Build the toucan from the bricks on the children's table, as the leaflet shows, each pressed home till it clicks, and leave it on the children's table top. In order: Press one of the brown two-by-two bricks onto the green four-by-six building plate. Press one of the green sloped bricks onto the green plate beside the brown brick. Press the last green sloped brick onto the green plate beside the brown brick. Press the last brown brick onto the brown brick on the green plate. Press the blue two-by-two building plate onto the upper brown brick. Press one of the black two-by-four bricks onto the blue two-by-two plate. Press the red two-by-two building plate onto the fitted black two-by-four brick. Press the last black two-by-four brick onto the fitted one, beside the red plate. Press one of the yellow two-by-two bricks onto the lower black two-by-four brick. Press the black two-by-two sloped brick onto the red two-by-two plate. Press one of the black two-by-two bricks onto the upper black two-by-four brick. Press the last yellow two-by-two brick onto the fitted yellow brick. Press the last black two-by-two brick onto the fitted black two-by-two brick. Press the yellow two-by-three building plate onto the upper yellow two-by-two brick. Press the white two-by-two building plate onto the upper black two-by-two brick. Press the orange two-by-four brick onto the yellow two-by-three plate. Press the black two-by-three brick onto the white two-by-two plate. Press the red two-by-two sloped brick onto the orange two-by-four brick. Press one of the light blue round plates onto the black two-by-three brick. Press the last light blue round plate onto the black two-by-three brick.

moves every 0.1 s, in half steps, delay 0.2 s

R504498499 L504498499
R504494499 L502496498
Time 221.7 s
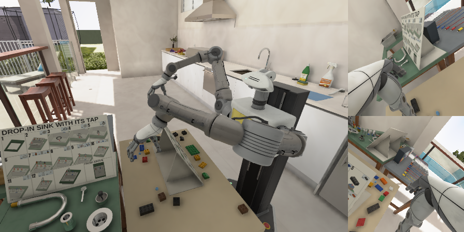C527 R473605525500600500406500466104t509490633i525612635m507613635r489613631e577537562 L469616391500600500594500535103t509510633i525388635m506387635r489387631e555563338

R504486497e494490499 L502488498e496492503
R502476498e494476499 L504476497e498480500
R502464498e492464501 L504464499e498468500
R504454499e494458501 L504456499e496460503
R504446499e496454499 L502446500e498456502
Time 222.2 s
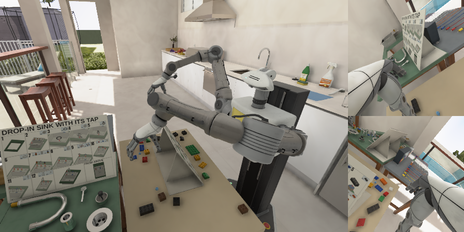C527 R473603525500600500406500466104t509490633i525612635m507613635r489613631e577535562 L469613391500600500594500535103t509510633i525388635m506387635r489387631e555561338

R504442499e497454496 L502442498e498454502
R504446497e496456499 L504446497e498456502
R502452498e494458499 L504454499e498458502
R502458500e494458499 L502458500e496460503
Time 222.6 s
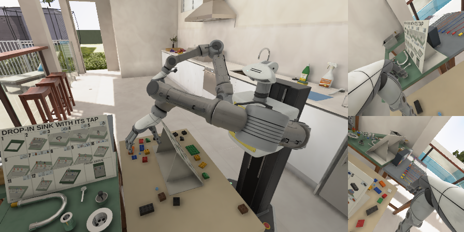C527 R473593525500600500406500466104t509490633i525612635m507613635r489613631e577526562 L469603391500600500594500535103t509510633i525388635m506387635r489387631e555551338

R502458500e494458499 L502458500e496460503
R504458499e494458501 L504458499e498462500
R504454499e494458501 L504456499e498460500
R504452499e494456501 L504454497e498458500
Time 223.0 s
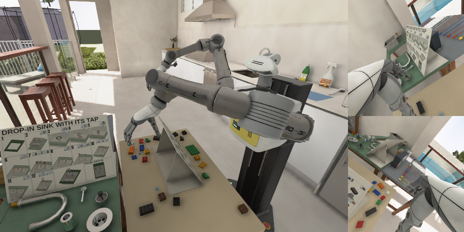C527 R473584525500600500406500466104t509490633i525612635m507613635r489613631e577517562 L468594391500600500594500535103t509510633i525388635m506387635r489387631e556542338

R504452497e494456499 L504452497e498458502
R504456497e494458499 L504456497e496462503
R504458499e494460499 L502458500e496462503
R502456500e494458501 L502458500e496462503
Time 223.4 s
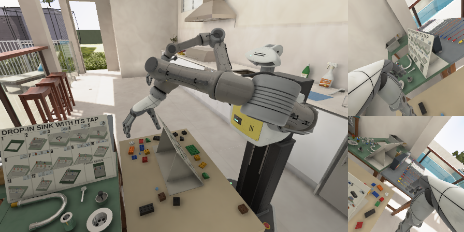C527 R473574525500600500406500466104t509490633i525612635m507613635r489613631e577508562 L469585391500600500594500535103t509510633i525388635m506387635r489387631e556533338

R502458500e492458501 L504458499e496460501
R504454499e494456499 L504454497e498458500
R504456497e494456499 L504456497e498460502
R504456497e494458499 L504456497e496462503
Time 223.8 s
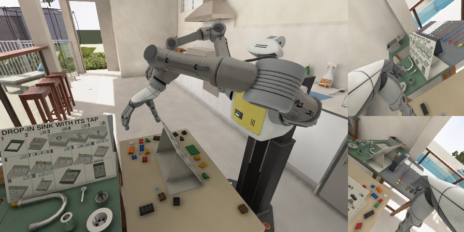C527 R473566525500600500406500466104t509490633i525612635m507613635r489613631e577499562 L469576391500600500594500535103t509510633i525388635m506387635r489387631e556525338

R504458497e492460501 L502460500e496462503
R504464499e492460503 L502464500e496464501
R504474499e492468503 L504474499e496472501
R504486499e492482501 Le496486501
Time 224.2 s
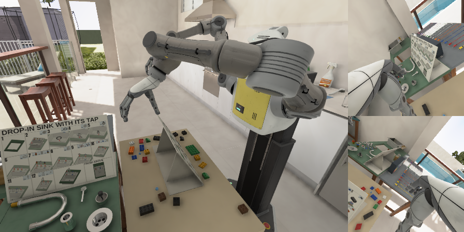C527 R473557525500600500406500466104t509490633i525612635m507613635r489613631e577490562 L469567390500600500594500535103t509510633i525388635m506387635r489387631e556516338

hold
hold
hold
hold
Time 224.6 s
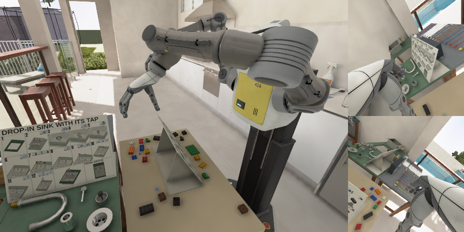C527 R473554525500600500406500466104t509490633i525612635m507613635r489613631e577486563 L469564391500600500594500535103t509510633i525388635m506387635r489387631e555512338

hold
Li499500500m500503500
Li497500500m499521497r499514501
Li494500500m499551481r499542493
Li493500500m500559454r500565465
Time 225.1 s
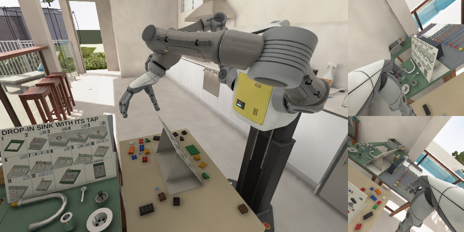C527 R473554525500600500406500466104t509490633i525612635m507613635r489613631e577486563 L469564391500600500594500535103t509510633i524387635m506389635r489387631e555512338

Lm501541451r501552445
Lm501515466r502527453
hold
Lm500500496r501501493
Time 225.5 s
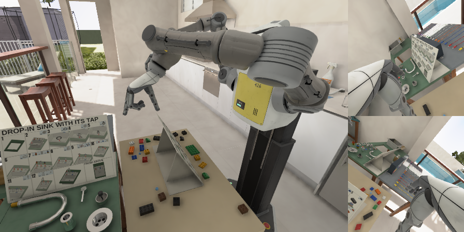C527 R473554525500600500406500466104t509490633i525612635m507613635r489613631e577486563 L469564391500600500594500535073t509510633i517389635m506452588r488455588e555512338

Lr500499495
Ri499500500m500497500 Lr500499496
Ri497500500m499479497r499486501
Ri494500500m499449481r499458493
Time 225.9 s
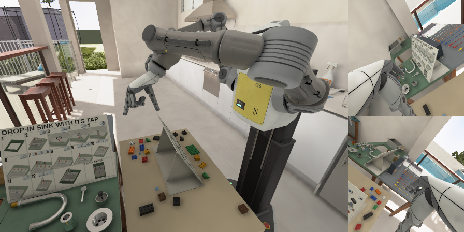C527 R473554525500600500406500466104t509490633i525612635m507613635r489613631e577486563 L469564391500600500594500535073t509510633i517389635m506453581r489457573e555512338

Ri493500499m500441454r500435464
Rm501459451r501448445
Rm501485466r502474453
hold
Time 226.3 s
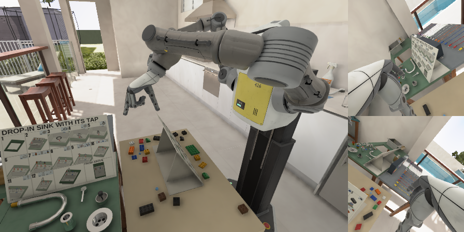C527 R473554525500600500406500466077t509490633i518612634m505554604r488555611e577486563 L469564391500600500594500535073t509510633i517389635m506453581r489457572e555512338

Rm500499496r501499493
Rr500500495
Rm500500499
hold
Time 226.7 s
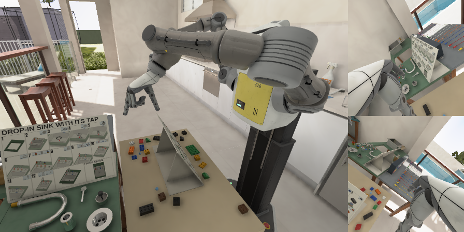C527 R473554525500600500406500466074t509490633i517612634m506547581r490543575e577486563 L469564391500600500594500535073t509510633i517389635m506453581r489457572e555512338

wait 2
L504500501502498500500
L507504505508496499500
L508512513516490500500e500504498
L511518519524484499500e500502498
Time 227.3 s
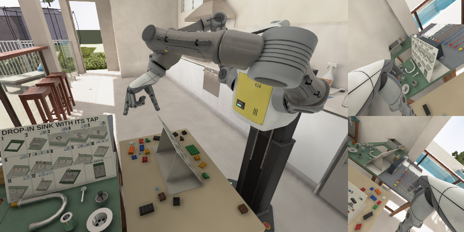C527 R473554525500600500406500466074t509490633i517612634m506547581r489543572e577486563 L469564391500600500594499535073t509510633i517389635m506453581r489457572e555512338

L516522526532480496500e500504498
L518526532539474493500e499508494
L521528537547466490500e499510494
L522530539553458487500e501510492
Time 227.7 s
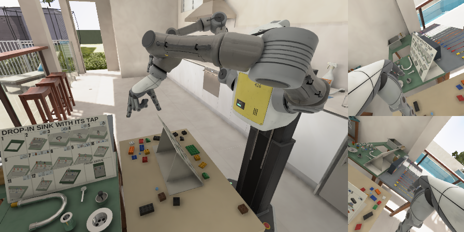C527 R473554525500600500406500466074t509490633i517612634m506547581r489543572e577486563 L470568396501599516589492544073t509510633i517389635m506453581r489457572e556512337

L524530539556452484500e503510490
L522528539562442479500e503510490
L521524535567434473500e504512487
L518524532568426466500e504514485
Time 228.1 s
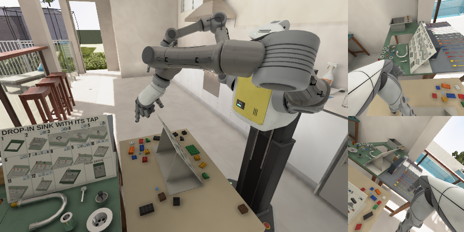C527 R473554525500600500406500466074t509490633i517612634m506547581r489543572e577486563 L474574405499586550572466560073t509510633i517389635m506453581r489457572e556513335

L513522522570418462500e504514485
L508524515571408456500e504514485
L502526502570402450500e506516485
L499528490569398444500e506518483
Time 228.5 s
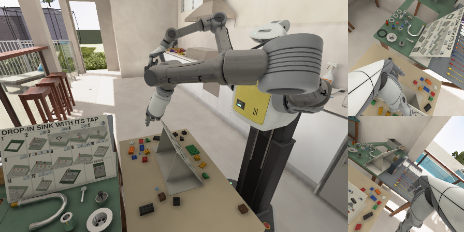C527 R473554525500600500406500466074t509490633i517612634m506547581r489543572e577486563 L476578414479556580526424560073t509510633i517389635m506453581r489457572e558515332

L495532478568392438500e508516483
L493538467568388434500e508514483
L496546456563386433500e508516483
L499550446561386431500e509516481
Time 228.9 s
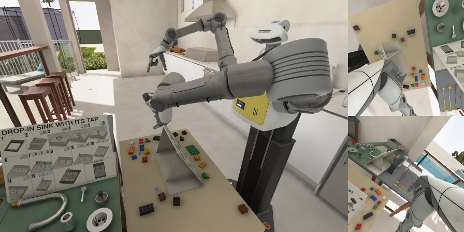C527 R473554525500600500406500466074t509490633i517612634m506547581r489543572e577486563 L473583412437533570463408510073t509510633i517389635m506453581r489457572e560517329

L502556439561386431500e510516483
L505560435559386431500
L509564432556388434500
L515562431552392436500
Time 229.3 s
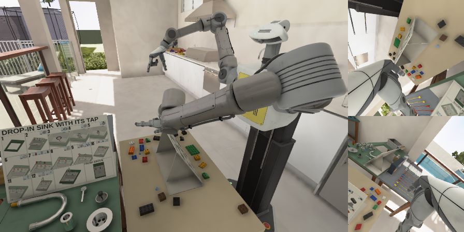C527 R473554525500600500406500466074t509490633i517612634m506547581r489543572e577486563 L471595400416550524449446433073t509510633i517389635m506453581r489457572e562519326

L519562431548394441500
L521560435543400448500
L524556436538406452500
L524552438534412457500
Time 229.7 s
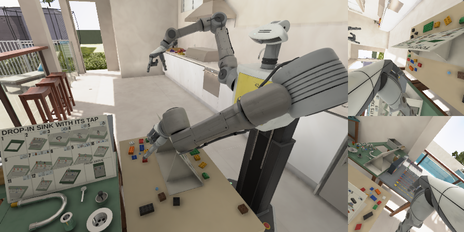C527 R473554525500600500406500466074t509490633i517612634m506547581r489543572e577486563 L475610385444582491506493400073t509510633i517389635m506453581r489457572e564521323

L525546444529422464500
L523540450524430470500
L523534459521440475500
L519528465516452482500e500504498
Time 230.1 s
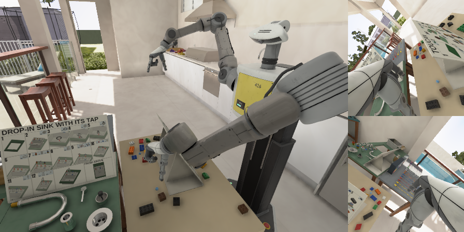C527 R473554525500600500406500466074t509490633i517612634m506547581r489543572e577486563 L481622372480598490564505424073t509510633i517389635m506453581r489457572e566523320

L516522472510464486500e498500500
L511514480507474491500
L507506491505486493500
L503500495
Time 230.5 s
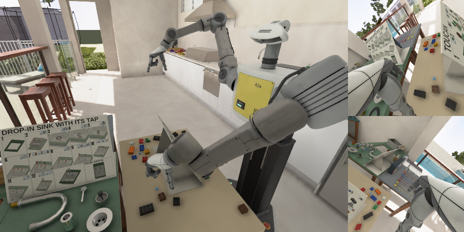C527 R473554525500600500406500466074t509490633i517612634m506547581r489543572e577486563 L485628365497600498588501452073t509510633i517389635m506453581r489457572e567523319

hold
hold
hold
hold
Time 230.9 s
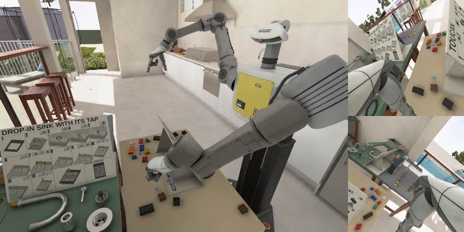C527 R473554525500600500406500466074t509490633i517612634m506547581r489543572e577486563 L486629364500600500591500458073t509510633i517389635m506453581r489457572e567523319

hold
L504496499
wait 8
R502498502498500502500
R499500506495500505500
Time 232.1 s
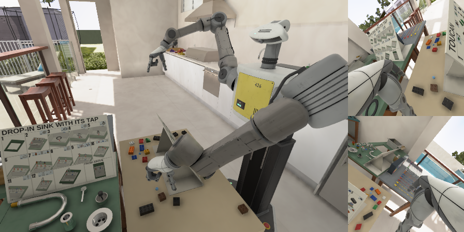C527 R473554525500600500406500466074t509490633i517612634m506547581r489543572e577486563 L486629364500600500591500458073t509510633i517389635m506453581r489457572e568523319

R494504513489500508500e500516518
R489508522486502512500e504524526 L504498499
R486514528482504517500e507534535
R480520533478506519500e504544544
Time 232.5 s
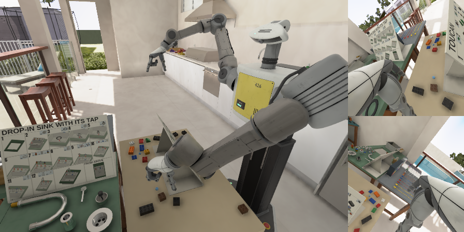C527 R472555527496600494406495466074t509490633i517612634m506547581r489543572e577488565 L486629364500600500591500458073t509510633i517389635m506453581r489457572e568523319

R475530538477510521500e501552548
R471542542477512521500e497558551
R469558543478516519500e491564550
R469574541484520514500
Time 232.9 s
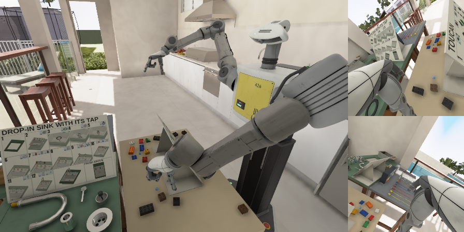C527 R466560534482596479406477473074t509490633i517612634m506547581r489543572e579496574 L486629364500600500591500458073t509510633i517389635m506453581r489457572e568523319

R473590536489522510500
R478604529494522503500
R487616522499522496500e461562527
R498624514507520489500e456556520
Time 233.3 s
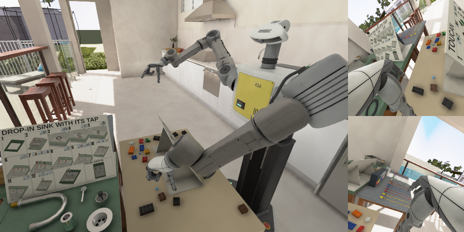C527 R459576542471591472406467489074t509490633i517612634m506547581r489543572e577511584 L486629364500600500591500458073t509510633i517389635m506453581r489457572e568523319

R511630505514518482500e454550514
R520626497517512479500e448544507
R529618494519508475500e450538503
R536602495521504475500e451532499
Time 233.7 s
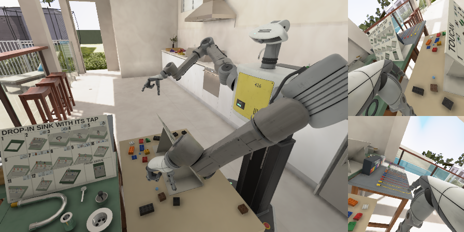C527 R458602544476595479403476500074t509490633i517612634m506547581r489543572e569523589 L486629364500600500591500458073t509510633i517389635m506453581r489457572e568523319

R540584495521502475500e457522496
R538566495519500479500e463514495
R534550495516500484500
R524530497511498488500
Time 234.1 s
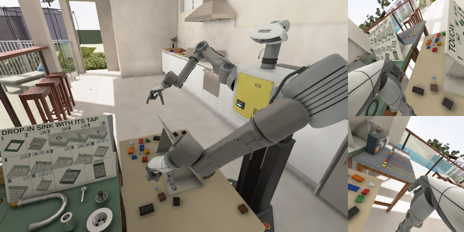C527 R465623544493600493400493501074t509490633i517612634m506547581r489543572e560529589 L486629364500600500591500458073t509510633i517389635m506453581r489457572e568523319

R514514498505498493500
R506502499
hold
hold
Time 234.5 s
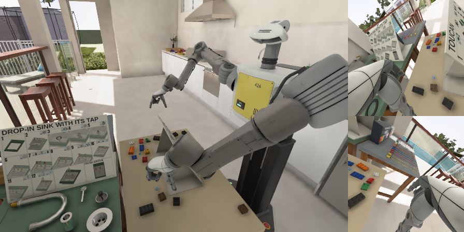C527 R470630544500600500400500499074t509490633i517612634m506547581r489543572e556531588 L486629364500600500591500458073t509510633i517389635m506453581r489457572e568523319

hold
R502498500
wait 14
Rt500503501i499495502 L503520510t500497501i499501500
Rt501506501i499490502 L503544524498504502500t501494501i499505501
Rt502509500i500487501 L503570538498524502500t501491501i499507501
Rt502511500i500488500 L502586544500544502500t502489500i500507499
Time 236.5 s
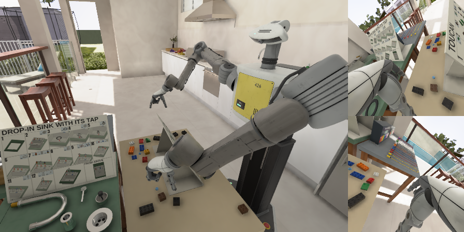C527 R470630544500600499400500499073t509490633i517612634m506547581r489543572e556531588 L486630364500600500591500458072t509510633i517390635m506453581r489457572e567524319

Rt502510500i500491498 L503596550500560500500t501491500i500504499
Rt502510498i500491495 L503594550502566500500t501491499i500502498
Rt502510495i500491492 L503592548502562500500t502491495i500504499
Rt502510492i500491490 L504590542500552502500t502490492i500507496
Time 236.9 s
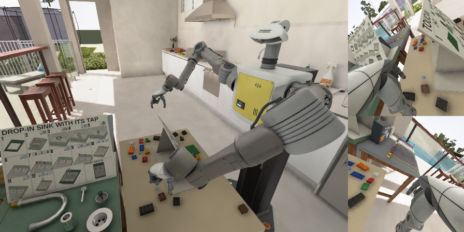C527 R470630544500600500400500499053t511503634i516596635m506547581r489543572e556531588 L486648373500600499576500435054t511497634i516402636m506453581r489457572e560540320

Rt503510490i500496495 L504574528500534502500t503490490i500510493
Rt501504495i500496496 L504554512t501496495i500510490
Rt501502496 L502532502500504500500t501497496i500504495
Rt500501498 L502516500500500500500t500498498i500504495
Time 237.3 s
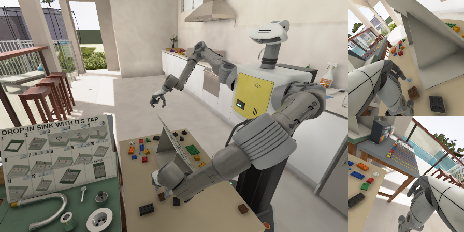C527 R469630544500600500400500499033t514516626i516584625m506547581r489543572e556531588 L486666382500600500547500412037t513485627i516410632m506453581r489457572e551556327

Rt500503502i501496499m500500499r500500499 L502504500
Rt500499502i500501500 L502502500t499500503i500503499m500500499r500500499
Rt500500501i500499500 Lt500491501i501510498m500500497r500500497
Rt500500498i499502501 Lt500500499i500500499m500501500r500499500
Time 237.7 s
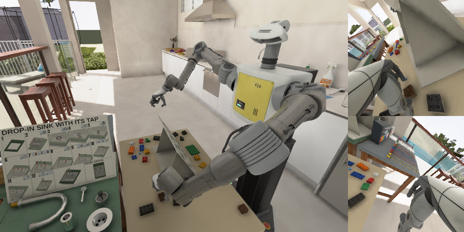C527 R470630544500600500400500499029t514519623i517581623m506547580r489543572e556531588 L486671382500600500546500411030t514482623i516417624m506453581r489457572e550561328

Ri500501500m500500501r500500501 Lt500497499i501504498m500501500r500499500
Lt499504498i499495500m500500502r500500502
Lt500502499
hold
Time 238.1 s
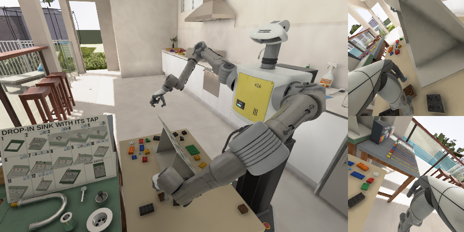C527 R470630544500600500400500499029t514519623i516582624m506547580r489543571e556531588 L486671382500600500546500411025t515479623i517421623m506453580r489456571e550561328

hold
hold
R504496497
R506494497
hold
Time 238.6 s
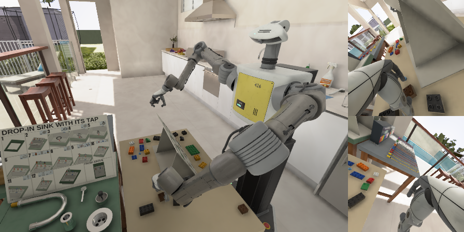C527 R470630544500600500400500499030t514519622i517582623m506547581r489543572e556531588 L486671382500600500546500411029t515481622i516418623m506453581r489457572e550561328

hold
hold
R495514480502496500500 L496524499t500496500i500503500
R486530459502488500500 L492544497500502500500t501495500i501505500
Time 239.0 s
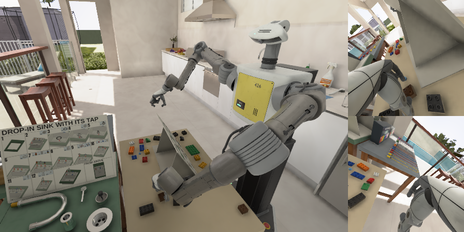C527 R470629544500600500400500499030t514519622i517582623m506547581r489543572e557530588 L486671382500600500546500411029t515481622i516418623m506453581r489457572e550561328

R478544440502466500500 L492540497t501495500
R475548437500442500500 L495518497t501496500i501505500
R482546440500428500500 Lt500496500i500504500
R485540448498424500500 Lt501496500i500504500
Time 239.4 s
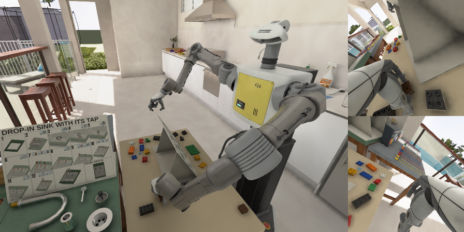C527 R466636535500600501401500483030t514519622i517582623m506547581r489543572e548532586 L484678382500600500545500411022t515476622i517423623m506453581r489457572e549567331

R485534452498424500500 Lt501496500i500504500
R484532454498424500500 L502492500t501495500i501504500
R484530454500424500500 L502470500t500496499i500504499m500500499r500500499
R484532456500424500500 L502440500t501487496i502513495m500500497r500500497
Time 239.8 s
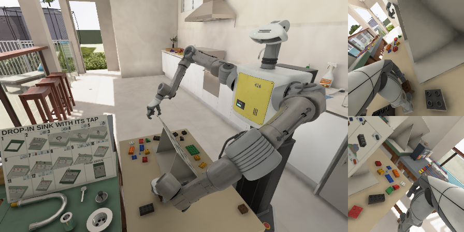C527 R463645525500600501424500435030t514519622i517582623m506547581r489543572e536537581 L484678382500600500545500411016t516472622i517427624m506453581r489457572e549568331

R486532456500426498500e424540448 L504406497t502479493i504521490m500500496
R488534455500426498500e428554447 L504382497t502476491i505523488r500500497
R486536454500426498500 L502368500502502500500t502475491i504524488m500500497r500500497
R483538452500426500500 L502366500t502476492m500500497r500500497
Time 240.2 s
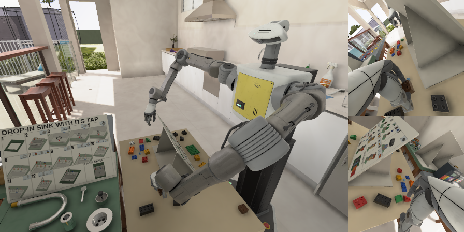C527 R459652515500600501469501405030t514519622i517582623m506547581r489543572e521541571 L484664382499600500545500411013t516470622i519428623m506453577r489457569e550557329

R482544446500426500500 L502364498t502476492m500500497r500500497
R482550444500432500500 L504366497500502498500t503476492i500523489m500500497r500500497
R486552457500452500500 L504364499t503476492m500500497r500499497
R495548476500476500500 L505366505500502498500t503476492m500500497r500499497e526410517
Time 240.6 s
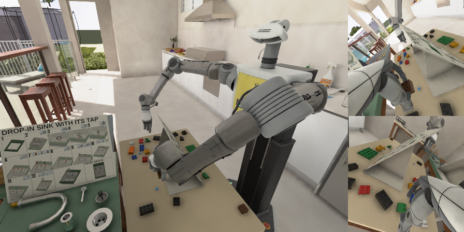C527 R455662505500600500522500403030t514519622i517582623m506547581r489543572e507553557 L484637382499600500544501410012t516470622i522429623m506453574r489456565e553534328

R501530492500492500500 L518374526t503476491i496523488m500500497e528422516
R504514497 L531390550500502498500t504476491i496523488m500500497r500499498
R502504500 L547430580
L557468603502504500500i503523489m500499498r500499499
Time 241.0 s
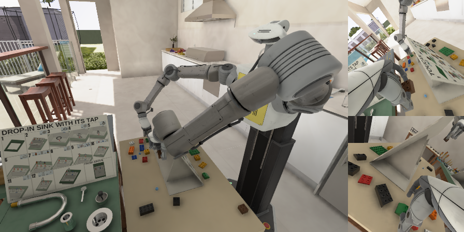C527 R453670501501600500539500408030t514519622i517582623m506547581r489543572e500563546 L486611385499600500543500410012t516469622i522429623m507453570r489455562e560514331

L562492615r499498499
L564498616
R502498498 L566500616500502500500
L566506614500504500500
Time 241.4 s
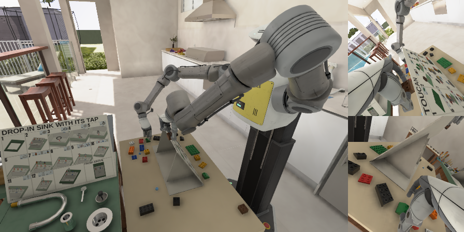C527 R453671501500600500539500408030t514519622i517582623m506547581r489543572e500564546 L497604407500600500542500409013t516469622i521429623m507452568r489454560e561504337

L564526610
L559550603502502500500
L550576588502502500500
L543594575
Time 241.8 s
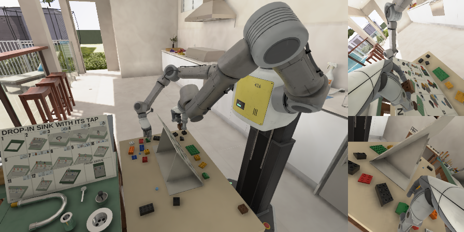C527 R453671501500600500538500408030t514519622i517582623m506547581r489543572e500564546 L510608431500600499540499408013t516469622i521429623m507452567r488453560e555501348

L540606569502502500500
L539608567
L539608567502502502500
L539608567500502502500t506476491
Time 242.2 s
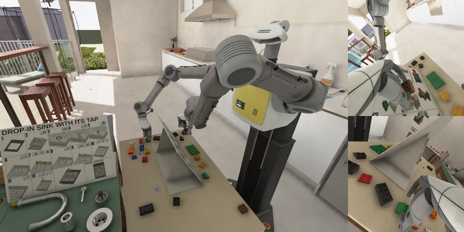C527 R453671500500600500538500408030t514519622i517582623m506547581r489543572e500564546 L519628447501600500539499408013t516469622i521429623m507452567r488453560e541516358

L538608568500502502500t506476491
L538606568t507476491
L537604564502502502500t507476491e480620557
L534600556t507476491e491612554
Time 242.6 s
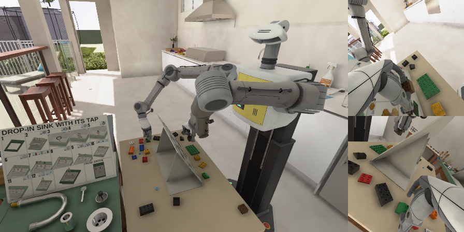C527 R453671501500600500538500408030t514519622i517582623m506547581r489543572e500564546 L526650462501600499538499407013t516469622i521429623m507452567r488453560e531540370

L526584541t507476491
L515562524t507476491
R504498499 L507536509t507476491
L502518500t508476491
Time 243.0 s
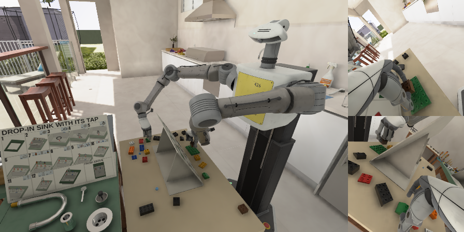C527 R453671501500600500538500408030t514519622i517582623m506547581r489543572e500564546 L532669472500600500537500407013t516469622i521429623m507452567r488453560e529561381

L502508498t508476491
Lt508476491
Lt508476491
L502500500t508475491
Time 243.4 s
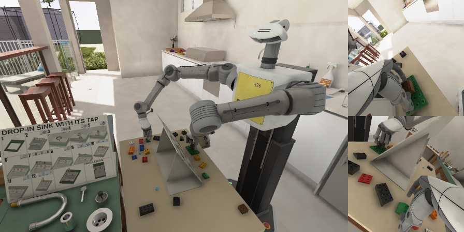C527 R453671501500600500538500408030t514519622i517582623m506547581r489543572e500564546 L532673473500600500537500407013t516469622i521429623m507452567r488453560e529568382

Lt509475491
Lt509475491
L502498498t509476491
Lt509476491
L502498498500498502500t509476491
L499504496499488506500t509476491
L499508494499480508500t510476491
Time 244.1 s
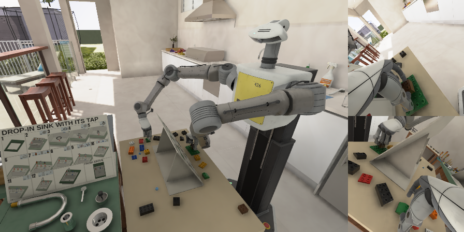C527 R453671501500600500538500408030t514519622i517582623m506547581r489543572e500564546 L532673473500600500537500407013t516469622i521428623m507452567r488453560e529568381

L501508496499484506500t510476491e505530493
L502504498t510476491e506530485
L502504500t510475491e503516494
Lt510475491
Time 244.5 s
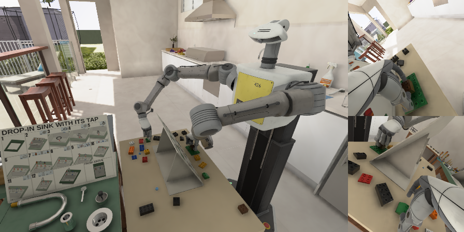C527 R453671501500600500538500408030t514519622i517582623m506547581r489543572e500564546 L531675472496600499546501411013t516469622i521428623m507452567r488453560e530572381

L502502500t510475491
L500502500t511476491
L502506498t511476491
L502508498t511475491e507524489
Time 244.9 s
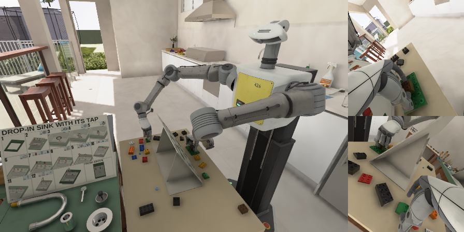C527 R453671501500600500538500408030t514519622i517582623m506547581r489543572e500564546 L531676472496600499547501412013t516469622i521428623m507452567r488453560e530574380

L503512495t511476491e508530487
L503514495t511475491e507524489
Lt511476491e505520495
Lt511476491
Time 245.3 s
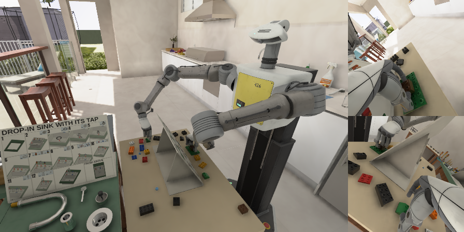C527 R453671501500600500538500408030t514519622i517582623m506547581r489543572e500564546 L531676472495600499547502412013t517469621i521428623m507452567r488453560e531577378

L501508496t512476491
Lt512476491
R500502498t500501500i500498500 Lt509482494i500520491
R493522495t501504500i501495500 L502502498t503494499i499507498
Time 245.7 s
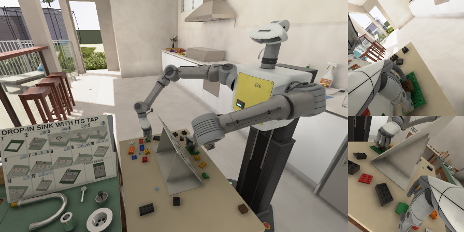C527 R453671501500600500538500408030t514519622i517582623m506547581r489543572e500564546 L531677472495600499547502412013t517469621i521428623m507452567r488453560e532579377

R489540493 L502496500t500501500i501500500
R491536495i500495500 L502494500i501499500
R498516498i500495500 Li501499500
Rt500503500i500495500 L504490499t500500499i500499500
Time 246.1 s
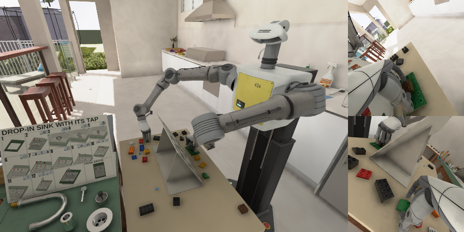C527 R451677500501600500539500408024t515522622i517578623m506547581r489543572e499569543 L531677472496600499547501412015t516471622i521427623m507452567r488453560e532578377

Rt501504500i501495500 L504480499t500502500i501498500
Rt501505500i501495500 L502458500501500496500t499507500i499494500m500501504r500502503
R502492498t501505500i501495500 L500438500503500492500t499507501i497493500m500501506r500501505
R502470498t500504499i500496499m500500499r500500499 L500430498501500492500t499505501i496496500m500500506r501501506e488424502
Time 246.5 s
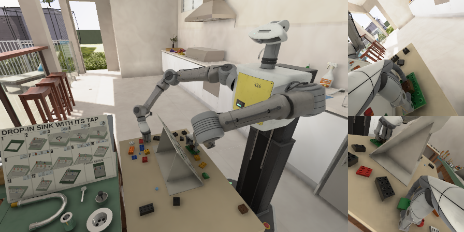C527 R451678500500600500538500408018t516526622i518572624m506547580r489543572e499571542 L531674472496600499547501412018t516473621i521425623m507452568r488453560e531577377

R502448500t501513496i502488494m500500497r500500497 L502436498m500500507r501501506e491430505
R504438499t502522492i504479489m500500496 L504460499m500500506r500501505e495456507
R504444499t502525491i504477488r500500497 Lm500501505r500502504e498486502
R502464500t502525492i504477489m500500497r500500497 Lm500500503r500501503
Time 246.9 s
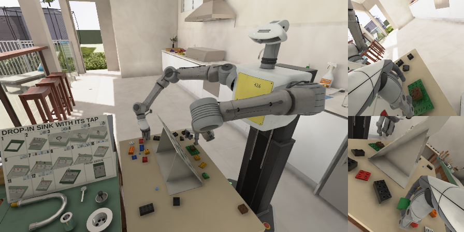C527 R451671500500600500538500408015t516528622i518570623m506547579r489543570e499567544 L531661472500600500547500412026t515478622i517420623m507453576r489455568e529563377

Rt502524492m500500497r500500497
Rt502525492m500500497r500500497
Rt502525492m500500497r500501497
Rt502525492m500500497r500501497 L504498499 B500500499
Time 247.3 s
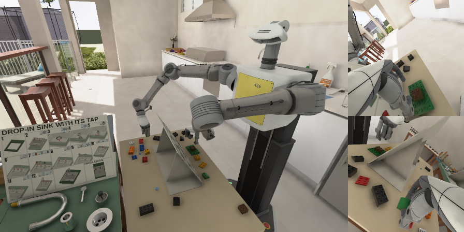C527 R451666500500600500538500408014t516528622i518570623m507547574r489543566e500561546 L531660472500600500547500412026t515479622i517420623m507453580r489456571e529561377

Rt502524491m500500497r500501497 B496502493
Rt502524491m500500497r500501497 B488506482
R506496499t502524491m500501497 B480512468
Rt502524492r500501499 B472517455
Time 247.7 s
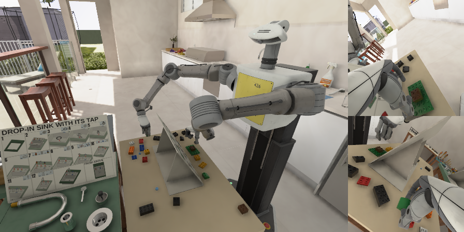C527 R452666502501600501537500407014t516529622i518570623m507547571r489544562e501561547 L532661473501600500545500411026t515479622i517420623m507453580r489456571e529561378

Rt502524492r500502499 B465521444
Rt502524491 B460524435
Rt502524491 B456527428
Rt502524491 B453529423
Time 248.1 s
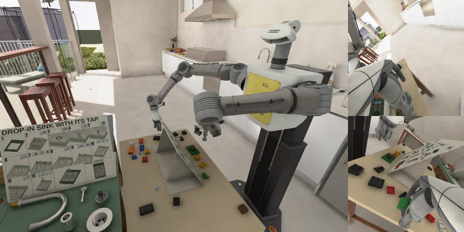C527 R475666522500600500524500403014t516529622i518570623m507548568r489546560e526560559 L551660483500600500533500406026t515479622i517420623m507453580r489456571e533561387

Rt502524492 B452530421
Rt502524492 B453530421
Rt502524492 B455528424
Rt502524491 B458526430
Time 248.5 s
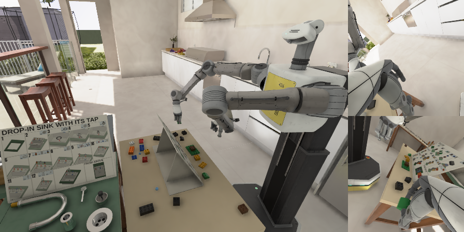C527 R517666548500600500502500400014t516529622i518570623m507548568r489547560e572561572 L581660493500600500511500401026t515479622i517420623m507453580r489456571e543561403

Rt502524491 B462523438
Rt502524491 B468519448
Rt502524492 B475514459
Rt502524492 B483509472
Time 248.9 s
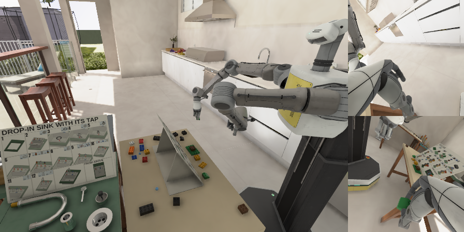C527 R557666563500600500483500402014t516529622i518570623m507548568r489547560e618561575 L609660496500600500492500400026t515479622i517420623m507453580r489456571e555561416

Rt502524492 B491505485
Rt502524491
Rt502524491
Rt502524491
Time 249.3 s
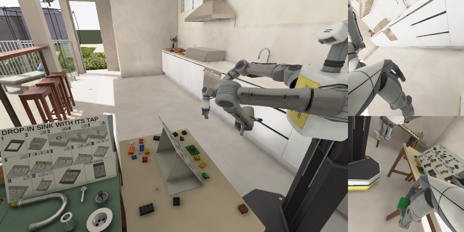C527 R572666566500600500476500403014t516529622i518570623m507548568r489547560e638562574 L620660496500600500485500401026t515479622i517420623m507453580r489456571e561561421

Rt502524492
Rt502524492
Rt502524492
Rt502524491
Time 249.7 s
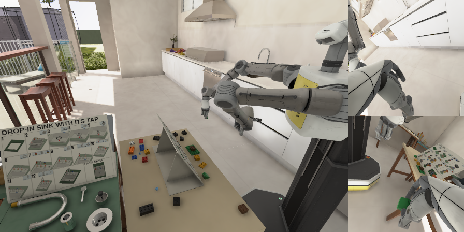C527 R571666566500600500476500403014t516529622i518570623m507548568r489547560e638561574 L619660496500600500485500401026t515479622i517420623m507453580r489456571e561561421

Rt502524491i504477488
Rt502524492
Rt502524492
R499496490t502524492
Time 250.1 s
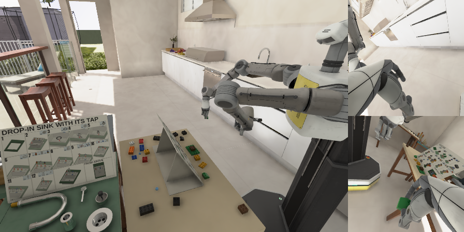C527 R571666566500600500476500403014t516529621i521570623m507548568r489547560e638561574 L619660496500600500485500401026t515479622i517420623m507453580r489456571e561561421

R489496465500502500500t502524492
R479498432500506502500t502524492i499477488
R468498401500514502500t503524492
R461498380500522500500t503524492
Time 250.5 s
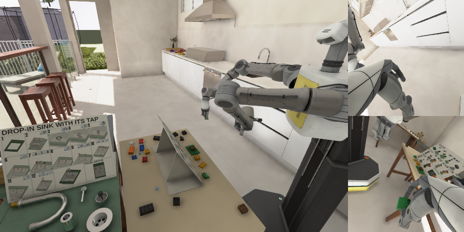C527 R570666562500600500475500403014t516529621i523569623m507548568r489547560e637561574 L619660496500600500485500401026t515479622i517420623m507453580r489456571e561561421

R456496371500530500500t503524492
R456496369500536500500t503524492
R456496369500540502500t503524492
R456496367500542502500t503524492
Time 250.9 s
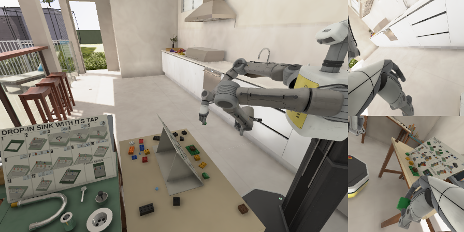C527 R561666538501600500459501409014t516529622i519570623m507548568r489547560e633558572 L619660496500600500485500401026t515479622i517420623m507453580r489456571e561561421

R456498367498544502500t503524491
R456498367498546502500t503524491
R456498369500544502500t503524491
R456498367500544502500t503524492
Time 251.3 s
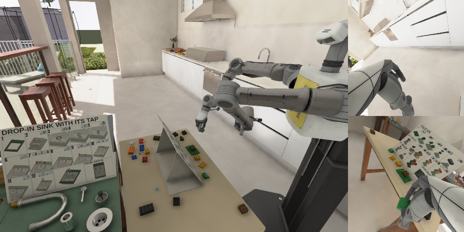C527 R552666511501600500433500426014t516529622i519570623m507548568r489547560e623557566 L619660496500600500485500401026t515479622i517420623m507453580r489456571e561561421

R456498367500540502500
R457500367500536502500
R456502373502532502500
R460510388502526502500
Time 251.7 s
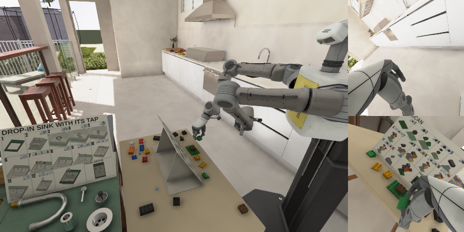C527 R543666484501600500414500449014t516529622i519570623m507548568r489547560e607558552 L619660496500600500485500401026t515479622i517420623m507453580r489456571e561561422

R470526427500516502500
R482536468
R491528493500502502500
R498514498
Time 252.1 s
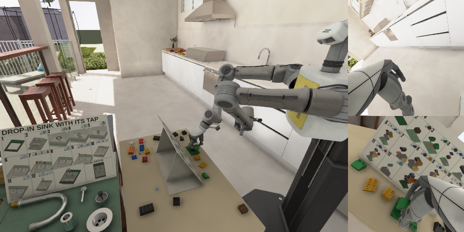C527 R536670465501600500407501463014t516529622i519570623m507548568r489547560e595563535 L619660496500600500485500401026t515479622i517420623m507453580r489456571e561561422

R500506500
hold
R502502498
hold
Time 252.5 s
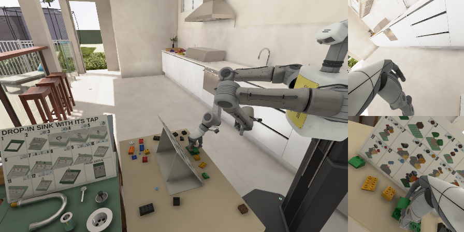C527 R535673465500600500407500463014t516529622i519570623m507548568r489547560e595568534 L619660496500600500485500401026t515479622i517420623m507453580r489456571e561561422

hold
hold
hold
R502504502502508502500e495502491
R501510506504514501500
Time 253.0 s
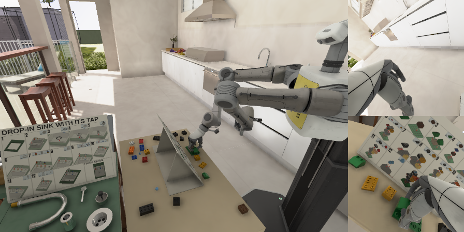C527 R535673465500600500407500463014t516529622i519570623m507548568r489547560e595568534 L619660496500600500485500401026t515479622i517420623m507453580r489456571e561561422

R501508504504510501500
R500504500502504502500
hold
R502502498
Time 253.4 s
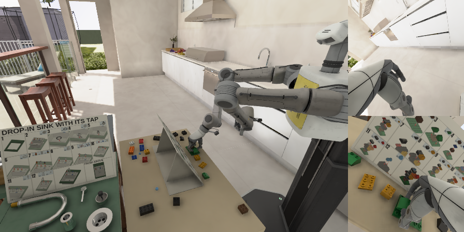C527 R534675466499600502405500469014t516529622i519570623m507548568r489547560e594569532 L619660496500600500485500401026t515479622i517420623m507453580r489456571e561561422

R500502498
R500502498
R502506500
R504510499
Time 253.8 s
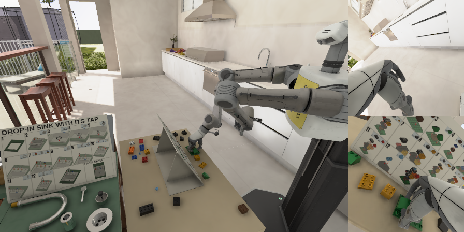C527 R534676466499600502405499469014t516529622i519570623m507548568r489547560e594570532 L619660496500600500485500401026t515479622i517420623m507453580r489456571e561561422

R504514501500500498500
R504518501
hold
hold
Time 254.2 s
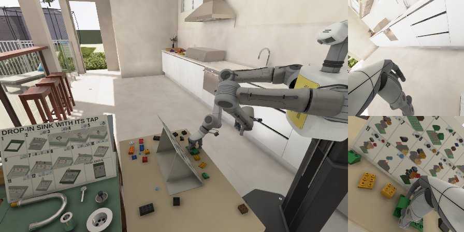C527 R534677466499600502405500469014t516529622i519570623m507548568r489547560e594571532 L619660496500600500485500401026t515479622i517420623m507453580r489456571e561561422

R504504499t503519495i502482492 L483498476t500502500i499498500
R502496498500500500500t501506499i500493498 L465498448500496500500
R502494498t500499500i501500500 L442496419500490500500
Ri501501500 L432496402500484500500e457500389
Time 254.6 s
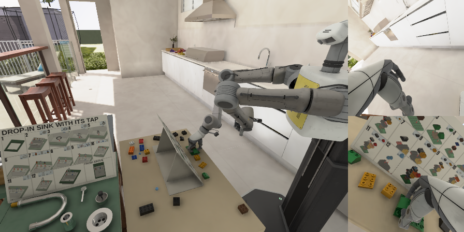C527 R535677466499600502405500469014t516528622i518570623m507548568r489547560e594571532 L617660494500600500485500401027t515479622i517419623m506453580r489456571e560561420

R502490498 L425496391500478500500e461498374
R502486498t500500499i500501500 L422496390500474500500e467496363
R502488500t500498500i500502500 L422498390500470500500e477496360
Rt499493500i499508500m500499503r500499503 L422498390498468500500e489498358
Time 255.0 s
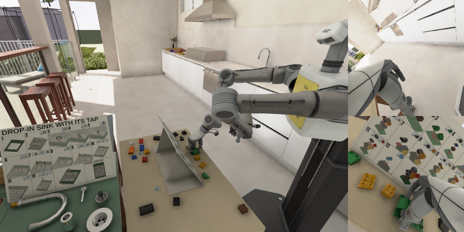C527 R534676466499600502405499469017t516526622i519572623m507548568r489547560e595570533 L603660473500600500498500400028t515480622i516418623m506453580r489456571e552562398

Rt499491501i498511500m500500506r500497506 L422498390498466500500e499494361
Rt499494501i498508500m500500506r500497507 L422498390498464500500e510490363
Rt500498500m500500507r500498507 L422498390498462500500e520488366
Ri499500500m500500506r500500505 L421496392500462500500e529482373
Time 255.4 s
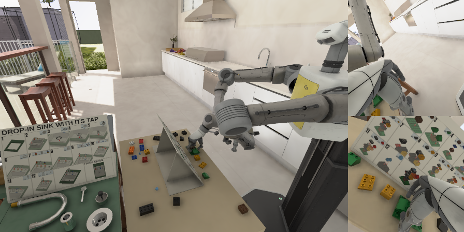C527 R534675466499600502405500469029t515519622i518581623m507548572r489545564e594569533 L586659450500600501521500402028t515480622i516418623m507453580r489456571e549562368

R502498500t500501500m500499505r500500503 L423498392500460500500
R502494498r500500502 L423498392498460502500
R502476488498504498500m500500501 L423498392498460500500e546478395
R504456473496514499500 L423496393498460500500e548472409
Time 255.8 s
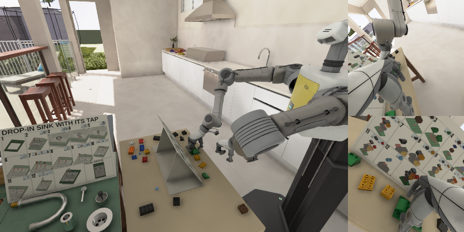C527 R534675466499600502405500469029t515519622i516582623m507547580r489544570e594569533 L570659427501600501548500412028t515480622i516418623m507453580r489456571e555559340

R511458444498538498500 L421496392498460500500e551474418
R517472417500562498500 L423496392498460502500e550476426
R518484407500576500500 L423496392500462502500e548478441
R518492413502580500500e464534384 L421498392500464502500e545478445
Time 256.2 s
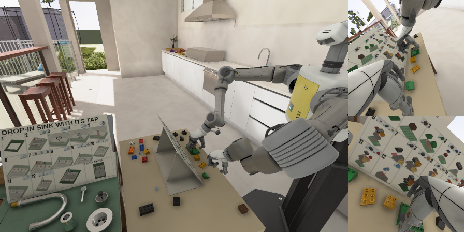C527 R536668457500600500401500487029t515519622i516582623m507547580r489543571e592565529 L553658405501600500571500429028t515480622i516418623m507453580r489456571e566554319

R517496421502582500500e471540379 L421498392498466500500e540480454
R516492423502582502500e481540375 L423494393498466500500e536482465
R518494423502582502500e490548370 L423494393498468500500e532486469
R517494419502580500500e502550367 L423494393498472502500e529490478
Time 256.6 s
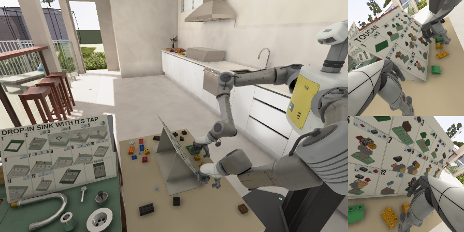C527 R539666440501600499410501543029t515519622i516582623m507547580r489543571e585571507 L537658382501600500586500449028t515480622i516418623m507453580r489456571e577549307

R518498409502578500500e517566360 L425496395500476502500e522492483
R519504406502574500500e533578358 L430496401500480502500
R519518429502552500500 L443496421498486500500
R514528458502528502500 L460494445
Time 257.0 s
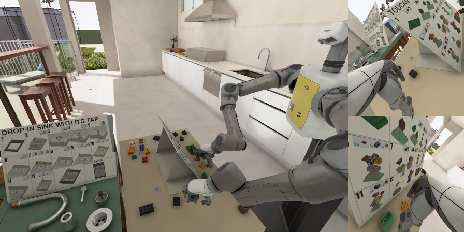C527 R542666422500600499446501584029t515519622i516582623m507547580r489543571e585581482 L521658359500600501594500467028t515480622i516418623m506453580r489456571e583546301

R508526483500510502500 L480494474498498502500
R503516495
R500506502
R502502502
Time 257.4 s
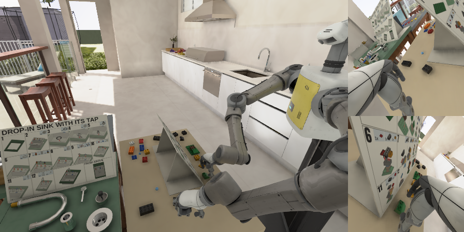C527 R544671414500600500463500593029t515519622i516582623m507547580r489543571e591591465 L513657349500600500596500471028t515480622i516418623m507453580r489456571e585545300

hold
hold
L502498502
R502498502
hold
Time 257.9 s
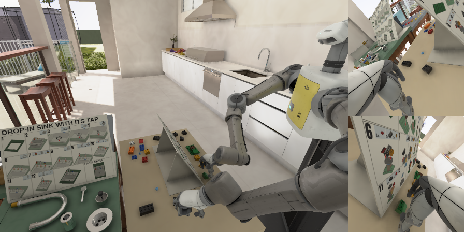C527 R543672414500600500463500593029t515519622i516582623m507547580r489543571e591591464 L513657349500600500596500471028t515480622i516418623m507453580r489456571e585546300

hold
R505498503 L503496504
R505498505
L503496504
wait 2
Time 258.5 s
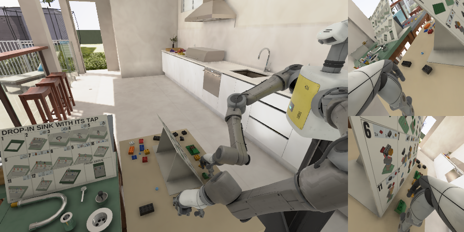C527 R544672414500600500463500593029t515519622i516582623m507547580r489543571e591591465 L513657349500600500596500471028t515480622i516418623m507453580r489456571e585546300

hold
R502520502500502500500t500502500i500497500 L531500508500502500500
R502540502t501504500i501495500 L565504517500508500500
R504534501500502500500 L598508523500524500500
R502514502i500495500 L619512528500544500500
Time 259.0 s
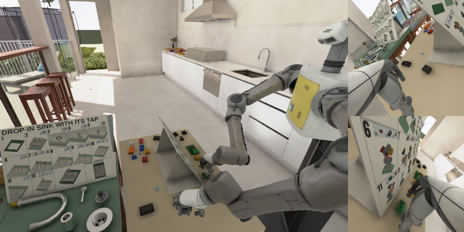C527 R543673414500600500463500593029t515520622i516582623m507547580r489543571e592592464 L515658350500600500596500471028t515480622i516418623m506453580r489456571e586546299

Rt500504500i500495500 L634514532500560500500
Rt501504500 L636514534500570498500
Rt501504500i501495500 L632512532502570498500
R502496502t501505500i501495500 L627514531502570498500
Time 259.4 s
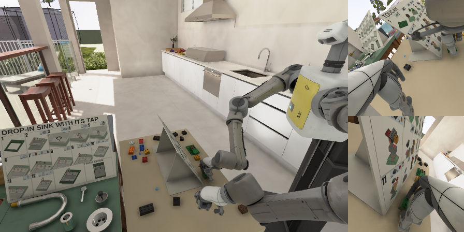C527 R544678414501600500464500593021t515524622i517575623m507547580r489543571e594595462 L538660356499600500584501446028t515480622i516418623m506453580r489456571e595548292

R501478506500498500500t500502500 L625516529500564498500
R498456516500494500500t501507498i501494497m500500499r500500499 L623520532500556498500
R491452552500476500500t501516495i502485493m500500497r500500497 L595528527502540498500
R482464589500454500500t502525491i504477488m500500496e471476629 L559538520502522498500
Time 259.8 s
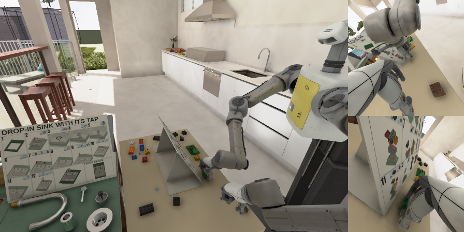C527 R543677415501600500464500593016t516527623i518572624m507547580r489543571e593595463 L564663362499600500550500413028t515480622i516418623m507453580r489456571e605553286

R478478608500438500500t502525491r500500497e478470650 L528532512
R481488610500430500500t502525492i504477489m500500497r500500497e488460649 L509520507
R482490603500426500500t502525492m500500497r500500497e499450643 L502508502
R483492595498426498500t502525492m500500497r500500497e511450636 L502504500
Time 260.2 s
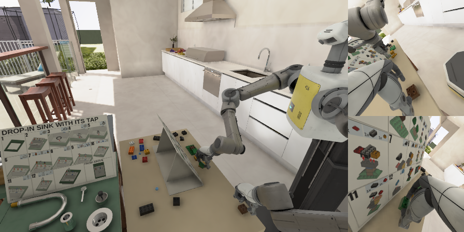C527 R540669429500600500439500579014t516529622i518570623m507547576r489543568e587589487 L578670366500600500532500405028t515480622i516418623m507453580r489456571e608560285

R482492593498424498500t502525491m500500497r500501497e520448629
R484494593498424500500t502525491m500500497r500501497e529448623
R481494597498424500500t502525491m500500497r500501497e536450614 L502498502
R480492602498426500500t502524491m500500497e543454605
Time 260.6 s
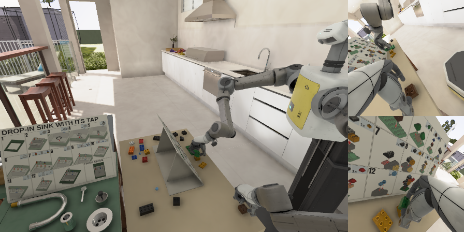C527 R536668449500600500407500537013t516529622i518571623m507547573r489544564e589578515 L578672365500600500532500405028t515480622i516418623m507453580r489456571e608561285

R481496610500430500500t502524491m500501497r500501498e545458593
R481500610498438500500t502525491
R485516581498456500500t502525491r500502499
R494530543498478500500t502524491
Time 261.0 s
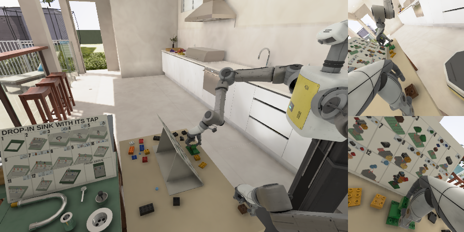C527 R531667470500600501401500485014t516529622i518571623m507548569r489545561e597568537 L578672366500600500532500405028t515480622i516418623m507453580r489456571e608561285

R500530512500492498500t502524491
R500518502t502524491
R500506500t502525491
R502504502t502525491
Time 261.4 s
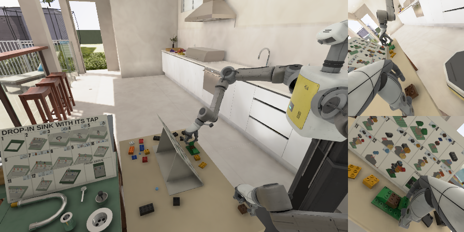C527 R530672481500600500407501464014t516529622i518571623m507548568r489547560e601569543 L578672366500600500532500405028t515480622i516418623m507453580r489456571e608562285

Rt502525491
Rt502524491
Rt502524491
Rt502525491
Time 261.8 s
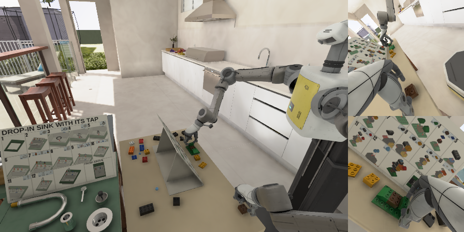C527 R529673481501600501407501464014t516529622i518571623m507548568r489547560e601570543 L578672366500600500532500405028t515480622i516418623m506453580r489456571e608562285

Rt502525491
Rt502525491
R502500502t502524491
R504504499500502502500t502524491
R503510495501506504500t502525491
R503510495t502525491
R502506500t502525491
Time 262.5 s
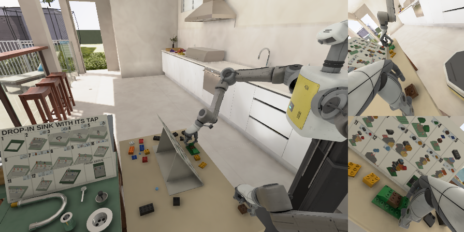C527 R529674481500600501406500465014t516529622i518571623m507548568r489547560e601571543 L578672366500600500532500405028t515480622i516418623m507453580r489456571e608562285

R502502502t502524491
R502502502t502524491
R502506502t502525491
R502512502500502500500t502525491
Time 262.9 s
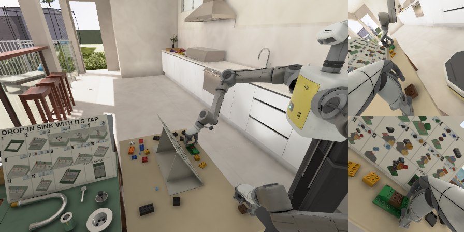C527 R529676480499600501406499467014t516529622i518571623m507548568r489547560e601574543 L578672366500600500532500405028t515480622i516418623m506453580r489456571e608562285

R504516501t502524491
R505518503t502524492
R505516503t502524492
Rt502524492
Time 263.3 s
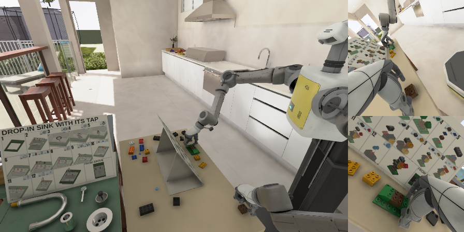C527 R529677480499600501405499468014t516529621i518571623m507548568r489547560e602575542 L578672365500600500532500405028t515480622i516418623m506453580r489456571e608562285

Rt502524492
Rt502524492
Rt502521494i503480491 L500500502t500499500i500501500
R504506501t501509498i501491497 L500516502t501496500i501504500
R502498502t500499500i500499500 L500536502t501495500
R502496502i501500500 L502536500i501504500
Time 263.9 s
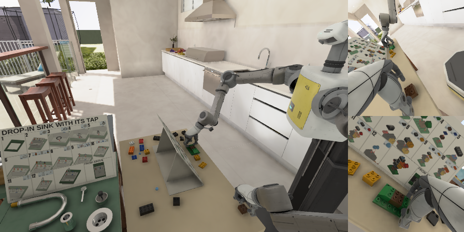C527 R529677480499600501405499468014t516529621i518571623m507548568r489547560e602576542 L578672366500600500532500405028t515480622i516418623m507453580r489456571e608562285

Rt500499500i500501500 L504518499t501496500i500504500
R502492500i500501500 Lt501496500i500504500
R502484502t500499500i500502500 Lt501496500i500504500
R503470506t499495500i499507500m500499502r500499502 Lt501496500i501504500
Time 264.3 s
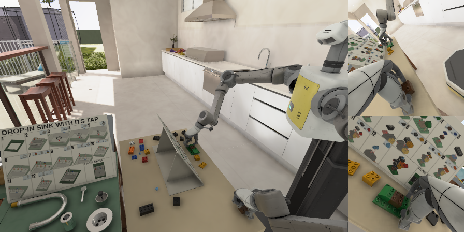C527 R529677480499600501405500468018t516527621i518572623m507548568r489547560e602575542 L578678365500600500532500405020t516474622i517424623m507453580r489456571e609568285

R506456515498500500500t499493500i499508500m500499506r500498506e502456514 Lt501496500i501504500
R516448542498506498500t499496500i499505500m500498508r500497507 L502478502t500498499i500502499
R524450573498512498500m500499508r500498507 L502452502t501488497i502511496m500500498r500500498
R531458595500518500500m500500506r500499505 L502440500t502479493i503520491m500500496r500500497
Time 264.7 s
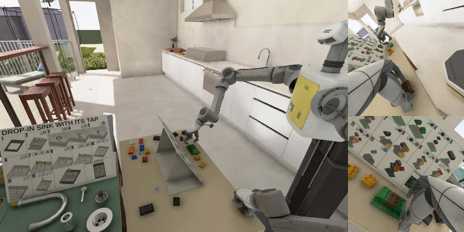C527 R530670482499600500405499468026t515522622i517580623m507547572r489545564e602570544 L578678366500600500532500405015t516471622i518427624m507453580r489456571e609568285

R534468598500518500500m500501504 L502444502t502476491i504523489r500500497
R527476581500512500500t500500501r500500502e538472539 L502462502t502476491i504524489m500500497r500500497
R518482558e528476526 Lt502476491m500500497r500500497
R510490531m500500501 Lt502475491m500500497r500500497
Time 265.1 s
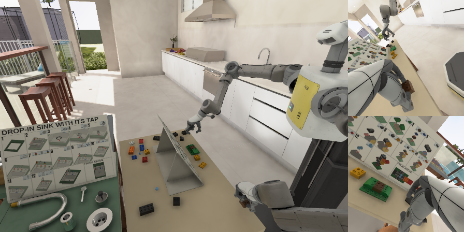C527 R536662501499600500402499480026t515522622i517580623m507547579r489544570e612562556 L578667366500600500532500405013t516470622i518428623m507453576r489456568e609558285

R506496511500500498500 Lt502475491m500500497r500500497
Lt502475491m500500497r500499497
Lt502475491m500500497r500499497
R504500501 Lt502475491m500500497r500499497
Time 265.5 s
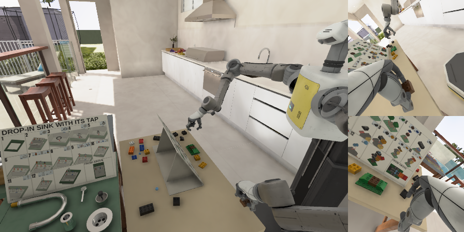C527 R537660506500600500402500480026t515521622i517580623m507547580r489544571e616559560 L578666366500600500532500405013t516470622i518428623m507453573r489456564e609556285

Lt502475491m500500497r500499498
L502498500t502475491m500499498r500499498
Lt502475491m500499498r500499499
Lt502475490r500499499
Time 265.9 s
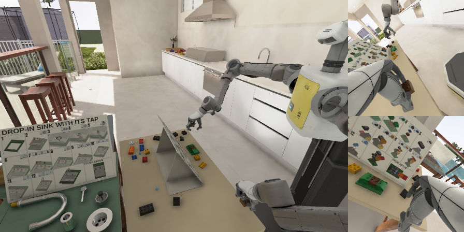C527 R537661507500600500402500480026t515521622i517580623m507547580r489544571e616558560 L578666366500600500532500405013t516470622i518428623m507453569r489455561e609556285

Lt502475490
Lt502475491
Lt502475491
Lt502475491
Lt502475491 B501497502
Lt502475491 B501492505
Lt502475491 B502487509
Lt502475491 B503483512
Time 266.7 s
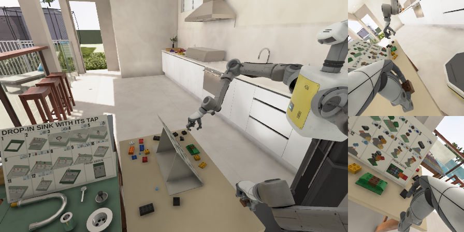C527 R537661506500600500402500480026t515521622i517580623m507547580r489544571e616558560 L578666366500600500532500405013t516470622i518428623m507452567r489453560e609556285

L502498502t502475491 B504479515
Lt502475491 B505475517
Lt503475491 B506471520
Lt503475491 B507466524
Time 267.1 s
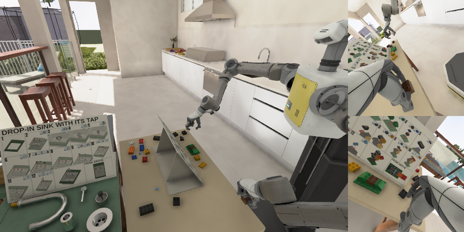C527 R535661509500600500403500477026t515521622i517580623m507547580r489544571e612559565 L580666369500600500536500407013t516470622i518428623m507452567r489453560e614556289

Lt503475491 B508462527
Lt503475491 B509458529
Lt503475491 B510455532
Lt503475491 B511450535
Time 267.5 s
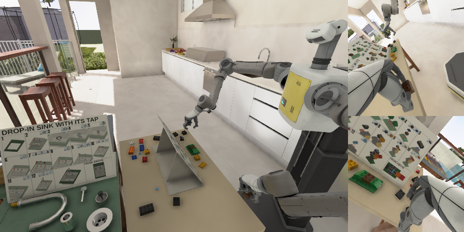C527 R531661512500600500404500471026t515521622i517580623m507547580r489544571e604559574 L585666376500600500542500409013t516470622i518428623m507452567r489453560e624556299

Lt503475491 B511447537
Lt503475491 B512444539
Lt503475491 B513441542
Lt503475491 B514439543
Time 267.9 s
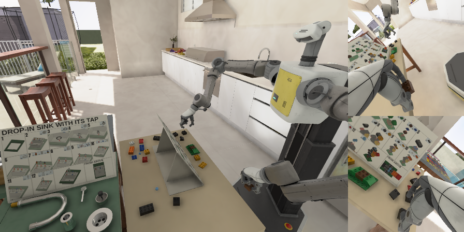C527 R524661517500600500408500462026t515521622i517580623m507547580r489544571e591559586 L592666387500600500550500414013t516470622i518428623m507452567r489453560e638556314

Lt503475491 B514435546
Lt503475491 B515434547
Lt503475491 B516431549
Lt503475491 B516429550
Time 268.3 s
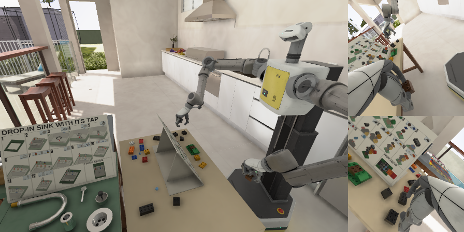C527 R515661523500600500413500450026t515521622i517580623m507547580r489544571e572559599 L598666402500600500561500421013t516470622i518428623m507452567r489453560e653556335

Lt503475491 B516427551
Lt503475491 B517426552
Lt503475491 B518425553
Lt503475491 B518424554
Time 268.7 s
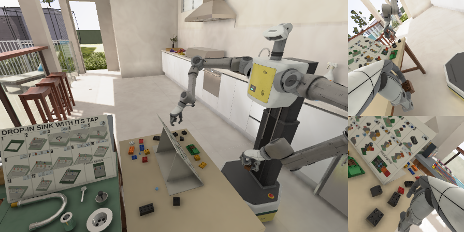C527 R504661528500600500421500438026t515521622i517580623m507547580r489544571e550559611 L603666420500600500572500430013t516470622i518428623m507452567r489453560e668556362

Lt503475491 B518424554
Lt503475491 B518423555
Lt503475491 B518423554
Lt503475491 B518423554
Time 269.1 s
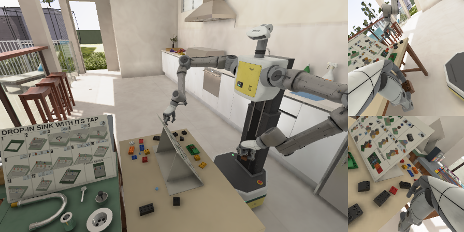C527 R491661531500600500432500427026t515521622i517580623m507547580r489544571e523559620 L606666440500600500582500442013t516470622i518428623m507452567r489453560e678556393

Lt503475491 B518423554
Lt503475491 B517424554
Lt503475491 B517425553
Lt503475491 B517427552
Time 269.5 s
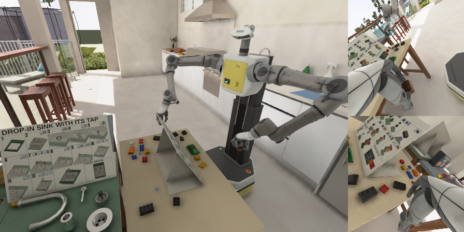C527 R477661532500600500444500417026t515521622i517580623m507547580r489544571e495558626 L605666461500600500590500456013t516470622i518428623m507452567r489453560e684556425

Lt503475491i504523490 B517428551
Lt503475491 B516429550
Lt503475490 B516431548
R500498502 Lt503476490i503523489 B515433547
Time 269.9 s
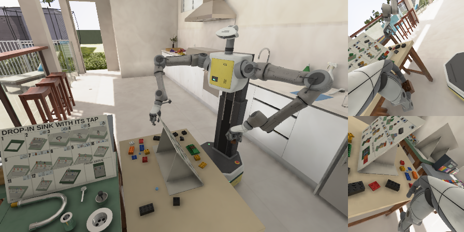C527 R464661532500600500457500409026t515521622i517580623m507547580r489544571e468558626 L602666480500600500595500470013t516469622i519428623m507452567r489453560e685556457

Lt503476491 B514436545
Lt503476491 B513438544
Lt503476491 B513441542
Lt503476491 B512445539
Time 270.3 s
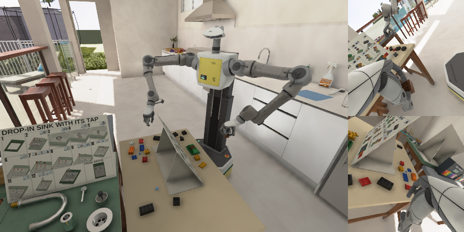C527 R453661529500600500470500405026t515521622i517580623m507547580r489544571e443558624 L596666497500600500599500483013t517469622i523428623m507452567r489453560e682556486

B512448536
B511451534
B510454532
B508459529
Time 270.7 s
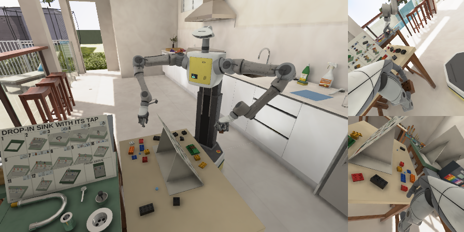C527 R443661526500600500481500402026t515521622i517580623m507547580r489544571e423558619 L589666511500600500600500495012t517469622i523428623m507452567r489453560e676556509

B507463526
B507467524
B506471521
B505475518
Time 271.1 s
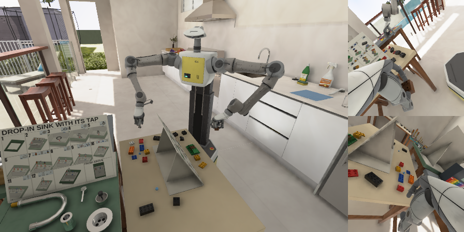C527 R436661523500600500490500401026t515521622i517580623m507547580r489544571e408558614 L583666520500600500600500503012t517469622i523428623m507452567r489453560e670556526

B504479514
Lt506476491i499524488 B503483511
Lt506476491 B502488508
Lt507476491 B501493505
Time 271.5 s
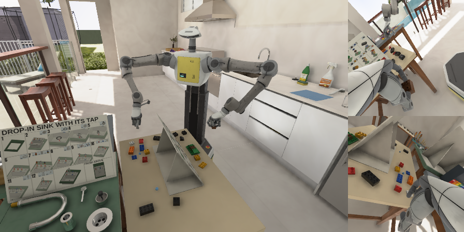C527 R433661521500600500495500400026t515521622i517580623m507547580r489544571e400558610 L579666526500600500600500509012t517469622i523428623m507452567r489453560e665556537

Lt507475491i502523489
Lt507475491
Lt507475491
Lt507476491i500524488
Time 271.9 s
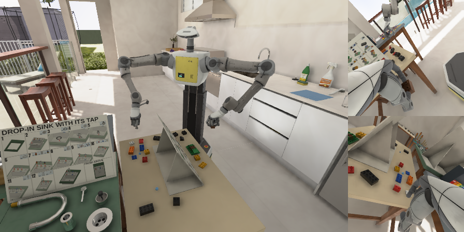C527 R431661520500600500497500400026t515521622i517580623m507547580r489544571e397558609 L578666528500600500599500510013t516469622i520428623m507452567r489453560e664556540

Lt507476491
Lt508476491i498524487
Lt508476490i494525486
Lt509476490
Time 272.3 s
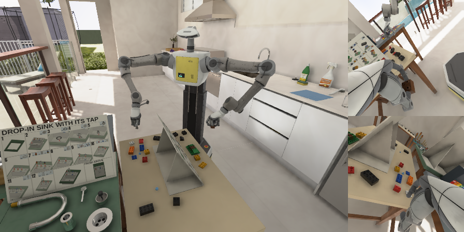C527 R432661520500600500497500400026t515521622i517580623m507547580r489544571e397558608 L578666527500600500599500510012t517469622i529429623m507452567r489453560e664556540

Lt509476490i500524488
Lt509476491
Lt509475490i502523489
L488498487t510475490i504522490
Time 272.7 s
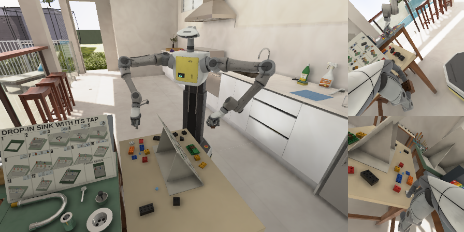C527 R432661520500600500497500400026t515521622i517580623m507547580r489544571e397558609 L578666527500600500599500510013t516469622i519428623m507452567r489453560e664556540

L469496464t510475490
L443494435500496500500t509475490
L426494415500490498500t509475490
L416492402500484498500t509475490
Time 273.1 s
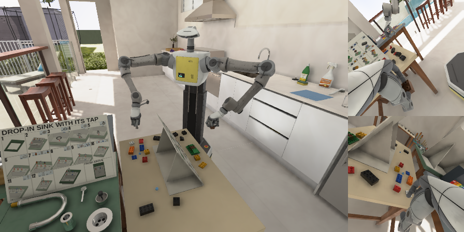C527 R432660520500600500497500400026t515521622i517580623m507547580r489544571e397558609 L575666524499600500599501510013t516469622i518428623m507452567r489453560e661557536

L411490395498482500500t509475490
L407490394498480500500t509475490
L407490394498480500500t509475490
L407490394498480500500t509475490
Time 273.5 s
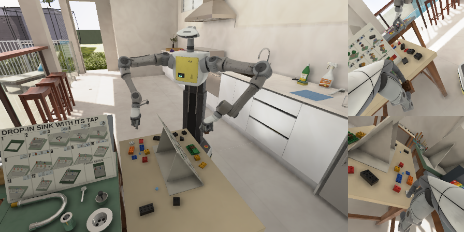C527 R431661520500600500497500400026t515521622i517580623m507547580r489544571e397558608 L559665504500600501598500520013t516469622i518428623m507452567r489453560e645556520

L409494397498482500500t509475490
L422500414498488500500t509475490
L445512439496494501500t509475490
L469518468496496501500t509475490
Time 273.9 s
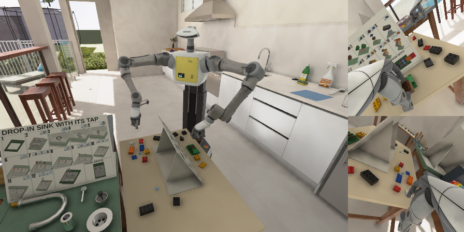C527 R431661520500600500497500400026t515521622i517580623m507547580r489544571e397558609 L540664482500600501594500533013t516469622i518428623m507452567r489453560e625555508

L488516489t509475490
L498508500t509475490
L501504504t509475490
L500502502t509475490
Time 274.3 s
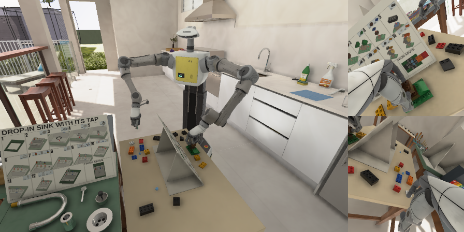C527 R431661520500600500497500400026t515521622i517580623m507547580r489544571e397558609 L532667473500600500593500536013t516469622i518428623m507452567r489453560e616559504

Lt509475490
Lt509475490
L501498504t509475490
Lt509475490
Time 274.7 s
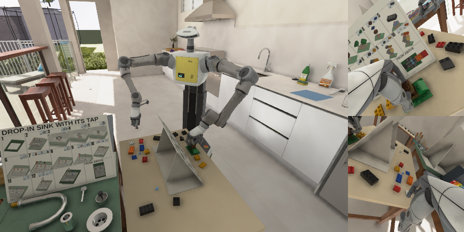C527 R431661520500600500497500400026t515521622i517580623m507547580r489544571e397558609 L532668473500600500593500536013t516469622i518428623m507452567r489453560e616560504

Lt509475490
Lt509475490
L500500502498502498500t509475490
L503506504495502497500t509475490
L503508506t509475490
L501506504t509475490
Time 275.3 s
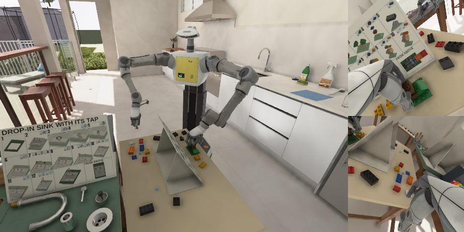C527 R431661520500600500497500400026t515521622i517580623m507547580r489544571e397558609 L532669473501600499593500536013t516469622i518428623m507452567r489453560e616560504

Lt509475490
L500500502t509475490
L500500502t509475490
L500502502t509475490
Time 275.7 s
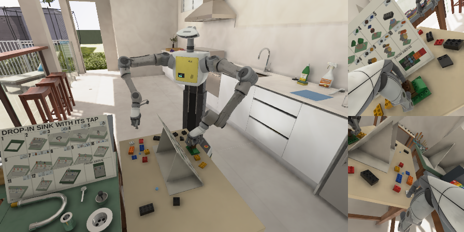C527 R431661520500600500497500400026t515521622i517580623m507547580r489544571e397558609 L533670473501600498594500535013t516469622i518428623m507452567r489453560e615561504

L500504502t509475490
L501508504t509475490
L503514504t509475490
L503518504500502498500t509475490
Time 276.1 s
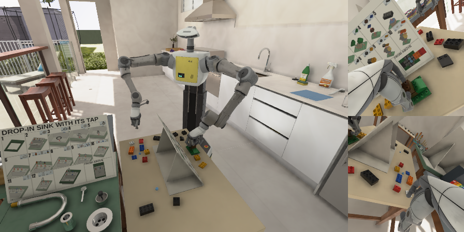C527 R431661520500600500497500400026t515521622i517580623m507547580r489544571e397558609 L533671473501600498593500535013t516469622i518428623m507452567r489453560e616562504

L505516503t509475491
Lt509475491
Lt509475491
Lt509476491
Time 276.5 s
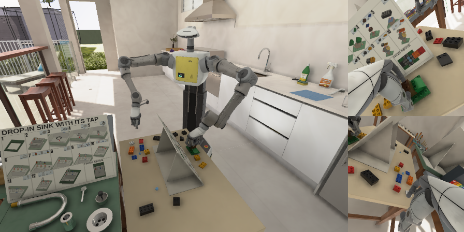C527 R431661520500600500497500400026t515521622i517580623m507547580r489544571e397558609 L533672473502600497594499535013t517469621i518428623m507452567r489453560e615563504

Lt509476491
R501494490 L503508504t505487497i502512496
R498488472 L500500502500500500500t500500501i500501500
R496490442500502500500 L500496502t500501500i500500501
R494500410500508500500 L500496502i500499500
R493512392500512500500 L500494502t500500499
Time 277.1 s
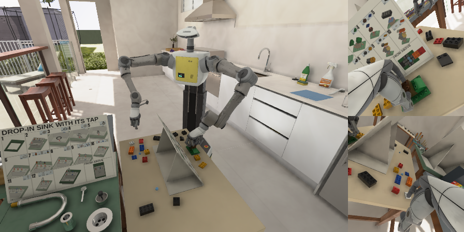C527 R431660516500600500497500400026t515521622i517580623m507547580r489544571e398558607 L533672473501600497594500535015t516471622i518427623m507452567r489453560e615562504

R494516382498514500500e577520399 L500488502t500500499i500499499
R492518382498514502500e589520401 L500476502502500502500t499505500i499496500m500500501r500500501
R492520386498512502500e600534402 L500460502505500503500t499508500i499493500m500501506r500502505
R496522410498510502500e589544425 L500450502m500502508r500503507
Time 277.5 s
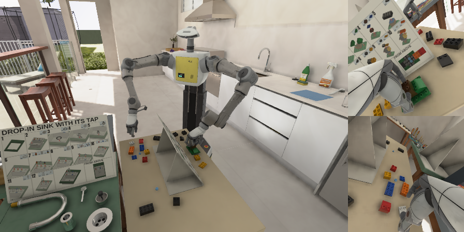C527 R430663493501600501489501401026t515521622i517580623m507547580r489544571e409559590 L533671473501600498594499535017t516472621i517425623m507452567r489453560e615561504

R498526442e564556453 L500452502t500503500i500498500m500502508r500503507
R496526472e538550481 L499464504502500500500t500500501m500500506r500501506
R497520492e517542494 L499482504m500499505r500500504
R498510500
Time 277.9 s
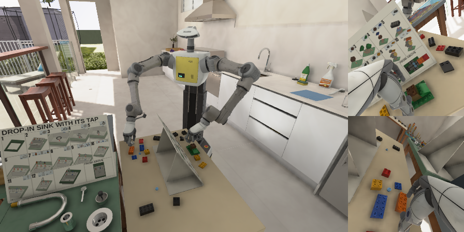C527 R429668476501600501484501401026t515521622i517580623m507547580r489544571e426565575 L533662473500600499594500535026t515479621i517419623m507454576r489457567e617555505

R499506504
R501502504 Lr500500501
hold
L498496502
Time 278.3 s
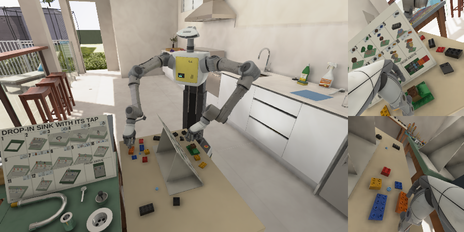C527 R428671476500600500483500401026t515521622i517580623m507547580r489544571e427571575 L533661473500600500594500535025t515478622i517420623m507453580r489456571e617553505

hold
hold
hold
hold
R503498508
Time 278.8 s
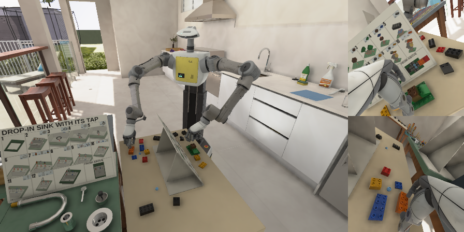C527 R428671475500600500483500401026t515521622i517580623m507547580r489544571e427571575 L533660473500600500594500535025t515478622i517420623m507453580r489457571e617553505

hold
hold
hold
R501508506
R501518508
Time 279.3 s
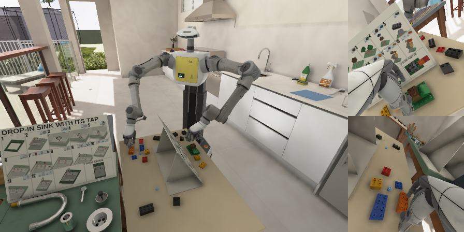C527 R429671476500600500483500401026t515521622i517580623m507547580r489544571e427571575 L533660473500600500594500535025t515478622i517420623m507453580r489457571e617553505

R501518508
R499512506
R501504504
R501504506
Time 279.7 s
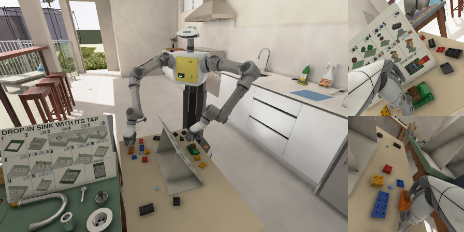C527 R429674476500600500483500401026t515521622i517580623m507547580r489544571e427574576 L533661473500600500594500535025t515478622i517420623m507453580r489457571e617553505

R498502512i500500501
R491502521
R484502532
R481500537i499501501
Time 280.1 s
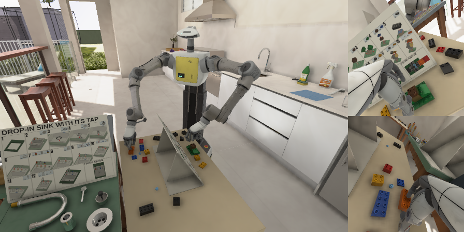C527 R428675477500600500483500401026t515521622i517579623m507547580r489544571e427575576 L533660473500600500594500535025t515478622i517420623m507453580r489457571e617553505

R485500534
R488500528
R494502517
R497502510i500499500
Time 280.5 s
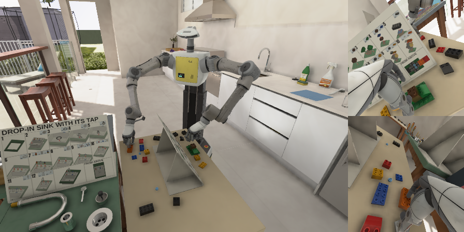C527 R425675483500600500483500401026t515521622i516580624m507547580r489544571e420575581 L533660473500600500594500535025t515478622i517420623m507453580r489457571e617553505

hold
hold
R499498506i500499499 Lt500502500i500498501
R499494506 Lt500503500
R501488504i500499499
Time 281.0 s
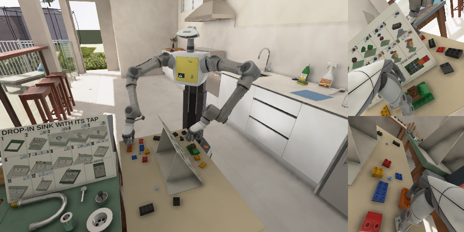C527 R424675484500600500483500401026t515521623i516580624m507547580r489544571e419575583 L533660473500600500594500535025t515478622i517420623m507453580r489457571e617553505

R501480504
R499458506
R493432509e490438497
R482400519500502500500
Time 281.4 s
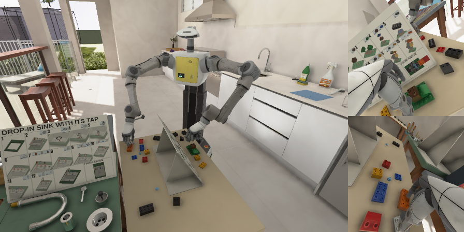C527 R424672484500600500483500401026t515521623i517579623m507547580r489544571e418573583 L533660473500600500594500535029t515481622i517418624m507453580r489457571e617553505

R472378528i500500501
R464368535500504498500
R461368540502504498500e484374532
R461366540e494372533
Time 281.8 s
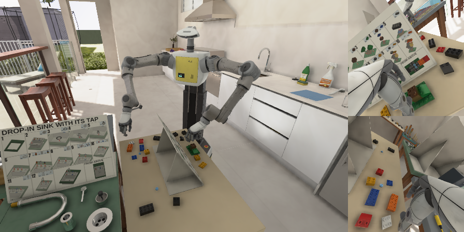C527 R420651488499600499482499402026t515521623i517579623m507547580r489544571e412556587 L533661473500600500594500535029t515481622i517418624m507453580r489457571e617553505

R461366538502502500500e497386539
R463368537502504500500e498400545
R465376537e496418547
R472398530e496444541
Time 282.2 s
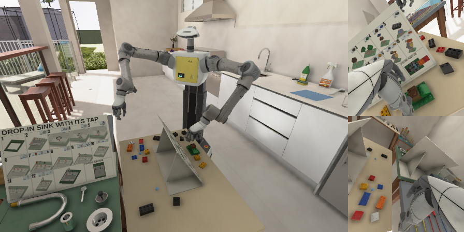C527 R412624495500600499480499402026t515521623i517579624m507547580r489544571e408532597 L533661473500600500594500535029t515481622i517418624m507453580r489457571e617553505

R479426523
R489462512
hold
R500498502
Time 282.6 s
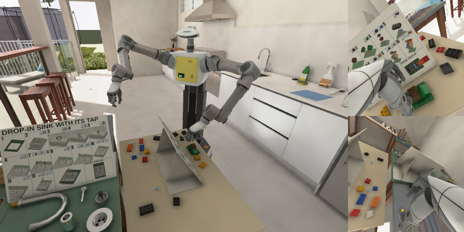C527 R406605500500600500479500402026t515521623i517579624m507547580r489544571e406519606 L533660473500600500594500535029t515481622i517418624m507453580r489457571e617553505

hold
B500500501
B501496507
B502489519
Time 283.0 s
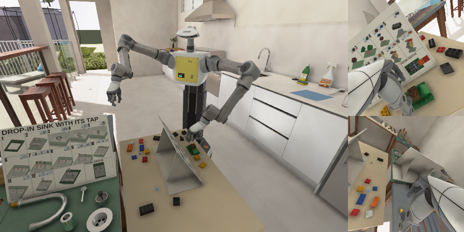C527 R406605500500600500479500402026t515521623i517579624m507547580r489544571e406518607 L533661473500600500594500535029t515481622i517418624m507453580r489457571e617553505

B503480533
B504472546
B506465558
B508460567
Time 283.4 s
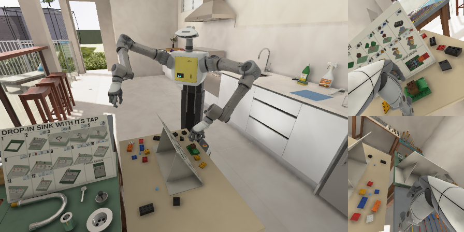C527 R411604493500600500486500401026t515521623i517579624m507547580r489544571e404518601 L539661474500600500591500541029t515481622i517418624m507453580r489457571e620553510

B509457573
B510455577
B510454579
B509455576
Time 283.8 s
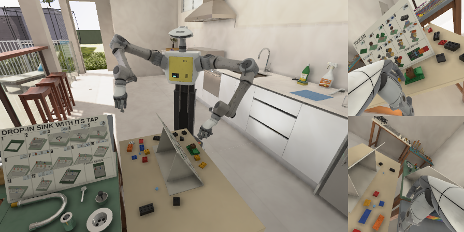C527 R427605475500600500505500400026t515521623i517579624m507547580r489544571e399518581 L556660482500600500581500558029t515481622i517418624m507453580r489457571e628553531

B508457572
B507462565
B506468555
B505475543
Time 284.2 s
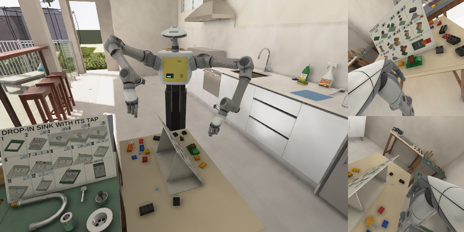C527 R447605458500600500527500404026t515521623i517579624m507547580r489544571e398518556 L572660493500600500567500574029t515481622i517418624m507453580r489457571e632553557

B503482531
B501491516
hold
hold
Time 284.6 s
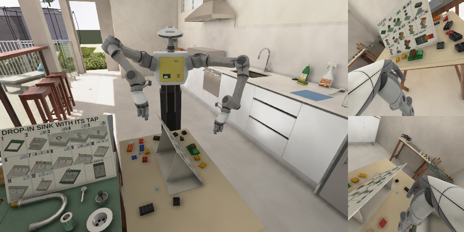C527 R460605451500600500537500407026t515521623i517579624m507547580r489544571e400518540 L580661500500600500558500582029t515481622i517418624m507453580r489457571e632553573

hold
hold
hold
hold
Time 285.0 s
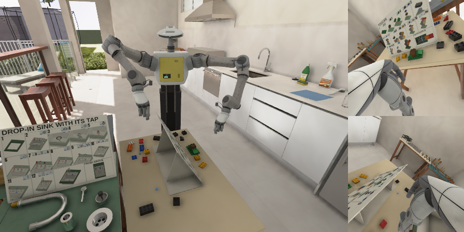C527 R461604451500600500538500407026t515521623i517579624m507547580r489544571e400518540 L580660500500600500558500582029t515481622i517418624m507453580r489457571e632553574

hold
hold
R497502505
R487528506
R475558506
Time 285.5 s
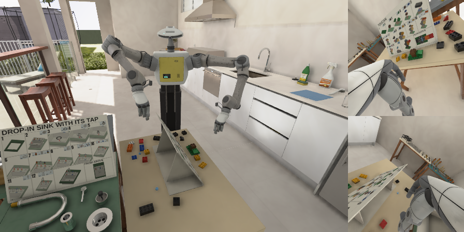C527 R461605451500600500538500407026t515521623i517579624m507547580r489544571e400518540 L580660500500600500558500582029t515481622i517418624m507453580r489457571e632553574

R461592507500502500500
R451614509
R445628512500504500500e466598490
R443630512498504498500e467606494
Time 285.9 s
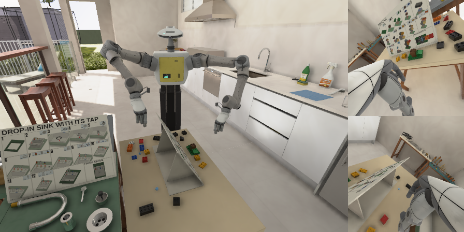C527 R455619452500600501537501407026t515521623i517579624m507547580r489544571e397525538 L580660500500600500558500582029t515481622i517418624m507453580r489457571e632553574

R445628512498504498500
R445630514500504498500
R449628511500504500500
R453622510498504500500
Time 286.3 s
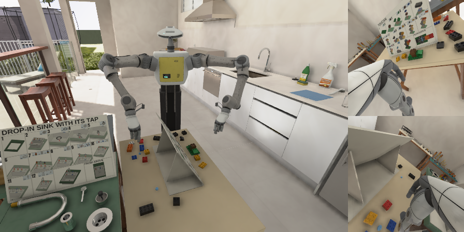C527 R444646454500600500535500406026t515521623i517579624m507547580r489544571e389545538 L580660500500600500558500582029t515481622i517418624m507453580r489457571e632553574

R469598508
R483572506
R494540503
R498520502
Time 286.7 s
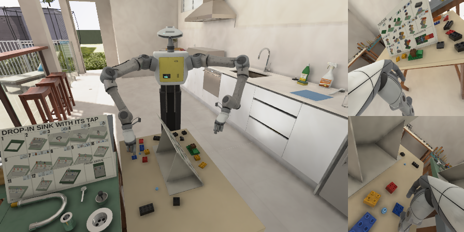C527 R436669455500600500533501405026t515521623i517579624m507547580r489544571e386567540 L580660500500600500558500582029t515481622i517418624m507453580r489457571e632553574

R500506500
hold
R500500502
hold
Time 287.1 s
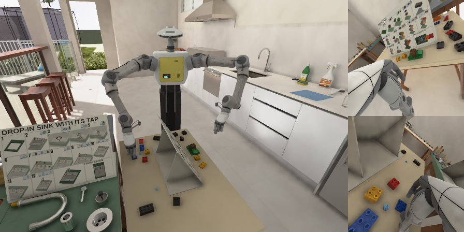C527 R435674455500600500532500405026t515521623i517579624m507547580r489544571e386573541 L580660500500600500558500582029t515481622i517418624m507453580r489457571e632553574

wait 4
R502496500
hold
hold
hold
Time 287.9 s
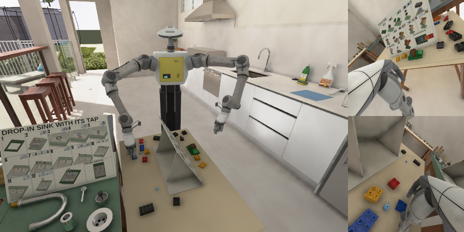C527 R435674455500600500532500405026t515521623i517579624m507547580r489544571e386573541 L580660500500600500558500582029t515481622i517418624m507453580r489457571e632553574

R499520504t501504500i501496500e515512494
R499538504t501505500i501494500e520528495
R499536504t501505500e518532496
R500520502t501505500i500495500e512522498
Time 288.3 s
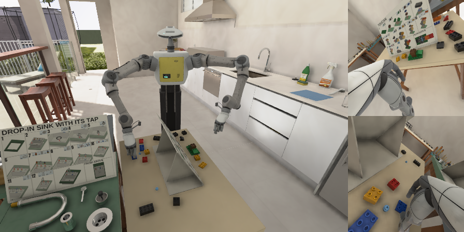C527 R435675455500600500532500405025t515522623i517579624m507547580r489544571e387574540 L580660500500600500558500582029t515481622i517418624m507453580r489457571e632553574

Rt501505500i500495500e510512497
R499506504t501505500
R499506504t500502499i500498499
Rt500504498i501495498m500500498r500500499
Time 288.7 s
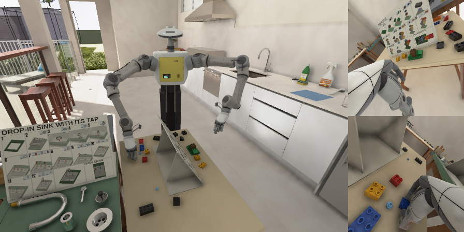C527 R435680455500600500532500405016t516528623i518573624m507547580r489544571e389578540 L580660500500600500558500582029t515481622i517418624m507453580r489457571e632553574

Rm500500497r500500497
Rt500505499m500500496
Rt500505500m500500497r500500497
hold
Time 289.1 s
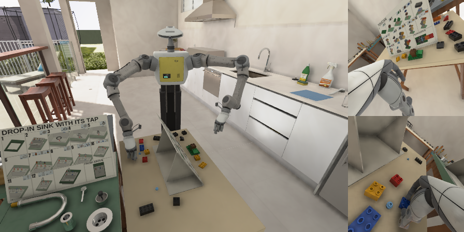C527 R435680455500600500532500405014t516529622i518572623m507547579r489544570e389578540 L580660500500600500558500582029t515481622i517418624m507453580r489457571e632553574

R499496504
R501486504
R502462502
R508436499t500505499i501495499m500500499r500501499
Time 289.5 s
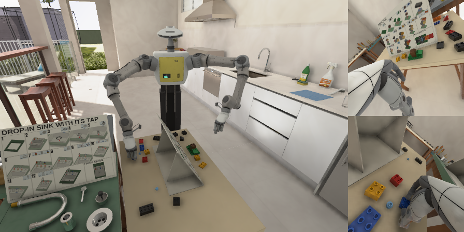C527 R435680455500600500532500405013t516530622i518572623m507547576r489544567e389578540 L580660500500600500558500582029t515481622i517418624m507453580r489457571e632553574

R523404493t500506498i501494498m500500498r500501498
R543386488t500507498i501493498m500500497r500501498
R554376482t501508498i501492498r500501498
R560376482t500509497i501491497m500501498r500501498e547392473
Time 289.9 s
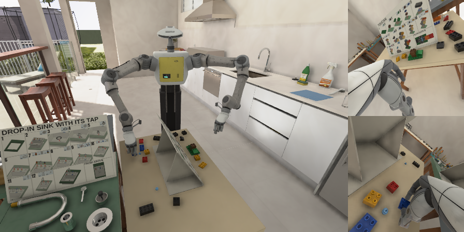C527 R437668454500600499532499405013t516530623i518571623m507547575r489544566e387568539 L580660500500600500558500582029t515481622i517418624m507453580r489457571e632553574

R560374480t500510497i501490496m500501498e557392474
R560374480t501511497i502489496m500501498r500500498e556400482
R560376482t501512497i502488496m500500498r500500498e561406486
R560376482t501512496i502487495m500500498
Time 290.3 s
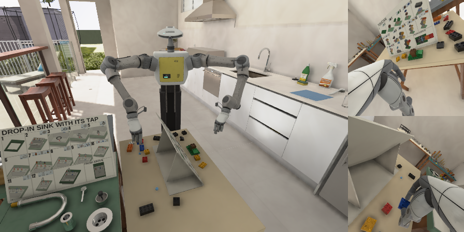C527 R449642450500600499532499405013t516530622i518571624m507548572r489546564e394546535 L580661500500600500558500582029t515481622i517418624m507453580r489457571e632553574

R564380483t501513496m500500498r500501498
R575388486t501513496
R594416497t501513496m500501499e577454489
R614448509t501513496e587474484
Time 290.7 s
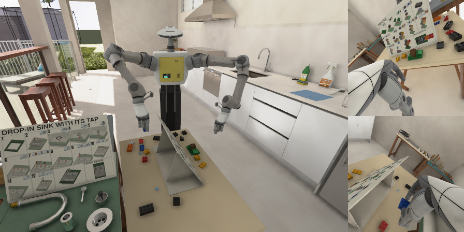C527 R462617445500600500532500405013t516530623i518571624m507548569r489546562e404528534 L580660500500600500558500582029t515481622i517418624m507453580r489457571e632553574

R630478519500502500500t501513496m500500499e592494479
R633494524500502500500t501513496e592506479
R627516531t501513496e590520480
R616540539t501513496e584532480
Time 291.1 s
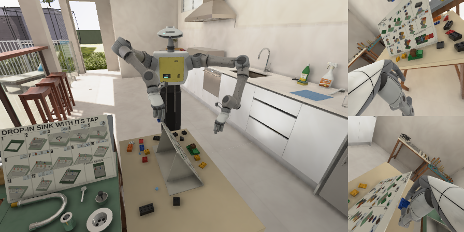C527 R485605446500600500532500405013t516530623i518571624m507549568r489546561e420520532 L580660500500600500558500582029t515481622i517418624m507453580r489457571e632553574

R595572544t501513496e568550481
R571596549t501513496e552566479
R557610551t501513496e544578480
R553614551t501513496
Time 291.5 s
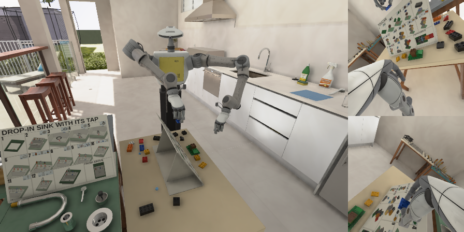C527 R510613453499600500532501405013t516530623i518571624m507548568r489546561e437525529 L580660500500600500558500582029t515481622i517418624m507453580r489457571e632553574

R553616551t501513496
R553614549t501513496e545596492
R551612550t501513496
R547606546t501513496
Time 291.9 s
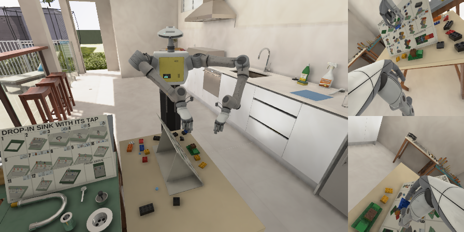C527 R522637463499600500532501405013t516530623i518571624m507548568r489546561e445542525 L580660500500600500558500582029t515481622i517418624m507453580r489457571e632553574

R533588534t501513496
R517564520t501513496e527564506
R505536509t501513496e519534505
R501516504t501512496
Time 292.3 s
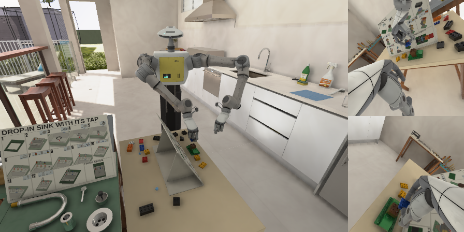C527 R532659472499600501532501405013t516530623i518571624m507548568r489546561e453560525 L580661500500600500558500582029t515481622i517418624m507453580r489457571e632553574

R498504502t501512496
R498502502t501513496
R498500502t501513496
Rt501512496
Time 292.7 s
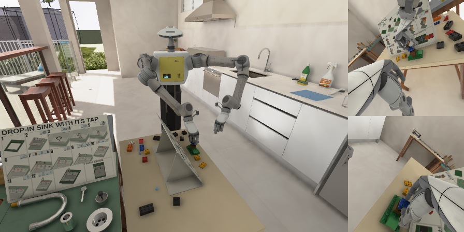C527 R533664473500600500532500405013t516530623i518571624m507548568r489546561e455564526 L580660500500600500558500582029t515481622i517418624m507453580r489457571e632553574

Rt500512496
Rt500512496
Rt500513496
Rt500513496
Rt500512496
Rt500512496
R496498501t500512496
Rt500512496
R496498503t500512496
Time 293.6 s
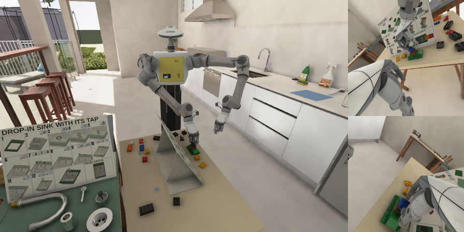C527 R533664473500600500532500405013t516530623i518571624m507548568r489546561e455565526 L580660500500600500558500582029t515481622i517418624m507453580r489457571e632553574

Rt500512496
Rt500512496
Rt500512496
R496502503499502494500t500512496
R494506501500504486500t500512496i502487494
R494508501500504484500t500512496
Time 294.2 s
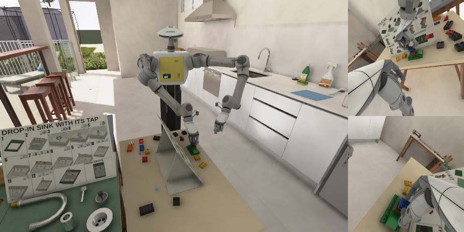C527 R533664473500600500532500405013t516530623i518571624m507548568r489546561e454565526 L580660500500600500558500582029t515481622i517418624m507453580r489457571e632553574

R494506501t500512496
Rt500512496
R498500502t500512496
R498502502t500512496
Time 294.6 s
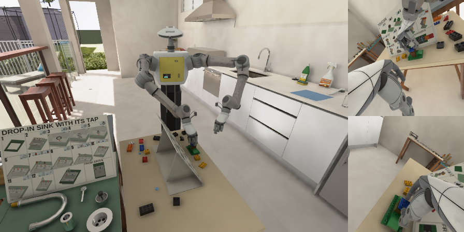C527 R532666473508600500530498405013t516530623i518571624m507548568r489546561e450569526 L580660500500600500558500582029t515481622i517418624m507453580r489457571e632553574

R498502502t500512496
R498504502t500512496
R498508502t500512496
R497514505t500513496
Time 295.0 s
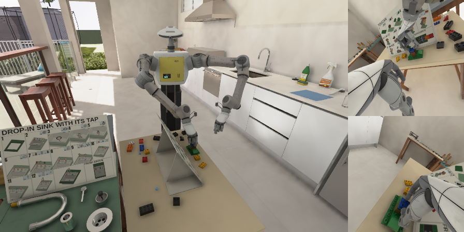C527 R532667473508600500530497404013t516530623i518570624m507548568r489546561e450570526 L580660500500600500558500582029t515481622i517418624m507453580r489457571e632553574

R497518505502500500500t500513497
R497516505t500513497
R497514505t500513497
Rt500513497
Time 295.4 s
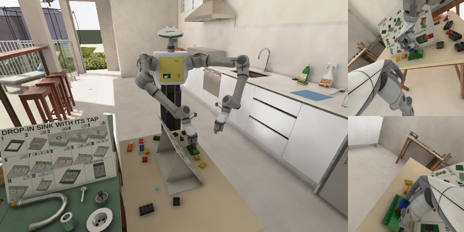C527 R532668473508600500529498404014t516530622i518570623m507548568r489546561e450571526 L580660500500600500558500582029t515481622i517418624m507453580r489457571e632553574

Rt500513497
Rt500513497
R497508505t500507499i501493498
R499500504t500501500i500499500
R498496502500500500500t500499500i500501500
hold
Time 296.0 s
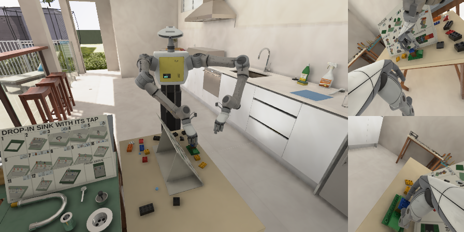C527 R532668473508600500529498404014t516530622i518571623m507548568r489546561e450571526 L580661500500600500558500582029t515481622i517418624m507453580r489457571e632553574

R498492502t500498500i500502500 L485496510
R499486504i500502500e506490499 L463496525
R496470503499500504500t499495500i499506500m500499505r500498504e516470496 L431496542500498500500
R492448501500500514500t499494500i499507500m500499506r500497507 L405498555500494500500
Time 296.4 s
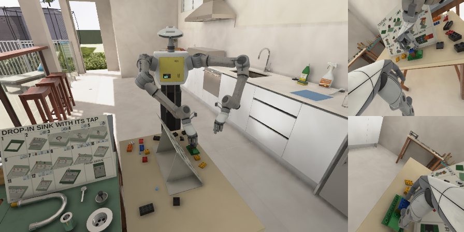C527 R533667473508600500529498404016t516528622i518572623m507548568r489546561e450571526 L579661501500600500558500582029t515481622i517418624m507453580r489457571e632552574

R482422500500500516500m500500506r500497507 L390498564500490500500
R466396499m500500507r500499506e485404496 L384498566500488498500e434476434
R447382497500502502500m500500506r500500504e457396498 L379498557500486498500e439506440
R439376496500504500500m500499505e446394503 L375498543500484498500e447540449
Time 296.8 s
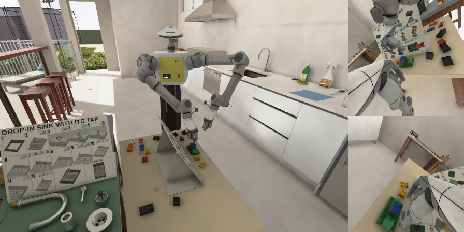C527 R530655473500600500529500404025t515522622i517579623m507548574r489543568e451560525 L559660512499600500553500585029t515481622i517418624m507453580r489457571e624545565

R437376499502504502500e445400510 L371498530500484500500e449562454
R439376498502504502500m500500501r500500501e446400518 L369498520500484500500e430564447
R439380496e449406523 L366500512498482500500e403550437
R439382496502504500500e451410529 L364500507498482500500e382538435
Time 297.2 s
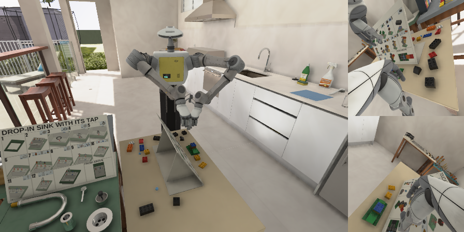C527 R518630472500600500527500404025t515522622i517579623m507547580r489543571e440538526 L533660520500600501543499590029t514481622i517418624m507453580r489457571e612550554

R445396497e460424530 L364500496498484500500e373530441
R460418499 L367502484498484500500e372528453
R476448501500500502500 L371506469498484500500e372524463
R490476501 L375510457498484500500e371522473
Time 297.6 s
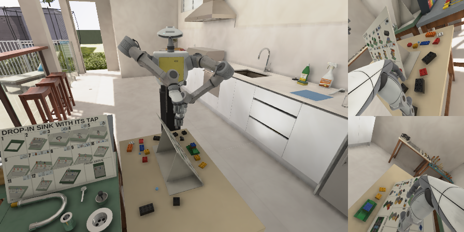C527 R507608470501600500525500403025t515522622i517579623m507547580r489543571e429519531 L506661520500600501532499595029t514481622i517418624m507453580r489457571e590559541

L382514450498486500500e379528484
L386518449498490500500e390536495
L407522458498492500500e411538502
L442532474e442538506
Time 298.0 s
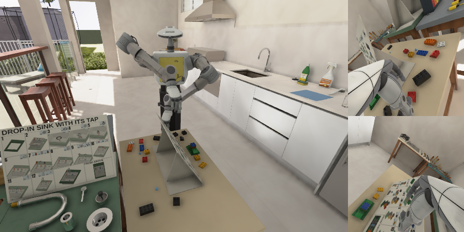C527 R505604470500600500525500403025t515522622i517579623m507547580r489543571e426514534 L480664511501600501521499598029t514481622i517418624m507453580r489457571e563564535

L476532487e473534506
L495522495e495526505
L502510498e498512502
L502506500498500502500
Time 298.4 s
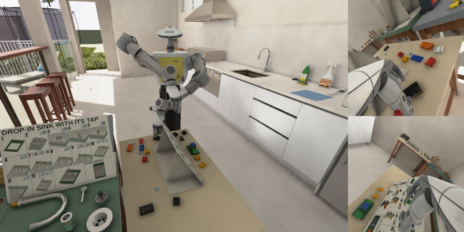C527 R505604470500600500525500403025t515522622i517579623m507547580r489543571e426514534 L469670506501600501519499598029t514481622i517418624m507453580r489457571e549571535

hold
hold
hold
hold
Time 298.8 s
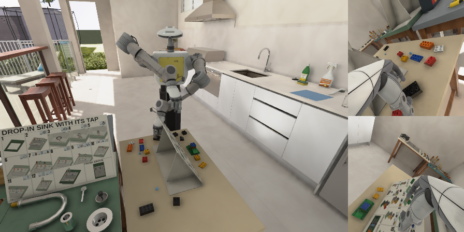C527 R505604470500600500525500403025t515522622i517579623m507547580r489543571e426514534 L469672506500600500519500598029t514481622i517418624m507453580r489457571e549572535

hold
R503498504 L502498502
R505498503 L504498501
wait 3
L501520504t500498500
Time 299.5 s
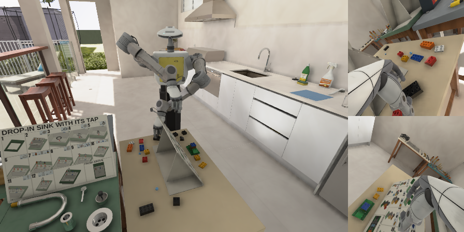C527 R505604470500600500525500403025t515522622i517579623m507547580r489543571e427514533 L470672506500600500519500598029t514481622i517418624m507453580r489457571e549572535

L501540504t501495500i500504500
L500536502
L502516502t500497500
L502502502t501496500i501505500
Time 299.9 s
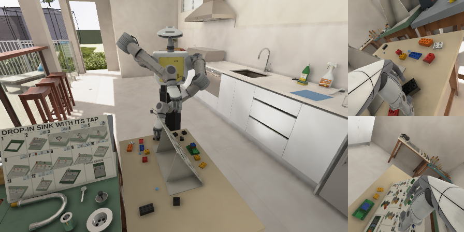C527 R505604470500600500525500403025t515522622i517579623m507547580r489543571e427514533 L469677506500600500519500598025t515478622i517420624m507453580r489457571e549576536

Li501506500
Lt501496500i501506500
L502492502t501495500i500506500
L507472505t501495500i500503500e507476495
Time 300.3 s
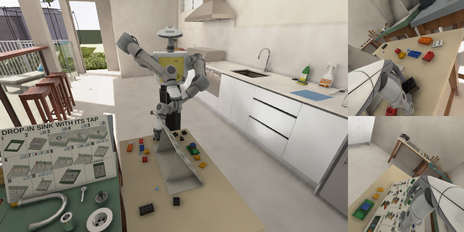C527 R505604470500600500525500403025t515522622i517579623m507547580r489543571e427514533 L470678506500600500519500598018t516474622i518426624m507453580r489457571e549578537

L518450512500504500500t500492498i501509496m500500499r500500499e519454489
L549440532500512500500t501483494i503518491m500500496r500500497e555444488
L580444552500520500500t502476490i505525486e592448493
L602450565500528500500t502476491i505523488m500500497r500500497e611446501
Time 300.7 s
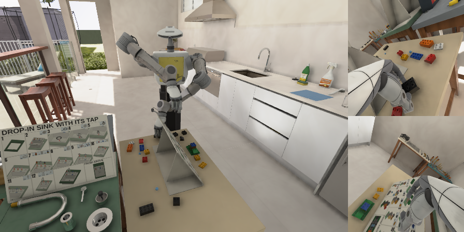C527 R505604470500600500525500403025t515522622i517579623m507547580r489543571e427514533 L472671507500600500521500598014t516471622i518428624m507453579r489456571e551573536

L608458568502532500500t502475492i505524489m500500497r500500497e623448511
L610462566502538500500t502476492m500500497r500500497e628452523
L613466557502540500500t502476492m500500497r500500497e632454534
L619476526502544500500t503475491m500500497r500499497e630450547
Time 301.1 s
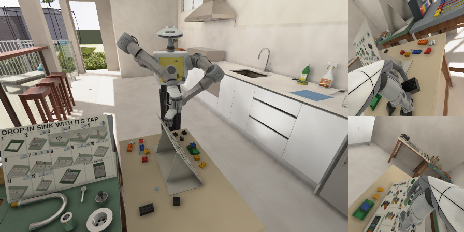C527 R505604470500600500525500403025t515522622i517579623m507547580r489543571e427514533 L492662520500600499540501592013t516471622i520430623m507453575r489456567e572562536

R500498502 L622484491502544500500t503475491m500500497r500499497
L620492459502546498500t503475491m500500497r500499497
L610498436502546500500t503475491m500500497
L582500408502544500500t503475491m500499498r500499498
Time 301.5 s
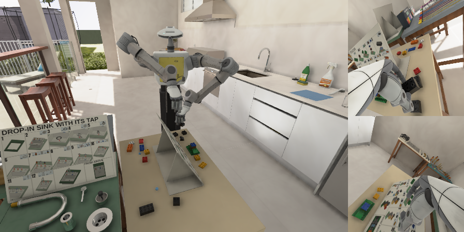C527 R505604470500600500525500403025t515522622i517579623m507547580r489543571e427514533 L516657523500600499566501575013t516471622i518430623m507453571r489455563e599553545

L551500386502542500500t503475491m500499498
L523496372502538498500t503475491r500498499
L508496370500534498500t503475491
L501498375500530500500t502475491
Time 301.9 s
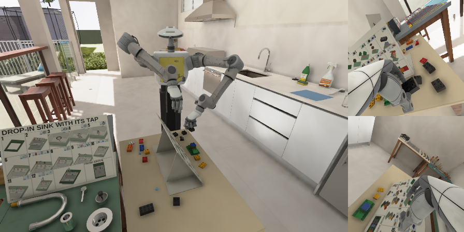C527 R506604470500600500525500403025t515522622i517579623m507547580r489543571e427514533 L531658503500600500586500551014t516471622i518430623m507452568r489454561e609549551

L500502385500524500500t502475491e428558461
L500510415498516500500t502475491e439560470
L503520449t502475491e460552485
L501516478t502475491
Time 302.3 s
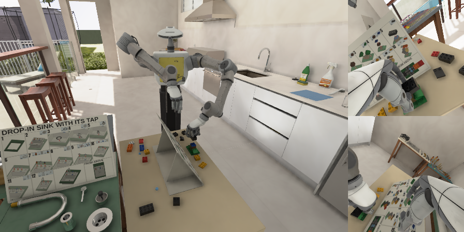C527 R506604470500600500525500403025t515522622i517579623m507547580r489543571e427514534 L532658478500600501594500533014t516471622i518430623m507452568r489453560e596555543

L499512496t502475491
L500504500t502475491
L500504502t502475491
Lt502475491
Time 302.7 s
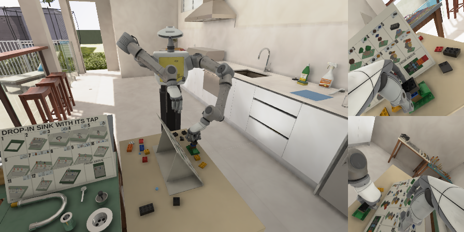C527 R506604470500600500525500403025t515522622i517579623m507547580r489543571e427514533 L533661473500600500595500531014t516471622i518430623m507452568r489453560e591562541

Lt502475491
Lt502475491
Lt502475491
Lt502475491
Lt502475491
Lt502475491
Lt502475491
L499498504t502475491
L497498505t502475491
Lt502475491i504523489
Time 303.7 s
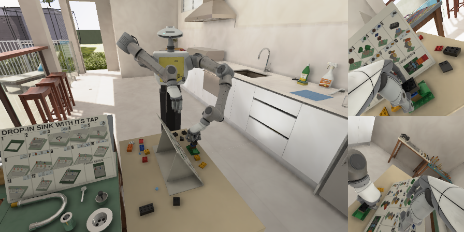C527 R506604470500600500525500403025t515522622i517579623m507547580r489543571e427514533 L533662473500600500595500532014t516471622i518430623m507452568r489453560e591563541

Lt502475491
Lt503475491
Lt502475491
L500502502t502475491
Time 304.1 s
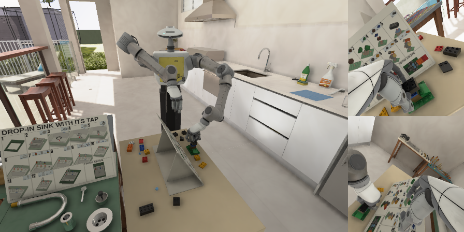C527 R506604470500600500525500403025t515522622i517579623m507547580r489543571e427514533 L532662473500600500595500532014t516471622i519430623m507452568r489453560e591562541

L498506500496498499500t502475491
L498508500494496497500t502475491
L498506500t503475491
Lt503475491
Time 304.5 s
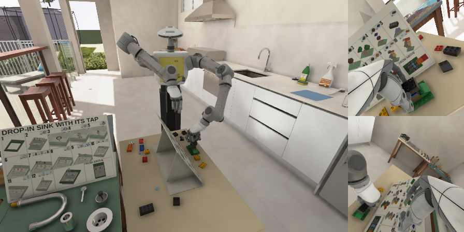C527 R506604470500600500525500403025t515522622i517579623m507547580r489543571e427514533 L532663473500600499595500532014t516471622i519430623m507452568r489453560e591563541

L498502502t503475491
Lt503475491
L500502502t503475491
L500504502t503475491
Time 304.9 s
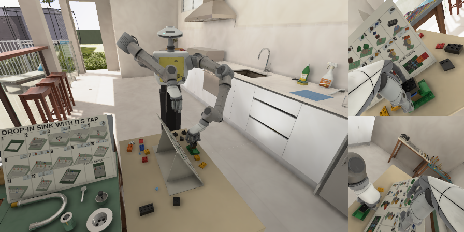C527 R506604470500600500525500403025t515522622i517579623m507547580r489543571e427514533 L532664472501600497594500533014t516471622i519430623m507452568r489453560e591564541

L501508504t503475491
L501514504t503475491
L501518506t503475491
L501518506502500500500t503475492
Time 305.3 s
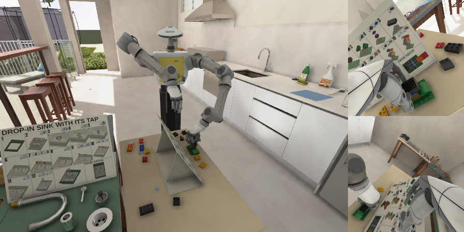C527 R505604470500600500525500403025t515522622i517579623m507547580r489543571e427514533 L532665472501600497594500533014t516471622i519430623m507452568r489453560e591564542

Lt503475492
Lt503475492
Lt503475492
Lt503475492
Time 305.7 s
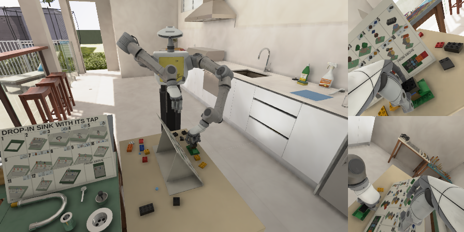C527 R505604470500600500525500403025t515522622i517579623m507547580r489543571e427514533 L532666472501600497594500533014t516471621i519430623m507452568r489453560e590566542

R510500511 L501508506t502487497i501512496
R530500526 L501500504t500499500i500501500
R555498549500496500500 L499496504500500500500t500501500i500499500
R578496570500492500500 L501496504
R592496582500488500500e563494500 L501492504t500500499
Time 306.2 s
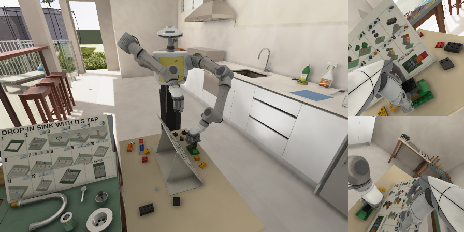C527 R509604474500600500525500403025t515522622i517579623m507547580r489543571e428514533 L532666472501600497594500533016t516472622i519429623m507452568r489453560e590565541

R597496588500486500500e569494501 L500486502t500501500i500499500
R578498596500484500500e555494503 L498472502t499504500i499495500m500500501
R547498609500482500500e525492505 L498454502504500501500t498509500i498489500m500501506r500502505
R502512607500480500500e490500499 L498430502506500501500t498511504i498488502m500502508
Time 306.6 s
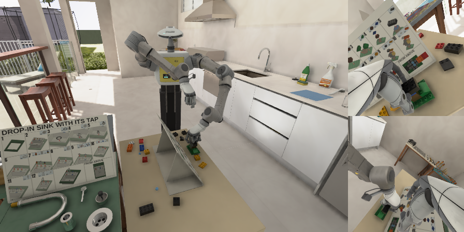C527 R528604490500600500534500406025t515522622i517579623m507547580r489543571e439512533 L532664472501600497594500533018t516474621i519427623m507452568r489453560e591564542

R464534594502480498500e458518492 L498404500t497511507i498489506m500502508r500501506
R436562565502478498500e437546480 L496386501t497510510i499490509m500500506r500501506
R426590532502478500500e427576472 L498380502t498510508i500490509m500499504r500501505
R424608508502478500500e421596470 L498376500t498509505m500499503r500501504
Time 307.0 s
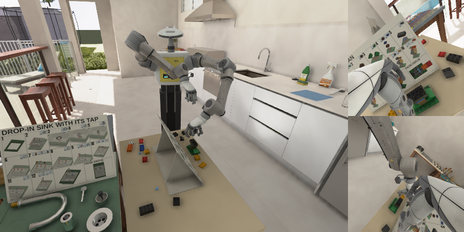C527 R528608511500600499546499411025t515522622i517579623m507547580r489543571e439512534 L532648472500600499594500533037t513486627i517413628m507454576r489455566e592553542

R425612500502478500500e424602478 L500378500i500494503
R427610500502480500500e421602487 L498380502
R428610502500480500500e425600494 L497384505
R428610502500482500500e430600502 L499400504e500456514
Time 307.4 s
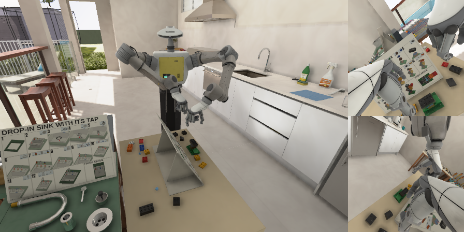C527 R513630512500600500560500420025t515522622i517579623m507547580r489543571e424529528 L532623472500600500594500533052t511496634i517402635m507453580r489456571e594534545

R428610502500484500500e431600509 L500424502
R432608501500486500500e437596515 L502456502e496494499
R437606500500486498500e446590519 L500480502e496500499
R452592501500490498500e460580518 Le495504495
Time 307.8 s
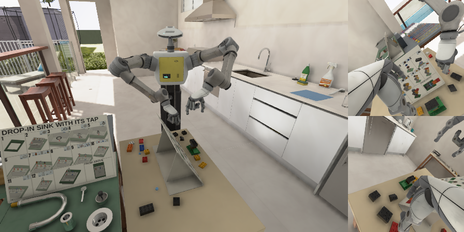C527 R498653512500600500570500428025t515522622i517579623m507547580r489543571e409549528 L532605472500600500594500533053t511497634i516401636m507453580r489456571e594522549

R470574502
R488548502500498500500
R498526502
R500510500
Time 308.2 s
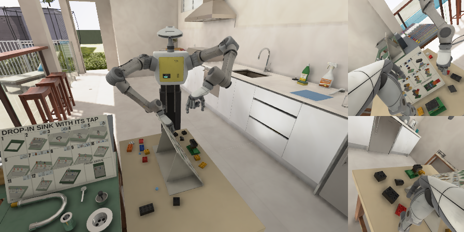C527 R489671512500600500574500433025t515522622i517579623m507547580r489543571e401566532 L532603472500600500594500533053t511497634i516401636m507453580r489456571e594521549

R500504502
hold
hold
hold
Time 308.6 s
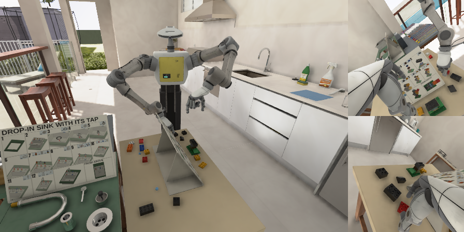C527 R489674512500600500574500433025t515522622i517579623m507547580r489543571e400570533 L532604472500600500594500533053t511497634i516401636m507453580r489456571e594521549

R500518500t500504500i500497501
R498536500t501505500i501496501
R498536502t501505500i501495500
R500520502t501505500i501495500
R500508502t501505500i500495500
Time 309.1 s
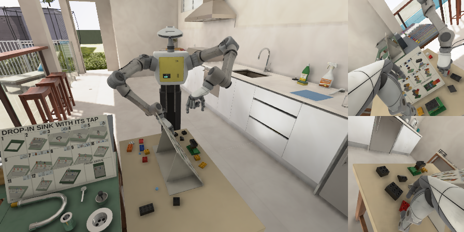C527 R489677512500600500574500433021t515525622i517577624m507547580r489543571e401573533 L532604473500600500594500533053t511497634i516401636m507453580r489456571e594521549

Rt501505500
Rt500501500i500499500
Rt500503499i501496499m500500499r500500499
Rt500504499i501495499m500500497r500500497
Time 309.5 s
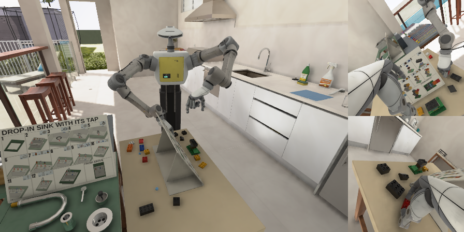C527 R490680512500600500574499433015t516529622i517573623m507547580r489543571e400576534 L532603473500600500594500533053t511497634i516401636m507453580r489456571e594521549

Rt500504499i501494499m500500496
Rt500504499r500500497
R499502504t500504499m500500497r500500497
R499496504
R496486503
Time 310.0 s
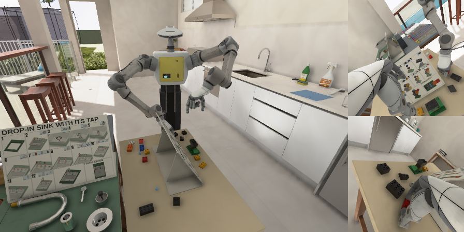C527 R490680512500600500574499433014t516530622i518572623m507547576r489543568e400576534 L532604473500600500594500533053t511497634i516401636m507453580r489456571e594521549

R488464500500502500500t500504499m500500498r500501499
R471444496500506500500t500505499e480444499
R431442485500520500500t500506499i500495498r500501498e450440515
R398454478500530500500t500507499i501494498m500501498r500501498e430454532
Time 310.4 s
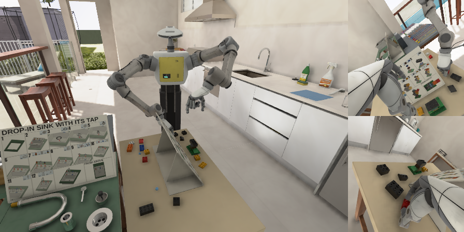C527 R488677512500600500574500433013t516530622i518571623m507547574r489544566e399573534 L532604472500600500594500533053t511497634i516401636m507453580r489456571e594521549

R398472478500524500500t500508498i501493497m500501498r500501498
R423484484500512502500t500509497i501492497m500501497r500501498
R460492491t500510497i501491497m500500497r500501498
R488496498t500510497r500501498
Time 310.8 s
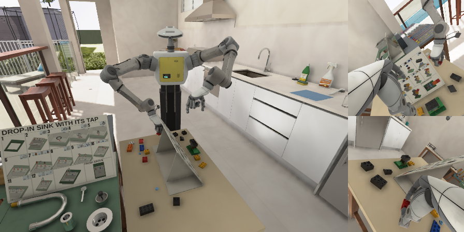C527 R472667507501600499562499422013t516531622i518571623m507548572r489545564e386563539 L532603473500600500594500533053t511497634i516401636m507453580r489456571e594521549

R500498502500500500500t500510498m500500498r500501498
Rt500509497
Rt500509497
Rt500509497 B500502498
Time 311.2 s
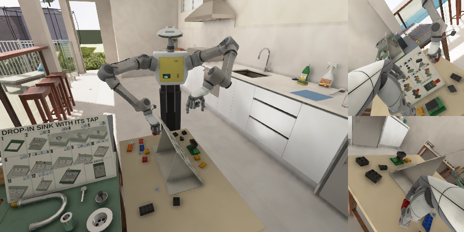C527 R466666506500600500561500421013t516531622i518572624m507548569r489546561e383561541 L532604472500600500594500533053t511497634i516401636m507453580r489456571e594521549

Rt500509497 B500506495
Rt500509497i502490496 B500510491
Rt500509497 B501514488
Rt500509497 B501518484
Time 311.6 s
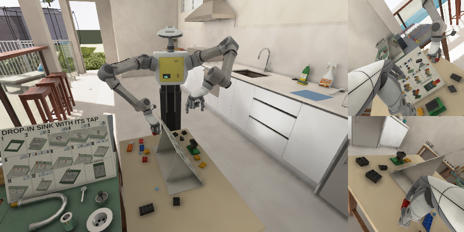C527 R466666507500600500561500420013t516531622i518572624m507548568r489547560e383562542 L532604472501600500594499533053t511497634i516401636m507453580r489456571e595521549

Rt500509497 B501523480
Rt500509497 B501527477
Rt500509497 B501531473
R502498502t500509497 B501535470
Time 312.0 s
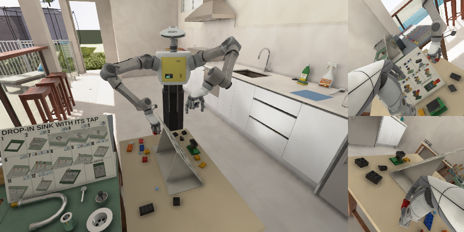C527 R467667508500600500557500418013t516531622i518572624m507548568r489547560e386562548 L531604471500600500596500529053t511497634i516401636m507453580r489456571e597521545

Rt500509497 B502538466
Rt500509497 B502542463
Rt500509497 B503545460
Rt500509497 B503549457
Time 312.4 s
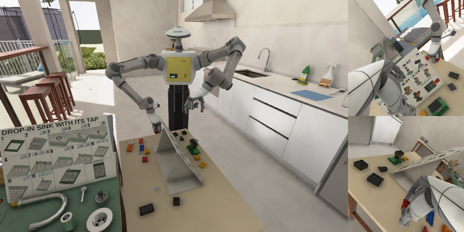C527 R469666511500600500550500413013t516531622i518572624m507548568r489547560e392562558 L530603469500600500598500520053t511497634i516401636m507453580r489456571e602521536

Rt500509497 B503552454
Rt500509497 B503556452
Rt500509497 B504558449
Rt500509497 B504561446
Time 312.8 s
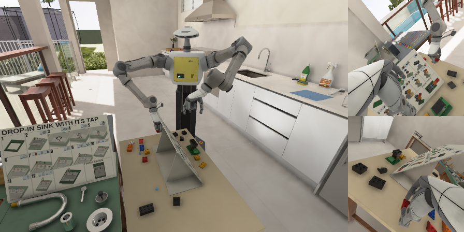C527 R473667515500600500539500408013t516531622i518572624m507548568r489547560e401562571 L528604466501600500600499508053t511497634i516401636m507453580r489456571e608521524

Rt500509497 B504564444
Rt500509497 B505566442
Rt500509497 B505569440
Rt500509497 B505571438
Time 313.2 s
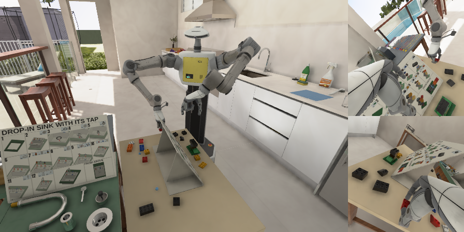C527 R478667520500600500524500403013t516531622i518572624m507548568r489547560e416562586 L525604463501600500600499493053t511497634i516401636m507453580r489456571e612521508

Rt500509497 B505572436
Rt500509497 B506574435
Rt500509498 B506576433
Rt500509498 B507577432
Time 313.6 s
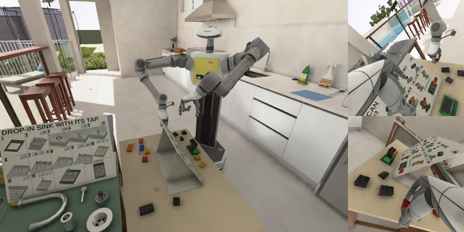C527 R485666524500600500507500400013t516531622i518572624m507548568r489547560e435562600 L521604459500600500597500475053t511497634i516401636m507453580r489456571e615521488

Rt500509497 B507578432
Rt500509497 B506578432
Rt500509497 B506579430
Rt500509497 B507579430
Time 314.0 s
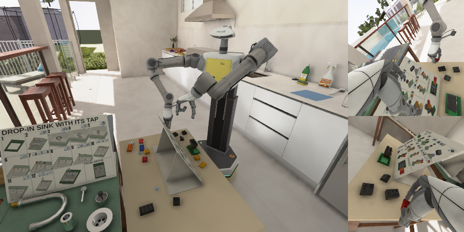C527 R493666527500600500487500401013t516531623i518571624m507548568r489547560e459562611 L515604457500600500590500457053t511497634i516401636m507453580r489456571e613521467

Rt500509497 B507580430
Rt500509497 B506579431
Rt500509497 B506579431
Rt500509497 B507578431
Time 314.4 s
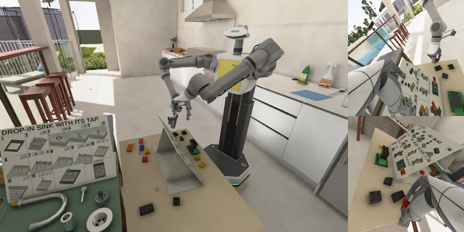C527 R502666528500600500467500406013t516531623i518571624m507548568r489547560e485562618 L509603455500600500580500439053t511497634i516401636m507453580r489456571e607521445

Rt500509497 B507577431
Rt500509497 B506576433
Rt500509497 B505575434
Rt500509497 B506574436
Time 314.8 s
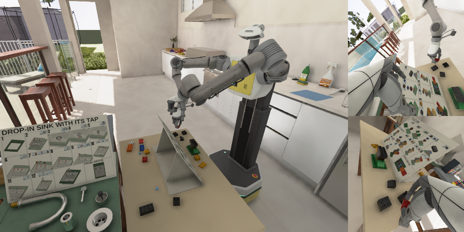C527 R510666528500600500449500414013t516531623i518571624m507548568r489547560e512562619 L503603455500600500566500425053t511497634i516401636m507453580r489456571e597521425

Rt500509497 B506572437
Rt500509497 B505570438
Rt500509497 B505568440
Rt500509497 B505566442
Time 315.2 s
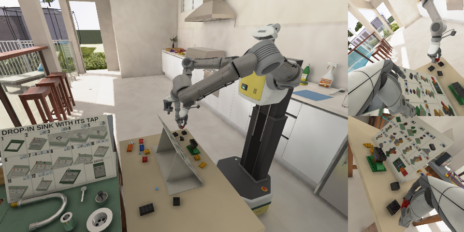C527 R518666526500600500434500425013t516531623i518571624m507548568r489547560e537562615 L498603455500600500551500414053t511497634i516401636m507453580r489456571e585521409

Rt500509497 B505564444
Rt500509497 B504561446
Rt500509497 B504557449
Rt500509497 B503554452
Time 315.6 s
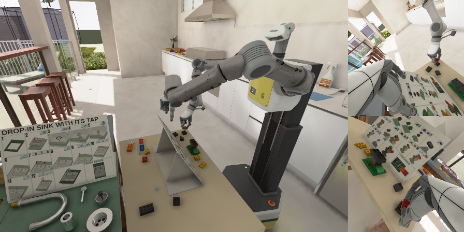C527 R525666523500600500422500437013t516531623i518571624m507548568r489547560e559562608 L493604457500600500535500406053t511497634i516401636m507453580r489456571e571521396

Rt500509497 B503551455
Rt500509497 B502548458
Rt500509497 B503545460
Rt500509497 B502542464
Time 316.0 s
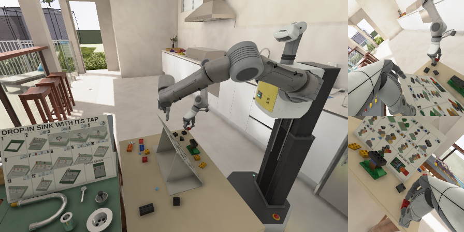C527 R530666520500600500414500449013t516531623i518571624m507548568r489547560e576562599 L489604459500600500522500402053t511497634i516401636m507453580r489456571e558521388

Rt500509497 B502538467
Rt500509497 B501534470
Rt500509497 B501530474
Rt500509497 B501526478
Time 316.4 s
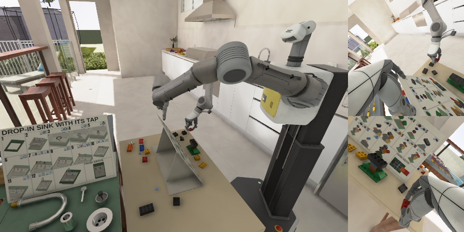C527 R534667517500600500409500458013t516531622i518571624m507548568r489547560e587562590 L486604460500600500511500401053t511497634i516401636m507453580r489456571e547521383

Rt500509497 B501521481
Rt500509497 B501517484
Rt500509497 B501514488
Rt500509497 B500510492
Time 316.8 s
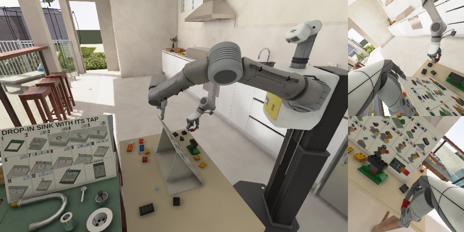C527 R536666515500600500406500465013t516531622i518571624m507548568r489547560e594562584 L485604461500600500504500400053t511497634i516401636m507453580r489456571e540521380

Rt500509497 B500505496
Rt500509497
Rt500509497
Rt500509497
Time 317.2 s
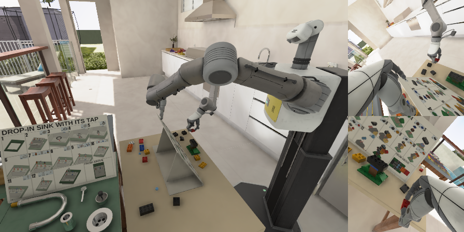C527 R537666514500600500406500467013t516531622i518571624m507548568r489547560e597562582 L484604462500600500502500400053t511497634i516401636m507453580r489456571e537521379

Rt500509497
Rt500509497
Rt500509497
Rt500509497
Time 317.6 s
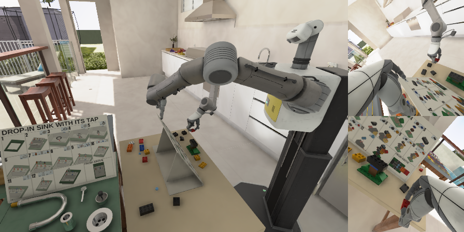C527 R537667514500600500406500467013t516531622i518571624m507548568r489547560e597562582 L484604463500600500502500400053t511497634i516401636m507453580r489456571e537521379

Rt500509497
Rt500509497
Rt500509497
R501496494t500509497
R498488474t500509497
R493478448t500509497
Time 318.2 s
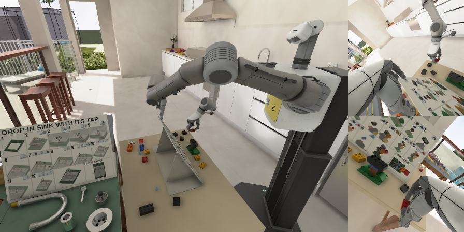C527 R537667514500600500406500467013t516531622i518571624m507548568r489547560e597562582 L484604462500600500502500400053t511497634i516401636m507453580r489456571e537521379

R487466417t500509497e441482452
R481456394t500509497e424476432
R482454383502502500500t500509497e423478424
R483460389t500509497e431482423
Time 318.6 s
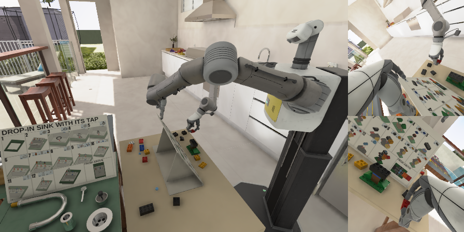C527 R535663504500600500406500467013t516531622i518571624m507548568r489547560e591560577 L484604463500600499502499400053t511497634i516401636m507453580r489456571e537521379

R489480417500502500500t500509497e447496437
R493496446t500509497
R499510476t500509497
R501508494t500509497
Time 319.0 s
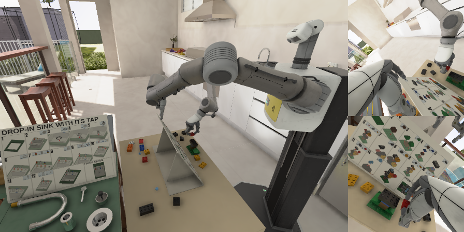C527 R531655483500600500405500468013t516531622i518571624m507548568r489547560e577556562 L484604462500600500502500400053t511497634i516401636m507453580r489456571e537521379

R502506502t500509497
R502504502t500509497
R502502500t500509497
Rt500509497
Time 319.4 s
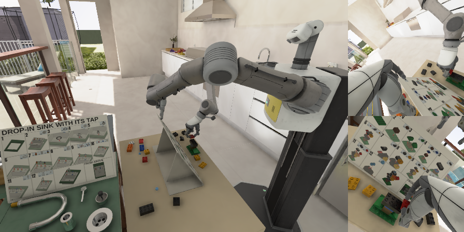C527 R531657480500600500405500469013t516531622i518571624m507548568r489547560e575558560 L484604462500600500502500400053t511497634i516401636m507453580r489456571e537521379

Rt500509498
Rt500509498
Rt500509497
Rt500509497
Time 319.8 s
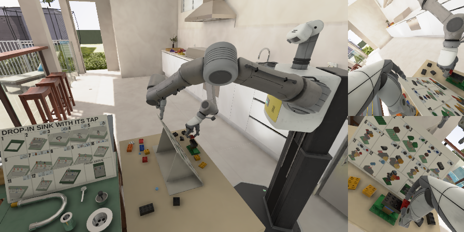C527 R531658480500600500405500469013t516531622i518571624m507548568r489547560e575559560 L484604462500600500502500400053t511497634i516401636m507453580r489456571e537521379

Rt500509497
Rt500509497
R502498502t500509497
Rt500509497
Rt500509497
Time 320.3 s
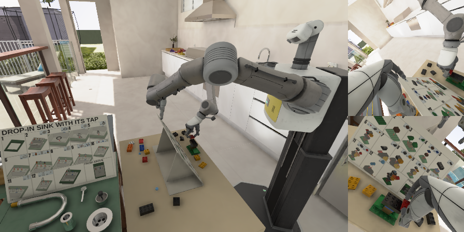C527 R531658480500600500405500469013t516530623i518571624m507548568r489547560e575559560 L484604462500600500502500400053t511497634i516401636m507453580r489456571e537521379

Rt500509497
Rt500509497
Rt500509497
R502502500494502499500t500509497
R502508498483508496500t500509497
R502510498481508495500t500509497
R502508500488504498500t500509497
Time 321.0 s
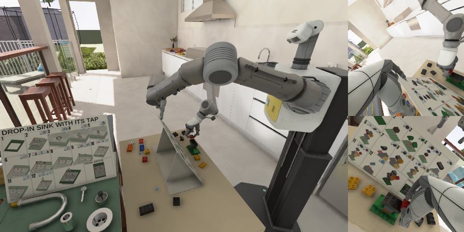C527 R531658480500600499405500469013t516530623i518571624m507548568r489547560e576560561 L484604462500600500502500400053t511497634i516401636m507453580r489456571e537521379

R502504500496502501500t500509497
R502502498t500509497
R504504497t500509497
R504508497t500509497
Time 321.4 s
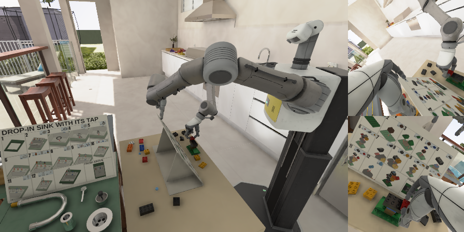C527 R531660479502599490404499473013t516530622i518571624m507548568r489547560e579564564 L484604462500600500502500400053t511497634i516401636m507453580r489456571e537521379

R504510497t500509497
R504510497500500498500t500510498
R504506497t500510498
Rt500510498
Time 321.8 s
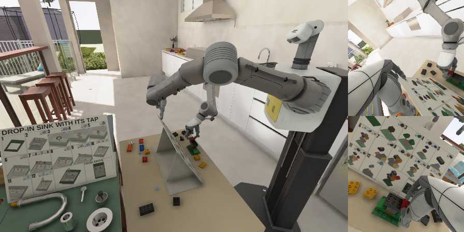C527 R531661479502599490404499473013t516530622i518571623m507548568r489547560e578566563 L484604462500600500502500400053t511497634i516401636m507453580r489456571e537521379

Rt500510498
R504506499t500510498
Rt500510498
R504504499t500510497
R504500497t500510497
Rt500510497
R504498497500500502500t501510497
Rt501510497e498496498
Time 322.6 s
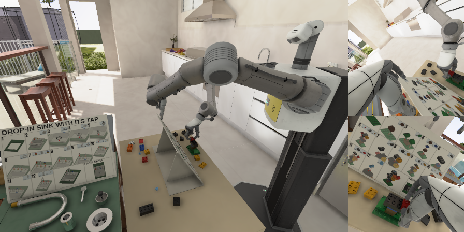C527 R531661479503599490404500473013t516530623i518571623m507548568r489547560e578566563 L484604462500600500502500400053t511497634i516401636m507453580r489456571e537521379

Rt501510497
Rt501510497
hold
Rt500505499i500495499
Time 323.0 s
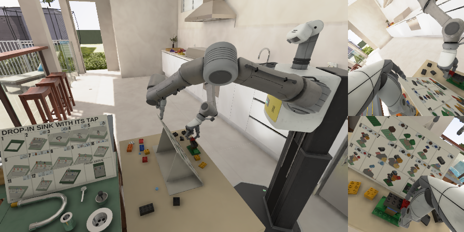C527 R532661478502599490404499473013t516530623i518571623m507548568r489547560e578565563 L484604462500600500502500400053t511497634i516401636m507453580r489456571e537521379

Rt500500499i500499500
Rt500499500i500501500
Rt500499500
Rt500498500i500502500
Rt499496500i499504500m500499504r500498503
Rt499493500i499507500m500499506r500497507
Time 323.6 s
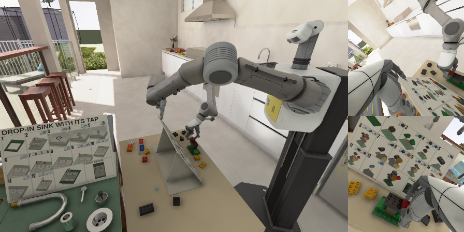C527 R531661478502599490404499473015t516529622i518571623m507548568r489547560e578565563 L484604462500600500502500400053t511497634i516401636m507453580r489456571e537521379

Rt499494500i499507500m500500507r500497507
Rm500500507r500499506
Rm500500506r500500504
Rr500500503
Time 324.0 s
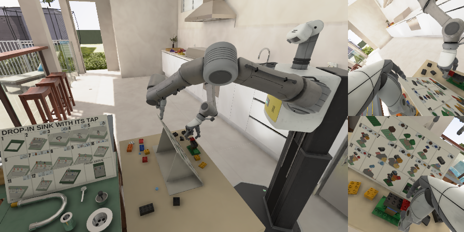C527 R532661478502599490404499473024t515523622i517579623m507548574r489543567e578565563 L484604462500600500502500400053t511497634i516401636m507453580r489456571e537521379

Rm500500502
R502494500m500500501r500500501
R502488500
R501474508506500501500
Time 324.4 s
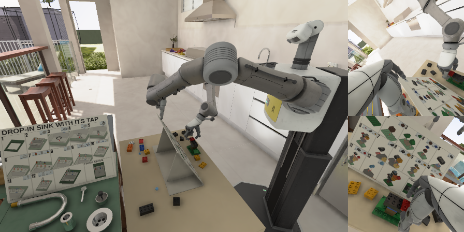C527 R532661478502599490404499473025t515522622i517580623m507547579r489543571e578565563 L484604462500600500502500400053t511497634i516401636m507453580r489456571e537521379

R502458518517500504500
R504456546519500504500
R506472588512502502500e534452544
R505488623e562466570
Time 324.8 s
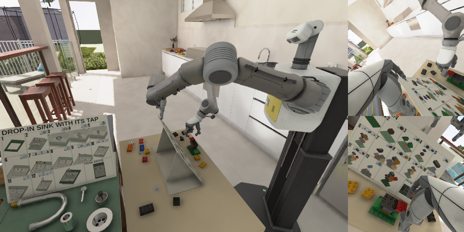C527 R531655481500600497404499473025t515522622i517580623m507547580r489544571e577560563 L484604462500600500502500400053t511497634i516401636m507453580r489456571e537521379

R507498636500502500500e575472577
R505500639500504500500
R507502636
R504500635500504500500
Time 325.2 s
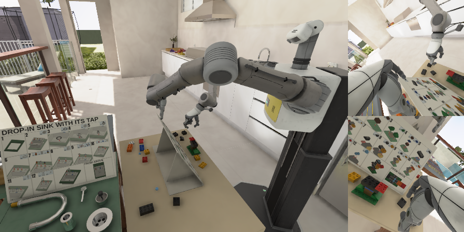C527 R532653506500600500403499475025t515522622i517580623m507547580r489544571e588552575 L484604462500600500502500400053t511497634i516401636m507453580r489456571e537521379

R504502635500504498500e571484545
R504502635500504500500e561482534
R504500635500504500500e561490530
R506502632502504500500e556498527
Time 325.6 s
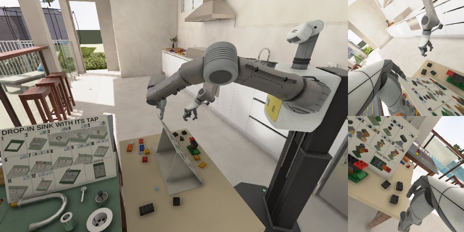C527 R532653535500600500403500477025t515522622i517580623m507547580r489544571e606549588 L484603462500600500502500400053t511497634i516401636m507453580r489456571e537521379

R505500628502504500500e543498518
R503498611
R503500584
R503500550
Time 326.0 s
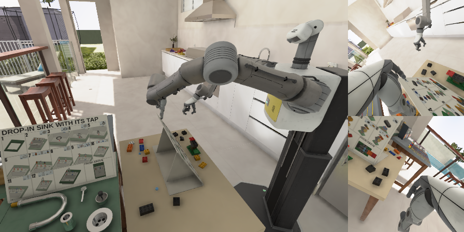C527 R533654562500600500402500480025t515522622i517580623m507547580r489544571e618547594 L484603463500600500502500400053t511497634i516401636m507453580r489456571e537521379

R501498522
hold
hold
hold
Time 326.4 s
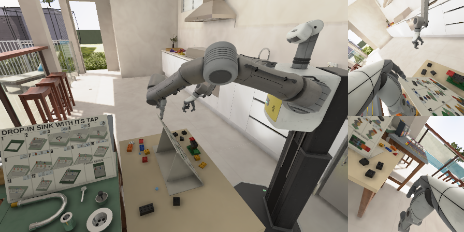C527 R533654572500600500402500480025t515522622i517580623m507547580r489544571e622547595 L484604463500600500502500400053t511497634i516401636m507453580r489456571e537521379

hold
hold
R501498494
hold
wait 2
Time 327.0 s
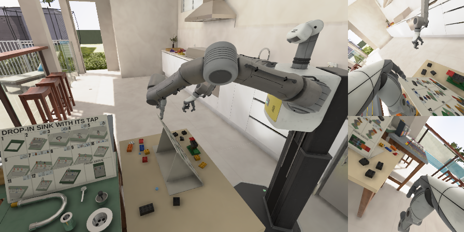C527 R533654571500600500402500480025t515522622i517580623m507547580r489544571e622547595 L484604463500600500502500400053t511497634i516401636m507453580r489456571e537521379

B501499503
B505495513
B510490527
B516485542
B521481553
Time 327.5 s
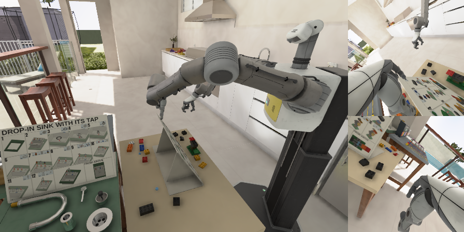C527 R531654570500600500402500479025t515522622i517580623m507547580r489544571e619547595 L484603461500600500503500400053t511497634i516401636m507453580r489456571e537521378

B525477563
B527474571
R502496498 B529474576
B530474577
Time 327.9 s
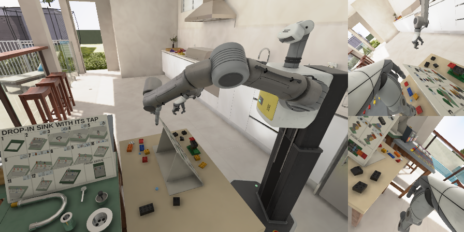C527 R507655559500600500406500465025t515522622i517580623m507547580r489544571e591547597 L476604444500600499518499402053t511497634i516401636m507453580r489456571e542521370

R501496496500500500500 B529474575
B527475571
R504496499 B524478563
B520481552
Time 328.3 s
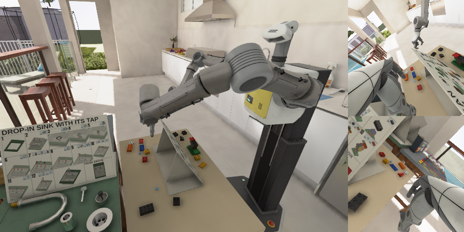C527 R476654536500600500416500445025t515522622i517580623m507547580r489544571e550547590 L471604416500600500539500408053t511497634i516401636m507453580r489456571e551521358

B515486540
B510491526
hold
hold
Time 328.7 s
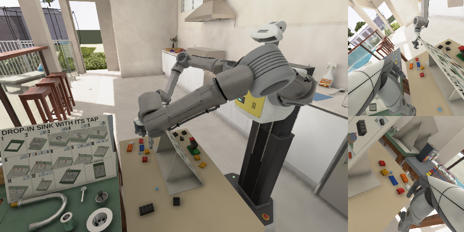C527 R457654515500600500426500433025t515522622i517580623m507547580r489544571e521547581 L470604396500600500553500415053t511497634i516401636m507453580r489456571e559521352

hold
hold
hold
hold
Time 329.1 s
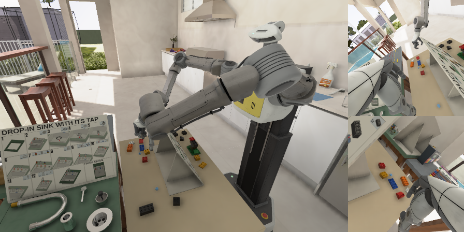C527 R455654512500600500427500431025t515522622i517580623m507547580r489544571e518547579 L471603394500600500554500416053t511497634i516401636m507453580r489456571e560521351

L500524488500498500500
L502550473500490500500
L501580460502470500500
L497596452502448502500
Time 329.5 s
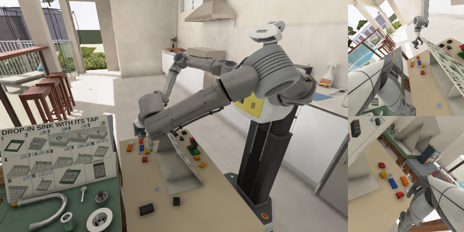C527 R455654512500600500427500431025t515522622i517580623m507547580r489544571e518547579 L470605393500600500554499416053t511497634i516401636m507453580r489456571e559522351

L497604450500432502500
L499600452498424502500
L500592456498422502500
L498590456498422502500
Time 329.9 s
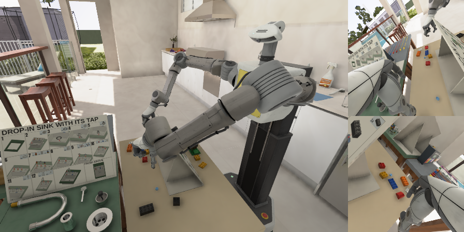C527 R455654512500600500427500431025t515522622i517580623m507547580r489544571e518547579 L470624384501600501578500438053t511497634i516401636m507453580r489456571e560530346

L498590456498422500500
L498594454498422500500
L496600454498428502500e460564536
L498602456498436502500e472588518
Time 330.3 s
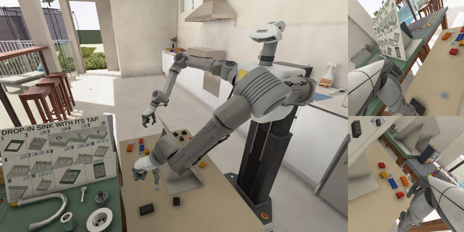C527 R455654512500600500427500431025t515522622i517580623m507547580r489544571e518547579 L469644375501600501599499489053t511497634i516401636m507453580r489456571e555534350

L502588467498456500500e486590504
L504566483496478501500e496574499
L503538494e499554496
L502518498498498502500e501536496
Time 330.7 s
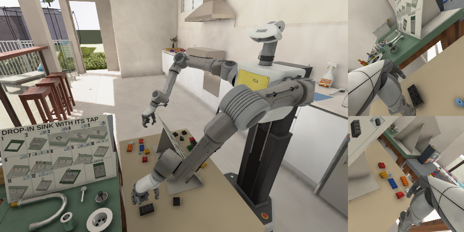C527 R455654512500600500427500431025t515522622i517580623m507547580r489544571e518547579 L468664367501600501595499531053t511497634i516401636m507453580r489456571e550548354

Le503524494
L504504499
hold
hold
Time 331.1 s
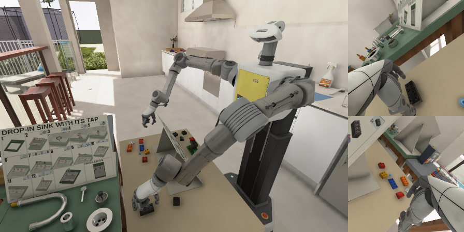C527 R455654512500600500427500431025t515522622i517580623m507547580r489544571e518547579 L468669366500600500594500535053t511497634i516401636m507453580r489456571e551556353

hold
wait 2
L503498495
hold
hold
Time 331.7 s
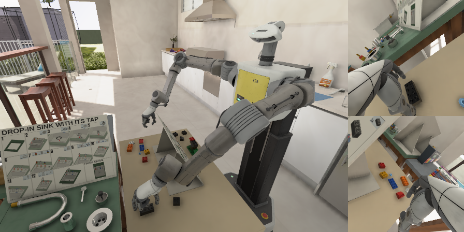C527 R455654512500600500427500431025t515522622i517580623m507547580r489544571e518547579 L468670366500600500594500535053t511497634i516401636m507453580r489456571e551556352

hold
L502524502500502500500t501496500i500502500e505542495
L505546503500504500500t501495499i500503499e513568490
L506544499t501495499i500503500e513562492
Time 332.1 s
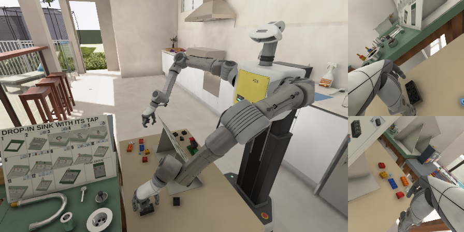C527 R455654512500600500427500431025t515522622i517580623m507547580r489544571e518547579 L468670366500600500594500535053t511497634i516401636m507453580r489456571e551556352

L502518498t501495496i500504498e508534497
Lt501495495i500506495e506520497
Lt501496495
Lt501496495i500504495e504516497
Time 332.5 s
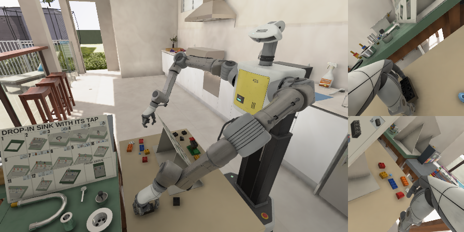C527 R455654512500600500427500431025t515522622i517580623m507547580r489544571e518547579 L468677366500600500594500533045t512491632i516405635m507453580r489456571e554566350

L504494499t501493499i500505501
L510476497t501483499i502518499m500500497r500500498
L517452490500502502500t502473497i503530496r500500497
L545442472500506500500t502469494i504534492m500500496r500500497
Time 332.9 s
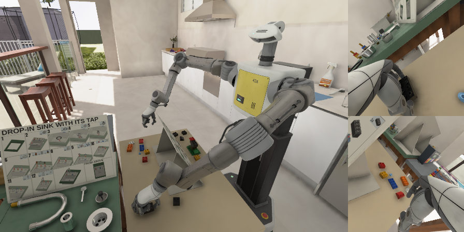C527 R455654512500600500427500431025t515522622i517580623m507547580r489544571e518547579 L468677366500600500594500533039t513486627i516410630m507453580r489456571e555568348

L574444453500512500500t502469492i503533491m500500497r500500497
L593454441502518500500t502469492m500500497r500500497
L602462436502522500500t503468491m500500497r500500497
L604466433502524498500t502469491m500500497r500500497e596464432
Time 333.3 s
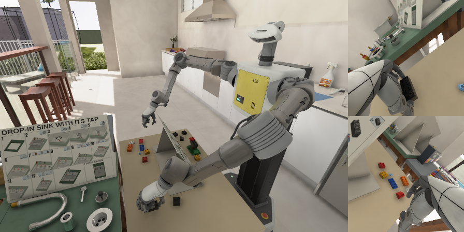C527 R455654512500600500427500431025t515522622i517580623m507547580r489544571e518547579 L476666361500600499596501529036t513485629i518412632m507453576r489456568e563559339

R502498500 L604468435502526498500t503469491m500500497r500499497e595462443
L604466435502526498500t503469491m500500497r500499497
L606466435502524498500t502470491m500500497r500499497
L602470438502520498500t502470491m500499497r500499498
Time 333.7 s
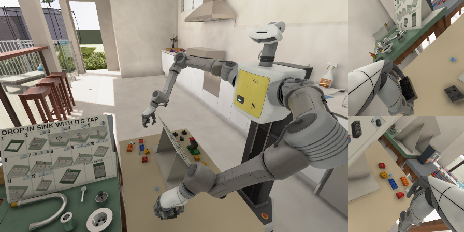C527 R455654512500600500427500431025t515522622i517580623m507547580r489544571e518547579 L497659348499600500599501513036t513484629i516411631m507453572r489456564e584551324

L595470443502516500500t502470490
L576476453502510500500t502470490r500499499
L554484466t502470490
L528492484500502498500t502471490
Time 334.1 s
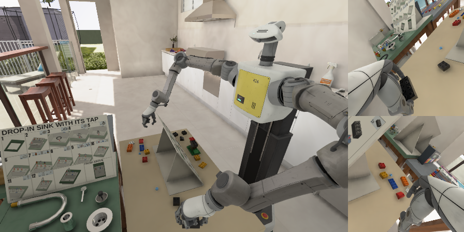C527 R455654512500600500427500431025t515522622i517580623m507547580r489544571e518547579 L517652336499600500600501498036t513484630i516411631m507452568r489454561e606545316

Lt502471490
Lt502471490
Lt501471491
Lt501472491
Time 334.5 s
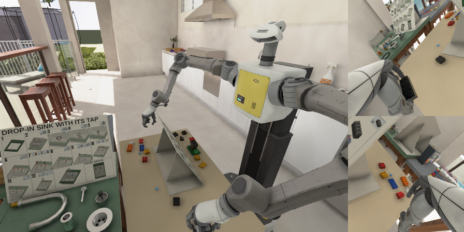C527 R455654512500600500427500431025t515522622i517580623m507547580r489544571e518547579 L524650332500600500600500496036t514483629i516410631m507452568r489454560e614543314

Lt501471490
Lt501471490
Lt501471490
Lt501471490
Lt501471490
L502498502t501471490
Lt501471490
Lt501471490 B496500501
Lt501471490 B483501503
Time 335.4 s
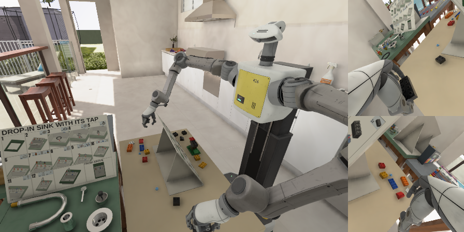C527 R455654512500600500427500431025t515522622i517580623m507547580r489544571e518547579 L524650332500600500600500496036t513483630i516410631m507452568r489454560e614542315

Lt501471490 B469502505
Lt501471490 B460502506
Lt500471490 B463502506
Lt500471490 B476501504
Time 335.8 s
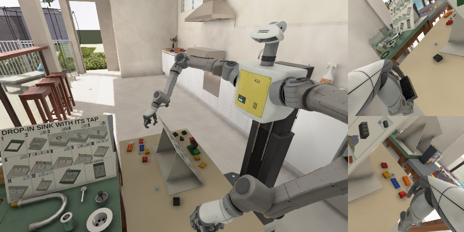C527 R460655512501600500428501431025t515522622i517580623m507547580r489544571e523547580 L530651332501600500600499497036t513483630i516410631m507452568r489454560e621542316

Lt500471490
Lt500471490
Lt500471490
Lt500471490
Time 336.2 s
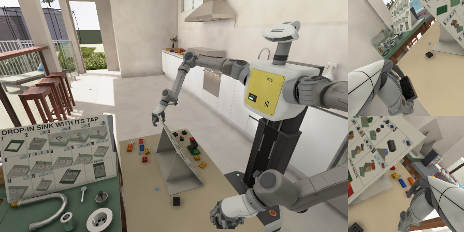C527 R472653514499600500429499430025t515522622i517580623m507547580r489544571e532547581 L545649334499600500600501498036t513483630i516410631m507452568r489454560e633543319

Lt500471490
Lt500471490
Lt500471490
Lt500471490
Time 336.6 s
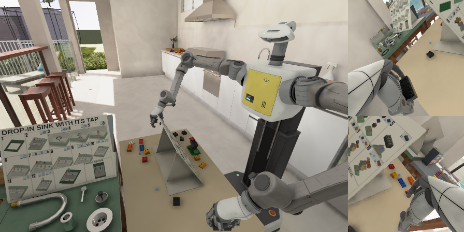C527 R470654513500600500429500430025t515522622i517580623m507547580r489544571e532547582 L542650334500600500600500498036t513483630i516410631m507452568r489454560e633542319

Lt500471490
Lt500471490
L505496505t500471490
L502496530t499471490
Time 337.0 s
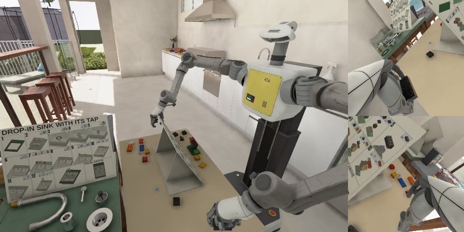C527 R470654513500600500429500430025t515522622i517580623m507547580r489544571e532547581 L542650334500600500600500498036t513483630i516410631m507452568r489454560e633543319

L498496559t499471490
L495496596500496500500t499471490
L494496620500494500500t499471490
L494496634500492500500t499471490e429510516
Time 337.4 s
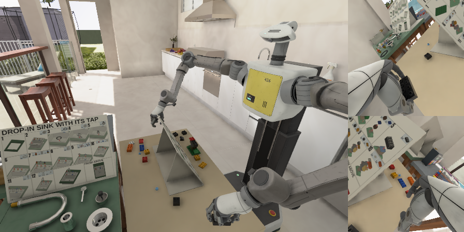C527 R471654513500600500429500430025t515522622i517580623m507547580r489544571e532547581 L542650340500600500600500498036t513483630i516410631m507452568r489454560e631542319

L494498636500492500500t499471490e416514522
L494498636500492500500t499471490e407522529
L495500638500490500500t499471490e398528536
L494498636500488500500t499471490e393534545
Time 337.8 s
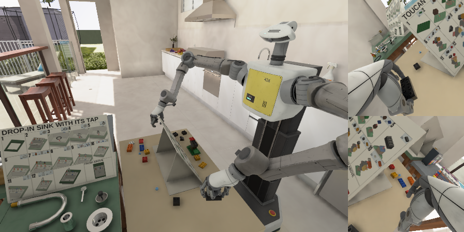C527 R470654513500600500429500430025t515522622i517580623m507547580r489544571e532547581 L540650366500600500600500504036t513483630i516410631m507452568r489454560e619544321

L496498636500488500500t499471490e387538560
L496498636500488500500t499471490e384538570
L496500636500488500500t499471490e382538585
L494500636500488500500t498471490e388542596
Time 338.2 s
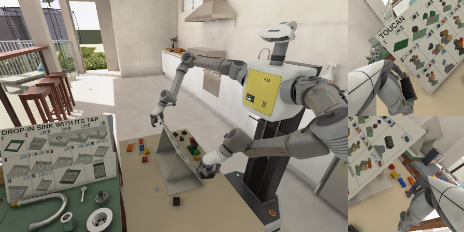C527 R470654513500600500429500430025t515522622i517580623m507547580r489544571e532547581 L539650394500600500599500512036t513483630i516410631m507452568r489454560e597551330

L494500636500488500500t498471490e396544607
L496500634500490500500t498471490e407540614
L496500636500490502500t498471490e414536625
L496502634500490502500t498471490e427536629
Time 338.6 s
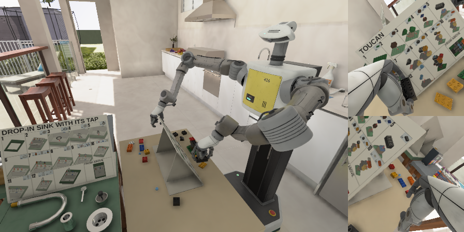C527 R470654513500600500429500430025t515522622i517580623m507547580r489544571e532547581 L537650423500600500598500521036t513483630i516410631m507452568r489454560e574560349

L496502634500490500500t498471490e440536633
L494502632500492500500t498471490e453532628
L496504622500494502500t498471490e466530622
L498514591500496502500t498471490
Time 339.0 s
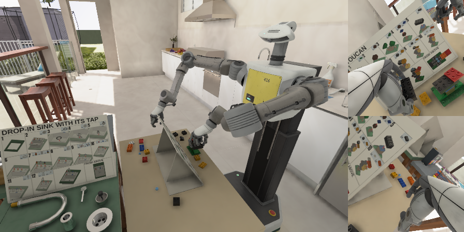C527 R470654513500600500429500430025t515522622i517580623m507547580r489544571e532547581 L536651451500600500596500528036t513483630i516410631m507452568r489454560e558567376

L500522557t498471490
L501520522t498471490
L503512504t498471490
L502506498t498471490
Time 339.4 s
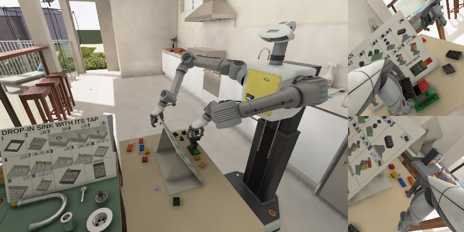C527 R470654514500600500429500430025t515522622i517580623m507547580r489544571e532547581 L534654471500600499595500532036t513483630i516410631m507452568r489454560e553573396

Lt498471489
L502500500t498471489
Lt497471490i504535491
Lt497472490
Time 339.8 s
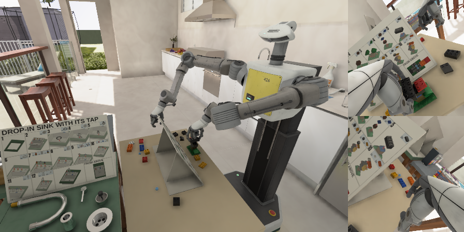C527 R470654513500600500429500430025t515522622i517580623m507547580r489544571e532547581 L534656472500600500595500531035t514483630i516410631m507452568r489454560e554575397

Lt497472490
Lt497472490i504535491
Lt497472490
L504500497504498501500t497472490
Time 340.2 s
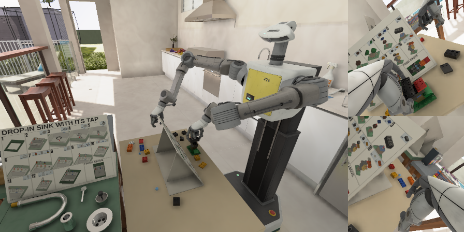C527 R470654513500600500429500430025t515522622i517580623m507547580r489544571e532547581 L534656472500600500595500531035t514483630i517410631m507452568r489454560e554575397

L505500495530494512500t497472490
L507502493551490521500t497472490e533554417
L507504491543494516500t497472489e529542433
L505504493519498507500t497472489
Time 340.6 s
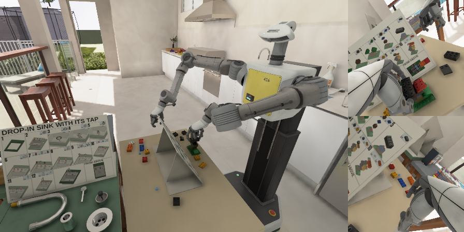C527 R470654514500600500429500430025t515522622i517580623m507547580r489544571e532547581 L534656472497600508594501533035t514483630i518410632m507452568r489454560e555577393

L502502500t497472490
L502504502t497472490
L502502502t497472490
L502502500t497472490
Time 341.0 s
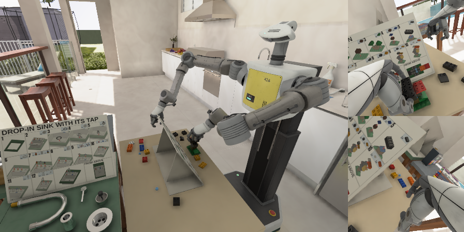C527 R470654513500600500429500430025t515522622i517580623m507547580r489544571e532547581 L535657472489596526593501536035t514482629i518410632m507452568r489454560e559583384

Lt497472489
L502502498t498472489
L502506498t498472489
L504510497t498472490
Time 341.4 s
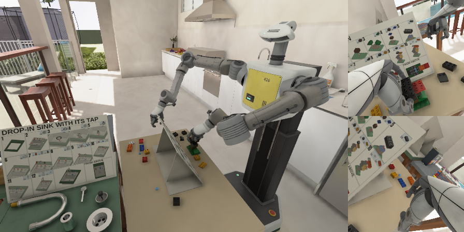C527 R470654513500600500429500430025t515522622i517580623m507547580r489544571e532547581 L534658472489596526593501536035t514482630i518410632m507452568r489454560e559584385

L504514497t497472490
L502516498498500498500t497473490
L502512498t498473490
Lt497473490
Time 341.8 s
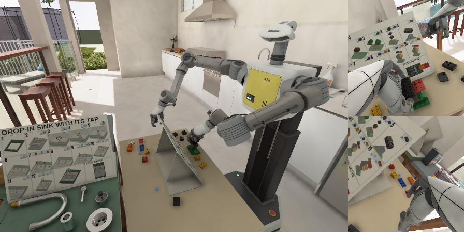C527 R470654513500600500429500430025t515522622i517580623m507547580r489544571e532547581 L535659472488596526593502536035t514482629i518409631m507452568r489454560e559585384

Lt497473490
Lt497473490
Lt497480495i502527495
L502504498t499493499i500510500
L502498498502500500500t500500501i500500501
L502496500t500500501i500499501
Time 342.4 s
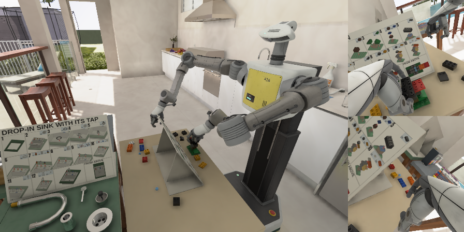C527 R470654513500600500429500430025t515522622i517580623m507547580r489544571e532547581 L535659472489596525593502536035t514482629i518409631m507452568r489454560e559585385

L502496500t500499502i500499502
L502492500t500499502i500499502e495488505
L502482498496500499500i500498503
L499462492470500488500t500501501i500496502
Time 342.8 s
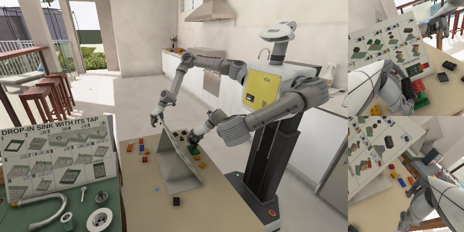C527 R470654513500600500429500430025t515522622i517580623m507547580r489544571e532547581 L534658472489596526593501536039t513484631i518406633m507452568r489454560e559585384

L501448480449500479500t499502501i500497501
L508458438457504482500t499505501m500501503r500501503e483426506
L512482399481506493500t499507501i499500500m500501507r500502506e509448434
L510496414t499507501m500502508r500502508
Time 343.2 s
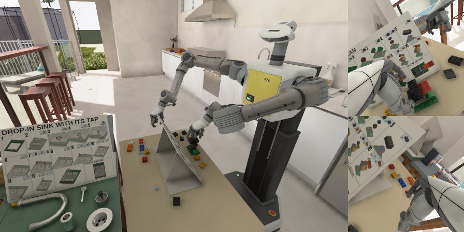C527 R470654513500600500429500430025t515522622i517580623m507547580r489544571e532547581 L535651469498600504594500535042t513485632i518403636m507452568r489454560e555575391

L506500459t499506501i499500500m500501508r500502507
Li499500500m500500505r500501505
L501498506498500498500t500502500m500499503
L503498504
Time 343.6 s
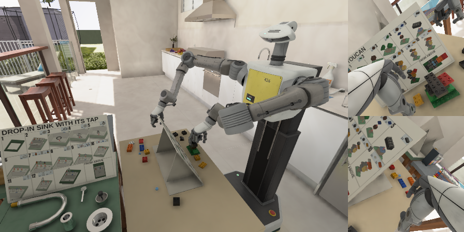C527 R470654513500600500429500430025t515522622i517580623m507547580r489544571e532547581 L536650454499600501594500533049t511494634i517403636m507454578r489457569e557569380

Lt500501500m500500501
hold
hold
L502498498
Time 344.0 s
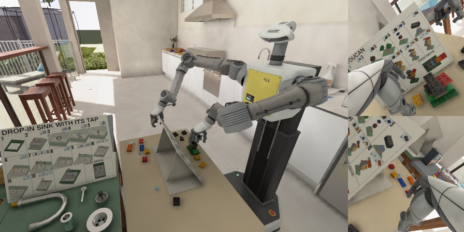C527 R470654513500600500429500430025t515522622i517580623m507547580r489544571e532547581 L536650455500600500594500533051t511495634i516402636m507453580r489457571e556568381

L502498498r500500501
hold
hold
hold
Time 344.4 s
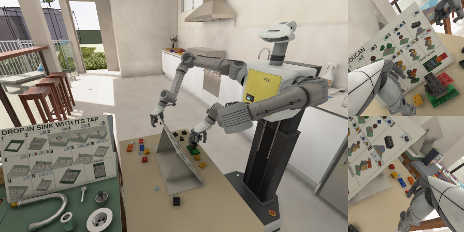C527 R470654513500600500429500430025t515522622i517580623m507547580r489544571e532547581 L536650455500600500594500533051t511495634i516402636m507453580r489457571e557568381

L502550486500502500500t501497499i500503500
L503598477500506500500t502493496i500507496e515562492
L505604481t502491493i500510493e516566496
L505576491t503490490i500510490e512552502
L504544497t501496495i500504495e508534503
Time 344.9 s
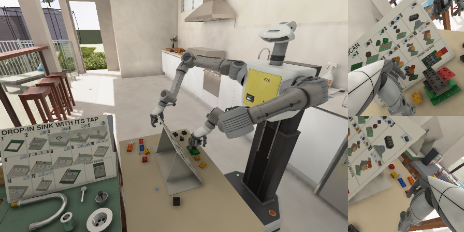C527 R470654513500600500429500430025t515522622i517580623m507547580r489544571e532547581 L536660453501600499595500532046t512492633i516406635m507453580r489457572e558574379

L502522500t501497496i500504495e502512502
L502508500t501498498
hold
L502500498t499500503i500502500
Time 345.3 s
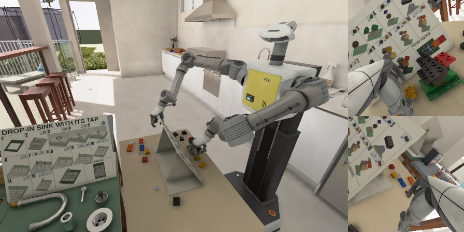C527 R470654513500600500429500430025t515522622i517580623m507547580r489544571e532547581 L536671452501600500595500531032t514483624i516416626m507453580r489457572e560582380

Lt500493502i501508498m500500498r500499497
Lt500499499i500500499m500500501r500500499
Lm500500501
Li499495501m500500501r500500502
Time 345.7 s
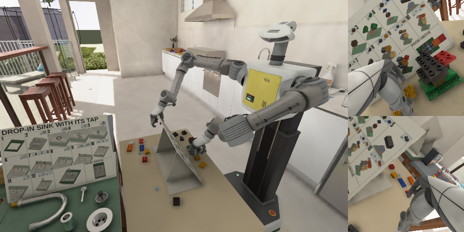C527 R470654513500600500429500430025t515522622i517580623m507547580r489544571e532547581 L536672452500600500595500531028t514481625i517420624m507453580r489457571e560582380

Lr500500501
L502498500
L502498502
hold
hold
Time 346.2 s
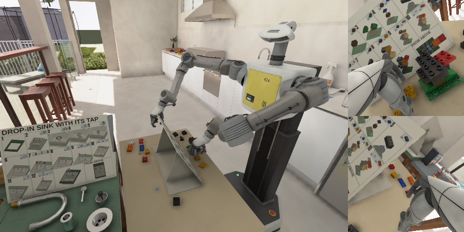C527 R470654513500600500429500430025t515522622i517580623m507547580r489544571e532547581 L536672452500600500595500531029t515481622i516418623m507453580r489457571e560582380

hold
L502520498t501497500i501504500
L504540499t501495500i501505500
L504534499i501505500
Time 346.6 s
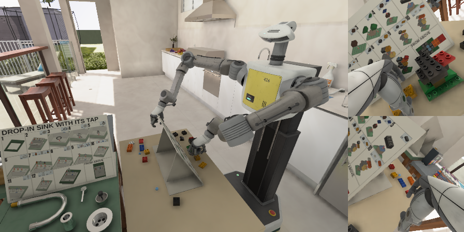C527 R470654513500600500429500430025t515522622i517580623m507547580r489544571e532547581 L536672452500600500595500531029t515481622i516418623m507453580r489457571e560582381

L502516498t500496500i500505500
L502504498502500502500t500496500i500505500
Lt501496500i501505500
Lt501495500i501505500
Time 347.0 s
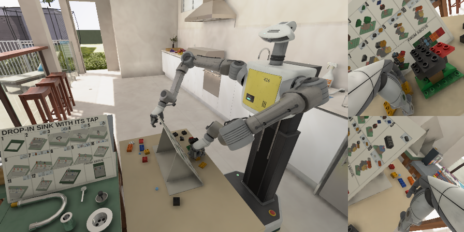C527 R470654513500600500429500430025t515522622i517580623m507547580r489544571e532547581 L536678452500600500595500531020t515475622i517424624m507453580r489457571e561587381

L502492500t501495500i501505500
L502466500t500496499i500504498e492474499
L502434500t501487496i502514494m500500497r500500497e487452494
L502398500500502500500t502478492i504522489e484426486
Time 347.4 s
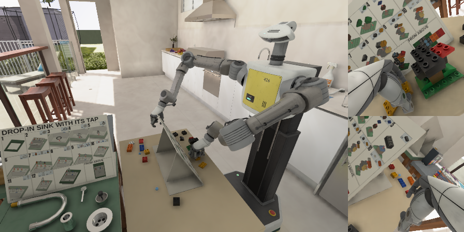C527 R470654513500600500429500430025t515522622i517580623m507547580r489544571e532547581 L536677452500600500595500531015t516472623i518428624m507453580r489457571e561587381

L503378506t502475491i504523489m500500496r500500497e485420490
L501394536t502474491i504523489m500500497r500500497e479434521
L499434569498502498500t502474491m500500497r500500497e475468554
L497486569t502475491m500500497r500500497e480502563
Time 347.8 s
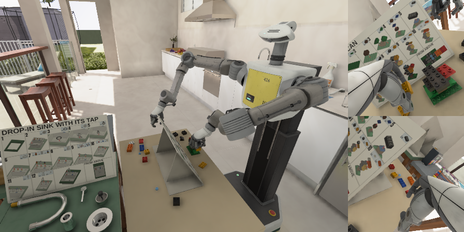C527 R470654513500600500429500430025t515522622i517580623m507547580r489544571e532547581 L536656453499600501595500530013t516471622i518430623m507453576r489457568e558574378

L496526545500502500500t502475491m500500497r500499497e492524544
L498532518t502475491m500500497r500499497e499524522
L502518502t502475491m500500497r500499497
L504506497t502475491m500500497r500499497
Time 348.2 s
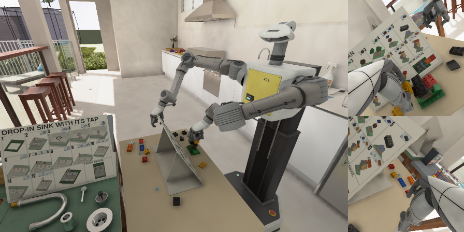C527 R470654514500600500429500430025t515522622i517580623m507547580r489544571e532547581 L535655465500600500596500529013t516471622i518429623m507453573r489456564e555572389

L504504499t502475491m500499497
Lt502475491r500499499
Lt502475491r500499499
Lt502475491m500499499
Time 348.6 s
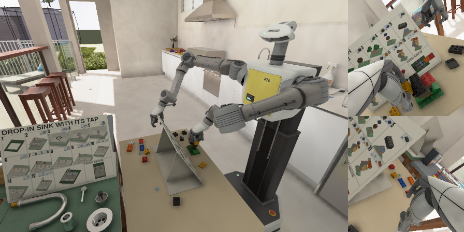C527 R470654513500600500429500430025t515522622i517580623m507547580r489544571e532547581 L535657465500600500596500529013t516471622i518429623m507453569r489455561e555574390

L502498498t502475491
Lt502475491
Lt502475491
L502500500t502475491
L500506502498496500500t502475491
L501510504498494500500t502475491
L501510504t502475491
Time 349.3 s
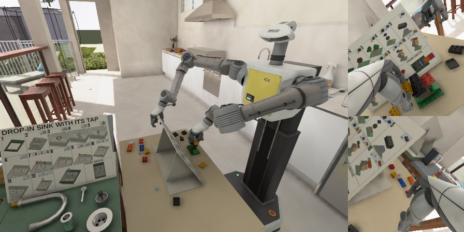C527 R470654513500600500429500430025t515522622i517580623m507547580r489544571e532547581 L535657465500600500596500529014t516471622i518429623m507451568r489454560e555574390

L502506502t502475491
Lt502475491
L502502498t502475491
L502506500t502475491
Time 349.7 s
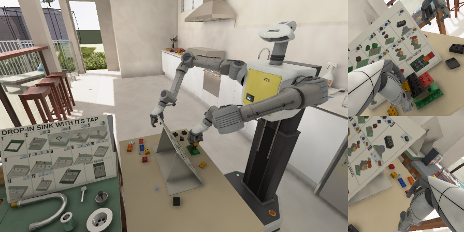C527 R470654513500600500429500430025t515522622i517580623m507547580r489544571e532547581 L535659466500600499595500531014t516471622i518429623m507451568r489454560e555576392

L502510502t502475491
L502508502t502475491
L502508502t502475491
Lt502475491
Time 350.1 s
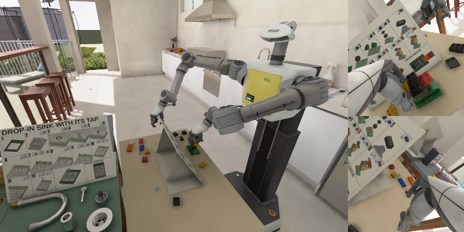C527 R470654513500600500429500430025t515522622i517580623m507547580r489544571e532547581 L535660466500600499595500531014t516471622i518429623m507451568r489454560e555577392

Lt502475492
Lt502475492
Lt502475492
Lt502475492
L502502500t502475491
L502498500t502475491
Lt502475491
Lt502475491
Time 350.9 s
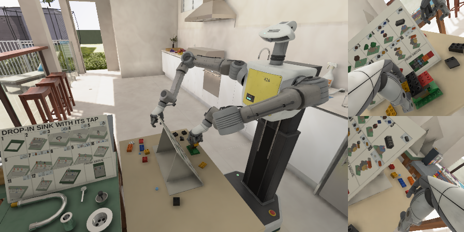C527 R470654513500600500429500430025t515522622i517580623m507547580r489544571e532547581 L535661466500600499595500531014t516471622i518429623m507451568r489454560e555578392

Lt502475491
Lt502475491
Lt502481494i503518492
L502498500t501493499i501507498
Lt500501500i500500501
Li500499500
Lt500501500
Li500499499
Lt500502500i500498500
Lt499507500i499493500m500501504r500501503
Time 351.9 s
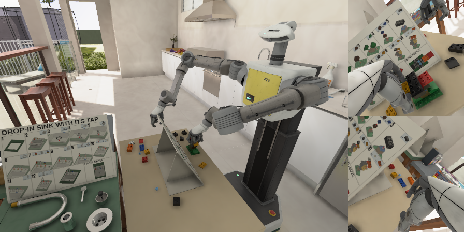C527 R470654513500600500429500430025t515522622i517580623m507547580r489544571e532547581 L535661467500600499595500531017t516473622i518427623m507451568r489454560e555578392

Lt498510500i498490500m500501506r500502506
Lt499506500i499493500m500500506r500502508
Li499497500m500500507r500502507
Lm500500506r500501505
Lm500501505
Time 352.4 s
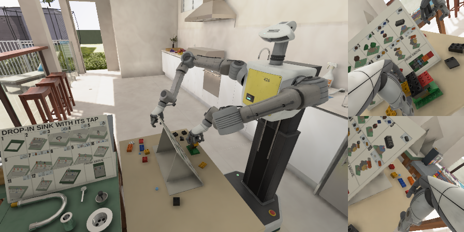C527 R470654513500600500429500430025t515522622i517580623m507547580r489544571e532547581 L535661466500600499595500531030t514482622i517418623m507452573r489456566e555578392

Lr500500502
L502496500
L502490500m500500501
L504482499e496486503
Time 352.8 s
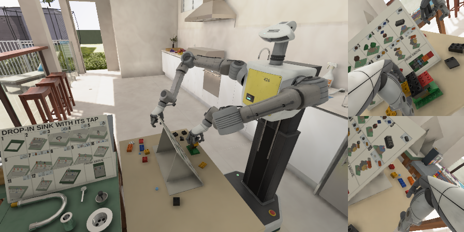C527 R470654513500600500429500430025t515522622i517580623m507547580r489544571e532547581 L535661467500600499595500531029t514481622i516418623m507453579r489457571e555578392

L509466509500504500500e493474505
L515454524502514500500e491466509
L530462554502538500500
L541478579500564500500
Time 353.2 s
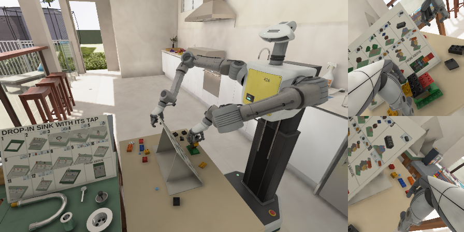C527 R470654513500600500429500430025t515522622i517580623m507547580r489544571e532547581 L535657467500600499595500530029t514481622i516418623m507453580r489457571e554575393

L540492587500578500500e490472534
L528496585500582500500e492468527
L502498576502582500500e494466515
L480500571502582500500e495464509
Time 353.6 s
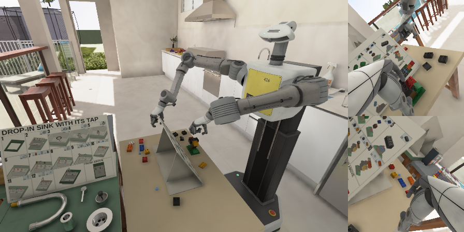C527 R470654513500600500429500430025t515522622i517580623m507547580r489544571e532547581 L542652482500600499600500492029t514481622i516418623m507453580r489457571e552569398

L462506562502582500500e496464513
L452512551502582500500e496466517
L442524536502584498500e497474523
L433536523504584497500e496478545
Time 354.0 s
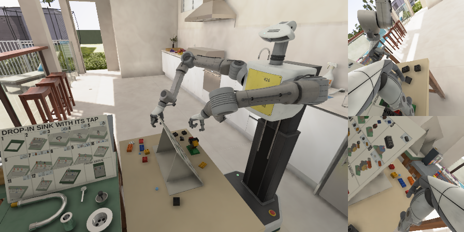C527 R470654513500600500429500430025t515522622i517580623m507547580r489544571e532547581 L538653497500600499579499438029t514481622i516418623m507453580r489457571e551561403

L422546517504580499500
L419552513504574499500
L439552510502552500500e505542584
L464546505502528502500
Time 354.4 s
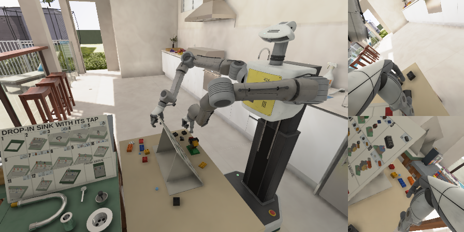C527 R470654513500600500429500430025t515522622i517580623m507547580r489544571e532547581 L525660503500600499531499405029t514481622i516418623m507453580r489457571e550555413

L490534497500510502500
L500518498
L502508500
L502504500e502518498
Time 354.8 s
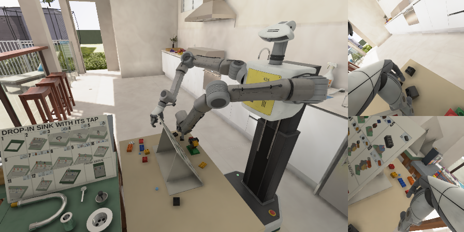C527 R470654513500600500429500430025t515522622i517580623m507547580r489544571e532547581 L516670504500600500505500400029t514481622i516418623m507453580r489457571e551562424

hold
hold
hold
hold
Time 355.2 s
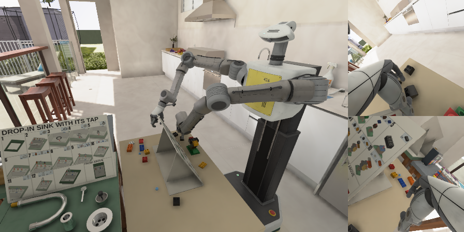C527 R470654513500600500429500430025t515522622i517580623m507547580r489544571e532547581 L516672505500600500505500400029t514481622i516418623m507453580r489457571e551565424

hold
hold
L504520499t500497500i500503500
L504540499t501495500i501505500e509552505
L504534499e508546503
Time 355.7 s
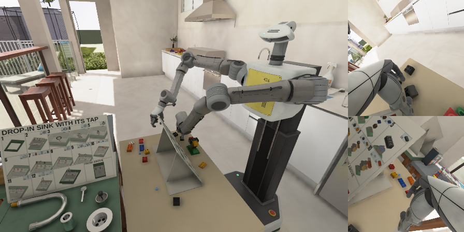C527 R470654513500600500429500430025t515522622i517580623m507547580r489544571e532547581 L515672505500600500505500400029t514481622i516418623m507453580r489457571e551565424

L502516498i501505500e505522505
L502502498500500500500t500496500i500505500e503508506
Le503502506
Lt500496500i500504500
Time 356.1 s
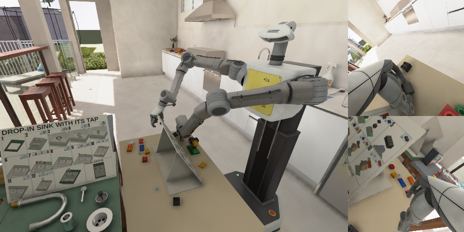C527 R470654513500600500429500430025t515522622i517580623m507547580r489544571e532547581 L516678505500600500505500400021t515476622i518424623m507453580r489457571e552572424

L504494499t501496500i501504500
L504470497500494500500t501495500i501505500
L505444493500484500500t500492498i501508497m500500499r500500499
L509430489500460500500t501483494i502517492m500500496r500500497
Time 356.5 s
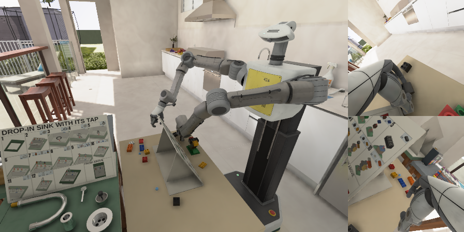C527 R470654513500600500429500430025t515522622i517580623m507547580r489544571e532547581 L516677505500600500506500400016t516473622i518428624m507453580r489457571e552571424

L510430486502438500500t502476491i504523487
L512434484502424500500t502476492i504522489m500500496r500500497
L514442482500422500500t502475492i504523489m500500497r500500497
L514450482498422500500t502475492m500500497r500500497
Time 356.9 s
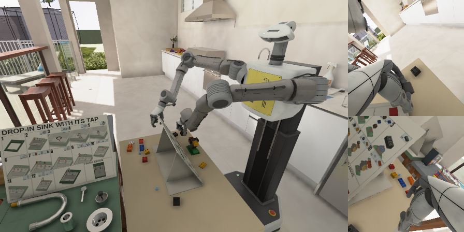C527 R470654513500600500429500430025t515522622i517580623m507547580r489544571e532547581 L517664503500600500538500407013t516471622i518430622m507453577r489457569e550559417

L514454484498422500500t502476492m500500497r500500497e501470504
L517458479498422502500t502476492m500500497r500499497e500470516
L521464473498422502500t503476491m500500497r500499497e501474522
L525478464500422500500t503476491m500500497r500499497e501490522
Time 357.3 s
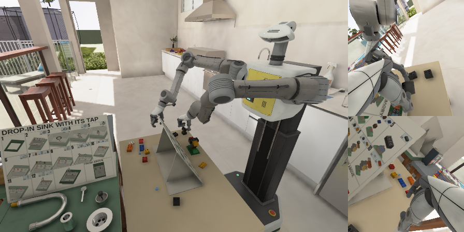C527 R470654513500600500429500430025t515522622i517580623m507547580r489544571e532547581 L519653499501600501582500442012t516470622i529431623m507453573r489457565e550552412

L531496457498422500500e501508524
L533500449498422500500i494522488m500499498r500499498e501516522
L539506446498426500500e498520512
L532516451498446500500e499524506
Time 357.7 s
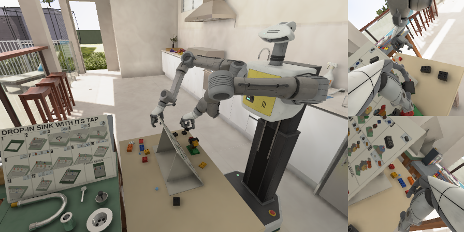C527 R470654513500600500429500430025t515522622i517580623m507547580r489544571e532547581 L524650491500600501600500495012t516470622i529431623m507453570r489456562e550549415

L523530463498468500500t506475491i505522489m500499499r500498499e499530504
L513532478
L505516491498496498500
L502508498t506476491i494524487
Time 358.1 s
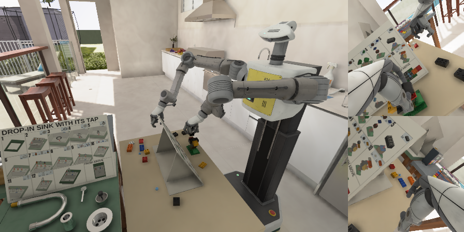C527 R470654513500600500429500430025t515522622i517580623m507547580r489544571e532547581 L530654482500600501596500528013t516470622i525430623m507451568r489454560e550554415

Lt506476491i491523487
L502500500t507476491
Lt508476491i500523488
Lt508476491i502523489
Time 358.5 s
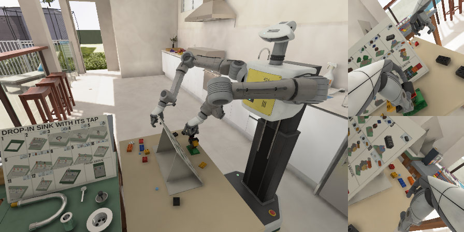C527 R470654513500600500429500430025t515522622i517580623m507547580r489544571e532547581 L530655482500600500596500529013t516470622i521430623m507451568r489453560e550555416

Lt508476491
L504500499t508476491i501523488
Lt508476492i498524487
Lt509476492
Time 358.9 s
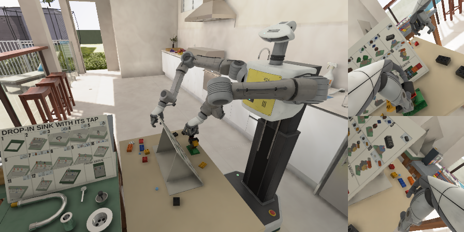C527 R470654513500600500429500430025t515522622i517580623m507547580r489544571e532547581 L530656482500600500596500529013t516470621i525430623m507451568r489453560e550555416

Lt509476491
L503498495496488501500t509476491i500524488
L507500491488468502500t509476491
L509502491486466502500t510476492e503534534
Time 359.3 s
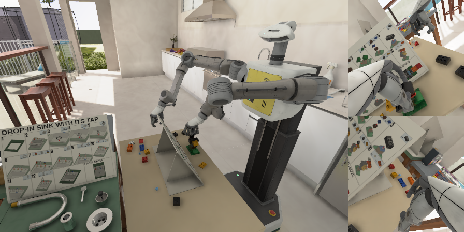C527 R470654513500600500429500430025t515522622i517580623m507547580r489544571e532547581 L530656482500600500596500529013t516470622i522430623m507451568r489453560e550556416

L508506497490480501500t510476491i499524487e503542510
L504506497t510476491e502534498
L504504497t510476491e501524496
L504504497t511475491i504521490e502530488
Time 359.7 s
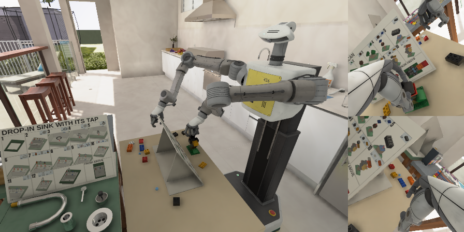C527 R470654514500600500429500430025t515522622i517580623m507547580r489544571e532547581 L531657481501600493589503546014t516470622i520429623m507451568r489453560e550561420

L502502498t511475491e503528490
Lt511475491e503522490
L502502500t511475491i504522490
L502504498t511475491
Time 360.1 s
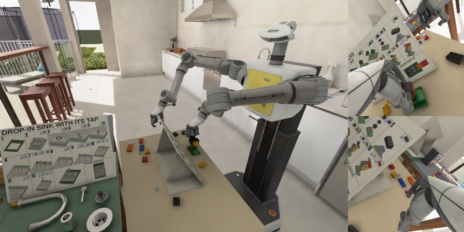C527 R470654513500600500429500430025t515522622i517580623m507547580r489544571e532547581 L531658480501600492589503546014t516470622i518429623m507451568r489453560e551566418

L503508495t511475491
L505514491t511475491
L505516489t510475491
L505518489t510476492
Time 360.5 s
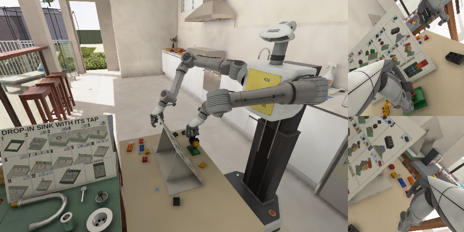C527 R470654513500600500429500430025t515522622i517580623m507547580r489544571e532547581 L531658480500600492589503546014t516470621i518429623m507451568r489453560e551568417

Lt502476493i505524489
L505516491498500498500t502476493
Lt502476492
Lt502476492
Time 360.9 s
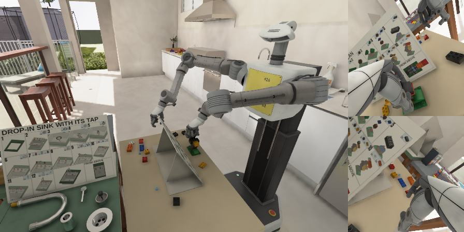C527 R470654513500600500429500430025t515522622i517580623m507547580r489544571e532547581 L531659480500600492589503546014t516471621i518429622m507451568r489453560e551568416

Lt502476492
L503508495t502476492
L504496497500500500500t502476492
L502490500t502476492
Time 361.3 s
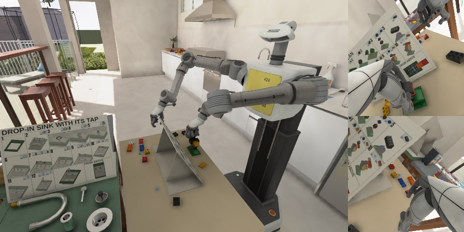C527 R470654513500600500429500430025t515522622i517580623m507547580r489544571e532547581 L531659480500600492589503546014t516471621i518429622m507451568r489453560e551568417

L502486500t502475492
L502484500t502475492
L504488497t502475491
L502494498t502475491
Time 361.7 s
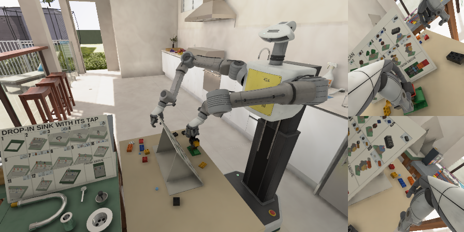C527 R470654513500600500429500430025t515522622i517580623m507547580r489544571e532547581 L531657479501600492589503546014t516471622i518430623m507451568r489453560e551568416

L502496500t502475491
L502498500t502475491
Lt502475491e499492504
Lt502475491
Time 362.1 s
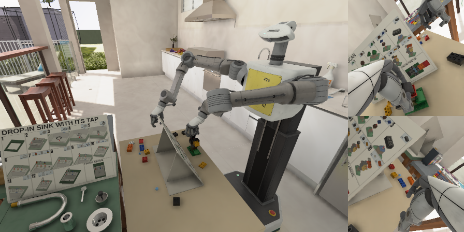C527 R470654513500600500429500430025t515522622i517580623m507547580r489544571e532547581 L531656480501600492589503546014t516471622i518430623m507451568r489453560e551567416

Lt502475491
Lt502475491
R518496500500498500500t500499500i500501500 L498486488506500501500t502475491
R546490500500496500500 L492466469514502500500t502475491
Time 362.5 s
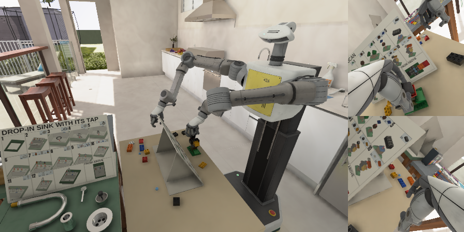C527 R470654513500600500429500430025t515522622i517580623m507547580r489544571e532547581 L531656480500600492589503546014t516471622i518430623m507451568r489453560e551566417

R583484499500482500500 L482440446516504500500t502475491
R613478497500462500500 L476416427508506501500t502475491
R630476492500442500500 L470402417502508502500t502475491e513418403
R635478484500428500500 L468398416500510500500t502475491e521408404
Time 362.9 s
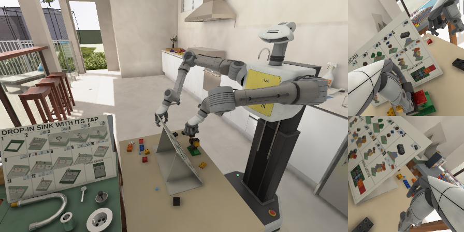C527 R482652513500600500435500424027t515521622i517581623m507547580r489544571e535545585 L528648472500600500590500544014t516471622i518430623m507451568r489453560e550561406

R629486466500420498500 L468398414500510498500t502475491e531410401
R616492446500418498500 L466396412500512500500t502475491e541412402
R608500433501418496500 L467402410500512500500t502475491e550422406
R603498425501416496500 L467400408500514500500t502475491e560426407
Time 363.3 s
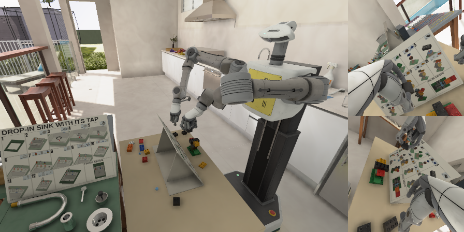C527 R508649509498600500480500402027t515521622i517581623m507547580r489544571e541540590 L521627455500600500593500538014t516471622i518430623m507451568r489453560e555543385

R591496415500416498500e431500411 L474414399500514500500t502475491e568442406
R581498398500418498500e422510386 L482434383500516500500t502475491e579460398
R569500382502422498500e418512360 L491458372500516500500t502475491e586478393
R558502375502432498500e428514346 L496482365500516500500t502475491e591496397
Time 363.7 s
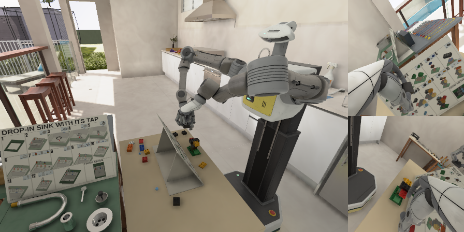C527 R528649493499600499538500407027t515521622i517581623m507547580r489544571e530537577 L515608435500600500596500528014t516471622i518430623m507451568r489453560e567528365

R544508393500450500500 L499496361500516500500t502475491e594506406
R530518425500472500500 L503498360500516500500t502475491e598508416
R517520461 L506500364500514500500t502475491e597508426
R508516487498498498500 L506504366498514500500t502475491e593510439
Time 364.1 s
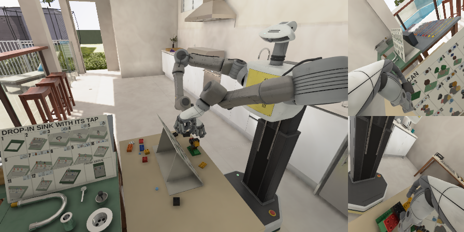C527 R538650470499600500573501432027t515521622i517581623m507547580r489544571e516539548 L514605406500600501599500516014t516471622i518430623m507451568r489453560e587525343

R504510499 L510518369498514500500t503475491e586516448
R500506502 L519536374500514500500t503475491e577522457
R500502500 L528556383500514500500t503475491e570528462
L537574390500514500500t503475491e562536467
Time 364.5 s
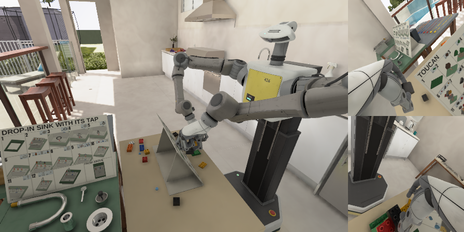C527 R540653467500600500575500433027t515521622i517581623m507547580r489544571e514543542 L515607379500600500600500506014t516471622i518430623m507451568r489453560e607527330

R502500502 L540582398500514500500t503475491e553540473
L541584402500512502500t503475491e545538478
L541582404500510502500t503475491
L542580405500508500500t503475491
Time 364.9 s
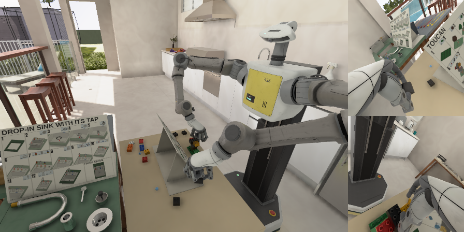C527 R540654466500600500574500433027t515521622i517581623m507547580r489544571e514544542 L523623356500600501600500495014t516471622i518430623m507451568r489453560e621533323

L535568418498506500500t503475490
L528552438t503475490
L517530463t503475491
L508512485500500500500t503475491
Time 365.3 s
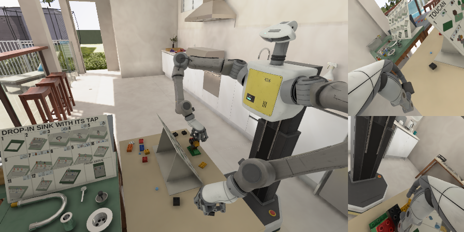C527 R540654466500600500574500433027t515521622i517581623m507547580r489544571e514544542 L531639337500600500599500490014t516471622i518430623m507451568r489453560e629540320

Lt503475491
Lt503475491
Lt503475491
Lt503475491
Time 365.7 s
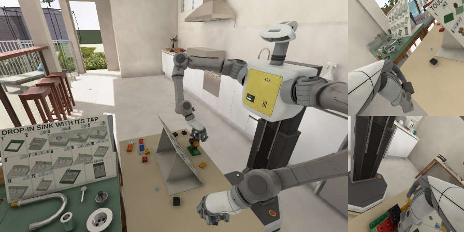C527 R540654466500600500574500433027t515521622i517581623m507547580r489544571e514544542 L532641333500600500599500489014t516471622i518430623m507451568r489453560e630542319

Lt503475491
R501500504 L501498506t503475491
R501500506 Lt503475491
Lt503475491
Lt503475491
Lt503475490
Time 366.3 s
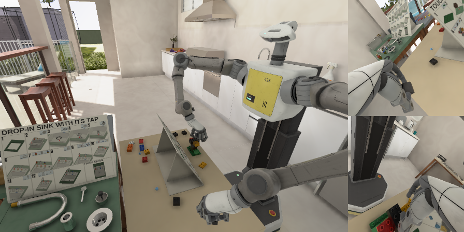C527 R539654467500600500574500433027t515521622i517581623m507547580r489544571e514544543 L532642334500600500599500490014t516471622i518430623m507451568r489453560e630542319

Lt503475490
R500508502 Lt503475491
R500516502 Lt503475491
R502518500 Lt503475491
R502514498 Lt503475490
R500512500500500498500 Lt503475490
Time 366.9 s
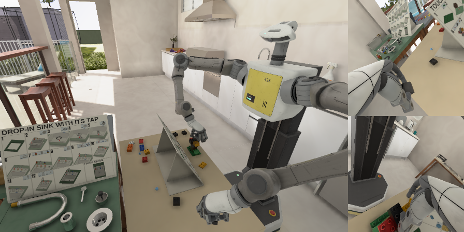C527 R539656467500600500574500433027t515521622i517581623m507547580r489544571e514546542 L532641334500600500599500490014t516471622i518430623m507451568r489453560e630542319

R498512502497500496500 Lt503475490
R501512504 Lt503475491
R501510504 Lt503475491
R501500504500500500500t500498502 Lt503475491
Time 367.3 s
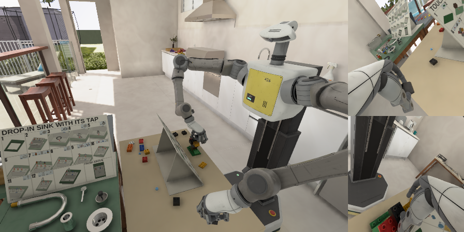C527 R540657466501600500574499433026t515522621i517581623m507547580r489544571e514548542 L532641334500600500599500490014t516471622i518430623m507451568r489453560e630542319

R502490502500500502500t499497502 Lt503475490
R502484502500500502500 Lt503475490
R504482501 Lt503475490
R502488502t500500499 Lt503475491
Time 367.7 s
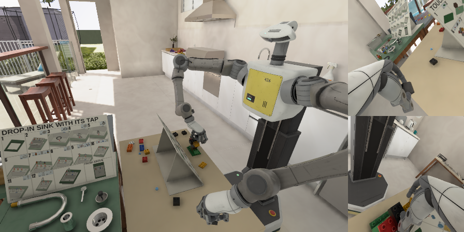C527 R539657466500600500574500433027t515521622i517581623m507547580r489544571e514547541 L532642334500600500599500490014t516471622i518430623m507451568r489453560e630542319

R502494502 L503496504t503475491
Lt503475491
Rt500501500 Lt503475490
R501496504 L501496506t503475490
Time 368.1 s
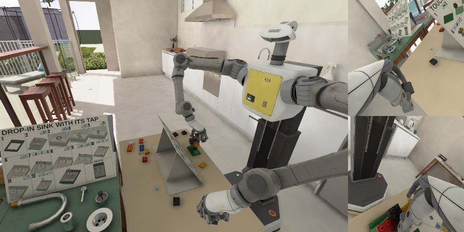C527 R540655466500600500574500433028t515520622i517581623m507547580r489544571e514544541 L532641334500600500599500490014t516471622i518430623m507451568r489453560e630542319

R496476517500502500500 L493480525t503475490
R490456534500510500500 L484458549t503475490
R474460574500528500500 L472436576500498500500t503475491
R461478610500548500500 L464420594500494500500t503475490e460466516
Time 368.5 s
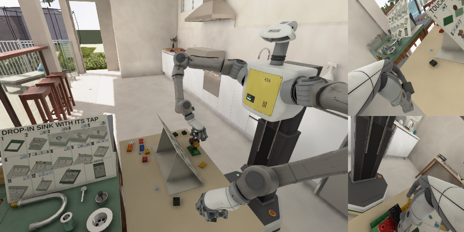C527 R539652468500600500574500432027t515521622i517581623m507547580r489544571e515543543 L531639337500600500599500490014t516471622i518430623m507451568r489453560e630541319

R445492629500564500500 L460412604498492500500t503475490
R434498626500574500500 L460410606498492500500t503475490
R422500608500580500500 L462414604500492500500t503475490i504523489
R409500587500582500500 L463418602502492500500t503475490
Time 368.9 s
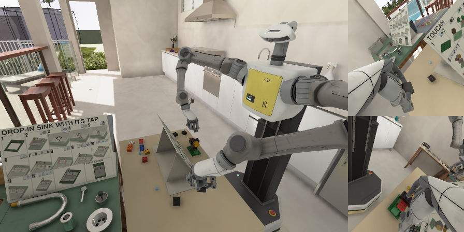C527 R529647490500600500544500410027t515521622i517581623m507547580r489544571e524538567 L523623355500600500600500494014t516471622i518430623m507451568r489453560e624535322

R397500575500584502500 L469428611500490500500t503475491e427462538
R392502567502582502500 L474442621500490500500t503475491e419466545
R382508552502582502500 L484462631500490500500t502475491e414480548
R371514534500580502500 L492482636500490500500t502475490e407492555
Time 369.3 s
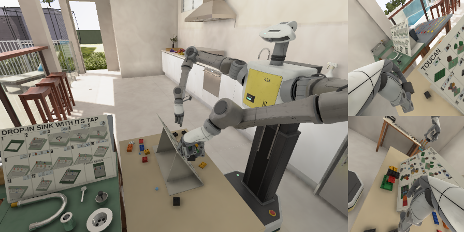C527 R510648508501600500486500401027t515521622i517581623m507547580r489544571e539539588 L516607378500600500600500501014t516471622i519430623m507451568r489453560e612528327

R367520514501572504500 L499494637500490500500t503475490e402496564
R373522501501558504500 L501498637500488500500t503475490e399498574
R396518494501538504500 L503500637502488500500t503475491e401498586
R426512492501518504500 L505504639502488500500t503475491e402502596
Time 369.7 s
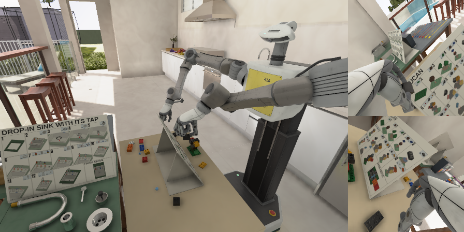C527 R483651515501600500438501422027t515521622i517581623m507547580r489544571e538542588 L513604406500600500600500508014t516471622i519430623m507451568r489453560e593525338

R463504493500506502500 L512518634500490500500t503475490e407512604
R489500493 L520534629500490500500t503475490e412528609
L528560615500490500500t503475490e421546602
L534580602500488502500t503475490e429562599
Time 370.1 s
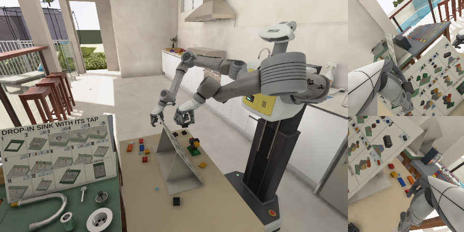C527 R470654515501600500428500431027t515521622i517581623m507547580r489544571e532546582 L514606435500600500599500517014t516471622i519430623m507451568r489453560e573525358

R501496496 L537592594500490502500t503475490e438574595
L537594594500490500500t503475490e447582598
L539594594502492500500t503475490e458586603
L541596593502492500500t503475490e467588601
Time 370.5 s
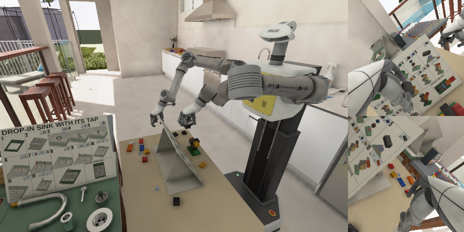C527 R470654514500600500428500431027t515521622i517581623m507547580r489544571e532546581 L520623457500600500597500525014t516471622i519430623m507451568r489453560e558536379

L538594588500494502500t503475490e478588602
L535590578500494502500t503475491e488584590
L529576549t503475491e497564563
L521560519t503475490
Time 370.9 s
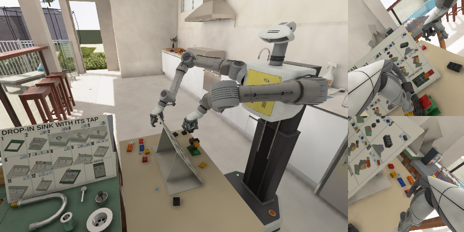C527 R470654514500600500428500430027t515521622i517581623m507547580r489544571e532546581 L527643476500600500595500530014t516471622i519430623m507451568r489453560e551554400

L510536501t503475490
L505518495t503475490
L502506498t503475490
L502502500t503475491
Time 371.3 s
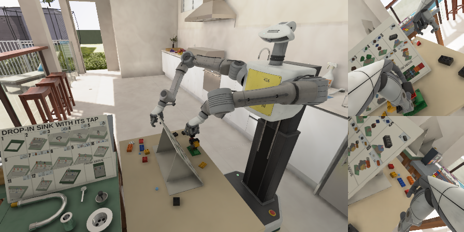C527 R470654514500600500428500430027t515521622i517581623m507547580r489544571e532546581 L531655480500600500595500531014t516471622i519430623m507451568r489453560e551564409

Lt503475491
Lt503475490
Lt503475490
Lt503475490
Lt503475491
Lt503475491
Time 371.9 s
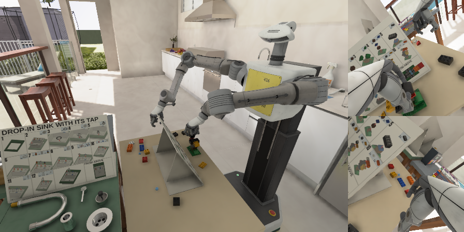C527 R470654514500600500428500430027t515521622i517581623m507547580r489544571e532546581 L531655480500600500595500531014t516471622i519430623m507451568r489453560e551565409

Lt503475491
Lt503475490
R504498497 L503500495t503475490
Lt503475490
R503496495 Lt503475491
Lt503475491
Lt503475491
R502498500 Lt503475490
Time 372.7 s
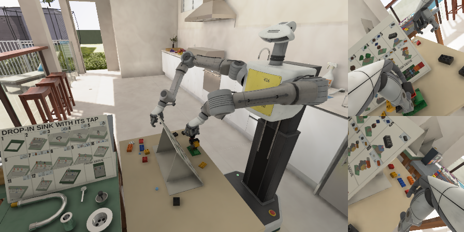C527 R470654514500600500428500430027t515521622i517581623m507547580r489544571e532546581 L531656480500600500595500531014t516471622i519430623m507451568r489453560e551565408

L503502495498496500500t503475490
L505508491494492501500t503475491
L505512491494492501500t503475491
L503508495t503475491
L502504498t503475490
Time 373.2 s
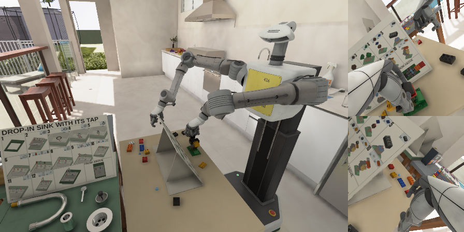C527 R470654514500600500428500430027t515521622i517581623m507547580r489544571e532546581 L531656479500600498594501534014t516471622i519430623m507451568r489453560e551566409

L502502498t503475490
Lt503475491
L502500498t503475491
L501504496t503475491
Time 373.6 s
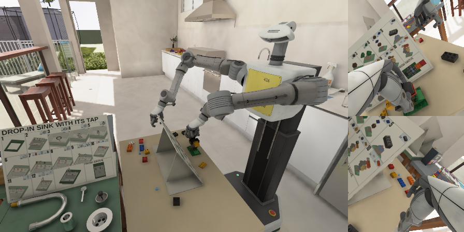C527 R470654514500600500428500430027t515521622i517581623m507547580r489544571e532546581 L531658479500600497594501535014t516471622i519430623m507451568r489453560e551567410

L503508494t503475491
L505512491t503475491i503522490
L505516491498500498500t503475491
L505514491t503475491
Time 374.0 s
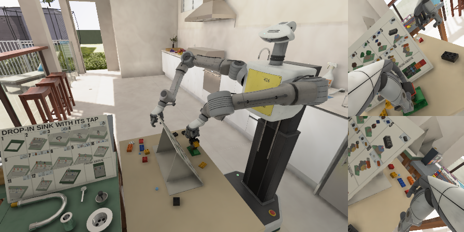C527 R470654514500600500428500430027t515521622i517581623m507547580r489544571e532546581 L531659478500600497594502535014t516471622i519430623m507451568r489453560e551568410

Lt503475491
Lt503475491
Lt503475491
Lt503475491
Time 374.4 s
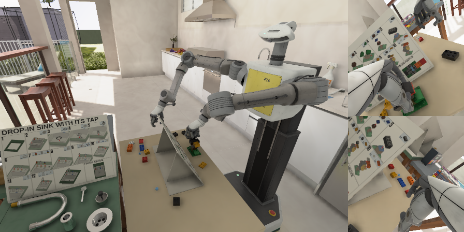C527 R470654514500600500428500430027t515521622i517581623m507547580r489544571e532546581 L531660478500600496594501535014t516471621i518429623m507451568r489453560e551568410

L503508495500500500500t503475491
L504500497t503475491
L504498497502500502500t503475491
L502498498t503475491
L502498498500500500500t503475491
L504498499t503475491
Lt503475491
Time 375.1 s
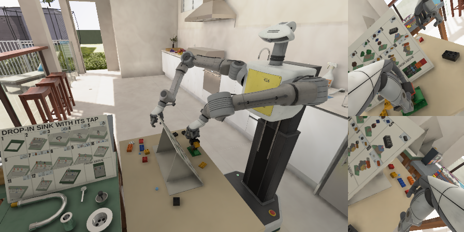C527 R470654514500600500428500430027t515521622i517581623m507547580r489544571e531546581 L531659477499600497594502535014t516471622i518430623m507451568r489453560e551569409

Lt501487496i502512496
Lt500500499i500501500
Lt500501500i500499500
hold
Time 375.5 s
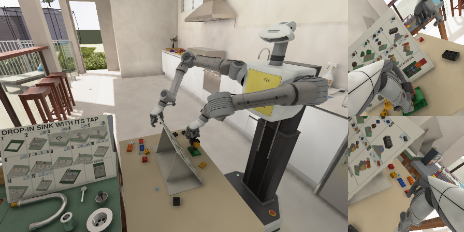C527 R470654514500600500428500430027t515521622i517581623m507547580r489544571e532546581 L531659477499600496594502535014t516471622i518429623m507451568r489453560e551568409

Lt500501500i500499500
hold
Lt499504500i499495500m500500501
Lt499508500i499490500m500501505r500502505
Li499490500m500501506
Lt499504500i499495500m500500506r500501506
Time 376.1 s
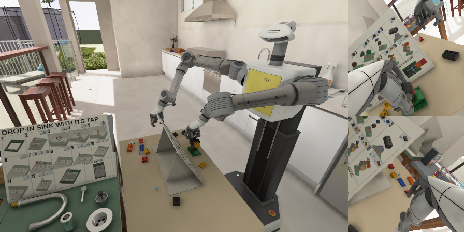C527 R470654514500600500428500430027t515521622i517581623m507547580r489544571e532546581 L531659477499600496594502535021t515475622i517425623m507451568r489453560e551568409

Lm500500506r500501506
Lm500501506r500501505
Lr500502504
hold
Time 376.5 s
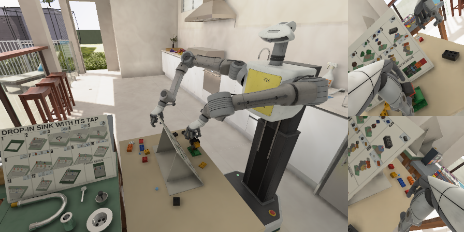C527 R470654514500600500428500430027t515521622i517581623m507547580r489544571e532546581 L531659477499600496594502535030t515481622i516418623m507452577r489455568e551568409

L502494500m500500501
L502488500r500500501e498488502
L502472498502500500500e497476494
L502450498506500499500e497466480
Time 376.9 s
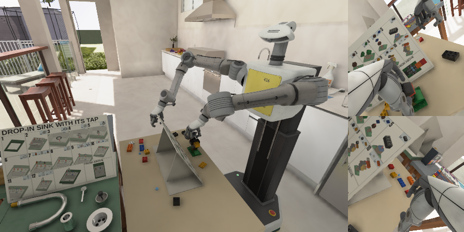C527 R470654514500600500428500430027t515521622i517581623m507547580r489544571e532546581 L531659477500600497594502535029t515481622i516418623m507453580r489457571e551568409

L502420498506502499500e498452470
L504394497504502499500e497430476
L504376497502504500500e501414478
L502368500500504500500e505410479
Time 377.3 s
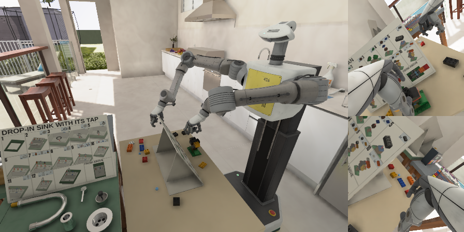C527 R470654514500600500428500430027t515521622i517581623m507547580r489544571e532546581 L531646477500600500594500534029t515481622i516418623m507453580r489457571e550561406

L499366496498506500500e509410479
L497366490498506500500e515410474
L479384467500506500500e521420449
L459418435500506498500
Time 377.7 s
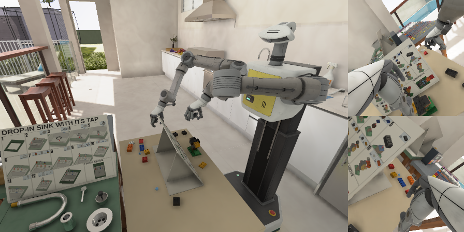C527 R470654514500600500428500430027t515521622i517581623m507547580r489544571e532546581 L531620477499600500595501531029t515481622i516418623m507453580r489457571e551543401

L439450405500506498500
L429478393500506500500
L426494389500508500500e535506402
L429500391500508500500e538508410
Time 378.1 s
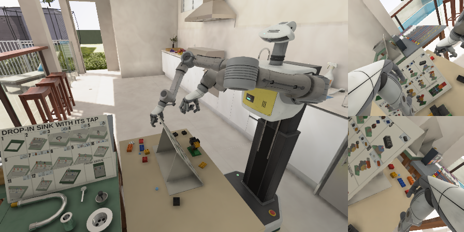C527 R470654514500600500428500430027t515521622i517581623m507547580r489544571e532546581 L521604463500600500596500527029t515481622i516418623m507453580r489457571e557531386

L432498388500508502500e541508416
L440498383500508502500e545512417
L453498375500508502500e551510418
L472500371500508502500e559510417
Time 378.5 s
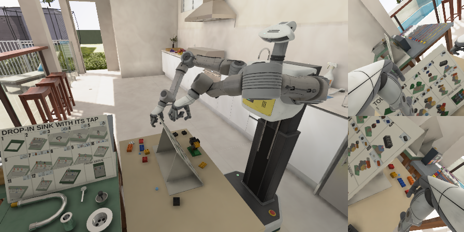C527 R470654514500600500428500430027t515521622i517581623m507547580r489544571e532546581 L506604440500600500598500521029t515481622i516418623m507453580r489457571e565532366

L488498368500506502500e568506418
L502498367500506500500e574502421
L508498368500508500500e577504427
L508498368500508500500e578500435
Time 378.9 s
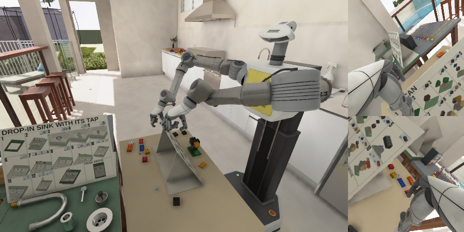C527 R470654514500600500428500430027t515521622i517581623m507547580r489544571e532546581 L501605413500600500599500515029t515481622i516418623m507453580r489457571e578533349

L506512370500508500500
L506532378500508502500
L505564404500506502500
L505598445500506500500e510558483
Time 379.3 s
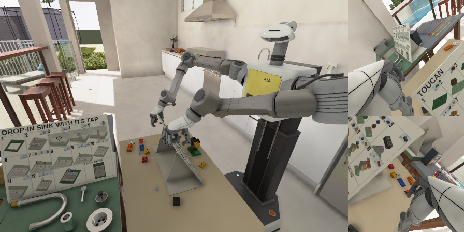C527 R470654514500600500428500430027t515521622i517581623m507547580r489544571e532546581 L502606386500600500600500509029t515481622i516418623m507453580r489457571e594533335

L503624477500506500500e487574496
L501630494500506500500
L502630500500506502500
L502632502500504502500
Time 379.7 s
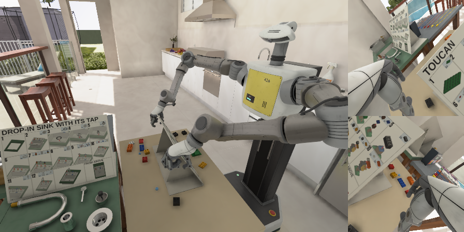C527 R470654514500600500428500430027t515521622i517581623m507547580r489544571e532546581 L502627375500600500600500504029t515481622i516418623m507453580r489457571e599544330

L502630502500504502500e484598514
L502626502500504502500e483596521
L503608504
L503584504500502502500
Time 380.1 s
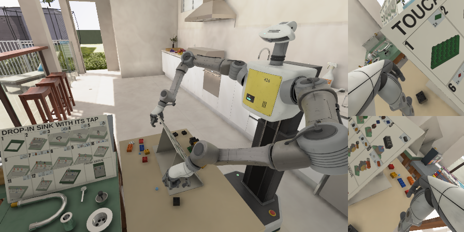C527 R470654514500600500428500430027t515521622i517581623m507547580r489544571e532546581 L502655375501600500600499501029t515481622i516418623m507453580r489457571e596563331

L502552502
L502526500
L502512500
hold
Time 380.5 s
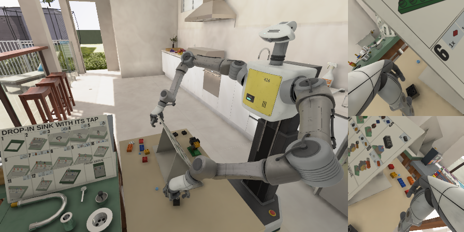C527 R470654514500600500428500430027t515521622i517581623m507547580r489544571e532546581 L502671375500600500600500499029t515481622i516418623m507453580r489457571e595577334

L502502500
hold
hold
hold
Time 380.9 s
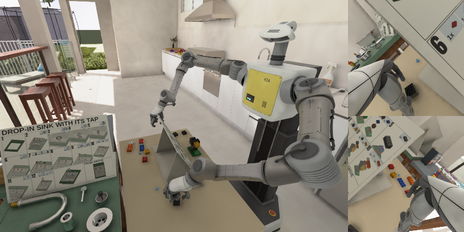C527 R470654514500600500428500430027t515521622i517581623m507547580r489544571e532546581 L502672375500600500600500499029t515481622i516418623m507453580r489457571e596579334

L500520502t500497500i500503500
L500538502t501495500i501505500
L500534502t501496500
L500514500t501496500i501505500
Lt500496500i500505500
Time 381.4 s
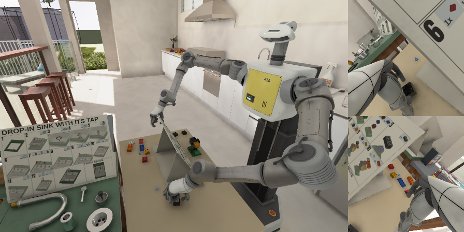C527 R470654514500600500428500430027t515521622i517581623m507547580r489544571e532546581 L502676376500600500600500499026t515479622i517420623m507453580r489457571e595583336

Li500505500
Lt500496500i500505500
L504494497t501496500i501505500
L504472497t500499500i500501500
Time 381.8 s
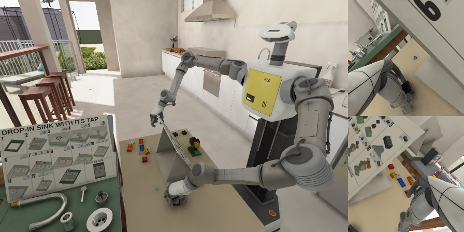C527 R470654514500600500428500430027t515521622i517581623m507547580r489544571e532546581 L502678376500600500600500499018t516474622i517426623m507453580r489457571e595585336

L502450500t501491497i502509496m500500498r500500498e493458491
L502440502t501482494i503518491m500500496r500500497
L502444502t502475492i504523488r500500497
L502464500t502476492m500500497r500500497
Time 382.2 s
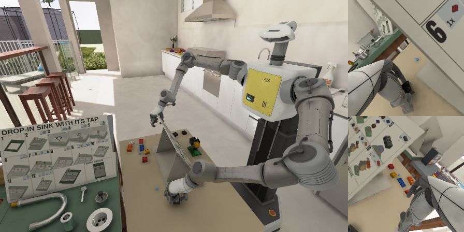C527 R470654514500600500428500430027t515521622i517581623m507547580r489544571e532546581 L502673375500600500600500499015t516472622i518428624m507453580r489457571e595581335

Lt502476492i504522489m500500497r500500497
Lt502476492m500500497r500500497
Lt502476492m500500497r500500497
Lt502476492m500500497r500499497
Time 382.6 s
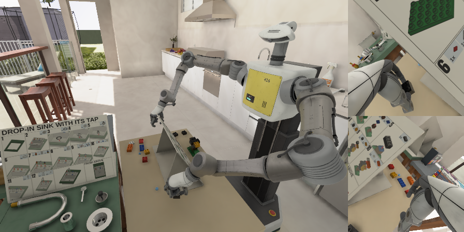C527 R470654514500600500428500430027t515521622i517581623m507547580r489544571e532546581 L502665376500600500600500499013t516471622i518430622m507453575r489457567e595575333

Lt502476492m500500497r500499497 B498496504
Lt502476492m500500497r500499497 B494488511
Lt502476492m500499497r500499498 B490478520
Lt502476492 B486469528
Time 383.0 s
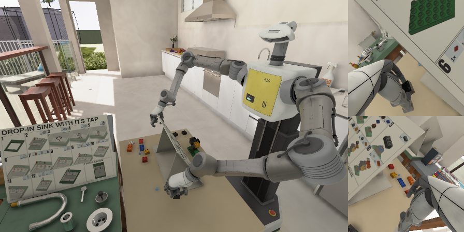C527 R470654513500600500428500430027t515521622i517581623m507547580r489544571e532546581 L502666375500600500600500500013t516471622i518430622m507453571r489456563e596575334

Lt502476492m500499498r500498499 B483462535
Lt502476491 B480454542
Lt502476491 B477448547
Lt502476492 B475442553
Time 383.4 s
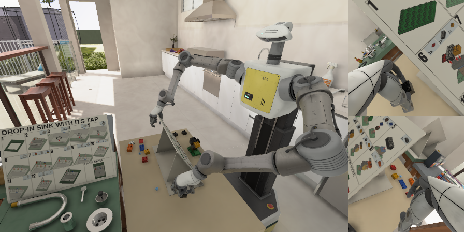C527 R469654513500600500434500425027t515521622i517581623m507547580r489544571e525546585 L511666377500600500600500507014t516471622i518430622m507452568r489455561e608575343

Lt502476492 B474438557
Lt502476492 B473435559
Lt502476492 B472433560
Lt502476492 B472433560
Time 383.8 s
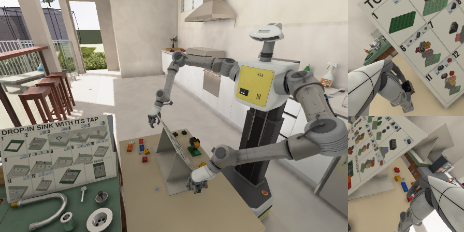C527 R466654511500600500446500416027t515521622i517581623m507547580r489544571e511546591 L529665384500600500598500522014t516471622i518430622m507452567r489453561e629575364

Lt502476492 B472434560
Lt502476492 B473437558
Lt502476492 B475441555
Lt502476492 B477446549
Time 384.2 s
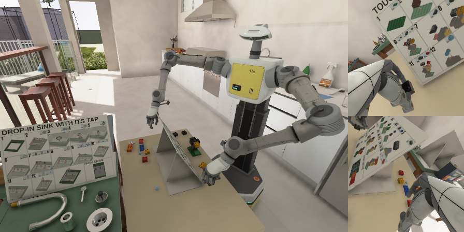C527 R464654509500600500461500408027t515521622i517581623m507547580r489544571e494546595 L547666394500600500592500538014t516471622i518430622m507452567r489453561e649575392

Lt502476492i504523490 B479452543
Lt502476492 B482459538
Lt502476491 B485467531
Lt502476492 B489476523
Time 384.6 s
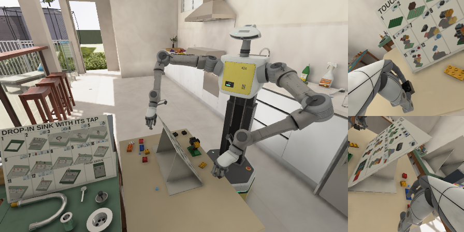C527 R462654507500600500475500403027t515521622i517581623m507547580r489544571e480546596 L561666405500600500586500551014t516471622i519430623m507452567r489453561e663575418

Lt503476491i501523488 B493484514
Lt503476491 B497493506
Lt503476491
Lt503476492
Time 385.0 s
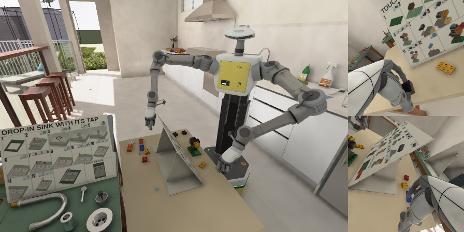C527 R461654505500600500482500402027t515521622i517581623m507547580r489544571e472546596 L567665411500600500582500558013t516471622i522430623m507452567r489453561e668575431

L504498501t503476492
hold
hold
hold
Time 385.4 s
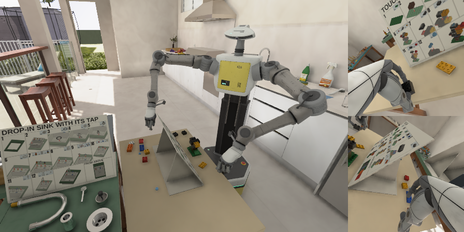C527 R461654505500600500482500402027t515521622i517581623m507547580r489544571e472546596 L568666411500600500582500558013t516471622i522430623m507452567r489453561e668575431

hold
hold
hold
hold
L487490526
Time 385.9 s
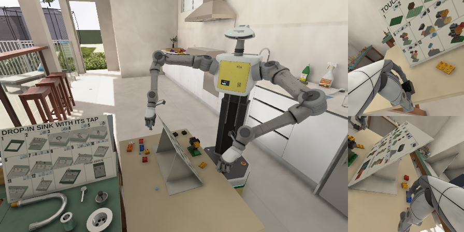C527 R461654505500600500482500402027t515521622i517581623m507547580r489544571e472546596 L567666411500600500582500558013t516471622i522430623m507452567r489453561e668575431

L473482554500502500500
L455472583500508500500
L443466603500514500500e447494499
L437464614500518500500e439490500
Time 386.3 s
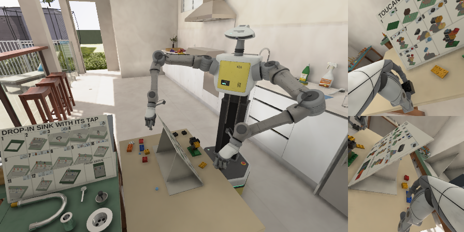C527 R461654505500600500482500402027t515521622i517581623m507547580r489544571e472546596 L564663418500600500582500557013t516471622i522430623m507452567r489453561e667575431

L437462618500522500500t506476491e430490504
L437462618500522498500t506476491e426490506
L439462615500522500500t506476491e420488509
L439466613502520500500t506476492e419490513
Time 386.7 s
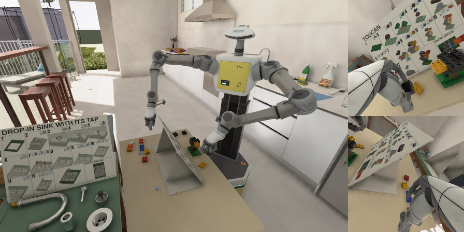C527 R461654505500600500482500402027t515521622i517581623m507547580r489544571e472546596 L550656441500600500589500545013t516470621i522430623m507452567r489453561e656573431

L444470605502516500500t507476492e422492517
L457486583500510500500t507476492
L473504554500506500500t507476491
L489512526t507476491
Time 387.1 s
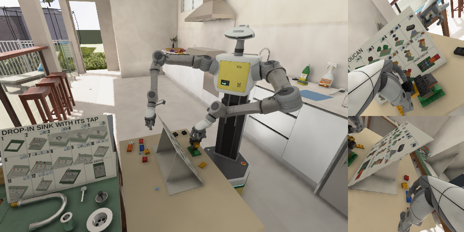C527 R461654505500600500482500402027t515521622i517581623m507547580r489544571e472546596 L537650464500600500594500533013t516470622i522430623m507452567r489453561e639571434

L499510508t507476491
L502506500500500502500t508476492
L502502500t508476492
Lt508476492
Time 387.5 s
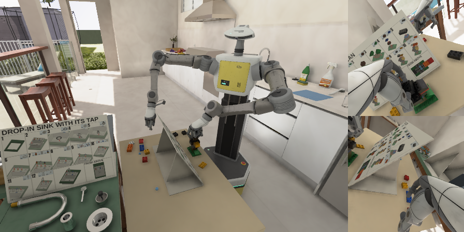C527 R461654505500600500482500402027t515521622i517581623m507547580r489544571e472546596 L535652469501600500595500532013t516470621i522430623m507452567r489453561e634574436

L502500502t508476491
Lt508476491
Lt509476491
L504498499t509476492
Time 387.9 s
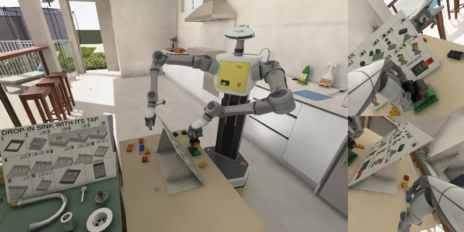C527 R461654505500600500482500402027t515521622i517581623m507547580r489544571e472546596 L534653469500600500595500532013t516470622i522430623m507452567r489453561e634575436

Lt509476492
L502498500498498500500t509476492
L502504502496486503500t509476491
L503508504492476503500t510476491
L505508503494480503500t510476491
L502502502t510476491
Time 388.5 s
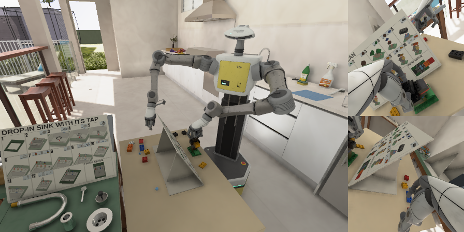C527 R461654505500600500482500402027t515521622i517581623m507547580r489544571e472546596 L534653469500600499594501535013t516470622i522430623m507452567r489453560e634576436

L502502502t510476492
Lt510476492
L502500502t511476491
L502502502t511476491
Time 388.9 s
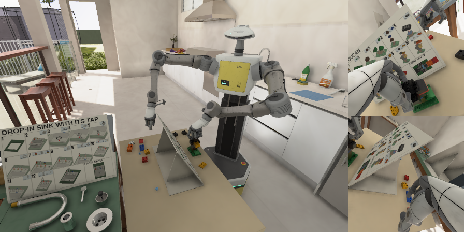C527 R461654505500600500482500402027t515521622i517581623m507547580r489544571e472546596 L534654469499600496590503543013t516470621i522430623m507452567r489453561e632580438

L504506501t511476491
L504512499t511476491e494502503
L504516499500500498500t511476492e494502503
L506518499t511476492
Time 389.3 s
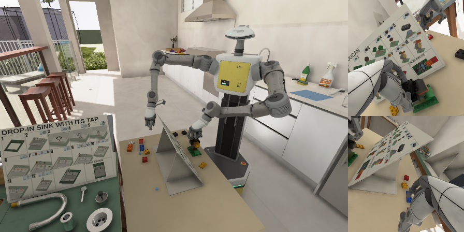C527 R461654505500600500482500402027t515521622i517581623m507547580r489544571e472546596 L534655469499600496590503543013t516470621i522430623m507452567r489453561e632581438

Lt511476492
Lt511476492
Lt511476492
Lt511476492
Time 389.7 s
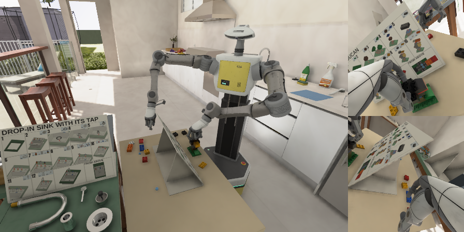C527 R461654505500600500482500402027t515521622i517581623m507547580r489544571e472546596 L534656469499600496590503543013t516470621i522429623m507452567r489453561e632580438

Rt500498500i500501500 Lt509482495i500520491
L504504499t503494499i499507498
L502496500500500500500t500501500i500500501
Li501499500
L504496501
L504490501t500500499i500499500
L502482502t500502500i500498500
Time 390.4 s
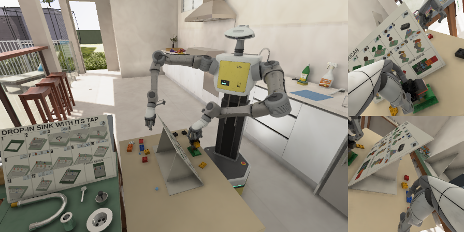C527 R461654505500600500482500402029t515519622i517582623m507547580r489544571e472546596 L534656469499600496590503543016t516473621i522428624m507452567r489453561e632580438

L503464506504502499500t499507500i499492500m500501504r500501503
L506452517508510499500t498509501i496490499m500501506r500502506
L515460548506532497500t499506501i496493500m500500507r500503507e503458490
L523478580504554497500i496497500m500500507r500502507e499460492
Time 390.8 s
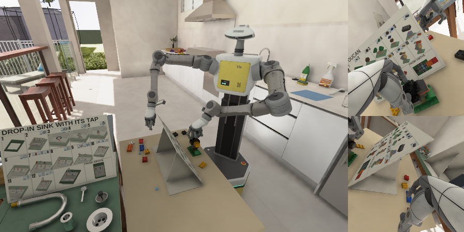C527 R461654505500600500482500402029t515519622i517582623m507547580r489544571e472546596 L534652470499600497590502543020t516475621i522425624m507452568r489454561e632578437

L525490592502568500500m500500506e494468497
L522498586500574500500m500501505r500500503e488468500
L521508580500576500500e478462503
L523520578502576500500
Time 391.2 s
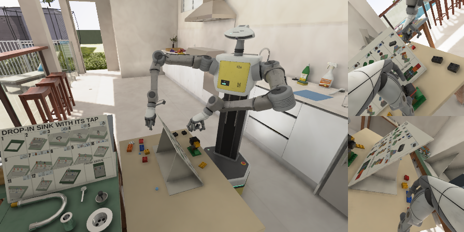C527 R461654505500600500482500402029t515519622i517582623m507547580r489544571e472546596 L538647483500600500599500511029t515481622i517418623m507453577r489457570e632570436

L520540574502572500500
L519556568502566500500
L516556556502544500500
L512544541502522500500
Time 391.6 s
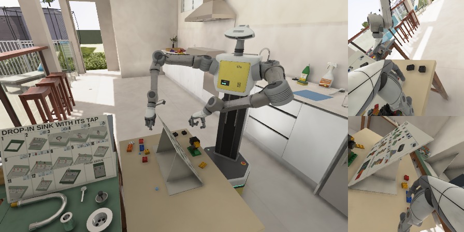C527 R461654505500600500482500402029t515519622i517582623m507547580r489544571e472546596 L541651499500600499591500459029t515481622i517418623m507453580r489457571e626564437

L509526523
hold
hold
hold
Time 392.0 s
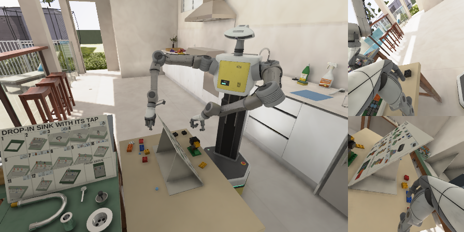C527 R461654505500600500482500402029t515519622i517582623m507547580r489544571e472546596 L543660508500600500581500441029t515481622i517418623m507453580r489457571e620568440

B500499500
B501491499
B502477497
B503463496
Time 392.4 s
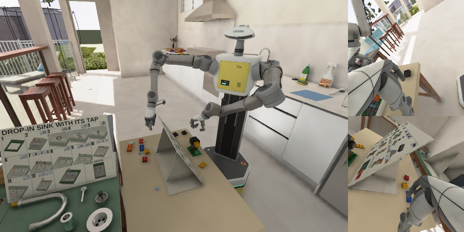C527 R461654505500600500482500402029t515519622i517582623m507547580r489544571e472546596 L543660508500600500581500441029t515481622i517418623m507453580r489457571e620568440

B504455496
B504456496
B503465496
B501481497
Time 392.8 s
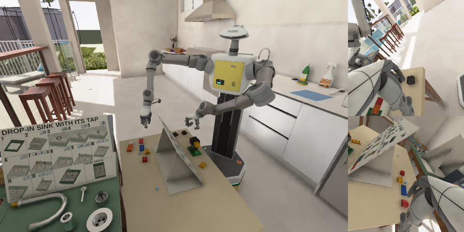C527 R449654513500600500481500402029t515519622i517582623m507547580r489544571e461546604 L532660516500600500580501440029t515481622i517418623m507453580r489457571e608568447

hold
hold
hold
hold
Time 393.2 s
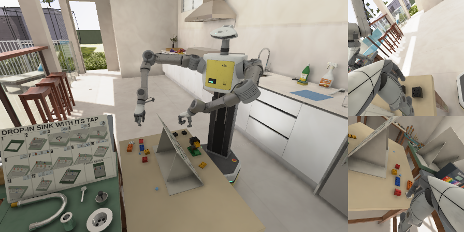C527 R440654520501600500480500402029t515519622i517582623m507547580r489544571e453546610 L522661522500600500580500439029t515481622i517418623m507453580r489457571e599568452

hold
hold
hold
hold
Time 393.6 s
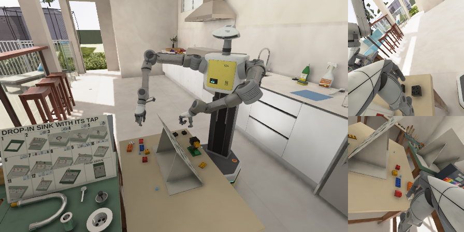C527 R440654520500600500480500402029t515519622i517582623m507547580r489544571e453546610 L523661521500600500580500440029t515481622i517418623m507453580r489457571e599568452

hold
hold
R507502479 L499514506500510500500
R514508452500496500500 L495528511500524500500
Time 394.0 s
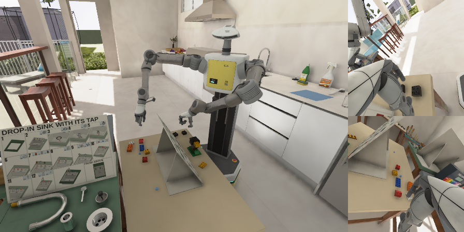C527 R441654520500600500480500402029t515519622i517582623m507547580r489544571e453546610 L523660521500600500580500440029t515481622i517418623m507453580r489457571e599568452

R521514420500484500500 L495532511500544500500
R525518400500472502500 L497526506500556500500
R529518389500460502500 L495524505500548500500
R531520385498452500500 L495524507500532500500
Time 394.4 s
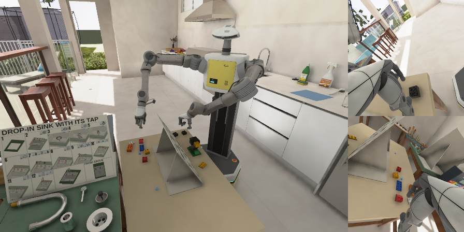C527 R443656511501600500485500401029t515519622i517582623m507547580r489544571e453548601 L522665523500600500568500427029t515481622i517418623m507453580r489457571e591564456

R533520385498450500500 L501520506500516500500
R531520387498452500500 L505512503
R529522389500456502500 L504506501
R527528401500464502500 L502504502
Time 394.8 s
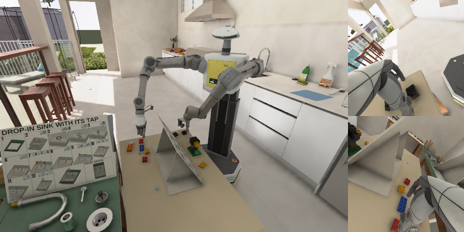C527 R448661487501600500517500401029t515519622i517582623m507547580r489544571e457556578 L521670524500600500548500412029t515481622i517418623m507453580r489457571e577554466

R519534435498480502500 L502502502
R510536468498492500500
R503526492
R502514500
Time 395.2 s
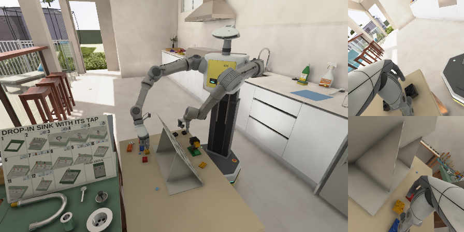C527 R454667467500600501541501409029t515519622i517582623m507547580r489544571e467569557 L521672524500600500547500412029t515481622i517418623m507453580r489457571e577556467

R502506502
hold
hold
hold
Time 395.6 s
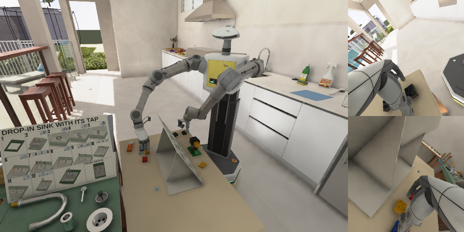C527 R454672466501600500542500409029t515519622i517582623m507547580r489544571e470575555 L521672524500600500547500412029t515481622i517418623m507453580r489457571e577556467

hold
hold
hold
R503496504
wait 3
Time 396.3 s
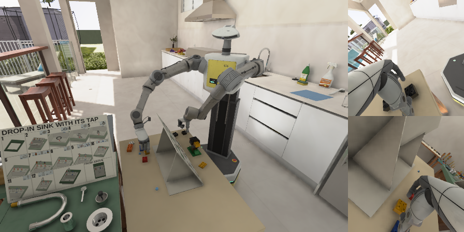C527 R454672466500600500542500409029t515519622i517582623m507547580r489544571e469575555 L521672524500600500547500412029t515481622i517418623m507453580r489457571e577556467

R504520501t501503500i500497500
R504540501t501505500i500495500
R504536501i500495500
R504514501t501504500i501495500
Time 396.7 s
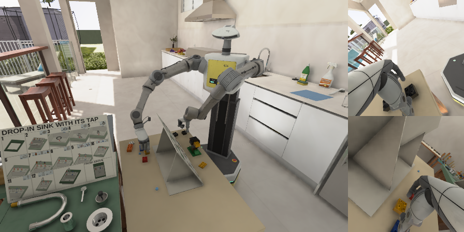C527 R453673466500600500542500409029t515520622i517581623m507547580r489544571e470576555 L521672524500600500547500412029t515481622i517418623m507453580r489457571e577556467

Rt501504500i501495500
Rt501504500i501495500
Rt500504500i500495500
R502492502t500501500i500498500
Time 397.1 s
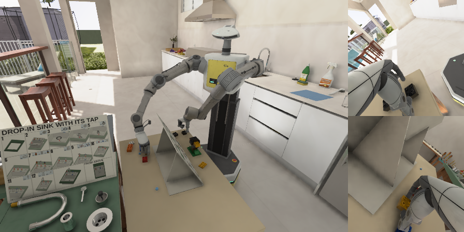C527 R454678466500600500542500409020t516525622i518575623m507547580r489544571e472581554 L521672524500600500547500412029t515481622i517418623m507453580r489457571e577556467

R502470502t500508498i501492497m500500499r500500499
R504440501500496502500t501518495i503483492m500500496r500500497
R502404502498490502500t502525491i504477488
R505382503500482500500t502524492m500500497r500500497
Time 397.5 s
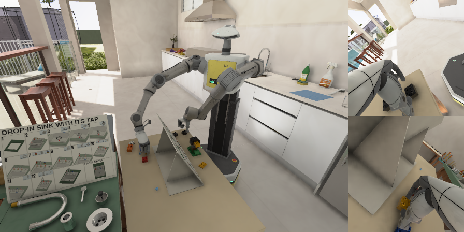C527 R454676466500600500542500409016t516527622i518572624m507547580r489544571e471579554 L521672524500600500547500412029t515481622i517418623m507453580r489457571e577556467

R504368501500476498500t502525492i505477489m500500497r500500497e490424501
R502364502502472498500t502524492m500500497r500500497e498434500
R502364502502470500500t502524492m500500497r500500497
R502364502502468500500t502523492i495477488m500500497r500501497
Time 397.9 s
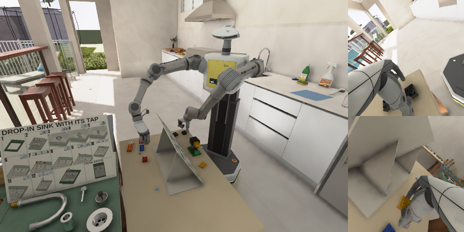C527 R454654466499600499552500415014t516529622i519571623m507547575r489544567e466562557 L521672524500600500547500412029t515481622i517418623m507453580r489457571e577556467

R504364501502464500500t503524491m500500497r500501497e512464482
R506364501502462498500t503524491m500500497r500501497e519472473
R524374501502462498500
R554388497502460500500t504525491i505477489m500501498r500501498
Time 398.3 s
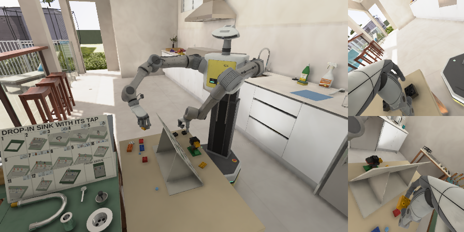C527 R454627466499600499570500429014t516529622i518570623m507547571r489544563e466548557 L521672524500600500547500412029t515481622i517418623m507453580r489457571e577556467

R592426493502458500500t504525491m500501498
R620464492502458500500t504524491r500502499
R636488489502456500500t504524491
R634498490502458500500
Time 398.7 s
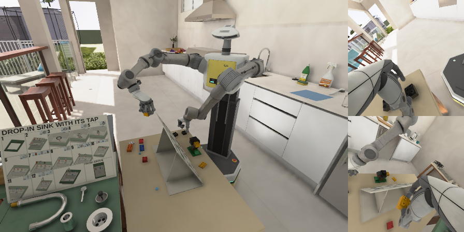C527 R463605465499600499587500451014t516529622i520571623m507548568r489546561e470538553 L521672524500600500547500412029t515481622i517418623m507453580r489457571e577556467

R634510490502458498500
R630524490502460498500
R624548489500460498500e544526441
R612568491500462498500
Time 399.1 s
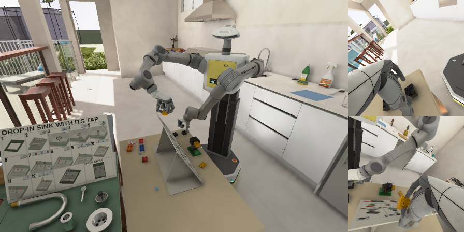C527 R490605463499600500598501479014t516530622i520570623m507548568r489547560e476533547 L521672524500600500547500412029t515481622i517418623m507453580r489457571e577556467

R602586492500464500500
R594592493500466500500
R592596495500468500500
R590594496500472500500
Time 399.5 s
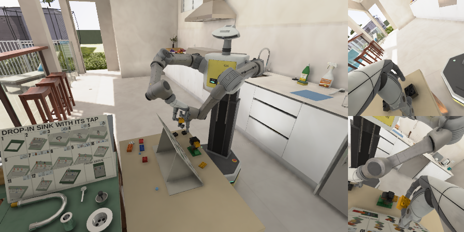C527 R513618461500600500600500507014t516530622i520570623m507548568r489547560e485539536 L521672524500600500547500412029t515481622i517418623m507453580r489457571e577556467

R584594497498476500500
R575590500498480500500
R547576508500486500500
R522558513
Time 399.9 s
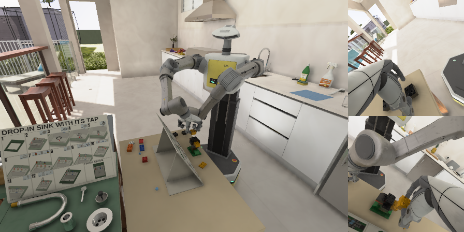C527 R532638460500600500596500528014t516530622i520570623m507548568r489547560e496554526 L521672524500600500547500412029t515481622i517418623m507453580r489457571e577556467

R506534511
R501516508
R500504502498500500500
hold
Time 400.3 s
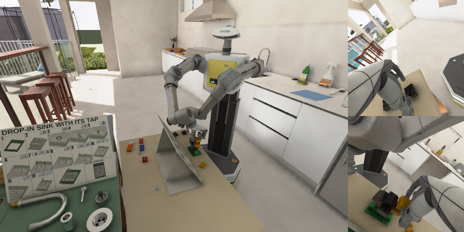C527 R538652461500600501594500534014t516530622i520570623m507548568r489547560e500563523 L521672524500600500547500412029t515481622i517418623m507453580r489457571e577556467

R502500502
hold
hold
R500498502
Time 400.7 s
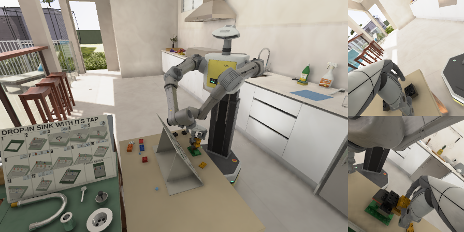C527 R538652461500600500594500534014t516530622i520570623m507548568r489547560e500564523 L521672524500600500547500412029t515481622i517418623m507453580r489457571e577556467

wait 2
Rt506524491
Rt506524491
Rt506524491
R500500502t506524491
Rt506524491
Rt507524491
Rt507524491
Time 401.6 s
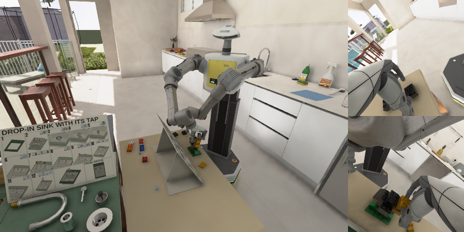C527 R538653461500600500594500534014t516530622i520571623m507548568r489547560e500564523 L521672524500600500547500412029t515481622i517418623m507453580r489457571e577556467

Rt507524491
R501500504498504498500t507524491
R497504506495512497500t507524491
R497506508495514495500t507524491
R497506506497510496500t507524491
R501504504t507524491
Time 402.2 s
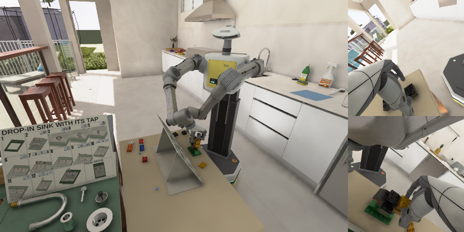C527 R537654461501600498596499529014t516530622i520571623m507548568r489547560e498564525 L521672524500600500547501412029t515481622i517418623m507453580r489457571e577556467

R504502501t507524491
R504504501t507524491
R501508506t508524491
R497512508t508524491
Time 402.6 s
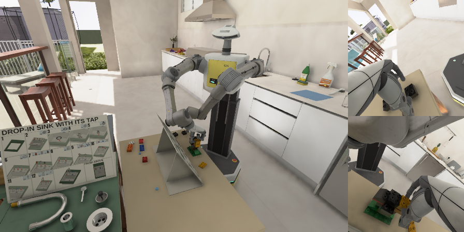C527 R538655462502600498597498526014t516530622i520571623m507548568r489547560e496565526 L521672524500600500547500412029t515481622i517418623m507453580r489457571e577556467

R497516510502498502500t508524492e510510497
R497516508t508524492
Rt508524492
R499512506500500500500t508524492
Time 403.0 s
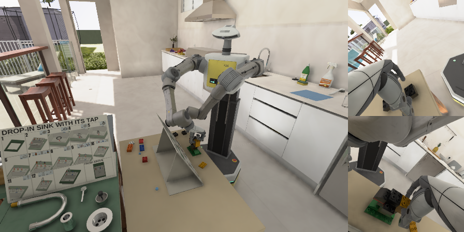C527 R537656462502600498596499527014t516530621i520571623m507548568r489547560e496565526 L521672524500600500547500412029t515481622i517418623m507453580r489457571e577556467

Rt508524492
Rt508524492
R499506506t508524492
R501500504t508524492
R501496504498500500500t509524492
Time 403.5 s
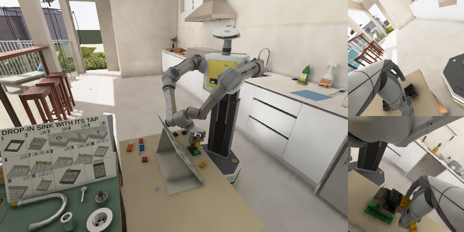C527 R537656462502600498596498526014t516530621i520571623m507548568r489547560e497565526 L521672524500600500547500412029t515481622i517418623m507453580r489457571e577556467

Rt509524492
Rt509524492
Rt509524491
R502498502t509524491
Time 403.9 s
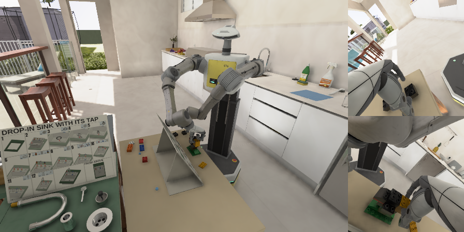C527 R537656463502600498596499526014t516530622i520571623m507548568r489547560e496564526 L521672524500600500547500412029t515481622i517418623m507453580r489457571e577556467

Rt505513496i501488495 L502510500t501497500i500503500
Rt500500501i500499500 L502532500t501496500i500505500
Rt500499500i500501500 L502538502
L502524502498500500500t500497500i500505500
R500494502t500500499 L502508502t501497500i501505500
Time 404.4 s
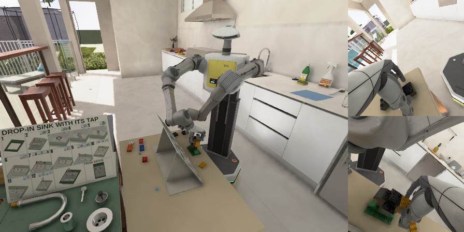C527 R537656463502600498596499527016t516528622i521572624m507548568r489547560e496564526 L521676524500600501547500412024t515478622i517421623m507453580r489457571e577558467

R502488502t500499500i500501500 Lt501497500i501505500
R501470504502502502500t499496500i499505500m500500501 Lt501496500i501505500
R497446506505504503500t499493500i498508500m500499506r500498505 Lt500496500i500505500
R482418517505512503500t499494500i497506500 Lt500499500i500502500
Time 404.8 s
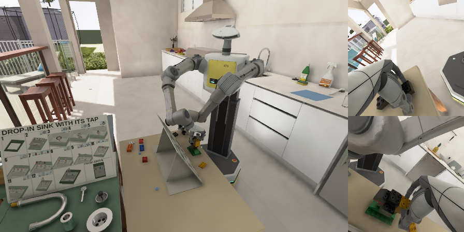C527 R537654463502600498596499526018t516527622i521573624m507548568r489547560e496564526 L521678524500600500548500412018t516474622i518427623m507453580r489457571e577561467

R464396529502526502500t500498500m500500506r500499506 Lt500492499i501508497m500500499r500500499
R447382542500542500500m500500506r500499506 Lt501483495i503517492m500500497r500500497
R440376547500550498500i499500500m500500506r500499505 Lt502475492i505523488m500500496
R440378549502552498500r500499504e438398593 L502484500t502477492r500500497
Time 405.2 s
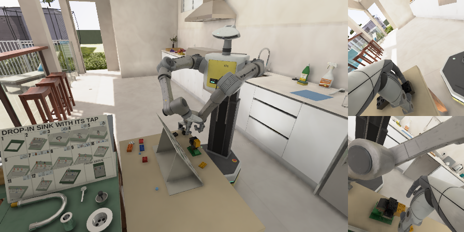C527 R532637466499600499599501513027t515521622i518580624m507548574r489545566e489550531 L521678524500600500547500412015t516473622i518429623m507453579r489457570e577561467

R444382546502548500500r500499502 L503458492500496500500t502475492i501524488m500500497r500500497
R453398539502536500500 L510438468500478500500t502476492m500500497r500500497
R464420531502520500500 L519432435500454500500t503476491m500500497r500500497
R478452517 L525436414500434500500t503476492m500500497r500499497
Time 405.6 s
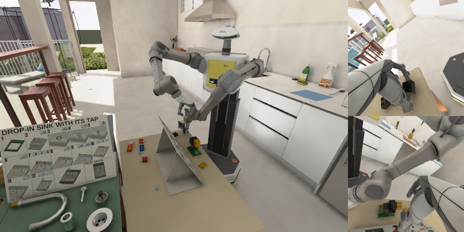C527 R519612476500600499598500478026t515522622i517580624m507547580r489544571e475527551 L521673523500600500550500413012t516471622i528431623m507453575r489456566e577558466

R493480505502502500500 L524446410502424500500
R500494500m500500501 L524454412500422500500t504476492m500500497r500499497e639566443
L521458416500420500500e618560464
L519456421498420502500m500499497r500499498e596550479
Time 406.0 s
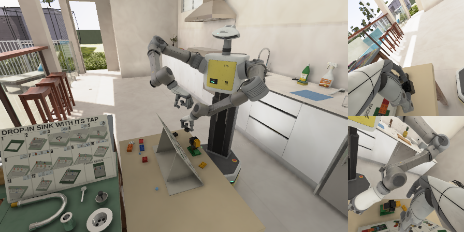C527 R515604479500600500596500472026t515522622i517580624m507547580r489543571e472519560 L525660506501600500584500445013t516471621i523430623m507453572r489456563e603563449

L521456418498420502500e577536487
L522454412498422500500
L523454404500426500500t505476492m500499499r499499499
L521464414500442500500
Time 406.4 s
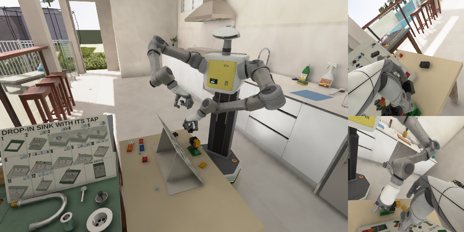C527 R515603479500600500596500472026t515522622i517580624m507547580r489543571e472519560 L530651488500600500600500499013t516471621i523430623m507452568r489454561e625572444

L516486437498466500500
L509504462498486500500t506476492
L504510485t506476492
L502508498t507476492
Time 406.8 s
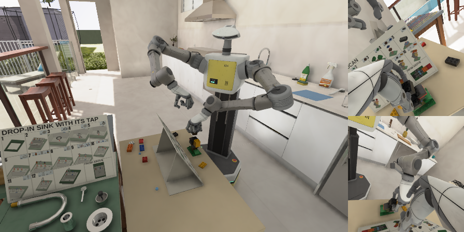C527 R515604479500600500596500472026t515522622i517580624m507547580r489543571e472519559 L534646472500600500594500533013t516471621i523430623m507451568r488454560e635572442

Lt507476492
L500502502t507476492
Lt507476492
Lt508476492
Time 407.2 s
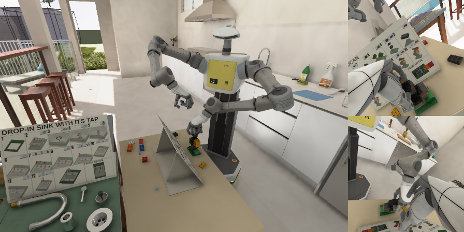C527 R515604479500600500596500472026t515522622i517580624m507547580r489543571e472519559 L534647471500600500594500534013t516471621i523430623m507451568r488454560e636573442

Lt508476492
Lt508476492
Lt508476492
Lt509476492
Lt509476491i500524487
Lt509476491
L501500504t509475492i501524488
Lt509475491i504522489
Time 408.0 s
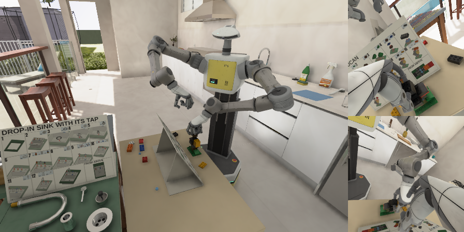C527 R515604479500600500596500472026t515522622i517580624m507547580r489543571e472519559 L534647471500600500594500534014t516471621i521430623m507451568r488454560e636573442

Lt509475491
L500498502t510475491i503523488
Lt509475491i504523489
L500498500498498500500t509475491
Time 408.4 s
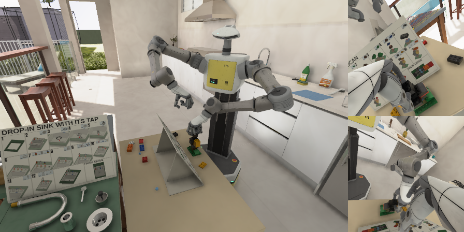C527 R515604479500600500596500472026t515522622i517580624m507547580r489543571e472519559 L534648471500600500594500534014t516471622i518430623m507451568r488454560e635574442

L501504496496490499500t509475491e486502502
L503508494492484497500t509475491
L501508496494486497500t509475491
L502504500t510475491
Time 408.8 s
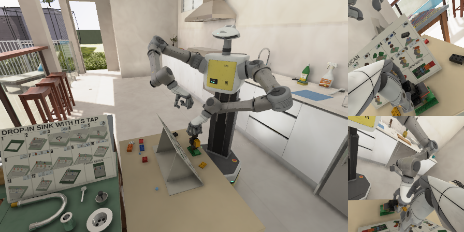C527 R515604479500600500596500472026t515522622i517580624m507547580r489543571e472519559 L534648470500600498593500538014t516471622i519430623m507451568r488454560e635574443

L502502502t510475491
L502502502t510475491
L502502502t510475491
L502502500t510475491
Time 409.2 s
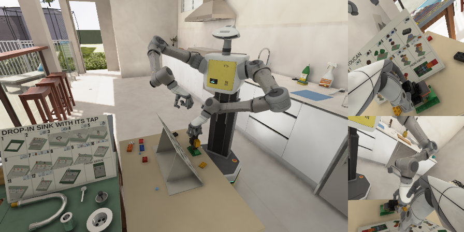C527 R515604479500600500596500472026t515522622i517580624m507547580r489543571e472519559 L534650470502600496591500542014t516471622i519430623m507451568r488454560e633575443

L502506500t510475491
L502512502t510475491
L504516501t510475491
L504518501t510475492
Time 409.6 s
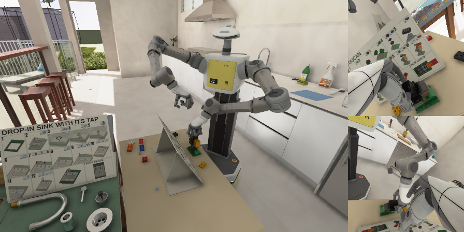C527 R515604479500600500596500472026t515522622i517580624m507547580r489543571e472519559 L534650470502600496591500542014t516471621i519430623m507451568r488454560e633576443

L504514501502500498500t510475492
L504512501t509475492
Lt509475492
Lt510475492
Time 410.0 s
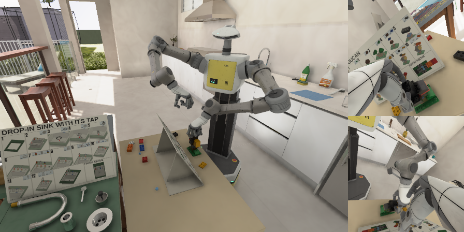C527 R515604479500600500596500472026t515522622i517580624m507547580r489543571e472520559 L534651470502600496591500542014t516471621i519430623m507451568r488454560e633577443

R497498505 Lt507481495i502518493
R476498519500502500500 L502504502500500500500t503494499i501507498
R451500537500510500500 L500496502t500501500i501500500
R423500559500532500500 Li501499500
R403498576500556500500 L501496504i500499500
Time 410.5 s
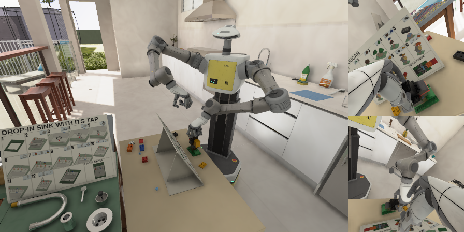C527 R512604481500600500596500471026t515522622i517580624m507547581r489543571e471520561 L534651470501600496591500541015t516472622i518430623m507451568r488454560e633577443

R397496585500572500500 L503490504498500500500t500500499
R398496583500578500500e474488631 L503480504t500502500i500498500
R402498578500574500500e477506628 L500458498504502501500t499507500i499492500m500501504r500501503
R403498574500566500500e482522618 L494434489508504503500i498492500m500501506r500501505
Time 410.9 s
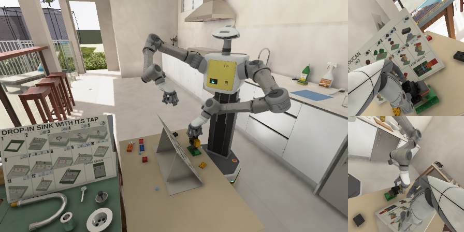C527 R492604496500600500576500435026t515522622i517580624m507547581r489543571e463516584 L534650470502600496591500542018t516474621i519428624m507451568r488454560e633576443

R420500561500544500500e488524588 L481406476506512501500t499503501i498495500m500500506r500501507
R441498544502522502500e495516551 L469386464502522500500m500500507r501501506
R471498522502506502500 L462374455500532500500m500500506r501501505
R493498507 L461376449502536500500m500501505r501501504e493374505
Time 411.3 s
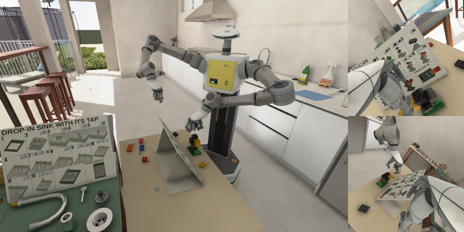C527 R473604510501600499544499410026t515522622i517580624m507547581r489543571e460519609 L531635467500600499593500536027t515479622i517420624m507452574r488455566e635566441

L465380438502540500500r500501503e490376514
L476396429500544500500
L505454421500546502500
L533522419500548502500
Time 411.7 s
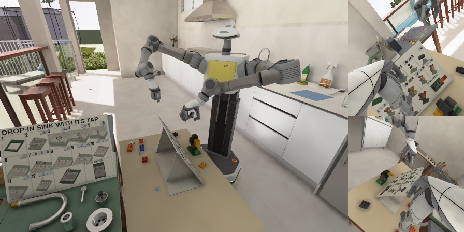C527 R470604512500600500543500410026t515522622i517580624m507547581r489543571e460520612 L523610455501600500600499509025t515479622i517420624m507453580r489456571e633540442

L550586441500548500500
L552620467500548500500
L547634488500546498500
L544634494500546500500e495606495
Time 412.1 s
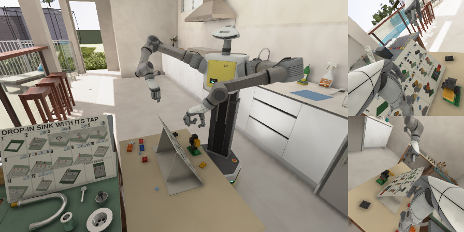C527 R470604512500600500543500410026t515522622i517580624m507547581r489543571e460520612 L529617441500600500597500476025t515479622i517420624m507453580r489457571e636538442

L546634496500544500500e494602501
L546630494498540500500e489600506
L543630492498534500500e483600510
L537622493500528500500e484592516
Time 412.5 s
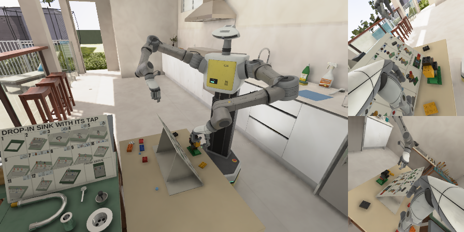C527 R470604512500600500543500410026t515522622i517580624m507547581r489543571e460520612 L538645439500600500585500447025t515479622i517420624m507453580r489457571e637559441

L528600496500518500500e478574515
L516572500498510500500
L506540501
L502518502
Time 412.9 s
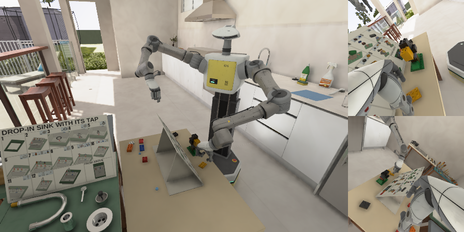C527 R470604512500600500543500410026t515522622i517580624m507547581r489543571e460520612 L544669438500600501574501433025t515479622i517420624m507453580r489457571e635578443

L500506500
L502502500
hold
hold
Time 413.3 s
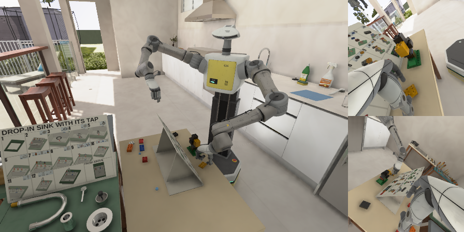C527 R470604512500600500543500410026t515522622i517580624m507547581r489543571e460520612 L545673438500600500574500432025t515479622i517420624m507453580r489457571e634582444

L502498502
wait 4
R504498499
hold
hold
hold
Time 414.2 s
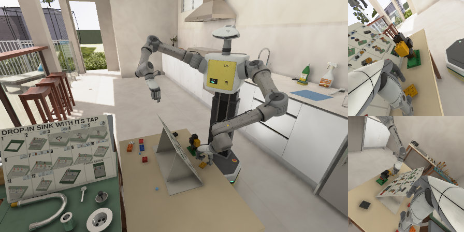C527 R471604511500600500543500410026t515522622i517580624m507547581r489543571e460520612 L545674438500600500574500432025t515479622i517420624m507453580r489457571e634582444

R502498502 L502518502t501497500i501504500
L502536502500498500500t501495500i501505500
L502536502i501505500
L502520502t501495500i500505500
L502506502t501495500i500505500
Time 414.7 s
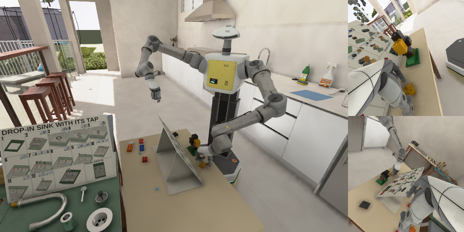C527 R471604512500600500543500410026t515522622i517580624m507547581r489543571e460520612 L545677438500600500574500433022t515476622i517423624m507453580r489457571e633585445

Lt501495500
Lt500499500i500500501
L504504499t500496499i501504499r500500499
Li501505498m500500497r500500497
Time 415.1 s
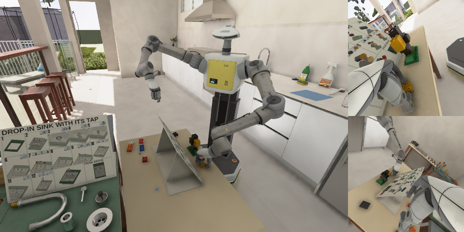C527 R471604512500600500543500410026t515522622i517580624m507547581r489543571e460520612 L544680438500600500574500433014t516471623i518427624m507453580r489457571e632586446

Lt501495499
Lt500495499m500500497r500500497
L504500501t500495499m500500497r500499498
L504494501t500495499r500499498
L504486499t500496499
L504464499
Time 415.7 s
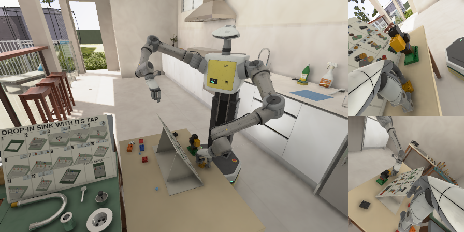C527 R471604512500600500543500410026t515522622i517580624m507547581r489543571e459520612 L544680438500600500574500433013t516470622i518428623m507453576r489456567e632586446

L502444502t500495499i500505499e502464488
L502438502
L502446502t500493498i501507498m500499498r500500498
L502466502t500492498i501508498
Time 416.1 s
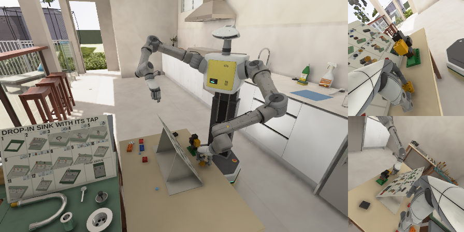C527 R471604511500600500543500410026t515522622i517580624m507547581r489543571e460520612 L545674438500600500574500433012t516470622i518429623m507453575r489456566e634582444

Lt500491498i501509497m500500497r500499498
Lt501490498m500500498r500499498
Lt501489497i502511496m500500498r500499498
Lt501488496i502512495m500499498r500499498
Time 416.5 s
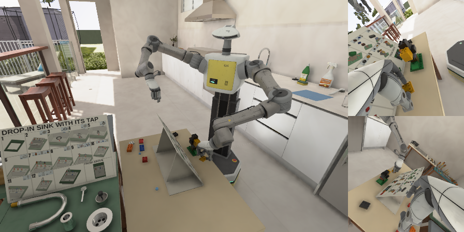C527 R471604512500600500543500410026t515522622i517580624m507547581r489543571e460520612 L545666438500600500574500433013t516470622i518429624m507452572r489455564e636577443

Lt501487496i502513495m500499498r500499498 B499497504
Lt501487496m500499498 B498491511
Lt501487496m500500498 B497484520
Lt501487496r500500499 B496477529
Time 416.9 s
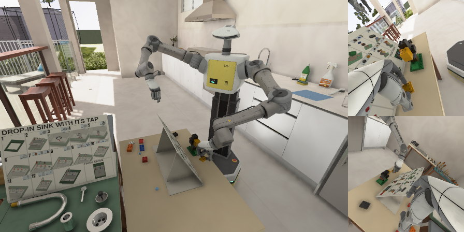C527 R471604511500600500544500410026t515522622i517580624m507547581r489543571e459520612 L545667438500600500574500433013t516470623i518429624m507452570r489454562e636577443

Lt501487496 B494471537
Lt501487496 B493465545
L500496502t501487496 B492460552
Lt501487496 B492454559
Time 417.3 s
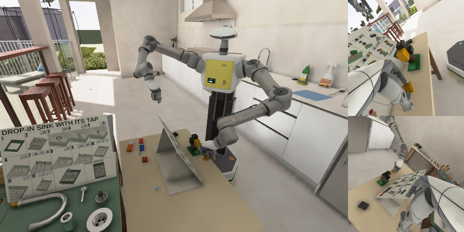C527 R471604507500600500551500414026t515522622i517580624m507547581r489543571e452520607 L551667439500600500579500439013t516470623i518429624m507452568r489454560e641577452

Lt501487496 B491449565
Lt501487496 B491446569
Lt501487496 B490442575
Lt501487496 B490439579
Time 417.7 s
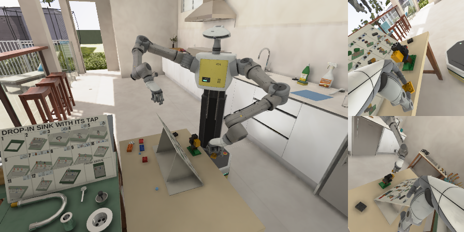C527 R474604499500600500564500423026t515522622i517580624m507547581r489543571e438520594 L563666445500600500588500453013t516470623i518429624m507452568r489454560e650577473

Lt501487496 B490435583
Lt501487496 B490433584
Lt501487496 B490433586
Lt501487496 B490432587
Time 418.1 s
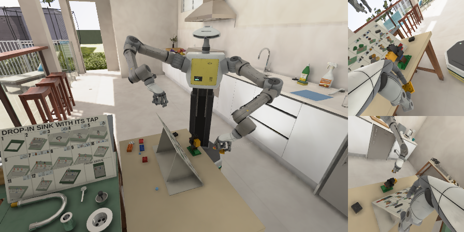C527 R479604488500600500580500440026t515522622i517580624m507547581r489543571e423520572 L579666456500600500597500474013t516470623i518429624m507452568r489454560e657577503

Lt501487496 B490432587
Lt501487496 B489433586
Lt501487496 B490435584
Lt501487496 B490438580
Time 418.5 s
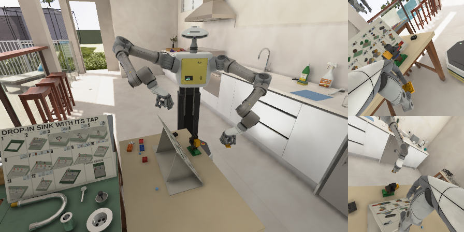C527 R487604478500600500592500461026t515522622i517580624m507547581r489543571e412520546 L591666472500600500600500499013t516470623i518429624m507452568r489454560e655577536

Lt501487496 B490440577
Lt501487496 B490444572
Lt501487496 B491447567
Lt501487496 B492453560
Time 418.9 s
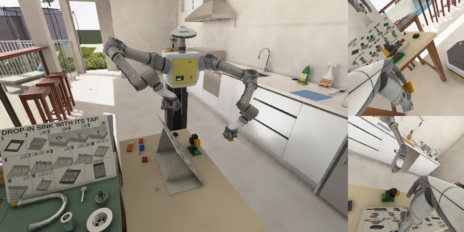C527 R496604471500600500599500484026t515522622i517580624m507547581r489543571e408520519 L600666489500600500598500522013t516470623i518429624m507452568r489454560e647577566

Lt501487496 B493458554
Lt501487496 B493463547
Lt501487496 B494469540
Lt501487496 B495476532
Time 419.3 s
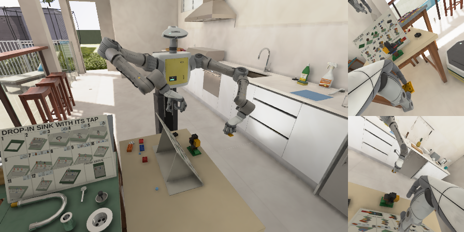C527 R505604467500600500600500502026t515522622i517580624m507547581r489543571e409520499 L603666503500600500592500539013t516470623i518429624m507452568r489454560e636577588

Lt501487496 B496482523
Lt501487496 B497489514
Lt501487496
Lt501487496
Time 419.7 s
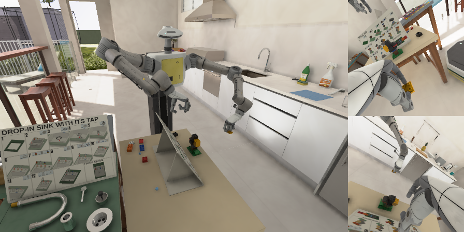C527 R510604465500600500599500511026t515522622i517580624m507547581r489543571e411520488 L604666511500600500588500548013t516470623i518429624m507452568r489454560e629577599

Lt501487496
Lt501487496
Lt500487496
Lt500487496
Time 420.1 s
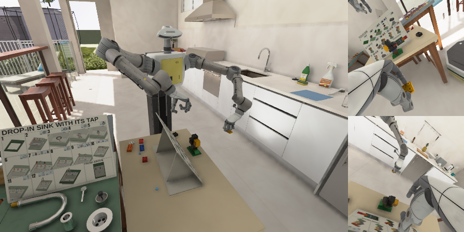C527 R511604465500600500599500512026t515522622i517580624m507547581r489543571e412520487 L604666512500600500587500549013t516470623i518429624m507452568r489454560e628577600

Lt500487496
Lt500487496
Lt500487496
Lt500487496
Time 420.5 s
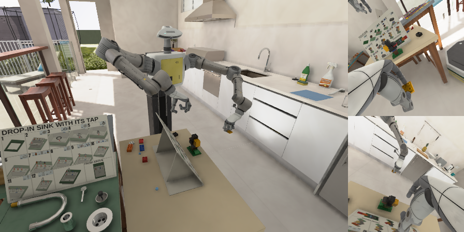C527 R510604465500600500599500512026t515522622i517580624m507547581r489543571e412520487 L604666512500600500587500549013t516470623i518429624m507452568r489454560e628577600

Lt500487496
L491486495t500487496
L476468485t500487496
L455442470500502500500t500487496
L439422456t500487496
L426410446500504500500t500487496e481454446
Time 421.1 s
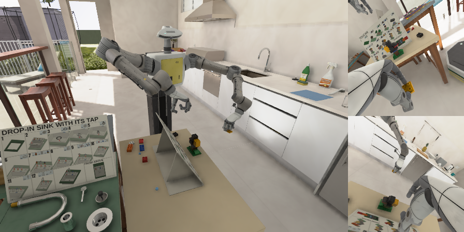C527 R511604465500600500599500512026t515522622i517580624m507547581r489543571e412520487 L602664510500600500587500549013t516470623i518429624m507452568r489454560e628576599

L421410442500506500500t500487496e473454439
L412426435500506500500t500487496e459468425
L403454428500506502500t500487496e446486419
L397478423498506502500t500487496e433502410
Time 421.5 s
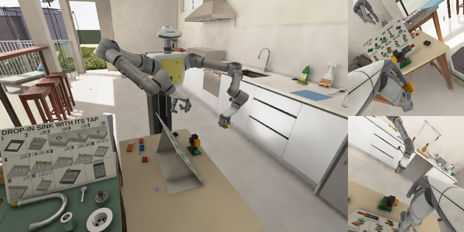C527 R510604465500600500599500512026t515522622i517580624m507547581r489543571e412520487 L588647499500600500589500546013t516470623i518429624m507452568r489454560e625566589

L394492420498508500500t500487496e421514410
L394494420498506500500t500487496e411516409
L390498420498506500500t500487496e399520413
L395502424498506498500t500487496e390520418
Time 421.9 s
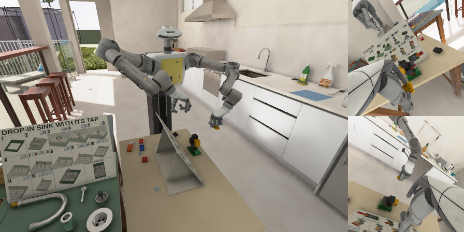C527 R510604465500600500599500512026t515522622i517580624m507547581r489543571e412520487 L568641483500600500591500542013t516470623i518429624m507452568r489454560e612565572

L397506427t500487496e381524424
L416516447498502500500t500487496e395526444
L444530475498502500500t500487496
L476534499t500487496
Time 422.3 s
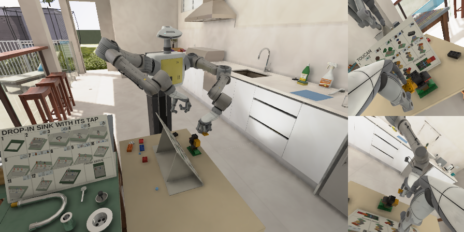C527 R510604465500600500599500512026t515522622i517580624m507547581r489543571e412520487 L545641466500600501592500538013t516470623i518429624m507452568r489454560e590568554

L495524505t500487496
L501510504t500487496
L501504504t500487496
Lt500487496
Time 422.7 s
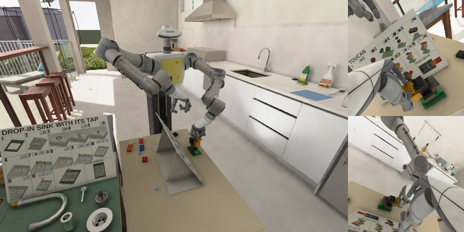C527 R510604465500600500599500512026t515522622i517580624m507547581r489543571e412519487 L538647462500600501593500537013t516470623i518429624m507452568r489454560e582572551

Lt500487496
L501498504t500487496
Lt500487496
Lt500487496
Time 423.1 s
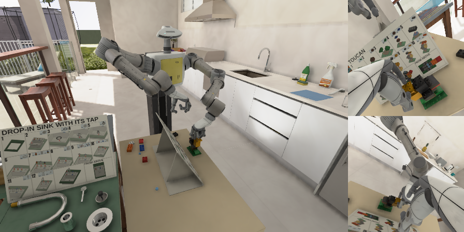C527 R510604465500600500599500512026t515522622i517580624m507547581r489543571e412519487 L538648462500600500593500537013t516470623i518429624m507452568r489454560e581573551

Lt500487496
Lt500487496
Lt500487496
Lt500487496
L501496508t500487496
Lt500487496
Lt500487496
Lt500487496
Lt500487496
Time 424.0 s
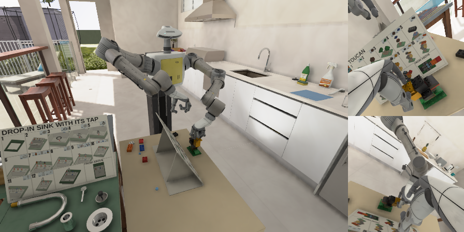C527 R510604465500600500599500512026t515522622i517580624m507547581r489543571e412519487 L538648463500600500593500537013t516470623i518429624m507452568r489454560e582573551

L501500504t500487496
L501504504506498503500t500487496
L501510506513496508500t500487496
L499508506511496507500t500487496
L499504506t500487496i502514494
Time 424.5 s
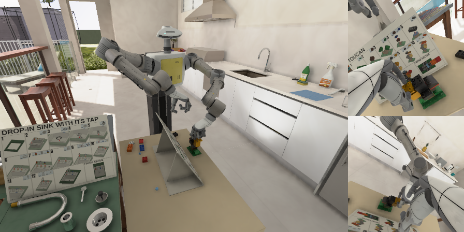C527 R510604465500600500599500512026t515522622i517580624m507547581r489543571e412519487 L538649463498600503592500538013t516470623i518429624m507452568r489454560e581574550

L499500504t500487496
L501502506t500487496
L501506506t500487496
L499510508t500487496
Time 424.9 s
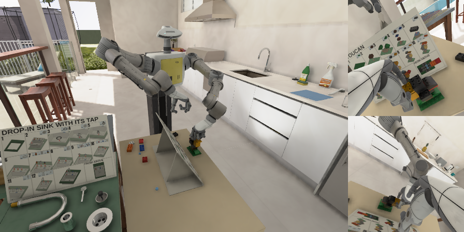C527 R510604465500600500599500512026t515522622i517580624m507547581r489543571e412519487 L537651463496600507592501539013t516470623i518429624m507452568r489454560e578576550

L499514510t500487496
L500518512502500500500t500487496
Lt500487497i502513495
Lt500487496
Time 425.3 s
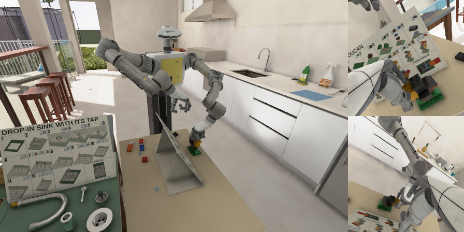C527 R510604465500600500599500512026t515522622i517580624m507547581r489543571e412519487 L537652464496600506592501539013t516470623i518429623m507452568r489454560e578576550

Lt500487497
Lt500487497
Lt500487497
L501504506500500500500t500487497
L499496506t500487497
L499496506498500500500t500487496
L501496506t500487496
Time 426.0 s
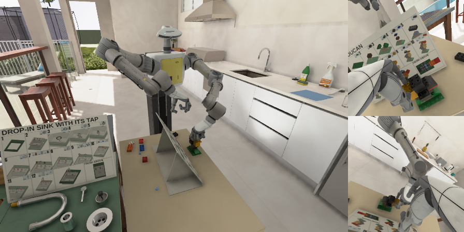C527 R510604465500600500599500512026t515522622i517580624m507547581r489543571e412519487 L537652464496600507592501539013t516470622i518429623m507452568r489454560e578577550

Lt500486496
Lt500487496
R494498503 Lt500490497i502510496
R471498496 Lt500497499i501503499
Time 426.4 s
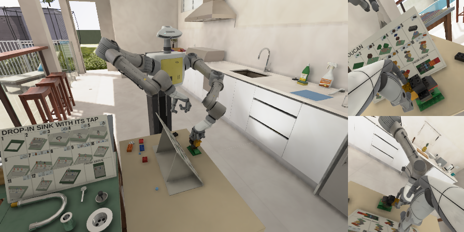C527 R510604465500600500599500512026t515522622i517580624m507547581r489543571e412519487 L537652464496600506592501539013t516470623i518430624m507452568r489454560e579577550

R442498488500498500500 Lt500501500i500499500
R406498481500496500500
R380498476500494500500 L499496504t500502500
R368496482500490500500 L499490504i500498500
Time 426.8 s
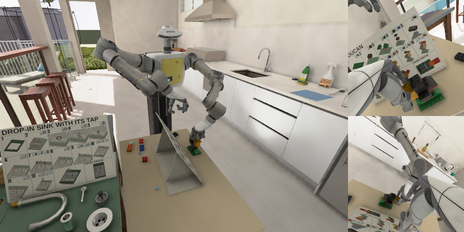C527 R505604464500600500599500513026t515522622i517580624m507547581r489543571e407521489 L537652464496600506592501539013t516470623i518429624m507452568r489454560e579576550

R364498492500488500500 L501480504t499504500i499496500
R364498513500488502500 L505460507493498495500t499506500i499493500m500501505r500502504e527466504
R365498531500486502500 L512436514487494492500t499506500i499493500m500501506r500501506
R367500544500484502500 L530410528489486493500m500500506r500501507
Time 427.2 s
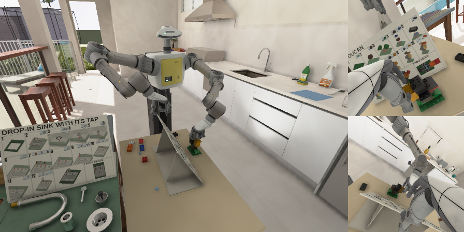C527 R478604459501600500598499519026t515522622i517580624m507547581r489543571e388525499 L537650464496600506592501539017t516472623i518427624m507452568r489454560e580576550

R374510552500484502500 L546394538496476499500m500500507r500501506e585414543
R392544553500484502500 L559386544500466500500m500500506r500501505e582398551
R417580556502484502500 L563388546500462502500r500501503e573392559
R439606553502484502500 L563392544500464502500e559396561
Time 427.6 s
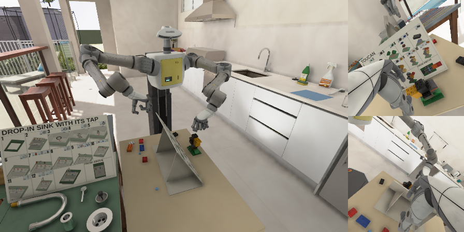C527 R451605466501600499596499528026t515522622i517580624m507547581r489543571e371530515 L543634468501600500588500548025t515478623i517420624m507452575r489455568e596560557

R452616551500486502500 L560398542500470502500m500500501
R457620552500486502500 L547418536502480500500r500500501
R459620554500486502500 L534440526502490500500
R459620552498486502500 L516468514
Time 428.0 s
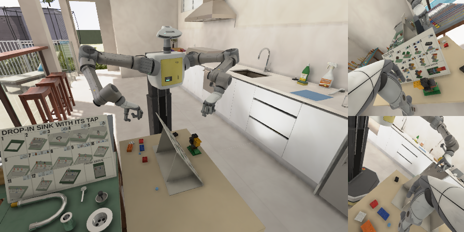C527 R437625477501600500592499539026t515522622i517580624m507547581r489543571e367531520 L555611477500600499573501568025t515478623i517420624m507453579r489456571e610538571

R461620552498488500500e518532457
R462618550498490500500
R463626552500490500500
R469610543
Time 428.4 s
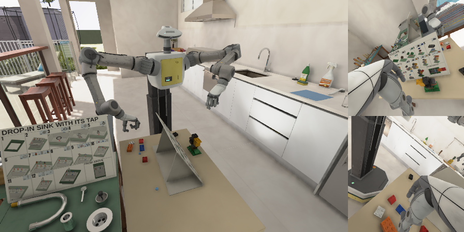C527 R428649486500600500588500547026t515522622i517580624m507547581r489543571e371534513 L560604480500600500570500572025t515478623i517420624m507453580r489456572e613533575

R487570520 L501498504
R495538509
R499516504
R500506502
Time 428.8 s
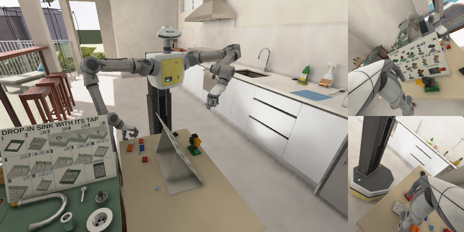C527 R423671493500600501586499551026t515522622i517580624m507547581r489543571e374545506 L559604480500600500570500572025t515478623i517420624m507453580r489456572e613533575

hold
hold
R500498502
hold
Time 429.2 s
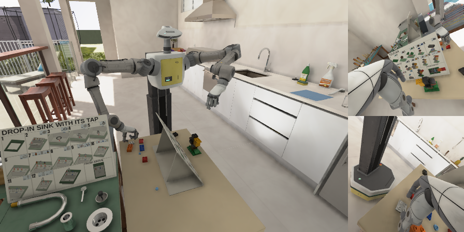C527 R422674494500600500586500551026t515522622i517580624m507547581r489543571e375547504 L560604480500600500570500572025t515478623i517420624m507453580r489456572e613533575

hold
R502518502t500503500i500496500
R502536502t501504500i501495500
R501534504t501504500i501495500
R500520502t501504500i501495500
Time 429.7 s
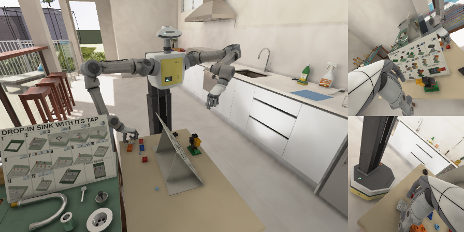C527 R423676494500600500586500551024t515523622i517578624m507547581r489543571e375548504 L560604480500600500570500572025t515478623i517420624m507453580r489456572e613533575

Rt500504500i500495500
Rt501504501
Rt500504501i500496501
Rt500501500i500498500m500500499
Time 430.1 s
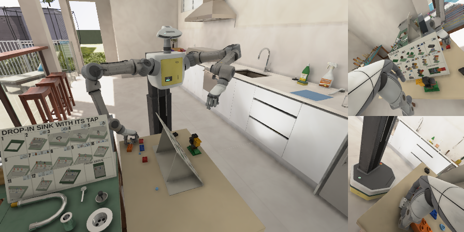C527 R423680494500600500586500551016t516528622i518573623m507547581r489543571e377552502 L560604480500600500570500572025t515478623i517420624m507453580r489456572e613533575

Rt500504499i501496499m500500497r500500498
Rt500503498m500500496r500500497
Rt500505499i501494499r500500497
Rt500505499m500500497r500501497
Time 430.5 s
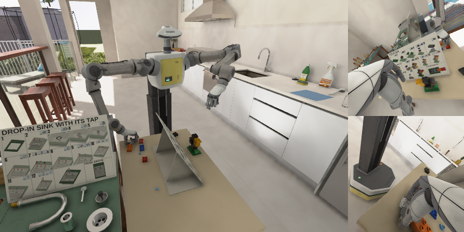C527 R423680494500600500586500551015t516529622i518572623m507547579r489543570e377552502 L560604480500600500570500572025t515478623i517420624m507453580r489456572e613533575

R498496502t500505499
R498486502t500505499 L500498502
R502464502
R508438501
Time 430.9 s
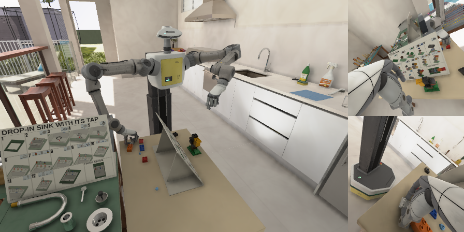C527 R423679494500600500586500551014t516530622i518571623m507547575r489544567e377551502 L560604480500600500570500572025t515478623i517420624m507453580r489456572e613533575

R524410499t500506499i501494498m500500499r500500499
R540392495t500507499i501493498m500500498r500500498
R551384491500502500500t500508498i501492497m500500497r500501498
R557382490502504500500t500509498i501491497r500501498
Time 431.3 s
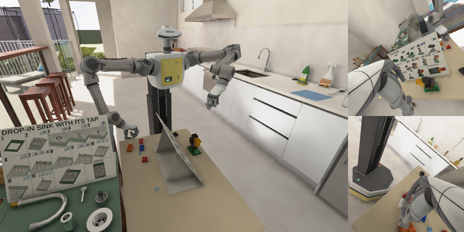C527 R426665493500600500586500551013t516530622i518571624m507547574r489544566e374543506 L560604480500600500570500572025t515478623i517420624m507453580r489456572e613533575

R559380490502504498500t501510497i502490496m500500498r500501498
R561380490502504498500t501511497i502489496m500500498
R561380492502504500500t501512496i502488495m500501498r500500498
R561382492502504500500t501513496m500501498r500501498
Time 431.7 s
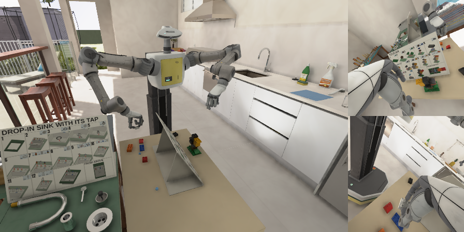C527 R437641491500600499587500549013t516530622i518570624m507547571r489546563e370533515 L560604480500600500570500572025t515478623i517420624m507453580r489456572e613533575

R563382489502504500500t501513496i502487495m500501498
R567386489500504500500t501513496
R583404487500504500500t501513496r500500499
R601428482502504498500t501513496m500500499
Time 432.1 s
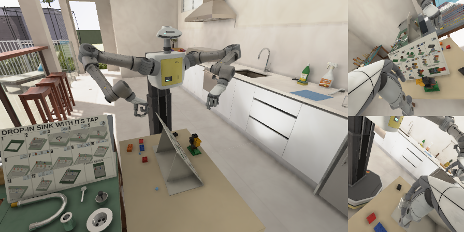C527 R450617488500600500589500546013t516530622i518570624m507549569r489546561e368529519 L560604480500600500570500572025t515478623i517420624m507453580r489456572e613533575

R618458478502504498500t501513496e561510417
R628482476500506500500t501513496
R632494476500506500500t501513496
R631502480500504498500
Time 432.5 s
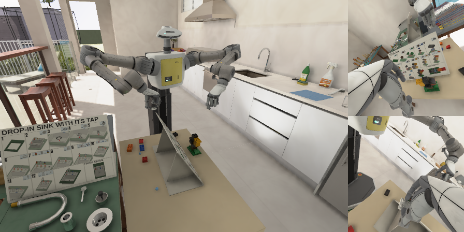C527 R471605484500600500590500544013t516530622i519570624m507549568r489546560e375530509 L560604480500600500570500572025t515478623i517420624m507453580r489456572e613533575

R627514481498504498500
R623534481498504498500
R612558481498506498500
R602576482
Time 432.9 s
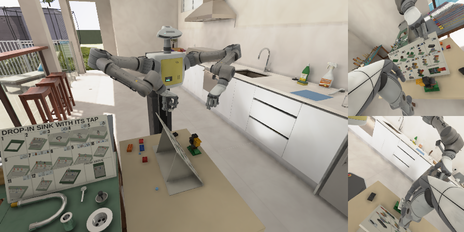C527 R498607479499600500591501540013t516530622i519570624m507549568r489546560e395532491 L560604480500600500570500572025t515478623i517420624m507453580r489456572e613533575

R595588483500504498500
R591592486
R587592488498504498500
R579586489
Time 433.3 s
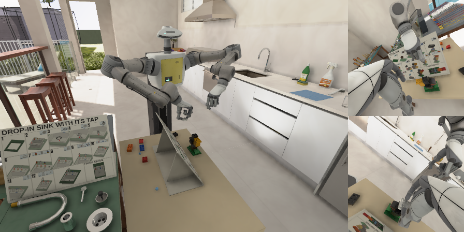C527 R519623475499600501593500538013t516530622i519570624m507549568r489546560e416540479 L560604480500600500570500572025t515478623i517420624m507453580r489456572e613533575

R559574492
R534556495
R512536500
R502518502
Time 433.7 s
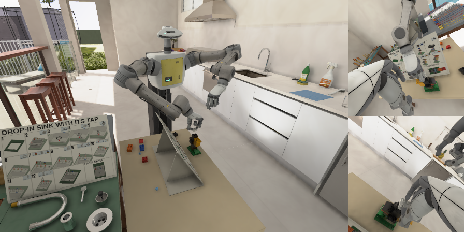C527 R534639472499600501593500537013t516530622i519570624m507549568r489546560e434552474 L560604480500600500570500572025t515478623i517420624m507453580r489456572e613533575

hold
R500502502
R500502502
hold
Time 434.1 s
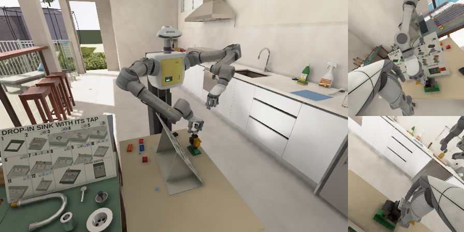C527 R534643472500600500593500537013t516530622i519570624m507549568r489546560e436556474 L559604480500600500570500572025t515478623i517420624m507453580r489456572e613532575

hold
hold
R500504500508508499500
R500510498514516498500
R500512498512514498500
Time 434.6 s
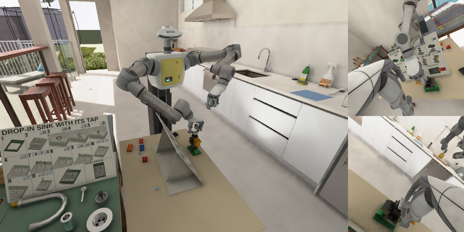C527 R534643472500600500593500537013t516530622i519570624m507549568r489546560e436556474 L560604480500600500570500572025t515478623i517420624m507453580r489456572e613533575

R500506502
R501502504
R501502504
R499508504
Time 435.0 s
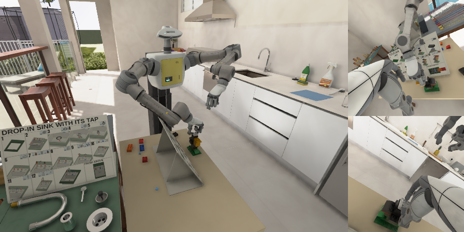C527 R534646471501600508596497529013t516530622i519570624m507549568r489546560e435559474 L560604480500600500570500572025t515478623i517420624m507453580r489456572e613533575

R498512502
R498518502
R496520503500498502500
R496516503
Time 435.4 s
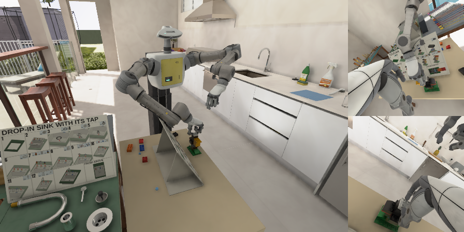C527 R534646472501600507596496529013t516530622i519571624m507549568r489546560e435560474 L560604480500600500570500572025t515478623i517420624m507453580r489456572e613533575

hold
R496514503500500502500
hold
R496512503t502510498i501490496 Lt500501500i500499500
R498506502t500503500i500496499 Lt500502500i500498500
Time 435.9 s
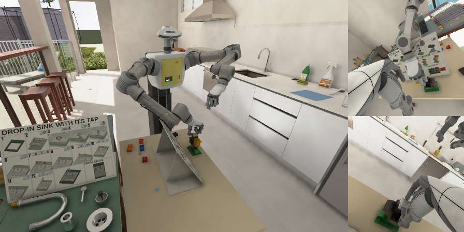C527 R534647472501600508596497529014t516530622i519571623m507549568r489546560e435561474 L560604480500600500570500572025t515478623i517420624m507453580r489456572e613533575

R501498504498500500500t500499500i500500501
R501496504i500501500
R500496502t500499500
R500490502t500498500i500502500
R499480504t500496500i500504500
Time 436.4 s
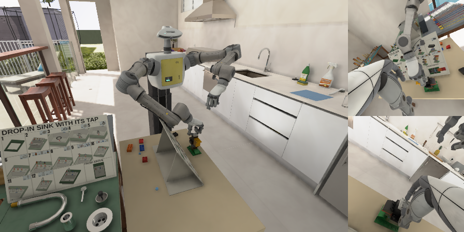C527 R534647472501600507596497529014t516529622i518571624m507549568r489546560e435560474 L560604480500600500570500572028t515480623i517418624m507453580r489456572e613533575

R493460505492500501500t499493500i499507500m500499505r500498504
R483438506486500502500t498491500i498509500m500499506r500497507
R459416508488502502500t499494500m500500506r500497507
R431404509494504501500m500500506r500499506
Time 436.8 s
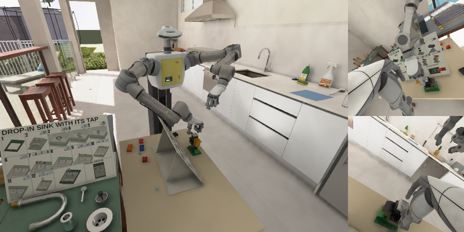C527 R534643472501600505596498529020t516526622i518575624m507548569r489546561e434557474 L560604480500600500570500572028t515480623i517418624m507453580r489456572e613533575

R410398508498504500500m500500506r500500504
R404400509502504502500m500499505
R400404508502504502500r500500502
R398412508502506502500
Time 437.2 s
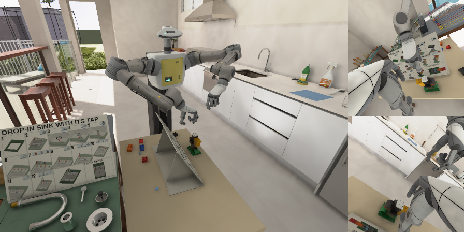C527 R521625472501600499596499527029t515520622i517582624m507548577r489543570e420541478 L560604480500600500570500572028t515480623i517418624m507453580r489456572e613533575

R386430510502506502500
R376452511502506502500
R366476510502506502500
R364492511502508502500
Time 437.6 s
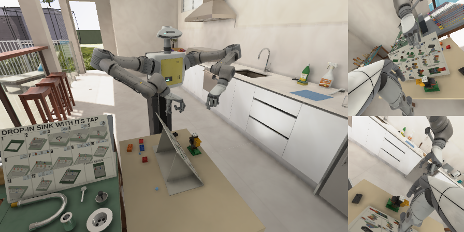C527 R500607474501600499597499523029t515520622i516582624m507547580r489543571e397532490 L560604480500600500570500572028t515480623i517418624m507453580r489456572e613533575

R364504511500508502500
R366514510500508502500
R376542511500506502500
R392572509502506502500
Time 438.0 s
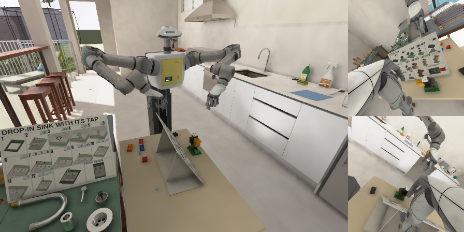C527 R472605475501600499598499517029t515520622i516582624m507547580r489543571e376530508 L559604480500600500570500572028t515480623i517418624m507453580r489456572e613533575

R414598508502506502500
R426612506500508502500
R432618505498508502500
R434616507498506500500
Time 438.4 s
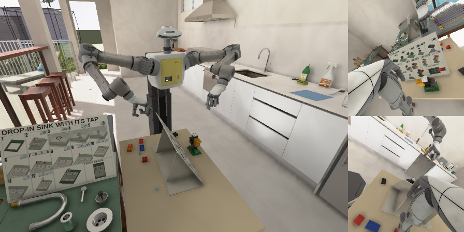C527 R449618477501600500599499513029t515520622i516582624m507547580r489543571e368529520 L560604480500600500570500572028t515480623i517418624m507453580r489456572e613533575

R435616509498504500500
R434618507498506502500
R438616506
R446610505498504500500
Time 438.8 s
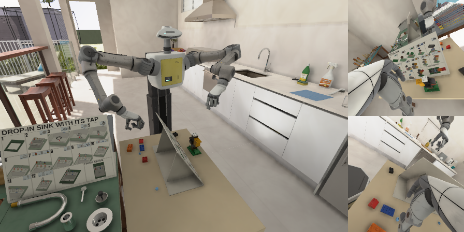C527 R436643477501600500600499508029t515520622i516582624m507547580r489543571e369532517 L560604480500600500570500572028t515480623i517418624m507453580r489456572e613533575

R462590505
R480566505
R496538503498500502500
R502518502
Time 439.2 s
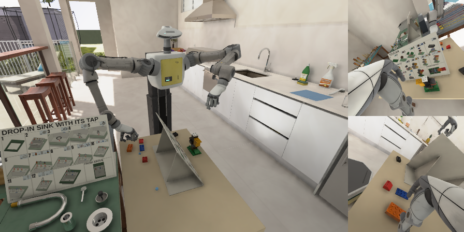C527 R424666478501600501600499505029t515520622i516582624m507547580r489543571e373541509 L560604480500600500570500572028t515480623i517418624m507453580r489456572e613533575

R504504501
R500500502
R500500502
hold
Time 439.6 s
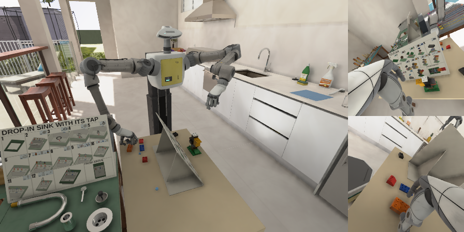C527 R423672478500600500600500505029t515520622i516582624m507547580r489543571e374545506 L560604480500600500570500572028t515480623i517418624m507453580r489456572e613533575

hold
hold
hold
R501520504t500501500i500498500 L482516515500498500500
R501538504500502500500t501504500i501495500 L463538527500492500500e491490493
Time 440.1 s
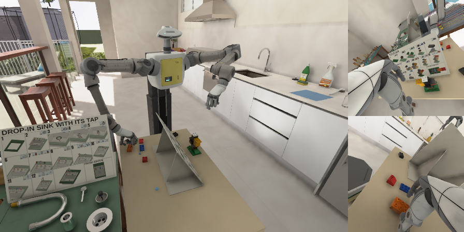C527 R423672478500600500600500505029t515520622i516582624m507547580r489543571e374545506 L560604480500600500570500572028t515480623i517418624m507453580r489456572e613533575

R501534504 L447558538500480500500e485478490
R500514502t501504500i501495500 L437566543500468500500e488494489
R501502504t500504500i500495500 L429574554500460500500e509560491
Ri500495500 L425578557500450502500e519620489
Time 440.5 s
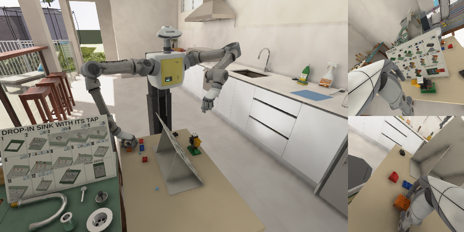C527 R423678478500600500600500504023t515523622i517577623m507547580r489543571e375549504 L552613485501600501563499578028t515480623i517418624m507453580r489456572e611530575

Rt500504500i500495500 L424578553498440502500
Rt501504500i501495500 L420582551496432501500
R500488502t500501500i500498499 L415586554496426501500
R502462502t501510497i502489495m500500498r500501498 L413588556498422500500
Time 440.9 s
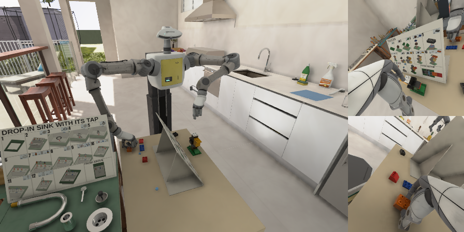C527 R424678478500600500600500504017t516526622i518572624m507547580r489543571e375550504 L536629496500600501529499596028t515480623i517418624m507453580r489456572e613549572

R512430500500498500500t502519494i504481490m500500496r500500497 L413588556500424500500e397624443
R532402496t502525492i504477489r500500497 L413588558500428498500e382618450
R550386495500496500500t502524493m500500497r500500497 L415590558500434498500e376618464
R558380494500494500500t502524492m500500497r500500497 L421592555500444498500e378614482
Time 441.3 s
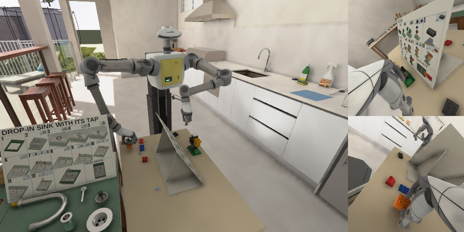C527 R425668478500600500600500505014t516528621i519570622m507547577r489544569e374544506 L518647506499600500477499597028t515480623i517418624m507453580r489456572e599577562

R561376492500492498500t502524492i505477489m500500497r500500497 L434586547500456498500e395594496
R563378491502492498500t502524492m500500497r500500497 L458572532500474498500
R565378491502492500500t502524492m500500497r500501497 L480554517500488498500
R565378491502492500500t502524492m500500497r500501497 L495532507
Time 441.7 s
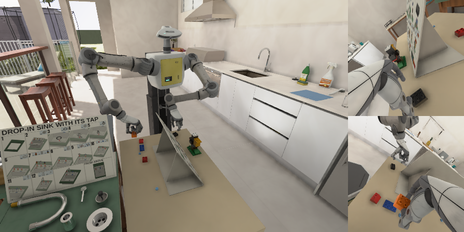C527 R437644476500600499600500509014t516528622i518570623m507547573r489543566e370534514 L503665516499600500443500582028t515480623i517418624m507453580r489456572e576599558

R567378489502492500500t502524492m500500497r500501497 L500514502
R571380488502492500500t502524492m500501497 L502506502
R579392487502492500500t502524492r500501498
R597416487502490500500t502524492m500501499 L500500502
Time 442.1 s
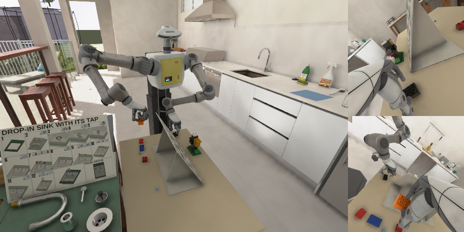C527 R450619473500600499599500515014t516528622i518570623m507547570r489545562e369530517 L501671517500600500441500581028t515480623i517418624m507453580r489456572e571605559

R617446484500490500500t502524492r500502499
R629474480500490500500t502524492
R634490480500492498500t502524492
R634498480500492498500t502524492
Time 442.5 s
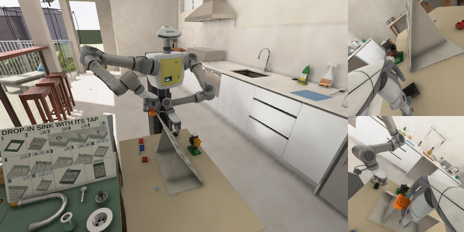C527 R471604470499600500598501521014t516528622i518570623m507548568r489546560e377530508 L501672517500600500441500581028t515480623i517418624m507453580r489456572e571605559

R631508482500492498500t502524492
R627526483498492498500t502524492
R619548482498492498500t502524492e612530436
R611570483498492498500t502524492
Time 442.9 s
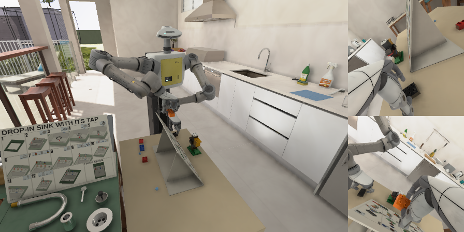C527 R499605465500600501596500527014t516528622i518570623m507548568r489547560e397533489 L501672517500600500441500581028t515480623i517418624m507453580r489456572e571605559

R603586484498492498500t502524492
R595592485498494498500t502524492i504478489
R591596488498496498500t502524492
R585596490498496498500t502524492
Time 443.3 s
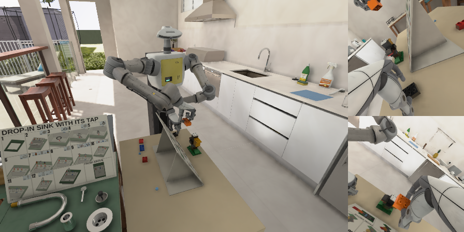C527 R522620462499600501594500533014t516528622i518570623m507548568r489547560e420541478 L501672517500600500441500581028t515480623i517418624m507453580r489456572e571605559

R568590497498496498500t502524492
R539576505t502524492
R514556510t502524492
R501532508t502524492
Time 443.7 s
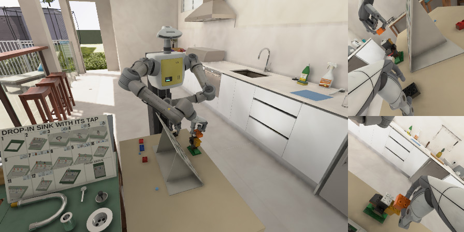C527 R538639460500600501593500536014t516529622i520570623m507548568r489547560e439556473 L501672517500600500441500581028t515480623i517418624m507453580r489456572e570605559

R499514504t503524492
R500506502t503524492
R500504502t503524492
Rt503524492
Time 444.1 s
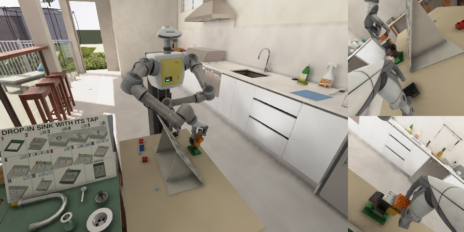C527 R539645461500600500593500536014t516529622i520570623m507548568r489547560e442561473 L501672517500600500441500581028t515480623i517418624m507453580r489456572e570605559

Rt503524492
Rt503524492
Rt503524492
Rt503524492
Rt503524492
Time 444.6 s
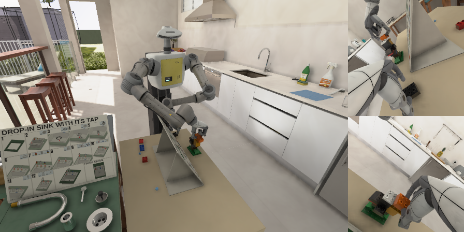C527 R539646461500600500593500536014t516529622i520570623m507548568r489547560e442562473 L501672517500600500441500581028t515480623i517418624m507453580r489456572e571605559

hold
hold
hold
L500500502
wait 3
R499504506483506494500
R497506508470512490500
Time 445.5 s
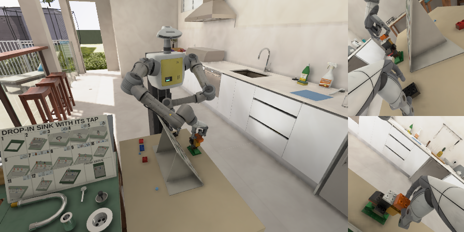C527 R539646461500600500593500536014t516529622i520570623m507548568r489547560e442562473 L501672517500600500441500581028t515480623i517418624m507453580r489456572e570606559

R497506508477510491500
R499508506489504495500
R501510504
hold
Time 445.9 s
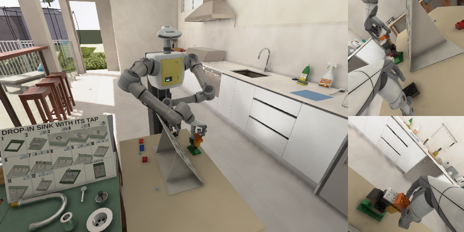C527 R539647461505599487595499530014t516529622i520570623m507548568r489547560e439558473 L501672517500600500441500581028t515480623i517418624m507453580r489456572e570605559

R500506502
R502502502
hold
R501502504
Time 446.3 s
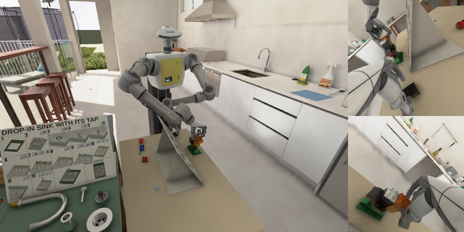C527 R539648461505599486595499530014t516529622i520570623m507548568r489547560e439559473 L501672517500600500441500581028t515480623i517418624m507453580r489456572e570606559

R499502504
R497504506
R497506506
R497508506t505524491i502478490 L500498502
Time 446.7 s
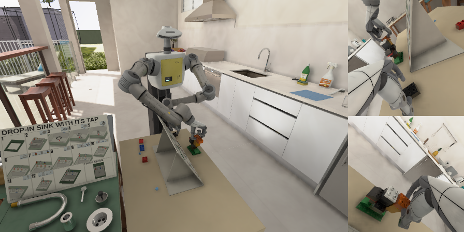C527 R539649461506599486595499530014t516529622i520570623m507548568r489547560e439559473 L501672517500600500441500581028t515480623i517418624m507453580r489456572e570605559

hold
hold
R499500504
R500492502
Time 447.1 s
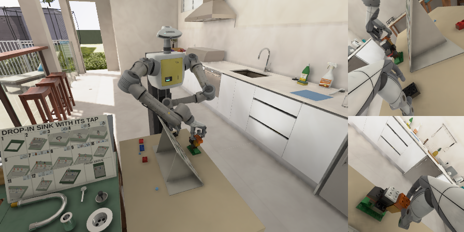C527 R539649461506599486595499530014t516529621i518570623m507548568r489547560e439559473 L501672517500600500441500581028t515480623i517418624m507453580r489456572e570605559

R500486502
R500482502
R501484504
hold
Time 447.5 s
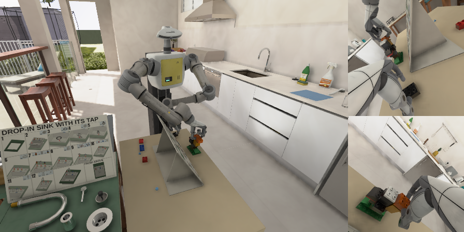C527 R538648461505599486595499530014t516529621i518570623m507548568r489547560e439558473 L501672517500600500441500581028t515480623i517418624m507453580r489456572e570606559

hold
R500496502
hold
hold
R501498504
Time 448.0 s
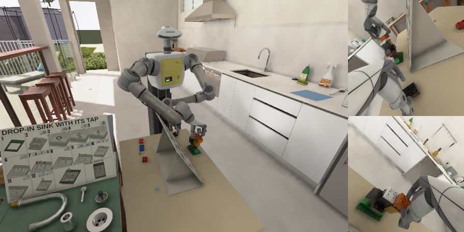C527 R538646461505599486595499530014t516529621i518570623m507548568r489547560e438557473 L501672517500600500441500581028t515480623i517418624m507453580r489456572e570605559

hold
hold
R503498504
hold
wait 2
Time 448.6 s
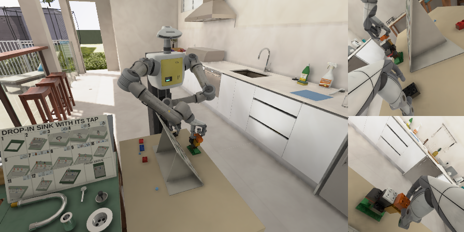C527 R539646461505599486595499530014t516529621i518570623m507548568r489547560e438557473 L501672517500600500441500581028t515480623i517418624m507453580r489456572e570605559

R491472495515500506500 L499470492500502500500t500501500i500501500
R484442486528504510500 L495438480500506500500t500498499i500504499m500500499r500500499e505460479
R473408477523512507500 L491406467500518500500t500500499i500501500m499500500r500501500e512434470
R466386476510520503500 L489386461500530500500t500499499i500502499e520416467
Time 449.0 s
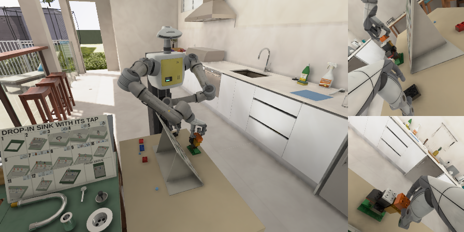C527 R538643461503600492595500530014t516529621i518570623m507548568r489547560e438557473 L501668516500600500442500581028t515481623i517419624m507453580r489456572e571605558

R461372477502526502500 L488372457500542500500i500499500m500500501e530408472
R458372475500530500500 L486368457500548500500i500499500e535398475
R447384467500534500500 L488368455500554500500r500499500e538394483
R433402457500536502500 L490368453500558500500e539394491
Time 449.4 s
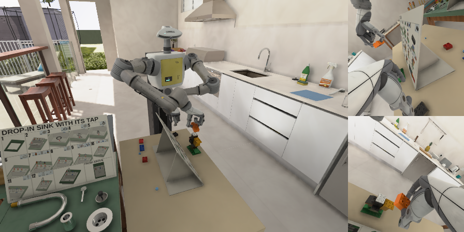C527 R530620456500600500599500515014t516529621i518570623m507548568r489547560e431543475 L499645507500600500462500593026t515479622i517421623m507453580r489457572e574589552

R413442443500534502500 L490370453500562502500e542400500
R400478433500532500500 L493374448500566502500
R393496428500528500500 L509396430500568502500
R398500433500524500500 L528424409500568502500
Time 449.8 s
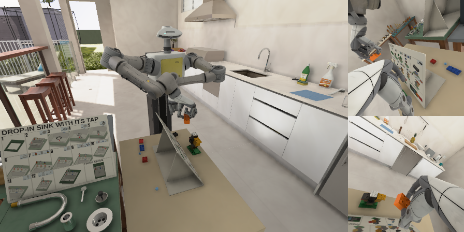C527 R515604445500600499600500490014t516529621i518570623m507548568r489547560e418530481 L496618497500600500504499600027t515479622i517420623m507453580r489456572e582567550

R420500446500516502500 L550464396500566502500
R444498463 L566502394498566502500
R473496481 L577548413499564504500
R492498497498500500500 L583586440499560504500
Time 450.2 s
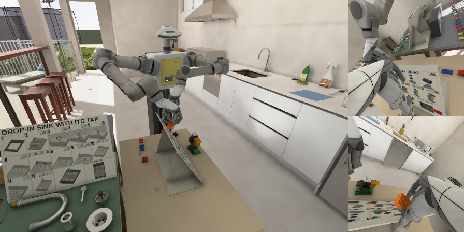C527 R496604432500600500597500475014t516529621i518570623m507548568r489547560e405531485 L502605478501600501551498586027t515479622i517420623m507453580r489456572e587553552

L580610463498554502500
L577616473498552500500
L572612478498546500500
L564606481498538498500
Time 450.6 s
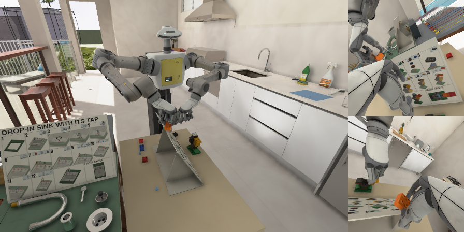C527 R494604430500600500597500475014t516529621i518570623m507548568r489547560e404532486 L519623465499600501582500558027t515479622i517420623m507453580r489456572e588562552

L547588490498524498500
L528566496500512498500
R501496504 L512538500
L503516504
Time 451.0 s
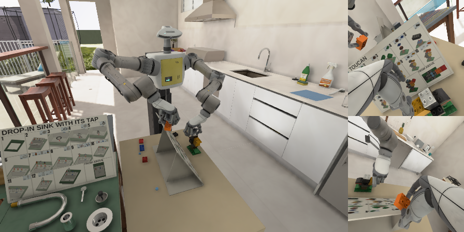C527 R493604430500600500597500475014t516529621i518570623m507548568r489547560e404532486 L530644462499600501593501537027t515479622i517420623m507453580r489456572e580577551

L503504504498500498500
L501502504
Rt506524492
Rt506524492
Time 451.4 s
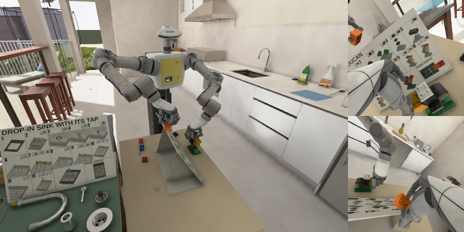C527 R493604430500600500597500475014t516529621i518570623m507548568r489547560e404532486 L531648461500600500593500536027t515479622i517420623m507453580r489456572e578580551

Rt506524492
Rt506524491
Rt506524491
Rt506524491
Rt506524491
Rt506524491 L501496506
Rt506524491
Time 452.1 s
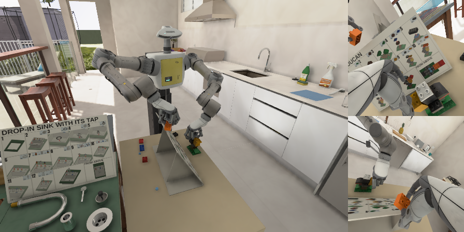C527 R494604430500600500597500475014t516529622i518570623m507548568r489547560e404532486 L531648461500600500593500536027t515479622i517420623m507453580r489456572e578580551

Rt506524491
Rt506524491
Rt506524491
Rt506524491 L499502504
Rt506524491 L499512506
Rt506524491 L497516510
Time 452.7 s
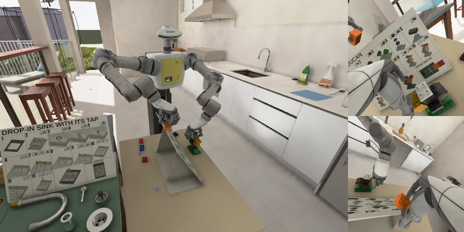C527 R494604430500600500597500475014t516529622i518570623m507548568r489547560e404532486 L531648462500600500593500536027t515479622i517420623m507453580r489456572e578580551

Rt506524491 L496514517500500502500
Rt506524491 L496510519e505506503
Rt506524491 L496510519500500502500e505506505
Rt506524491 L498512516t500500501e501510504
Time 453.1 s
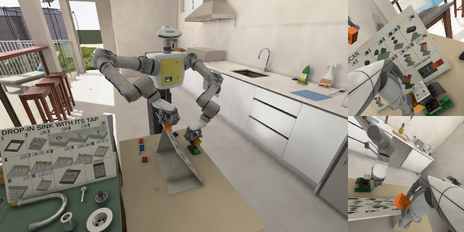C527 R493604430500600500597500475014t516529622i518570623m507548568r489547560e404532486 L530651463500600500593500536027t515479622i517420623m507453580r489456572e578582552

Rt506524491 L500512512501500504500t500500502e499510504
Rt507524491 L499506508500500502500
Rt507524491 L498494502500500500500
Rt507524491 L498488502t500501502
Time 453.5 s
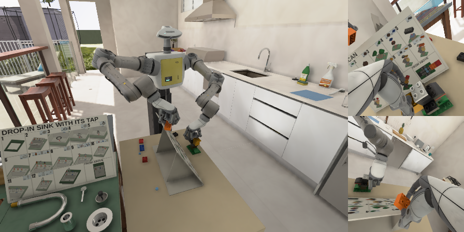C527 R493604430500600499597500475014t516529622i518570623m507548568r489547560e404532486 L530651465499600500593501536026t515479621i517420623m507453580r489456572e580582552

Rt507524491 L500482502t500501502
Rt507524491 L501482504
Rt507524491 Lt500500499
Rt507524491
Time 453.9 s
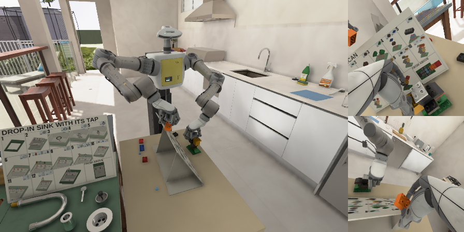C527 R494604430500600500597500475014t516529622i518570623m507548568r489547560e404532486 L530650465500600500593500536027t515479623i517420623m507453580r489456572e581581552

Rt507524491 L500496502
Rt507524491
Rt507524491 L501498504500500498500
R505496505t507524491 L499494506500498498500t500501500i500498500
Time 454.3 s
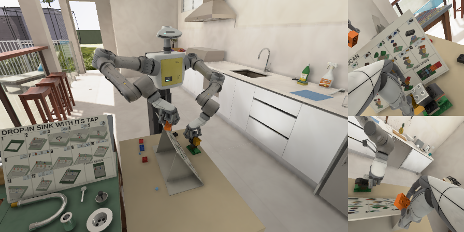C527 R494604430500600500597500475014t516529622i518570623m507548568r489547560e404532486 L530649465499600500593501536027t515479622i517420623m507453580r489456572e581580552

R523496519t507524491 L496470513500494500500
R547498534500496500500t507524491 L489448526500488500500t500501500
R569498549500488500500t507524491 L477446554498468498500t500501500
R581496558500482500500t507524491 L463460582500450500500e578474540
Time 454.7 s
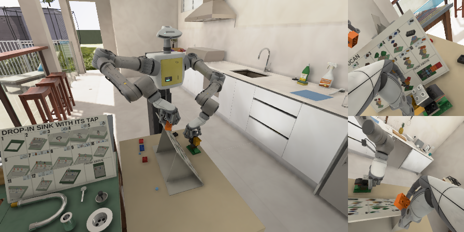C527 R495604431500600500597500475014t516529622i518570623m507548568r489547560e404532486 L529647465500600500593500538028t515480622i517418623m507453580r489456572e583579553

R585504561500476500500t507524491 L452472595500438502500e567502545
R583518559500470500500t507524491 L450484592500432502500
R580536556500466500500t507524491 L451494585500430502500
R574564550500462500500t507524491 L453500583500424502500
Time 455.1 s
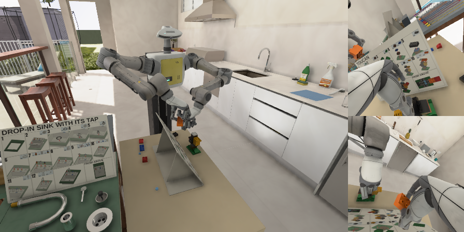C527 R511604441500600500599500487014t516529622i518570623m507548568r489547560e413531482 L523638479501600500576499564029t515481622i517418623m507453580r489456572e598574561

R569586549500458500500t507524491 L453508583500418502500
R565600548500458500500t507524491 L458526578500414500500
R561602546500460498500t507524491 L461550572500414498500
R554600543500466498500t507524491 L466572563500416498500
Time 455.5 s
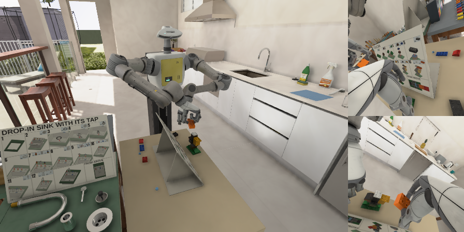C527 R526617452499600500599501514014t516529622i518570623m507548568r489547560e426540476 L513638496500600500533500594029t515481622i517418623m507453580r489456572e598589566

R544592538500476498500t507524491 L468586559502418498500e401602512
R525574533500486500500t507524491 L470600559502420498500e396600522
R509552523498494500500t507524491 L471602556502428498500e403592531
R500528512t507524491 L479590541502452498500e431566530
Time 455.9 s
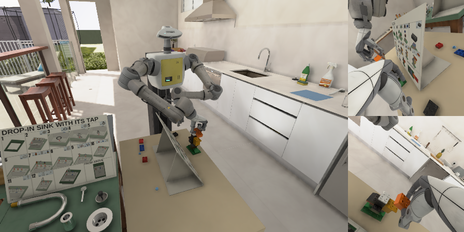C527 R538638460500600500592500538014t516529622i518570623m507548568r489547560e440556473 L506651509499600500474500597029t515481622i517418623m507453580r489456572e582610567

R499512506t507524491 L489566522501478496500
R500504502t507524491 L497540508
R502502502t507524491 L501518504500498500500
Rt507524491 L501506504
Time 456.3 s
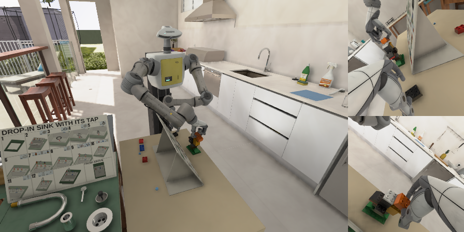C527 R538646463500600500591500541014t516529622i518570623m507548568r489547560e442561473 L501669517500600500442500581029t515481622i517418623m507453580r489456572e567624573

Rt507524491 L501504504
Rt507524491
R500498502t507524491
Rt507524491
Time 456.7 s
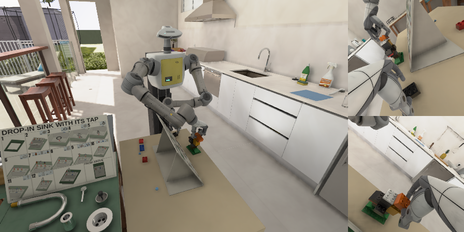C527 R539646463500600500591500541014t516529622i518570623m507548568r489547560e442562473 L501672517500600500441500581029t515481622i517418623m507453580r489456572e567625574

Rt507524491
Rt507524491
Rt507524491
Rt507524491 L500498500
Rt507524491
Rt507524491
Rt507524491
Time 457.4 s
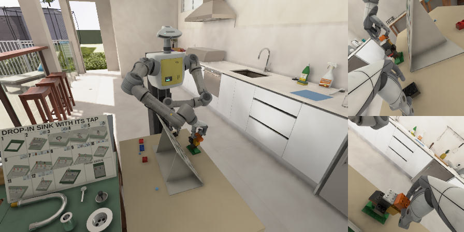C527 R539646463500600500591500540014t516529622i518570623m507548568r489547560e442562473 L501672517500600500441500581029t515481622i517418623m507453580r489456572e567625574

Rt507524491
Rt507524491
R501496504495500497500t507524491
R503492504489502493500t507524491
R501492504483502490500t507524491
R501494504481504491500t507524491
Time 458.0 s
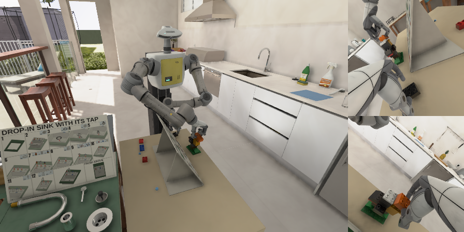C527 R539646463501600498591500540014t516529622i518570623m507548568r489547560e442562473 L501672517500600500441500581029t515481622i517418623m507453580r489456572e567625574

R499498506481504491500t507524491
R499502506480502489500t507524491
R497504506483502490500t507524491i504478490
R497506508485502492500t507524491
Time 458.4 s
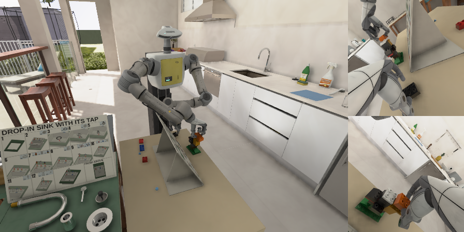C527 R539645463508598484592499538014t516529622i518570623m507548568r489547560e438559473 L501672517500600500441500581029t515481622i517418623m507453580r489456572e567625574

R499504508487500494500t507524491
R499506506t507523492i501477489
Rt507523492i500477488
R501502504t507523492i497476487
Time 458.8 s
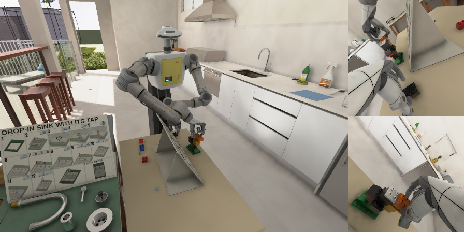C527 R539647463513596474593497538014t516530621i523570624m507548568r489547560e436557474 L501672517500600500441500581029t515481622i517418623m507453580r489456572e567625574

Rt508524491i490476486
Rt509524490i492476486
Rt509524491i500477489
Rt510524491i502478490
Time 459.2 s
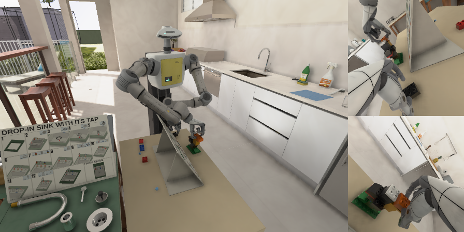C527 R539648463513596474593497538014t516529621i521570623m507548568r489547560e436558474 L501672517500600500441500581029t515481622i517418623m507453580r489456572e567625574

Rt509524491
Rt510524491
Rt510524491i504478490
R501498504498502500500t510524491
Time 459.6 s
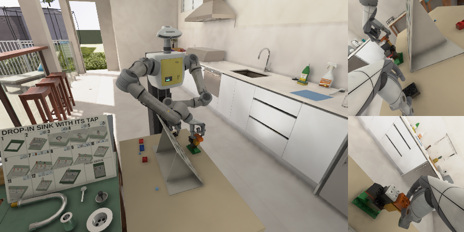C527 R539648463513596474592497538014t516529622i518570624m507548568r489547560e436558474 L501672517500600500441500581029t515481622i517418623m507453580r489456572e567625574

R501498504498502498500t510524491
R501496506495502497500t509524491i502477489
R501496504495502497500t510524491
R501496504495502497500t510524491i503478489
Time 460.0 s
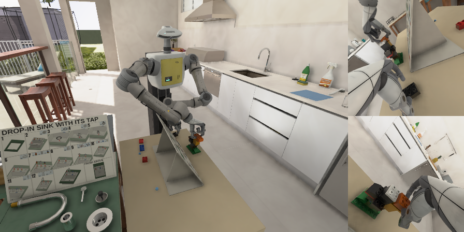C527 R539648463514595473593497537014t516529621i520571624m507548568r489547560e436557474 L501672517500600500441500581029t515481622i517418623m507453580r489456572e567625574

R501496506495502497500t510524491i504478490
R501498506496504499500t510524491
R501498506496504499500t510524491
R501498506t510524491
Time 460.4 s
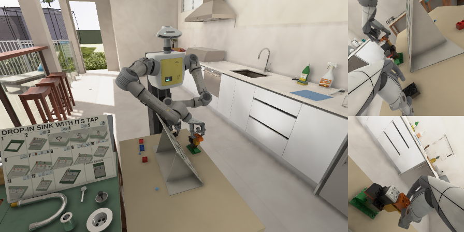C527 R539647464516594470593496536014t516529622i518570624m507548568r489547560e436555474 L501672517500600500441500581029t515481622i517418623m507453580r489456572e567625574

R499498506t510524491
Rt510524491
R499498504t510524491
Rt510524491
R501498506t510524491
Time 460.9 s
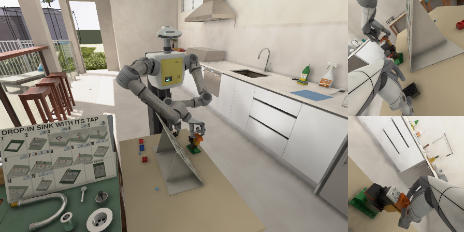C527 R539648464516593468594496534014t516529622i518570624m507548568r489547560e437553474 L501672517500600500441500581029t515481622i517418623m507453580r489456572e567625574

Rt510524491
R501498504t510524491
Rt510524491
Rt510524491
Rt510524491
Rt510524491
R501498504500496500500t510524491
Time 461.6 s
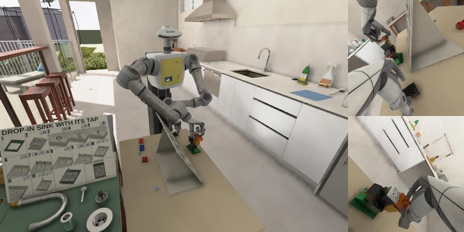C527 R539648464516593468594496534014t516529622i518570624m507548568r489547560e437553474 L501672517500600500441500581029t515481622i517418623m507453580r489456572e567625574

R501498504500494502500t510524491
R498498502500494502500t510524491
R501498504498496502500t510524491
R501498504498496502500t510524491
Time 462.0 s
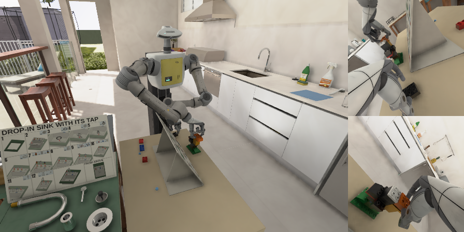C527 R539648464516594469593496537014t516529622i518570624m507548568r489547560e436555474 L501672517500600500441500581029t515481622i517418623m507453580r489456572e567625574

R501498506t510524491
Rt509524491
Rt509524491
Rt509524491
Rt509524491
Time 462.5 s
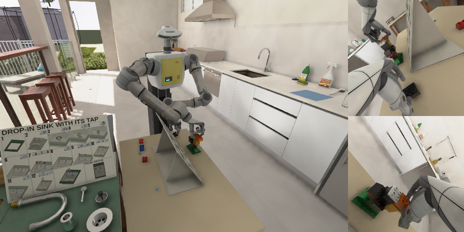C527 R539648465516594469592498539014t516529622i518570624m507548568r489547560e436555474 L501672517500600500441500581029t515481622i517418623m507453580r489456572e567625574

Rt509524491
Rt509524491
Rt509524491
R500500502t509524491
Rt509524491
R501500504t509524491
Rt509524491
R501500504t509524491
Rt509524491
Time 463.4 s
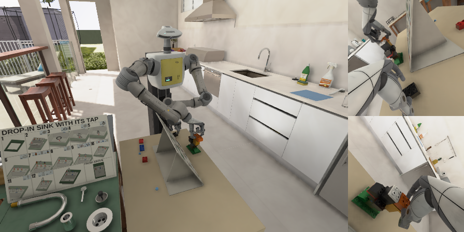C527 R539648464516594469592498539014t516529622i518570624m507548568r489547560e436555474 L501672517500600500441500581029t515481622i517418623m507453580r489456572e567625574

Rt509524491
Rt509524491i504478489
Rt509524491
Rt509524491
Rt509524491
Rt509524491
R499500506t509524491
R499502508t509524491
R497504508500500502500t509524491
R497506508t509524491
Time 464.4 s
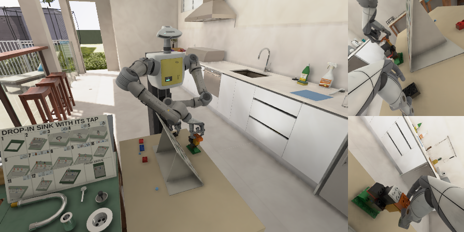C527 R539648465516594469592498539014t516529622i518570624m507548568r489547560e436555474 L501672517500600500441500581029t515481622i517418623m507453580r489456572e567625574

R497506506t509524492
Rt509524492i504478490
Rt509524492
Rt509524492
Rt509524492
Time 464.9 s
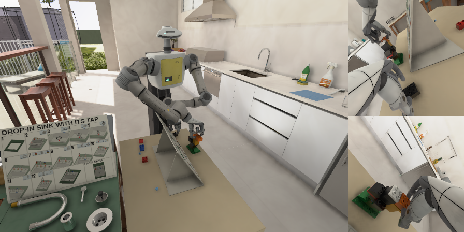C527 R538649465515594469592498539014t516529621i518570623m507548568r489547560e437555474 L501672517500600500441500581029t515481622i517418623m507453580r489456572e567625574

R499502504t509524492
R501498504t509524492
Rt509524492
R501498504500500498500t509524491
Rt509524491
Rt509524491
Rt508522492i503480491
Rt504510498i501490497
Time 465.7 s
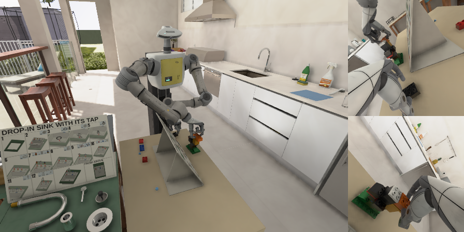C527 R538648465516594469592497539014t516529622i518571624m507548568r489547560e436555474 L501672517500600500441500581029t515481622i517418623m507453580r489456572e567625574

R501496504t500499500i500499500
Ri500501500
hold
Rt500500499i500501500
Rt500499500i500501500
Rt499495500i499506500m500500502r500499502
Rt499491500i499510499m500499506r500498505
Rt499493500i499507499m500500506r500499506
Rt500498501m500500507r500499506
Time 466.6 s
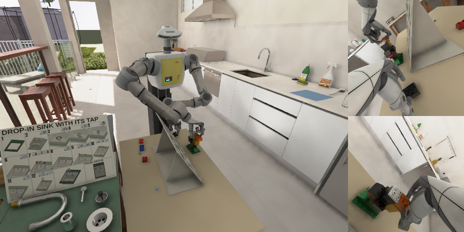C527 R538648465516594469592497539020t516525622i517574624m507548568r489547560e436555474 L501672517500600500441500581029t515481622i517418623m507453580r489456572e567625574

Rm500500506r500499505
Rt500502500m500499505r500498505
hold
hold
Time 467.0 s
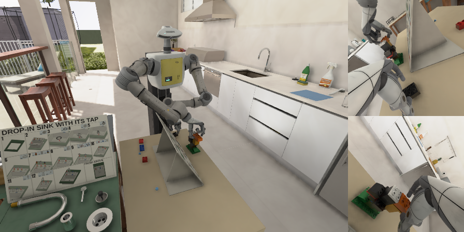C527 R538648465516594469592497539029t515520622i517581623m507548577r489545568e436555474 L501672517500600500441500581029t515481622i517418623m507453580r489456572e567625574

R500492502
R500486502
R501480504
R503474504502500502500
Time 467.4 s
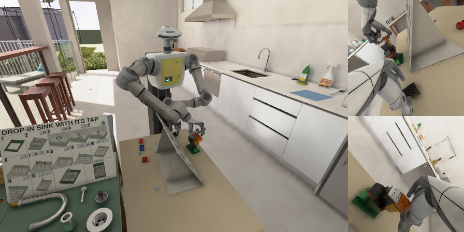C527 R538648465516594469592497539027t515521622i517581623m507547580r489543571e436555474 L501672517500600500441500581029t515481622i517418623m507453580r489456572e567625574

R505470503507498505500
R508468503513498506500
R513474504517500510500
R517486508520500511500
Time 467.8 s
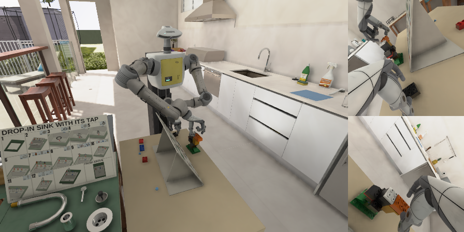C527 R538643466514595471592498539027t515521622i517581623m507547580r489543571e436552474 L501672517500600500441500581029t515481622i517418623m507453580r489456572e567625574

R521494507522498511500
R521498507521498509500
R519500507519500509500
R515504506517500510500
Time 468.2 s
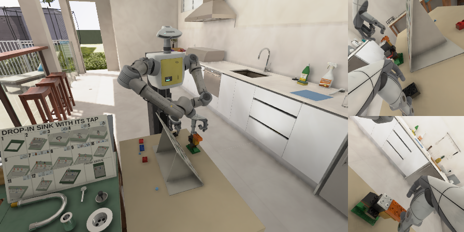C527 R541640467508599485592499540027t515521622i517581623m507547580r489543571e440553473 L501672517500600500441500581029t515481622i517418623m507453580r489456572e567625574

R513504506513500508500
R509506505509500505500
R505506503504500501500
hold
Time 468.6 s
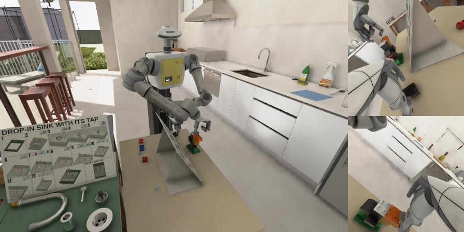C527 R544641468501600498592500540027t515521622i517581623m507547580r489543571e446557473 L501672517500600500441500581029t515481622i517418623m507453580r489456572e567625574

R501502504500500500500
hold
hold
R500498502
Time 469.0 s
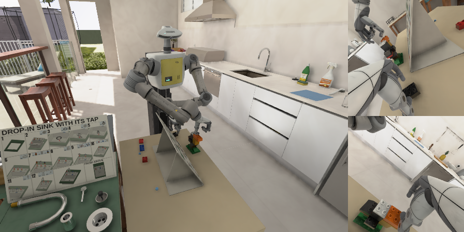C527 R545642468500600500592500540027t515521622i517581623m507547580r489543571e447558473 L501672517500600500441500581029t515481622i517418623m507453580r489456572e567625574

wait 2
R499506504
R499514504
R495520507
R491520511502500500500
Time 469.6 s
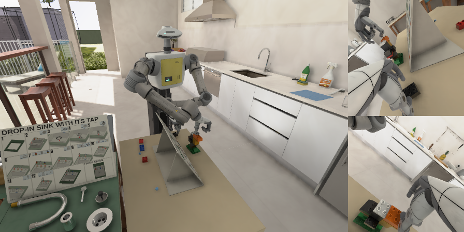C527 R545643468500600500592500540027t515521622i517581623m507547580r489543571e447559473 L501672517500600500441500581029t515481622i517418623m507453580r489456572e567625574

R488526514504500497500
R488534514506502497500t500500501
hold
R493526509t499499503
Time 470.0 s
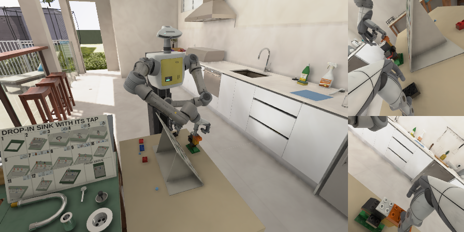C527 R544646469501600501592499540027t515521620i517581623m507547580r489543571e446561473 L501672517500600500441500581029t515481622i517418623m507453580r489456572e567625574

R499508508500500500500t499499504
R503492508498498500500
R505482505498500498500t499498504
R505480505
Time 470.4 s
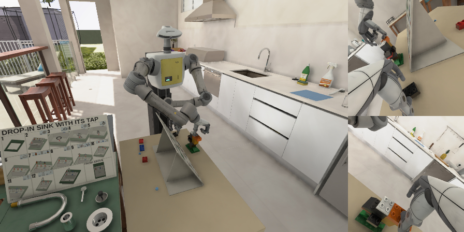C527 R543647470499600501592500540026t515522620i517581623m507547580r489543571e446561473 L501672517500600500441500581029t515481622i517418623m507453580r489456572e567625574

hold
R501492504t500500499
Rt500501498
hold
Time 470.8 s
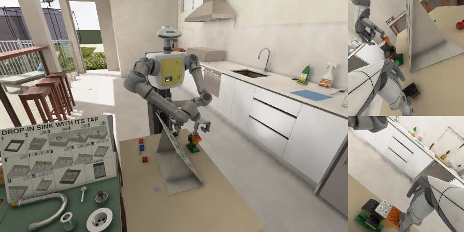C527 R544644470500600500592500540028t514520624i517581623m507547580r489543571e446558473 L501672517500600500441500581029t515481622i517418623m507453580r489456572e567625574

R500500502
R498504500
R498508500
R495516505
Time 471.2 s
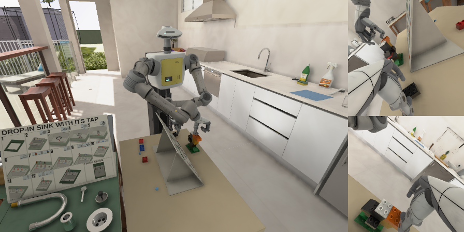C527 R544644470500600500592500540027t515521622i517581623m507547580r489543571e446558473 L501672517500600500441500581029t515481622i517418623m507453580r489456572e567625574

R491522511502500498500
R488530516504500497500
R484542516506500497500
R486542512t500500503
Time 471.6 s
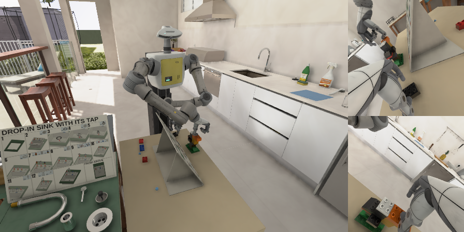C527 R543646470501600501592499540027t515521620i517581623m507547580r489543571e445560473 L501672517500600500441500581029t515481622i517418623m507453580r489456572e567625574

R489536512
R497516510500500500500
R503496510498500500500t499497504
R505486507498500498500t499496505
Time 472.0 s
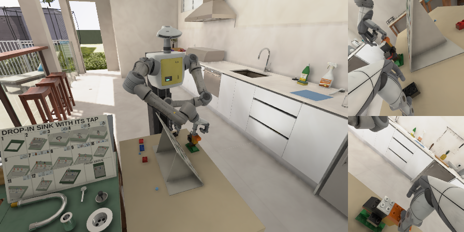C527 R542646471500600501592500540025t515523619i517581623m507547580r489543571e445561473 L501672517500600500441500581029t515481622i517418623m507453580r489456572e567625574

R503482506
R501484506t500499500
Rt500501498
hold
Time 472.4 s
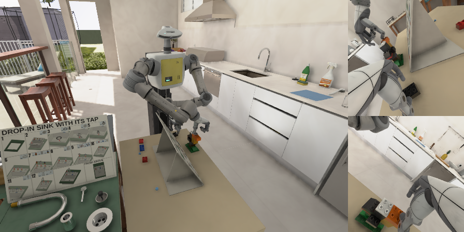C527 R543644472499600500592501540029t514519624i517581623m507547580r489543571e445558473 L501672517500600500441500581029t515481622i517418623m507453580r489456572e567625574

hold
hold
hold
R494498517
R488498532
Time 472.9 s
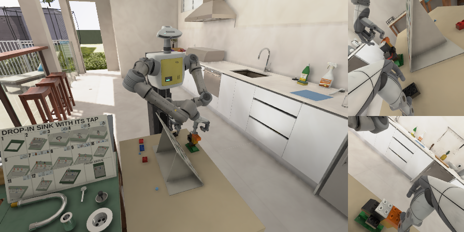C527 R543644472500600500592500540027t515520622i517581623m507547580r489543571e445558473 L501672517500600500441500581029t515481622i517418623m507453580r489456572e567625574

R485498540
R485498540
R487502536
R490504530
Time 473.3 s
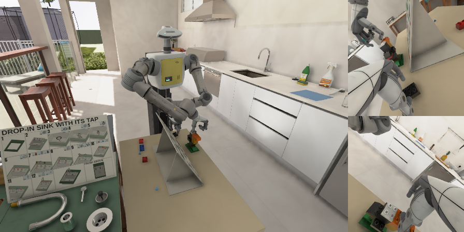C527 R541644476500600500592500540027t515520622i517581623m507547580r489543571e443556473 L501672517500600500441500581029t515481622i517418623m507453580r489456572e567625574

R495506519
R497506510
R497510506
R495512507502500498500
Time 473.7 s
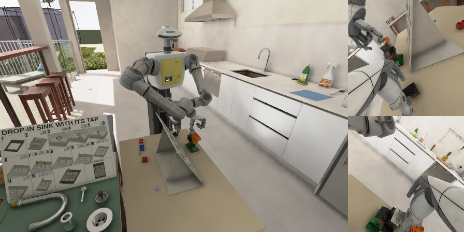C527 R539645482500600500592500540027t515520622i517581623m507547580r489543571e442554473 L501672517500600500441500581029t515481622i517418623m507453580r489456572e567625574

R495514505
R492518503502500498500t500500501
hold
hold
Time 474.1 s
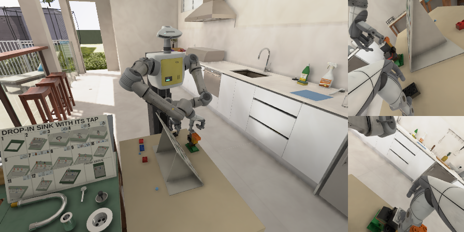C527 R538646483501600500592499540027t515521621i517581623m507547580r489543571e441556473 L501672517500600500441500581029t515481622i517418623m507453580r489456572e567625574

R501504504500500500500
R505492503500500500500t499498503
R505484503500500500500
R503480504
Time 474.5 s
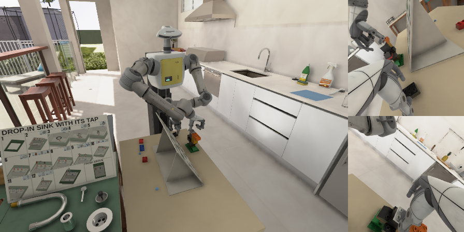C527 R538646482500600500591500540026t515522621i517581623m507547580r489543571e441556473 L501672517500600500441500581029t515481622i517418623m507453580r489456572e567625574

hold
Rt500500499
Rt500501499
R502498502
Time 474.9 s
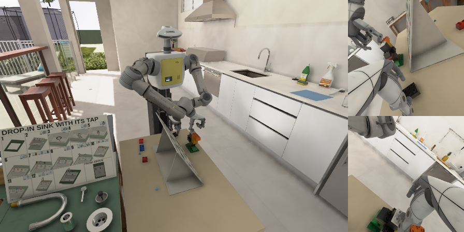C527 R538644483500600500591500540028t515520623i517581623m507547580r489543571e441554473 L501672517500600500441500581029t515481622i517418623m507453580r489456572e567625574

hold
hold
R489474512t500498500i500501501 L500522502t500497500i500503500
R475454524 L500540502t501496500i500505500
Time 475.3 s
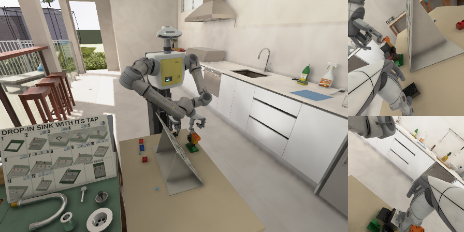C527 R539644483500600500592500540027t515521623i517581623m507547580r489543571e441554473 L501672517500600500441500581029t515481622i517418623m507453580r489456572e567625574

R444458548500504500500i500501500 L501534504
R415478572500506500500 L501514504t501496500i501505500
R397490585500508500500 Lt501496500i501505500
R390496584500508502500
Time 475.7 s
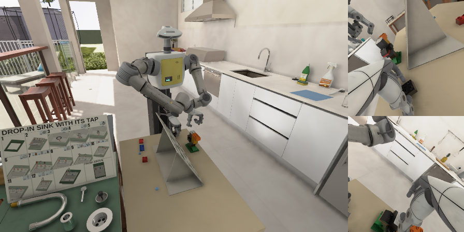C527 R533638487500600500592500540029t515519623i517582624m507547580r489543571e436547474 L501678517500600500441500581024t515478622i517422623m507453580r489456572e566627576

R382498571502510502500 Lt500496500i500504500
R374500556502510502500 Lt501496500i500504500
R366500541502510502500 Lt501495500i500504500
R365502531500510502500 Lt500492498i501508497m500500498r500500499
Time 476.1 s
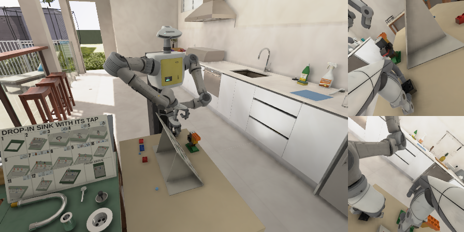C527 R510636503501600499594499533029t514519622i517582623m507547580r489543571e420536479 L501678517500600500441500581017t516473622i518427623m507453580r489456572e566627576

R366508522500512502500 Lt501483495i503517493m500500496r500500497
R367520514500512502500 L500494502t502476491i505524488
R376540497502512502500 L504468499500504500500t502476492i504522489m500500497r500500497e510484486
R385560483502510502500 L505438495500512500500t502475491i502524488m500500497r500500497e523470477
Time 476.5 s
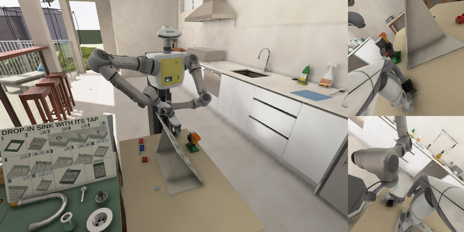C527 R483637509501600499597499526029t514519622i517582623m507547580r489543571e392534492 L501678517500600500441500581014t516471622i518429623m507453578r489456570e566627576

R401570473500510502500 L514418486500532500500t502475492m500500497r500500497e546450469
R413572470498508502500m500500501 L521410479500552500500t502475491m500500497r500500497e570432468
R419572471498506502500 L525408474500564500500t503476491m500500497r500499497e583416470
R422574472496506503500 L523412473500568500500t503475491i494523487m500500497r500499497e586408476
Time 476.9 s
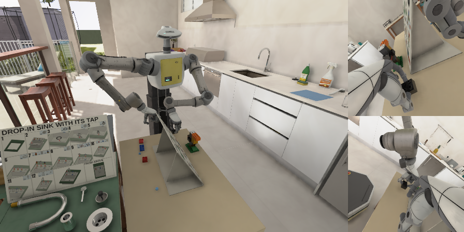C527 R459648506501600501598499518029t514519622i517582623m507547580r489543571e374539508 L502667516500600500450500586012t516470622i526430623m507453574r489456566e572622572

R430572477496506501500 L523416473500572500500e585402484
R451566484 L524418470500578500500i495524487m500500497r500499497e586396492
R475554491 L529424464500584502500e585388499
R494532497 L540442454502584502500
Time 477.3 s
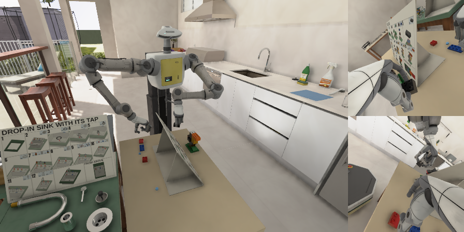C527 R443663500500600501599500513030t514519622i517582623m507547580r489543571e369544512 L507650510501600500495500600012t516470622i524430623m507453571r489455563e589603567

R500516500 L549458443502584502500i502524488m500499499r500499499
R502506502 L554478436500580502500
L557490430501576504500
R501500504 L558496425501568504500
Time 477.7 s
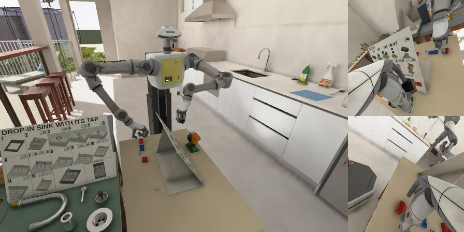C527 R439671498500600500599500513030t514519622i517582623m507547580r489543571e368550511 L514638501502600501552498585013t516471622i519430623m507452569r489454561e604580567

L560492421498560502500
L551498430498550502500e462526475
L540514450498534502500e465562483
L528524472500518502500e470556486
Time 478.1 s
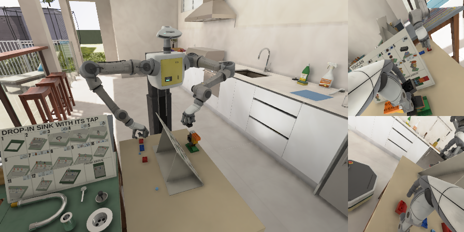C527 R439672498500600500599500513030t514519622i517582623m507547580r489543571e368551511 L526637485501600501587499550014t516471622i518430623m507452568r489454560e602562561

L514518488e481526491
L502510500500502498500
L498504502
L500502502
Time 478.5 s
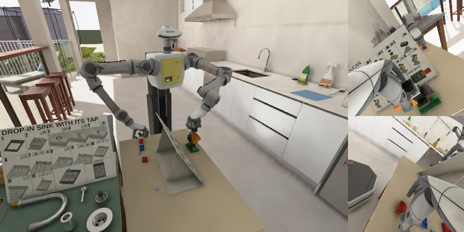C527 R440672498500600500599500513030t514519622i517582623m507547580r489543571e368551511 L533640477499600501594500535014t516471622i518430623m507452568r489454560e597571559

hold
hold
L501498504
hold
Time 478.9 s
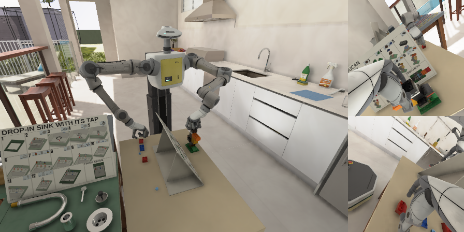C527 R440672498500600500599500513030t514519622i517582623m507547580r489543571e368551511 L532641477500600501594500534014t516471622i518430623m507452568r489454560e596571559

L501498504
hold
L501500504498500500500
L501504504496498499500
L499508504494496497500
L499506504
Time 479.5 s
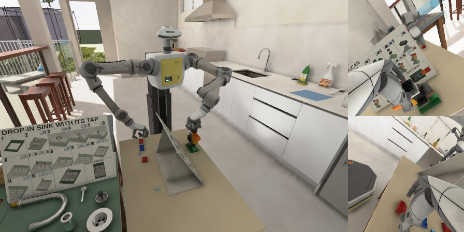C527 R440672498500600500599500513030t514519622i517582623m507547580r489543571e368551511 L532642477500600500594500535014t516471622i518430623m507452568r489454560e596571559

L498502502
L500502502
L501504504
L501512504
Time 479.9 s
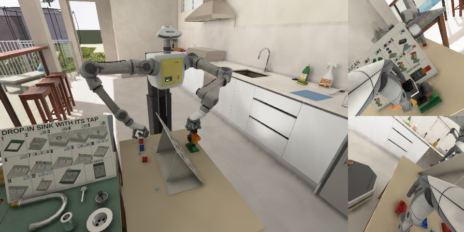C527 R440672498500600500599500513030t514519622i517582623m507547580r489543571e368551511 L532643477502600497593499536014t516471622i518430623m507452568r489454560e597572560

L503518506
L503522506502500500500
L503526506
hold
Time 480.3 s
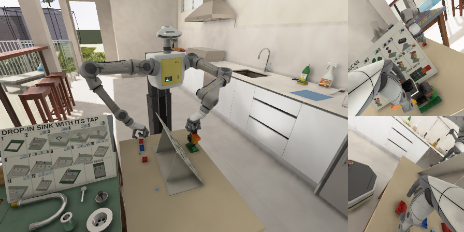C527 R440672498500600500599500513030t514519622i517582623m507547580r489543571e368551511 L532644477502600497593500536014t516471622i518430623m507452568r489454560e597573560

Lt502475492
Lt502475492i504523489
Lt502475492
R500506502t500502500i500497500 L503514506t501484496i502515494
R500526502500502500500t501504500i501495500 L501502506t500498500i499503500
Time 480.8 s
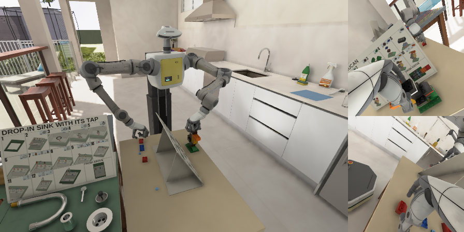C527 R440672498500600500599500513030t514519622i517582623m507547580r489543571e368551511 L532645477501600497593500536014t516471621i519430622m507452568r489454560e597574559

R500538502 L501494504t500501500i498500500
R500528502i500495501 L501494504498500500500t500501500i499500500
R500510502i500495501 L501494504i499499500
Rt500504500i500495500 L501488504t500501500
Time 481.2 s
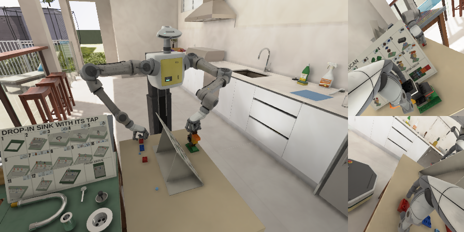C527 R440677498500600500599500512024t515522622i517578623m507547580r489543571e368556511 L532645477502600498593499536016t516473622i519429623m507452568r489454560e597573559

Rt501504500i501494500 L501476504500500500500t500503500i500496500
Rt501505500i501494500 L505456505504500501500t499506500i499492500m500501505r500502504e501474496
R499486504t501505500i501495500 L514438512506494503500t499505500i499493500m500501506r500503507e515462504
R499460504t500507498i501493497m500500499r500500499 L534418524505482503500t500502500m500500506r500503507e544442526
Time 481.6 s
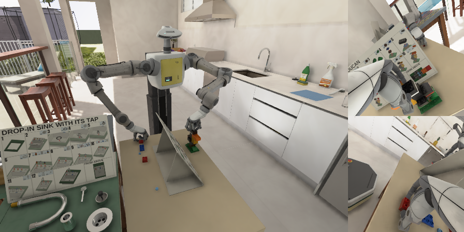C527 R440678498500600500599500512018t516525622i518572624m507547580r489543571e368557511 L532642477501600497593500537019t516474621i518427623m507452568r489454560e598572560

R501426504t502517495i503484492m500500497r500500497 L552408537500472502500m500500506r500501506
R503394506500498500500t502525491i504476486m500500496 L565404548500464500500t500500501m500500506r500500504
R503370504500496500500t502525491r500500497 L567404549500460500500r500500503
R503364504500496500500t502525491i502476487m500500497r500500497 L563410548500464500500r500500502
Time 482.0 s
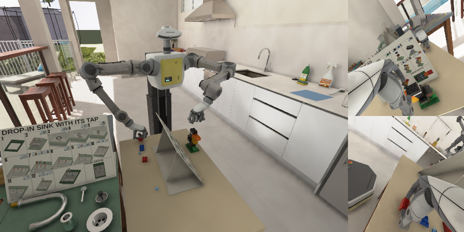C527 R439671498500600500599500512015t516527622i518570624m507547579r489543570e368550512 L538628481500600500588500547026t515478621i517420623m507452575r489457568e606561565

R515372508502494500500t502525492m500500497r500500497 L554420541500472500500
R551394515502494500500t503525492m500500497r500500497 L541438531502484500500i500500501e526454541
R590424522502494500500t503525492m500500497r500501497 L527460521
R619460528502494500500t504526491i504477488m500500497r500501497 L514482510
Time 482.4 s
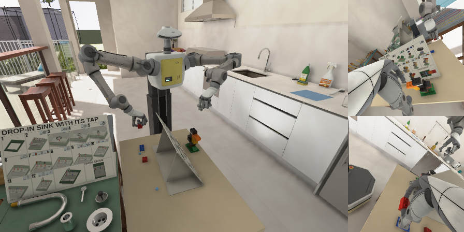C527 R441644499500600499599500515014t516528621i521569623m507547575r489543566e368528520 L551609491500600499574501567026t515479622i517420623m507453580r489457571e619547580

R629488531502492500500t503526491m500500497r500501497
R633498530502494498500t504526491m500500497r500501498
R637498530502494498500t504526491m500501497e563610401 L500498502
R638496532500494500500t504526491r500502499
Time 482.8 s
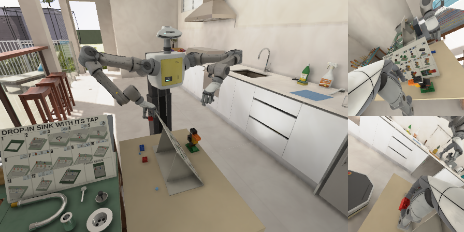C527 R463634504499600500598501520014t516528622i518569623m507547571r489544562e371535513 L555604493500600500572500569026t515479622i517420624m507453580r489457571e621542583

R636496524500494500500t504526491
R633498502500494500500t504526491m500501499
R625498471500494500500t504526491
R606498433500494500500t504526491
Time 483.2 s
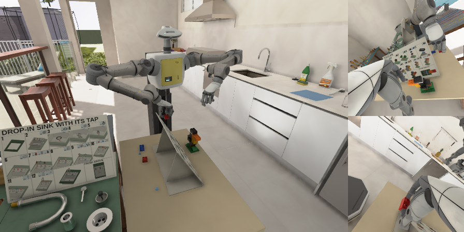C527 R491634509500600500597500525015t516528622i518569623m507548568r489546561e387556493 L555604493500600500572500569026t515479622i517420624m507453580r489457571e621542583

R588498407500494498500t504526491
R576498393500494498500t504526491e571534474
R573498387498494498500t504526491e575528476
R573498385498496498500t504526491
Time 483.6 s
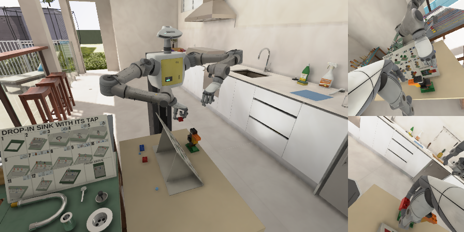C527 R514634497499600501596501529015t516528622i518569623m507549568r489547561e408568482 L555604493500600500572500569026t515479622i517420624m507453580r489457571e621542583

R573500385498496498500t504526491
R570504390t504526491
R558514407498498498500t504526491
R535528443t504526491
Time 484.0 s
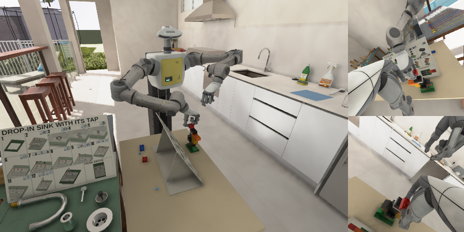C527 R530634474499600501594500533015t516528622i518569623m507549568r489547561e424574477 L555604493500600500572500569026t515479622i517420624m507453580r489457571e621542583

R513536476t504526491
R499528494t503526491
R498514500t503526491
Rt503526491
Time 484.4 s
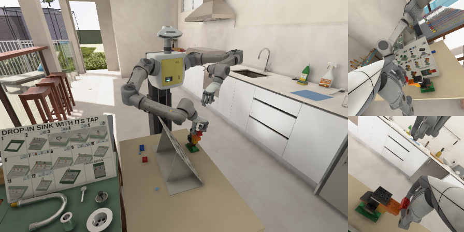C527 R539639461500600501594500535015t516528622i518569623m507549568r489547561e437579476 L555604493500600500572500569026t515479622i517420624m507453580r489457571e621542583

R500502502t503526491
R498502502t503526491
R498500502t503526491
Rt503526491
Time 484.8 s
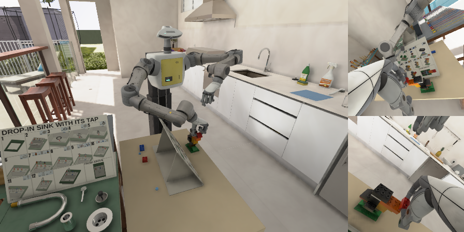C527 R539641461500600500594500534015t516528622i518569623m507549568r489547561e437580476 L555604493500600500572500569026t515479622i517420624m507453580r489457571e621542583

Rt503526491
Rt503526491
Rt503526491
R501500504498502500500t503526491
R501506508498504500500t503526491
R501508510498506498500t504526491
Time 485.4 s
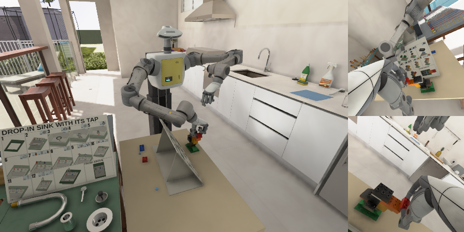C527 R539641460500600500594500534015t516528622i518569623m507549568r489547561e436580476 L555604493500600500572500569026t515479622i517420624m507453580r489457571e621542583

R501508506t504526491
R501504504498502500500t504526491
R501502504t504526491
R501502504t504526491
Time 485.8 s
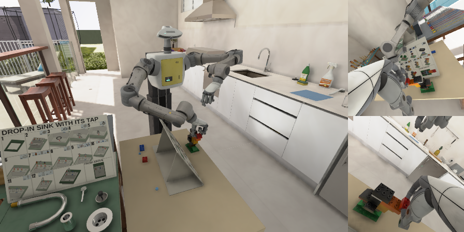C527 R539643461501600499595500531015t516528622i518569623m507549568r489547561e435581477 L555604493500600500572500569026t515479622i517420624m507453580r489457571e621542583

R499504504
R497506506
hold
hold
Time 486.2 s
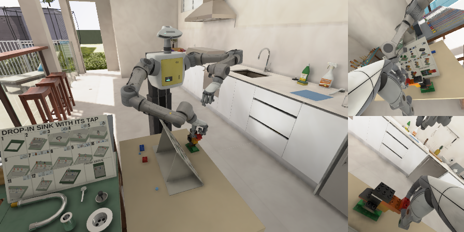C527 R539644461500600498595500531015t516528622i518569623m507549568r489547561e436581477 L555604493500600500572500569026t515479622i517420624m507453580r489457571e621542583

hold
R499500504t502516496i502485494
R501496504t500503499i500497499
Rt500499500i500501500
R501496504
R500490502t500499500
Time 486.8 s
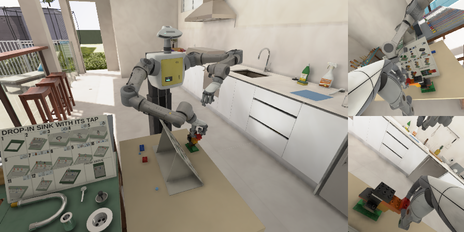C527 R539644462500600498595500531016t516527622i518570623m507549568r489547561e435581477 L555604493500600500572500569026t515479622i517420624m507453580r489457571e621542583

R500482502500498500500i500501500
R499464504502492500500t500497500i500504500
R499452506502482502500t499493500i499510500m500499505r500498504
R497458508502458502500t498490503i498513501m500498508r500499506
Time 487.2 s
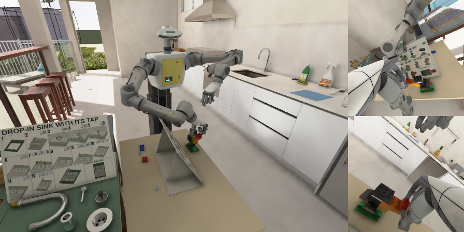C527 R539642462500600499595500532019t516525622i518572623m507549568r489547561e435580477 L555604493500600500572500569026t515479622i517420624m507453580r489457571e621542583

R497472510500436502500t498489507i499512505m500499509r500499506
R498484512500424500500t497488509i499508507m500500507r500499506
R496486513500422500500t499495506i500506506r500498505
R494490515500420502500t499496502m500500503
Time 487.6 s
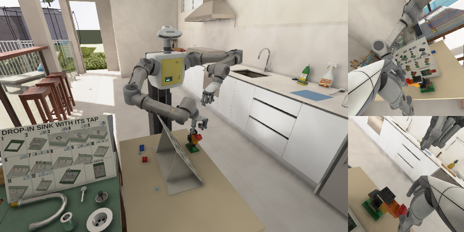C527 R538635463500600499579500562037t513514627i516586627m507547576r489545567e440578476 L555604493500600500572500569026t515479622i517420624m507453580r489457571e621542583

R494488515500420502500t500501499
R494492517500420502500t500501499
R494494517500422502500
R493496519498422502500
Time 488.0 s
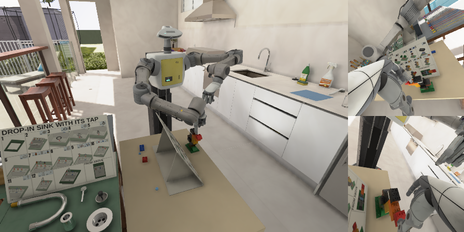C527 R537633466501600500533500594043t512510631i516591631m507547580r489543571e454577476 L555604493500600500572500569026t515479622i517420624m507453580r489457571e621542583

R491496521498424502500
R489504526498442502500
R489514526500466502500
R490516515500484502500
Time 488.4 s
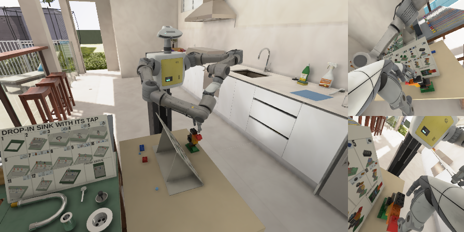C527 R535632469501600500480500598042t512511630i516591631m507547580r489543571e466574477 L555604493500600500572500569026t515479622i517420624m507453580r489457571e621542583

R495512507
R498506502
hold
R501500504
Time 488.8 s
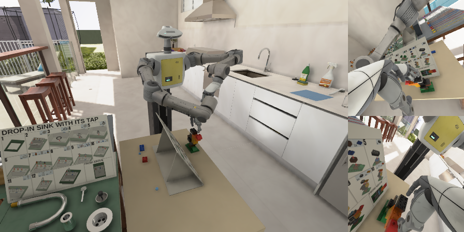C527 R534635472500600500469500595042t512511630i516591631m507547580r489543571e468574478 L555604493500600500572500569026t515479622i517420624m507453580r489457571e621542583

hold
hold
R498498502
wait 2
R498498502
R496498503
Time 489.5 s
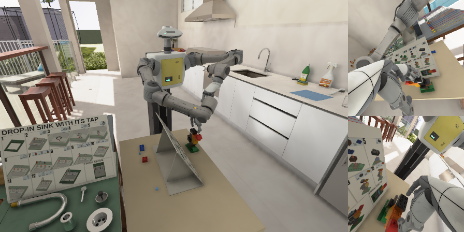C527 R534636472500600500470500595042t512511630i516591631m507547580r489543571e468575478 L555604493500600500572500569026t515479622i517420624m507453580r489457571e621542583

hold
hold
hold
R500502500498500498500
R500508500496500499500
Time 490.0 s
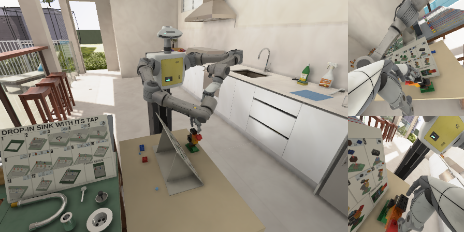C527 R534636472500600500470500595042t512511630i516591631m507547580r489543571e468575478 L555604493500600500572500569026t515479622i517420624m507453580r489457571e621542583

R498512500494500499500
R498514502494500497500
R498514502492500497500
R496516503494500499500
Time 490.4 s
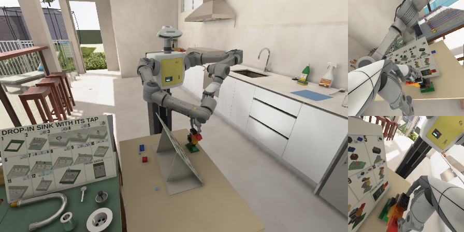C527 R534638471501600497470503595042t512511630i516591631m507547580r489543571e468575478 L555604493500600500572500569026t515479622i517420624m507453580r489457571e621542583

R498516500498500500500
R498518498502500502500i500500501
R499520496505500503500
hold
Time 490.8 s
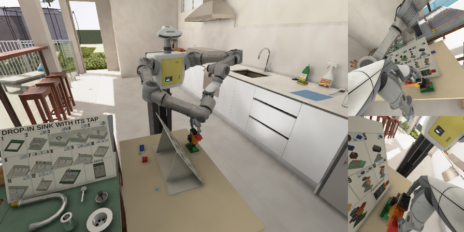C527 R534639471502600495470505595042t512511630i516590630m507547580r489543571e467575477 L555604493500600500572500569026t515479622i517420624m507453580r489457571e621542583

R498520500500500502500
Ri500501502
hold
R496520501
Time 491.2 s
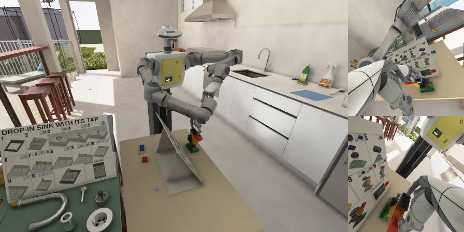C527 R534639471500600497469503595042t512511630i516590631m507547580r489543571e469575478 L555604493500600500572500569026t515479622i517420624m507453580r489457571e621542583

R496518501
R498510500
R498500502t500501500i500502501
R498494502i500502501
R498490502
R499484504500500498500
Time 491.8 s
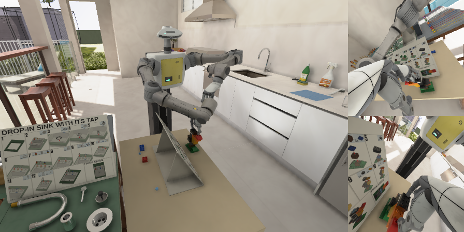C527 R534639471500600498469502595041t512511630i516590632m507547580r489543571e469575478 L555604493500600500572500569026t515479622i517420624m507453580r489457571e621542583

R499482504t500499500
R500484502500500500500i500499499
R500490502
hold
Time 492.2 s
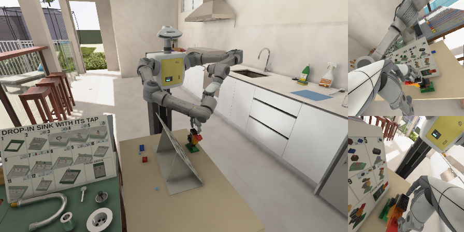C527 R534636471500600498469502595042t513512630i516592633m507547580r489543571e468574477 L555604493500600500572500569026t515479622i517420624m507453580r489457571e621542583

hold
hold
R500500500495500497500
R502502498493498495500
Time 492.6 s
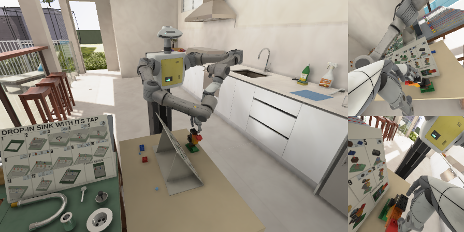C527 R534635471500600498469502595042t512511630i516591632m507547580r489543571e468574477 L555604493500600500572500569026t515479622i517420624m507453580r489457571e621542583

R502504498491498495500
R500504502492500497500
R501504504
R499504504498500498500
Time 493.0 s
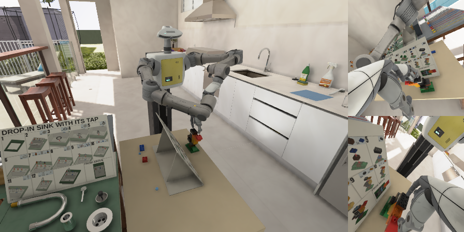C527 R535636470503600493469508595042t512511630i516591632m507547580r489543571e467573477 L555604493500600500572500569026t515479622i517420624m507453580r489457571e621542583

R499506504498500498500
R499508504
R497510505496500501500
R497516506
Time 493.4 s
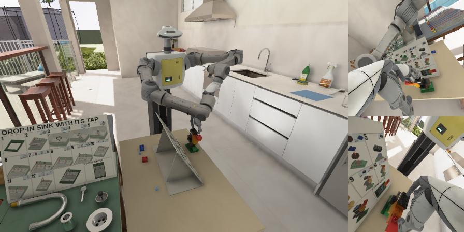C527 R535637470504599491469510595042t512511630i516590631m507547580r489543571e466573477 L555604493500600500572500569026t515479622i517420624m507453580r489457571e621542583

R495518507494500499500
R495522507494500499500
hold
Ri501503502
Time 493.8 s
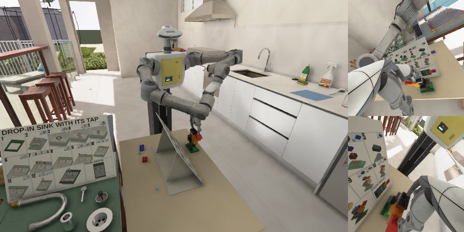C527 R534638472504599489469511594041t512511630i516589630m507547580r489543571e465574477 L555604493500600500572500569026t515479622i517420624m507453580r489457571e621542583

hold
Ri501505503
Ri502505503
R498520498496500501500i502506503
R497522496500500502500i502507503
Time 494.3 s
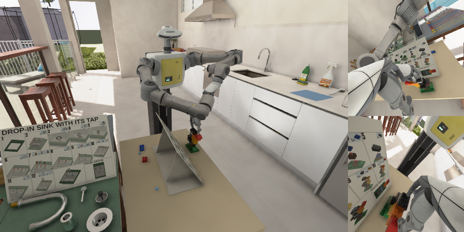C527 R534638472504599490469511594041t512511630i516588630m507547580r489543571e465574477 L555604493500600500572500569026t515479622i517420624m507453580r489457571e621542583

R497524496503500504500
R497526496503500504500i501508502
R496526499501500504500
R496526499498500502500i501508502
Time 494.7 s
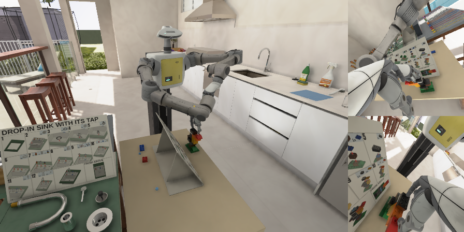C527 R534638472503600494469507595041t512511630i516588631m507547580r489543571e466574477 L555604493500600500572500569026t515479622i517420624m507453580r489457571e621542583

R496526501i501508502
R496526501494500501500
Ri501508502
Ri502509502
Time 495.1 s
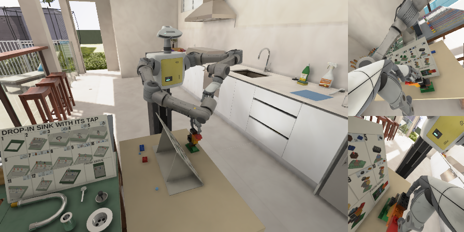C527 R534638471501600498469502595041t512511630i516589631m507547580r489543571e468575478 L555604493500600500572500569026t515479622i517420624m507453580r489457571e621542583

Rt500498502i502511503
R496524499
R498524498494500501500i502512503
R498528498494500501500
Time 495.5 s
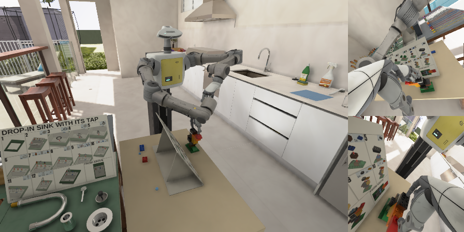C527 R534638471501600498469502595042t512511630i516590632m507547580r489543571e468575478 L555604493500600500572500569026t515479622i517420624m507453580r489457571e621542583

R498526498496500501500i502496502
R498524500494500501500i501489502
Ri501484502
Rt500501500i501481501
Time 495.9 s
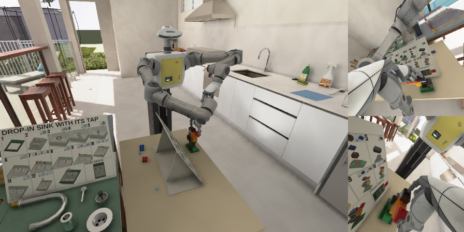C527 R534639471500600500469500595054t512508632i516609633m507547580r489543571e470576478 L555604493500600500572500569026t515479622i517420624m507453580r489457571e621542583

Rt500502500i501478501
Ri501475501
R498522498i502473501
Rt501505500i502471500
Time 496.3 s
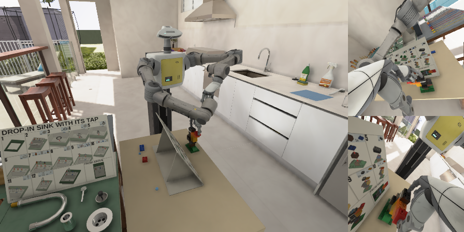C527 R534639471500600500469500595054t512507632i516608632m507547580r489543571e470576478 L555604493500600500572500569026t515479622i517420624m507453580r489457571e621542583

Rt501506499i502469499
Ri502470499
Ri502483499
Ri502486500
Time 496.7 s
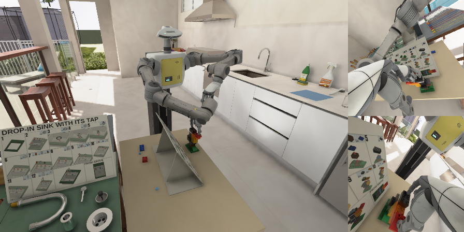C527 R534638471500600500469500595044t512508632i516589632m507547580r489543571e470576478 L555604493500600500572500569026t515479622i517420624m507453580r489457571e621542583

Ri502489501
R498518498496500501500i502490502
R498510498500500500500i502492502
R498506498i502494502
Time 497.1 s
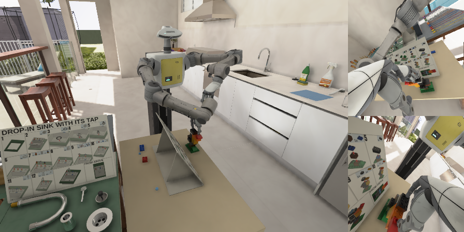C527 R534638472500600500469500595041t512509632i516585631m507547580r489543571e470576478 L555604493500600500572500569026t515479622i517420624m507453580r489457571e621542583

R498502500t501504499i501496501
R498496502i501497501
R496492503i501499501
R496486503t500501500i500504500
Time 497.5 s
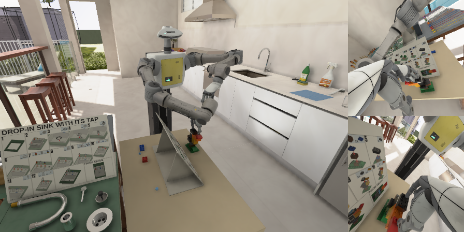C527 R534638471500600501469499595039t512510631i517584634m507547580r489543571e470576478 L555604493500600500572500569026t515479622i517420624m507453580r489457571e621542583

R498482502t500498501i499508499
R501484504t499497501i498508499
R501490504i499506499
hold
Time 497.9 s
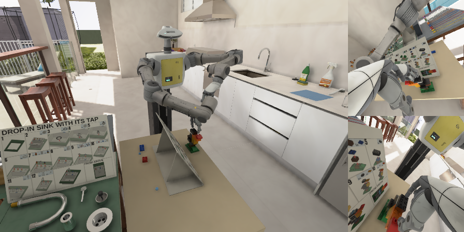C527 R534635471500600500469500595040t512512631i517588634m507547580r489543571e469574478 L555604493500600500572500569026t515479622i517420624m507453580r489457571e621542583

R498498502
hold
hold
R505494491500516500500t500501499i500499499 Lt500501500i500499500
R509490481500536500500t501504496i500496496 Lt500502500i500498500
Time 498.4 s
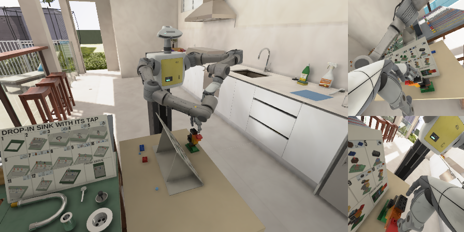C527 R534634471500600500469500595044t512510632i516592633m507547580r489543571e469574477 L555604493500600500572500569026t515479622i517420624m507453580r489457571e621542583

R507492481500558500500t502507492i500494494
R504496487500574500500t501504495
R503498490500582498500t501504495i500496495
R503500492500586498500t501503497i500496496
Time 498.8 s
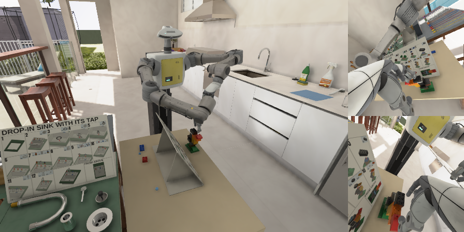C527 R536633468499600500498500600036t514515626i516587628m507547580r489543571e466574477 L555604493500600500572500569028t515480622i517418624m507453580r489457571e621542583

R501500494500586498500
R503500494500584498500t500501502i500498500
R503498492500584498500t500507502i501492499m500500498r500501498
R505500491500582498500t500500499i500500499m499500500r500500501 L498502502
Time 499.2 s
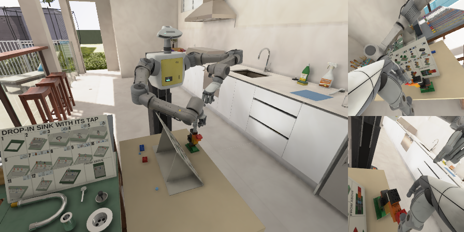C527 R537633465499600500556501583030t514518622i516582624m507547580r489543571e451577476 L555604493500600500572500569029t515481622i517418624m507453580r489457571e621542583

R507506489500568498500t500504498i500497499r500500501 L483522494496500499500
R507514489500548498500t500498498i499505500m500500501 L461546483490506497500
R505516491500526498500 L440572472489522495500
R502512498 L426590464489538493500
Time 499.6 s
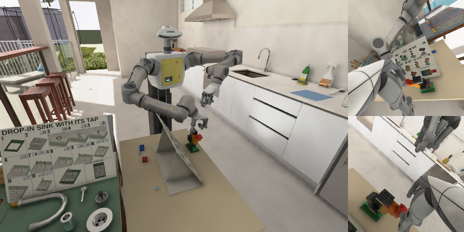C527 R538634463499600500590501544026t515521623i517579623m506547580r489543571e438576476 L553607492501600498572501569029t515481622i517418624m507453580r489457571e620543582

R500506502t500499500i500501500 L420598461489546491500
L424596464489546491500e432566433
R499500504 L442580474491532493500
R501498504 L464560485494516497500
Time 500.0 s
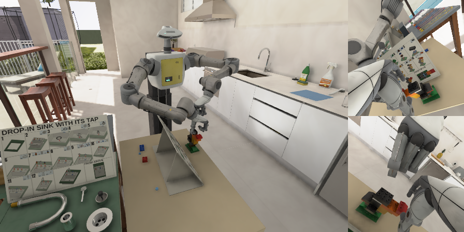C527 R538637462500600500593500537029t515520622i516582623m507547580r489543571e436577476 L538625483504599491588501547029t515481622i517418624m507453580r489457571e611556570

L487536492
L501520494
L505510495
hold
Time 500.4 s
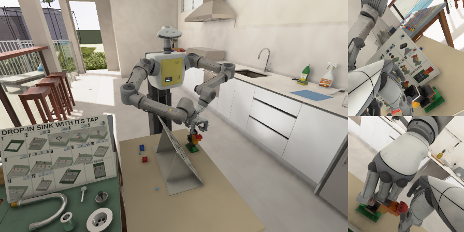C527 R538637462500600500593500537029t515520622i516582623m507547580r489543571e436578476 L532637479505599487593500537029t515481622i517418624m507453580r489457571e603564562

L498500502498500498500
hold
hold
hold
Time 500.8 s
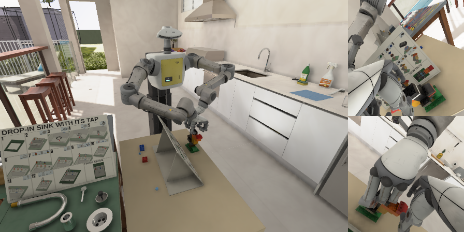C527 R538637462500600500593500537029t515520622i516582623m507547580r489543571e436578476 L532638478506599486593500537029t515481622i517418624m507453580r489457571e602566562

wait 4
L501522504498496502500t501496500i500502500
L501542504498494502500t501495500i500504500
R503498504 L501538504
L501518504498498500500t501496500i501505500
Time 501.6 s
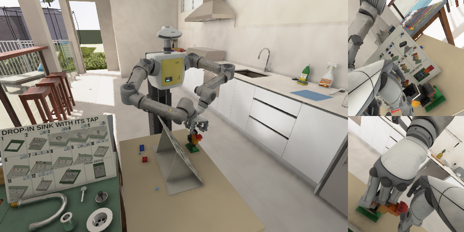C527 R538637462500600500593500537029t515520622i516582623m507547580r489543571e436578476 L532639478505599486592500538028t515480622i517418624m507453580r489457571e602567562

L499504504t501496500i501506500
Lt501496500
Lt501495500i500505500
Lt500500499i500505500
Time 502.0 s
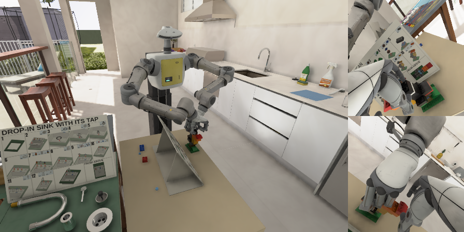C527 R539637462500600500593500537029t515520622i516582623m507547580r489543571e436578476 L532645478505599485592501540019t516474622i518425624m507453580r489457571e602571563

Lt500496499i500505498
Lt501486496i502514494m500500498r500499497
L501502504t502476492i504521489m500500496r500500497
L501508506500498498500t502474491i504523488r500500497e496502499
L501516508t502474491i504523488m500500497r500500497e496502499
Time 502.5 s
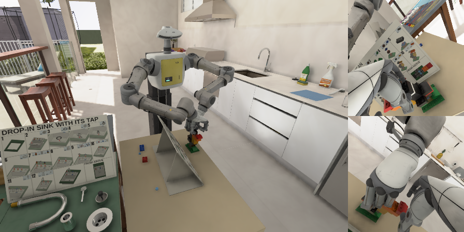C527 R539637462500600500593500537029t515520622i516582623m507547580r489543571e436578476 L532645478505599485592501540015t516472622i518429624m507453579r489456571e602571563

L501520510500500498500t502475492m500500497r500500497e496510499
L501520508t502475492m500500497r500500497
L503520506t502475492m500500497r500499497
Lt502475492m500500497r500499497
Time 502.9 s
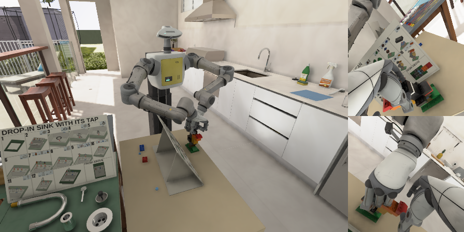C527 R538637462500600500593500537029t515520622i516582623m507547580r489543571e436578476 L532646479506599484591501541014t516471621i518430622m507452575r489456566e602570563

Lt502475493m500500497r500499497
R500502500t500501500i500499500 Lt502475493m500500497r500499497
R502524502500504500500t501505500i501495500 Lt502475493i504523490m500499497
R503544504500506500500 Lt502475493r500499499
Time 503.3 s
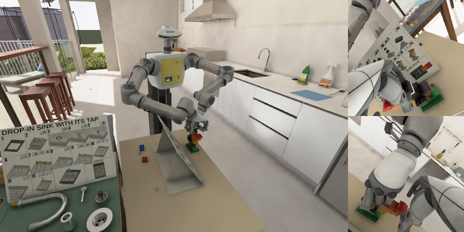C527 R539637462500600500593500537029t515520622i516582623m507547580r489543571e436578476 L532646479506599484591501541014t516471621i518430622m507452571r489455563e602570563

R503538504i501495500 Lt502474493r500499499
R502516500t500504500i500495500 Lt502474493
Rt501504500 Lt502474493
R500500502t501504500i500496500 Lt502475492
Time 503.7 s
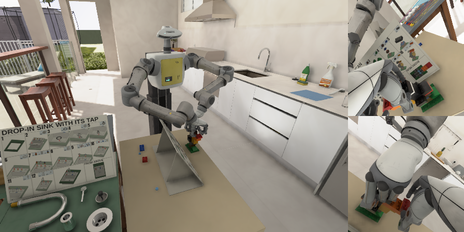C527 R539644462500600500594500535022t515524622i517577623m507547580r489543571e437581477 L532646479506599484591501541014t516471621i518430622m507451568r489454561e602570563

Rt500499500i501495500 Lt502475492
Rt500499500 Lt502475492
Rt500501500i500499500 Lt502475493
Rt501511498i501492497m500500499r500500498 Lt502475493
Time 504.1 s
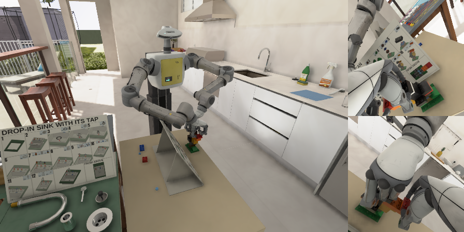C527 R539644462500600500594500535017t516527622i518573623m507547580r489543571e437581477 L532646479506599484591501541014t516471621i518430622m507451568r489454560e602570563

Rt502521494i503483492m500500496r500500497 Lt502475493
Rt502526491i504477488r500500497 Lt502475492
Rt502524491m500500497r500500497 Lt502475492
Rt502525491i505477488m500500497r500500497 Lt502475492
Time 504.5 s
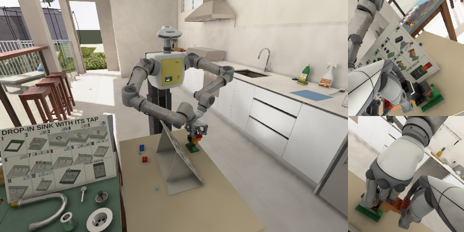C527 R539644462500600500594500535014t516529622i518571623m507547577r489543569e437581477 L532646479506599484591501541014t516471621i518430622m507451568r489454560e602570563

Rt502525492i505477489m500500497r500500497 Lt502475493
R502500502500500502500t502525492m500500497r500500497 Lt502475493
R502500500502500502500t502525492m500500497r500501497 Lt502475493
R502502500506500503500t502525491m500500497r500501497 Lt502475492
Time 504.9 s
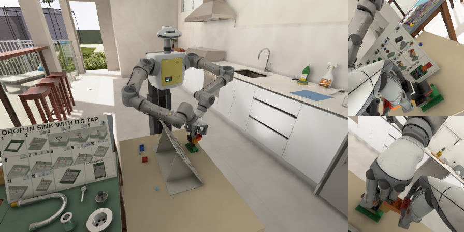C527 R539644462500600500594500535014t516529622i518570623m507547574r489544566e437581477 L532646479506599484591501541014t516471621i518430622m507451568r489454560e602570563

R502502500508500503500t502525491m500500497r500501497 Lt502475492
R502502500508500503500t502525491m500500497r500501498 Lt502475492
R502504500508500503500t502525491m500501498 Lt502475493
R502504500509500505500t502525491m500501498r500501499 Lt502475493
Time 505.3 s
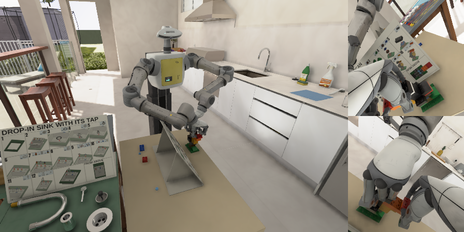C527 R539644462498600505594500535014t516529622i518570623m507547570r489545562e438582477 L532646479506599484591501541014t516471621i518430622m507451568r489454560e602570563

R500504500509500505500t502525491m500501499r499502499 Lt502475492
R500504500509500505500t502525492 Lt502475492
R502504500511500505500t502525492 Lt502475492
R502504500511500505500t502525491 Lt502475493
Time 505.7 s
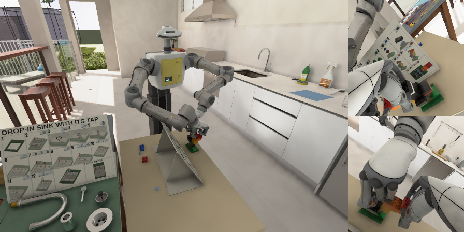C527 R539644462496599511594500535014t516529622i518570623m507548568r489547560e441583477 L532646479506599484591501541014t516471621i518430622m507451568r489454560e602570563

R500504500509500505500t502525491 Lt502475493
R500504500508500503500t502525491 Lt502475492
R500504500508500503500t502525491 Lt502475492
R500504500508500503500t502525491 Lt502475492
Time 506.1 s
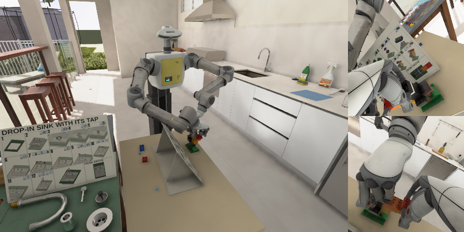C527 R539645462493598518594501535014t516529622i518570623m507548568r488547560e444583477 L532646479506599484591501541014t516471621i518430622m507451568r489454560e602570563

R500504502506500503500t502525492 Lt502475493
R500504502505500503500t502525492 Lt502475493
R500504502t502525491 Lt502475492
Rt502525491 Lt502475492
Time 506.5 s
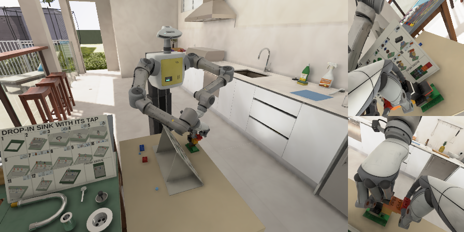C527 R539645462491597523594500534014t516529622i518570623m507548568r488547560e447584477 L532646479506599484591501541014t516471621i518430622m507451568r489454560e602570563

R500504502t502525491 Lt502475492
Rt502525491 Lt502475493
Rt502525491 Lt502475493
Rt502525491 Lt502475492
R500506502t502525491 Lt502475492
R500508502t502525491 Lt502475492
R500510502500500502500t502525491 Lt502475492
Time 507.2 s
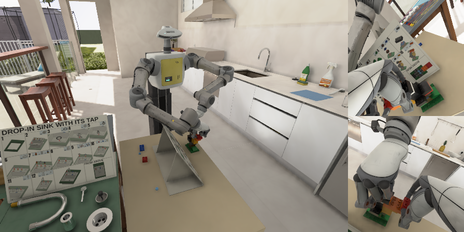C527 R539645462491597523594501535014t516529622i518570623m507548568r488547560e447584477 L532646479506599484591501541014t516471621i518430622m507451568r489454560e602570563

Rt502525491 Lt502475493
Rt502525491 Lt502475492
Rt502525491 Lt502475492
Rt502525491 Lt502475492
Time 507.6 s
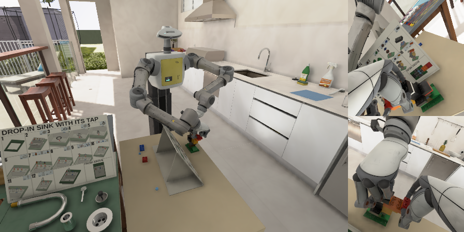C527 R539645462490597524594501534014t516529622i518570623m507548568r488547560e448584477 L532646479506599484591501541014t516471621i518430622m507451568r489454560e602570563

Rt502525491 Lt502475493
Rt502525491 Lt502475493
R500502502t501525491 Lt502475492
R501498504t501525491 Lt502475492
Rt501525491 Lt502475492
Rt501525491 Lt502475493
Rt501525491 Lt502475493
Rt501525491 Lt502475493
Rt501519494i503482492 Lt502475492
Rt500507498i501494498 Lt502475492
Rt500499500i500500501 Lt502475492
Ri500501500 Lt502475493
Lt502475493
Rt500500499i500501500 Lt502475493
Rt500498500i500503500 Lt502475492
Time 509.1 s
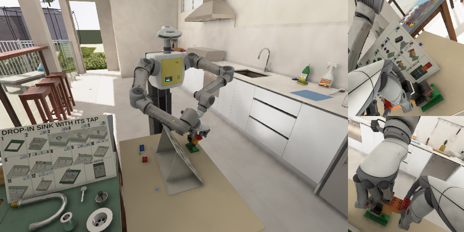C527 R539645462490597524594501535018t516526622i518572623m507548568r488547560e448584477 L532646479506599484591501541014t516471621i518430622m507451568r489454560e602570563

Rt499494500i499508500m500499504r500498503 Lt502475492
Rt499493501m500499506r501497507 Lt502475492
Rt499496500m500500506r501497507 Lt502475493
Rt500499500m500500507r501499507 Lt502475493
R502498500t500501500m500500506 Lt502475493
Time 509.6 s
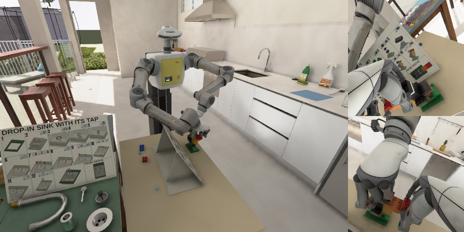C527 R539645462490597524594501535025t515522622i517579623m507547571r489545563e448584477 L532646479506599484591501541014t516471621i518430622m507451568r489454560e602570563

R502496500t500501500m500499505r500500503 Lt502475492
R502492500t500501500 Lt502475492
R502484500 Lt502475492
R503474495494500497500 L503514506t502475493
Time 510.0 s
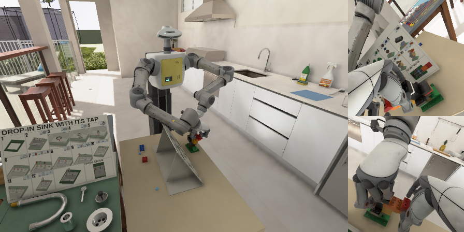C527 R539645462490597524594501535027t515521622i517580623m507547579r490544570e448584477 L532646479506599484591501541014t516471621i518430622m507451568r489454560e602570563

R507464489489498495500 L503508504t502475493
R509460479481498493500 L501504504500500500500t502475492
R510462472476498489500 L500500502t502475492
R512470472474498487500 Lt502475492i504523489
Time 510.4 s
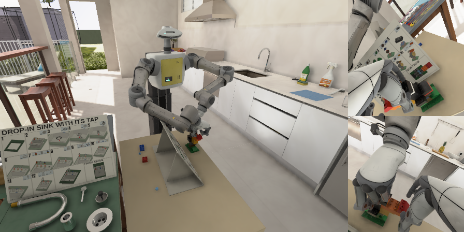C527 R540640460492598520594501535026t515521622i517580623m507547580r489544571e447581476 L532646479506599485591500541014t516471621i518430622m507451568r489454560e602570563

R510478472474496489500 L500500502t502475492
R508488485 Lt503475492
Lt502475491
R500500502498500500500 Lt503475491i502524488
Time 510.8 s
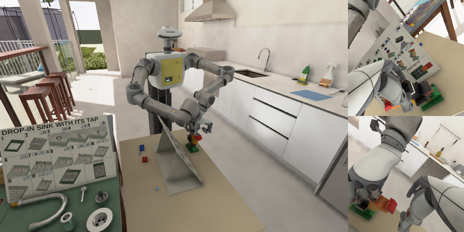C527 R543634453499600502593500537026t515522622i517580623m507547580r489544571e444577475 L532645479506599485591501541014t516470621i520429623m507451568r489454560e602570563

Lt503476491
Lt502475491
Lt503475492
R497496505t500501500i500499500 Lt502481494i503518492
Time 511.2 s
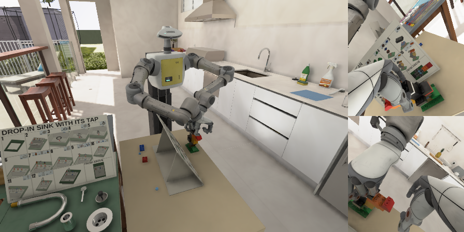C527 R543634452500600500593500537026t515522622i517580623m507547580r489544571e444576475 L532645479506599484591501541014t516471622i518429623m507451568r489454560e602570563

R477482507500502500500t501505500i500495500 L501500504t501493499i501507498
R449464509500504500500 Lt500501500i500500501
R417446513500508500500t501504500i500495500 Li500499500
R397432516500514500500t501504500i501496500 L499500504t500501500
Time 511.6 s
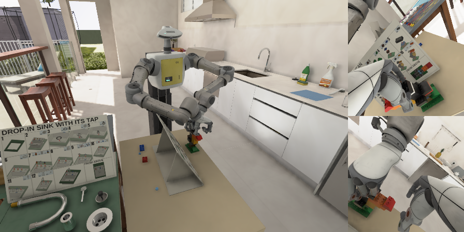C527 R541633452500600500593500537024t515523622i517579623m507547580r489544571e442576475 L532645479506599485591501540014t516471622i518429623m507451568r489454560e602570563

R387422517502518500500i500497499 L501494504i500499500
R383422518502522500500t501510498i502490497m500500498r500500498 L501486504t500502500i500498500
R381426518502524500500t500501500i500499500m500500501r500500501 L502478502508500503500t499506500i499493500m500501504r500501503
R380430521502526502500t500505499i500496499m499500500r499500500 L502472500517500506500t499507500i499493500m500501506r500501506
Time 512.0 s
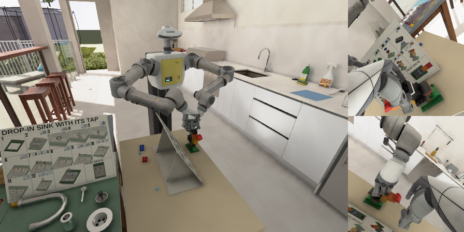C527 R522620454500600499596500528015t516528622i518573623m507547580r489544571e420566477 L532645479506599485591501541017t516473622i518427623m507451568r489454560e602570563

R373446519502528502500t499497501i499504502m500500502r500500501 L502470498521500509500t499504500i499495500m500500506r500501507
R368464520502530502500 L502468502519498509500t500501500i500499500m500500507r500501506
R364480521502532500500 L509460507513498506500t500499500m500500506r500501505
R362490521502532500500 L523452517506494501500m500501505r500501504e515468508
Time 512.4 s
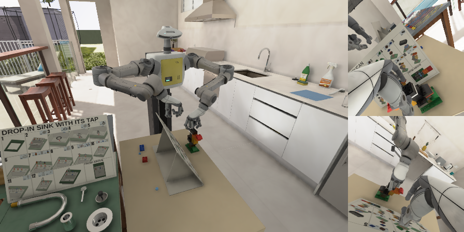C527 R497607458500600499599500510009t517533621i518569622m507547580r489544571e394552488 L532640479502600494591500541026t515479622i517420623m507452573r489455565e600567561

R362496523502532500500 L554460539500480500500e554458541
R364502523500532502500 L585476561500466500500r500501501
R372520522500532502500 L605492574500452500500
R383540518500532502500 L607496576500442500500
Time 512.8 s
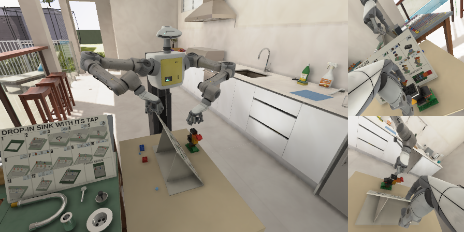C527 R468604461501600500599499487013t516530622i518572623m507547581r489544571e374534509 L536632482500600500588500547025t515478622i517420623m507453580r489456571e605561565

R417584511500532500500 L603502577500440500500
R454618506500532500500 L601502575500440502500
R484638502500528502500 L598508569502446502500
R498634502500526502500 L592514564502456500500
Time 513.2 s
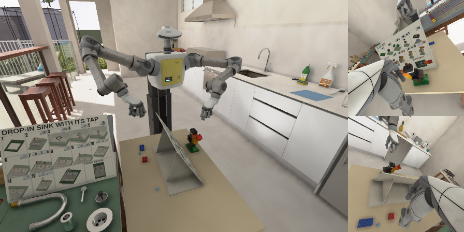C527 R445613464500600499593499464013t516530622i518572623m507547581r489544571e369520525 L558631498500600499565500576025t515478622i517420623m507453580r489457571e624557586

R505596503500518500500 L558516542502474500500
R503558506498510500500 L523514519
R501538506498506500500 L503512506
R499536504498506500500 L501512504500500498500
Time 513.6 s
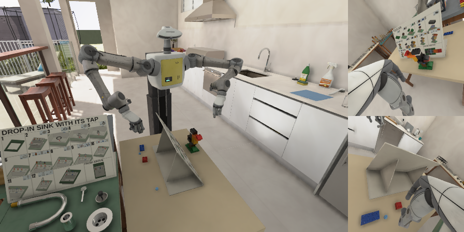C527 R443639464500600501585501448013t516530622i518572623m507547581r489544571e369532516 L576633510500600500538500592025t515478622i517420623m507453580r489457571e633562606

R501534504500506498500e493534491 L503512504
R499534504500506498500e489536495 L505512503500498500500
R497534505500506500500e495538493 L503512504
R498544502498506500500 L501510504
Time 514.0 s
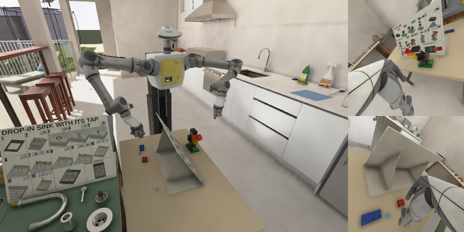C527 R443646464500600500583500444013t516530622i518572623m507547581r489544571e369538514 L576636510500600500537500593025t515478622i517420623m507453580r489457571e633564606

R501580504498510500500 L501506504
R499606504498512500500
R499596504500510500500
R500566502498506500500
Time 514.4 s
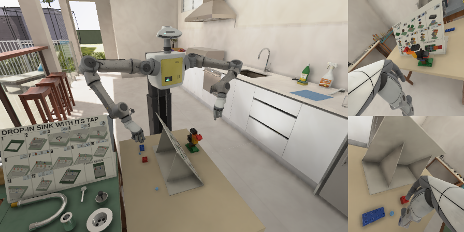C527 R443658464500600500580500440013t516530622i518572624m507547581r489544571e368549512 L577638511500600500537500593025t515478622i517420623m507453580r489457571e632566606

R502532502498502500500
R501514504
R501504504
R499502504 L500500502
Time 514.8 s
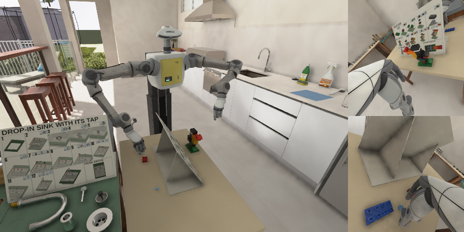C527 R443673464500600500577500436013t516530622i518572623m507547581r489544571e368564512 L576638510500600500537500593025t515478622i517420623m507453580r489457571e633566606

R498500502
hold
hold
R500514502t500501500
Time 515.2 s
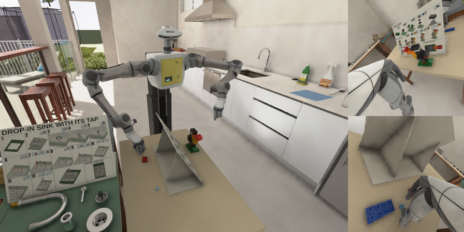C527 R443674464500600500577500436013t516530622i518572623m507547581r489544571e368565512 L577638510500600500537500593025t515478622i517420623m507453580r489457571e632566606

R498528502t501504500i501496500
R499526504t501505500i501495500
R498512502t501505500
Rt501505500i500495500
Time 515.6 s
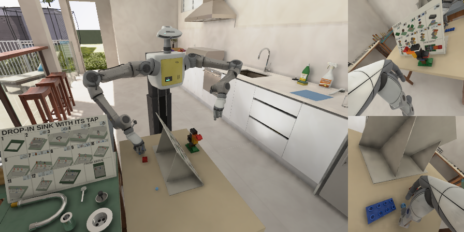C527 R443677464500600500577500436012t516531622i518571624m507547581r489544571e368568512 L577638510500600500537500593025t515478622i517420623m507453580r489457571e632566606

R501500504t501505500i500495500
Rt501505500i500495500
Rt500501500i500499500
Rt500503499i501497498m500500498r500500499
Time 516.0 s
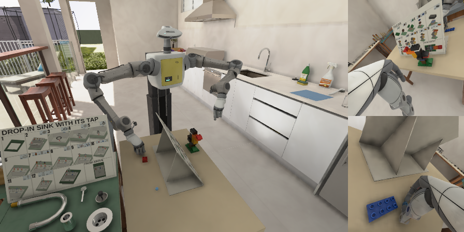C527 R442679464500600500577500436002t517537622i519565624m507547581r489544571e368570513 L577638510500600500537500593025t515478622i517420623m507453580r489457571e632566606

R500498502t500504498i501495497m500500496r500500497
R500492502
R500484502t500505499m500500496r500500497
R502462500t500504499i500497499m500500497r500500497
R507438495t500503499i500498500m500500497r500500497
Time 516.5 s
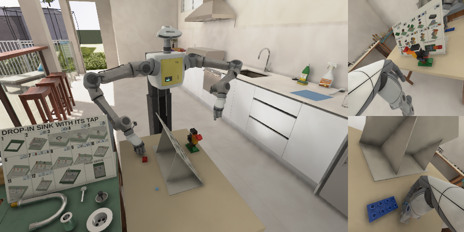C527 R442679465500600500577500436001t518538622i519563623m507547577r489544568e368570512 L577638510500600500537500593025t515478622i517420623m507453580r489457571e632566606

R521412479500504500500t500503499m500501497r500501498
R538396465500506500500m500501499
R548388453500508500500
R551388449500510500500
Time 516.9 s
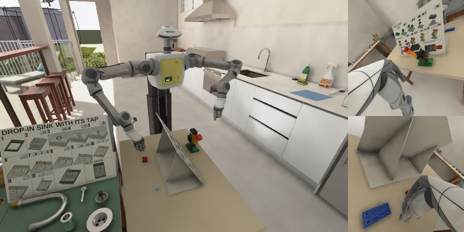C527 R444668462500600500576500435000t518539622i519564624m507547573r489544565e369559510 L577638510500600500537500593025t515478622i517420623m507453580r489457571e632566606

R551388447500510500500
R553388448498512500500
R556388450498512500500
R555390448500512500500
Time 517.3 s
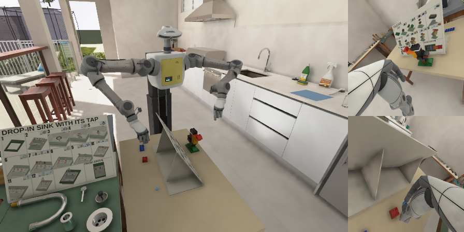C527 R455645452500600500572500430001t518539622i519564624m507548573r489545565e374543506 L577638510500600500537500593025t515478622i517420623m507453580r489457571e632566606

R557388446500512500500
R560390449500514502500
R571398456498514502500e547490459
R584410466498514500500
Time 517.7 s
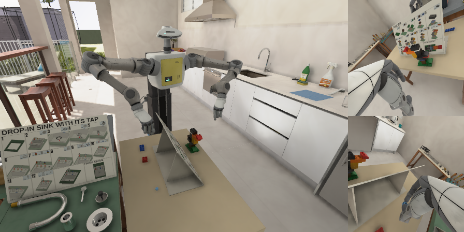C527 R466623440501600500566500425001t518539622i519564624m507548573r489545565e379538503 L577638510500600500537500593025t515478622i517420623m507453580r489457571e632566606

R607440485498514500500
R624472505500516500500
R631494516500514500500
R631502526498514500500
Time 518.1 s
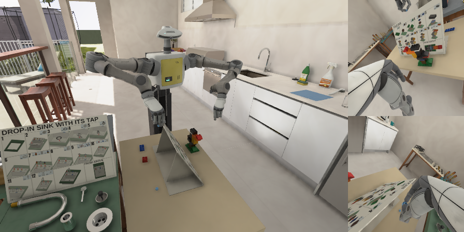C527 R483605433500600500558500418001t518539622i519564624m507548573r489545565e390537493 L577638510500600500537500593025t515478622i517420623m507453580r489457571e632566606

R616520549498514500500t500503499i501496498e596530449
R599536571498512498500t500504499
R577554590498512498500t500504499i501495498m500500499r500500499
R564562600500512500500t500505499m500500498r500501498
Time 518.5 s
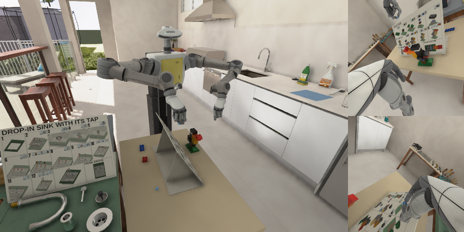C527 R510606438499600500549501413001t518539622i519564624m507548573r489545565e410543481 L577638510500600500537500593025t515478622i517420623m507453580r489457571e632566606

R556566601500510500500t500505498m500500497
R556568601500508500500t500505498e580558481
R554566598500508500500t500505498i501495498r500500499e585558486
R549564592500506500500e580558491
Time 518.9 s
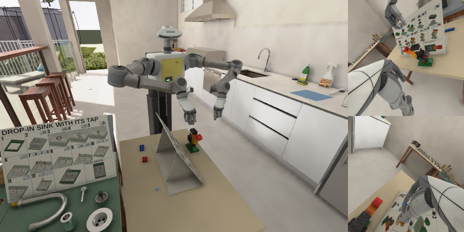C527 R524618458500600500541500409000t518539623i519563624m507548571r489546563e424554476 L577638511500600500537500593025t515478622i517420623m507453580r489457571e633566606

R534556568500504500500e562554498
R520548542e540542501
R508528517
R501516506t500504499i500496499
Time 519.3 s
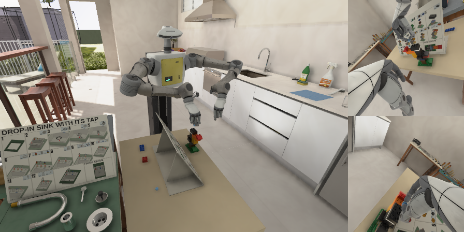C527 R534632476500600499537499407000t518539622i519563624m507548570r489546562e440565474 L577639511500600500537500593025t515478622i517420623m507453580r489457571e632566606

R498506502t500503499i500497499m500500501r500500501
R498504502t500503499m500500502r500499502
Rt500503499m500500503
Rt500503499r500499502
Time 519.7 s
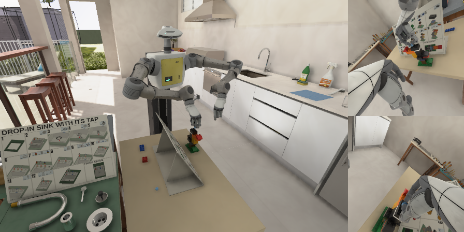C527 R535636478500600499537500407000t518539623i519563624m507548570r489546562e442569474 L577638511500600500537500593025t515478622i517420623m507453580r489457571e632566606

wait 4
R498498500
hold
hold
hold
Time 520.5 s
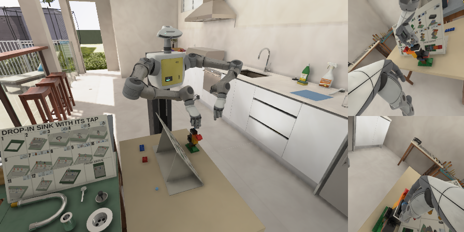C527 R535637477500600500537500407000t518539623i519563624m507548573r489544565e442569474 L577638511500600500537500593025t515478622i517420623m507453580r489457571e632566606

R492502501504502483500
R488504500506504469500
R488506500502504473500
R494506501
R501506504500500498500
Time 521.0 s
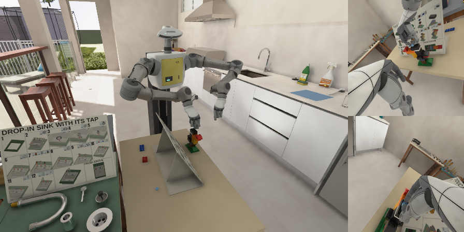C527 R534638477510599502536498407000t518539623i519563624m507548573r489544565e435572475 L577638511500600500537500593025t515478622i517420623m507453580r489457571e633566606

R503506504
R500504502
R498502500
R496504501
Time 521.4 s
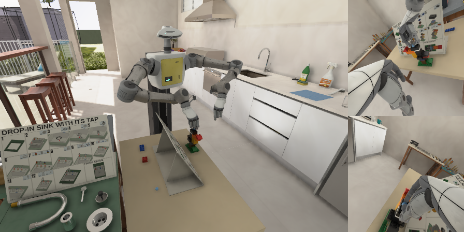C527 R534639477515599502535496406000t518539623i519563624m507548573r489544565e433574476 L577638511500600500537500593025t515478622i517420623m507453580r489457571e632566606

R498508502
R498510502
R498510502502500502500
R498508502
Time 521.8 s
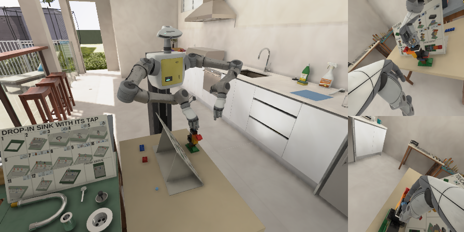C527 R534640477515599502535496406000t518539622i519564624m507548573r489544565e433575476 L577638511500600500537500593025t515478622i517420623m507453580r489457571e632566606

Ri501496499
R498508502500500500500t500504499i501495499m500500499r500501499
Rt500505498i501495498m500500498
Rt500505498r500501498
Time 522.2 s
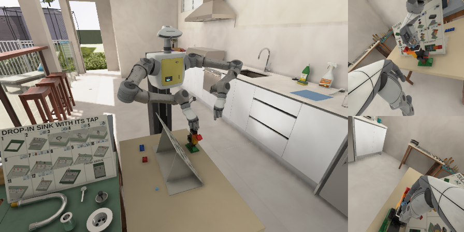C527 R534640477515599502535497406001t518539622i519563623m507548573r489544565e433575476 L577638511500600500537500593025t515478622i517420623m507453580r489457571e632566606

R498506502t500504499i500496499
R498500502t500501500i500499500m500500501r500499500
R500496502500500500500t500500501i500500501
R500496502t500499500i500501500r500500501
Rt500498500i500502500
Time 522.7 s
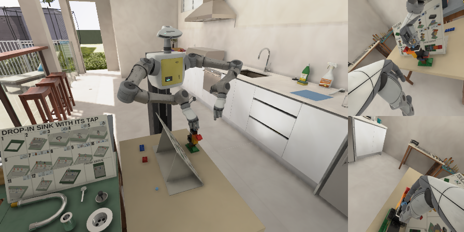C527 R534640477515599502535497406001t518539622i519563623m507548571r489545563e433575476 L577638511500600500537500593025t515478622i517420623m507453580r489457571e632566606

R498490502
R498480502498500502500t499495500i499505500m500500503r500499503e507480495
R497462496496500517500t499493500i499507500m500499505r500499505
R494444487496500529500m499500506r500499505
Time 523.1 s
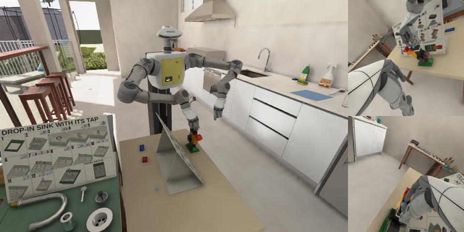C527 R534640477515599502535497406003t517537622i519565623m507548572r489545564e433575476 L577638510500600500537500593025t515478622i517420623m507453580r489457571e632566606

R476430461497496525500r500499504
R453424434500494512500m500500503
R436424416500492502500t500499500m500500502e417430511
R431426411500490500500r500500501e414434518
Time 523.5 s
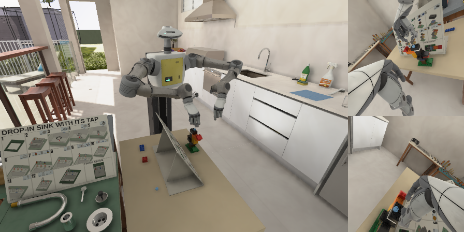C527 R532630473501600500536499407013t516531622i518572623m507547578r490544570e436564474 L577638511500600500537500593025t515478622i517420623m507453580r489457571e632566606

R433430408500490500500e422438523
R435432408500488500500
R433440406498488500500
R428452403498488500500
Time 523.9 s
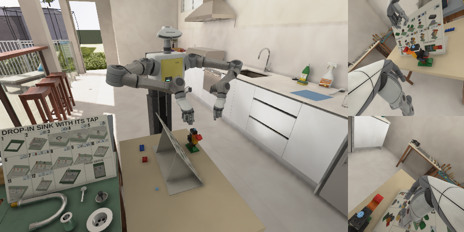C527 R518615455500600500542501409014t516530622i518572623m507547580r490543571e419550477 L576638511500600500537500593025t515478622i517420623m507453580r489457571e633566607

R426468399500486500500
R423480395500486500500e464482519
R423492395498486498500e478486513
R425496395498486500500e491496505
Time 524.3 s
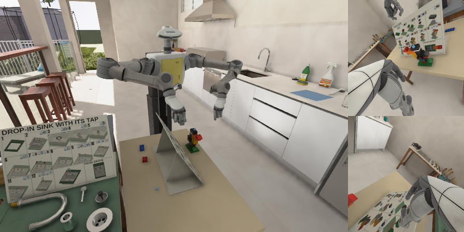C527 R504605434500600501550501414014t516530622i518572623m507547580r490543571e406543483 L577638511500600500537500593025t515478622i517420623m507453580r489457571e633566607

R425500395498486500500e500504500
R425506397498486500500
R433532408498486500500
R446564427498486500500
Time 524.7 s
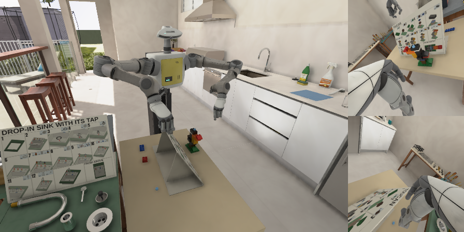C527 R488605412500600501559501419014t516530622i518572623m507547580r490543571e402541485 L577638510500600500537500593025t515478622i517420623m507453580r489457571e633566606

R468598456498486500500
R486620484498488502500
R498632500498488502500e530566484
R503632506498488500500e534566485
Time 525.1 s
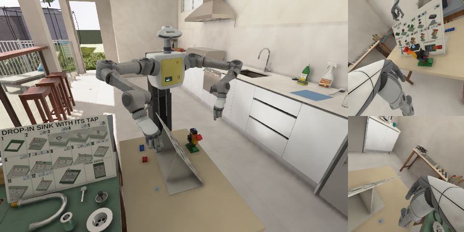C527 R477617395501600501567500426014t516530622i518572623m507547580r490543571e406547482 L577638510500600500537500593025t515478622i517420623m507453580r489457571e633566606

R503632506498488500500
R501630506498490500500
R501628506500492500500
R501618504500492500500
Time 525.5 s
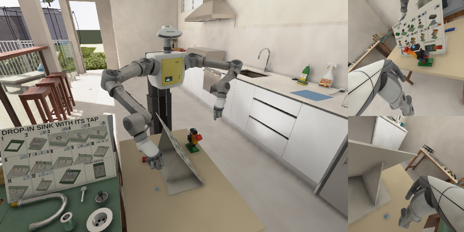C527 R477644394500600500573500432014t516530622i518572623m507547580r490543571e412561479 L577638510500600500537500593025t515478622i517420623m507453580r489457571e632566607

R503594506
R501568506
R501536504
R501514504
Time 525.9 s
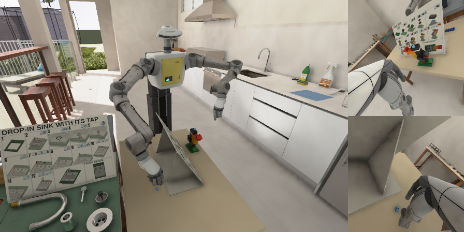C527 R477669395500600501577500436014t516530622i518572623m507547580r490543571e420578479 L577638510500600500537500593025t515478622i517420623m507453580r489457571e632566607

R501502504
R501500504
hold
hold
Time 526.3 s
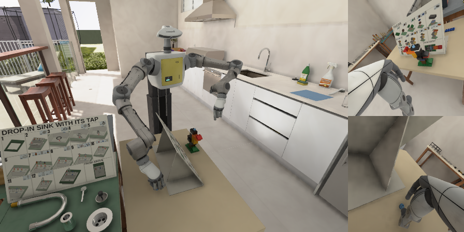C527 R477674395500600500577500436014t516530622i518572623m507547580r490543571e422583480 L577638510500600500537500593025t515478622i517420623m507453580r489457571e632566607

hold
R501496504
hold
R503496506e509496495
Re509496495
R501494504
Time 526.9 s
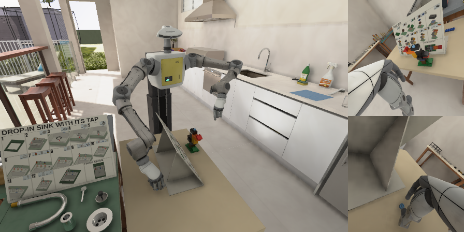C527 R477675395500600500577500436014t516530622i518572623m507547580r490543571e422583480 L577638510500600500537500593025t515478622i517420623m507453580r489457571e632566607

hold
hold
R501512504t501502500i500499500
R502526502t501505500i500495500
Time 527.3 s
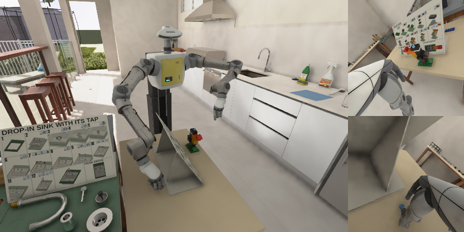C527 R477674395500600500577500436014t516530622i518572623m507547580r490543571e422582479 L577638510500600500537500593025t515478622i517420623m507453580r489457571e633566607

R502526502t501505500
R501514504t501505500i500495500
R501502504t501505500i501495500
Rt501505500i501495500
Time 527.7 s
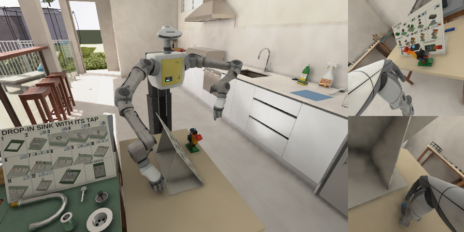C527 R477679395500600501577500436008t517533622i518569624m507547580r490543571e425586480 L577638510500600500537500593025t515478622i517420623m507453580r489457571e633566607

Rt501505500i501495500
Rt500502499i500499499
Rt500504498i500496498m500500498r500500498
R501496504t500505498m500500496r500500497
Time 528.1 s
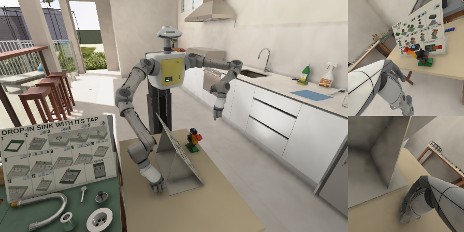C527 R477679395500600500577500436002t518538623i519565624m507547580r490543571e426586480 L577638510500600500537500593025t515478622i517420623m507453580r489457571e633566607

R501492504i501495498r500500497
R501482504m500500497r500500497
R501460504t500505499m500500497r500500497
R501436504t500504499i500497499m500500497r500500497
R499404504498502500500t500503499m500500497r500501497
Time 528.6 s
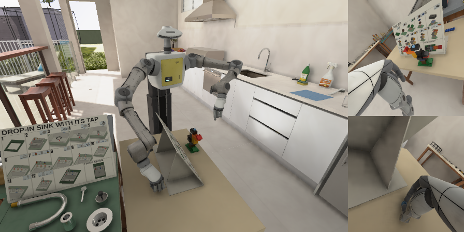C527 R477678395500600500577500436000t518539622i519563623m507547576r490543567e425585480 L577638510500600500537500593025t515478622i517420623m507453580r489457571e633566606

R501382504500506500500t500502499i500498499e465416495
R501368504500508500500t500502499e467412496
R503366504500510500500r500501500e468418504
R501366504500510500500t500503499i500497499e473424506
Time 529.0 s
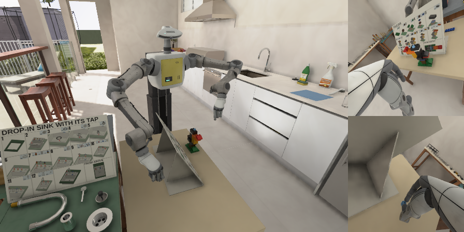C527 R477658394500600500575500434000t518539622i519563623m507547572r490544564e417572479 L577638510500600500537500593025t515478622i517420623m507453580r489457571e633566607

R501366504502510500500t500504499
R501366504502512500500t500504499i501496499m500500499r500500499
R503368508502512500500t500505498m500501498
R515376524500512500500t500505498i501495498r499501498
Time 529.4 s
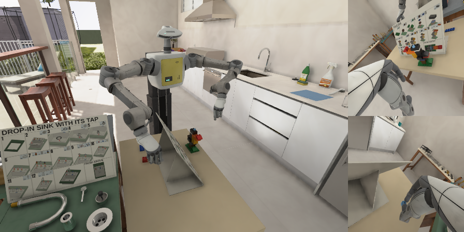C527 R477630395500600500570500428000t518540622i519564623m507547572r490545564e409554480 L577638510500600500537500593025t515478622i517420623m507453580r489457571e633566606

R531390546500514500500t500505499
R549426578500514500500t500505499m500500499e486462512
R564464600500514500500e489476510
R572490611502514500500e498492502
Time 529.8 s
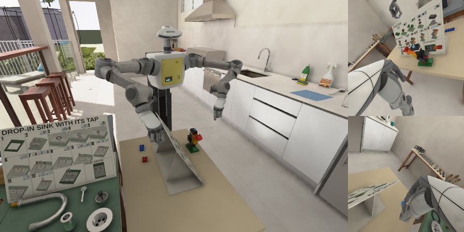C527 R481606401500600499562499422000t518540622i519563624m507548570r489546562e404543484 L577638510500600500537500593025t515478622i517420623m507453580r489457571e633566606

R574498611502514500500e509502495
R574502611502512500500e519506489
R576508613502512500500e528508484
R574520611502514500500
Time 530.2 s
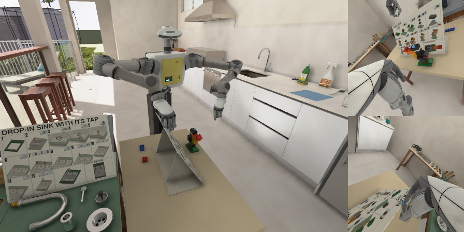C527 R495604423500600499554499416000t518540623i519564624m507548570r489546562e402540485 L577638510500600500537500593025t515478622i517420623m507453580r489457571e632566606

R569534608502512500500
R567550604502512500500
R564562598500512500500
R562568597500510500500e577552469
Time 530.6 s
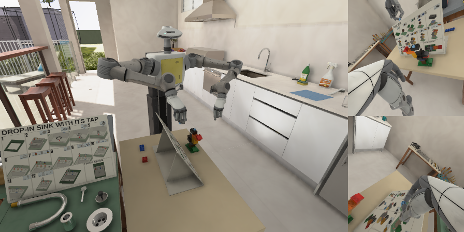C527 R510609445500600500546499411000t518540623i519564624m507548570r489546562e408543482 L577638511500600500537500593025t515478622i517420623m507453580r489457571e633566606

R561568595500508500500
R559568591502508502500
R554568585502506502500
R539558561500504500500e561552492
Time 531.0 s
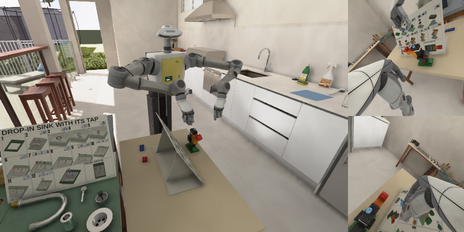C527 R523623465500600499539499408000t518540623i519563624m507548570r489546562e423553476 L577638510500600500537500593025t515478622i517420623m507453580r489457571e632566606

R521548537e540536497
R508530515e518524500
R501514506t500503499i501496499m500500501
R498506502t500503499m500500502r501499501
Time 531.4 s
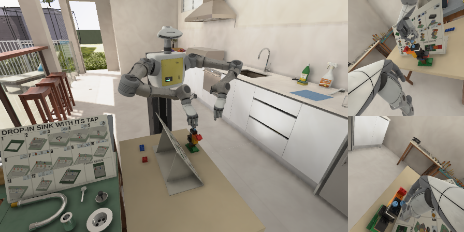C527 R530635476500600500537500407000t518540623i519563624m507548570r489546562e436565474 L577638511500600500537500593025t515478622i517420623m507453580r489457571e633566606

Rt500503499r501499502
R500500502t500503498m500499502
Rt500503498r500500502
R498500502
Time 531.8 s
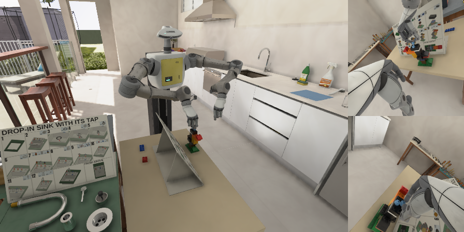C527 R530637476500600500537500407000t518540623i519563624m507548571r489545563e437567474 L577638511500600500537500593025t515478622i517420623m507453580r489457571e633566606

hold
hold
hold
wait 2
R498500500
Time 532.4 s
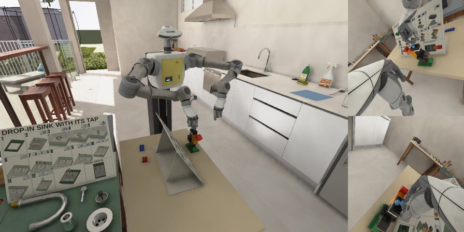C527 R530637476500600500537500407000t518540622i519563624m507547572r489545565e437567474 L577638511500600500537500593025t515478622i517420623m507453580r489457571e633566606

hold
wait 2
R494500501494504485500
R488504500488506473500
R486508500489504477500
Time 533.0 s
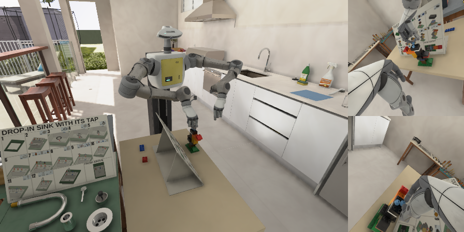C527 R530637476500600500537500407000t518540622i519563624m507547572r489545565e437567474 L577638511500600500537500593025t515478622i517420623m507453580r489457571e633566606

R492508501
R498508502
R502506502
hold
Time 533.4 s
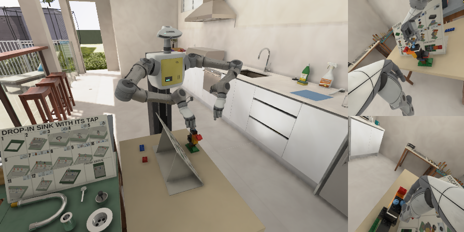C527 R528638475513599494534489406000t518540622i519563624m507547572r489545565e430572476 L577638511500600500537500593025t515478622i517420623m507453580r489457571e633566607

R500500502
hold
R498502502
R498506502t500503500i500496498m500500501r500499500
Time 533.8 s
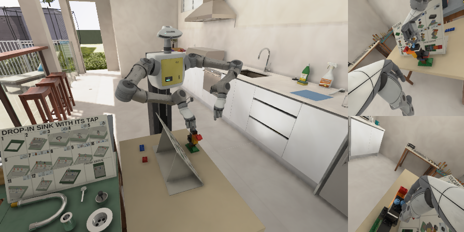C527 R529639475513599494534489406000t518540622i519563624m507547572r489545565e430573476 L577638511500600500537500593025t515478622i517420623m507453580r489457571e632566606

R498510502
R498510502
R498510502500500502500
Rt500503500i501495498
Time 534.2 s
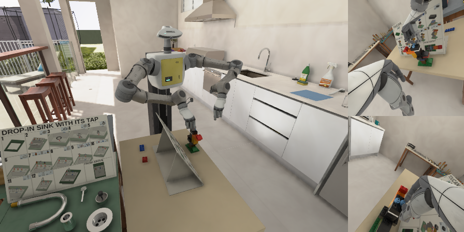C527 R529640475513599494534489406000t518540622i519563624m507547573r489545565e430574476 L577638511500600500537500593025t515478622i517420623m507453580r489457571e632566606

Rt500503500m500501499
Rt500503500r500501499
Rt500504499i501494497m500501498r500501498
Rt500504499m500500498
R500502502500500500500t500504499r500501498
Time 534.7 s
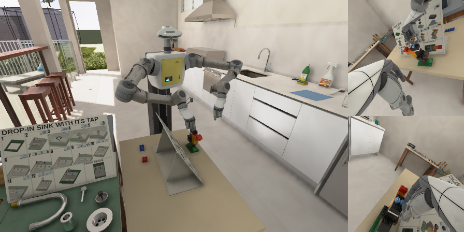C527 R529640475513599494534490406000t518541622i519563624m507548572r489545564e430574476 L577638511500600500537500593025t515478622i517420623m507453580r489457571e632566606

R500496502t500504500e504492497
R502492502
R500490502
R500490502t500503499i501496498
R498490502t500503499i501497499m500500501r500499501
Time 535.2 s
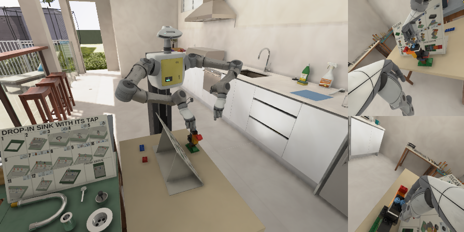C527 R529640475513599494534490406000t518540623i519563623m507548570r489546562e431573476 L577639510500600500537500593025t515478622i517420623m507453580r489457571e632566606

Rt500503499m500500502r500499502
Rt500502499i500499500
Rt500502499i500499500m500500502r500499502
Rt500502499
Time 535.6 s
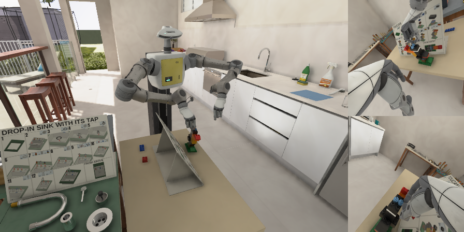C527 R529639475513599494534490406000t518542622i520560622m507548571r489545563e431572476 L577638511500600500537500593025t515478622i517420623m507453580r489457571e633566606

Rt500503499i500498500
Rm500500499r500501499
Rt499498501i499502502m500500501r500500501
R498498502t500501501i500499501m500500507r500499507
R494498501t500502501i500496501
R492500501t500501500i500498499
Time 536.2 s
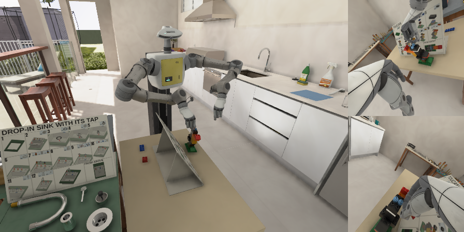C527 R529639475513599494534490406000t519544622i519559623m507547573r489545564e431572476 L577638511500600500537500593025t515478622i517420623m507453580r489457571e633566606

R490502501t500502499i501497498m499500500r500500499
R488502502m500500497r500500497
R486502500t500503499i501496498
R488500500m500500497r500500497
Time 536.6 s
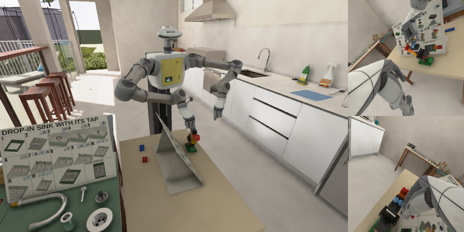C527 R528639475513599494534490406000t519545622i519559624m507547579r489544571e429572476 L577638511500600500537500593025t515478622i517420623m507453580r489457571e633566606

R488500502m500500497
R490500501i500497499r500501498
R492500501r500501498
R494500501t500503499i500496499m500500499
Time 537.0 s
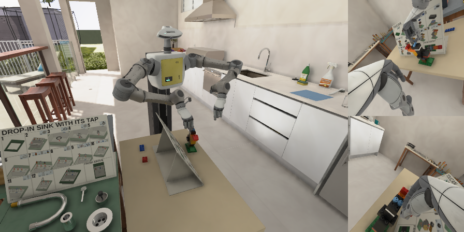C527 R525639475513599494534490406000t519545622i520558623m507547575r489544567e427572476 L577638511500600500537500593025t515478622i517420623m507453580r489457571e633566606

R494500501m500500499
R492500501t500504499i501496498m500500498r500500499
R492500501t500505498i501495497m500500498r500501498
R494500501t500503499i500497498
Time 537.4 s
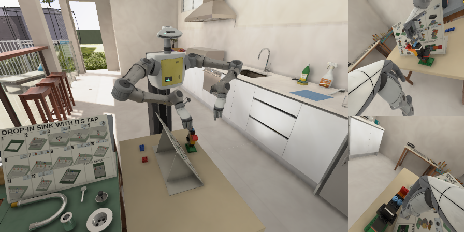C527 R524640475513599494534490406000t519545622i519558624m507547574r489545565e425572476 L577638511500600500537500593025t515478622i517420623m507453580r489457571e633566606

R496500503i500497499r500500499
Rt500502499i500498499m500500501r500500501
Ri501498499
Rr500500501
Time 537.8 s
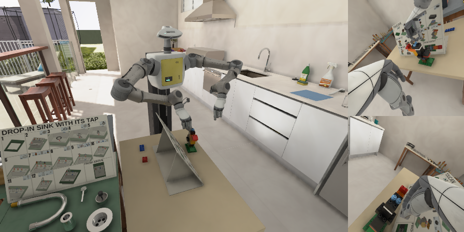C527 R523640474513599494534490406000t519545622i519558624m507547572r489545563e424572477 L577638511500600500537500593025t515478622i517420623m507453580r489457571e633566606

R500492502500500502500t500499500i500500499m500500502r500499502
R500484502503500506500t499492500i499507500m500500502r500499504
R504478499503500508500t498486500i498513500m500501504r500499506
R508476499505500509500t498486500i498513500m499501504r500499505
R516482496506500513500
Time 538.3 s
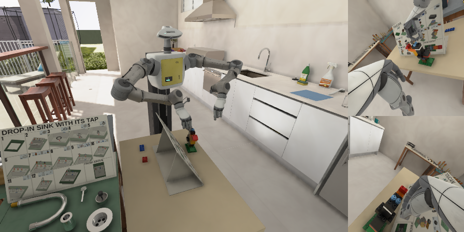C527 R523639474511599495534491406000t518543622i519559623m507547574r489544566e425571476 L577638510500600500537500593025t515478622i517420623m507453580r489457571e633566606

R525490491506502513500m500500502e547480490
R527498488505502509500m500500502e543488492
R527502490503500506500e538498495
R519504491m500499501e524500497
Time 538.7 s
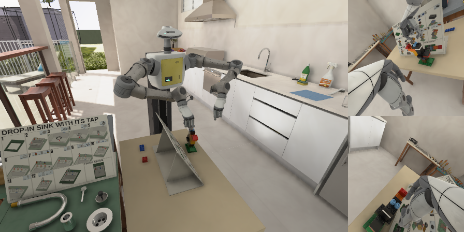C527 R525636473503600498534498406014t516530622i518572624m506548578r489543571e431566475 L577638511500600500537500593025t515478622i517420623m507453580r489457571e632566606

R510506497m500499501e514502498
R502504500500500500500e510506501
hold
hold
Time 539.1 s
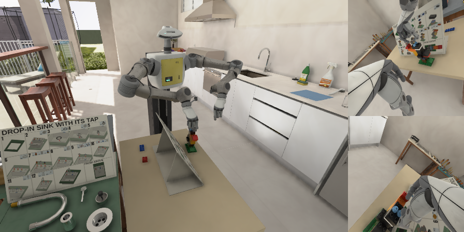C527 R530637471500600500534500406015t516529622i518573624m507547579r489543571e436566474 L577638510500600500537500593025t515478622i517420623m507453580r489457571e633566606

hold
R500500500
R500502500
R498506500
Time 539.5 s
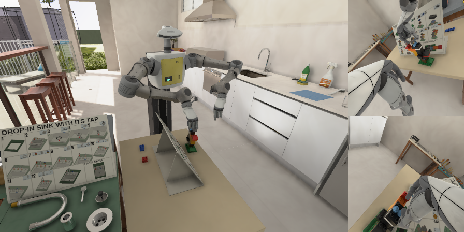C527 R530638471500600500534500406014t516529622i518573624m507547580r489543571e436566474 L577638511500600500537500593025t515478622i517420623m507453580r489457571e632566606

R498510502
R496514503498500500500
R497516505
hold
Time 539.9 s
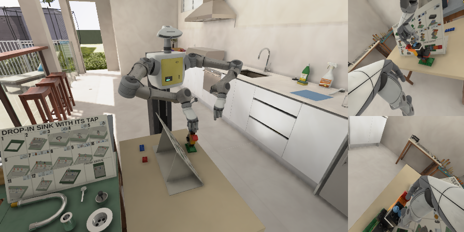C527 R530639471500600500534500406014t516530621i518573624m507547580r489543571e436567474 L577638511500600500537500593025t515478622i517420623m507453580r489457571e632566606

Rt500498502
R498502500t499498503
R500492500t499497504
R500486500500500500500
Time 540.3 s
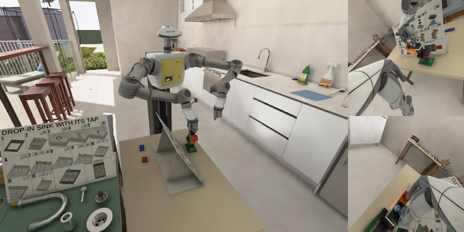C527 R530640471500600499534499406012t517531620i518573624m507547580r489543571e436568474 L577638511500600500537500593025t515478622i517420623m507453580r489457571e632566606

R500484502
R498486502t500499500
Rt500501499
Rt500501498
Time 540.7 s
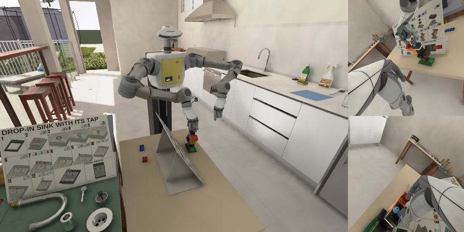C527 R530638471500600500534500406015t516529624i518573624m507547580r489543571e436567474 L577638510500600500537500593025t515478622i517420623m507453580r489457571e632566606

hold
R498494500t500499499i500501500
R495470493t499495500i499505500
R489446479t499492500i499508500e482458498
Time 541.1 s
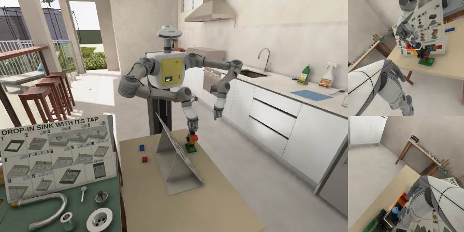C527 R530637471500600500534500406014t516529622i518573624m507547580r489543571e436566474 L577638510500600500537500593025t515478622i517420623m507453580r489457571e632566606

R470442442t498490501i499510501e462448501
R450452404t498489504i499510504e438452506
R441462381t497486508i500508507e437460513
R441470381t497488509i500507509
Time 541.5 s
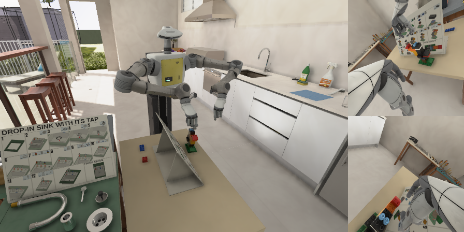C527 R526628462500600500534500406028t515521623i516582624m507547580r489543571e431559474 L577639511500600500537500593025t515478622i517420623m507453580r489457571e633566606

R450482404t498494506
R464488432t499498503i500504504
R483490466i500503501
hold
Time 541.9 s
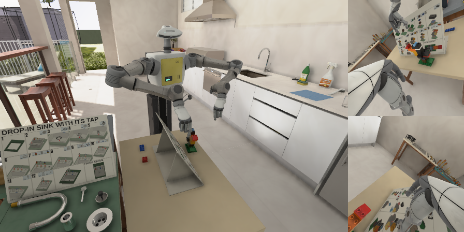C527 R515623440500600500534500406045t512508632i516591634m507547580r489543571e420552477 L577638510500600500537500593025t515478622i517420623m507453580r489457571e632566606

R500498502
hold
hold
hold
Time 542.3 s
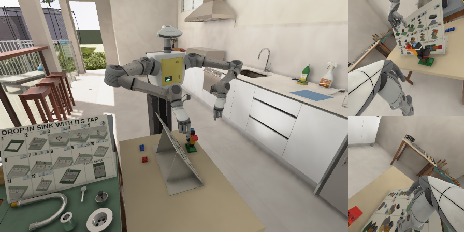C527 R514622437500600500534500406046t512508633i516594635m507547580r489543571e418552477 L577638511500600500537500593025t515478622i517420623m507453580r489457571e632566606

hold
hold
hold
hold
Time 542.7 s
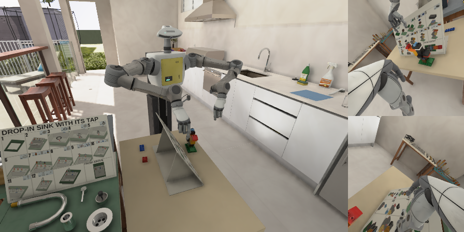C527 R514622437500600500534500406046t512508633i516594635m507547580r489543571e418552477 L577638510500600500537500593025t515478622i517420623m507453580r489457571e632566606

hold
hold
hold
hold
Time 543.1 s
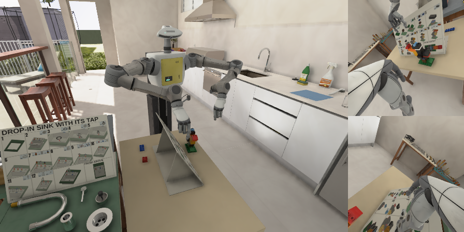C527 R514622437500600500534500406046t512508633i516594635m507547580r489543571e418552477 L577638510500600500537500593025t515478622i517420623m507453580r489457571e632566606

done
